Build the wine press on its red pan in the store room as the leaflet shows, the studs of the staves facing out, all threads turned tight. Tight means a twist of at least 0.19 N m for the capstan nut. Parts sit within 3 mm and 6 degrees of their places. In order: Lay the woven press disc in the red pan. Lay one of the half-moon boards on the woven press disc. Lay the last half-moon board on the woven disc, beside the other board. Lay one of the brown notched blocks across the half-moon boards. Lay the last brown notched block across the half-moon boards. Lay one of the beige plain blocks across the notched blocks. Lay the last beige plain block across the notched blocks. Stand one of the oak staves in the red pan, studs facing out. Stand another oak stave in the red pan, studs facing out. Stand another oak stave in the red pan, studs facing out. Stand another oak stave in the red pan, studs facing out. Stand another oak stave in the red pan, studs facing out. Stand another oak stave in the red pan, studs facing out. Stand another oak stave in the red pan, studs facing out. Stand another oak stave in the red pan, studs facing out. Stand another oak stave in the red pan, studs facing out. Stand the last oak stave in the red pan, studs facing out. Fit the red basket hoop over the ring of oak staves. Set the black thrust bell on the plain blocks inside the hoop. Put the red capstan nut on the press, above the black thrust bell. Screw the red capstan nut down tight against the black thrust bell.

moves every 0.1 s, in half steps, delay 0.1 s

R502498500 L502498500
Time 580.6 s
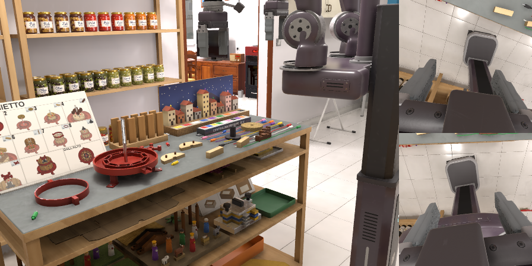C516 R570513608499600501562500579094e630423597 L510522555499600500562500579094e561425529

B504497496
B513488486
B525477474
B533469465
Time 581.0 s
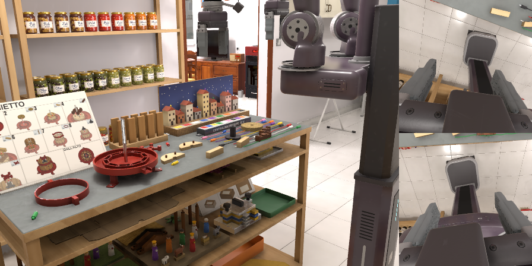C516 R571512611499600502564499577094e631423600 L510521560499600501564500577094e560425533

B535466461
B532469465
B525477474
B513488486
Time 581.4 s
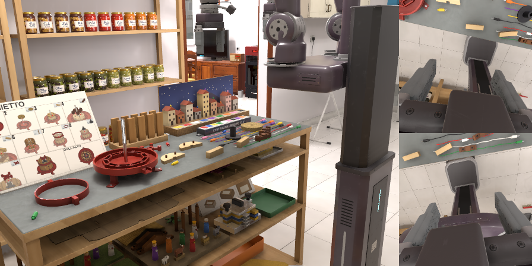C516 R575513641499600500572501570094e634423617 L509522597500600499572501569094e556425559

hold
R499496478
hold
hold
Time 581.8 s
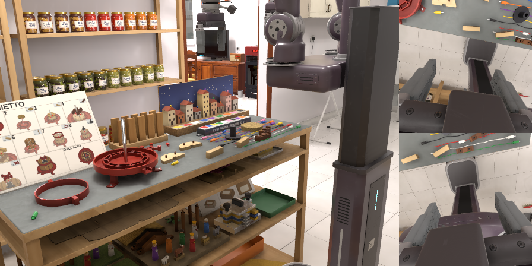C516 R577512639499600501573500569094e635423621 L510521596499600501573500568094e556425564

hold
hold
hold
hold
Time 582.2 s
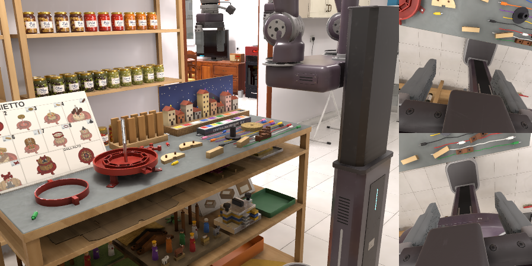C516 R576513642499600500573500569094e634423621 L509522599500600500573500568094e555425564

hold
hold
R500506502e500506500 L500506502e500506500
R500518502e500518500 L500518502e500518500
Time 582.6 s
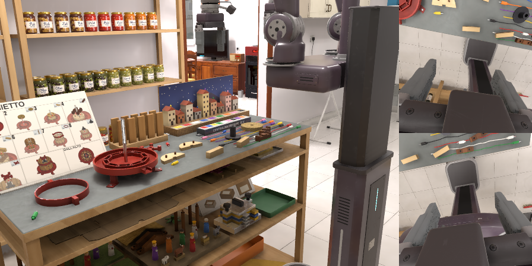C516 R576513641499600501573500569094e634423621 L509522597499600500573500568094e555425564

R502526501e500528500 L502526501e500528500
R502522500e502526500 L502522500e502526500
R501510498
hold
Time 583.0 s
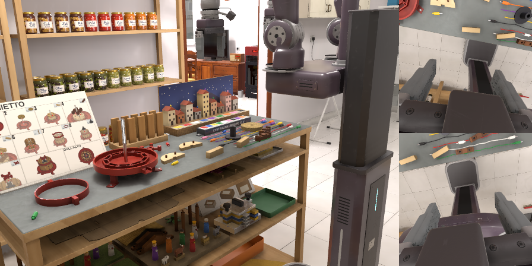C516 R576518641499600501573500569094e634428621 L509527598500600500573500568094e555430564

hold
hold
hold
R501518514500500500460 L508516517500500500460
R501538529500500502460 L516532533500500500460
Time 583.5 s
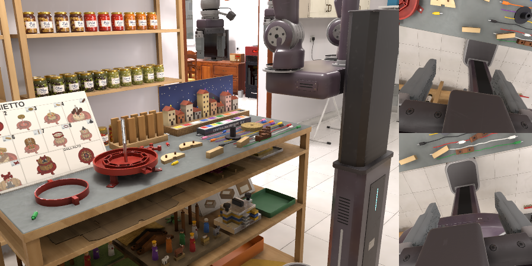C516 R576518641499600501573500569094e634428621 L509527598500600500573500568094e555430564

R501556545500500502460 L524546550500500502460
R499568556502500501460 L530556563502500501460
R499578562502500501463 L534564570502500501460
R500584566502500501500 L535570576
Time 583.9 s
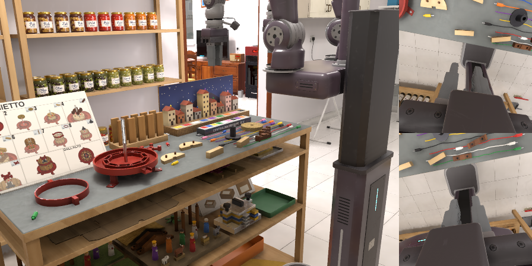C516 R576530650499600501573500569014e625429626 L514536608499600500573501568013e551432572

R500586568 L535572576502500501500
R500586568505500503500 L535570576504500501500
R502586565 L537570575504500501500
R501586564505500503500e448554572 L539570575504500501500
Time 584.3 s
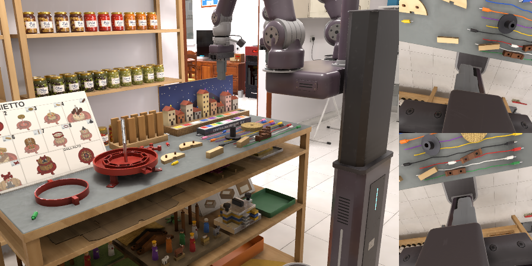C516 R575549665498600502573500569000e609435640 L521552625498600501573501568000e546440589

R502586565 L539570575504500501500
R500586566505500503500 L537570575505500503500
R500586566 L535570576
R500586566503500503500 L537570575
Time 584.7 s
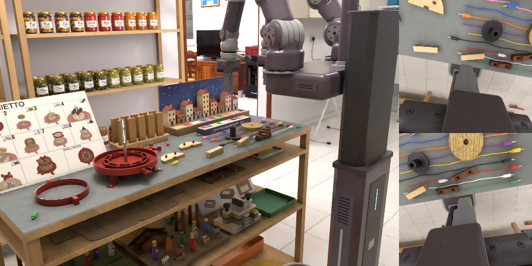C516 R575568679497600503573500569000e598448656 L529568641496600502573501569000e546452605

R500584566503500503500 L537570575504502501500
R498584566505500503500 L535572576
R497586564 L534572574504500501500
R499584562 L534570574
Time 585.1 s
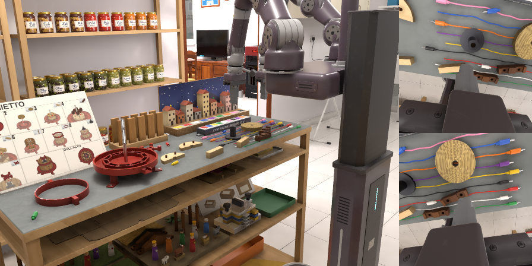C516 R574587694495600504573501569000e593465672 L537584658495600503573501568000e549468620

R499574556505500503500 L535568576504500501500
R499562548 L534568574505500503500
R499548537 L532562564
R498534525 L528554555504500501500
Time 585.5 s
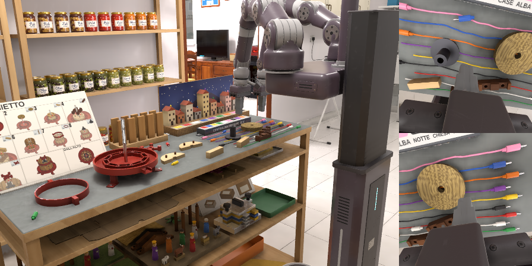C516 R574604707494600506573500569000e592482682 L544599675494600504573501568000e554487631

R499516513 L521542544
L514530532
L508514517
hold
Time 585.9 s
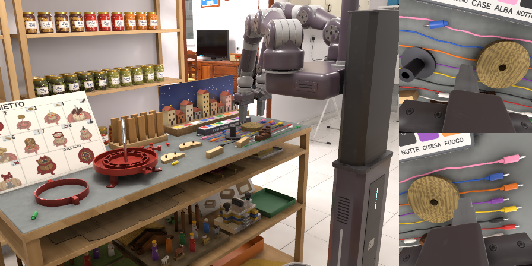C516 R574609711494600506573500569000e592487684 L549609685494600505573501569000e558501635

L500498498
hold
hold
hold
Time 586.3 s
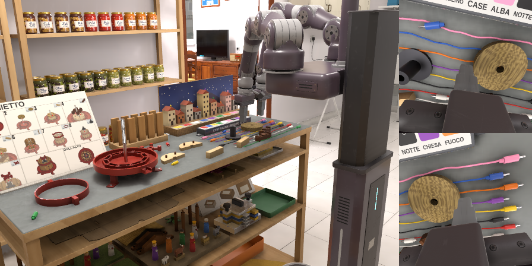C516 R574609711494600506573500569000e592487684 L549610686494600506573500568000e558502635

R501498496
R501496494 L499496496
hold
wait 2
R500514500 L502512500
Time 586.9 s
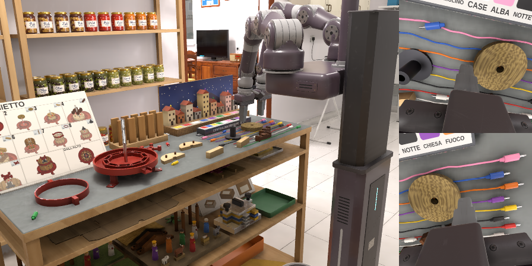C516 R574609710494600506573500569000e592487684 L549610686494600506573500568000e558502635

R500528500 L505526503
R501536498 L505532505
R500536498 L503532503502500500500
R498532499 L502530500
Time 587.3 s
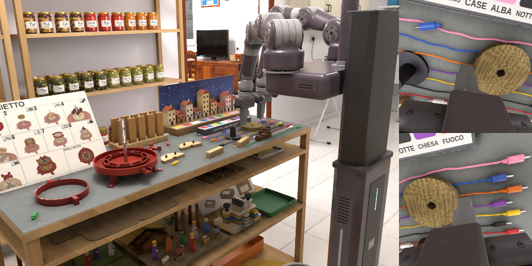C516 R574614711494600506573500569000e592492685 L550614687494600506573501568000e559507635

R497526497 L500524498
R500514498 L500514498
hold
R500498498
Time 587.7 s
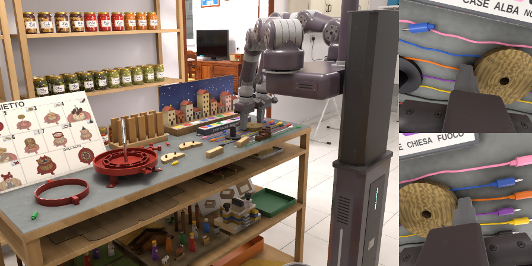C516 R574620711494600506573500569000e591498686 L550620688494600506573500568000e559513635

hold
hold
R497498495 L504498501
R494498491 L507498504
R493498489 L507498504
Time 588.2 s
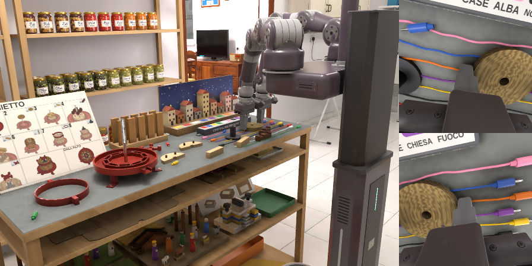C516 R573621711494600506573500569000e591498686 L550620688494600507573500568000e559514635

R494494491 L507494502
R494476491 L507476504
R494456493 L507454504
R494438493 L507436504
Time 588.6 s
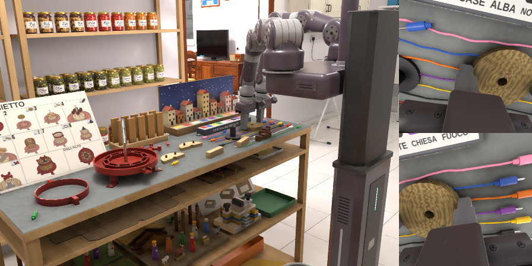C516 R573619710494600507573499569000e590496685 L551619688493600506573501569000e559513635

R494430491 L507430504
R494440491 L507440502
R494458493 L507456502
R493478496 L507476504
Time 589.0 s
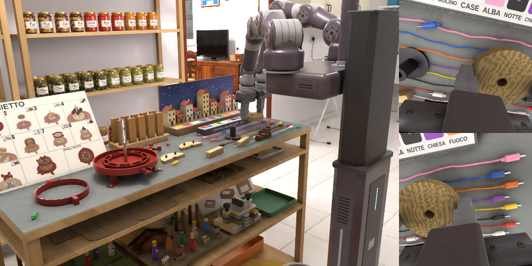C516 R573606710495600507572499569000e592485683 L551606688493600506573501569000e560501635

L505488505
R492496494499502502500
hold
hold
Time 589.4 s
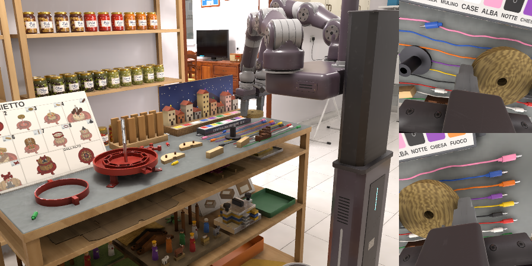C516 R573604710495600507573499569000e592483682 L551603688493600505573502569000e560498634

B500505500
L507496504 B500514500
B500525500
B500535500
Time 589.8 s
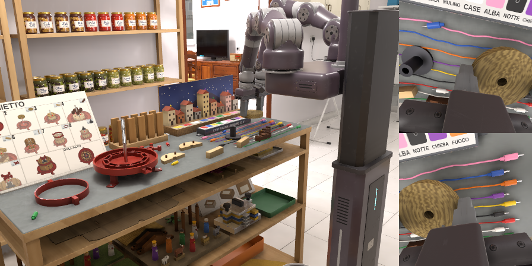C516 R572604709494600507573499569000e590482680 L550604687492600505573502569000e558498633

B500544499
B500551499
B499557500
B499562500
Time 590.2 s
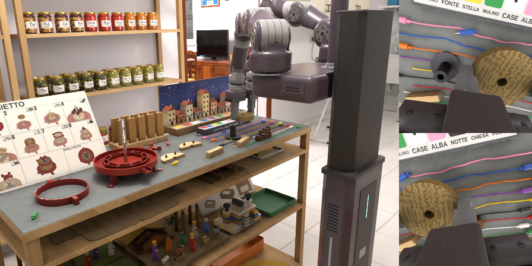C516 R558604695495600507573499569000e577482667 L536603674493600505573501569000e544498620

B500565499
B500566499
B500566500
B500565500
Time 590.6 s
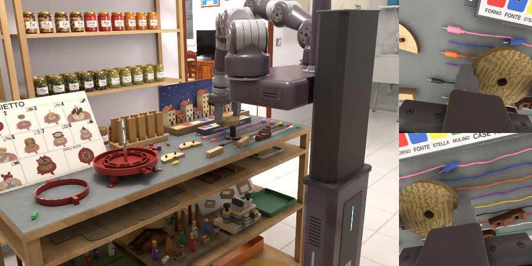C516 R538604676495600507573499568000e557482648 L515603655493600505573502568000e524498601

B499562499
B499557499
B500550500
B500542500
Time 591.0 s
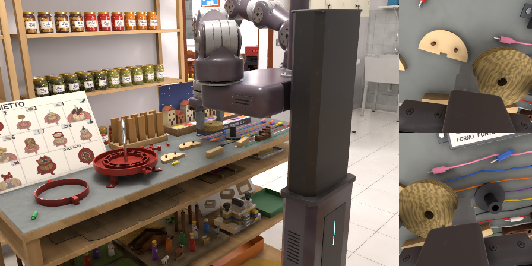C516 R518604657495600507573499568000e537482630 L496603636493600505573501568000e504498582

B500533500
B500523500
B500513500
hold
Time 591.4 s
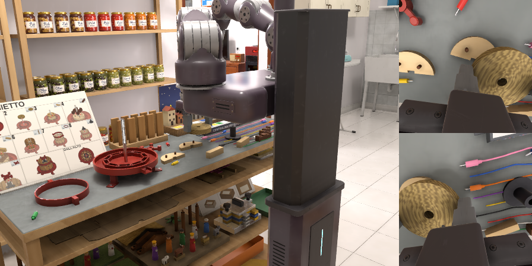C516 R506603647495600508573498568000e526482619 L484603625493600506573501568000e493498572

hold
hold
hold
hold
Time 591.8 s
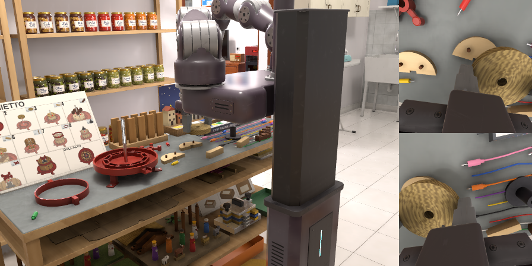C516 R506604647495600507573499568000e525482619 L484604625493600505573502568000e492498571

hold
hold
hold
R481488480 L496486491
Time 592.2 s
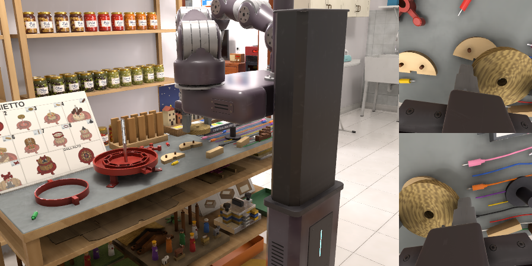C516 R506604646495600507573499568000e525482619 L484603625493600505573502568000e492498571

R464478463 L479476474
R450468448 L461466460
R439460437 L450460448
R432456430 L444454440
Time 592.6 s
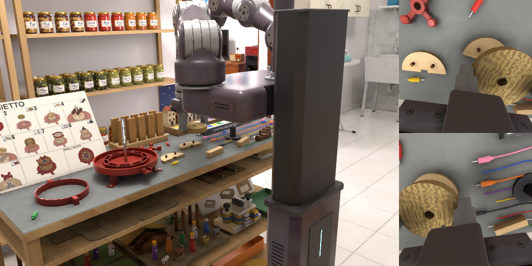C516 R501600641495600507573499568000e521479614 L479600619493600506573501568000e489491569

R429454427 L441452436
R426452425 L439452435
R424452426 L439450435
R424452426 L439450435
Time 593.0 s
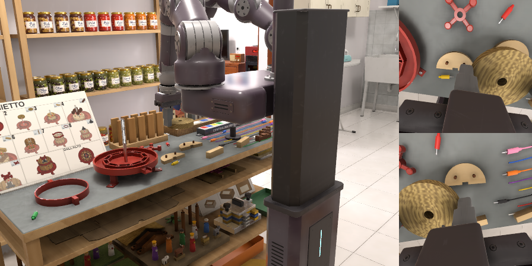C516 R487591626495600507573499568000e514471601 L465591605493600507573501568000e480477562

R424452424 L438452433
R424452424 L436452433501500498500
R424452426499500504500 L439452435
R425452428 L441454434
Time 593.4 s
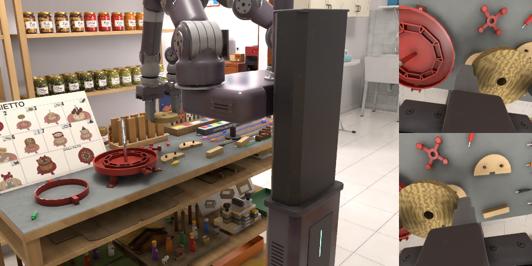C516 R472581611495600507573498568000e509466588 L450580590493600507573500568000e471466551

R427454427 L441456436
R434458434 L448460441
R441462444499500504500 L457464449
R454470456 L468470462
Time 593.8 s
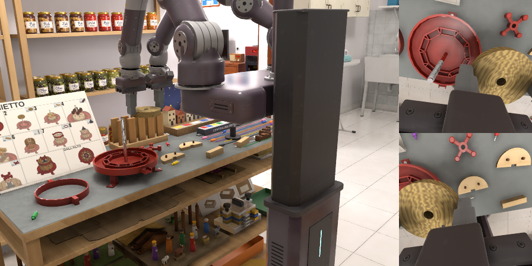C516 R458572597496600508573498568000e506463577 L436572576493600507573500568000e464458540

R465478465 L479478472
R478486479 L493488487
R489492490
L509498502
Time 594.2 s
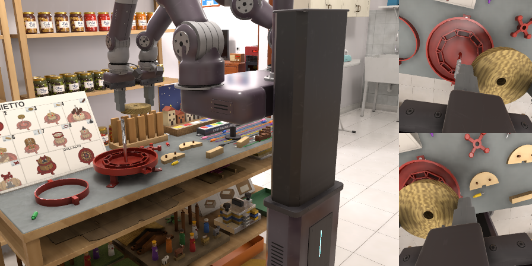C516 R451568590496600508573498568000e504464573 L429567569493600507573500568000e462455534

hold
hold
R485496481 L501498487
R477498464 L491500471
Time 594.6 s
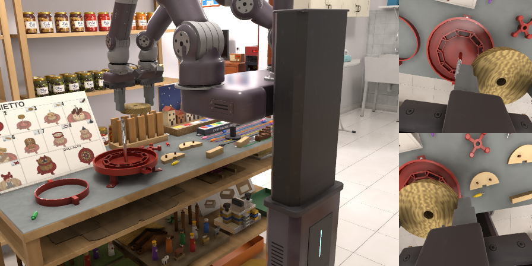C516 R451567590495600508573498568000e504464573 L429567569493600507573501568000e462455534

R473498455 L487500462
R470498452 L486502458
R470498452500500502500 L486502458503500495500
R470498454 L486502460
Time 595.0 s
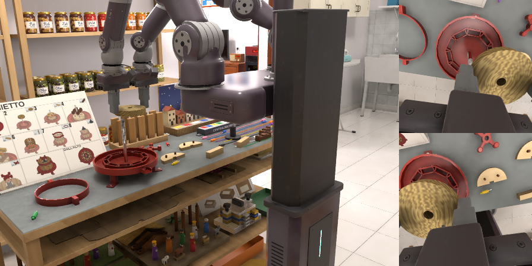C516 R447568582496600508573498568000e502466568 L424568561493600507573501568000e459454530

R474498459 L490500465
R477498466 L493500473
R487500479 L500504484
R491502490 L507506496
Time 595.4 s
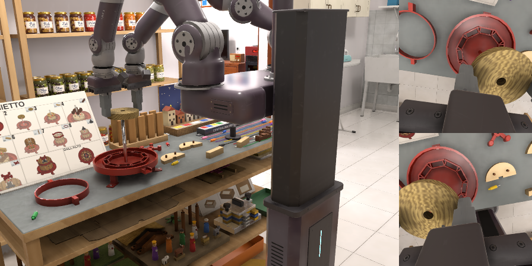C516 R442568574497600509573496569000e499469564 L420568553494599508573499568000e456454525

R495506495 L511508502
R495508497 L511512502
R495508495 L511512502
R495506495 L511508502
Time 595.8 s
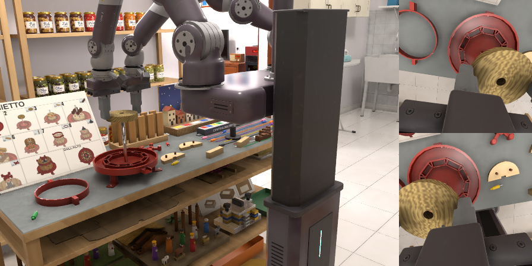C516 R442570573496600508573497569000e499470563 L419570553494600508573499569000e454455526

L511504502
hold
hold
L511498502
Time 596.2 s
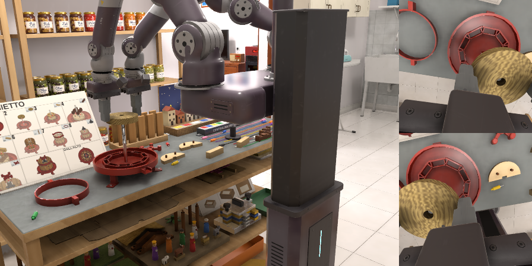C516 R442572573496600509573497569000e498471563 L419572553494600508573499569000e454456526

R493498498 L511502502
R493514496 L511516502
R495532495 L511534502
R495546497 L509550502
R495558497 L509560502
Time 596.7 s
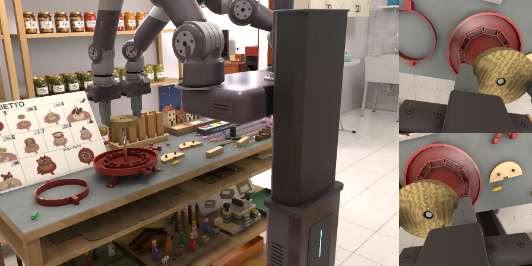C516 R442576573496600509573497569000e497473563 L420576553494600508573499569000e452459527

R495562497 L511564502
R495562497 L511564502
R495562497 L513566501
R495562497 L511564502
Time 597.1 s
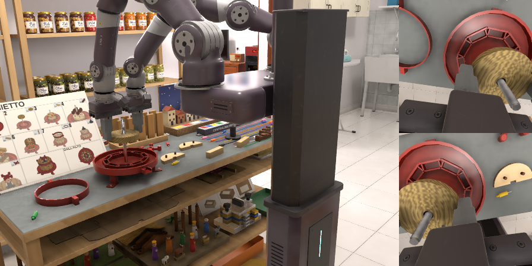C516 R442590573497600508573497569000e493483564 L419590553494600508573499569000e446469531

R493560498 L511564502
R493558498 L509562502
R493546496 L509548502
R495530497 L511530502
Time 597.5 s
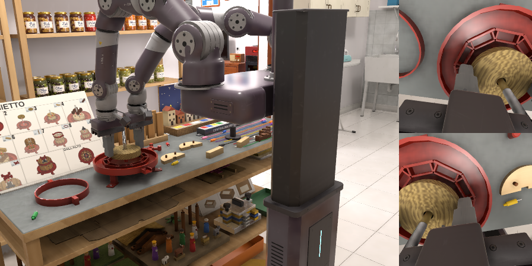C516 R442604573497600508573497569000e490495564 L419604553494600508573499569000e442481534

R498512500 L506514499
R502500501 L503504495
R506498507 L499500494
R509496510 L496498491
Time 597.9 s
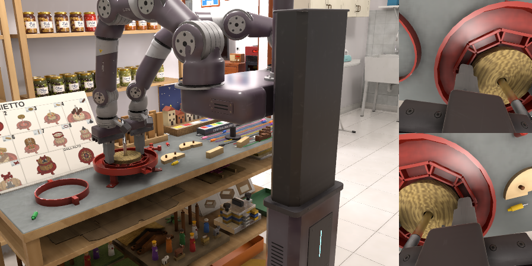C516 R442608573495600508573498569000e490498564 L419608552494600508573499568000e441485535

R508484506 L494486493
R504472501 L499474496
R503468497 L503468495
R505474497 L505472497
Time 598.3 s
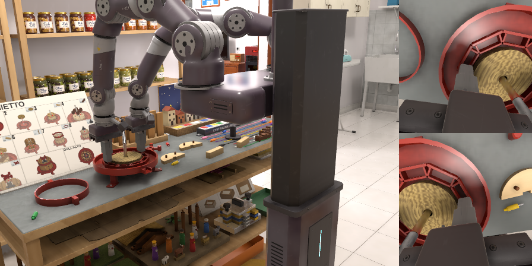C516 R443605575495600508573499568000e490494565 L418606551495600508573498568000e441483533

R504484501 L504482499
hold
hold
R502498500
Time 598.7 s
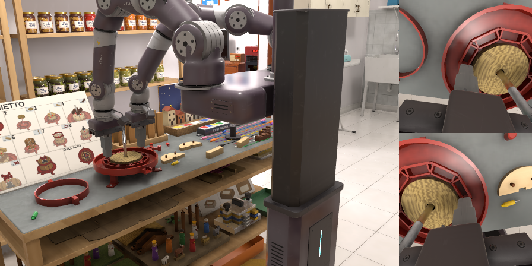C516 R443602575495600508573498568000e491491565 L418602551495600508573498568000e442480532

hold
hold
L506498501
R504498501 L507498502
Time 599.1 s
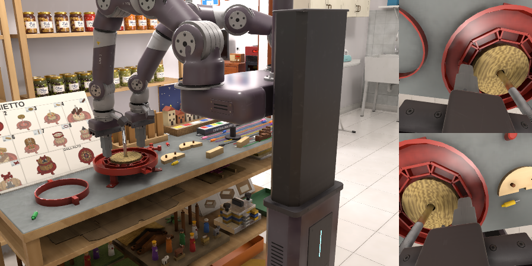C516 R443602575495600508573498568000e491491565 L418602551495600508573498568000e442480532

hold
R504498501
hold
hold
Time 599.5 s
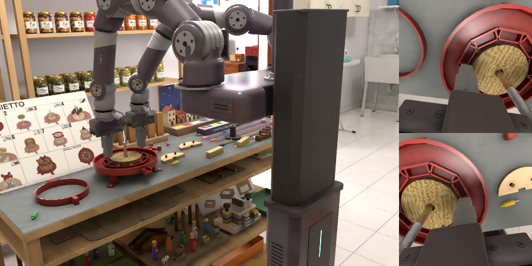C516 R443602575495600508573498568000e491491565 L419602551495600508573498568000e442480533

R516500517500502500540 L502486483500496500500
R529502536498502499540 L500472467498492500500
R541506552495502497540 L499462455498486499500
R549506564495504497531 L497454445498482499500
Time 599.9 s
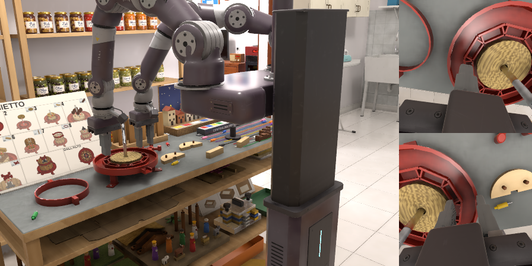C516 R447602580496600507574499568046e492490568 L418598547495600507570499571000e442477530

R555508573495504495500 L494446434497480497500
R561510580495504495500 L495440427495480497500
R561508582495504495500 L496440423495478497500
R561508582495504495500 L496440423495478497500
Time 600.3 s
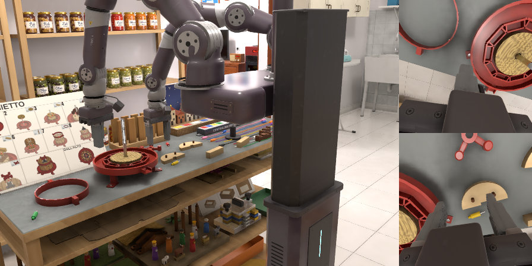C516 R459605597499600502576499566068e495489581 L417587532496600505558499581000e443466520

R561510582495506495500 L494440425495478497500
R561510582495506495500 L495444429497480497500
R561508580495504495500 L497450437497482495500
R558508578495504495500 L497456447495484497500
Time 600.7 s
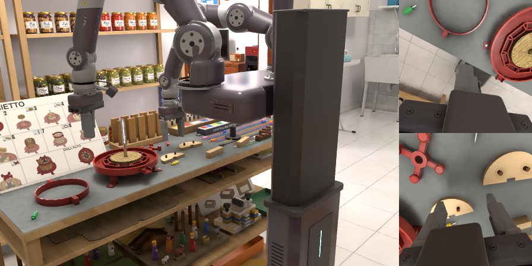C516 R472607615503600497578500563068e501491596 L415574516498600503545499589000e446456508

R552508572495504497500 L498466457496488499500
R546508561497502497500 L499476469498492499500
R536506547497502497500 L500486484
R525504535 L501494494500498498500
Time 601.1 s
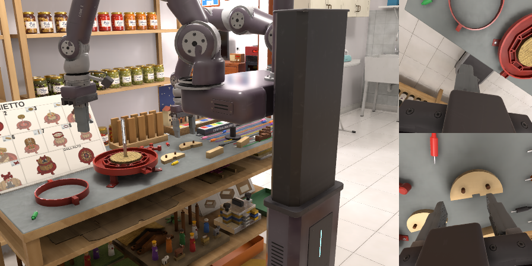C516 R483609630505600493579500561068e509494607 L415568508499600501537500593000e450451501

R515500519
hold
R502498500 L504498499
hold
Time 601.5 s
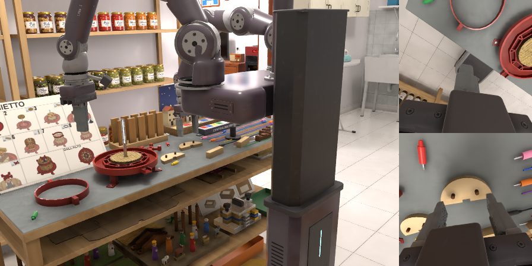C516 R485610634506600493579500561068e511495610 L414568507500600501537499593000e450451501

hold
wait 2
R500500500
hold
hold
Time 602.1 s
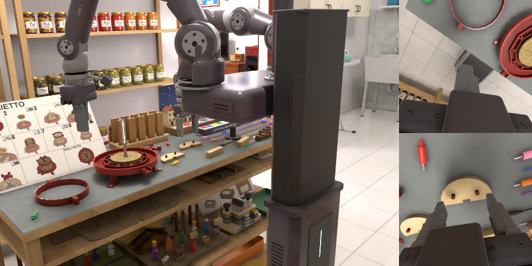C516 R485610634506600493580500561068e511496610 L414568507500600501537500593000e450450501

hold
R502518501498502500500
R501536504
R501542504498500499500
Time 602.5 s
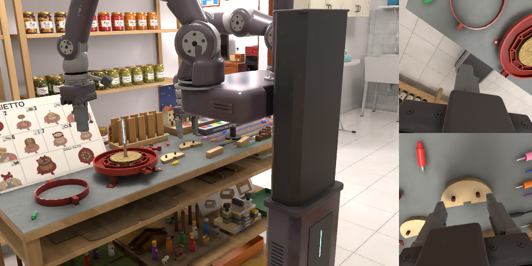C516 R485613634506600492580500560068e511498611 L415568507500600501537499593000e450450501

R500536502
R502520500
hold
hold
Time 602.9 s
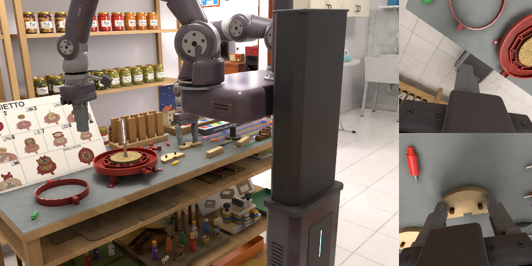C516 R484619634507599491580500560068e510506611 L414568508500600501537500593000e450450501

hold
R502498500500500502460
R502500500500500502460
R502500500500500500460
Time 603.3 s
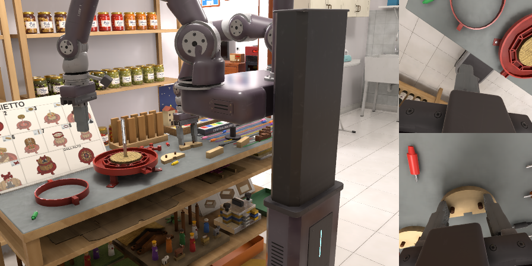C516 R484619634506599491580500560055e510505611 L414568507500600501537499593000e450450501

R502500500500500500490
R501496498500500500490
R501480494500494500490
R497458486500486500500
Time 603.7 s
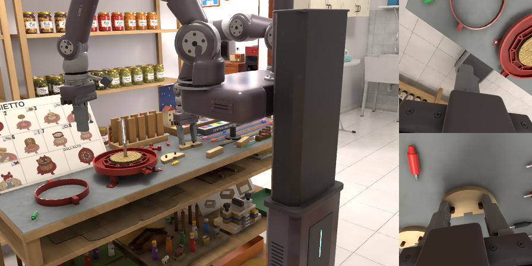C516 R484618634506599491580500561055e510505611 L415568508500600501537500593000e450451501

R489442472500468500500
R481436455500450500500
R474434445500438498500
R473436441500432498500
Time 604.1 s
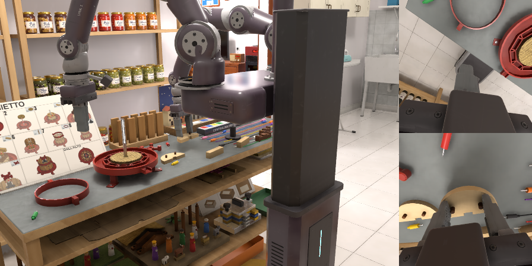C516 R481606627508600494559500581055e508494606 L415568507500600501537500593000e450450501

R471440441500430498500
R471444441498430499500
R471446441498430499500
R472448443500430500500
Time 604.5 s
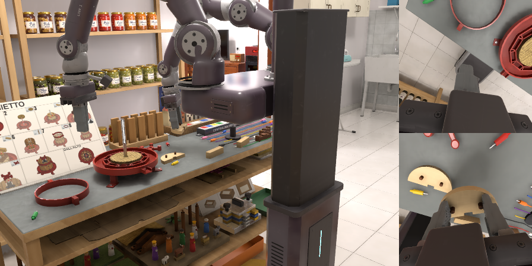C516 R474594614511599500510499600055e504482595 L414568507500600501537500593000e450451501

R472452443500432500500
R471454441500432498500
R469454442500432498500
R470456444498432500500
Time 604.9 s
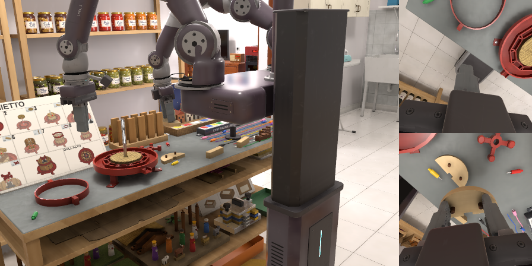C516 R467583601511599506458499591055e502473583 L414568507500600501537500593000e450450501

R472458443498432500500
R469460442500432500500
R469462442500432500500
R469464442500430500500
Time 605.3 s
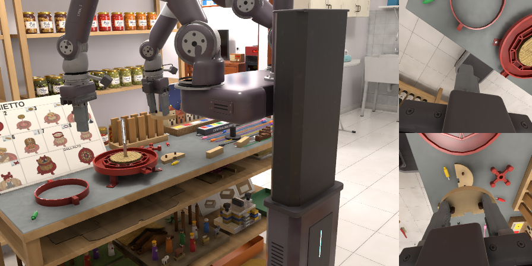C516 R459574588506599511418499557055e503467573 L414568507500600501537500593000e450450501

R469466442500430500500
R469470442500432500500
R467472442498432500500
R469476442498432500500
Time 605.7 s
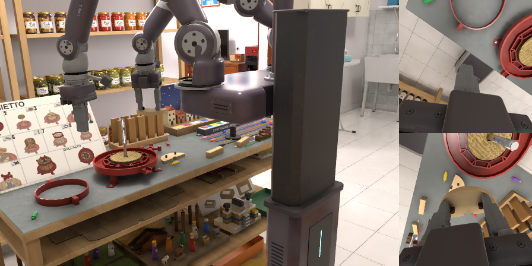C516 R452567575500599514400499508055e503464563 L414568507500600501537500593000e450450501

R469482440500432500500
R469488440500432500500
R469502442500432500500
R472520445498436500500
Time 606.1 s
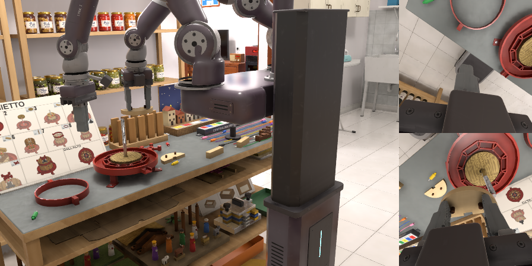C516 R444564562494599513410500457055e503464556 L414568507500600501537500593000e450450501

R480550460498452500500
R490576478500472502500
R498594492
R500602500499498502500
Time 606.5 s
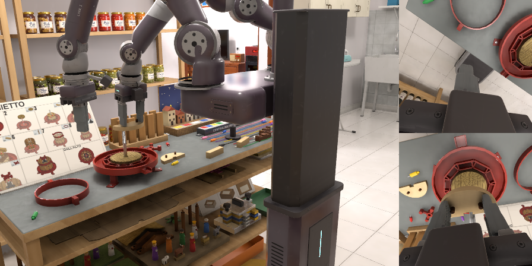C516 R440577554491599511428501431055e498472552 L414568507500600501537499593000e450450501

R502596501
R505580503
R505558503
R505538503
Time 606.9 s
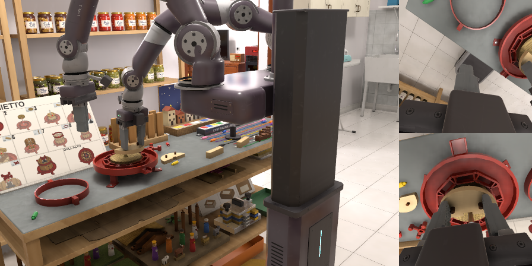C516 R440597554491599510428500431055e492487551 L414568507500600501537499593000e450450501

R504518501
R504506501
hold
hold
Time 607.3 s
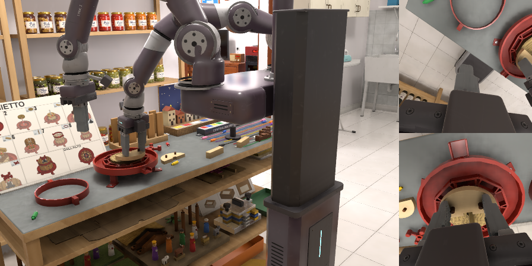C516 R440601554491599510428500431055e491491551 L414568507500600501537499593000e450450501

R495498505
R486498512
R485498514
R488498511
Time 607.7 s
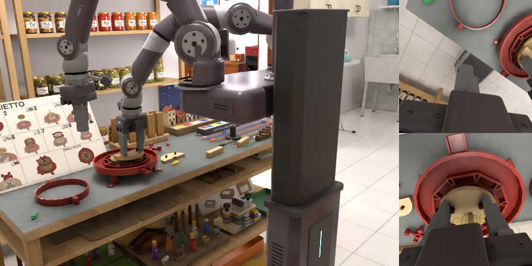C516 R438601556491599510428500431055e491493552 L414568507500600501537499593000e450450501

R493502506
R498504500
R502504500
R504504499
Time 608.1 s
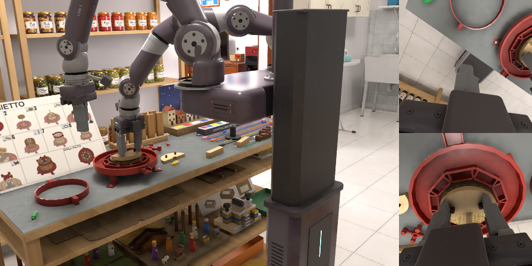C516 R436602557491599510427500431055e490495553 L414568507500600501537499593000e450450501

hold
hold
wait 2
R502498500498500500510 L502498500500500500540
L502498500500500500540
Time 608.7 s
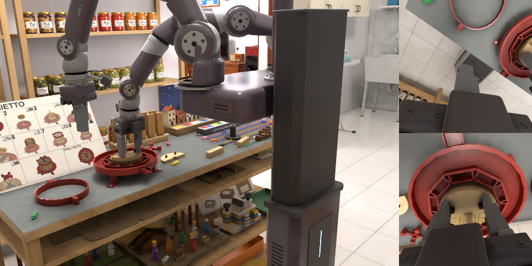C516 R436602557491599510428500431055e490495553 L414568507500600501537499593000e450450501

L504496499500500500540
L504496499500500502531
hold
hold
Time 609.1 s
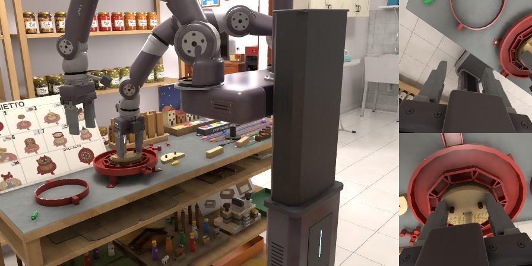C516 R436603557490599509428499431065e490496554 L414568507499600501537499593067e450450501

R504494501
R504478501
R504458499
R504436499
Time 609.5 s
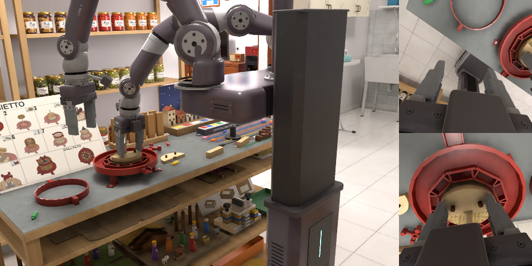C516 R436601557490599509428499431065e490494554 L414568507499600501537499593067e450450501

R504420499 L505498503
R504408499 L515500519498502499500
R507404502500504498500 L525502537498504499500
R523412517500512498500 L537510557500506498500
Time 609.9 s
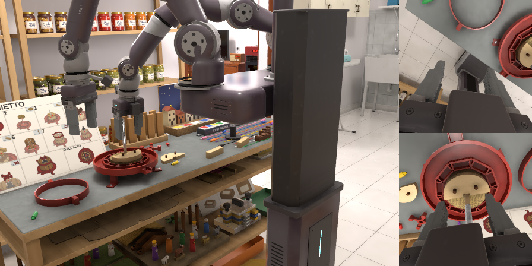C516 R436584557490599509428499431065e494481554 L415568509500600500537500593067e450450502

R543426533500522498500 L544518572500508498500
R562444551497534497500 L553524582500510498500
R575460562497544497500 L557528589500512498500
R582474566497548497500 L559530591500512498500
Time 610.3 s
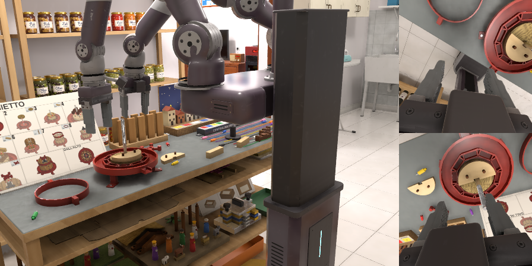C516 R444568563492599509417499444065e502466558 L424572524501600499543501590067e452452513

R584482568497548497500 L559532589501510498500
R584488568497548497500 L557534589501510496500
R584492568497550497500 L555534590499510496500
R586496567498550499500 L555536590500512498500
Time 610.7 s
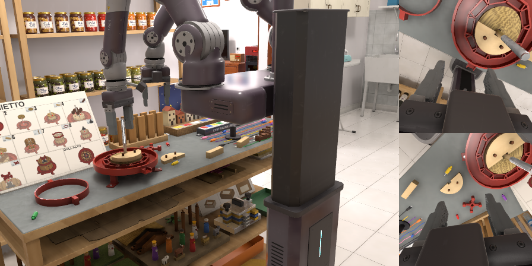C516 R461564578496600508403498476065e510456566 L436579544503600497550501587067e455458528

R586498567498550499500 L557536589501512498500
R584500568496550499500e530478546 L557538589501510498500e517522535
R584502568496548499500 L555538590501510498500
R584506566498548499500 L555542590499510496500
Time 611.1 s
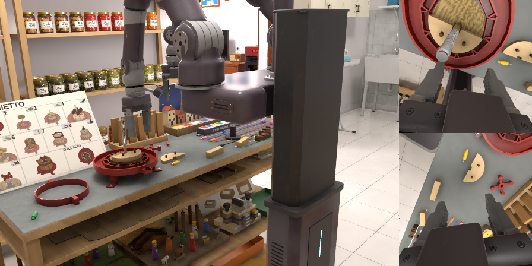C516 R479564593499600505401498514065e519450575 L448588563504600496557501582067e462466543

R584508566498550499500 L552544588499510496500
R580506567498550500500 L552546586500510498500
R580508565498548500500 L551548582501510498500
R574508560498544500500 L544546572501510498500
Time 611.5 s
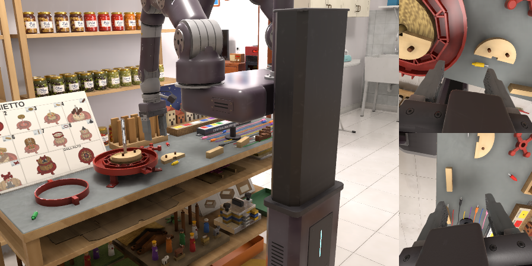C516 R497565608500600502413499548065e527448586 L459597583506600493563502577067e470479556

R564508550498538500500 L535544557501508498500
R549506540500530500500 L524540539
R536504528500522500500 L514534523502502500500
R520502514500512500500 L506520509
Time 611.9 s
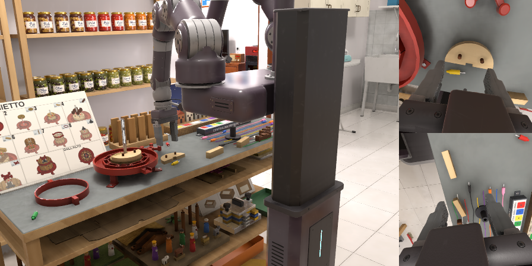C516 R510567620499600500430499571065e534449594 L467607596507599492567501574067e475492564

R507500502
L500498498
hold
hold
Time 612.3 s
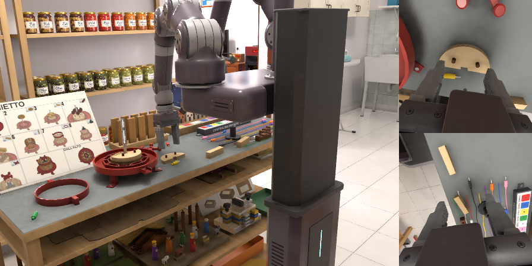C516 R513568622499600500433499575065e535449596 L468610597506600493568501574067e476495565

hold
R500498498 L498498499
R499498496 L495498497
R499498496
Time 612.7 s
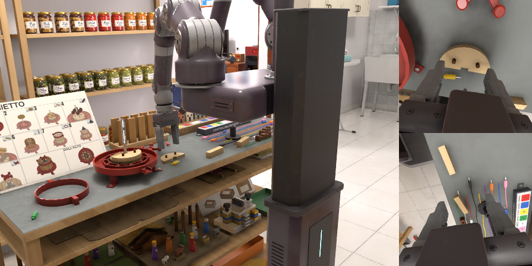C516 R513568622499600500433499575065e535449596 L467610597507600493568501573067e475495565

hold
hold
L504518499500500498500
Re500502500 L506536501e495534514
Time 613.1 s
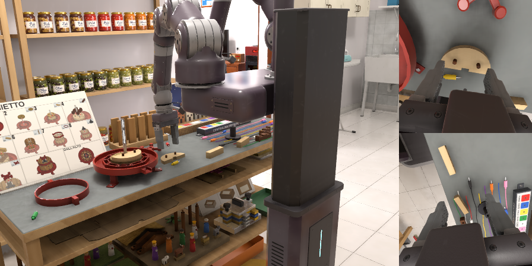C516 R513568622499600500433499575065e535449596 L467610597507600493568500573067e475495565

L504542499
L501536498
L501520498
hold
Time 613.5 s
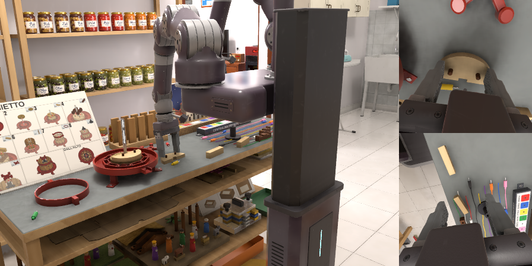C516 R513568622499600500433499575065e535449596 L468619598508599492568500573067e475502567

hold
hold
L500498498500500500460
L500498498500500500460
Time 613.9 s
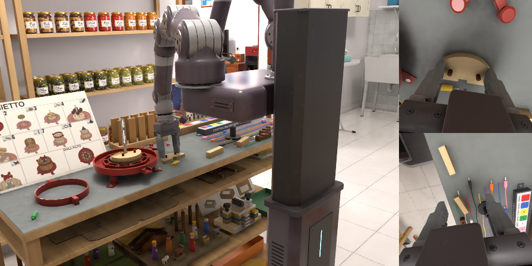C516 R513568622499600500433499575065e535449596 L468619598507599493568500573067e475503567

L500498498500500500460
L501498498502500500490
L501496498502500500490
L499480496500500500490
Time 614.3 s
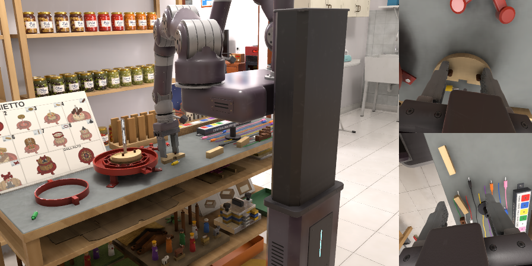C516 R513568622499600500433499575065e535449596 L468619598508599493568500574054e475503567

L497460497
L491442496
L480430495
L458428490500502498500
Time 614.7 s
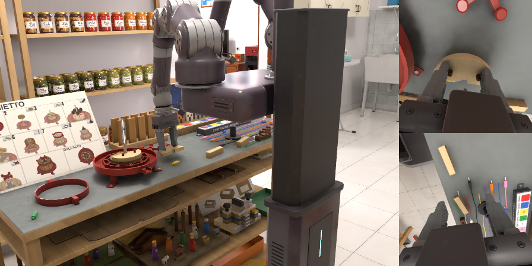C516 R513568622499600500433499575065e535449596 L466610598507600494568500573054e474496566

L437434485
L422450476498504500500
L413470466498504500500
L413486457498504500500
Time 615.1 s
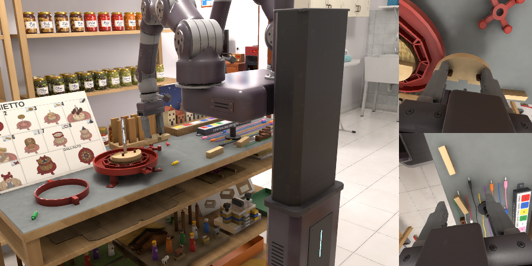C516 R513568622499600500433499575065e535449596 L452597594508599493570499572054e467485560

L417496448500504500500
L424504440500504500500
L431510437499504502500
L444512440499504502500
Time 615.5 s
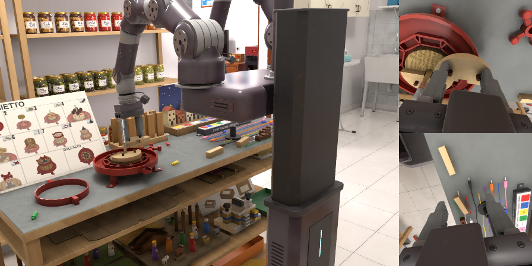C516 R513568622499600500433499575065e535449596 L434597582508599493572499570054e456485553

L456514447
L469512456500502500500
L480508468
L489502482
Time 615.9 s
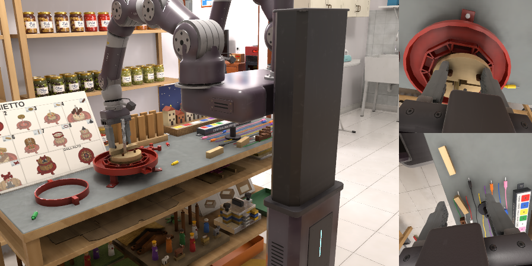C516 R513568622499600500433499575065e535449596 L425600572508599492573499568054e448486547

hold
hold
hold
hold
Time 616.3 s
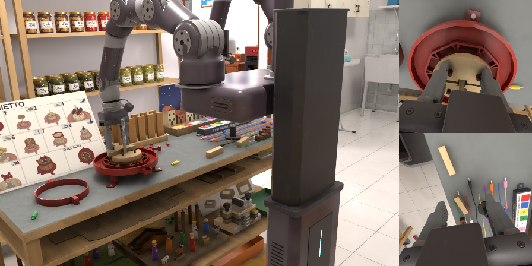C516 R513568622499600500433499575065e535449596 L424601570508599492573500568054e447486546

hold
L503498497
hold
L502498500
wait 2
L511502487
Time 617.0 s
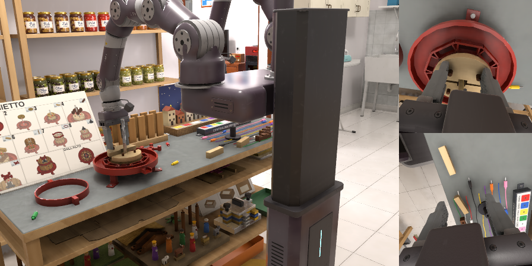C516 R513568622499600500433499575065e535449596 L424601570508599492573500568054e447486546

L518504479
L515506484500502502500
L505504495
L501506498498500500500
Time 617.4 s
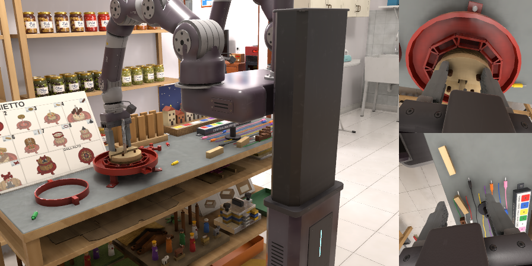C516 R513568622499600500433499575065e535449596 L426602568507599492573500568054e448485546

L502504500
L502502500
hold
hold
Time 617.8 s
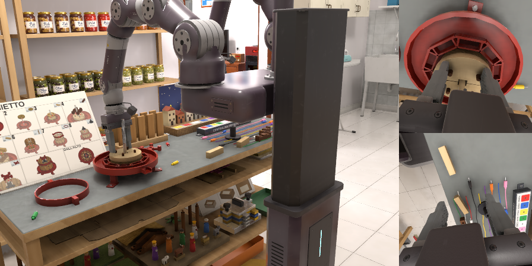C516 R513568622499600500433499575065e535449596 L427603568507599491573501568054e448486546

R501498498500500500469 L501498498500500500510
hold
hold
hold
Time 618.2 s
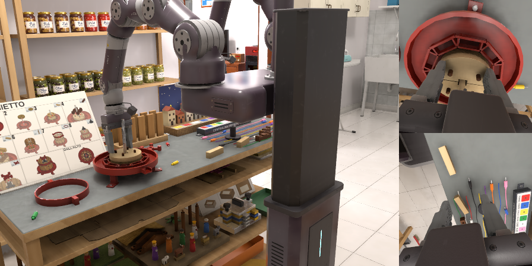C516 R513568622499600500433499575035e535449596 L427603568507599492573501568064e448486546

R509506502 L501488498
R523516509502500500500 L501470498
R537530518501500498500 L502450500
R551542525503500497500 L502430500
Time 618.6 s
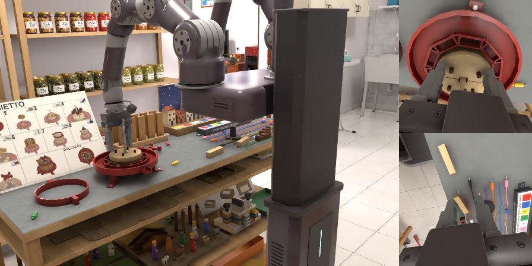C516 R515570623499600501433499575034e536450597 L426600568507599492573501568064e448484546

R563550532503500497500 L501414498
R570554534503500497500 L501404496500498500500
R573558536503498497500 L494402485500494500500
R573560536505498497500 L485408465500490500500
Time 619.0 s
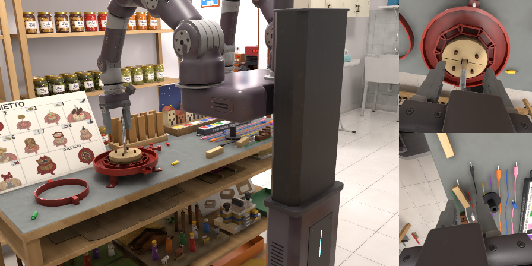C516 R527581630501600502433500575034e539458607 L427583567507599492573501568064e452470541

R570560534505500497500 L476424442502482501500
R570558534505500497500 L465444424502476501500
R571556536505500495500 L460462413502474501500
R569556537 L459478407503472503500
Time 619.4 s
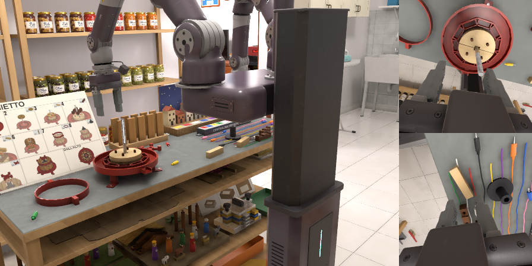C516 R543595638503600504433499574034e547470618 L421566556506600495564500577064e454457530

R564552536505498497500 L456490406501470504500
R557544531 L456498406501470504500
R545534524503500497500 L456506406501470506500
R533526519503500497500 L456510406501470506500
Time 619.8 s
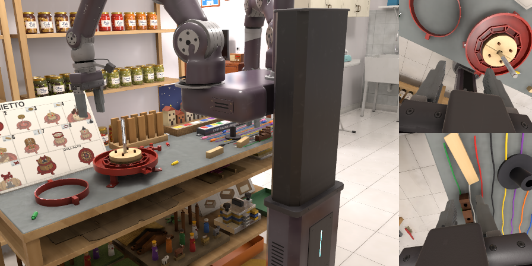C516 R557606645505600506432499573034e557482624 L412563536505600499546499589064e450453517

R522516513 L460512411499472504500
L464514420499476504500
R502500501 L470514435499480504500
L476512450499484504500
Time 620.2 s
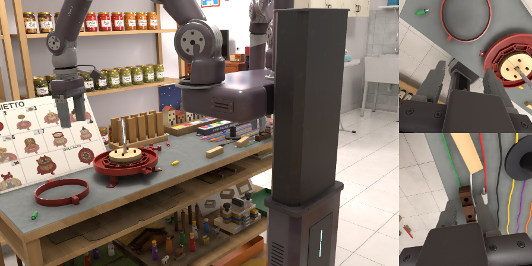C516 R562611648507600507432499573034e560486625 L403566518502600500527499596064e445455507

L486508466499490504500
hold
L501498496
R502498500 L501498498500500500500
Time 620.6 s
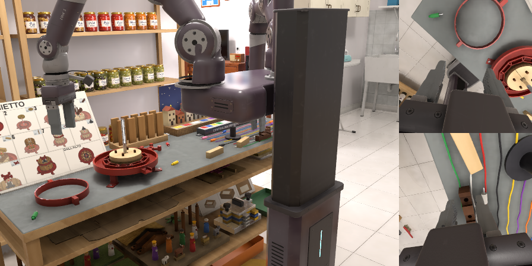C516 R562611648507599507432499573034e560486625 L400568511499600500519500598064e443456503

hold
hold
hold
R504512501
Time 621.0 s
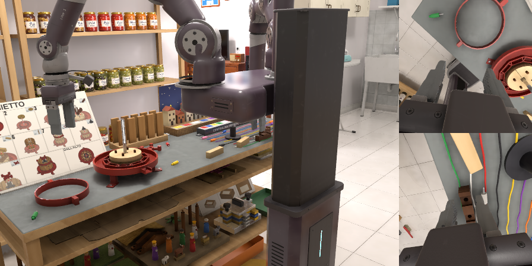C516 R562611648507599507432499573034e560486625 L400568510499600500519500598064e443456503

R509528504500500498500 L502498500
R509534504
R505534503
R502530500
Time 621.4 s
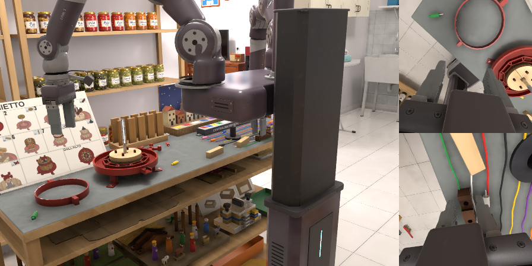C516 R563617649508599507432500574034e561492626 L400568511499600500519500598064e443456503

R501524498
R501514498
hold
hold
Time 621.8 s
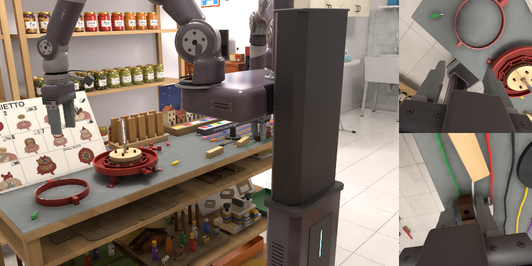C516 R563622649508599507432500574034e561497626 L400568511499600500519500598064e443456503

hold
hold
R502498500500500500466
hold
hold
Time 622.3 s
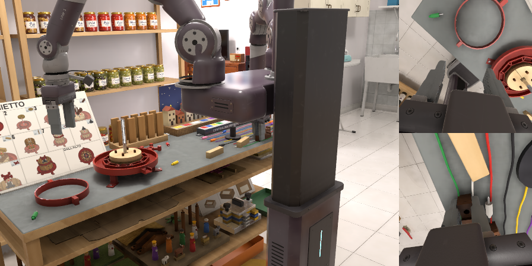C516 R564621649508599507432500573022e561497626 L400568511499600500519500598064e443456503

hold
R500496498
R495478495500498500500
R487460489500496500500
R469450473500490500500
R451444458500482500500
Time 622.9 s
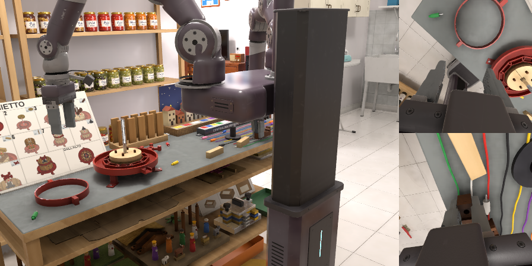C516 R562617648508599507431500573022e560493625 L400568511499600500519500598064e443456503

R436444448500476500500
R426448440498474500500
R421452437498472500500
R421456437499472502500
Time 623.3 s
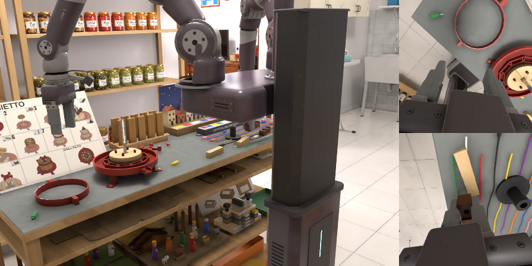C516 R548605638507599509420500560022e550481615 L400568510499600500519500598064e443456503

R421460437499472502500
R418460435498470500500
R418462435498470500500
R418464435497470503500
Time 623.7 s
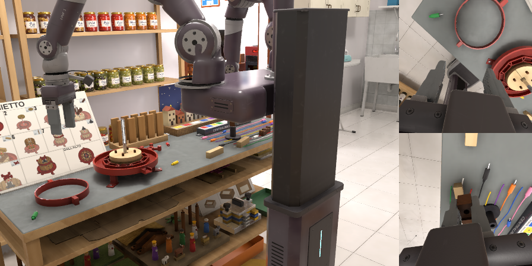C516 R530596625505599511409500541022e538472603 L400568510499600500519500598064e443456503

R416466436497470503500
R416466436498470500500
R416468434498470500500
R416468434498470500500
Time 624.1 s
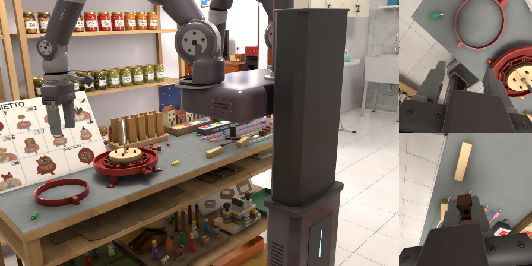C516 R509587609502599511402500517022e522462589 L400568510499600500519500598064e443456503

R416468436499470502500
R416470436497470503500
R416472436496470501500
R415472436498470500500
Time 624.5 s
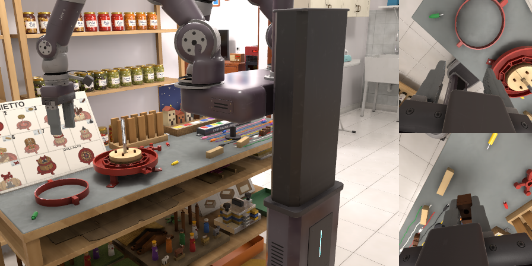C516 R492580597500599511400500498022e516458580 L400568510499600500519500598064e443456503

R414474434498470500500
R414474434499470502500
R412474435499468502500
R412474433498468500500
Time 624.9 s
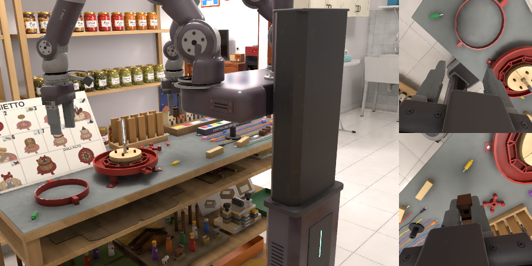C516 R473575583498599510403501475022e510458569 L400568510499600500519500598064e443456503

R412476433498470500500
R412478435499470502500
R412482435499468502500
R412484433498468500500
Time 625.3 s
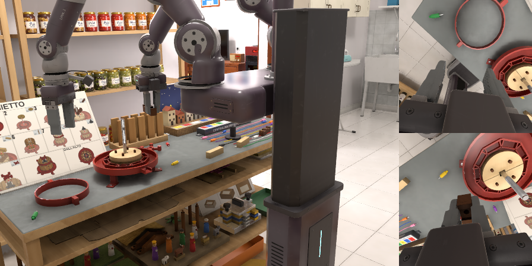C516 R453569568496599509412501453022e504462560 L400568510499600500519500598064e443456503

R412490435498470500500
R422500441499472502500
R449520461499482502500
R474540479499492502500
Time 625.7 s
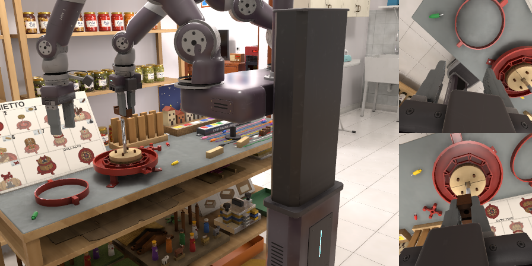C516 R435567555495600508424501435022e497473553 L400568510499600500519500598064e443456503

R490568494499496502500
R500590500
R502594501
R502582500
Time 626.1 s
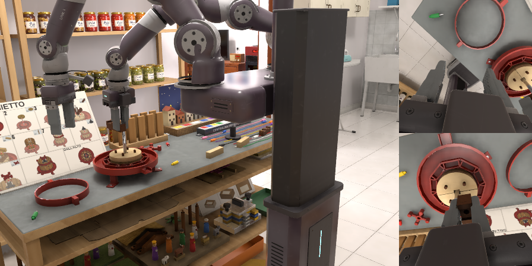C516 R431581552494600507427501431022e492485552 L400568510499600500519500598064e443456503

R502562500
R504542501
R504520501
R504506501
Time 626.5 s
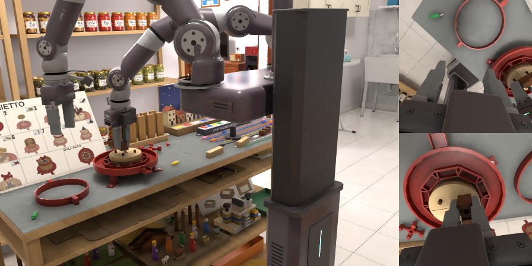C516 R431596552494600507427500431022e490496552 L399568510499600500519500598064e443456503

hold
hold
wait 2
R504498501
R506496501
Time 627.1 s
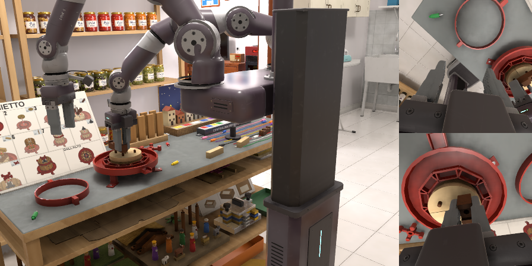C516 R431597552494600507427500432022e490497552 L400568510499600500519500598064e443456503

R504496501
hold
hold
R505500503
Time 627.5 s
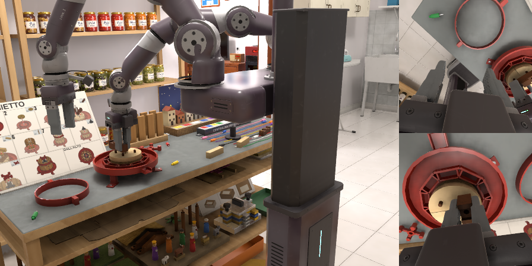C516 R431596552494600507427500432022e490496552 L400568510499600500519500598064e443456503

R507504502500502502500
R505504503
R504506501
R504508499
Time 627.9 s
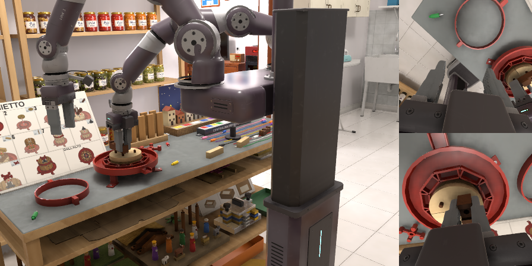C516 R432598553493599507426500432022e490496552 L400568510499600500519500598064e443456503

R504508499
R502508500
R502510500500498500500
R504508499
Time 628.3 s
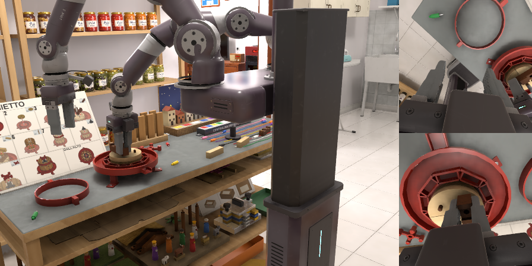C516 R432600553493600507427500432022e490498552 L400568510499600500519500598064e443456503

R504506501
hold
R504500499
R504500499
hold
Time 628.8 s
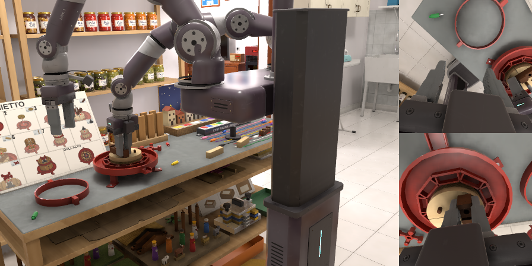C516 R432601553493599507427500432022e489500552 L400568510499600500519500598064e443456503

R504500499498500500513
hold
hold
R502498501
R502494501
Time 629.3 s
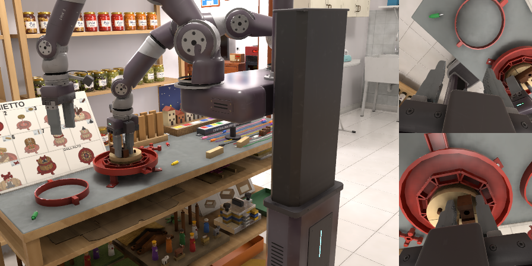C516 R432602553493600507427499431035e489500552 L400568510499600500519500598064e443456503

R504478499
R504456499
R504432499
R504414501500502500500
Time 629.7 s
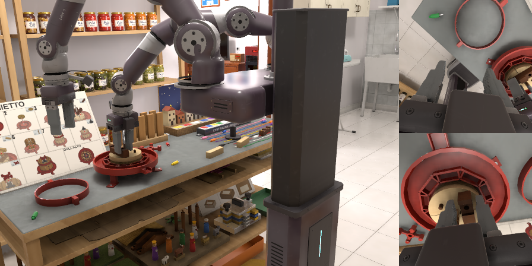C516 R432597553493600507427499431035e490496552 L400568510499600500519500598064e443456503

R515404509500508500500
R525400519501518498500
R541408533501534498500
R559422547500548500500
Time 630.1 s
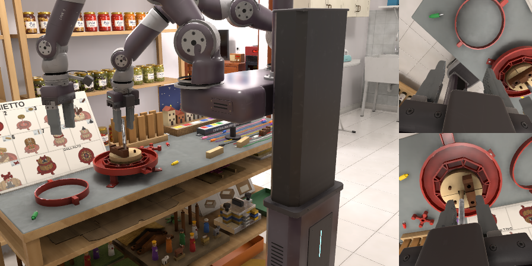C516 R434577555493599507423499437035e495479553 L400568510500600500519500598064e443456503

R572440561500558500500
R580458567500564498500
R583474568500568498500
R583484570501570498500
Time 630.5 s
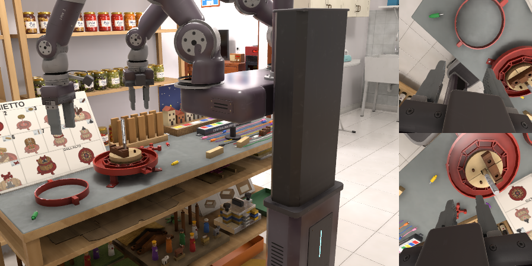C516 R448564567496600509404498473035e504462560 L400568510500600500519500598064e443456503

R583494570501570498500
R585502570500570498500
R585506570500570498500
R585510570501570498500
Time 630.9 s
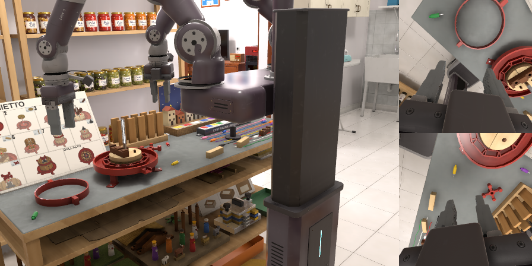C516 R466563582501600509403498525035e512455568 L400568510500600500519500598064e443456503

R584514568501570498500
R584518568500570498500
R583520568500570498500
R583522568502570500500
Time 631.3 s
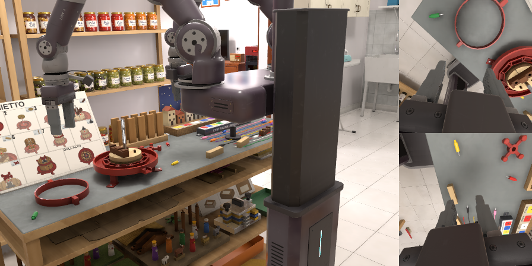C516 R483566597506600506429500570035e518453578 L400568510499600500519500598064e443456503

R583524568501570498500
R583526568501570498500
R583528568501570498500
R582530566502570500500
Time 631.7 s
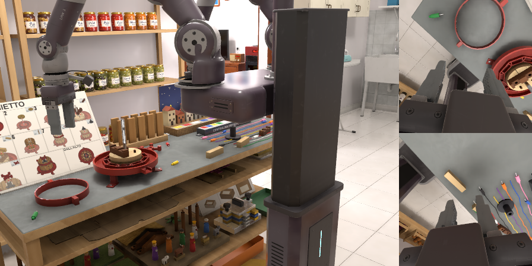C516 R501571613508600502474500597035e524454590 L400568510499600500519500598064e443456503

R582532566500570500500
R580532567500568498500
R579534569501568498500
R578536567501568498500
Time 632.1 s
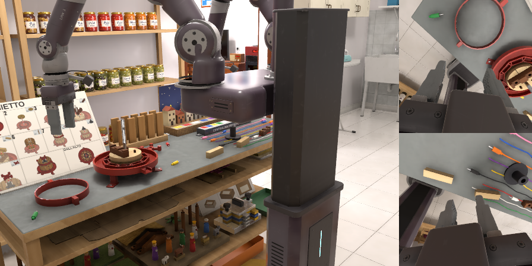C516 R518578627508600497525501597035e533459604 L400568510499600500519500598064e443456503

R580536567501570498500
R578536567502570500500
R578538565502568500500
R578540567500568498500
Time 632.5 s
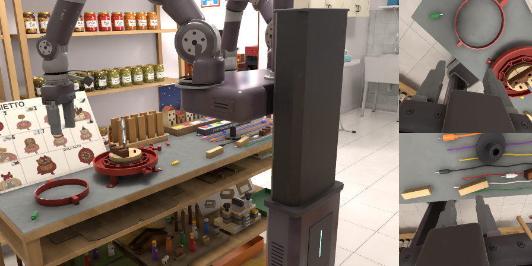C516 R534586642506600493570501571035e543467617 L400568510499600500519500598064e443456503

R576540568500566498500
R576540568502566500500
R576542566502568500500
R574542566501568498500
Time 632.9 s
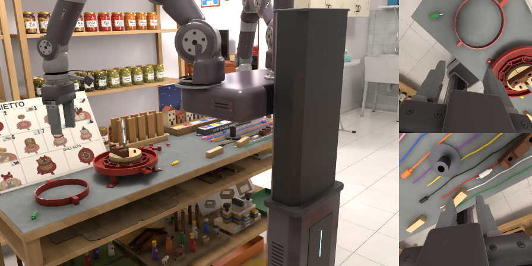C516 R551595657502599490596501529035e556479627 L400568511499600500519500598064e443456503

R574542566501566498500
R574542566502564500500
R568540560502560500500e549568525 Le500500500
R558536552502554500500
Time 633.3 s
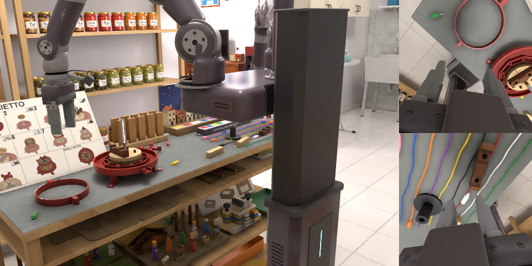C516 R567604672497599489598501479035e568493634 L400568511499600500519500598064e443456503

R547530542502542500500
R534520531502530500500
R518510516502516500500
R507504504502506500500
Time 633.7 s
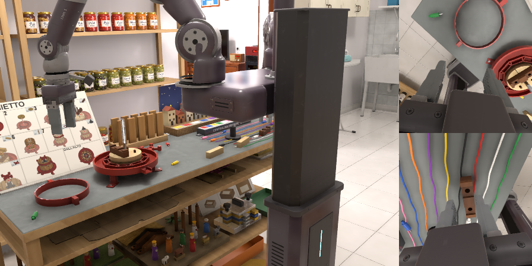C516 R577610681493599491586501449035e576506636 L400568511499600500519500598064e443456503

hold
hold
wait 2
R500498498
R497498497
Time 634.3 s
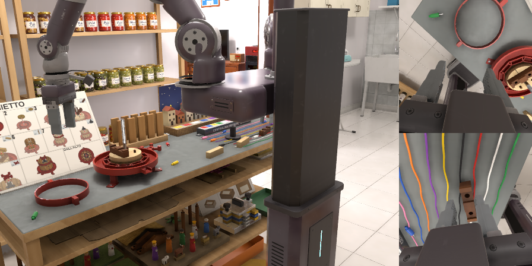C516 R578611682493599491585501447035e576507636 L400568511499600500519500598064e443456503

hold
hold
hold
R506512501500500498500
R511526502
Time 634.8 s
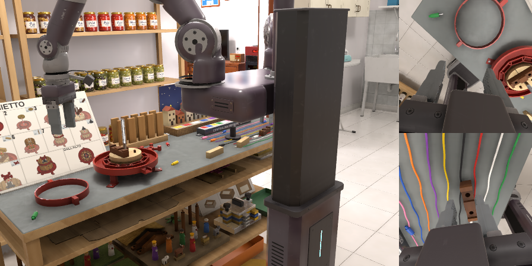C516 R577611682493599492585501447035e576507636 L400568511499600500519500598064e443456503

R511532502
R506532501
R501530498
R501526498
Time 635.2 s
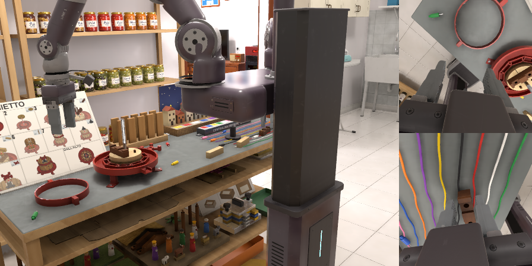C516 R579618683494599491585500447035e577515636 L400568511499600500519500598064e443456503

R501514498
hold
R500498498
hold
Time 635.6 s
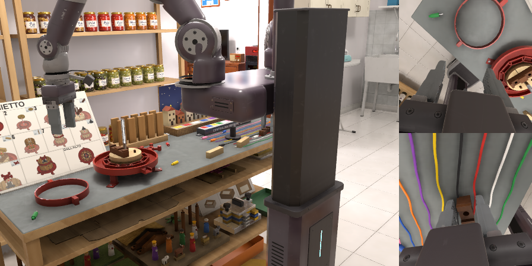C516 R579622682494599491585500447035e577519636 L400568511499600500519500598064e443456503

R500498498500500500466
hold
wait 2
R501496498
R501484498
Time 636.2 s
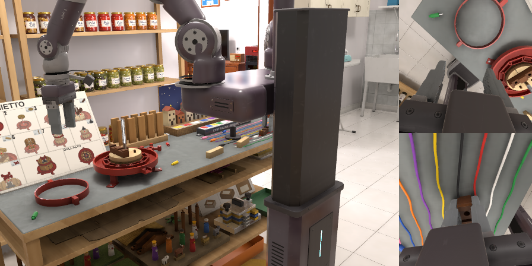C516 R579622682494599491585500447022e577519636 L400568511499600500519500598064e443456503

R500474498
R500470498
R501474498
R501484498
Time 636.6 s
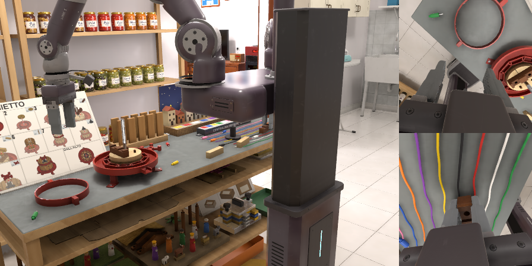C516 R579618683494599491585500447022e577514636 L400568511499600500519500598064e443456503

hold
hold
R500496498e499498502 L500498498e500500502
R500486498 L500488498e500492500
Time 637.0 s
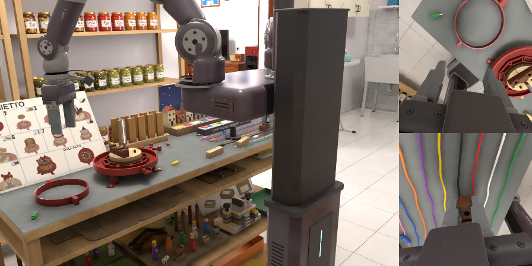C516 R579616682494599491585500447022e577513636 L400568511499600500519500598064e443456503

R501472498e498474500 L501474498e500476502
R501460498e498464500 L501462498e496462501
R501460496e498464500 L501460496e496460501
R500468498 L501470496e500472500
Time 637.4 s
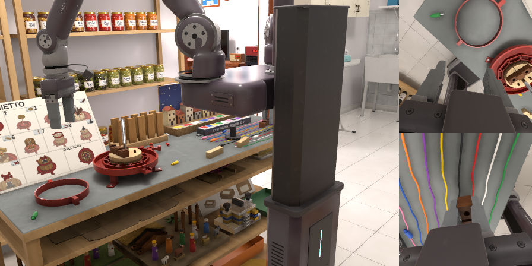C516 R579611683494599491585500447022e577507636 L400563511499600500519500598064e443451503

R500484498 L501488498e500490500
Le500500500
hold
hold
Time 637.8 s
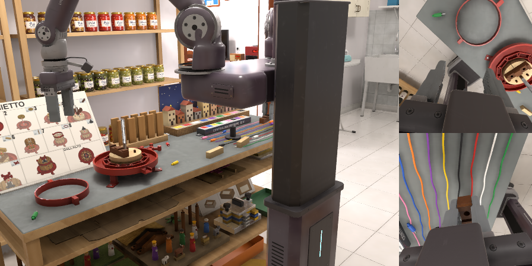C516 R579607682494599491585500447022e577503636 L400559511499600500519500598064e443448503

hold
R485496481500484500500
R466492463500464500500
R449490451500450500500
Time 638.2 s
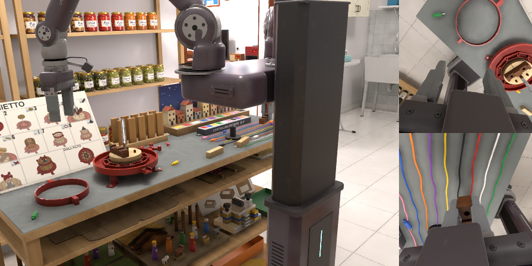C516 R577607680495599491589500455022e576502636 L400559511499600500519500598064e443448503

R438488441500440500500
R432488434498434500500
R432488432498432500500
R432488434498432500500
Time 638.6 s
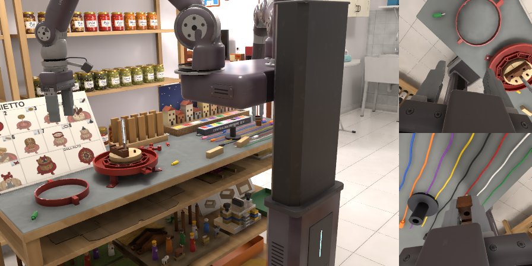C516 R563605668500599490600500499022e566491636 L400559511499600500519500598064e443448503

R432490434499432502500
R432490434499432502500
R431490435498432500500
R431488435500430500500
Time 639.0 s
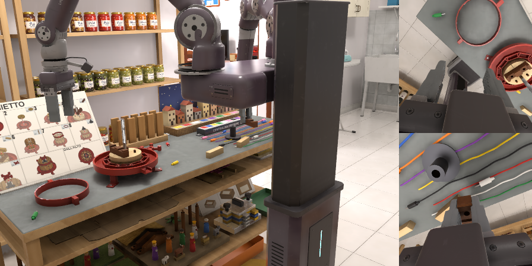C516 R548603653505599491587500549022e553483632 L400559511499600500519500598064e443447503

R431488437500430502500
R431490437499432502500
R433490436498432500500
R431490438498432500500
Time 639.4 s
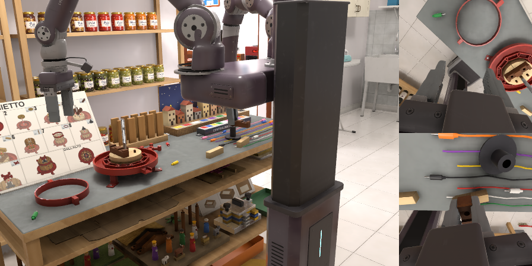C516 R532601639509599495550500587022e538478624 L400559510499600500519500598064e443447503

R431492437498432500500
R431490438500432502500
R431490437500432502500
R429490437498432500500
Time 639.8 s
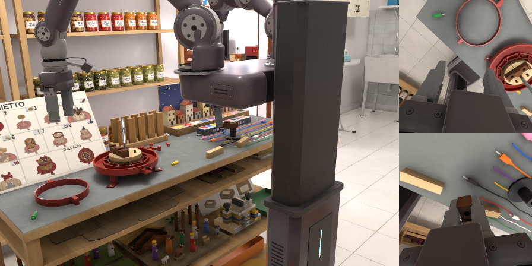C516 R516599626511599501499499600022e523475613 L400559510499600500519500598064e443447503

R430492439498430500500
R431492438499430502500
R431492438499432502500
R430492439500432500500
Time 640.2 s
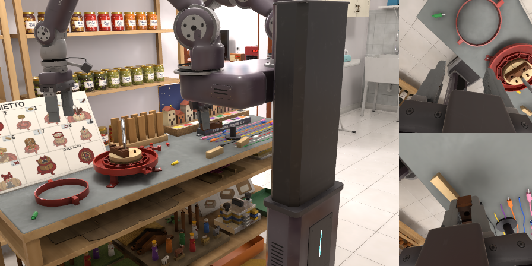C516 R500597612509599506448500586022e511473600 L400559510499600500519500598064e443447503

R428492439500432500500
R428490439499432502500
R430490439499432502500
R430492439499432502500
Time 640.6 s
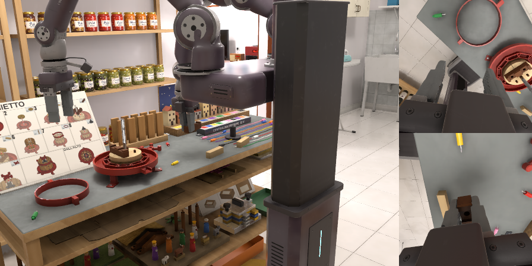C516 R484596598506599510412500548022e502472586 L400559510499600500519500598064e443447503

R427492437499432502500
R427490437499430502500
R425490438500430502500
R425490438500432502500
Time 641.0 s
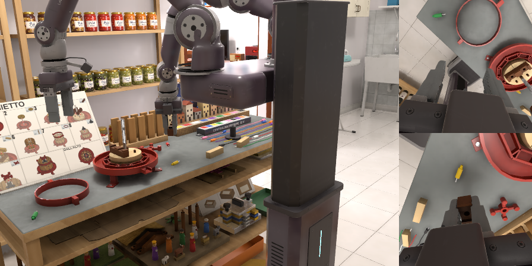C516 R468594584499599511400500497022e496473573 L400559510499600500519500598064e443447503

R427492437498434500500
R432492440498436500500
R437490445499440502500
R448492455499452502500
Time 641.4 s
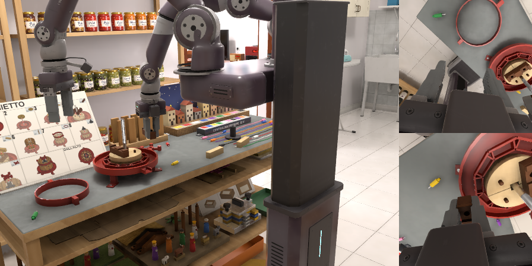C516 R452592570495599510414501449022e493476563 L400559510499600500519500598064e443447503

R463494466499464502500
R479496482499480502500
hold
hold
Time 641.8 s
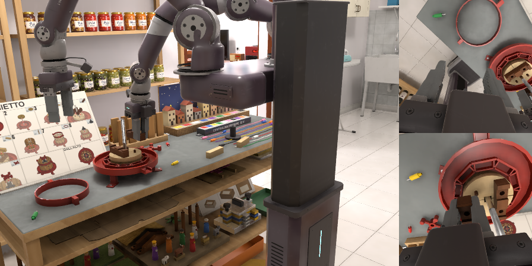C516 R445591564492599508427500431022e492478558 L400559510499600500519500598064e443447503

hold
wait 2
R504498501
hold
hold
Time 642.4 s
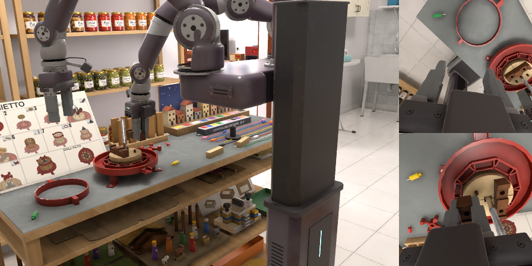C516 R445591564492599508427499431022e492478559 L400559510499600500519500598064e443447503

hold
R496508493502500500500
R486518487502500501500
R484522485
R485518487
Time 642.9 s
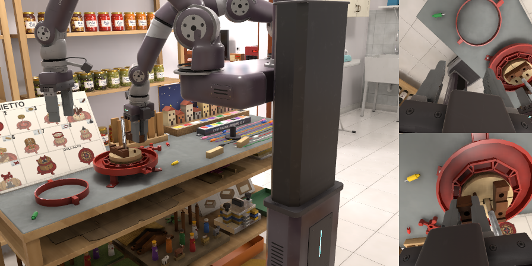C516 R443594563492599509427500431022e491481557 L400559510499600500519500598064e443447503

R492510492
hold
hold
hold
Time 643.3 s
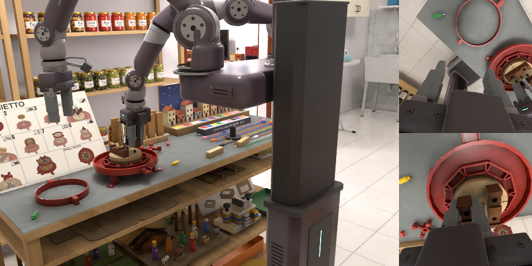C516 R441597561491599509427500431022e490485556 L400559510499600500519500598064e443447503

R502502500
R500506498
R500508498500502502500
R502506500
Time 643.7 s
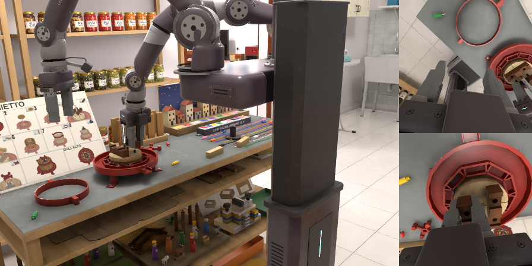C516 R441597561491599509427500431022e490486556 L400559510499600500519500598064e443447503

R504506499
R504508499
R502510501
R502510501500498500500
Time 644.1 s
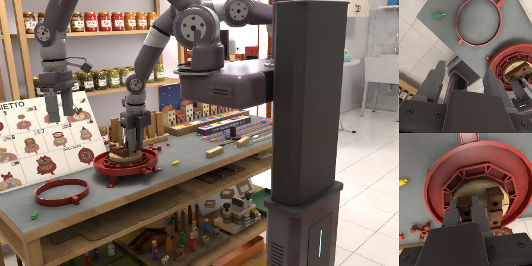C516 R441599561491599509427499432022e489488556 L400559510499600500519500598064e443447503

R502508500
R502506500
hold
hold
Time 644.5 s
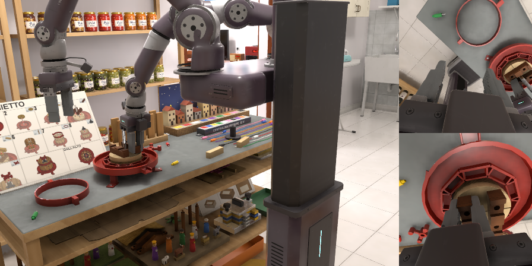C516 R440602561491599509427500431022e489490556 L400559510499600500519500598064e443447503

hold
R504498499500500500510 L502496500500500500471
hold
hold
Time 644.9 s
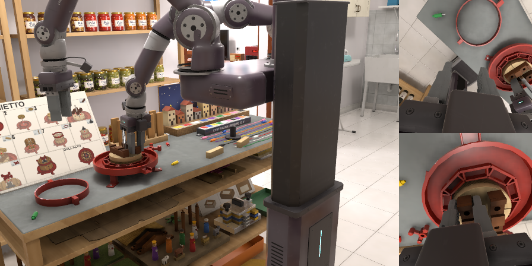C516 R441602561491599509427500431032e489490556 L399559510500600500519500598035e443447503

hold
R504488501 L514502507500504500500
R504468501 L530510522500512500500
R509452502500502500500 L546516536500522500500
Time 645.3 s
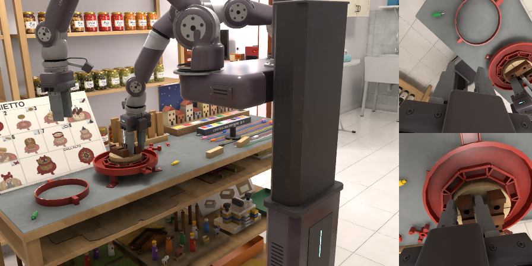C516 R441600561491599509427500431032e489489556 L401560511500600500521500598035e443447503

R516446506500506500500 L561520549500530498500
R538450520500518500500 L571526557500534498500
R568458535500534498500 L579530561500538498500
R587464545498544499500 L582530565500540498500
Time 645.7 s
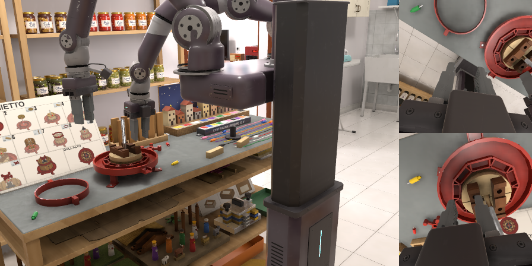C516 R446590564492599510421499439032e492478557 L414565523501600499543500590035e446447510

R596468547498548499500 L582530565500540498500
R601474550497548497500 L582532565500540498500
R601478550497550497500 L582532565501540498500
R601478550500550498500 L582532565501540498500
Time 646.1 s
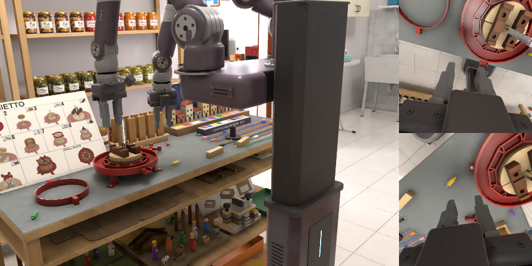C516 R467583574496599509404498471032e498465564 L431573537501600498568501573035e451450523

R601480550500550498500 L582532565500540498500
R601482550498550499500 L580532565500540498500
R601482550498552499500 L582532565500540498500
R601484550498552499500 L582532565500540498500
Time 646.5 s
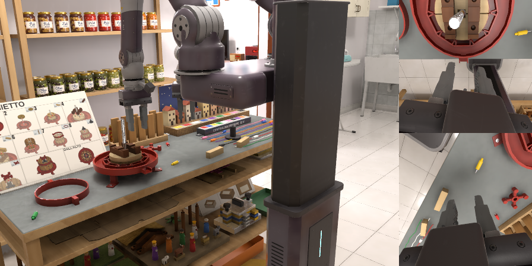C516 R488579585499600508400498508032e507456573 L448580552502600496587501549035e459455537

R601484550498550499500 L580532567500540498500
R600484548498550499500 L580532567500540498500
R598486548498550500500 L580534565500540500500
R598486548498550500500 L580534565500540500500
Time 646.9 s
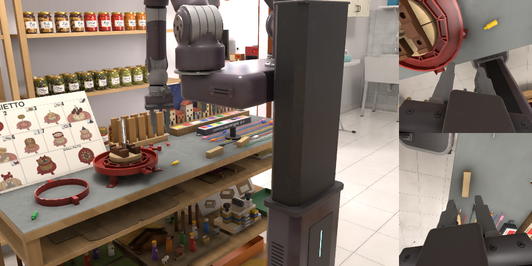C516 R509576597501600505411499545032e519451584 L466588566501600494598501520035e471463551

R598486548498552500500 L580532565500540498500
R596486549500552500500 L578532565500540498500
R596486549500550498500 L578534565500540498500
R594486549498550500500 L578534565500540498500
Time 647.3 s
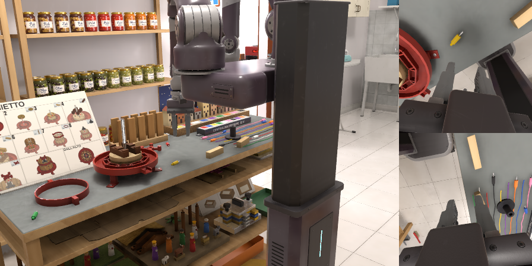C516 R531573608501600503434498575032e536448595 L483595581498600492599501490035e486471561

R594486549498552500500 L578532565500540498500
R590486548500548500500 L573532563500538500500
R578488543500542500500 L565528554500534500500
R569488539500538500500 L557524548502530500500
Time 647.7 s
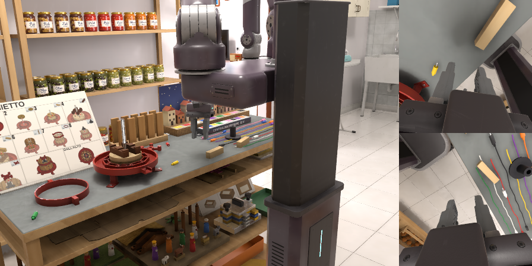C516 R551571618500600501465499594032e552445607 L500603595496600491592501462035e500482567

R555490532500530498500 L544518539501524498500
R543492523501522498500 L532512529501518498500
R533492519502518500500 L526510522502514500500
R531492517500518500500 L525510519500512500500
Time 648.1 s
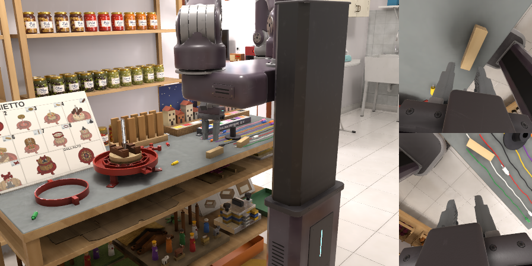C516 R562570624500600501485499599032e562443613 L509607603495600492584500446035e507491569

R533494517498518500500e531500501 L526510521500512500500
R536494522499520502500e535500491 L529512526502516500500
R533494517499518502500e535502490 L528512520500514500500
R520490514499512504500e524496496 L517502512500508500500
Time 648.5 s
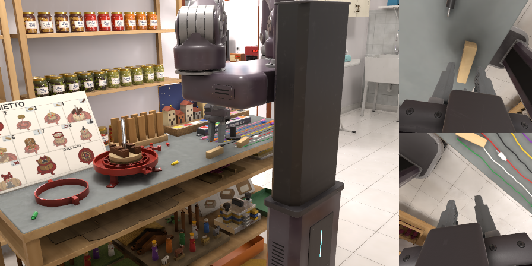C516 R570569628500600501499499600032e568443614 L515609608493599492578500438035e511497570

Re509500502
hold
hold
hold
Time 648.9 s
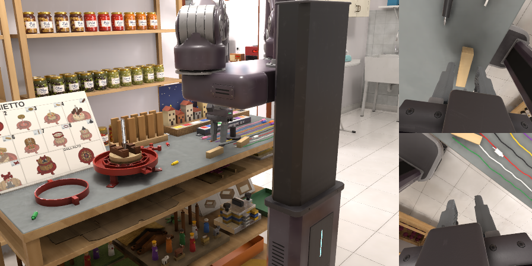C516 R571568630499600500502500600032e571443614 L516610609493599492577500436035e512499570

hold
R499498496 L500498498
hold
hold
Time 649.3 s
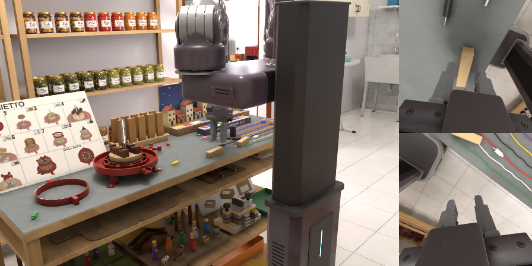C516 R571569629499600500502500600032e571443614 L516610609493599492577500436035e512499570

R499498496 L502512500
L504526501
L504532501
L504532501
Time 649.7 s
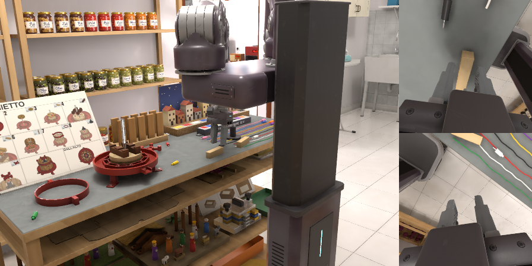C516 R571569629499600500502500600032e571443614 L517614610493599492577500436035e512503570

L501528498
R499498496 L499524496
L499514496
hold
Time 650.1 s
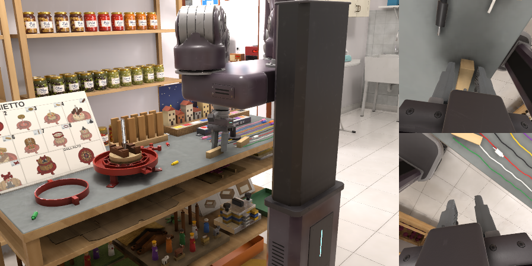C516 R571569629499600500502500600032e571443614 L517620610493599492577500436035e513510570

hold
hold
L500498498502500500464
hold
hold
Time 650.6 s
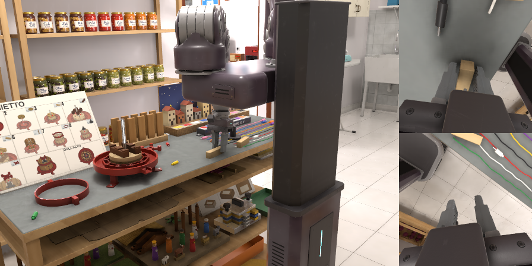C516 R571569629499600500502500600032e571443614 L517620610493599492577500436021e513511570

hold
L497488495
L491470490500502500500
L477454483
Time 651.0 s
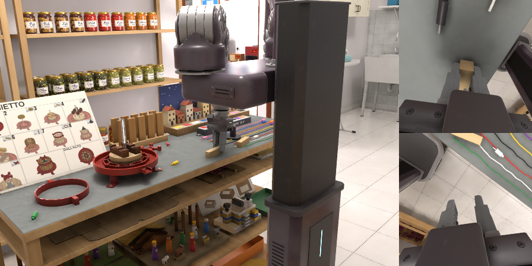C516 R571569629499600500502500600032e571443614 L516619610493600493577500436021e512510570

L456448470
L436446458498502500500
L422448449498504500500
L416452444498504500500
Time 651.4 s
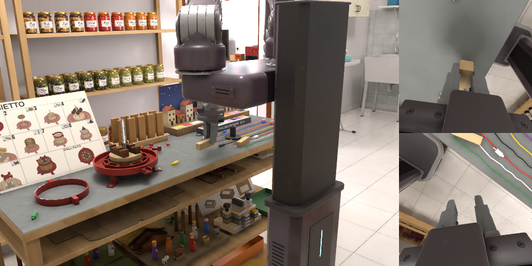C516 R571569629499600500502500600032e571443614 L506608603494600493576500435021e507494570

L414454441499504502500
L412458441499504502500
L412462441498504500500
L412464441498504500500
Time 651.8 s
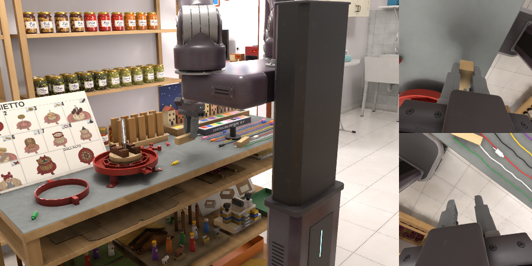C516 R571569629499600500502500600032e571443614 L486599591493600493574500432021e495480566

L410466442499504502500
L409468440499504502500
L410472442500504502500
L409476440500504500500
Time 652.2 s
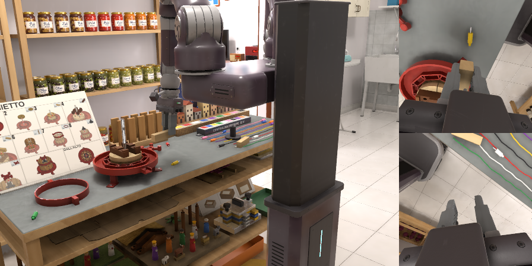C516 R571569629499600500502500600032e571443614 L467592578493600493571500430021e480471559

L409480440498504500500
L415486447499504502500
L425494453499504502500
L442504463
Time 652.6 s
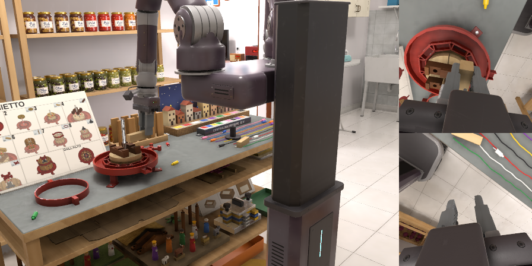C516 R571569629499600500502500600032e571443614 L448589567493600494569500428021e466466551

L458514473
L478516485500502502500
L492508494
L498500499
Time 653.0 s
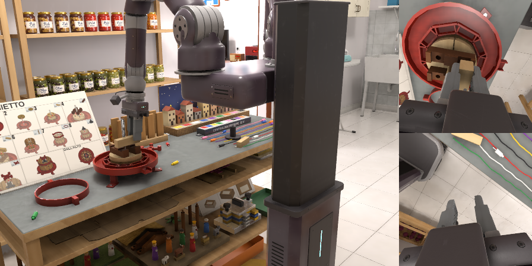C516 R571569629499600500502500600032e571443614 L441592562492599493568500427021e459468547

hold
hold
L500502502
L501506506
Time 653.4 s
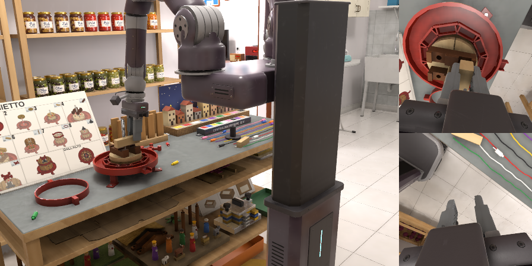C516 R571569629499600500502500600032e571443614 L440592562492599493568501427021e459469547

L501506504
L502506500
L501508498500500500500
L500510498
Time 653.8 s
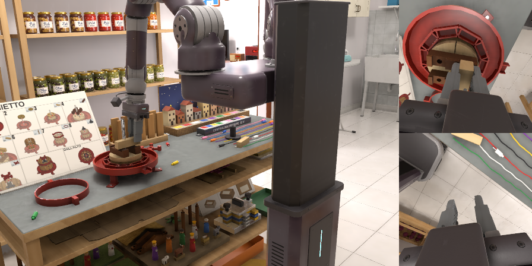C516 R571569629499600500502500600032e571443614 L441593563492599493568501427021e459470548

L500510498
L501508496
hold
hold
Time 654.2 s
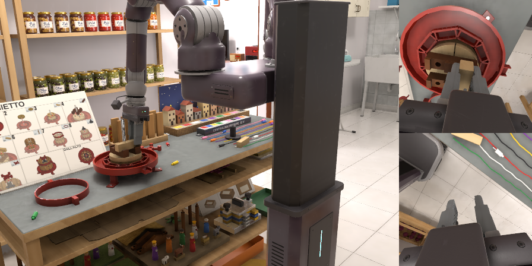C516 R571569629499600500502500600032e571443614 L441596563492599493568501427021e458472549

hold
R501498496502500500505 L500498498500500500510
hold
R500498498500500500500
hold
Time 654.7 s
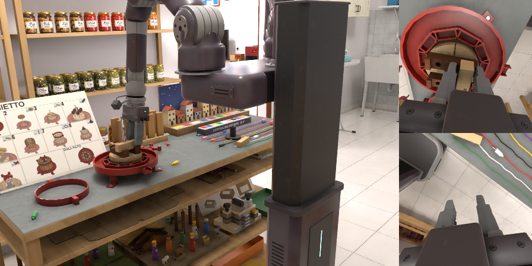C516 R571569629499600501502499600037e571443614 L441596563492599493568501427031e458473549

R496506499500510500500 L501488496
R490518502500528498500 L501468496
R483530506499544496500 L501446498
R478538510499558496500 L500426498
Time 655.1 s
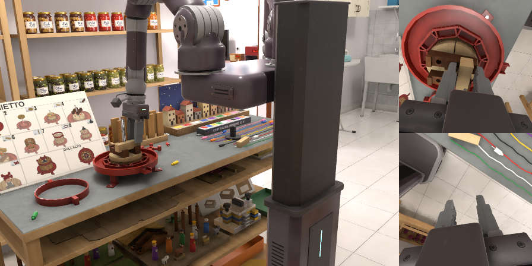C516 R570571630499600500512500599037e570445615 L441592563492599493568501427031e459470548

R474542512499566496500 L499414494500498500500
R474544512499568496500 L497408488500496498500
R476544510499566496500 L494418466501488498500
R475544508499566494500 L487438437501478498500
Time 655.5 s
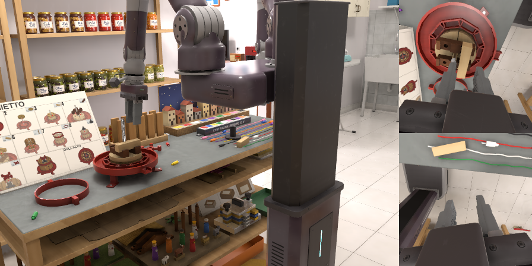C516 R565580633501600498555501583037e565454623 L441575562492599494569501428031e463455542

R473542509499568494500 L481458414503468495500
R471542509499568496500 L475478399505462495500
R472544511500568498500 L474494393505460495500
R474544511498568499500 L476502393503460495500
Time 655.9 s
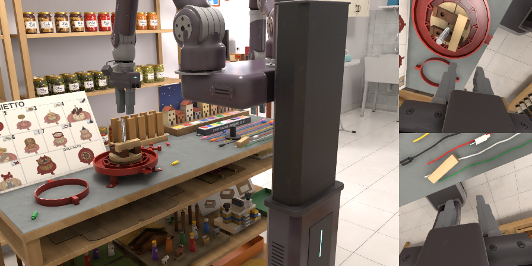C516 R559590636502600495589500546037e559464628 L437565546496600496583501444031e461445528

R474544511498566499500 L478506400503462497500
R474544512498566500500 L480510410504464499500
R472544513498566500500 L484510426504470499500
R472544513498566500500 L488508443502478500500
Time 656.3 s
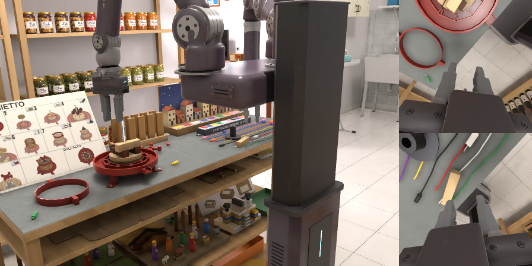C516 R553601638500600492600500496037e555475632 L432566525499600499595501470031e454444514

R477538514499558502500 L492506461500486500500
R482530513499546502500
R489518507499530502500 L501500494
R497506503
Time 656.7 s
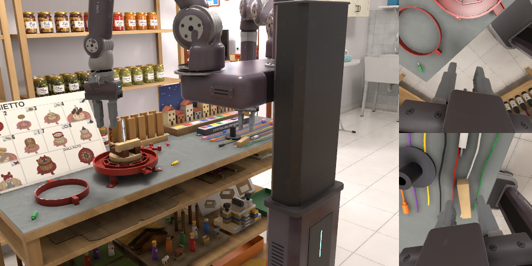C516 R547610641495599491589500454037e552484634 L430568516500600501598500481031e451444509

Re500502490
hold
hold
hold
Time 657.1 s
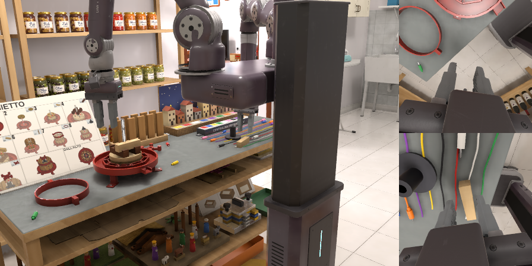C516 R546611642494599491586501449037e553485634 L430568516499600500598501481031e451445509

hold
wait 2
R504510501
R507524504
R507532502500500498500
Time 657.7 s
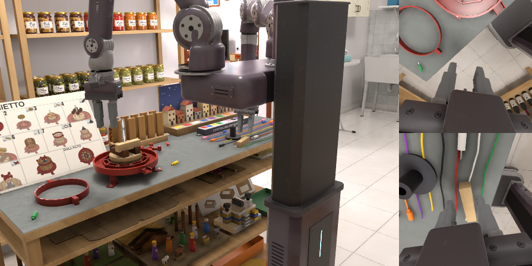C516 R547613642494599491586501449037e553486634 L430568516500600500598500481031e451445509

R504532501
R502528500
R501524498
R501514498
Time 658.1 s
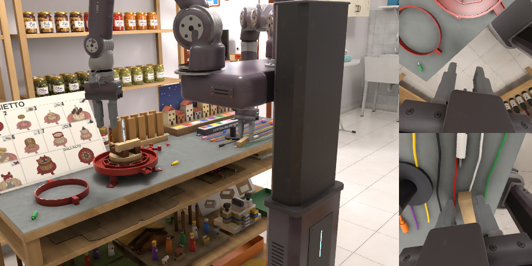C516 R548620643495599491586500449037e553493635 L430568516500600500598501481031e451445509

hold
hold
R502498500502502500464
hold
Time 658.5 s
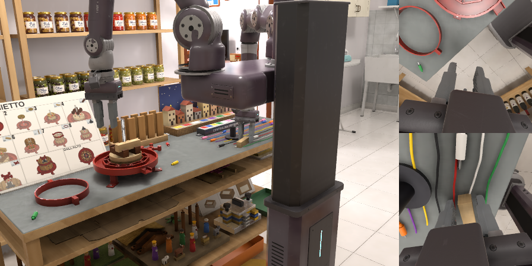C516 R548621643495599491586500449037e553495636 L430568516499600500598501481031e451445509

R500498498
hold
R500494498
R495480495
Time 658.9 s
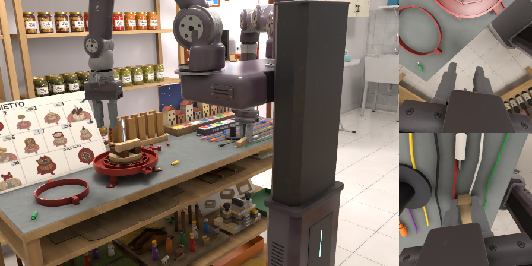C516 R548621643495600491586500449021e553495635 L430568516500600500598501481031e451445509

R487464489
R470452477500502500500
R453446466
R438444457498504500500
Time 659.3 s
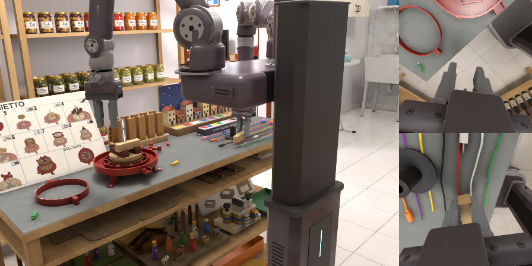C516 R543613640495600492585500448021e549488634 L430568516499600500598501481031e451445509

R428444452499506502500
R424446449499506502500
R422448449498506500500
R422452449498506500500
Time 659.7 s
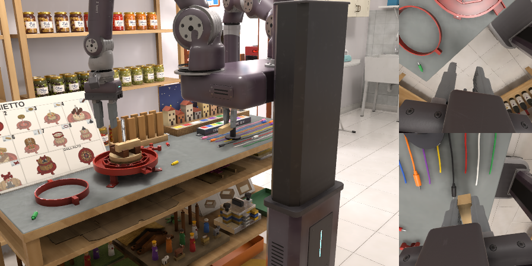C516 R526601630494600492583500444021e536476626 L429568516500600500598500481031e451445509

R420454450500506502500
R420454450500506502500
R419454448498506500500
R417456448498506500500
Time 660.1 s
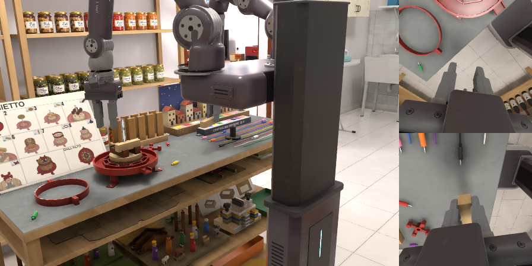C516 R509591619494600493581501441021e523466614 L429568516500600500598500481031e451445509

R417456448498506500500
R417458448499506502500
R415458449499506502500
R416460451
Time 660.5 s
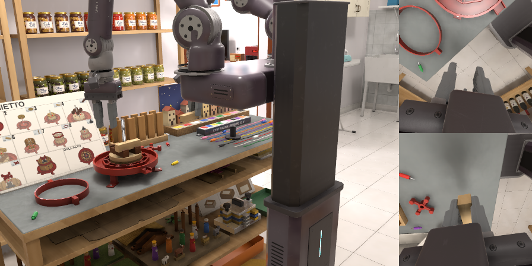C516 R490582607493600493578501437021e514459599 L429568516500600500598500481031e451444509

R416462451498506500500
R413464449500508500500
R413464449500506500500
R413466449499506502500
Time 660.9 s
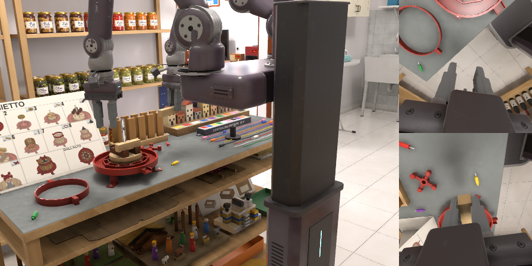C516 R471574596494600493575500434021e508456587 L429568516500600500598500481031e451444509

R415470447499506502500
R413474447500506502500
R413476447500506502500
R413484447499506502500
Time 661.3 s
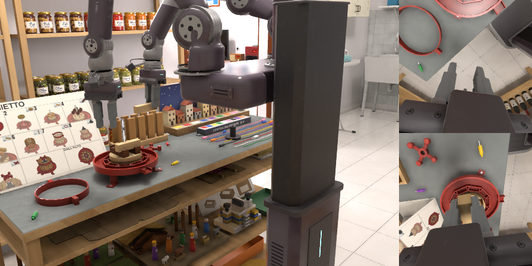C516 R452567584493600494572501430021e502458576 L429568516500600500598500481031e451444509

R413494447499506502500
R426514456
R444534466500504502500
R469558483
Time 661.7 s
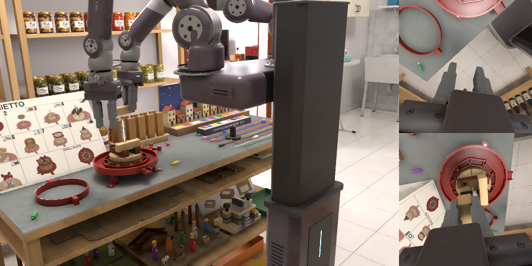C516 R435568573493600493569500428021e495469569 L429568516500600500598500481031e451444509

R491578496
R500582502
R502574501
R504556501
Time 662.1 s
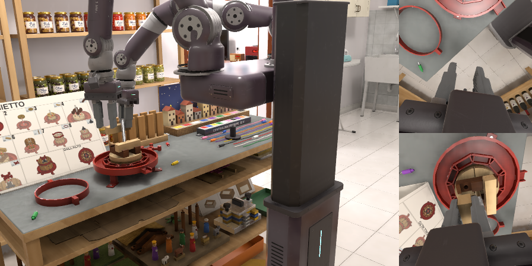C516 R431584572493600493568500427021e491483568 L429568516500600500598500481031e451444509

R504538501
R504518501
hold
hold
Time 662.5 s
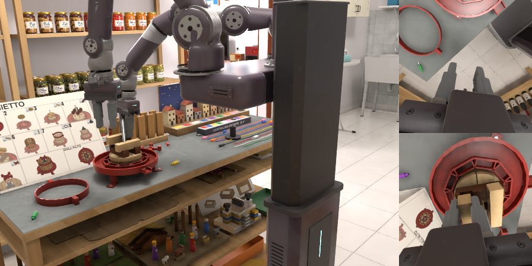C516 R431592572492599494569501427021e489490568 L429568516500600500598500481031e451444509

hold
hold
R504498501
R505498503
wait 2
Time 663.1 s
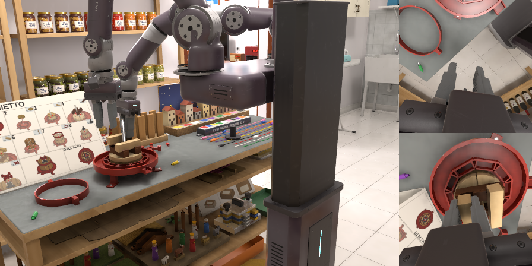C516 R432592572492599494569501427021e489490568 L429568516500600500598500481031e451444509

hold
R506502499
R508504498
R508506498
R504506499
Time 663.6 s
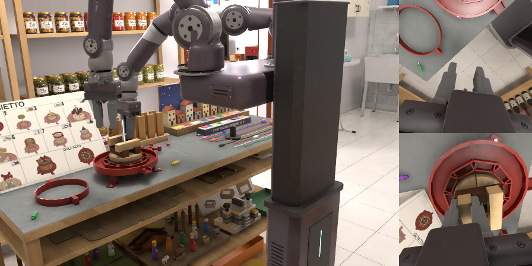C516 R432593572492599494569501427021e489490568 L429568516500600500598500481031e451444509

R502508500
R502508500
R504508499
R504506499
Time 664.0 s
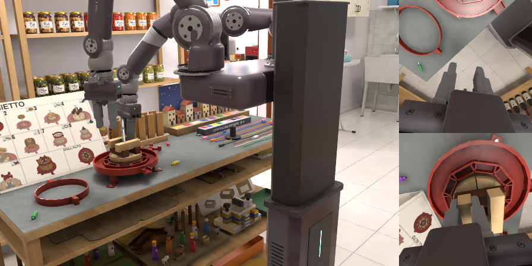C516 R432595572492599494569501427021e489492568 L429568516500600500598500481031e451444509

hold
hold
hold
R504498501500500500510
hold
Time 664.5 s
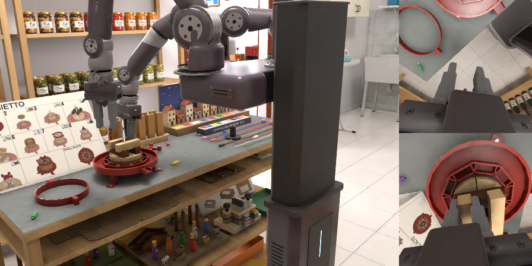C516 R433596572492599493569501427021e489492568 L429568516500600500598500481031e451444509

hold
R502498500
R502488500
R504470499
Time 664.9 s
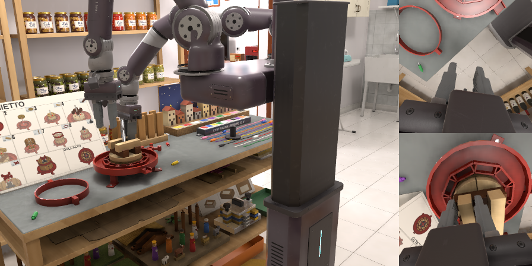C516 R433596572492599493568501427031e489492568 L429568516500600500598500481031e451444509

R510458498
R517456494
R533466482
R553486464
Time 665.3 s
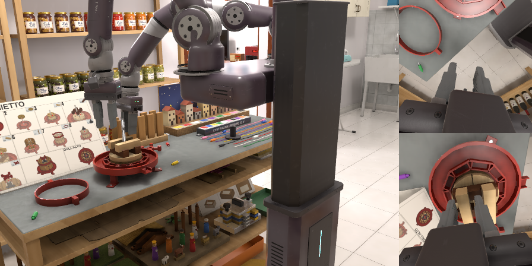C516 R435587571491599494568501427031e490484568 L429568516500600500598500481031e451444509

R560502452
R553510446
R537514450
R525514459
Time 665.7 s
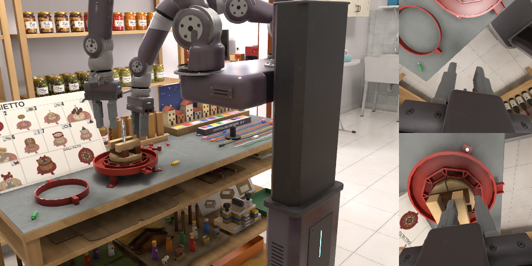C516 R446588560491599494568501427031e492475562 L429568516500600500598500481031e451444509

R514510472
R509504487
hold
hold
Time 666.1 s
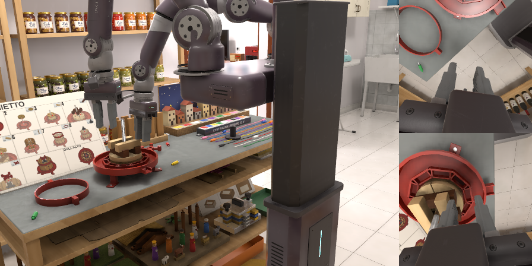C516 R448590555492599493569501427031e492475558 L429568516500600500598500481031e451444509

hold
B499500504
R502498500 B498501515
B495502530
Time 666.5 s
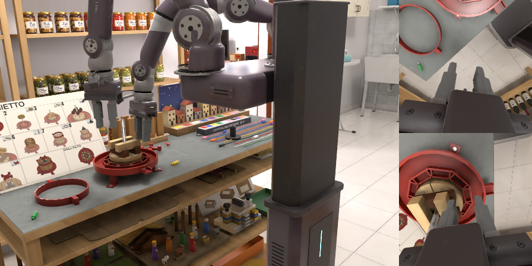C516 R448590554492599493569501428031e492475558 L429568515500600500598500482031e451444508

B493502545
B491502557
B489503565
B488503568
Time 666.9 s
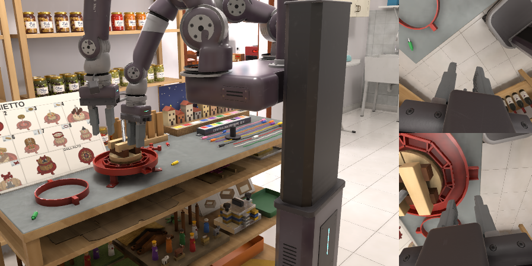C516 R444590537493599492579501439031e488475548 L432568495500600500600500496031e454444494

B489503568
B490503563
B491502555
B493502543
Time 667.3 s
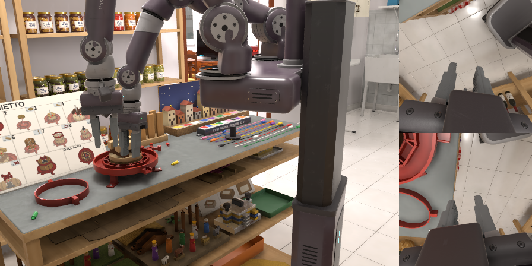C516 R445590512495599491590501456031e485475532 L441568468500600500599500516031e462444472

B495501528
B498501513
B500500510
B500500520
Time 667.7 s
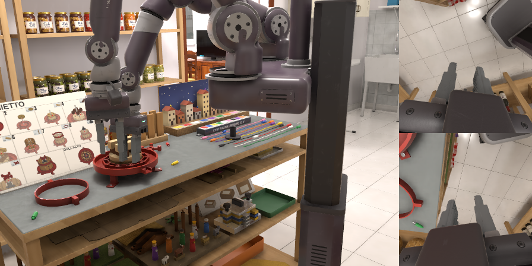C516 R446590503495599491593501463031e484475525 L446568459499600500597501524031e468444462

B499500536
B499500550
B499500561
B499500567
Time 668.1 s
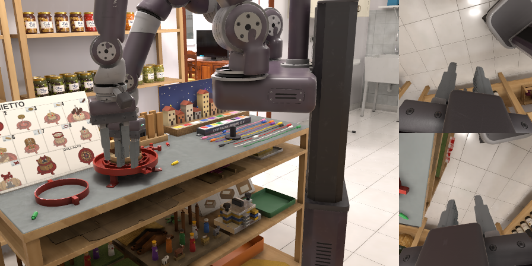C516 R447590490497599490597501474031e483475518 L452568447500600500594500535031e473444454

B499500568
R501498504 B499499565
B499499559
B500500549
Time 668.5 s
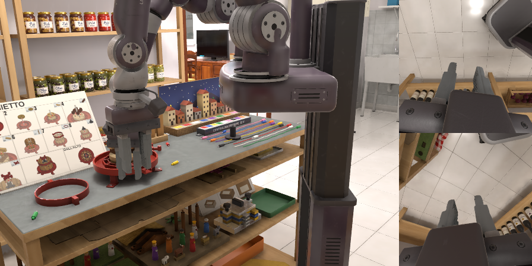C516 R453590470499599490600501494031e482475504 L466568428500600500584500553031e485444440

B500500535
B500500519
B500500509
B501498514
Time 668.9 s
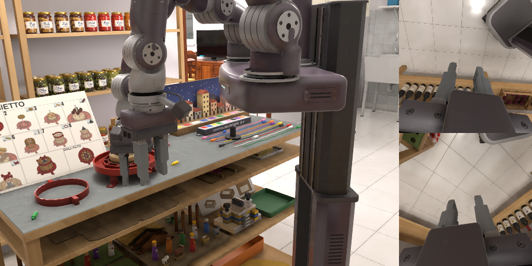C516 R457590461500599490600501503031e483475496 L474568421499600500579500561031e493444433

B503495530
B504492546
B505491557
B506490565
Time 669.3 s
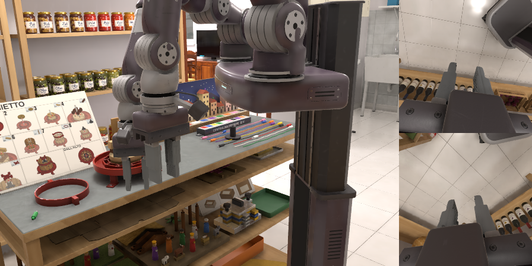C516 R460590454501599489599501514031e483475492 L482568416500600500572500569031e498444430

B507489568
B506489568
B505491562
B505492552
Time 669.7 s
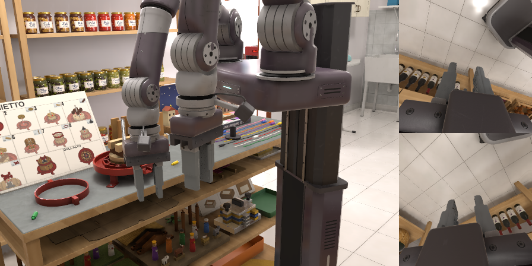C516 R470590441503599490594501534031e484475483 L498568408500600500557500582031e512444425

B504494539
B502496524
hold
hold
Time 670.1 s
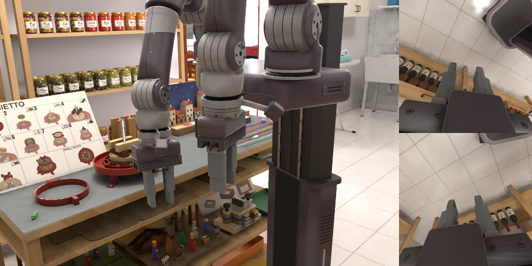C516 R475590435504599490590501543031e486475478 L507568405500600500548500588031e521444424

R496492526500494500497 L521500493500492500500 B500500500
R488486550500488500500 L539502482500482500500
R480482569500482500500 L543502481500480500500
R476478586502476501500 L537500485500482500500
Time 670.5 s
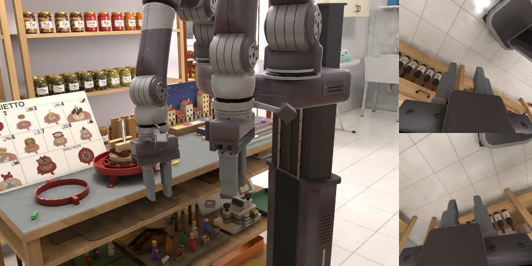C516 R473589442504599490587501549028e484472480 L513569402499600500540500592031e523445422

R472476597502474501500 L523498492
R470476606502472500500 L508498498
R469476608502472500500
R471478608502472501500
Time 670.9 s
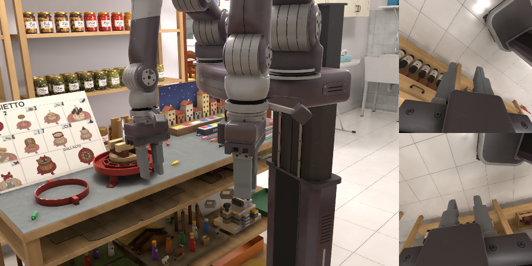C516 R467584463506600492576501565028e477463488 L517569400499600500535500594031e527445419

R471478608502472501500
R473478608502470501500
R471480610502470501500 L503498503
R472482612504472501500
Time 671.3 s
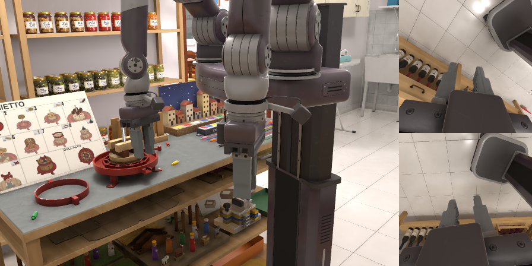C516 R460579485506600494559501580028e469455500 L517569400499600500535500594031e527445419

R471482610502472501500
R471482608502472501500
R473484609502472501500
R471484608502470501500
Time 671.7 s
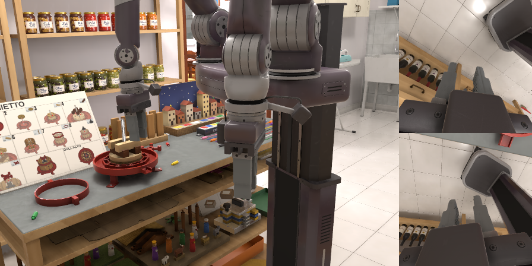C516 R453575509506600496541501591028e463450517 L517569400500600500535500594031e527445419

R473486608502470501500
R471488608503472503500
R471488608503472503500
R471488608502470501500
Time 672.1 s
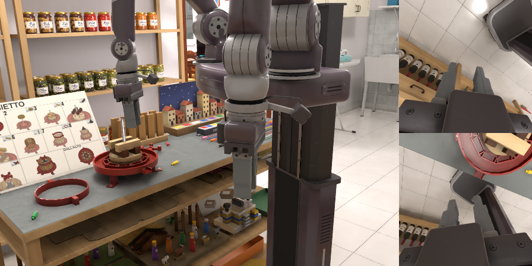C516 R446571532505600498520501598028e458446534 L517569401500600500535500594031e527445419

R469488608502470501500
R469488608503472503500
R466490607501472504500
R466490607500470502500
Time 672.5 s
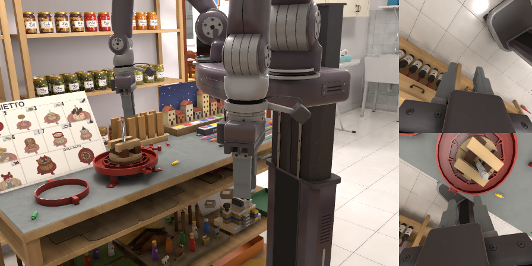C516 R439569555503600499498501600028e456444552 L517569401500600500535500594031e527445419

R466492607502470501500
R467494609503470503500
R465496609503472503500
R465498609502472501500
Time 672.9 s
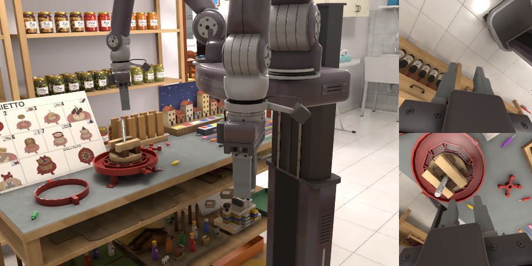C516 R431567578502600500476501597028e457446567 L517569401500600500535500594031e527445419

R467500609502470501500
R467504609501470504500
R466512607501472504500
R468518605500472502500
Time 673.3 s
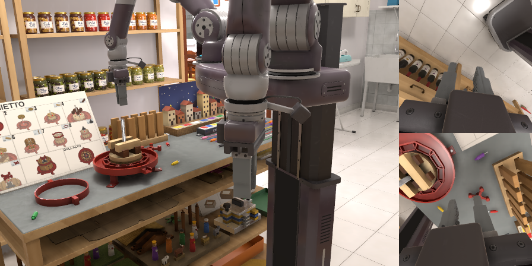C516 R424568602501600500455501589028e456451581 L517569401500600500535500594031e527445419

R467526603502472501500
R471538593503474503500
R477548576501480504500
R484552553500486502500
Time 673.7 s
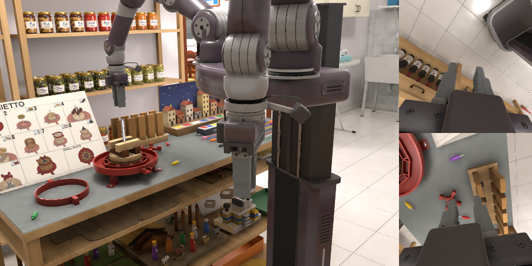C516 R417575622500600499439501579028e454464593 L516569401500600500535500594031e527445419

R493546529502492501500
R498534511
R500516502
hold
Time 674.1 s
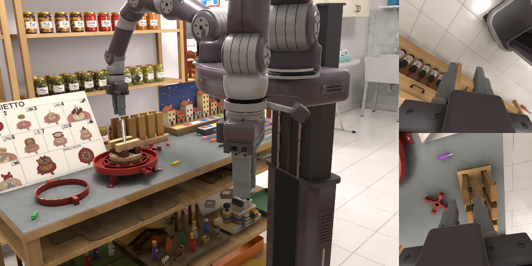C516 R415585628500600499435500576028e452475598 L516569401500600500535500594031e527445419

R502498500
hold
hold
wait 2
R503496497
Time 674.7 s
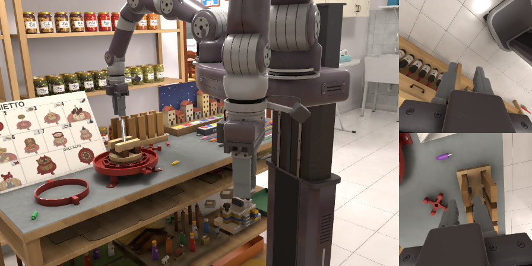C516 R415585628499600500435500576028e452476598 L516569401500600500535500594031e527445419

hold
R503498497
hold
R502498500
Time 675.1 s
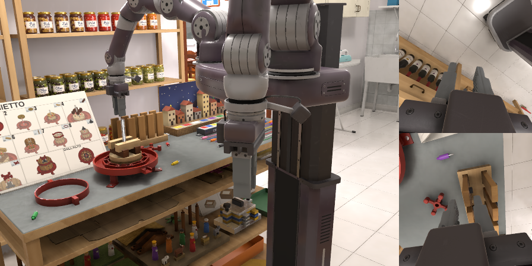C516 R416585627499600500435500576028e452475598 L517569401500600500535500594031e527445419

R502506501
R503520503
R503530503
R504534501
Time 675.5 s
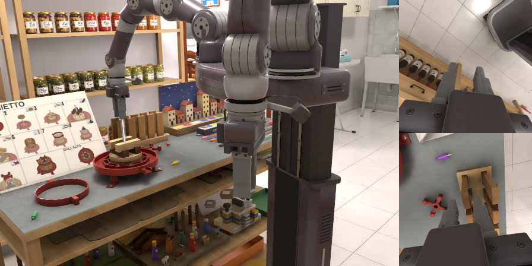C516 R416588628499600500435500576028e451477598 L517569401500600500535500594031e527445419

R502532500
R502528500
R502518500502500501500
R504506499
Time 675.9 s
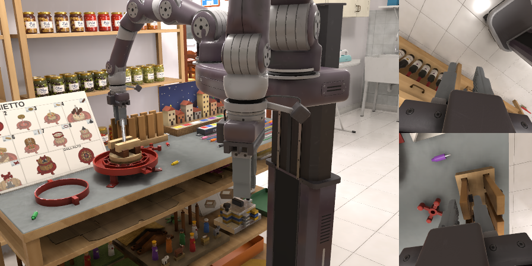C516 R416595628500600500435500576028e450484600 L516569401500600500535500594031e527445419

hold
R502498500
R502498500
R502498500500500500472
hold
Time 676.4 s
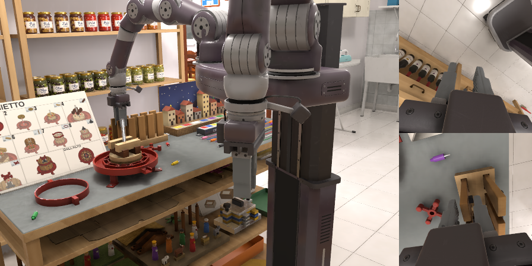C516 R416596628499600501435499576028e450484600 L517569401500600500535500594031e527445419

hold
hold
R502486500
R504468499
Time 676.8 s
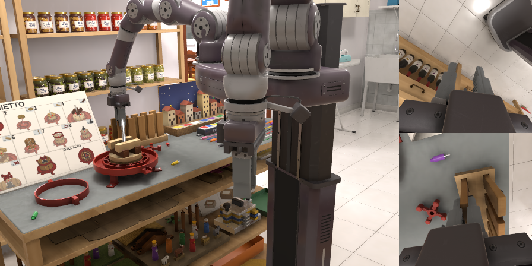C516 R416596628499600501435499576011e450485600 L516569401500600500535500594031e527445419

R507454488500504500500
R511448469500510500500
R518448446500518500500
R525456424498526500500
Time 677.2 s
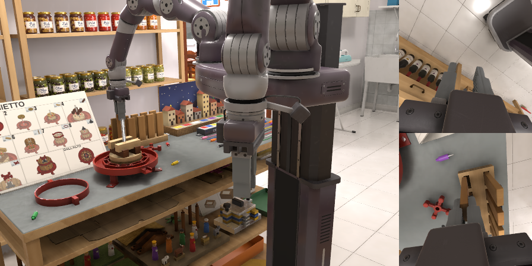C516 R416587625499600501437498578011e451476597 L516569401500600500535500594031e527445419

R528466411498532499500
R530476404498534499500
R532482402498534499500
R532488404498534499500e492464450 Le500500502
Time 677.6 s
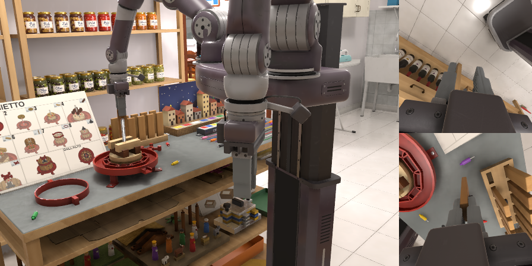C516 R422580607499600501456498590011e452463587 L517569401500600500535500594031e527445419

R530494410500532498500e491474453
R524498422500528500500e490482457 Le501500504
R522504437498524500500
R515508453498518500500
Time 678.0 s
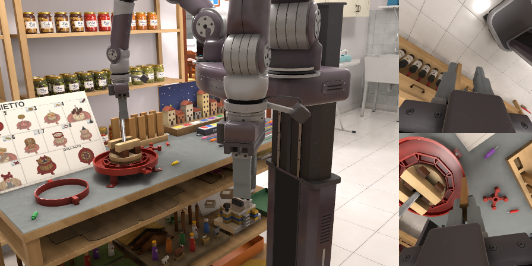C516 R427579588499600501479498598011e451456577 L517569401500600500535500594031e527445420

R511508470498510500500
hold
R504500499
hold
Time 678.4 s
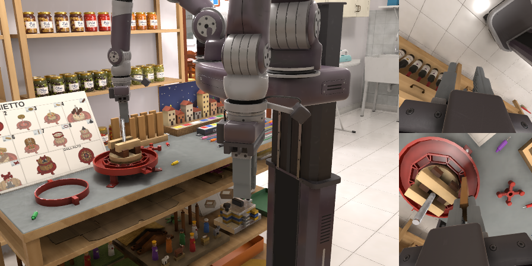C516 R429580581499600500487499599011e449456573 L516569401500600500535500594031e527445420

hold
hold
R501502494
R499506488501500498500
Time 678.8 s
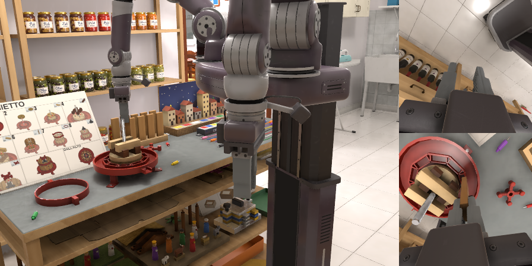C516 R429581581499600500487500599011e449457573 L517569401500600500535500594031e527445420

R498506492
R500506498
R502510501
R502512501
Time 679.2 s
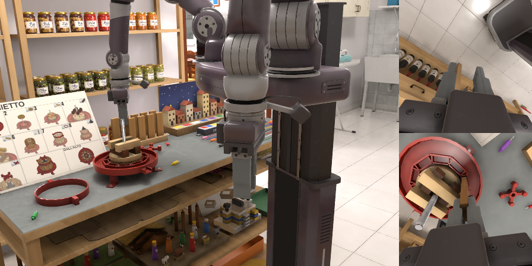C516 R429583579500600501487499599011e448458572 L516569401500600500535500594031e527445420

R502512501
R502512500
R502510500
R502508500
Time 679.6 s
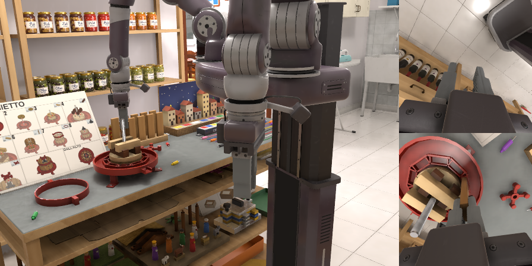C516 R429586579500600501487499599011e446461572 L517569401500600500535500594031e527445420

hold
hold
R502498501
hold
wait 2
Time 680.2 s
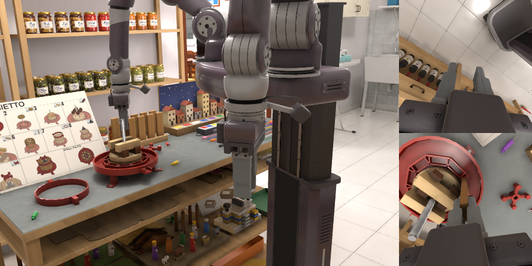C516 R429587579500600501487499599011e446462573 L517569401500600500535500594031e527445420

R502498500500500500517
hold
R502498501
hold
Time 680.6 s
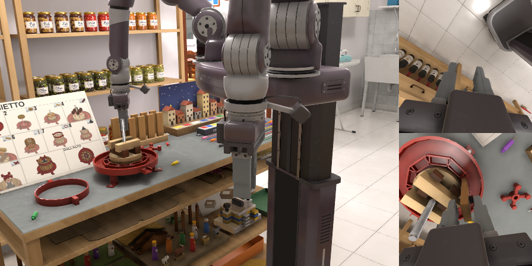C516 R429587579500600501487499599028e446462573 L516569401500600500535500594031e527445420

R502488501
R502468500
R503454503
R503452512500496500500
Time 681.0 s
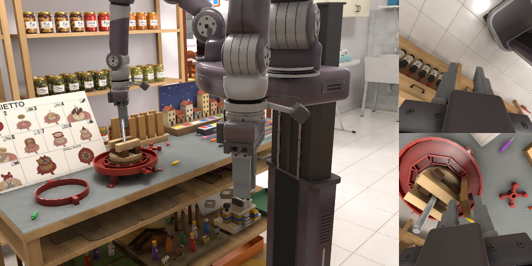C516 R429582579500600501487499599028e447459572 L516569401500600500535500594031e527445420

R501462537500490500500
R498478568498480500500
R494492592498472500500
R494502602500470500500
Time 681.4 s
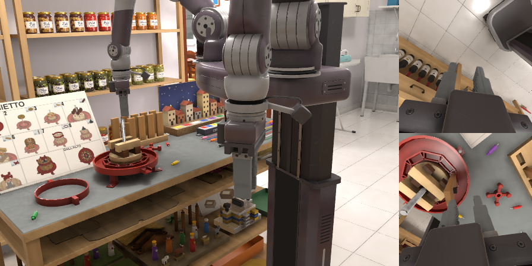C516 R428576590499600500476500597028e452454577 L517569400500600500535500594031e527445420

R493508607502468500500
R495514606502468500500
R495518606502468501500
R495522606502468501500
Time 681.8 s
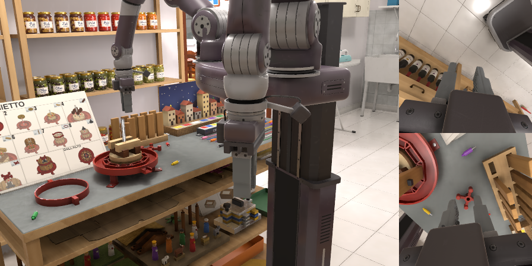C516 R427578613500600500454500589028e455460590 L516569401500600500535500594031e527445420

R496526600502472500500
R495534588502474500500
R495544565502480501500
R499552531
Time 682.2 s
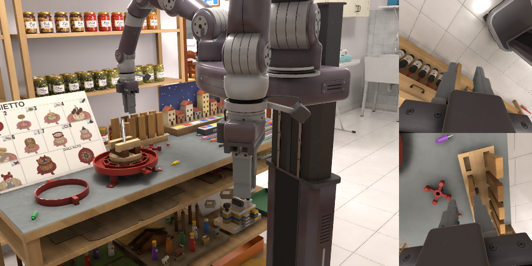C516 R425585634500600500436500577028e457472602 L517569401500600500535500594031e527445420

R502550508502498501500
R502542500
R501526498
R501510498
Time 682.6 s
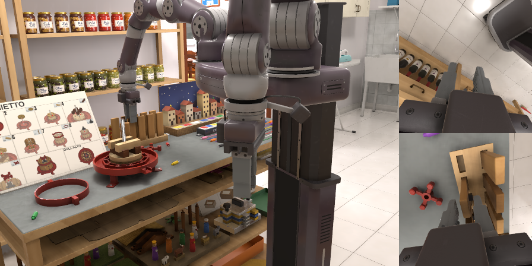C516 R425595636500600500435500576028e456482605 L516569401500600500535500594031e527445420

hold
hold
hold
R502498500500500500472
hold
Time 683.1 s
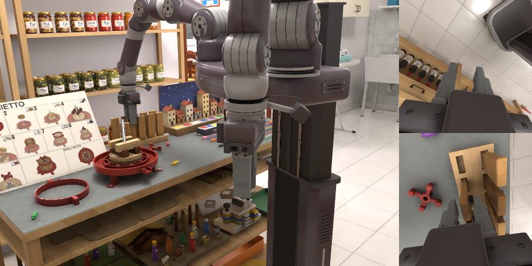C516 R425596636499600501435499576028e455483605 L517569401500600500535500594031e527445420

hold
hold
R501486498
R501468498
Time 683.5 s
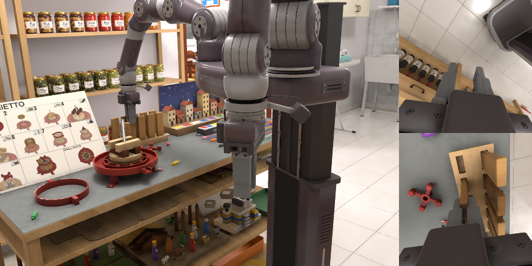C516 R425596636500600501435499576011e455483605 L517569401500600500535500594031e527445420

R508454492500504500500
R520452479500514500500
R533456459500528500500
R546462435498542499500
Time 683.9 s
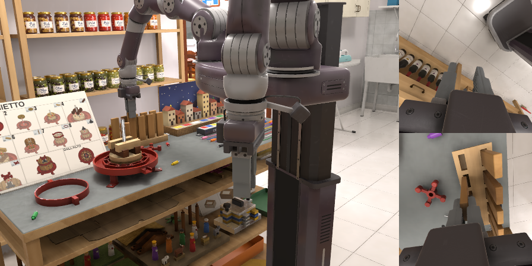C516 R426588634499600501438498579011e457475603 L516569401500600500535500594031e527445420

R550468418498552499500
R550472408500558498500
R542476401500560498500
R533482397498562500500
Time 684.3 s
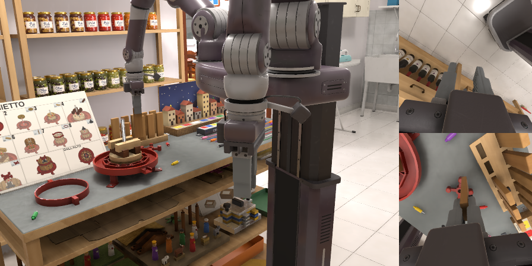C516 R436581618499600502471498596011e460461596 L517569401500600500535500594031e527445420

R524486395498562500500
R516488395498562499500
R507494402498556499500
R500500414498548500500
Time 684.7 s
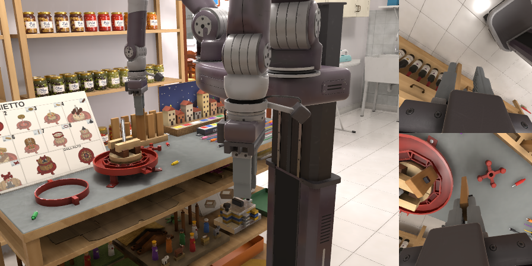C516 R441577592500600501523499597011e457453580 L517569401500600500535500594031e527445420

R496506433498538500500
R494514452500528500500
R497514472500518500500
R499508488
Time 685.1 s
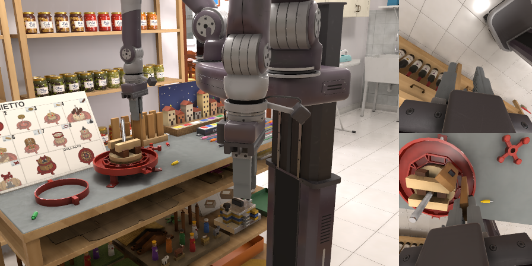C516 R440579580500600501546499589011e454454574 L517569401500600500535500594031e527445420

hold
hold
hold
R501502498
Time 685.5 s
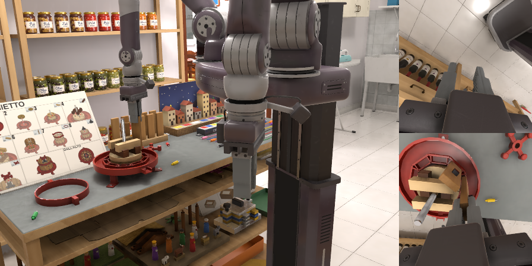C516 R440580578500600501548500587011e453455573 L517569401500600500535500594031e527445420

R499506494
R499508496
R500508500
R502510500
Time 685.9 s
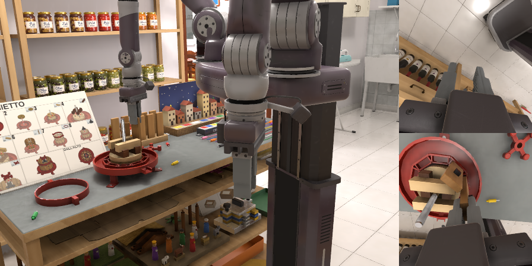C516 R439582577500600501548500588011e452456572 L517569401500600500535500594031e527445420

R502512500
R502512501
R502512501
R502510500
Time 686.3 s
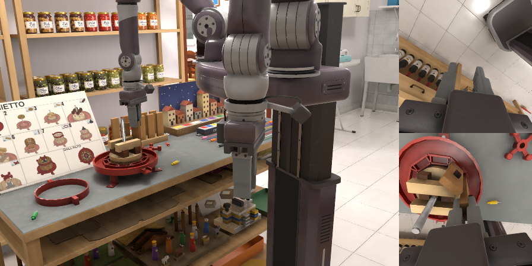C516 R439585577500600501548500588011e450458573 L517569401500600500535500594031e527445420

R502508500
R502504501
Re487500507
Re487498507
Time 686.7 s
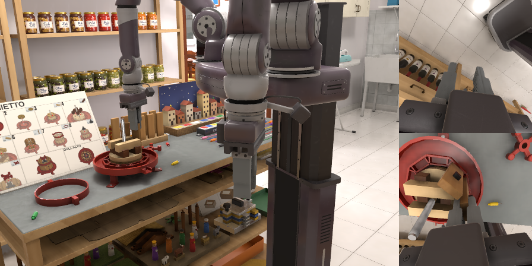C516 R439587577500600501548500588011e450460573 L517569401500600500535500594031e527445420

Re487498505
Re487498505
Re487498505
Re487498505
Re487498505
R502498501500500500517
hold
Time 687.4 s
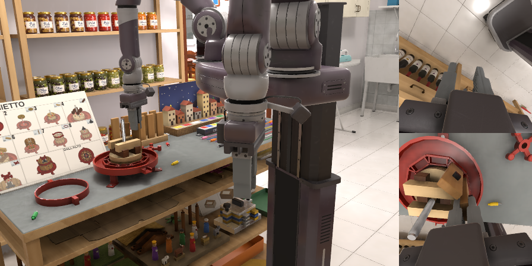C516 R439587577500600501548500588012e450460573 L517569401500600500535500594031e527445420

hold
hold
R502488500
R502468500
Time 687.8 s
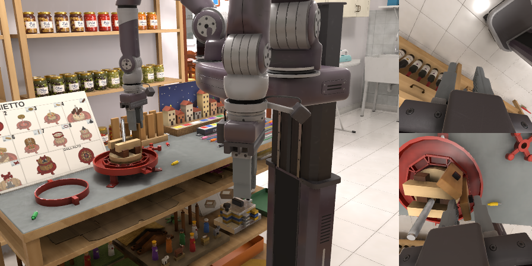C516 R439586577500600501548500588028e450460573 L517569401500600500535500594031e527445420

R499456504500496500500
R497454511498492500500
R485462532498482500500
R470478561500466500500
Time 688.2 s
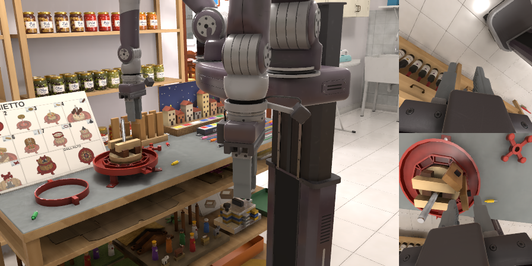C516 R438577579499600500544500590028e454453573 L517569401500600500535500594031e527445420

R458492582500454500500
R452500592500448500500
R451504596500446500500
R451508596502444500500
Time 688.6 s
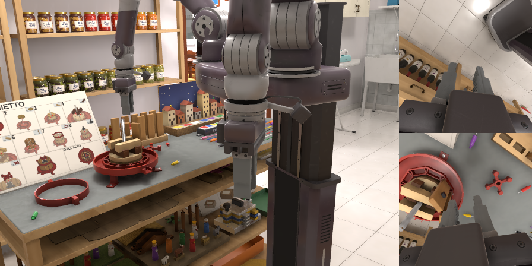C516 R429576597500600500510501599028e455455581 L517569401500600500535500594031e527445420

R451512594502444501500
R451514594502444501500
R451518594502446501500
R453522594502446501500
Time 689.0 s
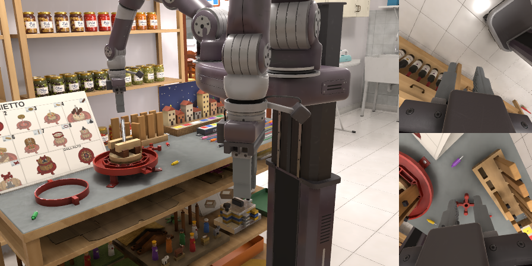C516 R418578618500600500469500595028e453465591 L517569401500600500535500594031e527445420

R456526589500450502500
R460532580500456502500
R471540557502468501500
R488550526502484501500
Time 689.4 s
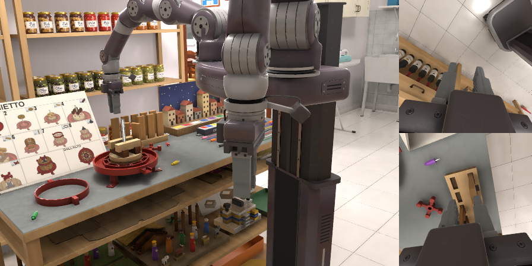C516 R408585636500600499438501578028e451483600 L516569401500600500535500594031e527445420

R498550507503494503500
R502542500
R502526500
R502510500
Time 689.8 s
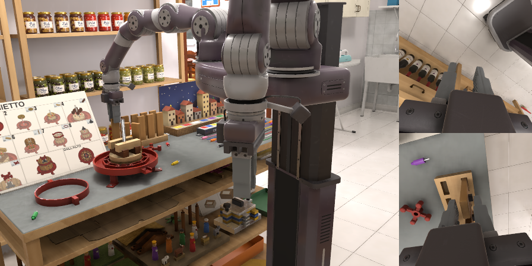C516 R407595638499600500434500575028e450495602 L516569401500600500535500594031e527445420

hold
hold
R504498499500500500472
hold
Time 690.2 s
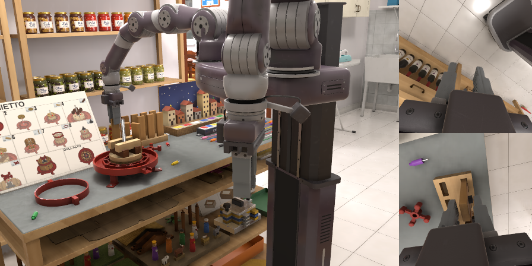C516 R407596638499600500434499575026e450496602 L516569401500600500535500594031e527445420

hold
hold
R502494500
R501478498
R503456497500502500500
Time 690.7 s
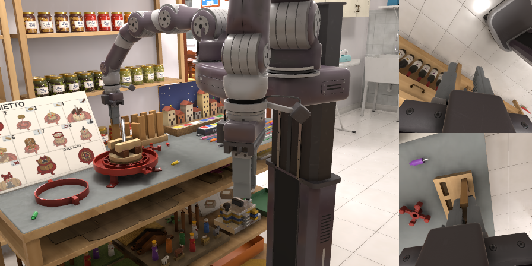C516 R407595638499600500434499575011e450496602 L516569401500600500535500594031e527445420

R511436487500510500500
R518422473500520500500
R528418456500532498500
R537420442500544498500
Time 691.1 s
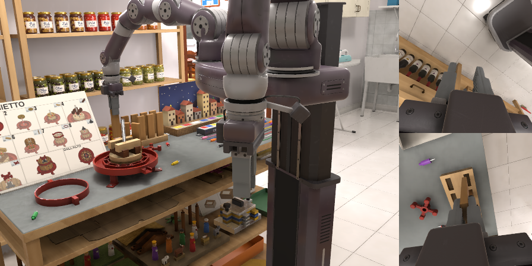C516 R409583636499600501440498580011e451482600 L516569401500600500535500594031e527445420

R543426430498552499500
R547434423498558499500
R550442420498562499500
R552446417498564499500
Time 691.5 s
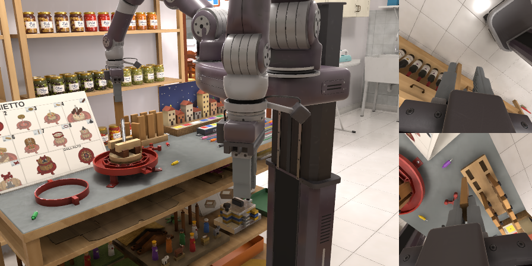C516 R417568621499600501474498597011e456460591 L516569401500600500535500594031e527445420

R553450415498564499500
R553456415498566499500
R553460413498568499500
R553466413498568499500
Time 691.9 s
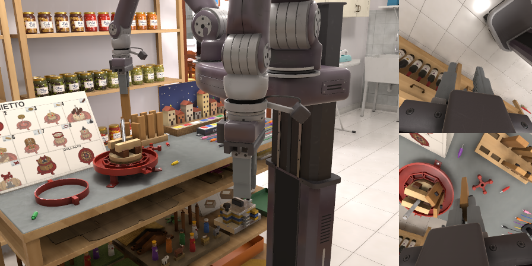C516 R428557603499600501522499597011e464444580 L517569401500600500535500594031e527445420

R555472413498568499500e531454451 Le500500502
R555478414498568499500
R555490414498568499500
R552506417498564500500
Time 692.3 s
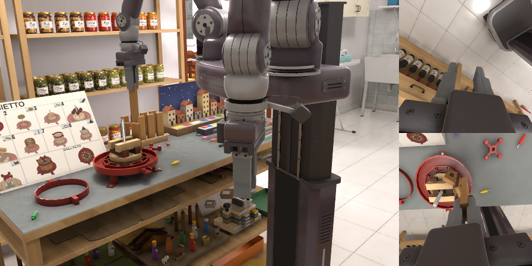C516 R439551585499600501567500574011e472434569 L517569401500600500535500594031e527445420

R539526439498548500500
R526548463498532499500
R512574483500516498500
R501588496
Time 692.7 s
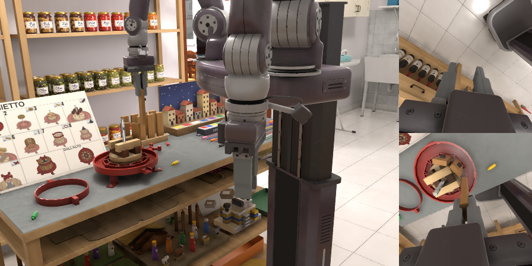C516 R448557571499600501590500544011e471434563 L517569400499600500535500594031e527445420

R500586500
R500574502e462566513 Le500500498
R502554501e487552505 Le499500496
R504534499
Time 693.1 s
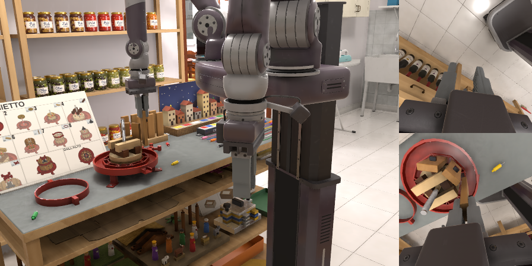C516 R447576570500600500590500543011e458449567 L516569401500600500535500594031e527445420

R504514499
hold
hold
hold
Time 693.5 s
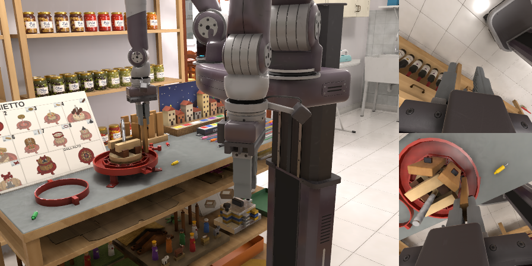C516 R448581570499600501590500543011e458454566 L517569401500600500535500594031e527445420

hold
hold
R500500502
hold
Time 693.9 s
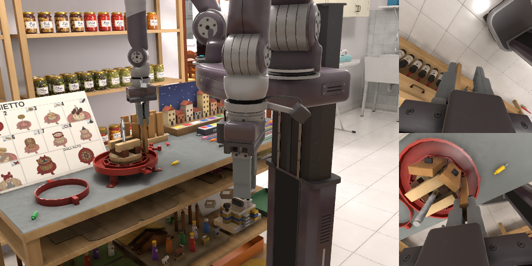C516 R448581570499600501590500543011e458454566 L517569401500600500535500594031e527445420

hold
R502498501
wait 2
R498502499
R495506495498500500500
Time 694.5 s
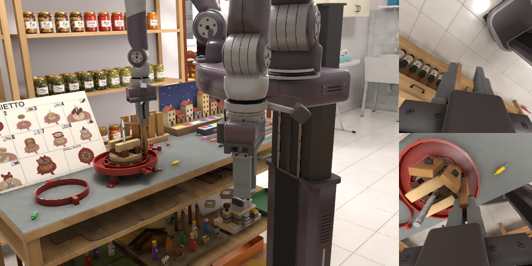C516 R447581570499600501590500543011e458454567 L517569401500600500535500594031e527445420

R497508497
R498508500
R500510500
R504512499
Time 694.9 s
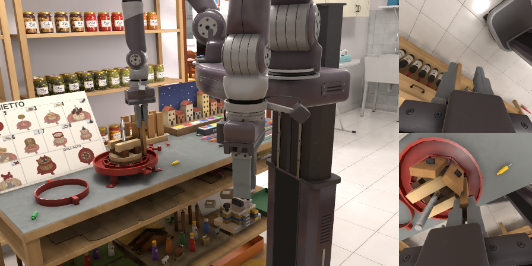C516 R446583570499600500590500543011e455456567 L516569401500600500535500594031e527445420

R502512501
R502512501
R502512501
R500508500
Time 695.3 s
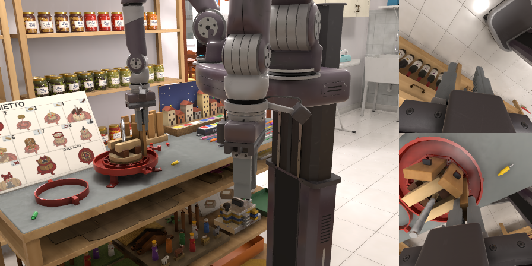C516 R446586570499600500590501543011e455459567 L517569401500600500535500594031e527445420

R502502500
hold
R502500501
hold
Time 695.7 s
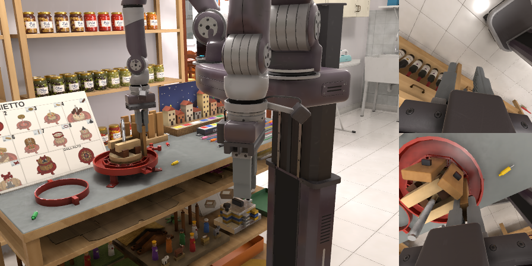C516 R446587570499600500590501543011e455460567 L517569401500600500535500594031e527445420

R502500501500500500517
hold
hold
hold
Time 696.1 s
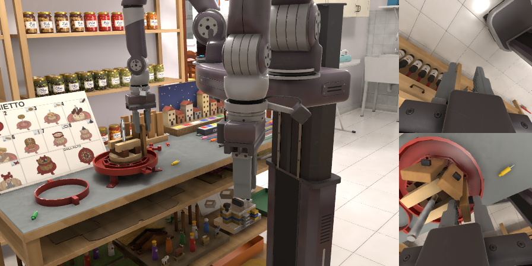C516 R446587570499600500590501543028e455461567 L517569401500600500535500594031e527445420

R502494500
R502478500
R502462501
R502456508500504500500
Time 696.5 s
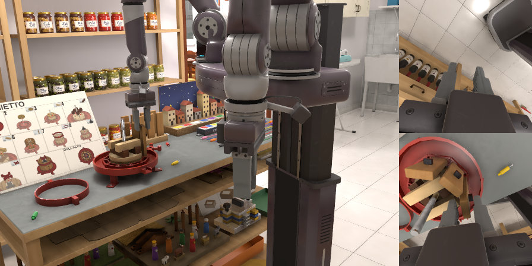C516 R446584570499600500590501543028e455459567 L517569401500600500535500594031e527445420

R499458515500508500500
R499470529500514500500
R496484542500520500500e487486538 Le500500502
R493492549500524500500
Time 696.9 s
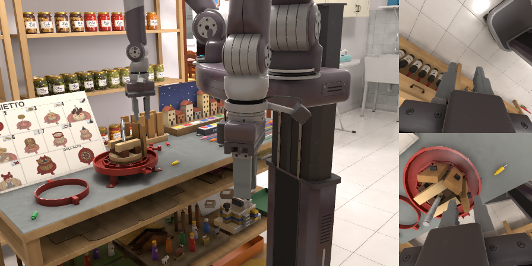C516 R446576574499600500594501535028e456450570 L517569401500600500535500594031e527445420

R488496563500530500500
R486498579500540500500
R484498594498548500500
R485502600498552500500
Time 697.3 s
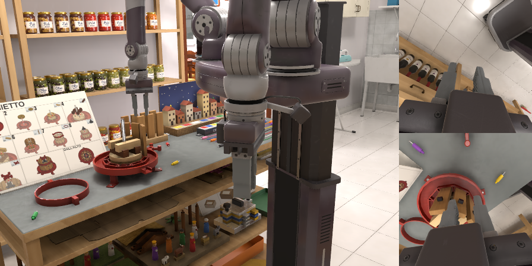C516 R443576589499600500600501510028e456450580 L516569401500600500535500594031e527445420

R486506604500552500500
R486508604502550500500
R484510603502552500500
R483512601502552500500
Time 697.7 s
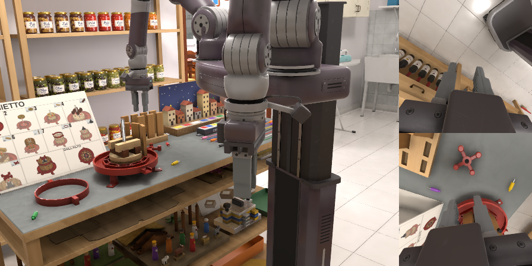C516 R440578612499600499596500471028e460455593 L517569401500600500535500594031e527445420

R484516603502550500500
R484520603502550501500
R486524594502548501500
R489528581502542500500
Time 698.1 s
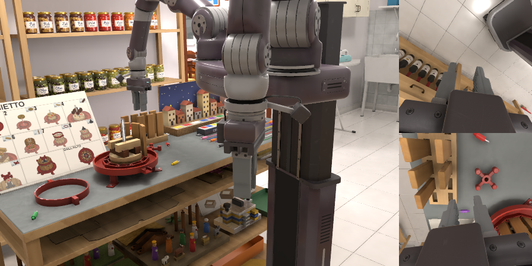C516 R436582634499600499578500437028e462465604 L517569401500600500535500594031e527445420

R491534558502530500500
R495544528
R499548506504504501500
R502540500
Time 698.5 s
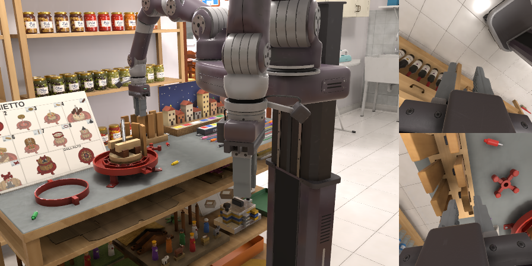C516 R434591644499600499566500424028e462478610 L517569401500600500535500594031e527445420

R501524498
R500508498
R501502498500500500500
hold
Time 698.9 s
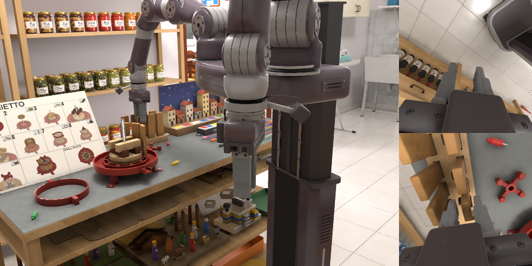C516 R434596644499600500565501424028e461483611 L517569401500600500535500594031e527445420

hold
R502496500
hold
R501496498
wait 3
R504496499500500500472
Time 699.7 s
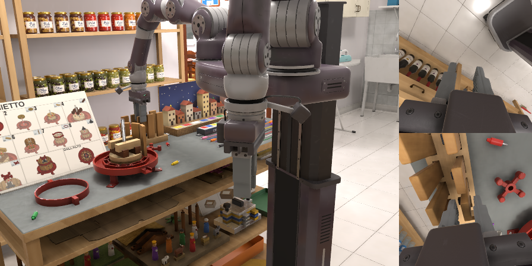C516 R434596644499600500565501424028e461483611 L517569401500600500535500594031e527445420

hold
R501498498
hold
R502488500
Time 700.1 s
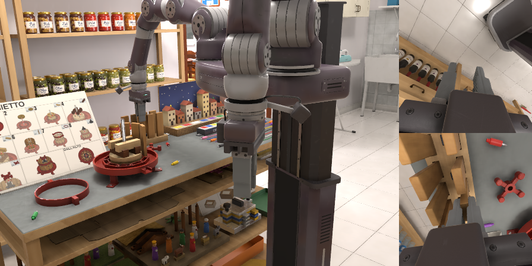C516 R434595644499600500565501424011e461483611 L517569401500600500535500594031e527445420

R502470500
R498456492
R489454480
R474458461500498500500
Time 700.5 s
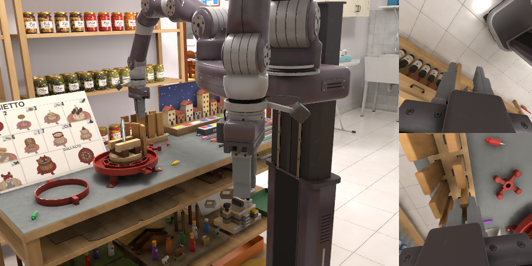C516 R434590643499600500565501424011e461478610 L517569401500600500535500594031e527445420

R460464436
R453470419
R455474408498498500500
R462476404
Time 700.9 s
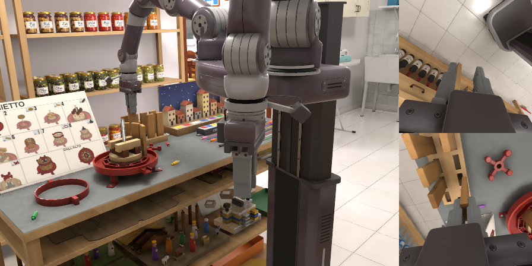C516 R426583631499600501566501425011e456470601 L517569401500600500535500594031e527445420

R470478400498498500500
R477482397
R483486395498498500500
R491488397
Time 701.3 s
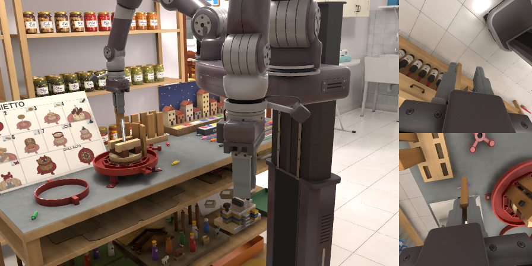C516 R418578609499600500567501426011e451463588 L516569401500600500535500594031e527445420

R500492397498498500500
R505496404
R510500415498498500500
R513506433
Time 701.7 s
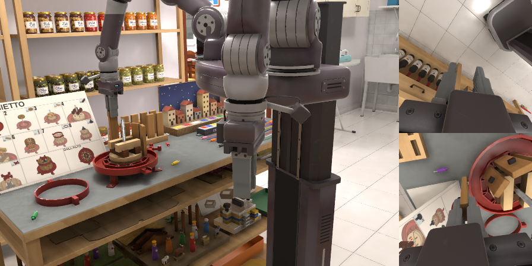C516 R417577587499600500568501427011e447458575 L516569401500600500535500594031e527445420

R511514452
R507514471
R505506488
hold
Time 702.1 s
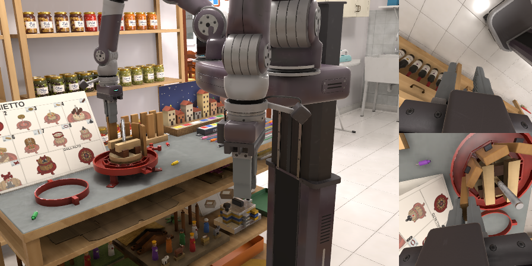C516 R418579576498600500569501427011e446458569 L517569401500600500535500594031e527445420

hold
hold
hold
R502500501
hold
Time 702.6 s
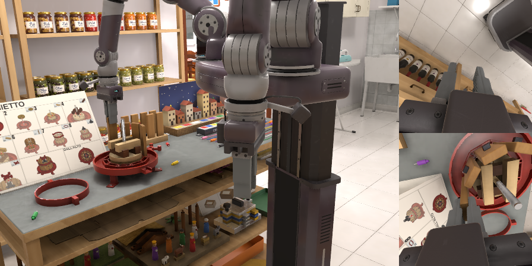C516 R419580575498600499569501427011e446458568 L517569401500600500535500594031e527445420

hold
hold
R505504497 Le504504507
R507508494502500500500
R505508497
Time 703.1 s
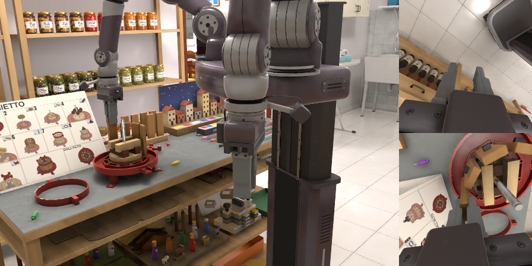C516 R419580575498600499569501427011e446459568 L517569401500600500535500594031e527446420

R502506500
R502510500
R502512501
R502514501
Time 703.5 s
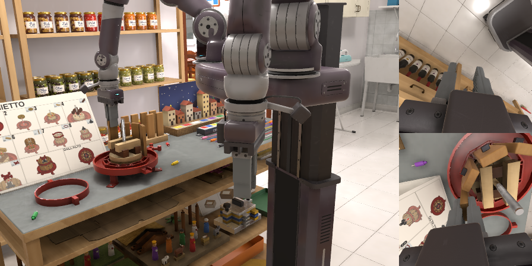C516 R419583575499600500568501427011e445461568 L517569401500600500535500594031e528446421

R502514501
R502510500
R502506500
hold
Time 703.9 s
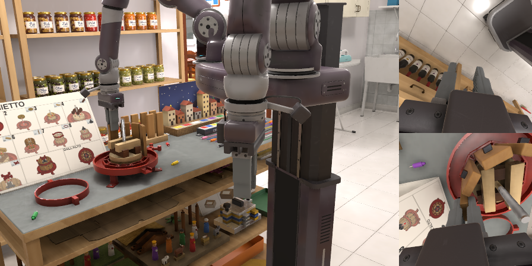C516 R419586575499600500569501427011e444463568 L517569401500600500535500594031e528446421

R502500501
hold
hold
R502500500500500500517
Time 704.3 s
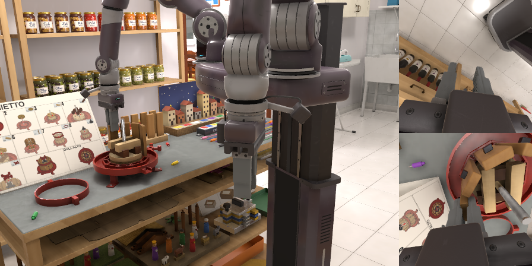C516 R419586575499600500569501427011e443464568 L517569401500600500535500594031e528446421

hold
hold
hold
R502486501
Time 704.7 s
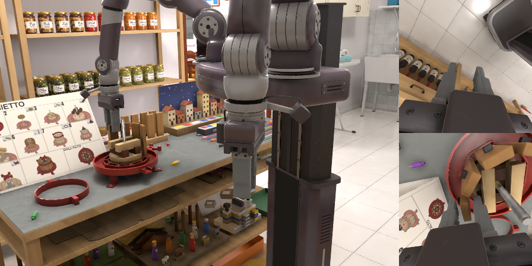C516 R419587575499600500569501427028e443464568 L516569401500600500535500594031e528446421

R504466501
R503450505500494500500
R501446514500482500500
R501454529500464500500
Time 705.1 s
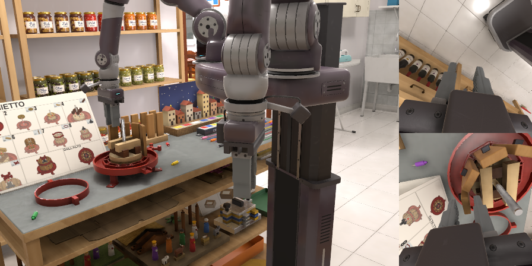C516 R419580575499600500570501428028e446459568 L517569401500600500535500594031e528446421

R500468543500444500500
R499482554500434500500
R499490556500430500500
R499494556500430500500
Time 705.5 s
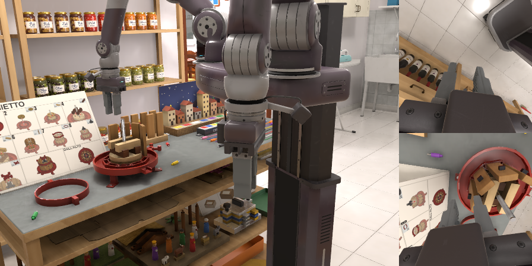C516 R419573584498600500591501459028e450454573 L517569401500600500535500594031e528446421

R501496555500430500500
R501496555500428500500
R499498556502428500500
R499502556502430500500
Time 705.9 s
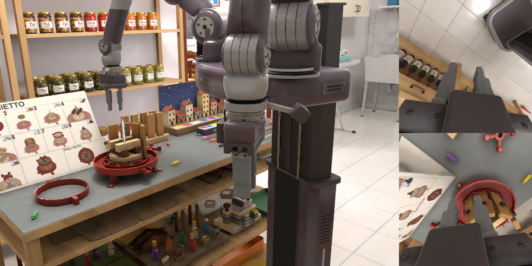C516 R419572596499600499599501512028e452456580 L516569401500600500535500594031e528446421

R499502556500430500500
R501504555500430500500
R501504555500428502500
R499504556502428501500
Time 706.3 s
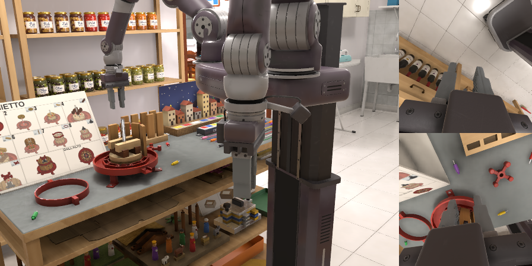C516 R418573610500600499575501566028e453461589 L516569401500600500535500594031e528446421

R499506556502430501500
R499508556500430500500
R501510553500430500500
R501510555502430501500
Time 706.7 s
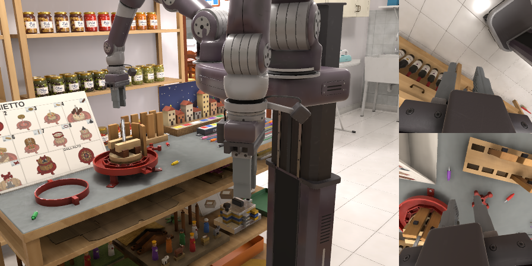C516 R418575621500600499536501593028e454465594 L517569401500600500535500594031e528446421

R499512556502428501500
R499514554502430501500
R499518556500430502500
R499524556500430502500
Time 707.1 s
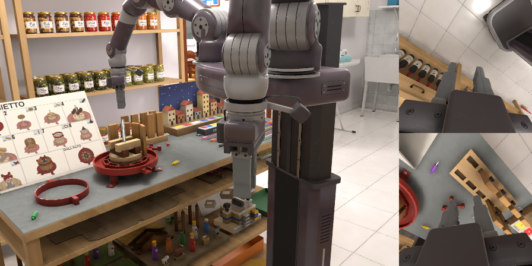C516 R417578633500600500483500599028e454473600 L517569401500600500535500594031e528446421

R501532553502430501500
R500542541502444501500
R501554522502470500500
R500554508502488500500
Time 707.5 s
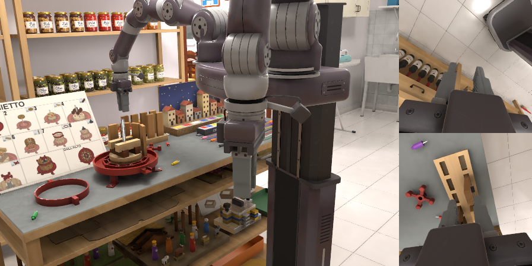C516 R417585645500600500438500579028e455485606 L517569401500600500535500594031e528446421

R500544500
R501528498
hold
hold
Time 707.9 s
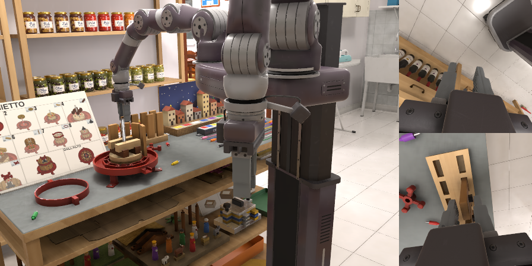C516 R417596646501600501434500575028e454495607 L516569401500600500535500594031e528446421

hold
R502498500
hold
R501498498500500502472
hold
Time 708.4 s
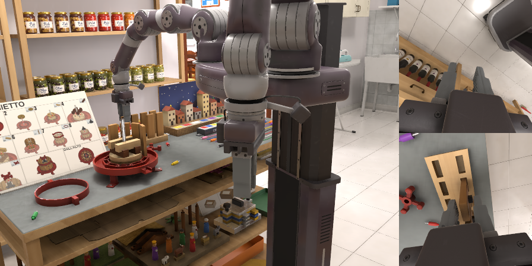C516 R416596646500600501434499575028e454495607 L516569401500600500535500594031e528446421

hold
hold
R502486500
R502468500
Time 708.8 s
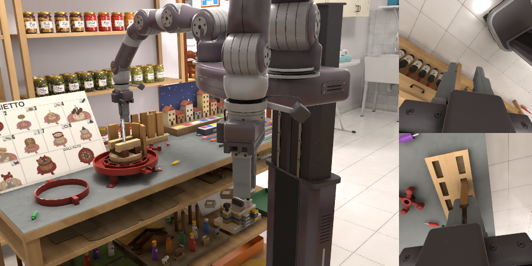C516 R416596646500600501434499575011e454494607 L516569401500600500535500594031e528446421

R506454492500506500500
R510446481500514500500
R517442461498530499500
R525436440498546499500
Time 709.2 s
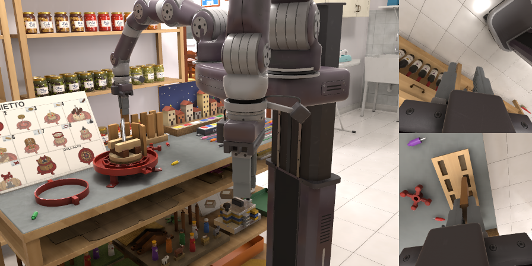C516 R417586643499600502441498580011e455485606 L516569401500600500535500594031e528446421

R531432426500558498500
R534434420498564499500
R533438416498566499500
R533440418498568499500
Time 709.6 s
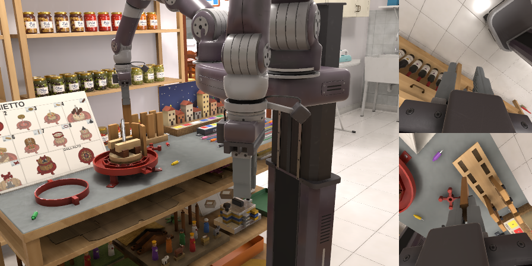C516 R423572628499600501481498598011e458465598 L517569401500600500535500594031e528446421

R535442417498568499500
R535446415498568499500
R533450416498568499500
R533452416498566499500
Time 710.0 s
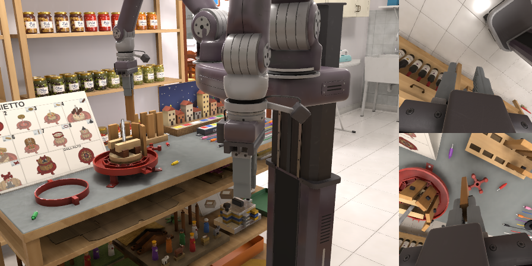C516 R430560610500600501531499595011e463448586 L517569401500600500535500594031e528446421

R533454418498566499500
R533460418498568499500
R533464418498568500500
R533468418498568500500
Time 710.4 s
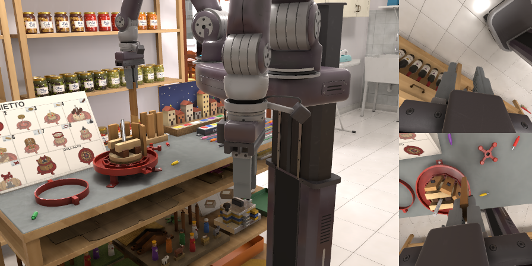C516 R437551592500600501573500568011e470437574 L517569401500600500535500594031e528446421

R533474418498568499500
R533482418498568499500e525472457 Le500500502
R532494420498566499500
R531510423498566500500
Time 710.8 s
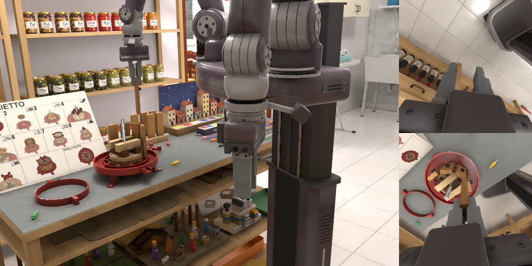C516 R444546574499600501597501524011e477430563 L517569401500600500535500594031e528446421

R529534431498560500500
R522560447498546500500
R512582466498528500500
R505594486498512500500
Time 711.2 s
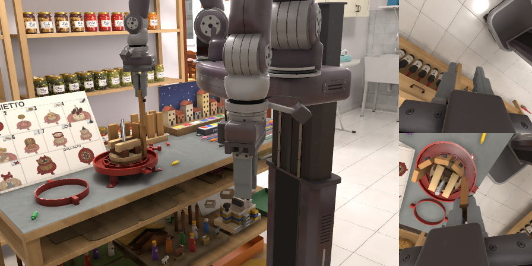C516 R449556560499600500599501485011e474432557 L517569400499600500535500594031e528446421

R500592498
R500580502
R502562501
R504544501
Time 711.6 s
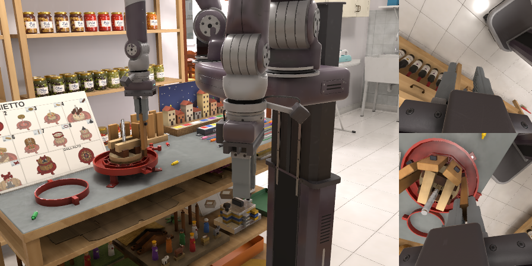C516 R449576559500600499598500482011e461448558 L516569401500600500535500594031e528446421

R504526501
hold
hold
hold
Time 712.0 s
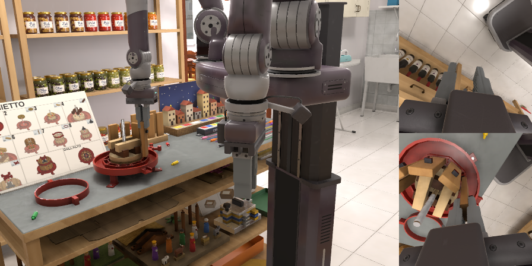C516 R449581559499600499598501482011e461455558 L517569401500600500535500594031e528446421

hold
R496504501500502500500
R492508500
R494508499
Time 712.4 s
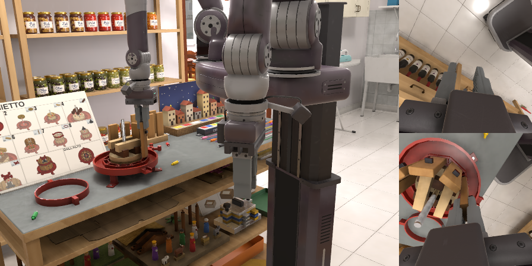C516 R448581559499600499598501481011e461455558 L517569401500600500535500594031e528446421

R498508500
R500508502
R502510501
R502514501
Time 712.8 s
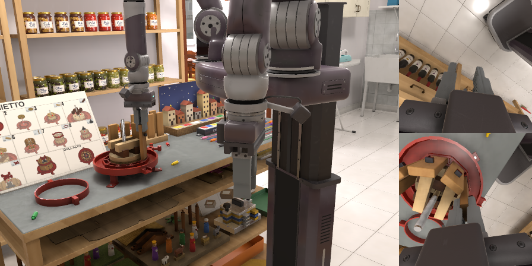C516 R447584559499600499598501481011e459457558 L517569401500600500535500594031e528446421

R502514500
R502510500
R502506501
R500502502500500500500
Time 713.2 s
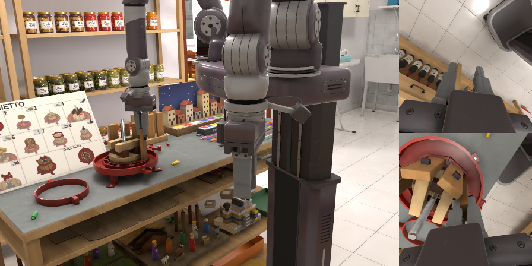C516 R448587559499600499598501481011e459460557 L517569401500600500535500594031e528446421

hold
hold
hold
R502500500500500500517
hold
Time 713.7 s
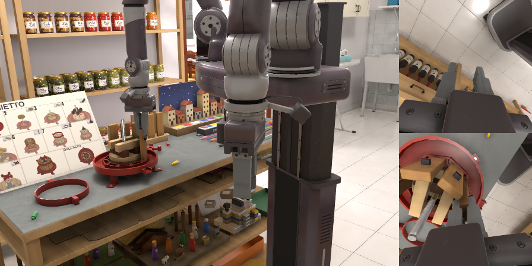C516 R448587559499600500598501481011e459461558 L517569401500600500535500594031e528446421

hold
R500498502
R500486502
R502468501
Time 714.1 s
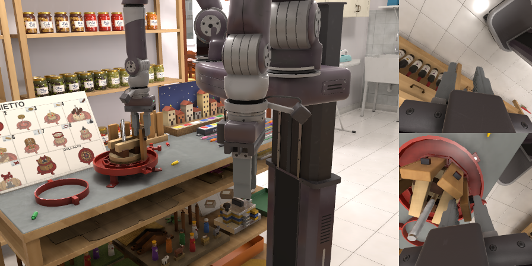C516 R448587559499600499598501481028e459461558 L517569401500600500535500594031e528446421

R503456505500502500500
R503456514
R500464535500508500500
R498478566500514500500
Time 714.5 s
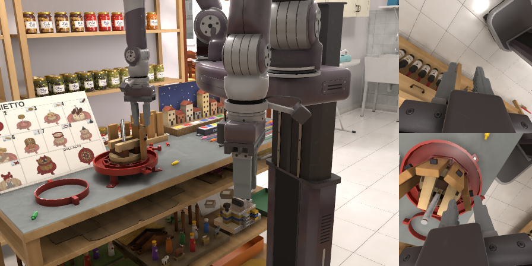C516 R448578561499600500598501480028e459453559 L517569400500600500535500594031e528446421

R498490591500518498500
R499496605500522500500
R500502609502524500500
R500506609502524500500
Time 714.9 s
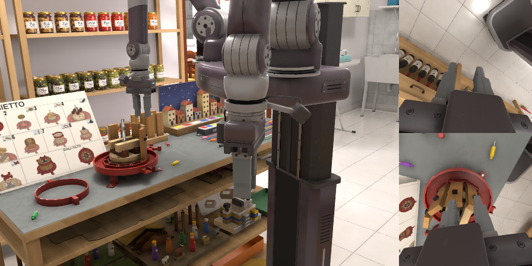C516 R446575581499600499594501466028e460450573 L516569401500600500535500594031e528446421

R500506609502522500500
R498506610502522500500
R498508610502522500500
R496510612502524501500
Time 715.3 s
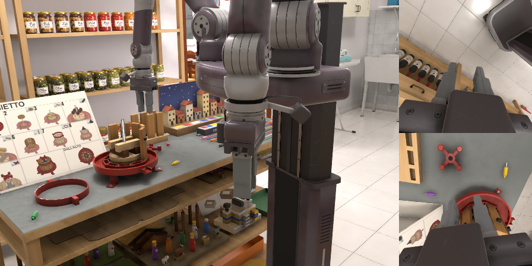C516 R446577605499600499587500450028e463453588 L517569401500600500535500594031e528446421

R496512612502524501500
R498514610502522500500
R495516608502522500500
R495518608502522500500
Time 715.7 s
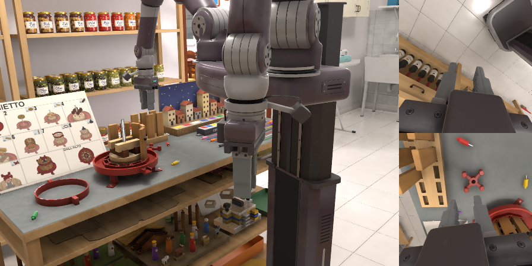C516 R445580629499600499577500436028e467461601 L517569401500600500535500594031e528446421

R496522602504522499500
R497526589504520501500
R499534564502514501500
R499546531
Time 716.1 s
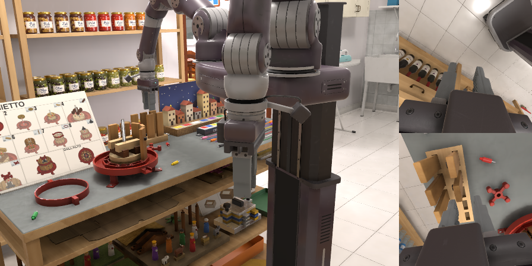C516 R444585649500600500566500425028e469473611 L517569401500600500535500594031e528446421

R500548508
R500540500
R501526498
hold
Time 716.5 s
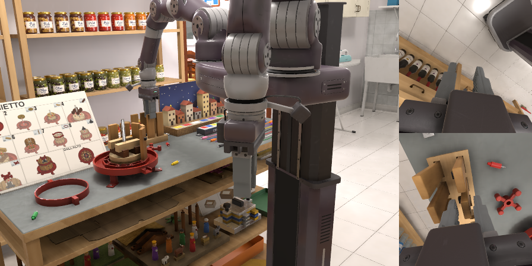C516 R443595652500600500565500424028e468483614 L517569401500600500535500594031e528446421

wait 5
R501498498
hold
R501498498
hold
hold
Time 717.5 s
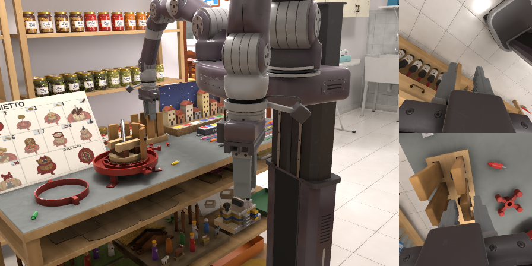C516 R444595652499600501565501424028e468484614 L517569401500600500535500594031e528446421

R501498498500500500472
hold
hold
hold
R502486500
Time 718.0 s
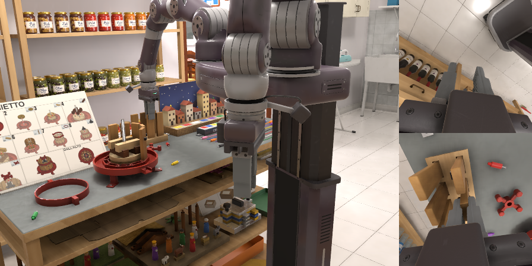C516 R443595652499600501565501424011e468484614 L517569401500600500535500594031e528446421

R502468500
R492450494
R478434485500496500500
R459430475500492500500
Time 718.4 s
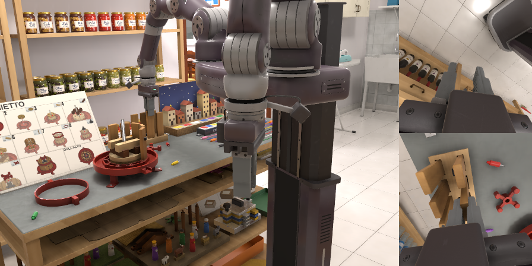C516 R443590651499600501565501424011e468479613 L517569401500600500535500594031e528446421

R440436463500488500500
R427444454500486500500
R423450447498484500500
R426456440498482500500
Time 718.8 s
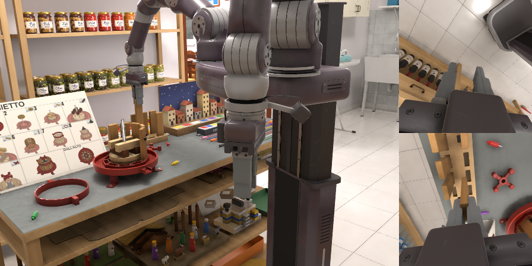C516 R430576644500600501571501430011e463470605 L517569401500600500535500594031e528446421

R430460433500482500500
R437464427500480500500
R443466419498480500500
R452472413499480502500
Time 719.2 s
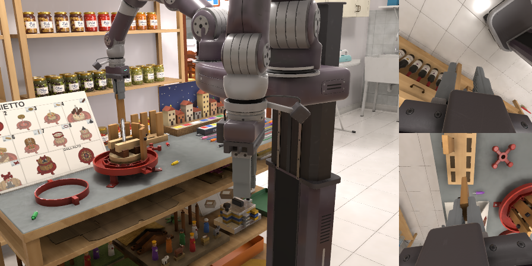C516 R415567630500600501580501441011e455465595 L516569401500600500535500594031e528446421

R461476407499478502500
R474480401498478500500
R485486397498478500500
R497490396498478500500
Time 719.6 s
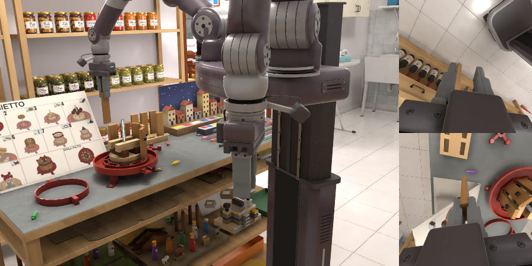C516 R405562609499600501589501454011e451459583 L516569401500600500535500594031e528446421

R507496395498480500500
R518504397498482499500
R527512399500482498500
R533522406500482500500
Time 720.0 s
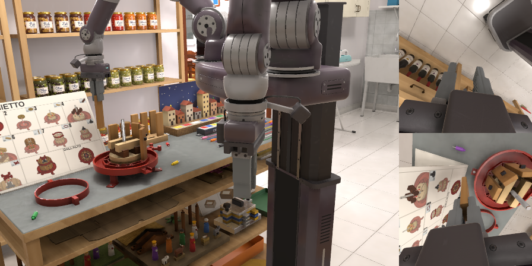C516 R406562586499600500595501468011e451453571 L517569401500600500535500594031e528446421

R536534413498484500500
R531546433498488500500
R520558462498494500500
R508558484
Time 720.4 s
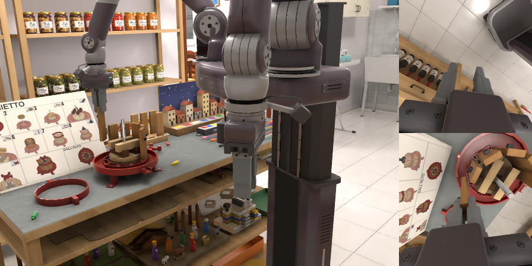C516 R412569568499600501598501480011e449453561 L517569401500600500535500594031e528446421

R503546497
R504528501500498500500
hold
hold
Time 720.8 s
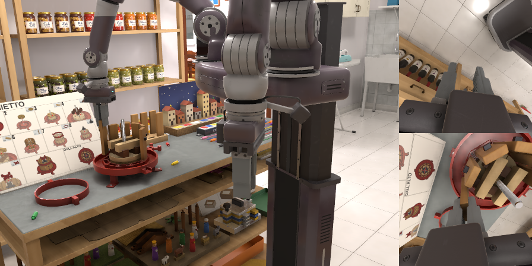C516 R413580566500600500598500481011e445460561 L516569401500600500535500594031e528446421

hold
hold
hold
hold
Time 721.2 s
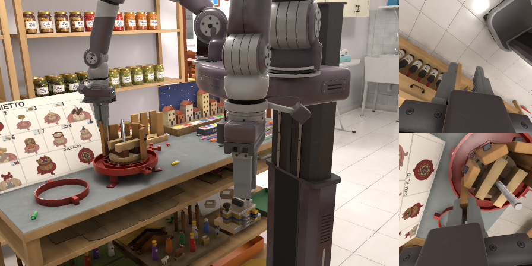C516 R413580565499600500598501481011e445461560 L517569401500600500535500594031e528446421

R501498504
hold
hold
hold
R506504499
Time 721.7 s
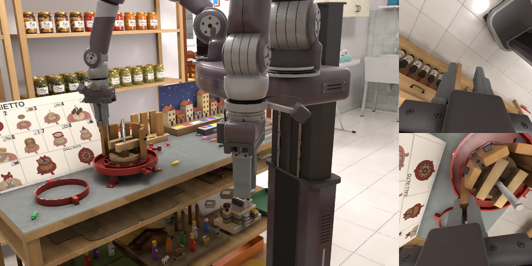C516 R413580566499600500598501481011e445461561 L517569401500600500535500594031e528446421

R510508498
R510508500
R506508501
R502510500
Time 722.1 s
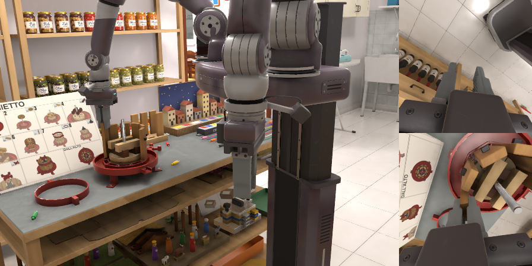C516 R414582566499600500598501481011e445461561 L517569401500600500535500594031e528446421

R500512500
R502514501
R502512501
R502510500
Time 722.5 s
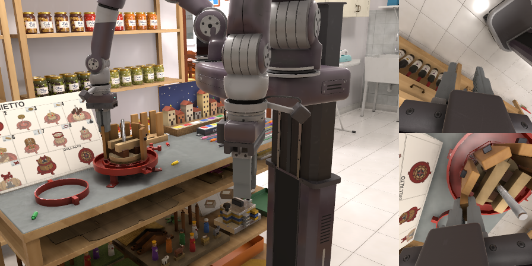C516 R414585566499600500598501481011e443464561 L517569401500600500535500594031e528446421

R502508500
hold
hold
R502500501500500500517
hold
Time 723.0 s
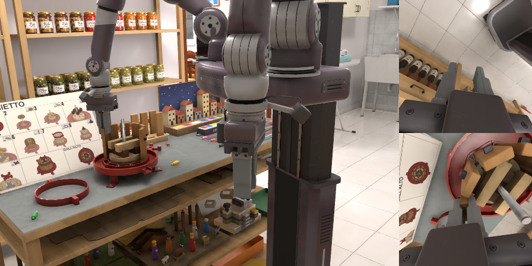C516 R414586565499600500598501481011e443465561 L517569401500600500535500594031e528446421

hold
hold
R502494500
R502478500
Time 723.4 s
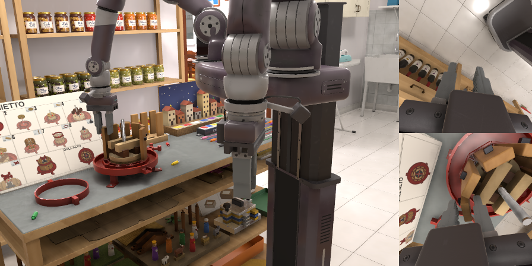C516 R414587566500600500598500481028e443466561 L517569401500600500535500594031e528446421

R502462501
R504456509500502500500
R505458519500506500500
R507470548500512500500
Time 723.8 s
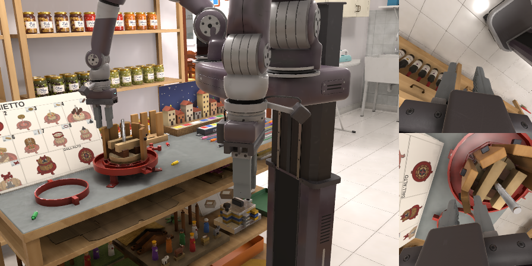C516 R414580566499600500598501481028e446460561 L517569401500600500535500594031e528446421

R513482577500516500500
R515492595500520500500
R515498603500522500500
R515504605500522500500
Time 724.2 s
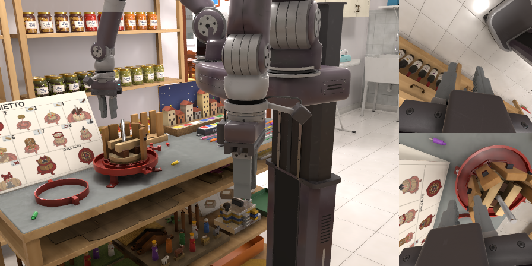C516 R416575581499600500595501470028e449457570 L517569401500600500535500594031e528446421

R515504603502524500500
R515506603502524500500
R517508603502522500500
R517510605502522500500
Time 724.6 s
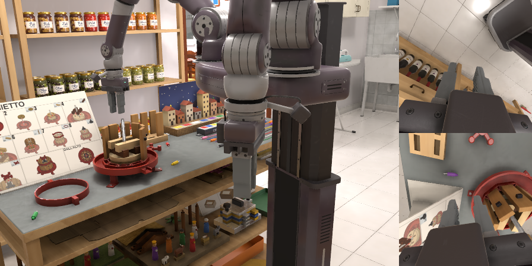C516 R419577604499600499589500454028e453461584 L517569401500600500535500594031e528446421

R515510605502524500500
R515512605502524500500
R515514603502522501500
R515518603502522501500
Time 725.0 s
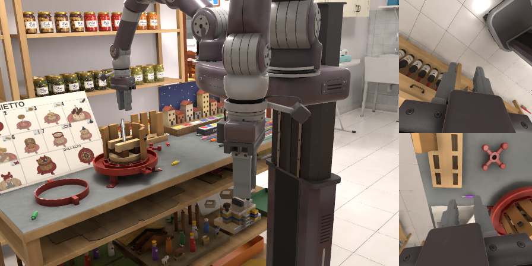C516 R422579627500600500579500439028e456469597 L517569401500600500535500594031e528446421

R514522601502522500500
R513526587502520500500
R511532569502516500500
R506542540
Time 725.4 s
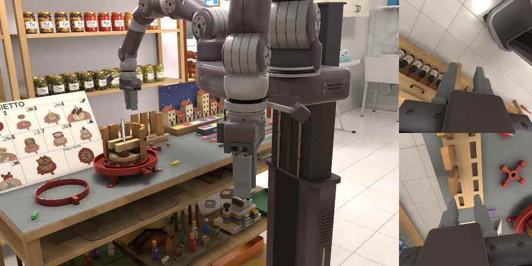C516 R425584648500600500568500427028e460481608 L517569401500600500535500594031e528446421

R503548514
R500542502
R500532498502500501500
R501518498
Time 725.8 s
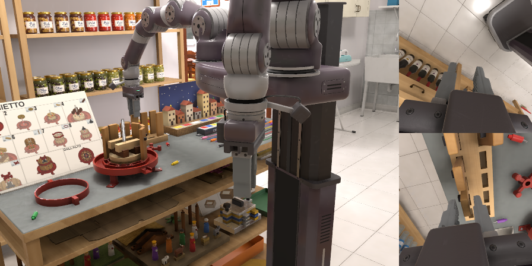C516 R426593654500600500566500425028e460493611 L517569401500600500535500594031e528446421

hold
hold
hold
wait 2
R501498496
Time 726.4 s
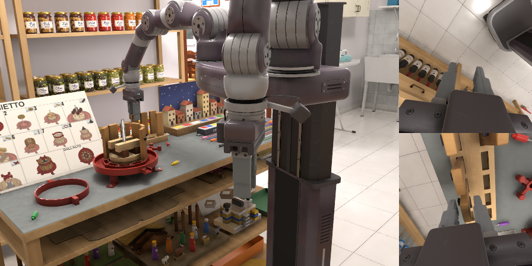C516 R426596654500600501566501424028e460495611 L517569401500600500535500594031e528446421

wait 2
R502496500
hold
R502496500500500500472
hold
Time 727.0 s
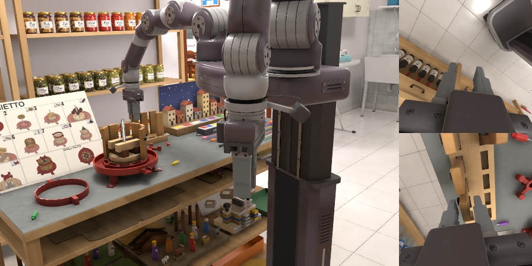C516 R426596653500600501566501424028e460495611 L517569401500600500535500594031e528446421

hold
R503498497
R503494497
R503478497
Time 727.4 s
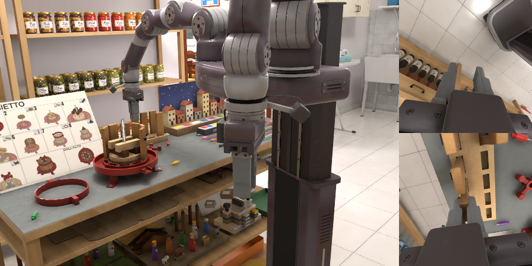C516 R426596653500600501566501424011e460494611 L517569401500600500535500594031e528446421

R501454496
R500432484500496500500
R501418469500488500500
R497414447500480500500
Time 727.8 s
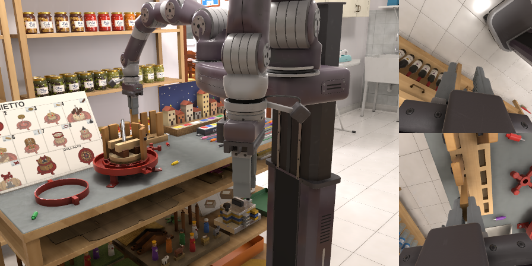C516 R426587652500600501566501425011e460486610 L516569401500600500535500594031e528446421

R495418427500474500500
R493426413498468499500
R493434405498466499500
R492444401498464499500
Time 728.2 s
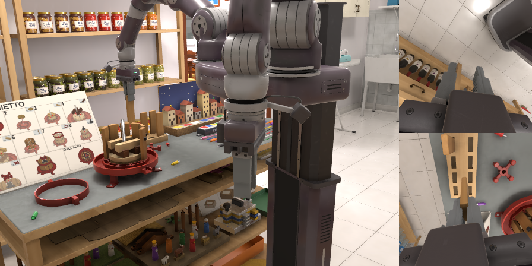C516 R424570638499600502579502439011e461465600 L517569401500600500535500594031e528446421

R490450400498462499500
R491454397498462499500
R491458395498460500500
R490464393498460500500
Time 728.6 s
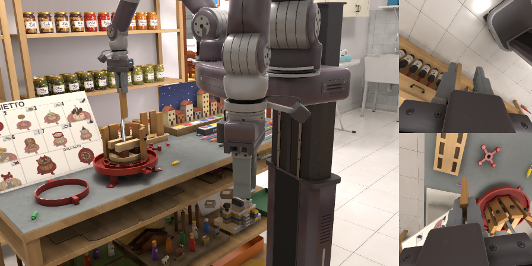C516 R422559616499600502593501463011e461451586 L517569401500600500535500594031e528446421

R490468391498460499500
R489474389498458499500
R489478389498458500500
R489482389498458500500
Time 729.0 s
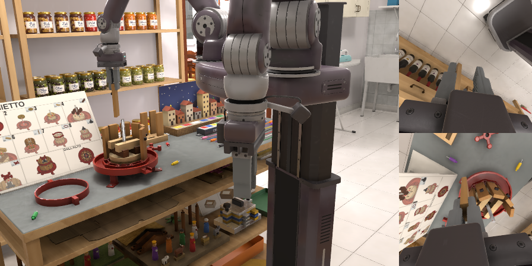C516 R419552592499600501600501493011e462443572 L517569401500600500535500594031e528446421

R489488389498458499500
R490498391498458499500
R491508395498458500500
R493528413498466500500e473510457 Le500500502
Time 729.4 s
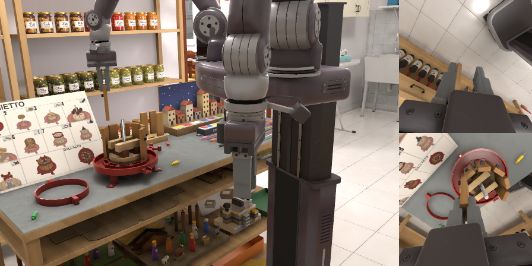C516 R416550568499600501597500525011e461440559 L517569401500600500535500594031e528446421

R495548437498476500500
R497572470498488500500
R498590492
R500590500
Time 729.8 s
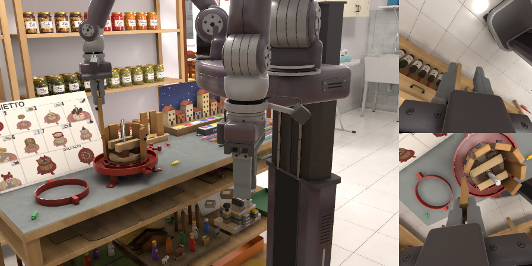C516 R415560554500600501591500542011e454446552 L517569400500600500535500594031e528446421

R500580502
R502560501
R502540501
R502520501
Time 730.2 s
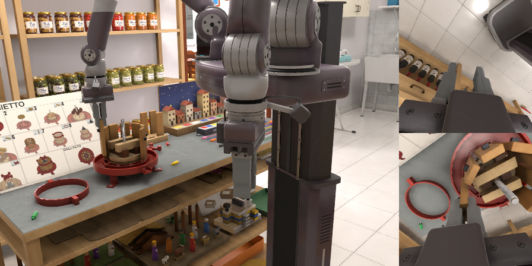C516 R414578554500600500591500542011e446458553 L516569401500600500535500594031e528446421

hold
hold
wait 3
R502500501
hold
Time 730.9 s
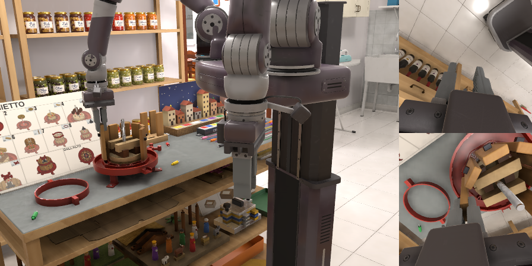C516 R414581554499600500591501542011e445460553 L517569401500600500535500594031e528446421

hold
R500498502
hold
R502498501 Le504506509
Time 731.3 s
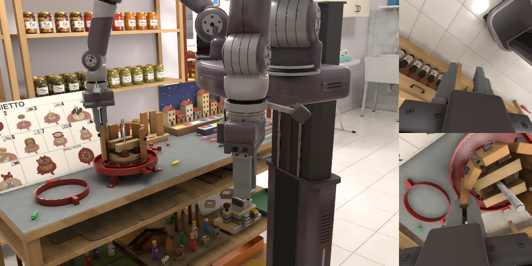C516 R414581554499600500591501542011e445460553 L517569401500600500535500594031e528446421

R507502502
R510504506
R507506504500498500500
R504508501
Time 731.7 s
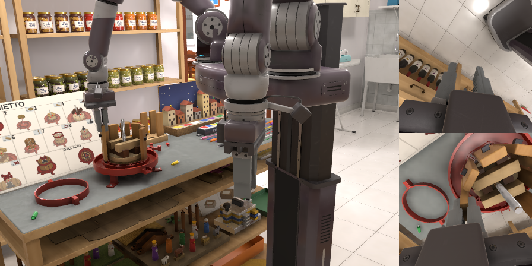C516 R415582555499600500591501542011e445461553 L517569401500600500535500594031e529446423

R502510500500500500500
R502512501
R502514501
R502514501
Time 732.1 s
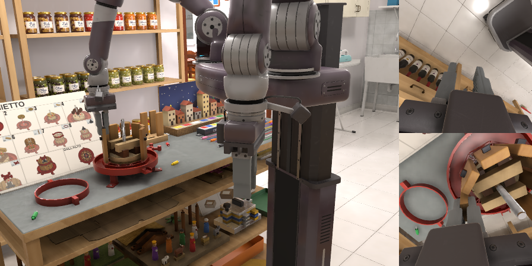C516 R415585555499600500590500543011e444463553 L517569401500600500535500594031e529446422

R502510500
R502506500
R502504501
R502502501
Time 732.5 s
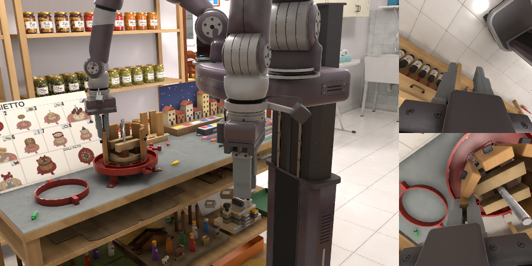C516 R415587555499600500590501543011e443465553 L517569401500600500535500594031e529446422

hold
hold
R502502501500500500517
hold
hold
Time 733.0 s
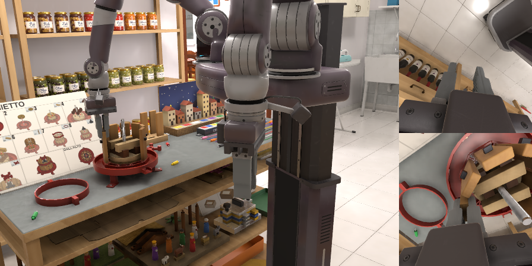C516 R415587555499600500590501543022e443465553 L517569401500600500535500594031e528446422

hold
R502486501
R502468501
R503450503
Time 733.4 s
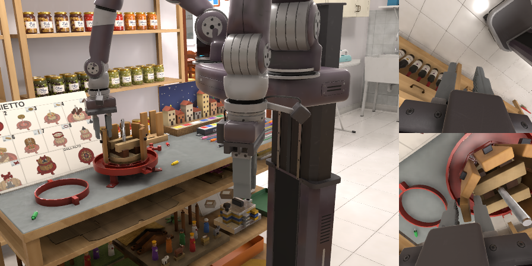C516 R415586555499600500590501543028e444465553 L517569401500600500535500594031e529446422

R506434509500502500500
R513434528500510500500
R522444556500522498500
R530460579500530498500
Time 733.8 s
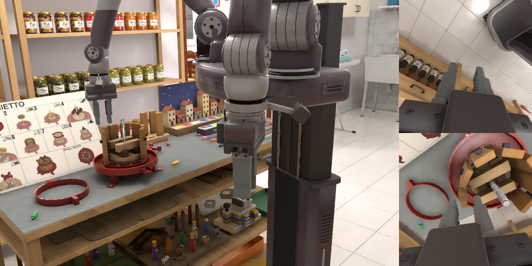C516 R417574558499600500592501540028e450455555 L517569401500600500535500594031e529446422

R533476595500532500500
R535490601500534500500
R537498602502536500500
R537502602502538500500
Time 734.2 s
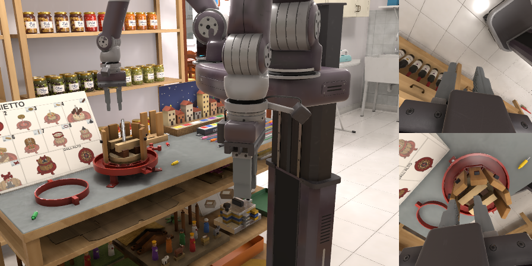C516 R423568577499600499599501517028e456449567 L517569401500600500535500594031e529446422

R537506600502536500500
R539508600501536498500
R537512600501536498500
R537516600502536500500
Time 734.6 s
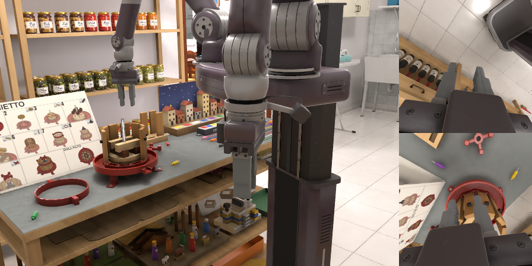C516 R431569599499600500599501489028e461451581 L517569401500600500535500594031e529446422

R537518600502536500500
R537518600502536500500
R537520600502536500500
R537524600502536500500
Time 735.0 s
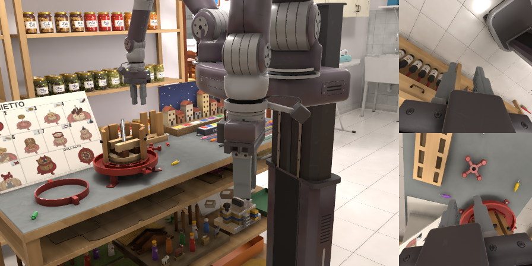C516 R439573621500600499593500463028e466457595 L517569401500600500535500594031e529446422

R536526598502534500500
R536528598504534499500
R534530599504534499500
R532534591502532500500
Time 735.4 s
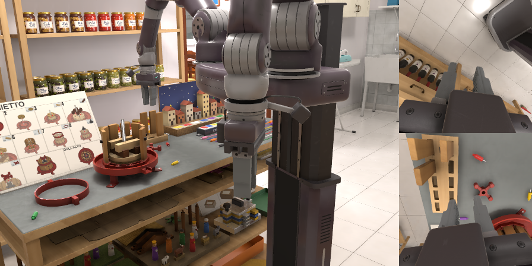C516 R446578642500600500580500440028e471466607 L517569401500600500535500594031e529446422

R529536577502528500500
R519542553502520500500
R510548524
R503548505
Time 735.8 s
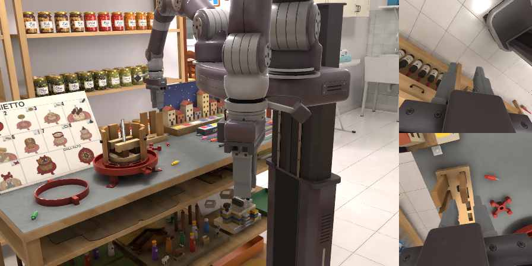C516 R452586659500600499566499425028e475479616 L517568401500600500535500594031e529446422

R501540498
R500526498
hold
hold
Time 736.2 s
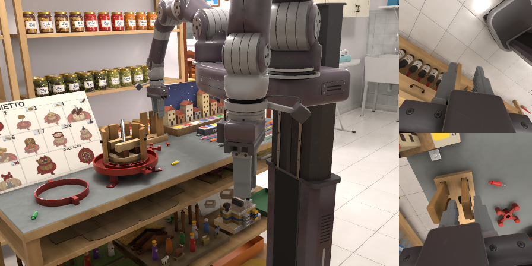C516 R452595660501600500566500425028e474487618 L517569401500600500535500594031e528446422

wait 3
R501498498
R501498496
hold
hold
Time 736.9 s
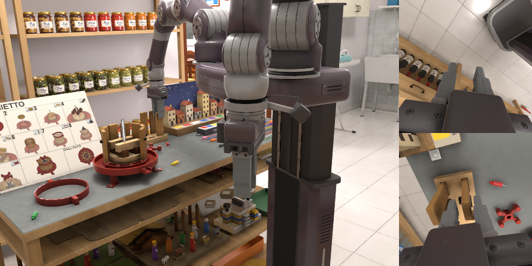C516 R452595660500600500566500425028e474487618 L517569401500600500535500594031e529446422

hold
R501498498500502500472
hold
hold
hold
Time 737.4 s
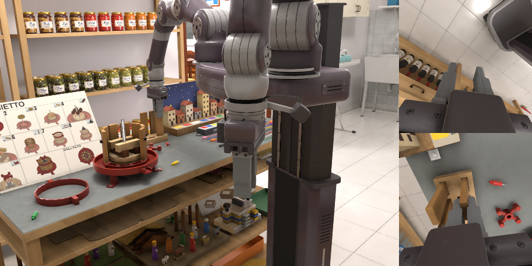C516 R452595659500600500565500424011e474487618 L517569401500600500535500594031e529446422

R502486500
R502466500
R498448490500496500500
R487434479500488500500
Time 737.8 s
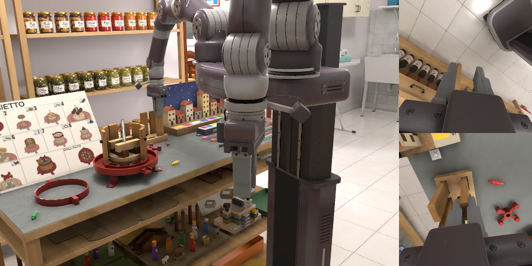C516 R452592660500600500565500424011e474484617 L517569401500600500535500594031e529446422

R472430462500478500500
R459432442500470500500
R451438427500462500500
R450444420498458500500
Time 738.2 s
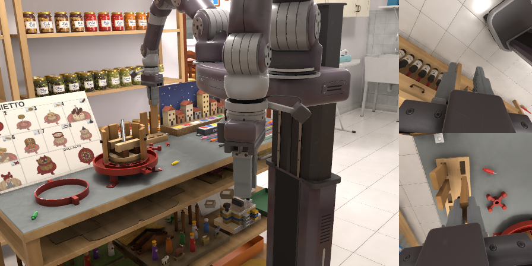C516 R446578652500600501576501435011e472470611 L517569401500600500535500594031e529446422

R451450415498456500500
R452452413498454500500
R455454410498452500500
R461458407498452500500
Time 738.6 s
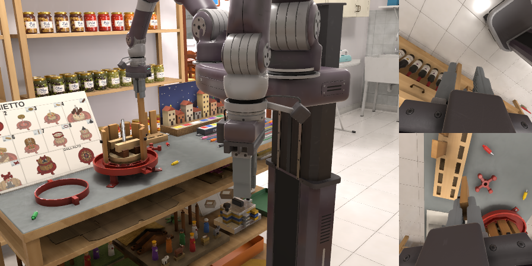C516 R435567634500600502593501463011e467458598 L517569401500600500535500594031e528446422

R464460404498452500500
R466462401498452500500
R470464400498452500500
R475466397498450500500
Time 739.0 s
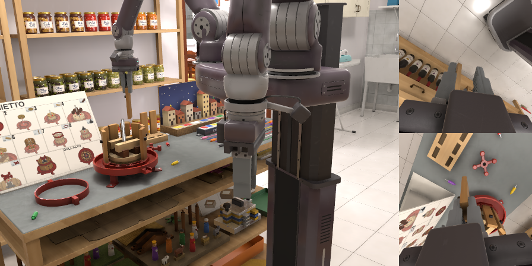C516 R427559613499600501600501498011e464449585 L517569401500600500535500594031e528446422

R481468396498450500500
R485472395498450499500
R488474394498450499500
R492478393498450500500
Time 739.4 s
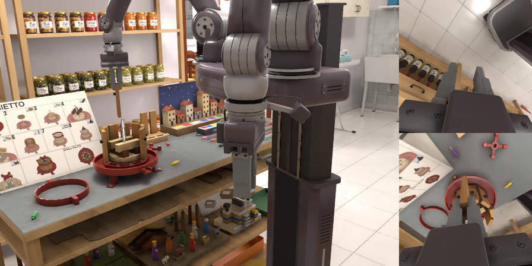C516 R421552591499600501594500535011e464442571 L517569401500600500535500594031e528446422

R499482393498448500500
R503488392498450499500
R506496391498450499500
R511508392498450500500
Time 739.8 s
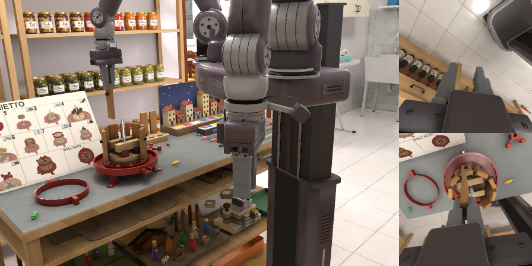C516 R420548567499600501574500567011e466438558 L517569401500600500535500594031e528446422

R511524409498458500500
R511544436498472499500
R507566463498484500500
R503586485498492500500
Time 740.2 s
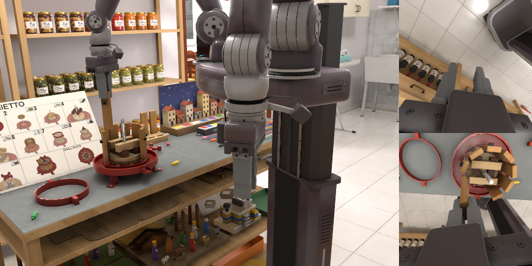C516 R422554548500600501551500586011e463440549 L517569400500600500535500594031e528446422

R501592498
R500586502
R500568502
R502548501500500502500
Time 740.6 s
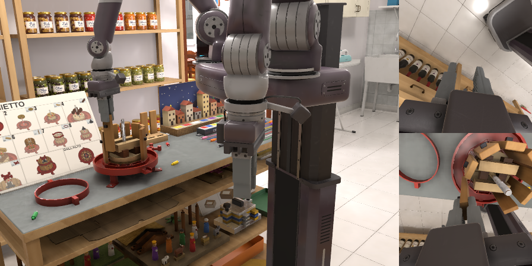C516 R422573545500600500548500588011e453452547 L516569401500600500535500594031e529446422

R504528501
R502510501
hold
hold
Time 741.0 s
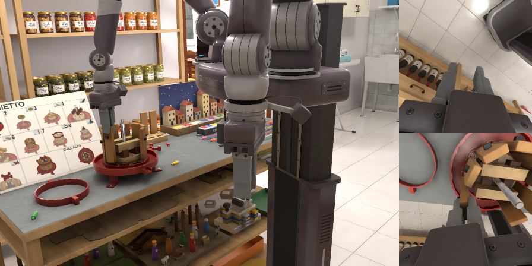C516 R422580546499600500548500588011e449458547 L517569401500600500535500594031e529446422

hold
hold
R502500501
R503500503
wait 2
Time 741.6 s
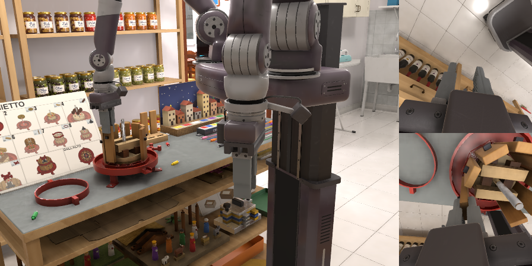C516 R422580546499600500548500588011e449458547 L517569401500600500535500594031e529446422

hold
R503502505
R506508509
R506508507
R503508503
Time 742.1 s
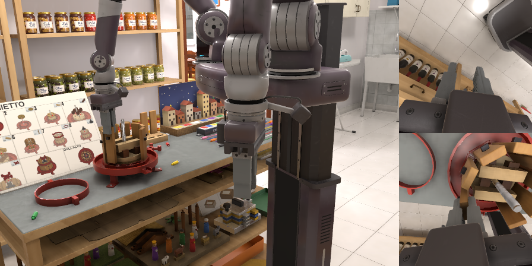C516 R423581547499600500548500588011e449459548 L517569401500600500535500594031e529446422

R500510500
R500512500
R502512500
R502512501
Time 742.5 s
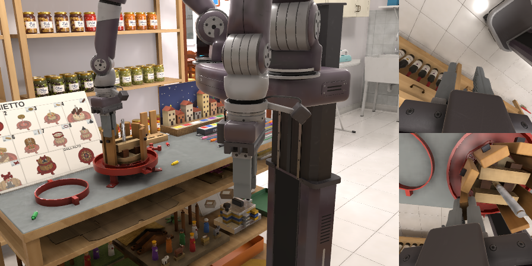C516 R423584547499600500548500588011e447461548 L517569401500600500535500594031e529446422

R502510501
R500508502
hold
hold
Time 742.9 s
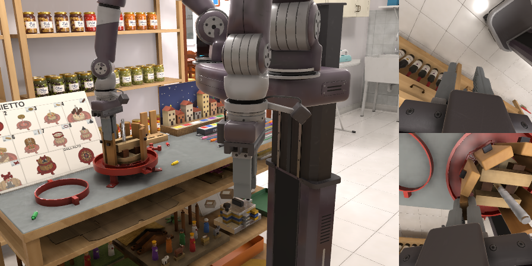C516 R423586547500600500548500588011e446463548 L517569401500600500535500594031e529446422

R502500501500502500517
hold
hold
hold
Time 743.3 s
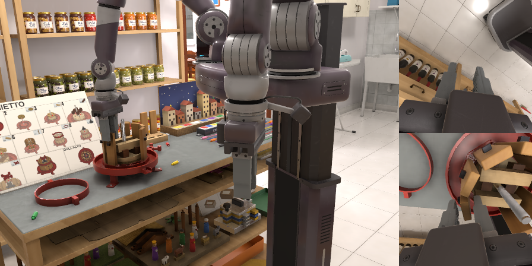C516 R423587547500600500549500587028e446463548 L517569401500600500535500594031e529446422

R502496500
R502478500
R502456501
R502440510500504500500
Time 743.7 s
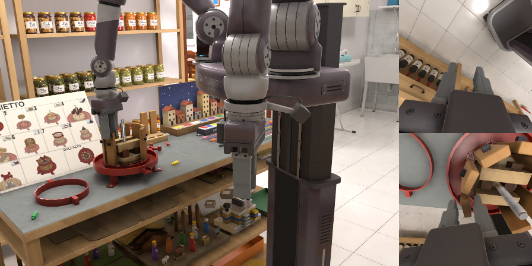C516 R423584547500600500549500587028e447462548 L517569401500600500535500594031e529446422

R506434523500510500500
R508440551500524500500
R509452580500538500500
R512468598500546500500
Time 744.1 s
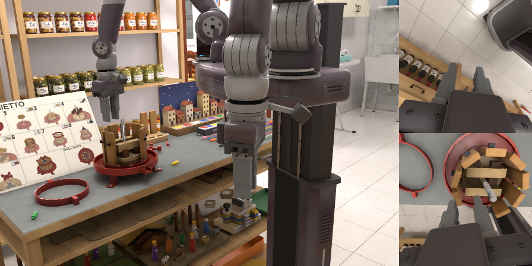C516 R424570555499600500560501580028e454451552 L517569400500600500535500594031e529446422

R513482606500552500500
R514492610500552500500
R512496610500552500500
R512500610502554500500
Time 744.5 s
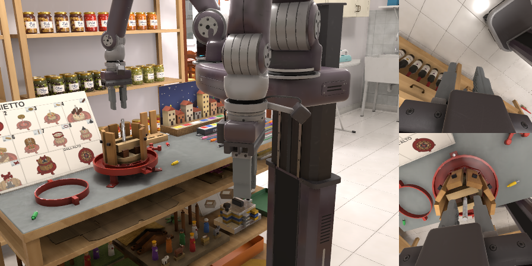C516 R426567578498600499585502553028e458448566 L517569401500600500535500594031e529446422

R514504610501554498500
R514510608502552500500
R512512608502552500500
R512514608502552500500
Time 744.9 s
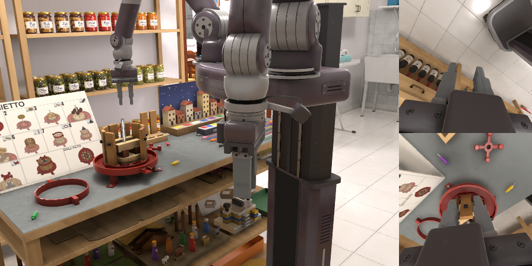C516 R429568601499600499599501515028e461451580 L517569401500600500535500594031e529446422

R514516610502552500500
R512518610504552499500
R514522608504552499500
R513524606502552500500
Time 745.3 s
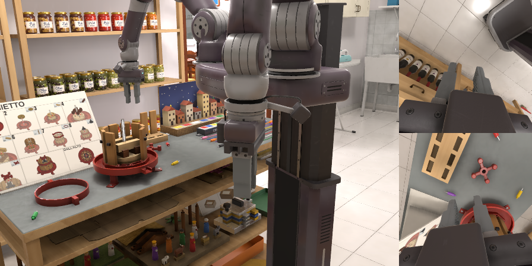C516 R431572625499600500597500476028e463459593 L517569401500600500535500594031e529446422

R513526606502552500500
R513530604502550500500
R513536602502548500500
R510542592502544501500
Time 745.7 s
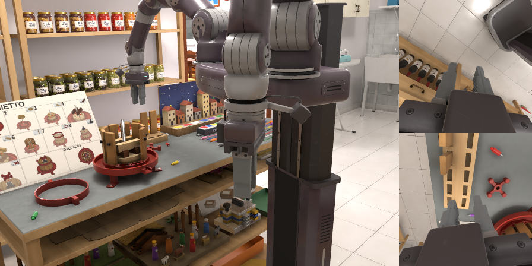C516 R434578648500600500581500442028e465471606 L517569401500600500535500594031e529446422

R509548578504538501500
R507554548504524499500
R504558517502510500500
R500550502
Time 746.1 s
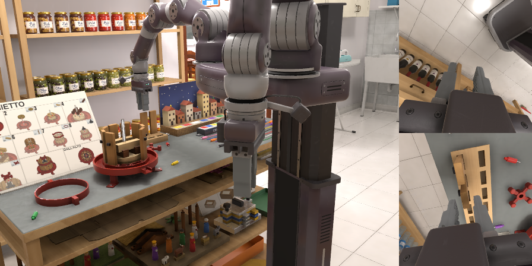C516 R435589662501600500566500425028e466489615 L517568401500600500535500594031e529446422

R500536500
R502518500
R502506500
hold
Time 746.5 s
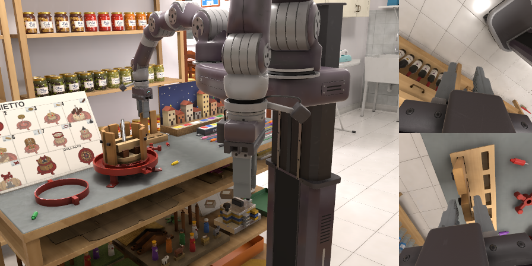C516 R435595662500600501566500425028e466496615 L517569401500600500535500594031e529446422

R501498498
R501498498500500500472
hold
hold
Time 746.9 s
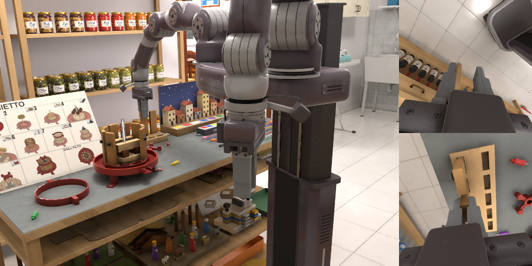C516 R435596662500600501566500425011e466497615 L517569401500600500535500594031e529446422

hold
R501494498
R501476498
R503456495
R503442485500492502500
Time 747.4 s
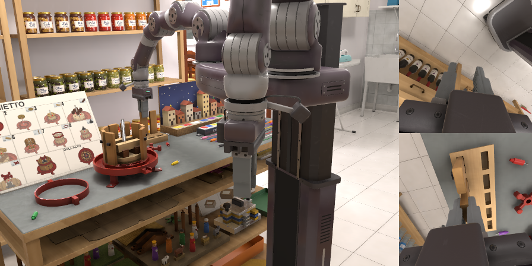C516 R435594662500600501566500425011e466495615 L517569401500600500535500594031e529446422

R502436467500480500500
R501430444500466500500
R500426426500454500500
R502428415498448499500
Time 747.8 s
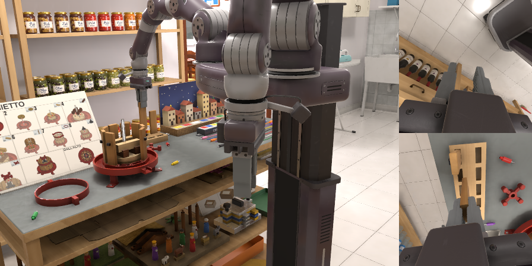C516 R435581655499600502576502435011e466478611 L517569401500600500535500594031e529446422

R501432411498446499500
R501436409498444500500
R502440407498442500500
R502442405498442499500
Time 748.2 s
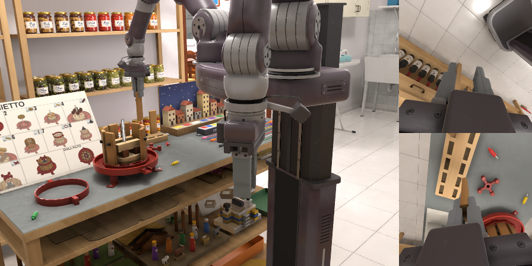C516 R435566636499600502595502470011e467459599 L517569401500600500535500594031e528446422

R499444403498442499500
R501448403498440499500e510440440 Le500500502
R501450401498438499500
R499454402498438500500
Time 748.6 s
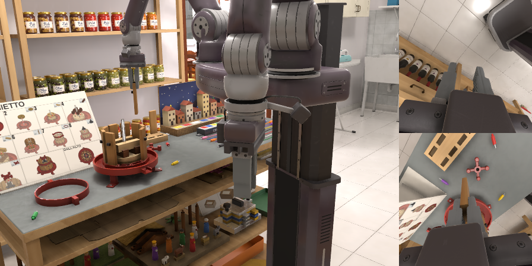C516 R434555615499600502599501514011e470445585 L517569401500600500535500594031e529446423

R500458399498436500500
R502460397498436499500
R502466397498436499500
R500472397498434500500
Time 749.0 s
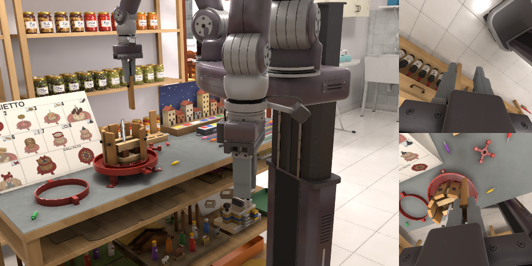C516 R434545593499600501581500558011e474435570 L517569401500600500535500594031e529446423

R499480395498432500500
R499490393498432499500
R499502393498432499500
R498522398498436499500
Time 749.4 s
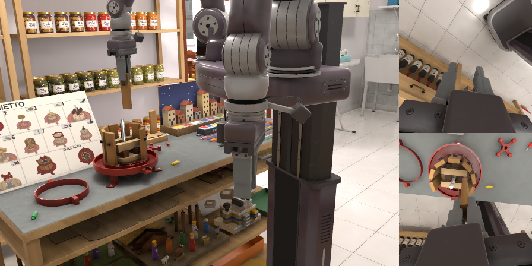C516 R434541570499600501543500590011e478431559 L517569401500600500535500594031e529446423

R498542406498440499500
R498566422498450500500
R500584440498462500500
R499594461498474500500
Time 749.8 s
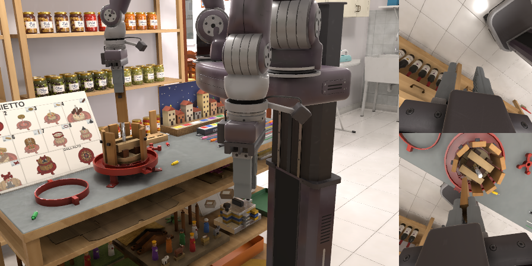C516 R433550550500600501501499600011e471435550 L517569401500600500535500594031e529446423

R499598480499484502500
R500590492
R502576500
R502558501
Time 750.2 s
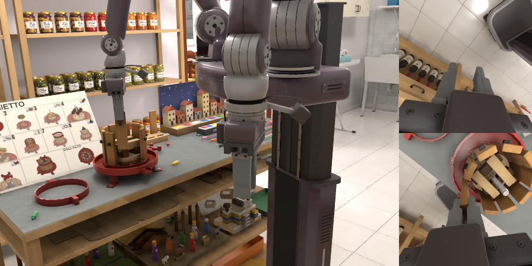C516 R433571544500600500488500599011e457448546 L516569401500600500535500594031e529446423

R502538501
R502518500
hold
R500500502
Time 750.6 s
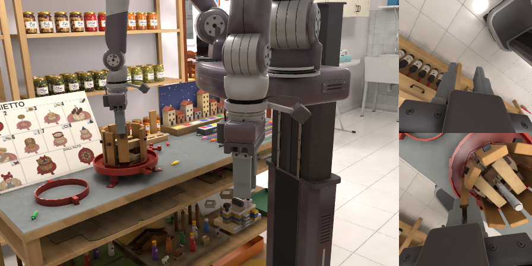C516 R433580544499600500488500599011e452456545 L517569401500600500535500594031e529446423

hold
hold
hold
R501502504
R500506508500500498500
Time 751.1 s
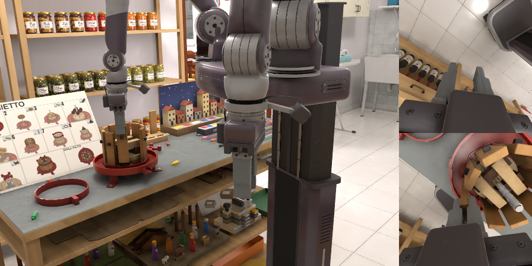C516 R433581544499600500488500599011e452456545 L517569401500600500535500594031e529446423

R499508506
R501508504
R502510501
R502512501
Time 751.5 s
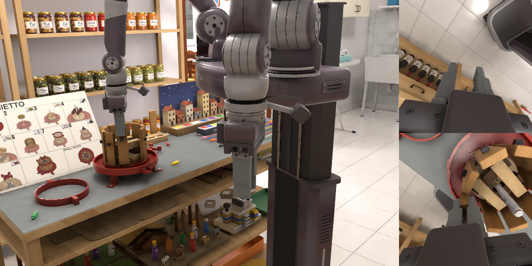C516 R432583545500600500488500599011e451458546 L517569401500600500535500594031e529446423

R502514500
R502512500
R502510501
R502508501
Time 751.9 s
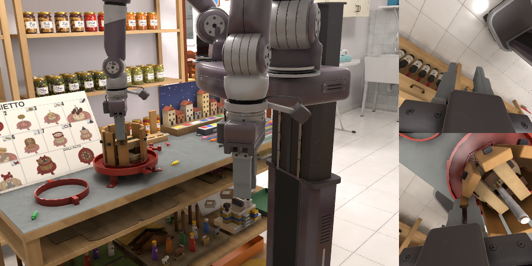C516 R432586545500600500488500599011e449461546 L517569401500600500535500594031e529446423

hold
hold
R500500502500500500517
hold
hold
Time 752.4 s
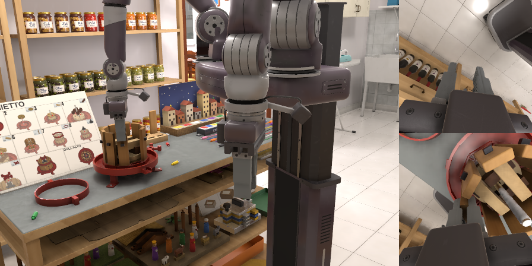C516 R432587545500600500488500599016e449462546 L517569401500600500535500594031e529446423

hold
R502496500
R502478500
R502456501
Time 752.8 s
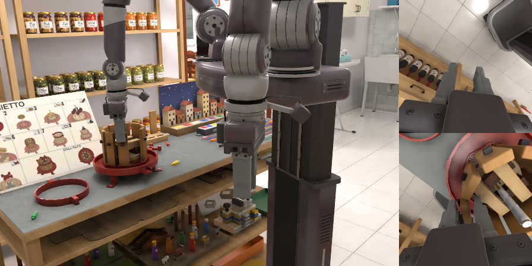C516 R432587545500600500488500599028e449462546 L517569401500600500535500594031e529446423

R503438505500502500500
R503430514500506500500
R508436541500524500500
R509448570500542500500
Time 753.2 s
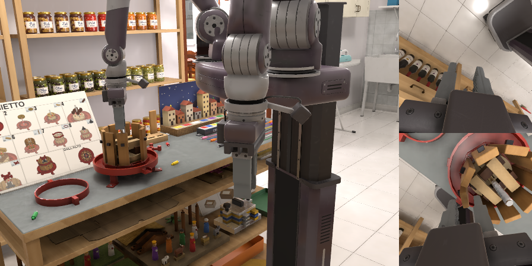C516 R433575546499600500490500599028e455451547 L517569401500600500535500594031e529446423

R510466592500554500500
R509482605500562500500
R511492611500564498500
R511498611500564500500
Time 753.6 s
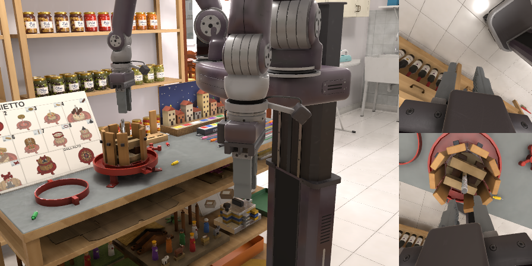C516 R434567564499600499527501596028e461445560 L517569401500600500535500594031e529446423

R512504610502566500500
R512506610502566500500
R512510610502566500500
R512512610504566499500
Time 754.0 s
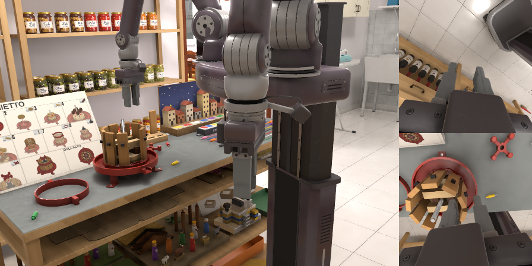C516 R436567588499600499569502572028e464447575 L517569401500600500535500594031e529446423

R512516610501564498500
R511516611502564500500
R512518610502566500500
R512520610502564500500
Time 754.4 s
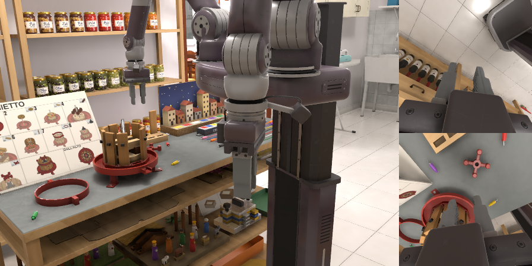C516 R438570612499600499595501531028e466453589 L517569401500600500535500594031e529446423

R512522608504564499500
R512522608504564499500
R512524608502564500500
R512528606502564500500
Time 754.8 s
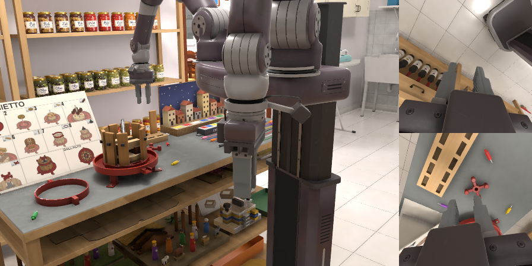C516 R441575636500600500599500484028e468463602 L517569401500600500535500594031e529446423

R512530606502564500500
R511532602502562500500
R510536590502554500500
R508540574504544499500
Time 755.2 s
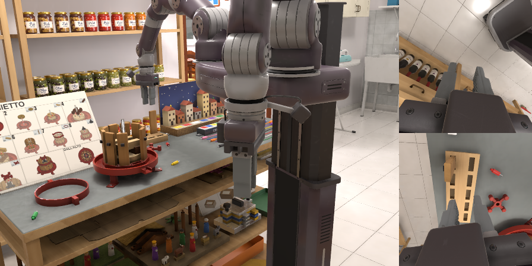C516 R443581659500600500580499440028e470479614 L517569401500600500535500594031e529446423

R507544544504526499500
R504550516502510501500
R502546501
R501534498
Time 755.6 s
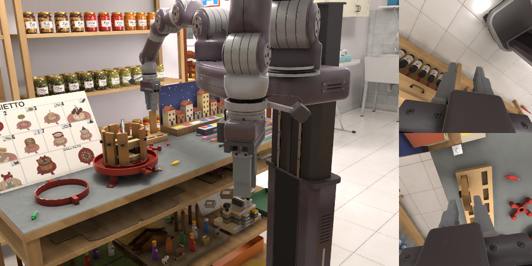C516 R444591670501600500566499425028e472495619 L517568401500600500535500594031e529446423

R500518500
hold
hold
R501498498
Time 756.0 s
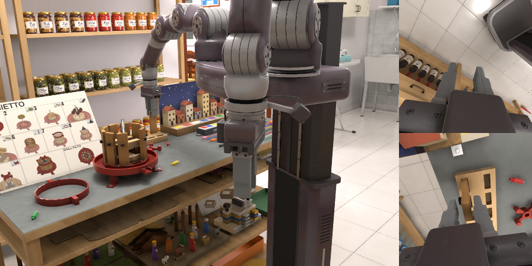C516 R444596670501600501566500425028e472499619 L517569401500600500535500594031e529446423

R501498498500500500472
hold
hold
hold
R501494498
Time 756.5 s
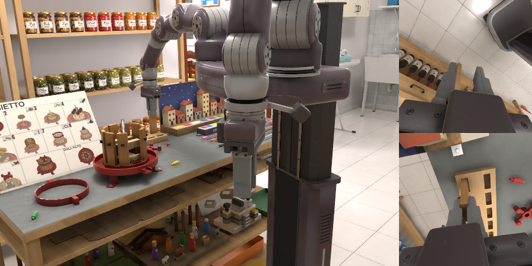C516 R444596669501600500566500425011e471500619 L517569401500600500535500594031e529446423

R501476498
R501456496500498500500
R504444481500488500500
R503440460500472500500
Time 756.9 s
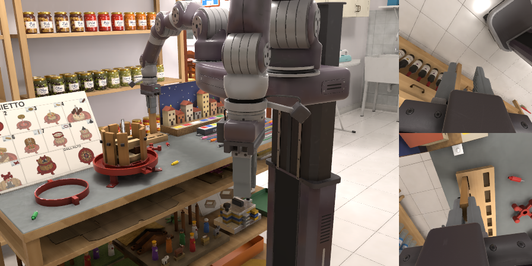C516 R444591669500600501566500425011e471495619 L517569401500600500535500594031e529446423

R501438436500454500500
R502442415498438500500
R502446405498430499500
R502450405498430499500
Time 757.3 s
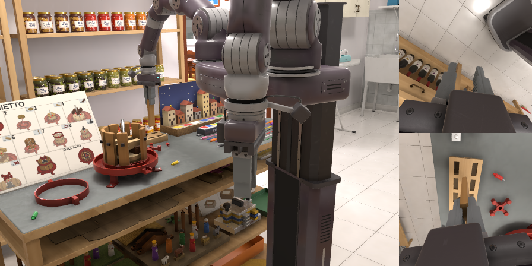C516 R444579657500600502587501450011e471474612 L517569401500600500535500594031e529447423

R502456405498430499500
R503458404498430500500
R503460404498428500500
R502462405498428499500
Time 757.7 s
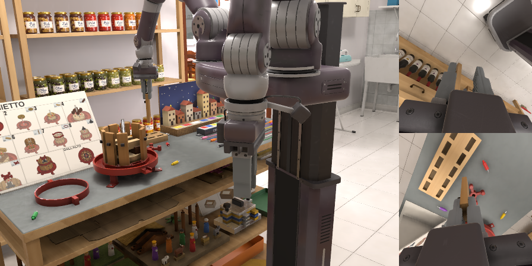C516 R444569637499600502600501501011e471458600 L517569401500600500535500594031e529446423

R502464405498430499500
R502464407498430499500
R502468407498430499500
R502470407498430499500
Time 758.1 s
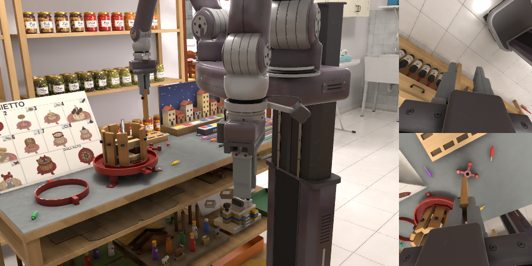C516 R444561616499600502586500551011e472447588 L517569401500600500535500594031e529446423

R502470407498428500500
R502472407498428500500
R502474407498430499500
R502476407498430499500
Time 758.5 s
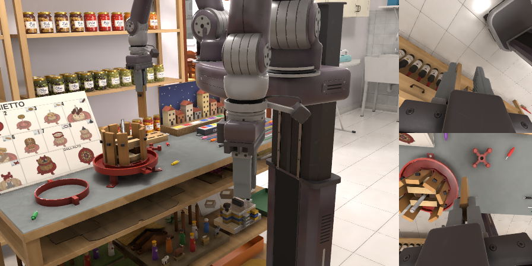C516 R444555596499600502548499588011e475439574 L517569401500600500535500594031e529446423

R502478407498428499500
R502482407498428499500
R501486409498430499500
R501490409496430501500
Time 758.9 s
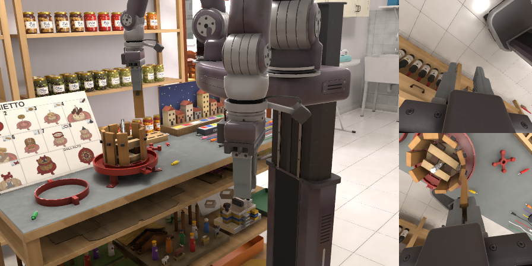C516 R444551576500600501496499600011e478434562 L517569401500600500535500594031e529446423

R501498409496428501500
R501510411498432499500
R501528428498444499500
R502550448498458500500
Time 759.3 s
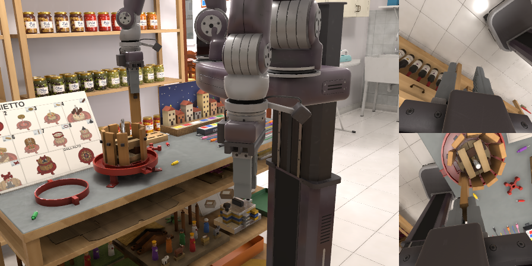C516 R444551556500600501447499585011e478433553 L517569401500600500535500594031e529446423

R502574473498478500500
R500592492
R500590500
R500578502
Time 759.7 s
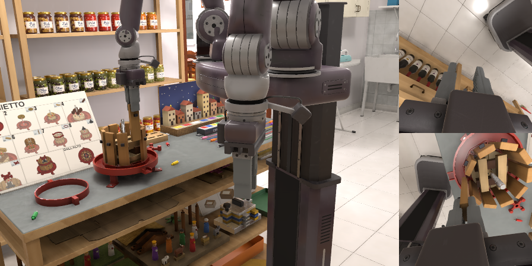C516 R443566548500600500432500573011e466443549 L517569400500600500535500594031e529446423

R502560501500498502500
R504540501
R504520501
hold
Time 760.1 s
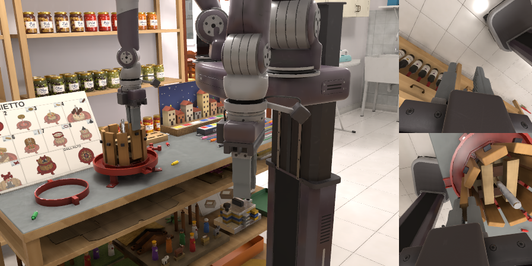C516 R443580548500600500431500573011e456454549 L516569401500600500535500594031e529446423

hold
hold
R497502505
R494506508
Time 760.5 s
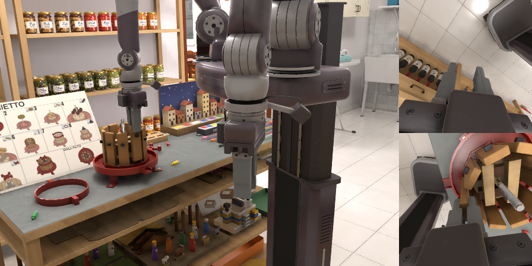C516 R443581548499600500431500573011e456455549 L517569401500600500535500594031e529446423

R497508505e499510504
R500508502500502500500e506510501 Le500500498
R502508501
R502510501
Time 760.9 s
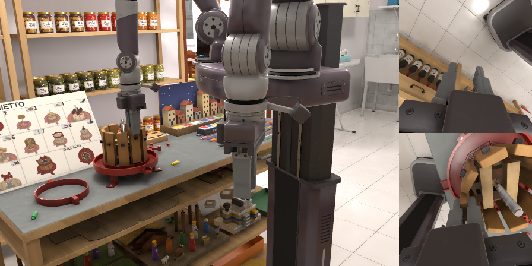C516 R442583549500600500432500573011e456457549 L517569401500600500535500594031e529447423

R502514501
R502514501
R502512501
R500508502
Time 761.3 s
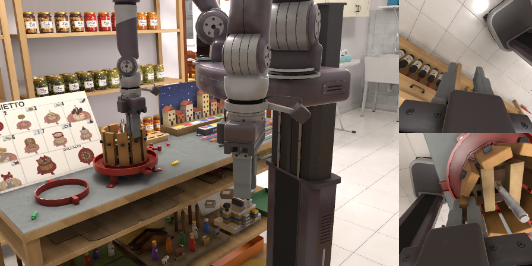C516 R442586549500600500432500573011e454460549 L517569401500600500535500594031e529446422

hold
hold
hold
R502500501500500500513
hold
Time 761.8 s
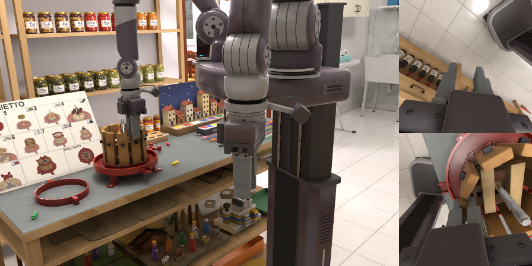C516 R442587549500600500432500573011e454461550 L517569401500600500535500594031e529446422

hold
hold
R502494500
R502480500
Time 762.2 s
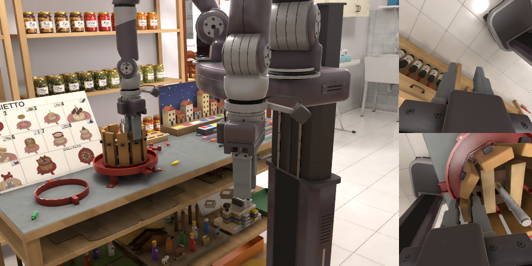C516 R442587549500600500432500573024e454461550 L517569401500600500535500594031e529446422

R502464501e529470501
R502456501e535464502
R504460501e527466500
R502482501e508486500
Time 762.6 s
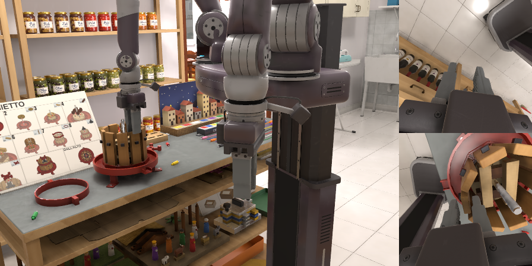C516 R442581549500600500432500573024e459455550 L517569401500600500535500594031e529447423

R500506502e494506499
R500510502e494508499
Re498502500
R500500502
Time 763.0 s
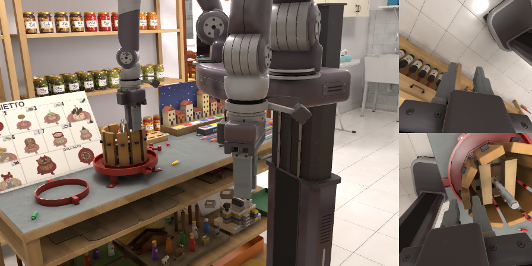C516 R443579549500600500432500573024e459454550 L517569401500600500535500594031e529447423

hold
hold
R502498500
hold
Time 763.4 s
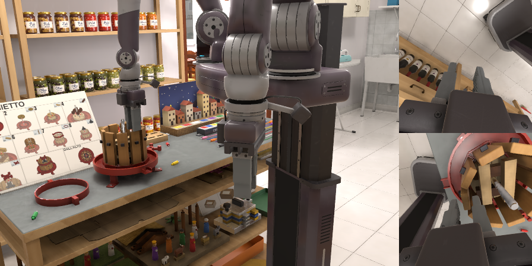C516 R442580549500600500432500573024e459454550 L517569401500600500535500594031e529446423

hold
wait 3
B500500498
B500502489
B499505474
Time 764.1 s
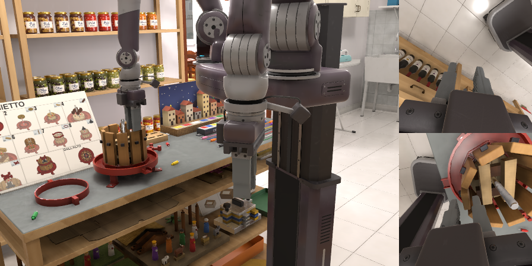C516 R443580550500600500432500574024e459454550 L516569401500600500535500594031e528446423

B498508459
B498510446
B498512437
B498513432
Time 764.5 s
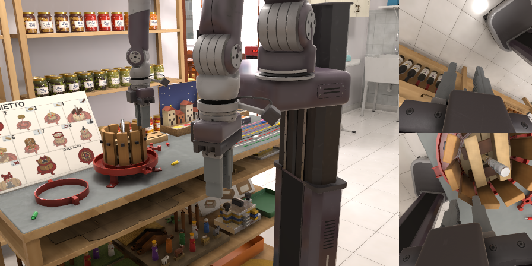C516 R451580560500600500443500582024e466454557 L503569403500600500548500588031e520446423

B498512432
B498512436
B498510444
B498508455
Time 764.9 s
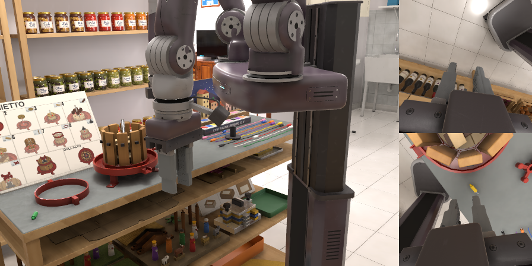C516 R465580573500600500461500592024e479454567 L484569408500600500564500577031e505446425

B499506470
B500503486
B500500491
B501499481
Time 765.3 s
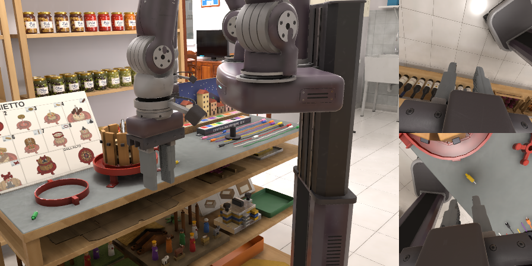C516 R471579577500600500468500595024e486454571 L478569411500600500570500571031e498446427

B503499465
B504499451
B504499440
B504499434
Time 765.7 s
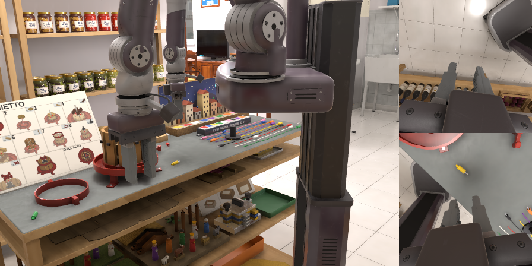C516 R481580589500600500482500598024e495454580 L463569423500600500580500560031e485446436

B504499431
B504499432
B504499438
B504499449
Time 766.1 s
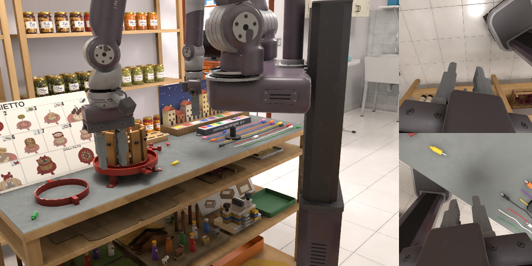C516 R496580600500600500500500600024e506454588 L449569440500600500589500545031e474446447

B503499462
B502499476
B501500489
B503500488
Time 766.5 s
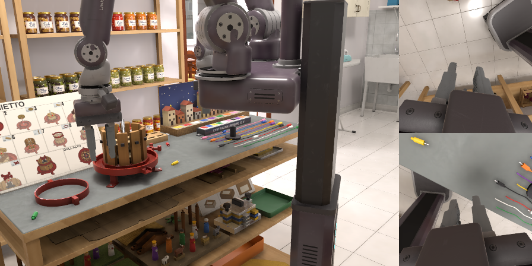C516 R505580605500600500510500599024e515454593 L442569452500600500593500536031e466446457

B508499475
B513498459
B517497447
B520496437
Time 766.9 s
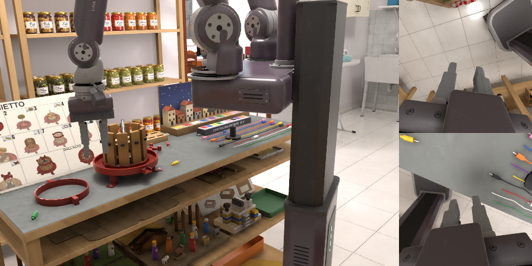C516 R511579610500600501519499598024e519454596 L434569463500600501596500527031e460446464

B522496432
R502500501 B522496432
B520497436
B517497443
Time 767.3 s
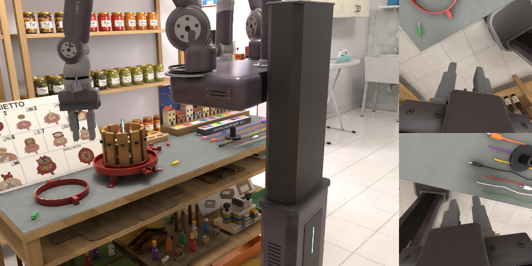C516 R525580621500600500539500592024e530454605 L419569493500600500600500507031e446446488

B514498455
B510498470
B504499486
hold
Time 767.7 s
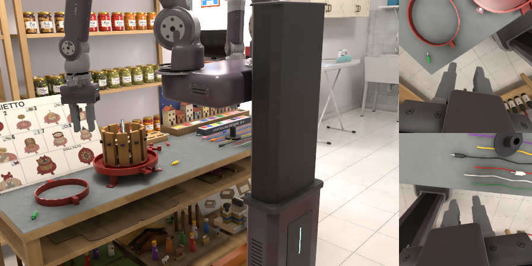C516 R534580626500600500550500587024e539454610 L415569511500600500600500495031e439446505

hold
hold
hold
hold
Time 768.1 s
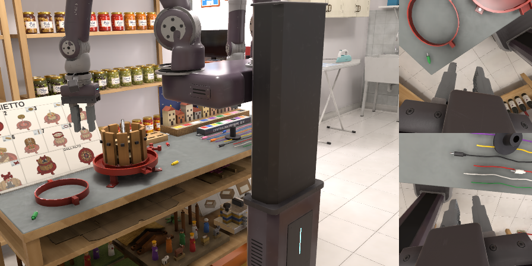C516 R535579625500600500550500587024e540454610 L415569510500600501600500495031e439446506

hold
hold
hold
L499516494500490500503
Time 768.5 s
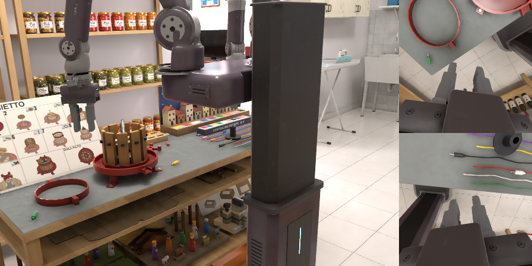C516 R534580626500600500550500587024e540454610 L415569511500600500600500495031e439446506

L492536492500480500500
L487554491500470500500
L485568489500464500500
L480578486500458502500
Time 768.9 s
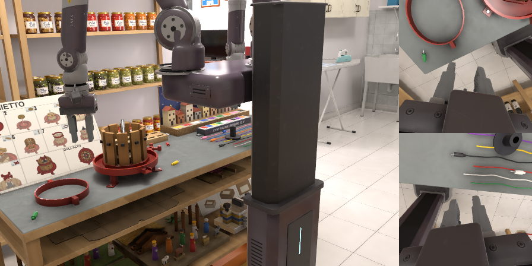C516 R535580626500600500550500587024e540454610 L412578509500600500599500512034e434453506

L480584484500452502500
L482586484500452502500
L482582484500454502500
L482574486499458502500
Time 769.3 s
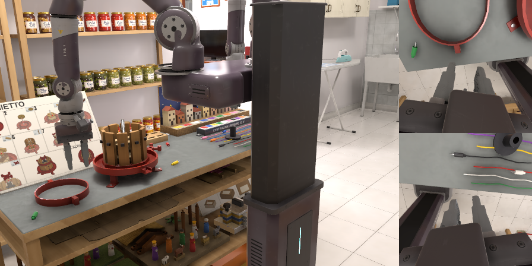C516 R534580626500600500550500587024e540454610 L408597506500600501589499545034e423469504

L485562489499466502500
L490548492500474500500
L492534494500480502500
L497516497500488502500
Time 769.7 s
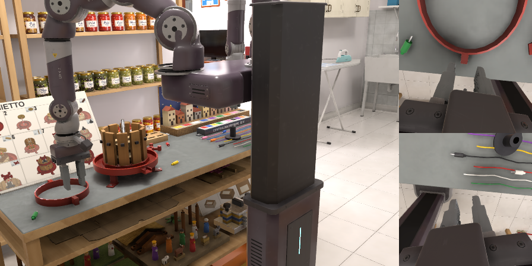C516 R534580626500600500550500587024e540454610 L404610504500600501576499565034e417483503

L501504498
hold
hold
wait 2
L502498501
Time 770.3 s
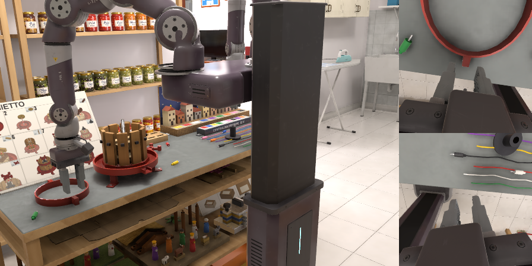C516 R534580626500600500550500587024e540454610 L404612504499600501574500568034e416486502

hold
hold
hold
L504514499
L504530499
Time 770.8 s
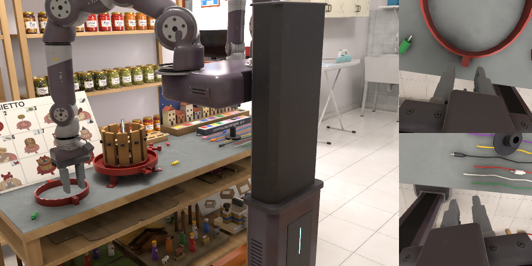C516 R534580626500600500550500587024e540454610 L404612504499600501574500568034e417486502

Re500500498 L502534500498500500500e476532504
L501532498e472530505
L501532498
L502526500500498500500
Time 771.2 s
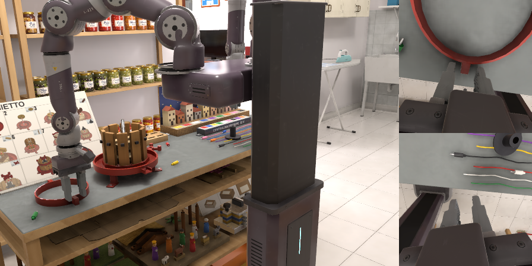C516 R534580626500600500550500587024e540455610 L404619504500600500574500568034e413492503

L502512500
hold
L502498500
hold
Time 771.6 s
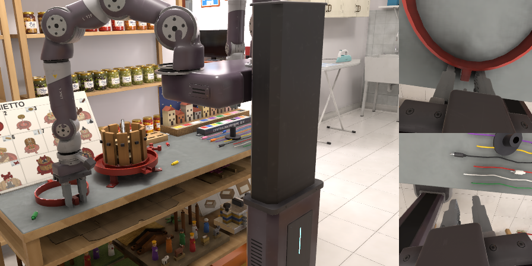C516 R534580626500600500550500587024e540454610 L404623504500600500573500568034e413496503

L502498500500500500466
hold
hold
hold
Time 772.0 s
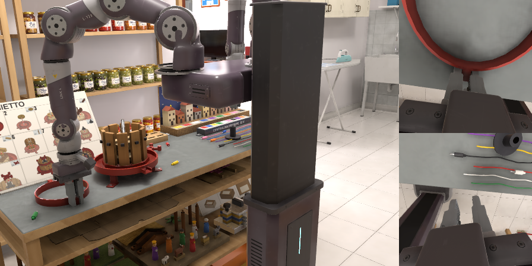C516 R534580626500600500550500587024e540455610 L404623504500600500573500568013e413496503

L502496500
L504476499
L502452500e516456498
Re500500498 L499426502500504502500e526432498
Re499500496 L501404504500506500500e533416500
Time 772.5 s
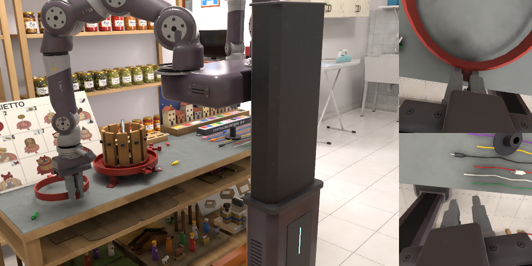C516 R534580626500600500550500587024e540455610 L405616504500600500573500568013e413491503

L502392510500510500500
L504390516500516500500
L506390523500526500500
L508392533500534500500
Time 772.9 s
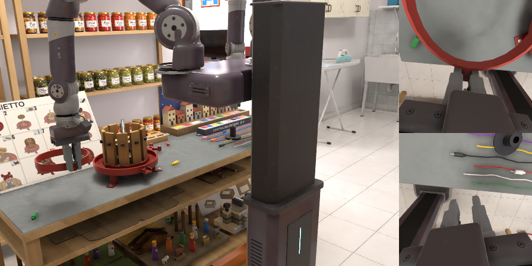C516 R534580626500600500550500587024e540455609 L405593507500600500580500560013e421471504

L511398545500548502500
L513408554502558501500
L515428562502564500500
L516448564502568500500
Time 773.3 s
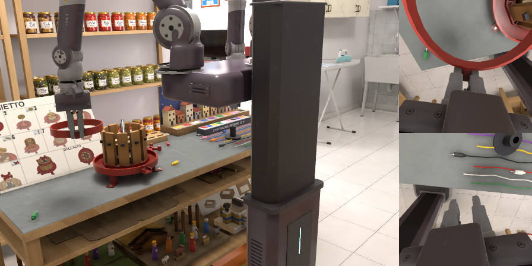C516 R534580626500600500550500587024e540455609 L408573517499600499597501524013e432452510

L516466564502570500500
L514480567502570501500
L514496567502570500500
L516510564504570499500
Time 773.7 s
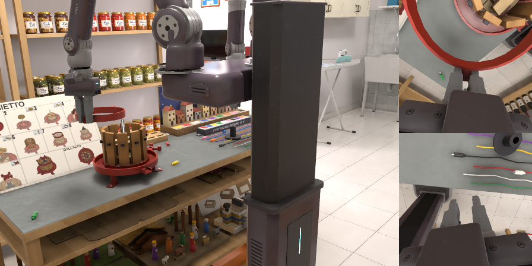C516 R534580626500600500550500587024e540455609 L411567531499600498596500471013e439447518

L515526562504566499500
L514536556504558501500
L509538539504540501500
L505534521504522499500
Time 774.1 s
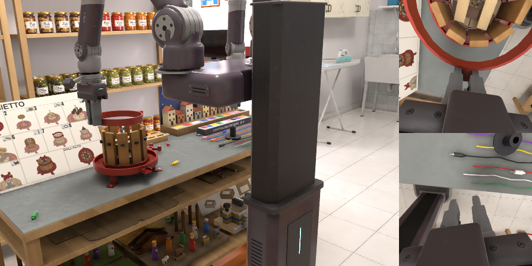C516 R535580626500600500550500587024e540455609 L414574544498600499573500431013e439452528

L504518507
L502504501502502500500
hold
hold
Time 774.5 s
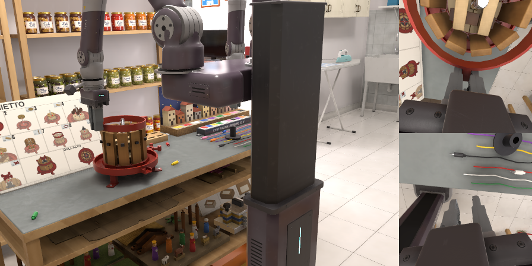C516 R534580626500600500550500587024e540455609 L414578546498600499568501427013e437456530

L504498501505502495500
L505502503506502490500
L502504501
L502504500503500497500
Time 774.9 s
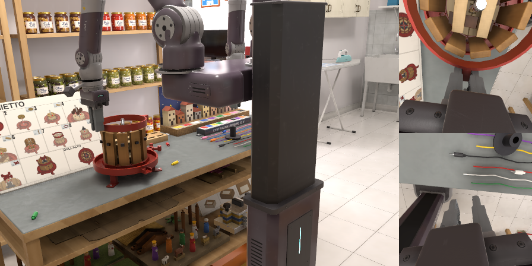C516 R535580626500600500550500587024e540455609 L414578546502600501568500426013e436457530

L501506498
L501510498
L502508500
L502506500
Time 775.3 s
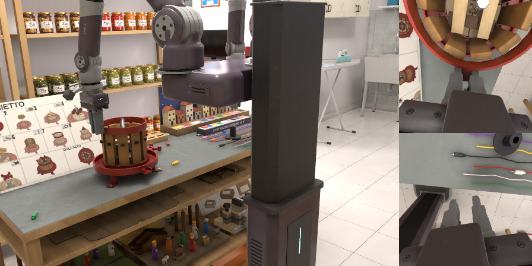C516 R535580626500600500550500587024e540455609 L414581546502600502568500426013e435459530

hold
hold
hold
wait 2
L502510500
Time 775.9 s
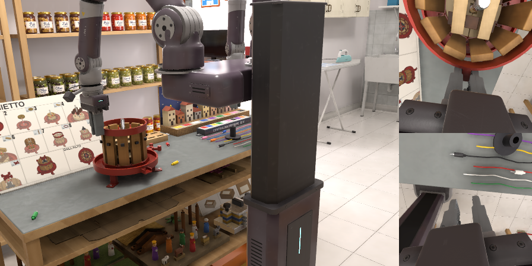C516 R535580626500600500550500587024e540455609 L414582546502600502568500426013e435460531

L502524500
L502528500
L502522500
L502510500
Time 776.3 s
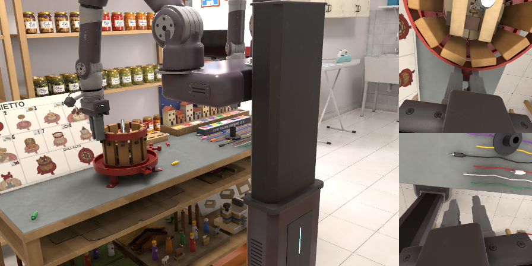C516 R535580626500600500550500587024e540455609 L414587546502600502568500426013e433464532

hold
L503498497
hold
hold
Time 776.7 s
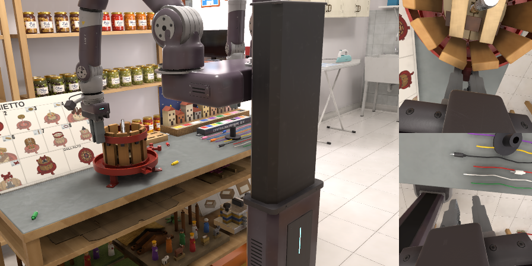C516 R535580626500600500550500587024e540455609 L414588546502600502568501426013e432465532

hold
hold
R501498498500500500526 L501500498500500500512
hold
L502500500
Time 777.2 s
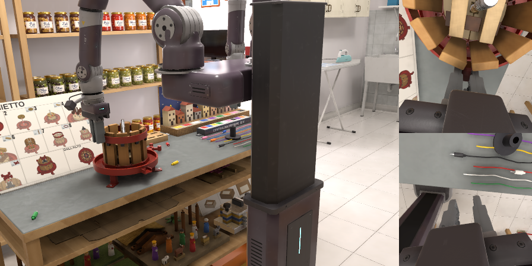C516 R535580626500600500550500587041e540455609 L414588546501600502568501426018e432465532

hold
R502504508500508500500 L502488500
R501516522500520500500 L501470498
R501526539500534500500 L501456494500498500500
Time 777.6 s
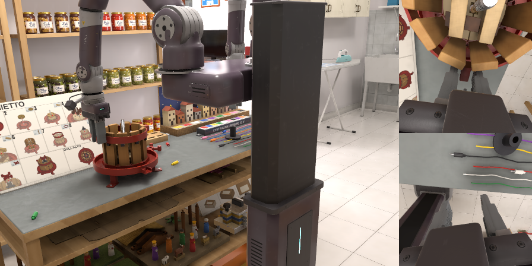C516 R535580626500600500552500586050e540455610 L414588546502600502568501426025e433465532

R503534553500546500500 L501450485500492500500
R503540561502554501500 L499454463500482500500
R504542567502560501500 L500460434498470499500
R502544567502560500500 L499468412498460499500
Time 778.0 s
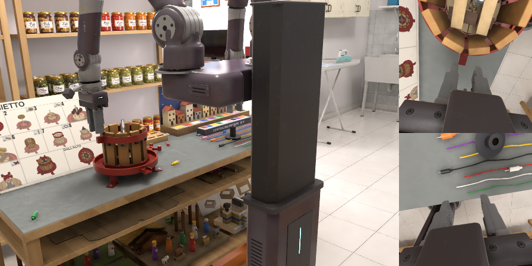C516 R535588638500600500577500564050e540464617 L414578542501600503573501431025e436456527

R502544567502560500500 L499474402498454500500
R501542564502558500500 L498478400498452500500
R502538559502554500500 L498480400498452499500
R502532551502544500500 L500484405498456499500
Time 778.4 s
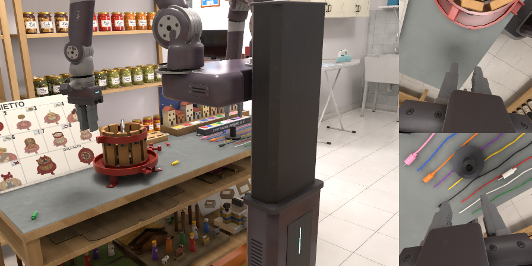C516 R535598652500600500597500524050e541476626 L413572522500600503591501458025e436449513

R502524541502534501500 L500488416496460501500
R502514526502522501500 L499492430496468501500
R502504510502510500500 L499492447498476499500
L502496465498484499500
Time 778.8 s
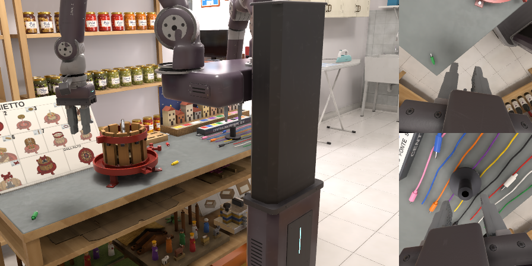C516 R535603661499600500600501498050e542484630 L413569504500600502599500487025e437446501

L500498482
hold
L502500500500500500500
L502500500
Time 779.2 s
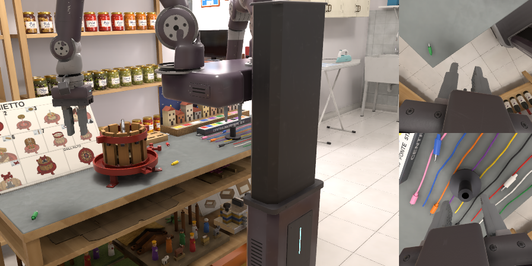C516 R535603662500600501600500496050e542484630 L413568500500600501600500494025e437446498

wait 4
L501500498
hold
hold
L501498498
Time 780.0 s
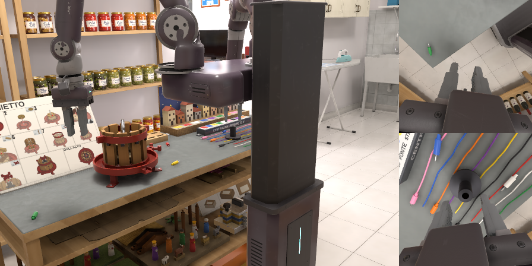C516 R535603662500600501600500497050e542484630 L413569500500600501600500494025e437446498

hold
R502502500
R502516501
R501532504498498500500
R501538504
R502538501
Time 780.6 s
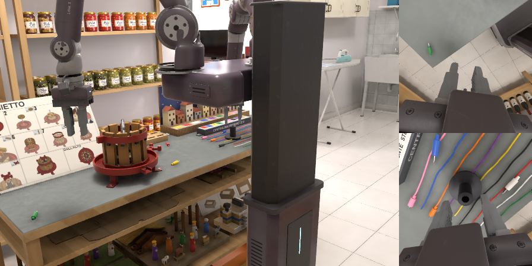C516 R535607662500600500600500497050e542488631 L413568500500600501600500494025e437446498

R502534500
R502528500
R502516500
hold
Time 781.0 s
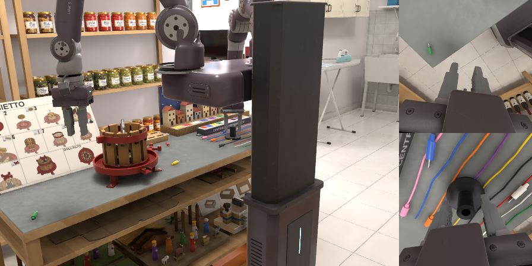C516 R536615663500600500600500497050e542495632 L413568500500600501600500494025e437446498

R500498498
hold
hold
hold
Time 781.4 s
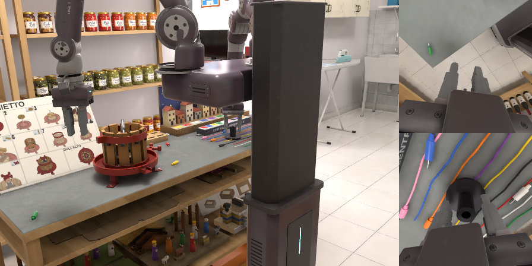C516 R535616663500600500600500497050e542496632 L413568500500600501600500494025e437446498

R502498500500500500460
R502498500500500500460
R501498498500500500460
R501498498500500500490
R499490494500500500490
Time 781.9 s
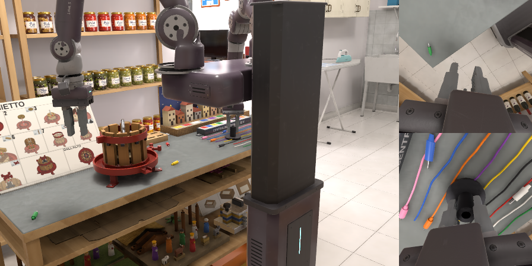C516 R535616663500600500600500497027e542496632 L413568500500600501600500494025e437446498

R493472489500500500490
R481456480
R464448463
R450448448
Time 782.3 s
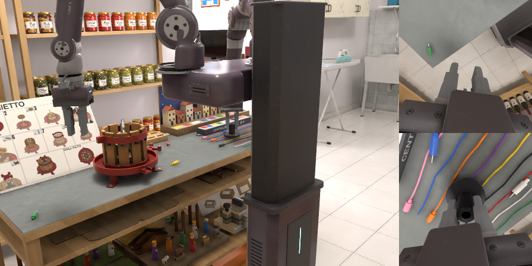C516 R533611661500600500600500497028e540491631 L413568500500600501600500494025e437446498

R440448439
R432452432
R432454430
R432456430
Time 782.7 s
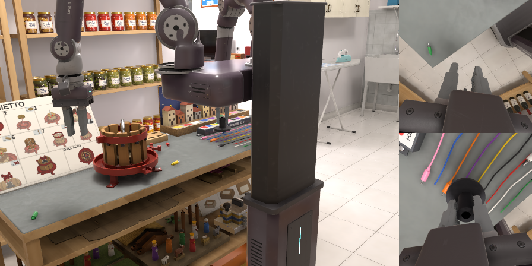C516 R521601648500600500600500497028e530479624 L413568500500600501600500494025e437446498

R431458428
R431460428
R431460428
R430460431
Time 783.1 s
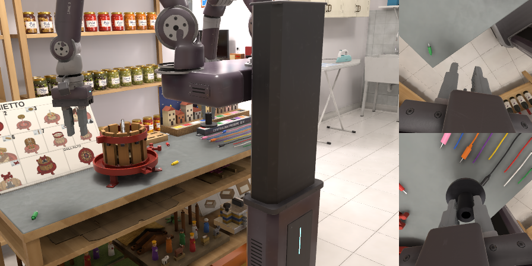C516 R505592633500600500600500497028e519469613 L413569500500600501600500494025e437446498

R430462431
R429462429
R429462429
R429462429
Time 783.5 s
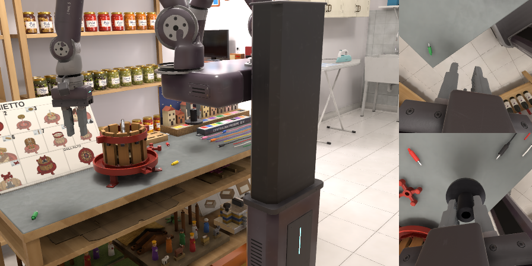C516 R489584617500600500600500497028e510463600 L413569500500600501600500494025e437446498

R429464429
R430464431
R430464431498500500500
R427464429
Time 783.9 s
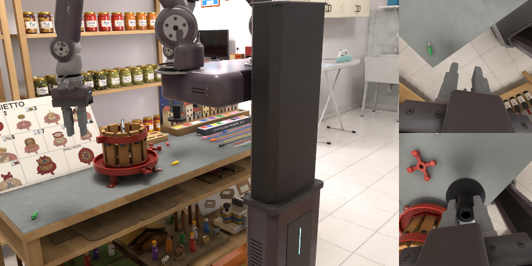C516 R474577602500600500600500497027e503458587 L413569500501600501600500494025e437446498

R427464429
R427464429
R429466429
R432466434
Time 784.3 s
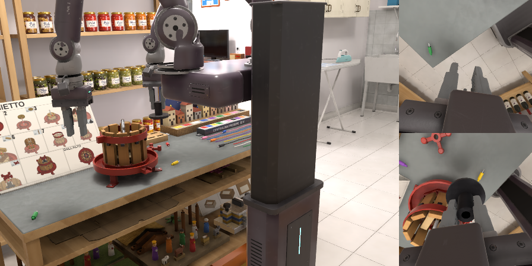C516 R458570586500600499600500497027e498457576 L413569500501600501600500494025e437446498

R441470442
R451476450
R462480462
R475486475
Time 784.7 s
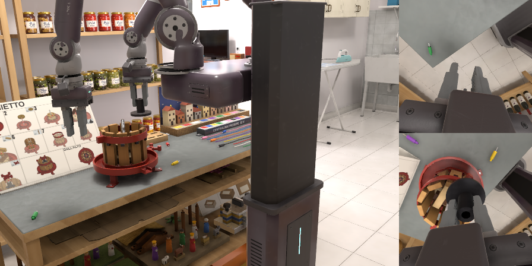C516 R444564573500600499600500497027e494458568 L413569500501600501600500494025e437446498

R491492490500500500500
hold
hold
hold
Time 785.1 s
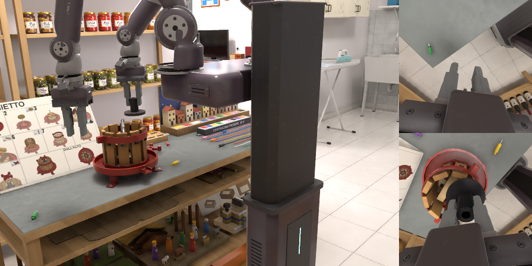C516 R441563570500600499600500497027e493459566 L413569500501600501600500494025e437446498

hold
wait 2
R504494501
hold
hold
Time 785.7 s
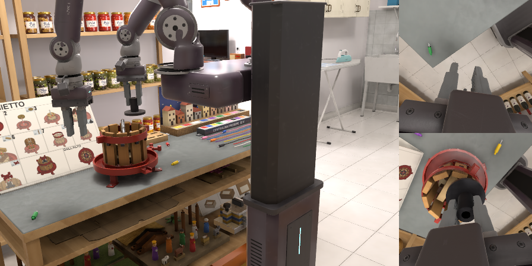C516 R441563570500600499600500497027e493459566 L413569500501600501600500494025e437446498

hold
R491498490
R478498479500500502500
R471498474
R469498475
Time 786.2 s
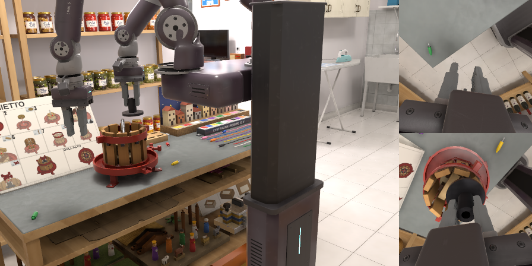C516 R438563568500600499600500497027e491460565 L413569500500600501600500494025e437446498

R473500476
R479500480
R489502490
R499502496
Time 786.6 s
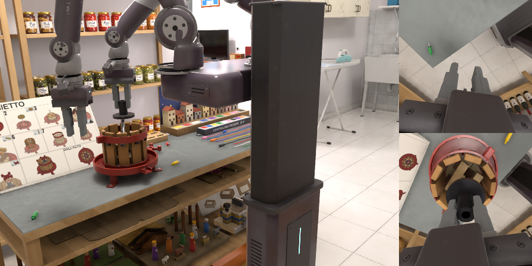C516 R432564563500600499600500497027e488465562 L413569500501600501600500494025e437446498

R504506499
R504508499
R502506500
R502504500
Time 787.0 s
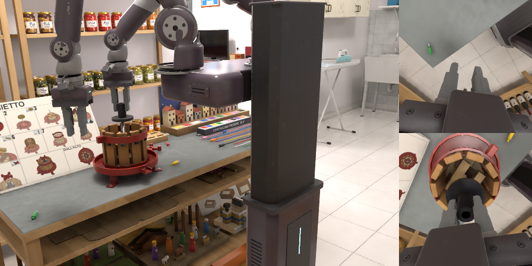C516 R431566562499600499600500497027e487466562 L413569500501600501600500494025e437446498

hold
R504498501
hold
hold
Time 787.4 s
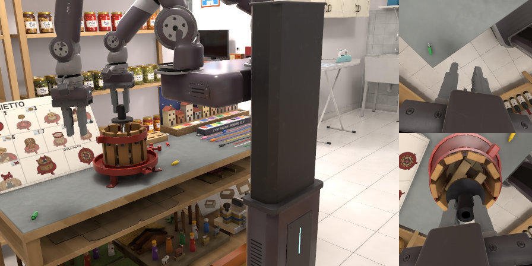C516 R431567562499600499600501497027e487467562 L413569500501600501600500494025e437446498

R504510499
R502528500
R504538499
R504538501
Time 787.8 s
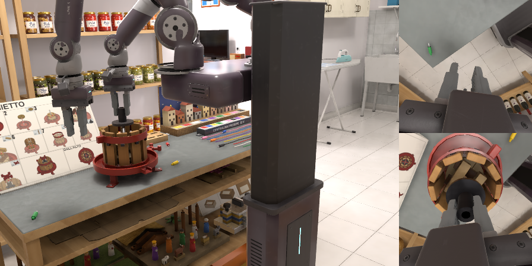C516 R431571562500600499600500497027e486470562 L413569500501600501600500494025e437446498

R502540501
R504540499
R504534499
R504524499500500502500
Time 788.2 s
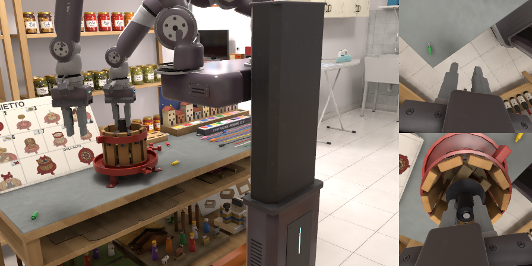C516 R431581562500600499600500497027e483477562 L413569500501600501600500494025e437446498

R504512499
hold
hold
R504500501500500500513 L502498500500500500532
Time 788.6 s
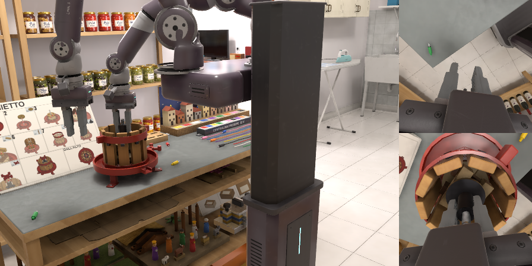C516 R431584562499600500600501497027e483479562 L413569500501600501600500494025e437446498

hold
hold
R502498500
R502488500
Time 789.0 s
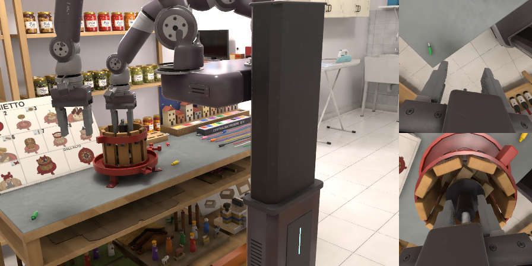C516 R431585562499600500600501497040e482479562 L413569499501600501600499494057e437446498

R504468499
R506450501 L507494511500498500500
R509438504500502500500 L513488530500494502500
R527438518500508500500 L519484551500488502500
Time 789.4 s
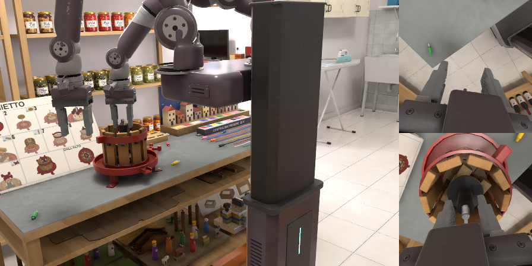C516 R431579562499600500600501497040e484475562 L413568500501600501600499495057e437446499

R554448536500518500500 L524486572500484500500
R574462550500524500500 L530488587500482500500
R584472556500526498500 L532490599500478500500
R588482559500528498500 L533494603500478500500
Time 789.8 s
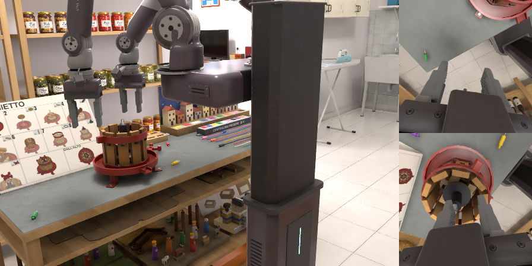C516 R441568569498600500599502486040e492461566 L417566515500600501600500506057e441443509

R589488561500530498500 L531496604502478500500
R589492561500530498500 L531500604502476500500
R590496558502530500500 L532502605502476500500
R591500560502530500500 L532504605502478500500
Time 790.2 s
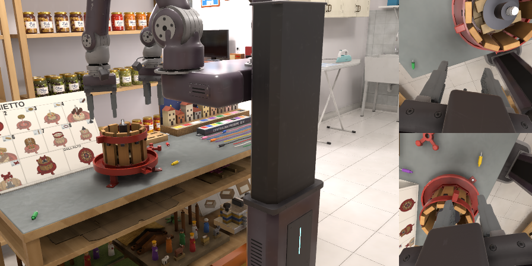C516 R460565583498600499594501465040e502452574 L424565538499600500597501523057e446444524

R591500560501530498500 L532508605502478500500
R591502560500530498500 L534512605502478500500
R589504561500530498500 L533514603502478500500
R589504561501530498500 L531518604502478500500
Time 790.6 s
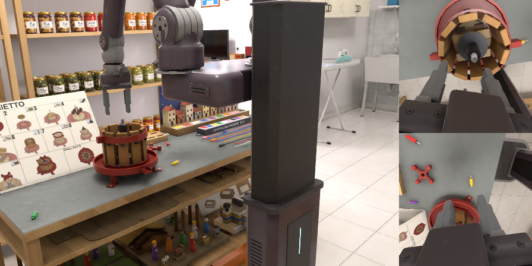C516 R479565596498600499584501445040e511447582 L430567561499600500592501539057e451448538

R588504559501530498500 L531522602504478499500
R588506559501530498500 L530526600504478499500
R586508559501530498500 L528532598502478500500
R581508554501528498500 L528540596502478500500
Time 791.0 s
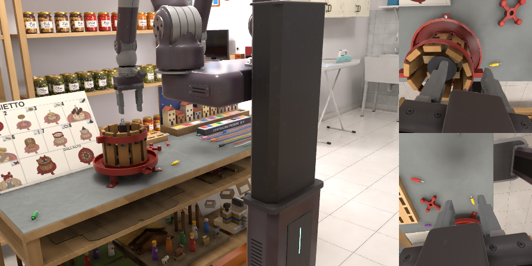C516 R497566609498600499569501428040e521446591 L437572583500600500584500554057e455456551

R573508548502524500500 L527548594502480500500
R561506541502520500500 L525558586502482500500
R549504531501516498500 L523568579502482500500
R531504519501512498500 L518578566502486501500
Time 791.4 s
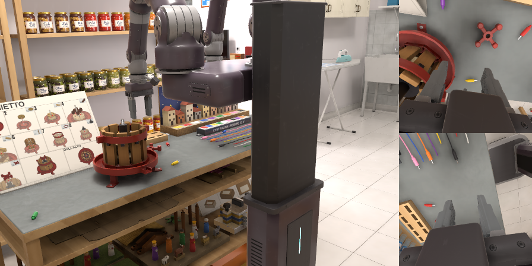C516 R514568621498600500554501416040e531446599 L443585606500600499574501567057e460477566

R514502507 L515584552504490501500
L509580535504492499500
L504572517502494500500
L502554508
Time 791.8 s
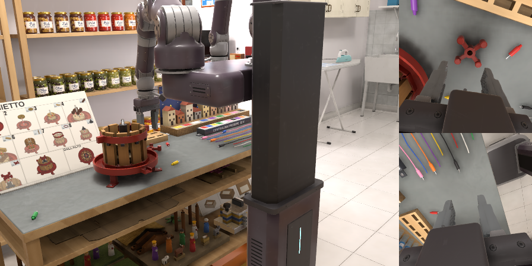C516 R517569623499600500550501414040e532447600 L446600616500600500569500572057e461492571

L500534502
R500498498 L500516498
L500506498
L500500498
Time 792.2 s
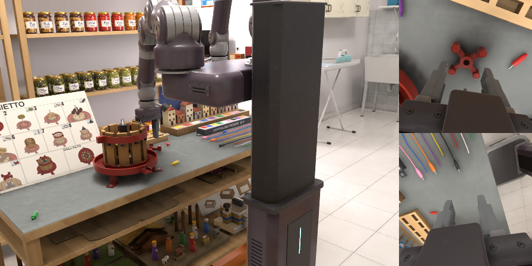C516 R517569623499600500551501414040e532447600 L446609618500600500568500573057e461502571

hold
hold
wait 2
R499498494
R497498495 L499496496
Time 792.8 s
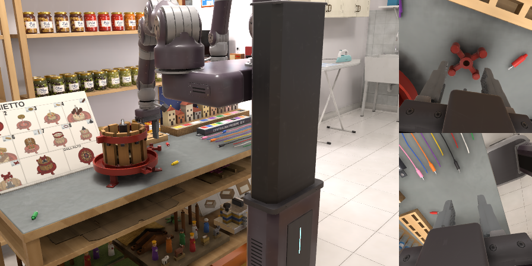C516 R517569623499600500550501414040e532447600 L446609618500600500568500573057e461502571

hold
hold
hold
L502516500
L504534499
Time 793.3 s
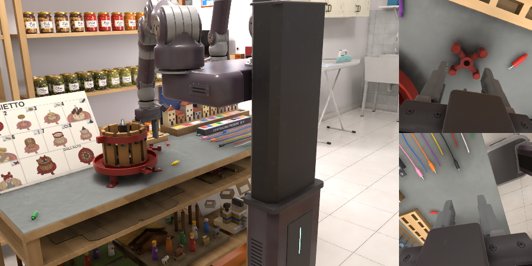C516 R517569623499600500551501414040e531447600 L446609617500600500568500573057e461501571

L504542499
L502540500
L501536498
L501530498
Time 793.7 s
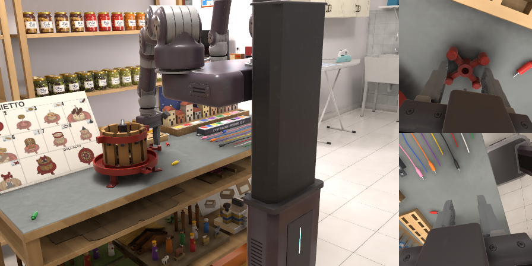C516 R517569623499600500551501414040e531447600 L446618618500600500568500573057e462511571

L501516498
L500504498
hold
hold
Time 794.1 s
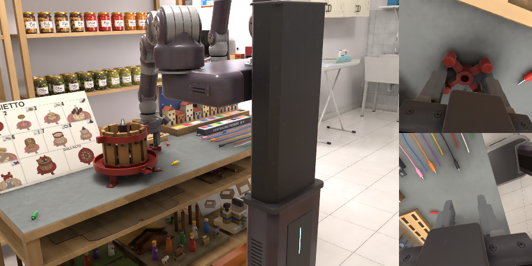C516 R517569623499600500551501414040e531447600 L447622618500600500568500573057e462516571

L501498498500500500460
L501498498500500500460
L500498498500500500460
L500498498500500500490
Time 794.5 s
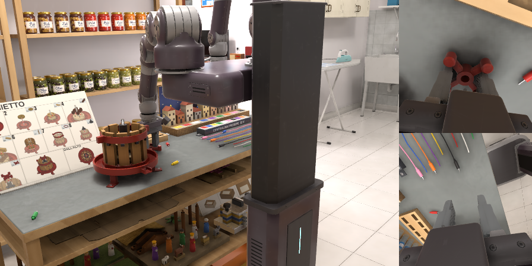C516 R517569623499600500551501414040e531447600 L447622618500600500568500573041e462516571

L500494498500500500490
L499476496502500500490
L499452496
L499426488500496500500
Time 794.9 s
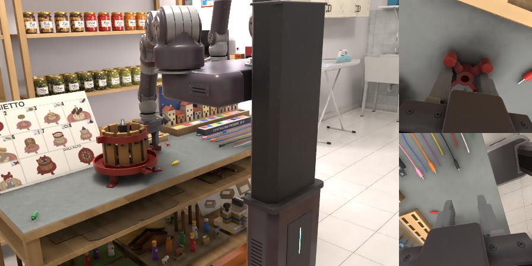C516 R517569623499600500551501414040e531447600 L446620618500600501568500573041e462514571

L497408480498494500500
L490398467498490499500
L485396454498484499500
L482402443500480498500
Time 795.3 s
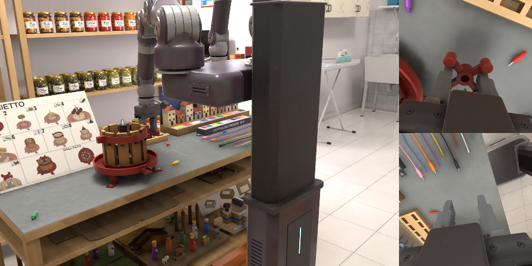C516 R517569623499600500551501414040e531447600 L445603614500600501565500576041e461493570

R500498498500500500500 L480410433500476500500
L475418422498472500500
L473426414498470499500
L472434410498468499500
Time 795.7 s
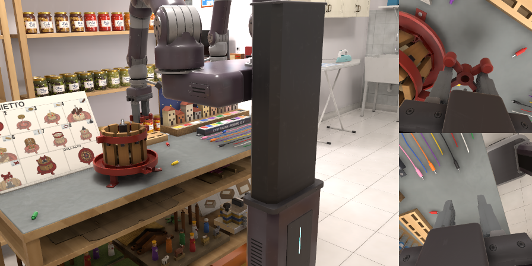C516 R517569623499600500550501414040e531447600 L441583601500600502550499586041e458470561

L469442407498466500500
L468452403498466500500
L468460403498466500500
R501498498 L471472408498468500500
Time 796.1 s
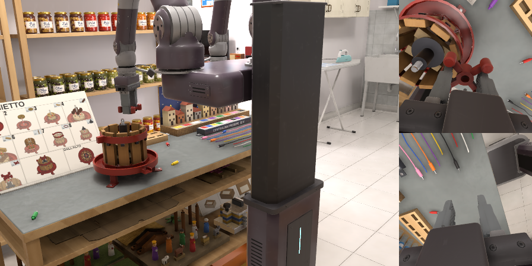C516 R517569623499600500550501414040e531447600 L434571581500600502528498596041e454455548

L476484419498472499500
R501498498 L481498441498478500500
L488506458498484500500
L494506477500492500500
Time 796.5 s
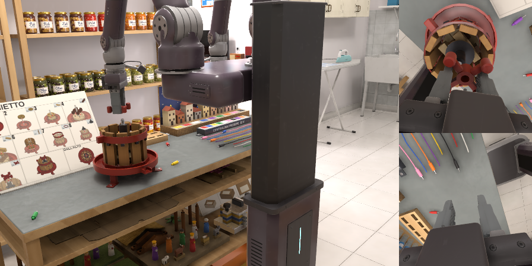C516 R517569623499600500550501414040e531447600 L428568564500600501507499600041e450449539

hold
hold
hold
hold
hold
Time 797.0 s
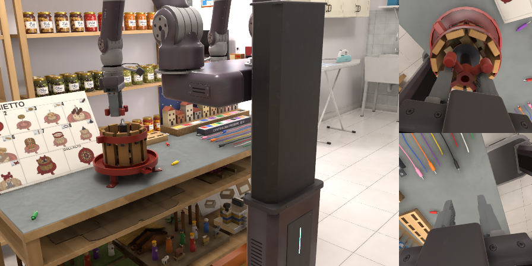C516 R517569623499600500551501414040e531447600 L428569562500600501504499600041e449450537

L502498500
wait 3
L516502500498500500500
L527508502
L521508501
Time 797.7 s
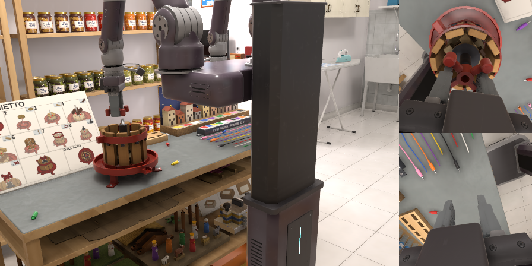C516 R517569623499600500551501414040e531447600 L429570562500600501504499600041e450450538

L510506498
L503510497
L501512498
L500510498
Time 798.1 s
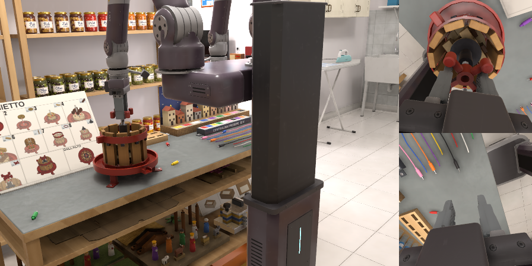C516 R517569623499600500551501414040e531447600 L432572562500600500504500600041e450452540

L500506498
L500502498
hold
hold
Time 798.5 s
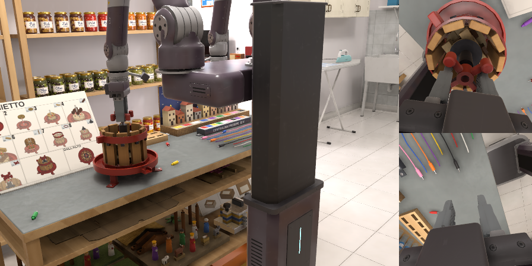C516 R517569623499600500551501414040e531447600 L432574562500600500504500600041e449453541

L500500498500528500500
L501498498500556500500
L501498498500576500500
L501498498500588500500
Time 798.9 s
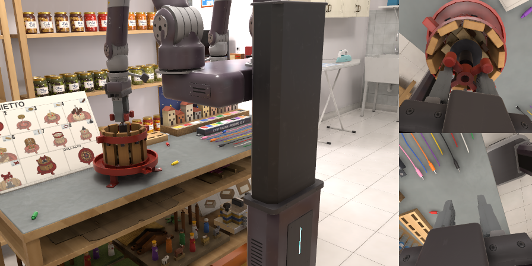C516 R517569623499600500551501414040e531447600 L432574562500600500524500597041e450453541

L501498498500594500500
L501498498500594500500
L501498498500594500500
L501498498500594498500
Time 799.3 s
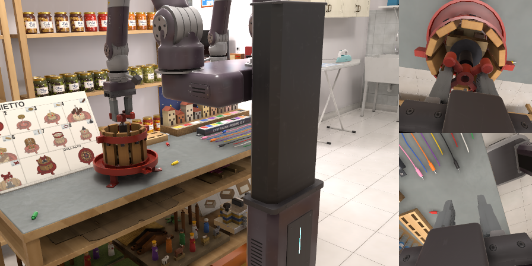C516 R517569623499600500551501414040e531447600 L432574562499600500581500559041e450453541

L501498498500594498500
L501498498500594498500
L501498498500592498500
L501498498500592498500
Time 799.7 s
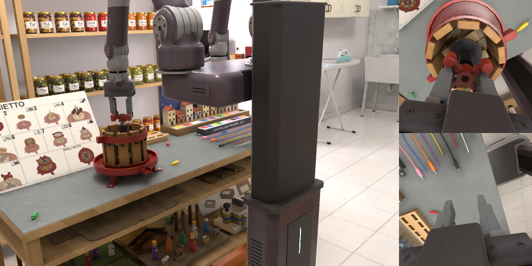C516 R517569623499600500551501414040e531447600 L432574562499600500600501491041e450453541

L501498498500594498500
L501498498500592498500
L501498498500576498500
L501498498500556498500
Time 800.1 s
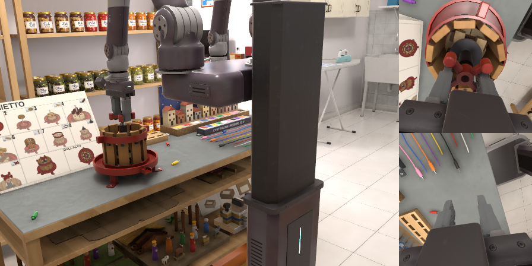C516 R517569623499600500551501414040e531447600 L432574562499600500570501428041e450453541

L501498498500532498500
hold
hold
L501500498500500498540
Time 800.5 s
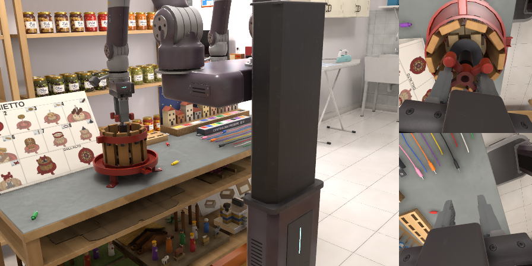C516 R517569623499600500551501414040e531447600 L432574562499600501548501412041e450453541

L501500498500500498540
L500498498500500498538
hold
hold
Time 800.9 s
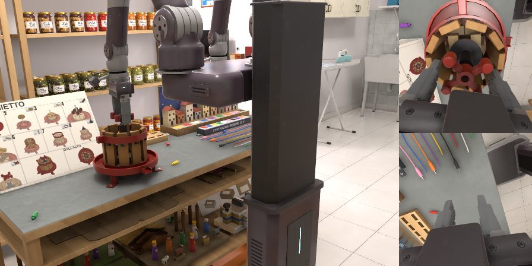C516 R517569623499600500551501414040e531447600 L431574562500600500548500412092e449453541

hold
L503496497
L511484493
L520472491500498500500
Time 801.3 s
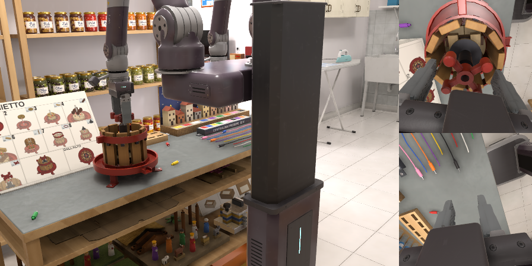C516 R517569623499600500551501414040e531447600 L432574562500600500548500412093e449453541

L540478494500490500500
L559492498500484500500
L571498481498480500500
L572500458498476500500
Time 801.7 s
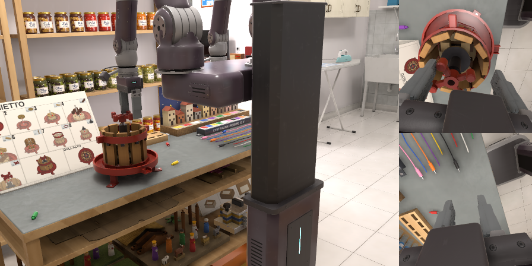C516 R517569623499600500550501414040e531447600 L441570561500600500556501417094e455449540

L548500437500476500500
L518500423500476498500
L479500431500474498500
L447500453500474500500
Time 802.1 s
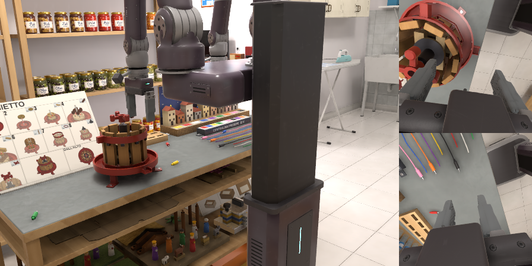C516 R517569623499600500550501414040e531447600 L449570548499600500570501429094e459446536

L432500490500474500500
L428500526500476500500
L445500561498476500500
L473500583498474500500
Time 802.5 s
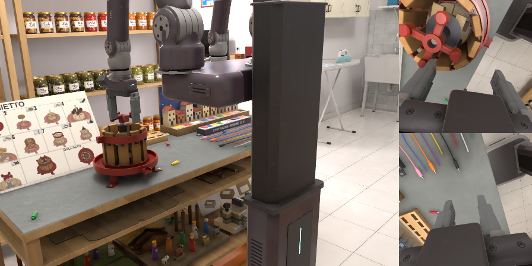C516 R517569623499600500550501414040e531447600 L435571548501600500582500443093e451447532

L509500588500474502500
L542500580503476503500
L570498551502476501500
L587498518502476501500
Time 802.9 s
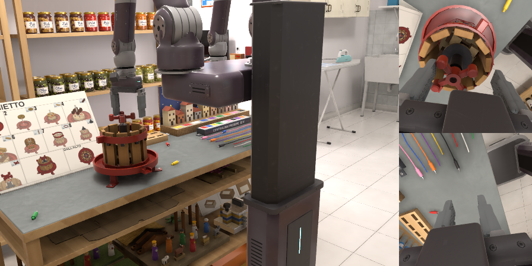C516 R517569623499600500551501414040e531447600 L439571566500600499592500460094e454450542

L579498479502476500500
L561498448502476500500
L527500432500474498500
L491500430500474498500
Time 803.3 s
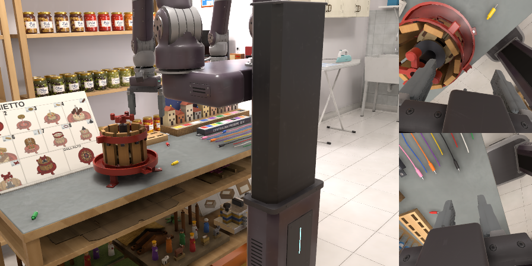C516 R517569623499600500551501414040e531447600 L454571561499600500598501478094e464448542

L454500445500476498500
L430500474500476500500
L423500513500474500500
L427500547498474500500
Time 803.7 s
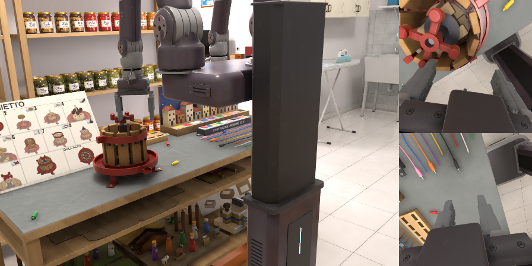C516 R517569623499600500550501414040e531447600 L443571552500600500600500497093e456447537

L452500573499476502500
L483500589500476502500
L520500584500474502500
L553500567500474502500
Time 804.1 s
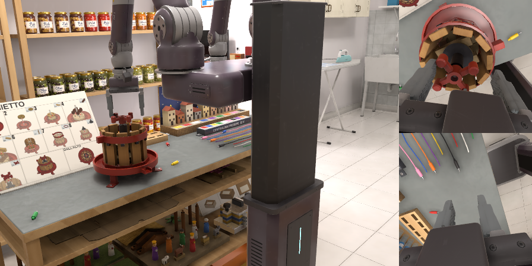C516 R517569623499600500551501414040e531447600 L435572569500600499599500516094e453452542

L574498533502476501500
L580498499502476501500
L565498464502476500500
L537498440502476500500
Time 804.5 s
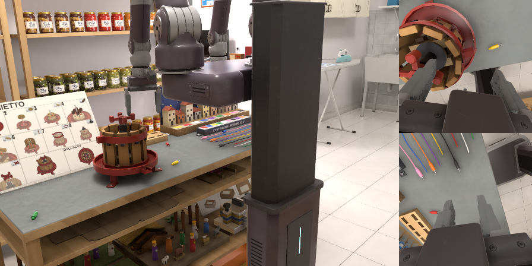C516 R517569623499600500551501414040e531447600 L450572574499600500594501535094e462452548

L499500428500474498500
L463500433500474498500
L432500457500476500500
L415500490500476500500
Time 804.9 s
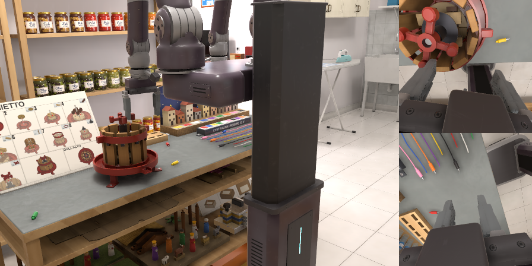C516 R517569623499600500550501414040e531447600 L448572561500600500585500552093e460449542

L418500528498474500500
L433500555498474500500
L462498579500476502500
L496500585501476504500
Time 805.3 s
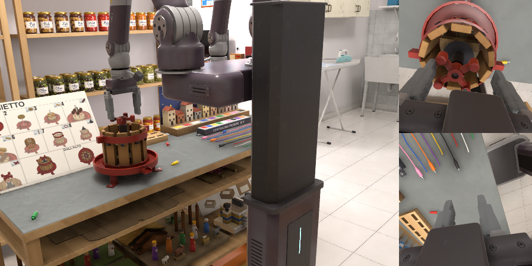C516 R517569623499600500551501414040e531447600 L432572569501600500574499568094e451452542

L534500574500476502500
L562498551500476502500
L573498511500476502500
L567498478502476501500
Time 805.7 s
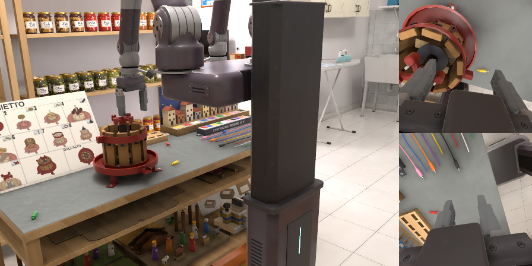C516 R517569623499600500551501414040e531447600 L442572582499600499558501581094e459455551

L544500444502474500500
L515498426501476498500
L490498433500480498500
L480498451500486500500
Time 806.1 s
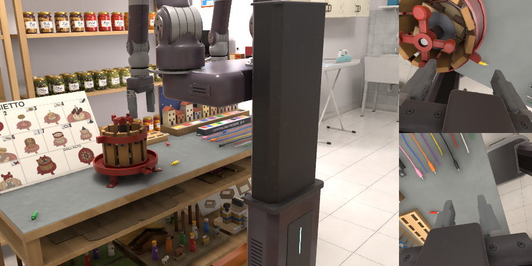C516 R517569623499600500550501414040e531447600 L447572571500600500544500590093e461452547

L503492470500492500500
L525486477
L506484466
L468490452
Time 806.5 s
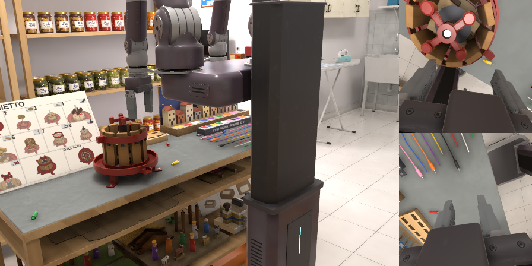C516 R517569623499600500551501414040e531447600 L448571565499600501540500592093e461449543

L435506471
L421520497
L437530513
L465532517498500500500
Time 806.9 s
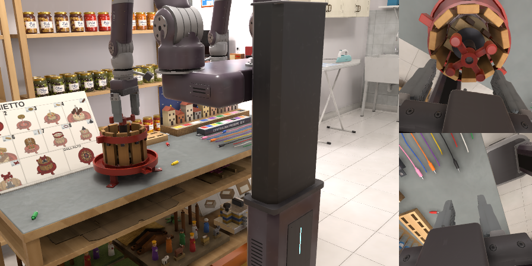C516 R517569623499600500550501414040e531447600 L434573560500600501539499592093e452450539

L488520511
L499504502
hold
hold
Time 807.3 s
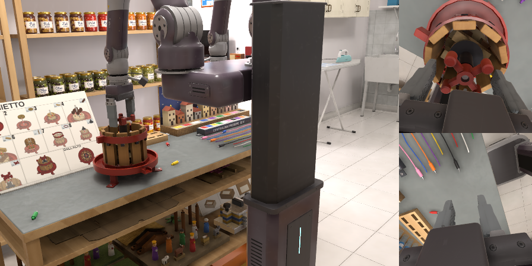C516 R517569623499600500551501414040e531447600 L432577562500600500539500592093e449455542

hold
L500500500
hold
L500500500
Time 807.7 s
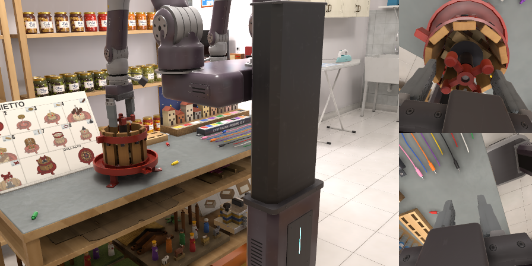C516 R517569623499600500551501414040e531447600 L431577562500600500539500592093e449455542

hold
hold
hold
L502498500500500500460
L502498500500500500460
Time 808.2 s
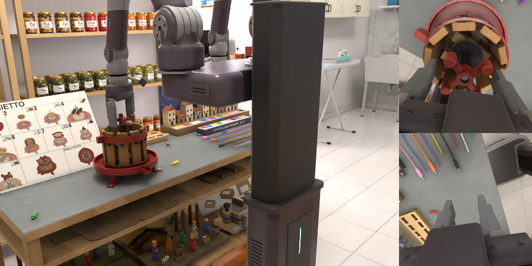C516 R517569623499600500551501414040e531447600 L431577563500600500540500592093e449455542

L501498498500500500460
L501498498500500500460
L500498498502500500460
L500498500502500500490
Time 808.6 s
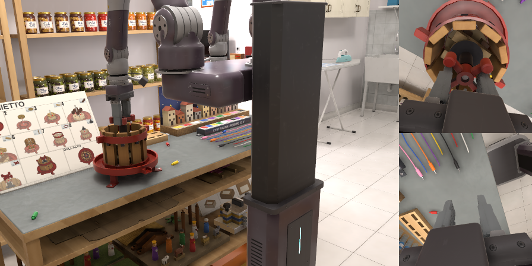C516 R517569623499600500551501414040e531447600 L432577562500600499539501592042e449455542

L500498500500512502490
L500498500502534501490
L502498500502552500500
L502498500502562500500
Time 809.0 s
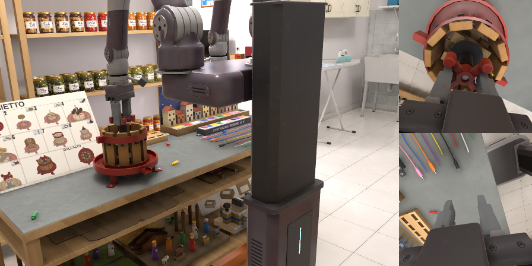C516 R517569623499600500551501414040e531447600 L432577562500600500550500587041e449455542

L502498500502566500500
L502498500502566500500
L502498500502566500500
L502498500502566500500
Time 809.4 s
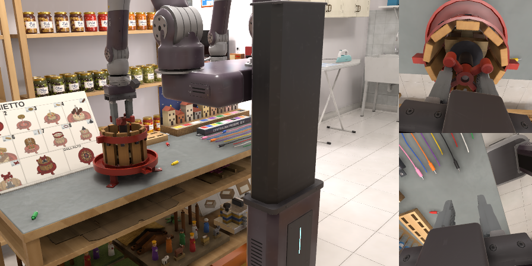C516 R517569623499600500551501414040e531447600 L432577562499600500585501553041e449455542

L502498500501564498500
L502498500501558498500
L502498500501546498500
L501498498500530498500
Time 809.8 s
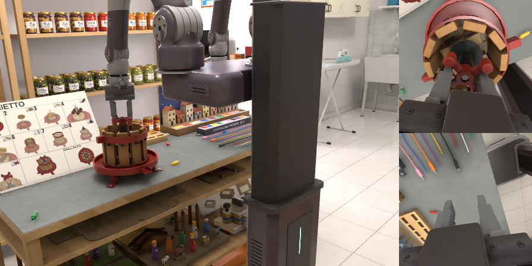C516 R517569623499600500551501414040e531447600 L432577562499600500600501508041e449455542

L501498498500518498500
hold
hold
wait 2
L501498498500506498531
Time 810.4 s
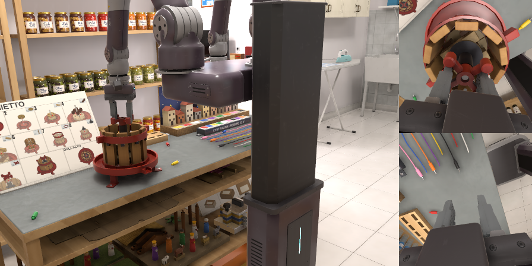C516 R517569623499600500551501414040e531447600 L432577562499600500600501496041e449455542

hold
hold
hold
L502488500
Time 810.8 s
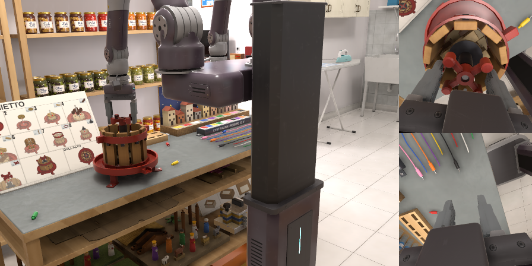C516 R517569623499600500550501414040e531447600 L432577562500600500600500493072e449455542

L502468500
L499452496
L493446489
L475454475
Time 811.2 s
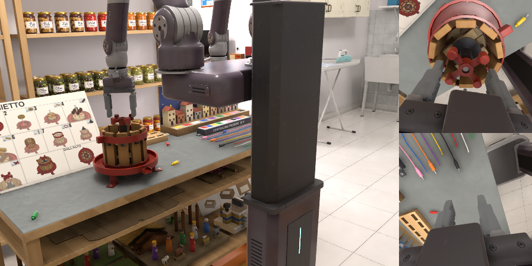C516 R517569623499600500551501414040e531447600 L431569562500600500600500493072e451451539

L453470452500500500500
L433484436
L423494430
L426500432
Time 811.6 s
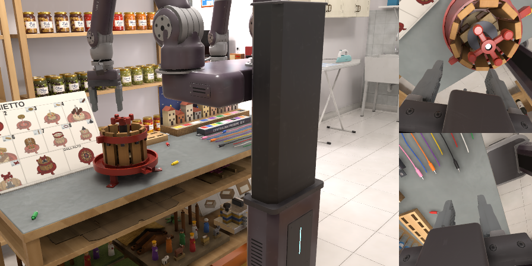C516 R517569623499600500550501414040e531447600 L420564551500600501600500493072e448446530

L435504438
L448504449
L461502460
L475502475
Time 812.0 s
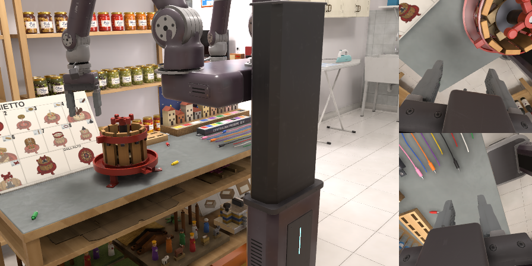C516 R517569623499600500550501414040e531447600 L406564539500600501600500493072e439448522

L489502488
L499500496
hold
hold
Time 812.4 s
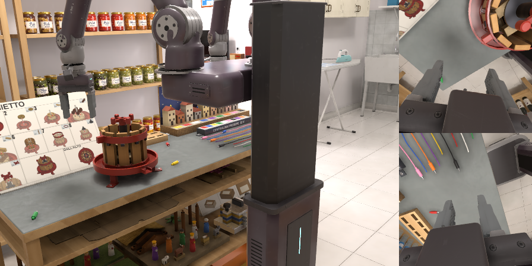C516 R517569623499600500551501414040e531447600 L404565537500600500600500493072e437448521

hold
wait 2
L504496499
hold
hold
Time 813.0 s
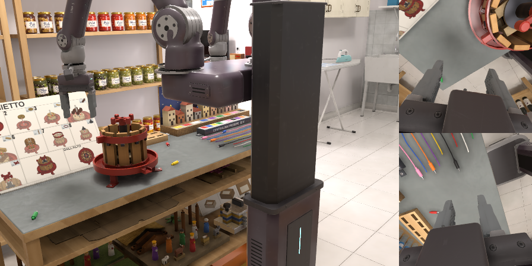C516 R517569623499600500551501414040e531447600 L404564537500600500600500493072e438448521

hold
hold
hold
hold
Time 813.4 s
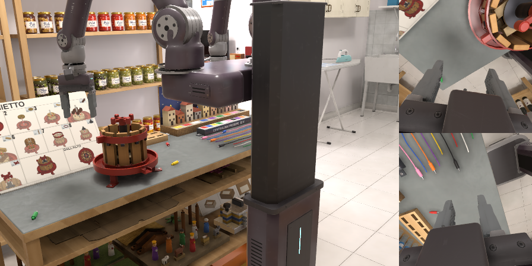C516 R517569623499600500551501414040e531447600 L404564537500600500600500493072e438448521

hold
hold
hold
hold
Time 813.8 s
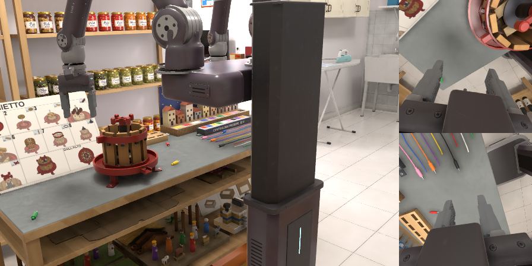C516 R517569623499600500551501414040e531447600 L404564537500600500600500493072e438448521

done
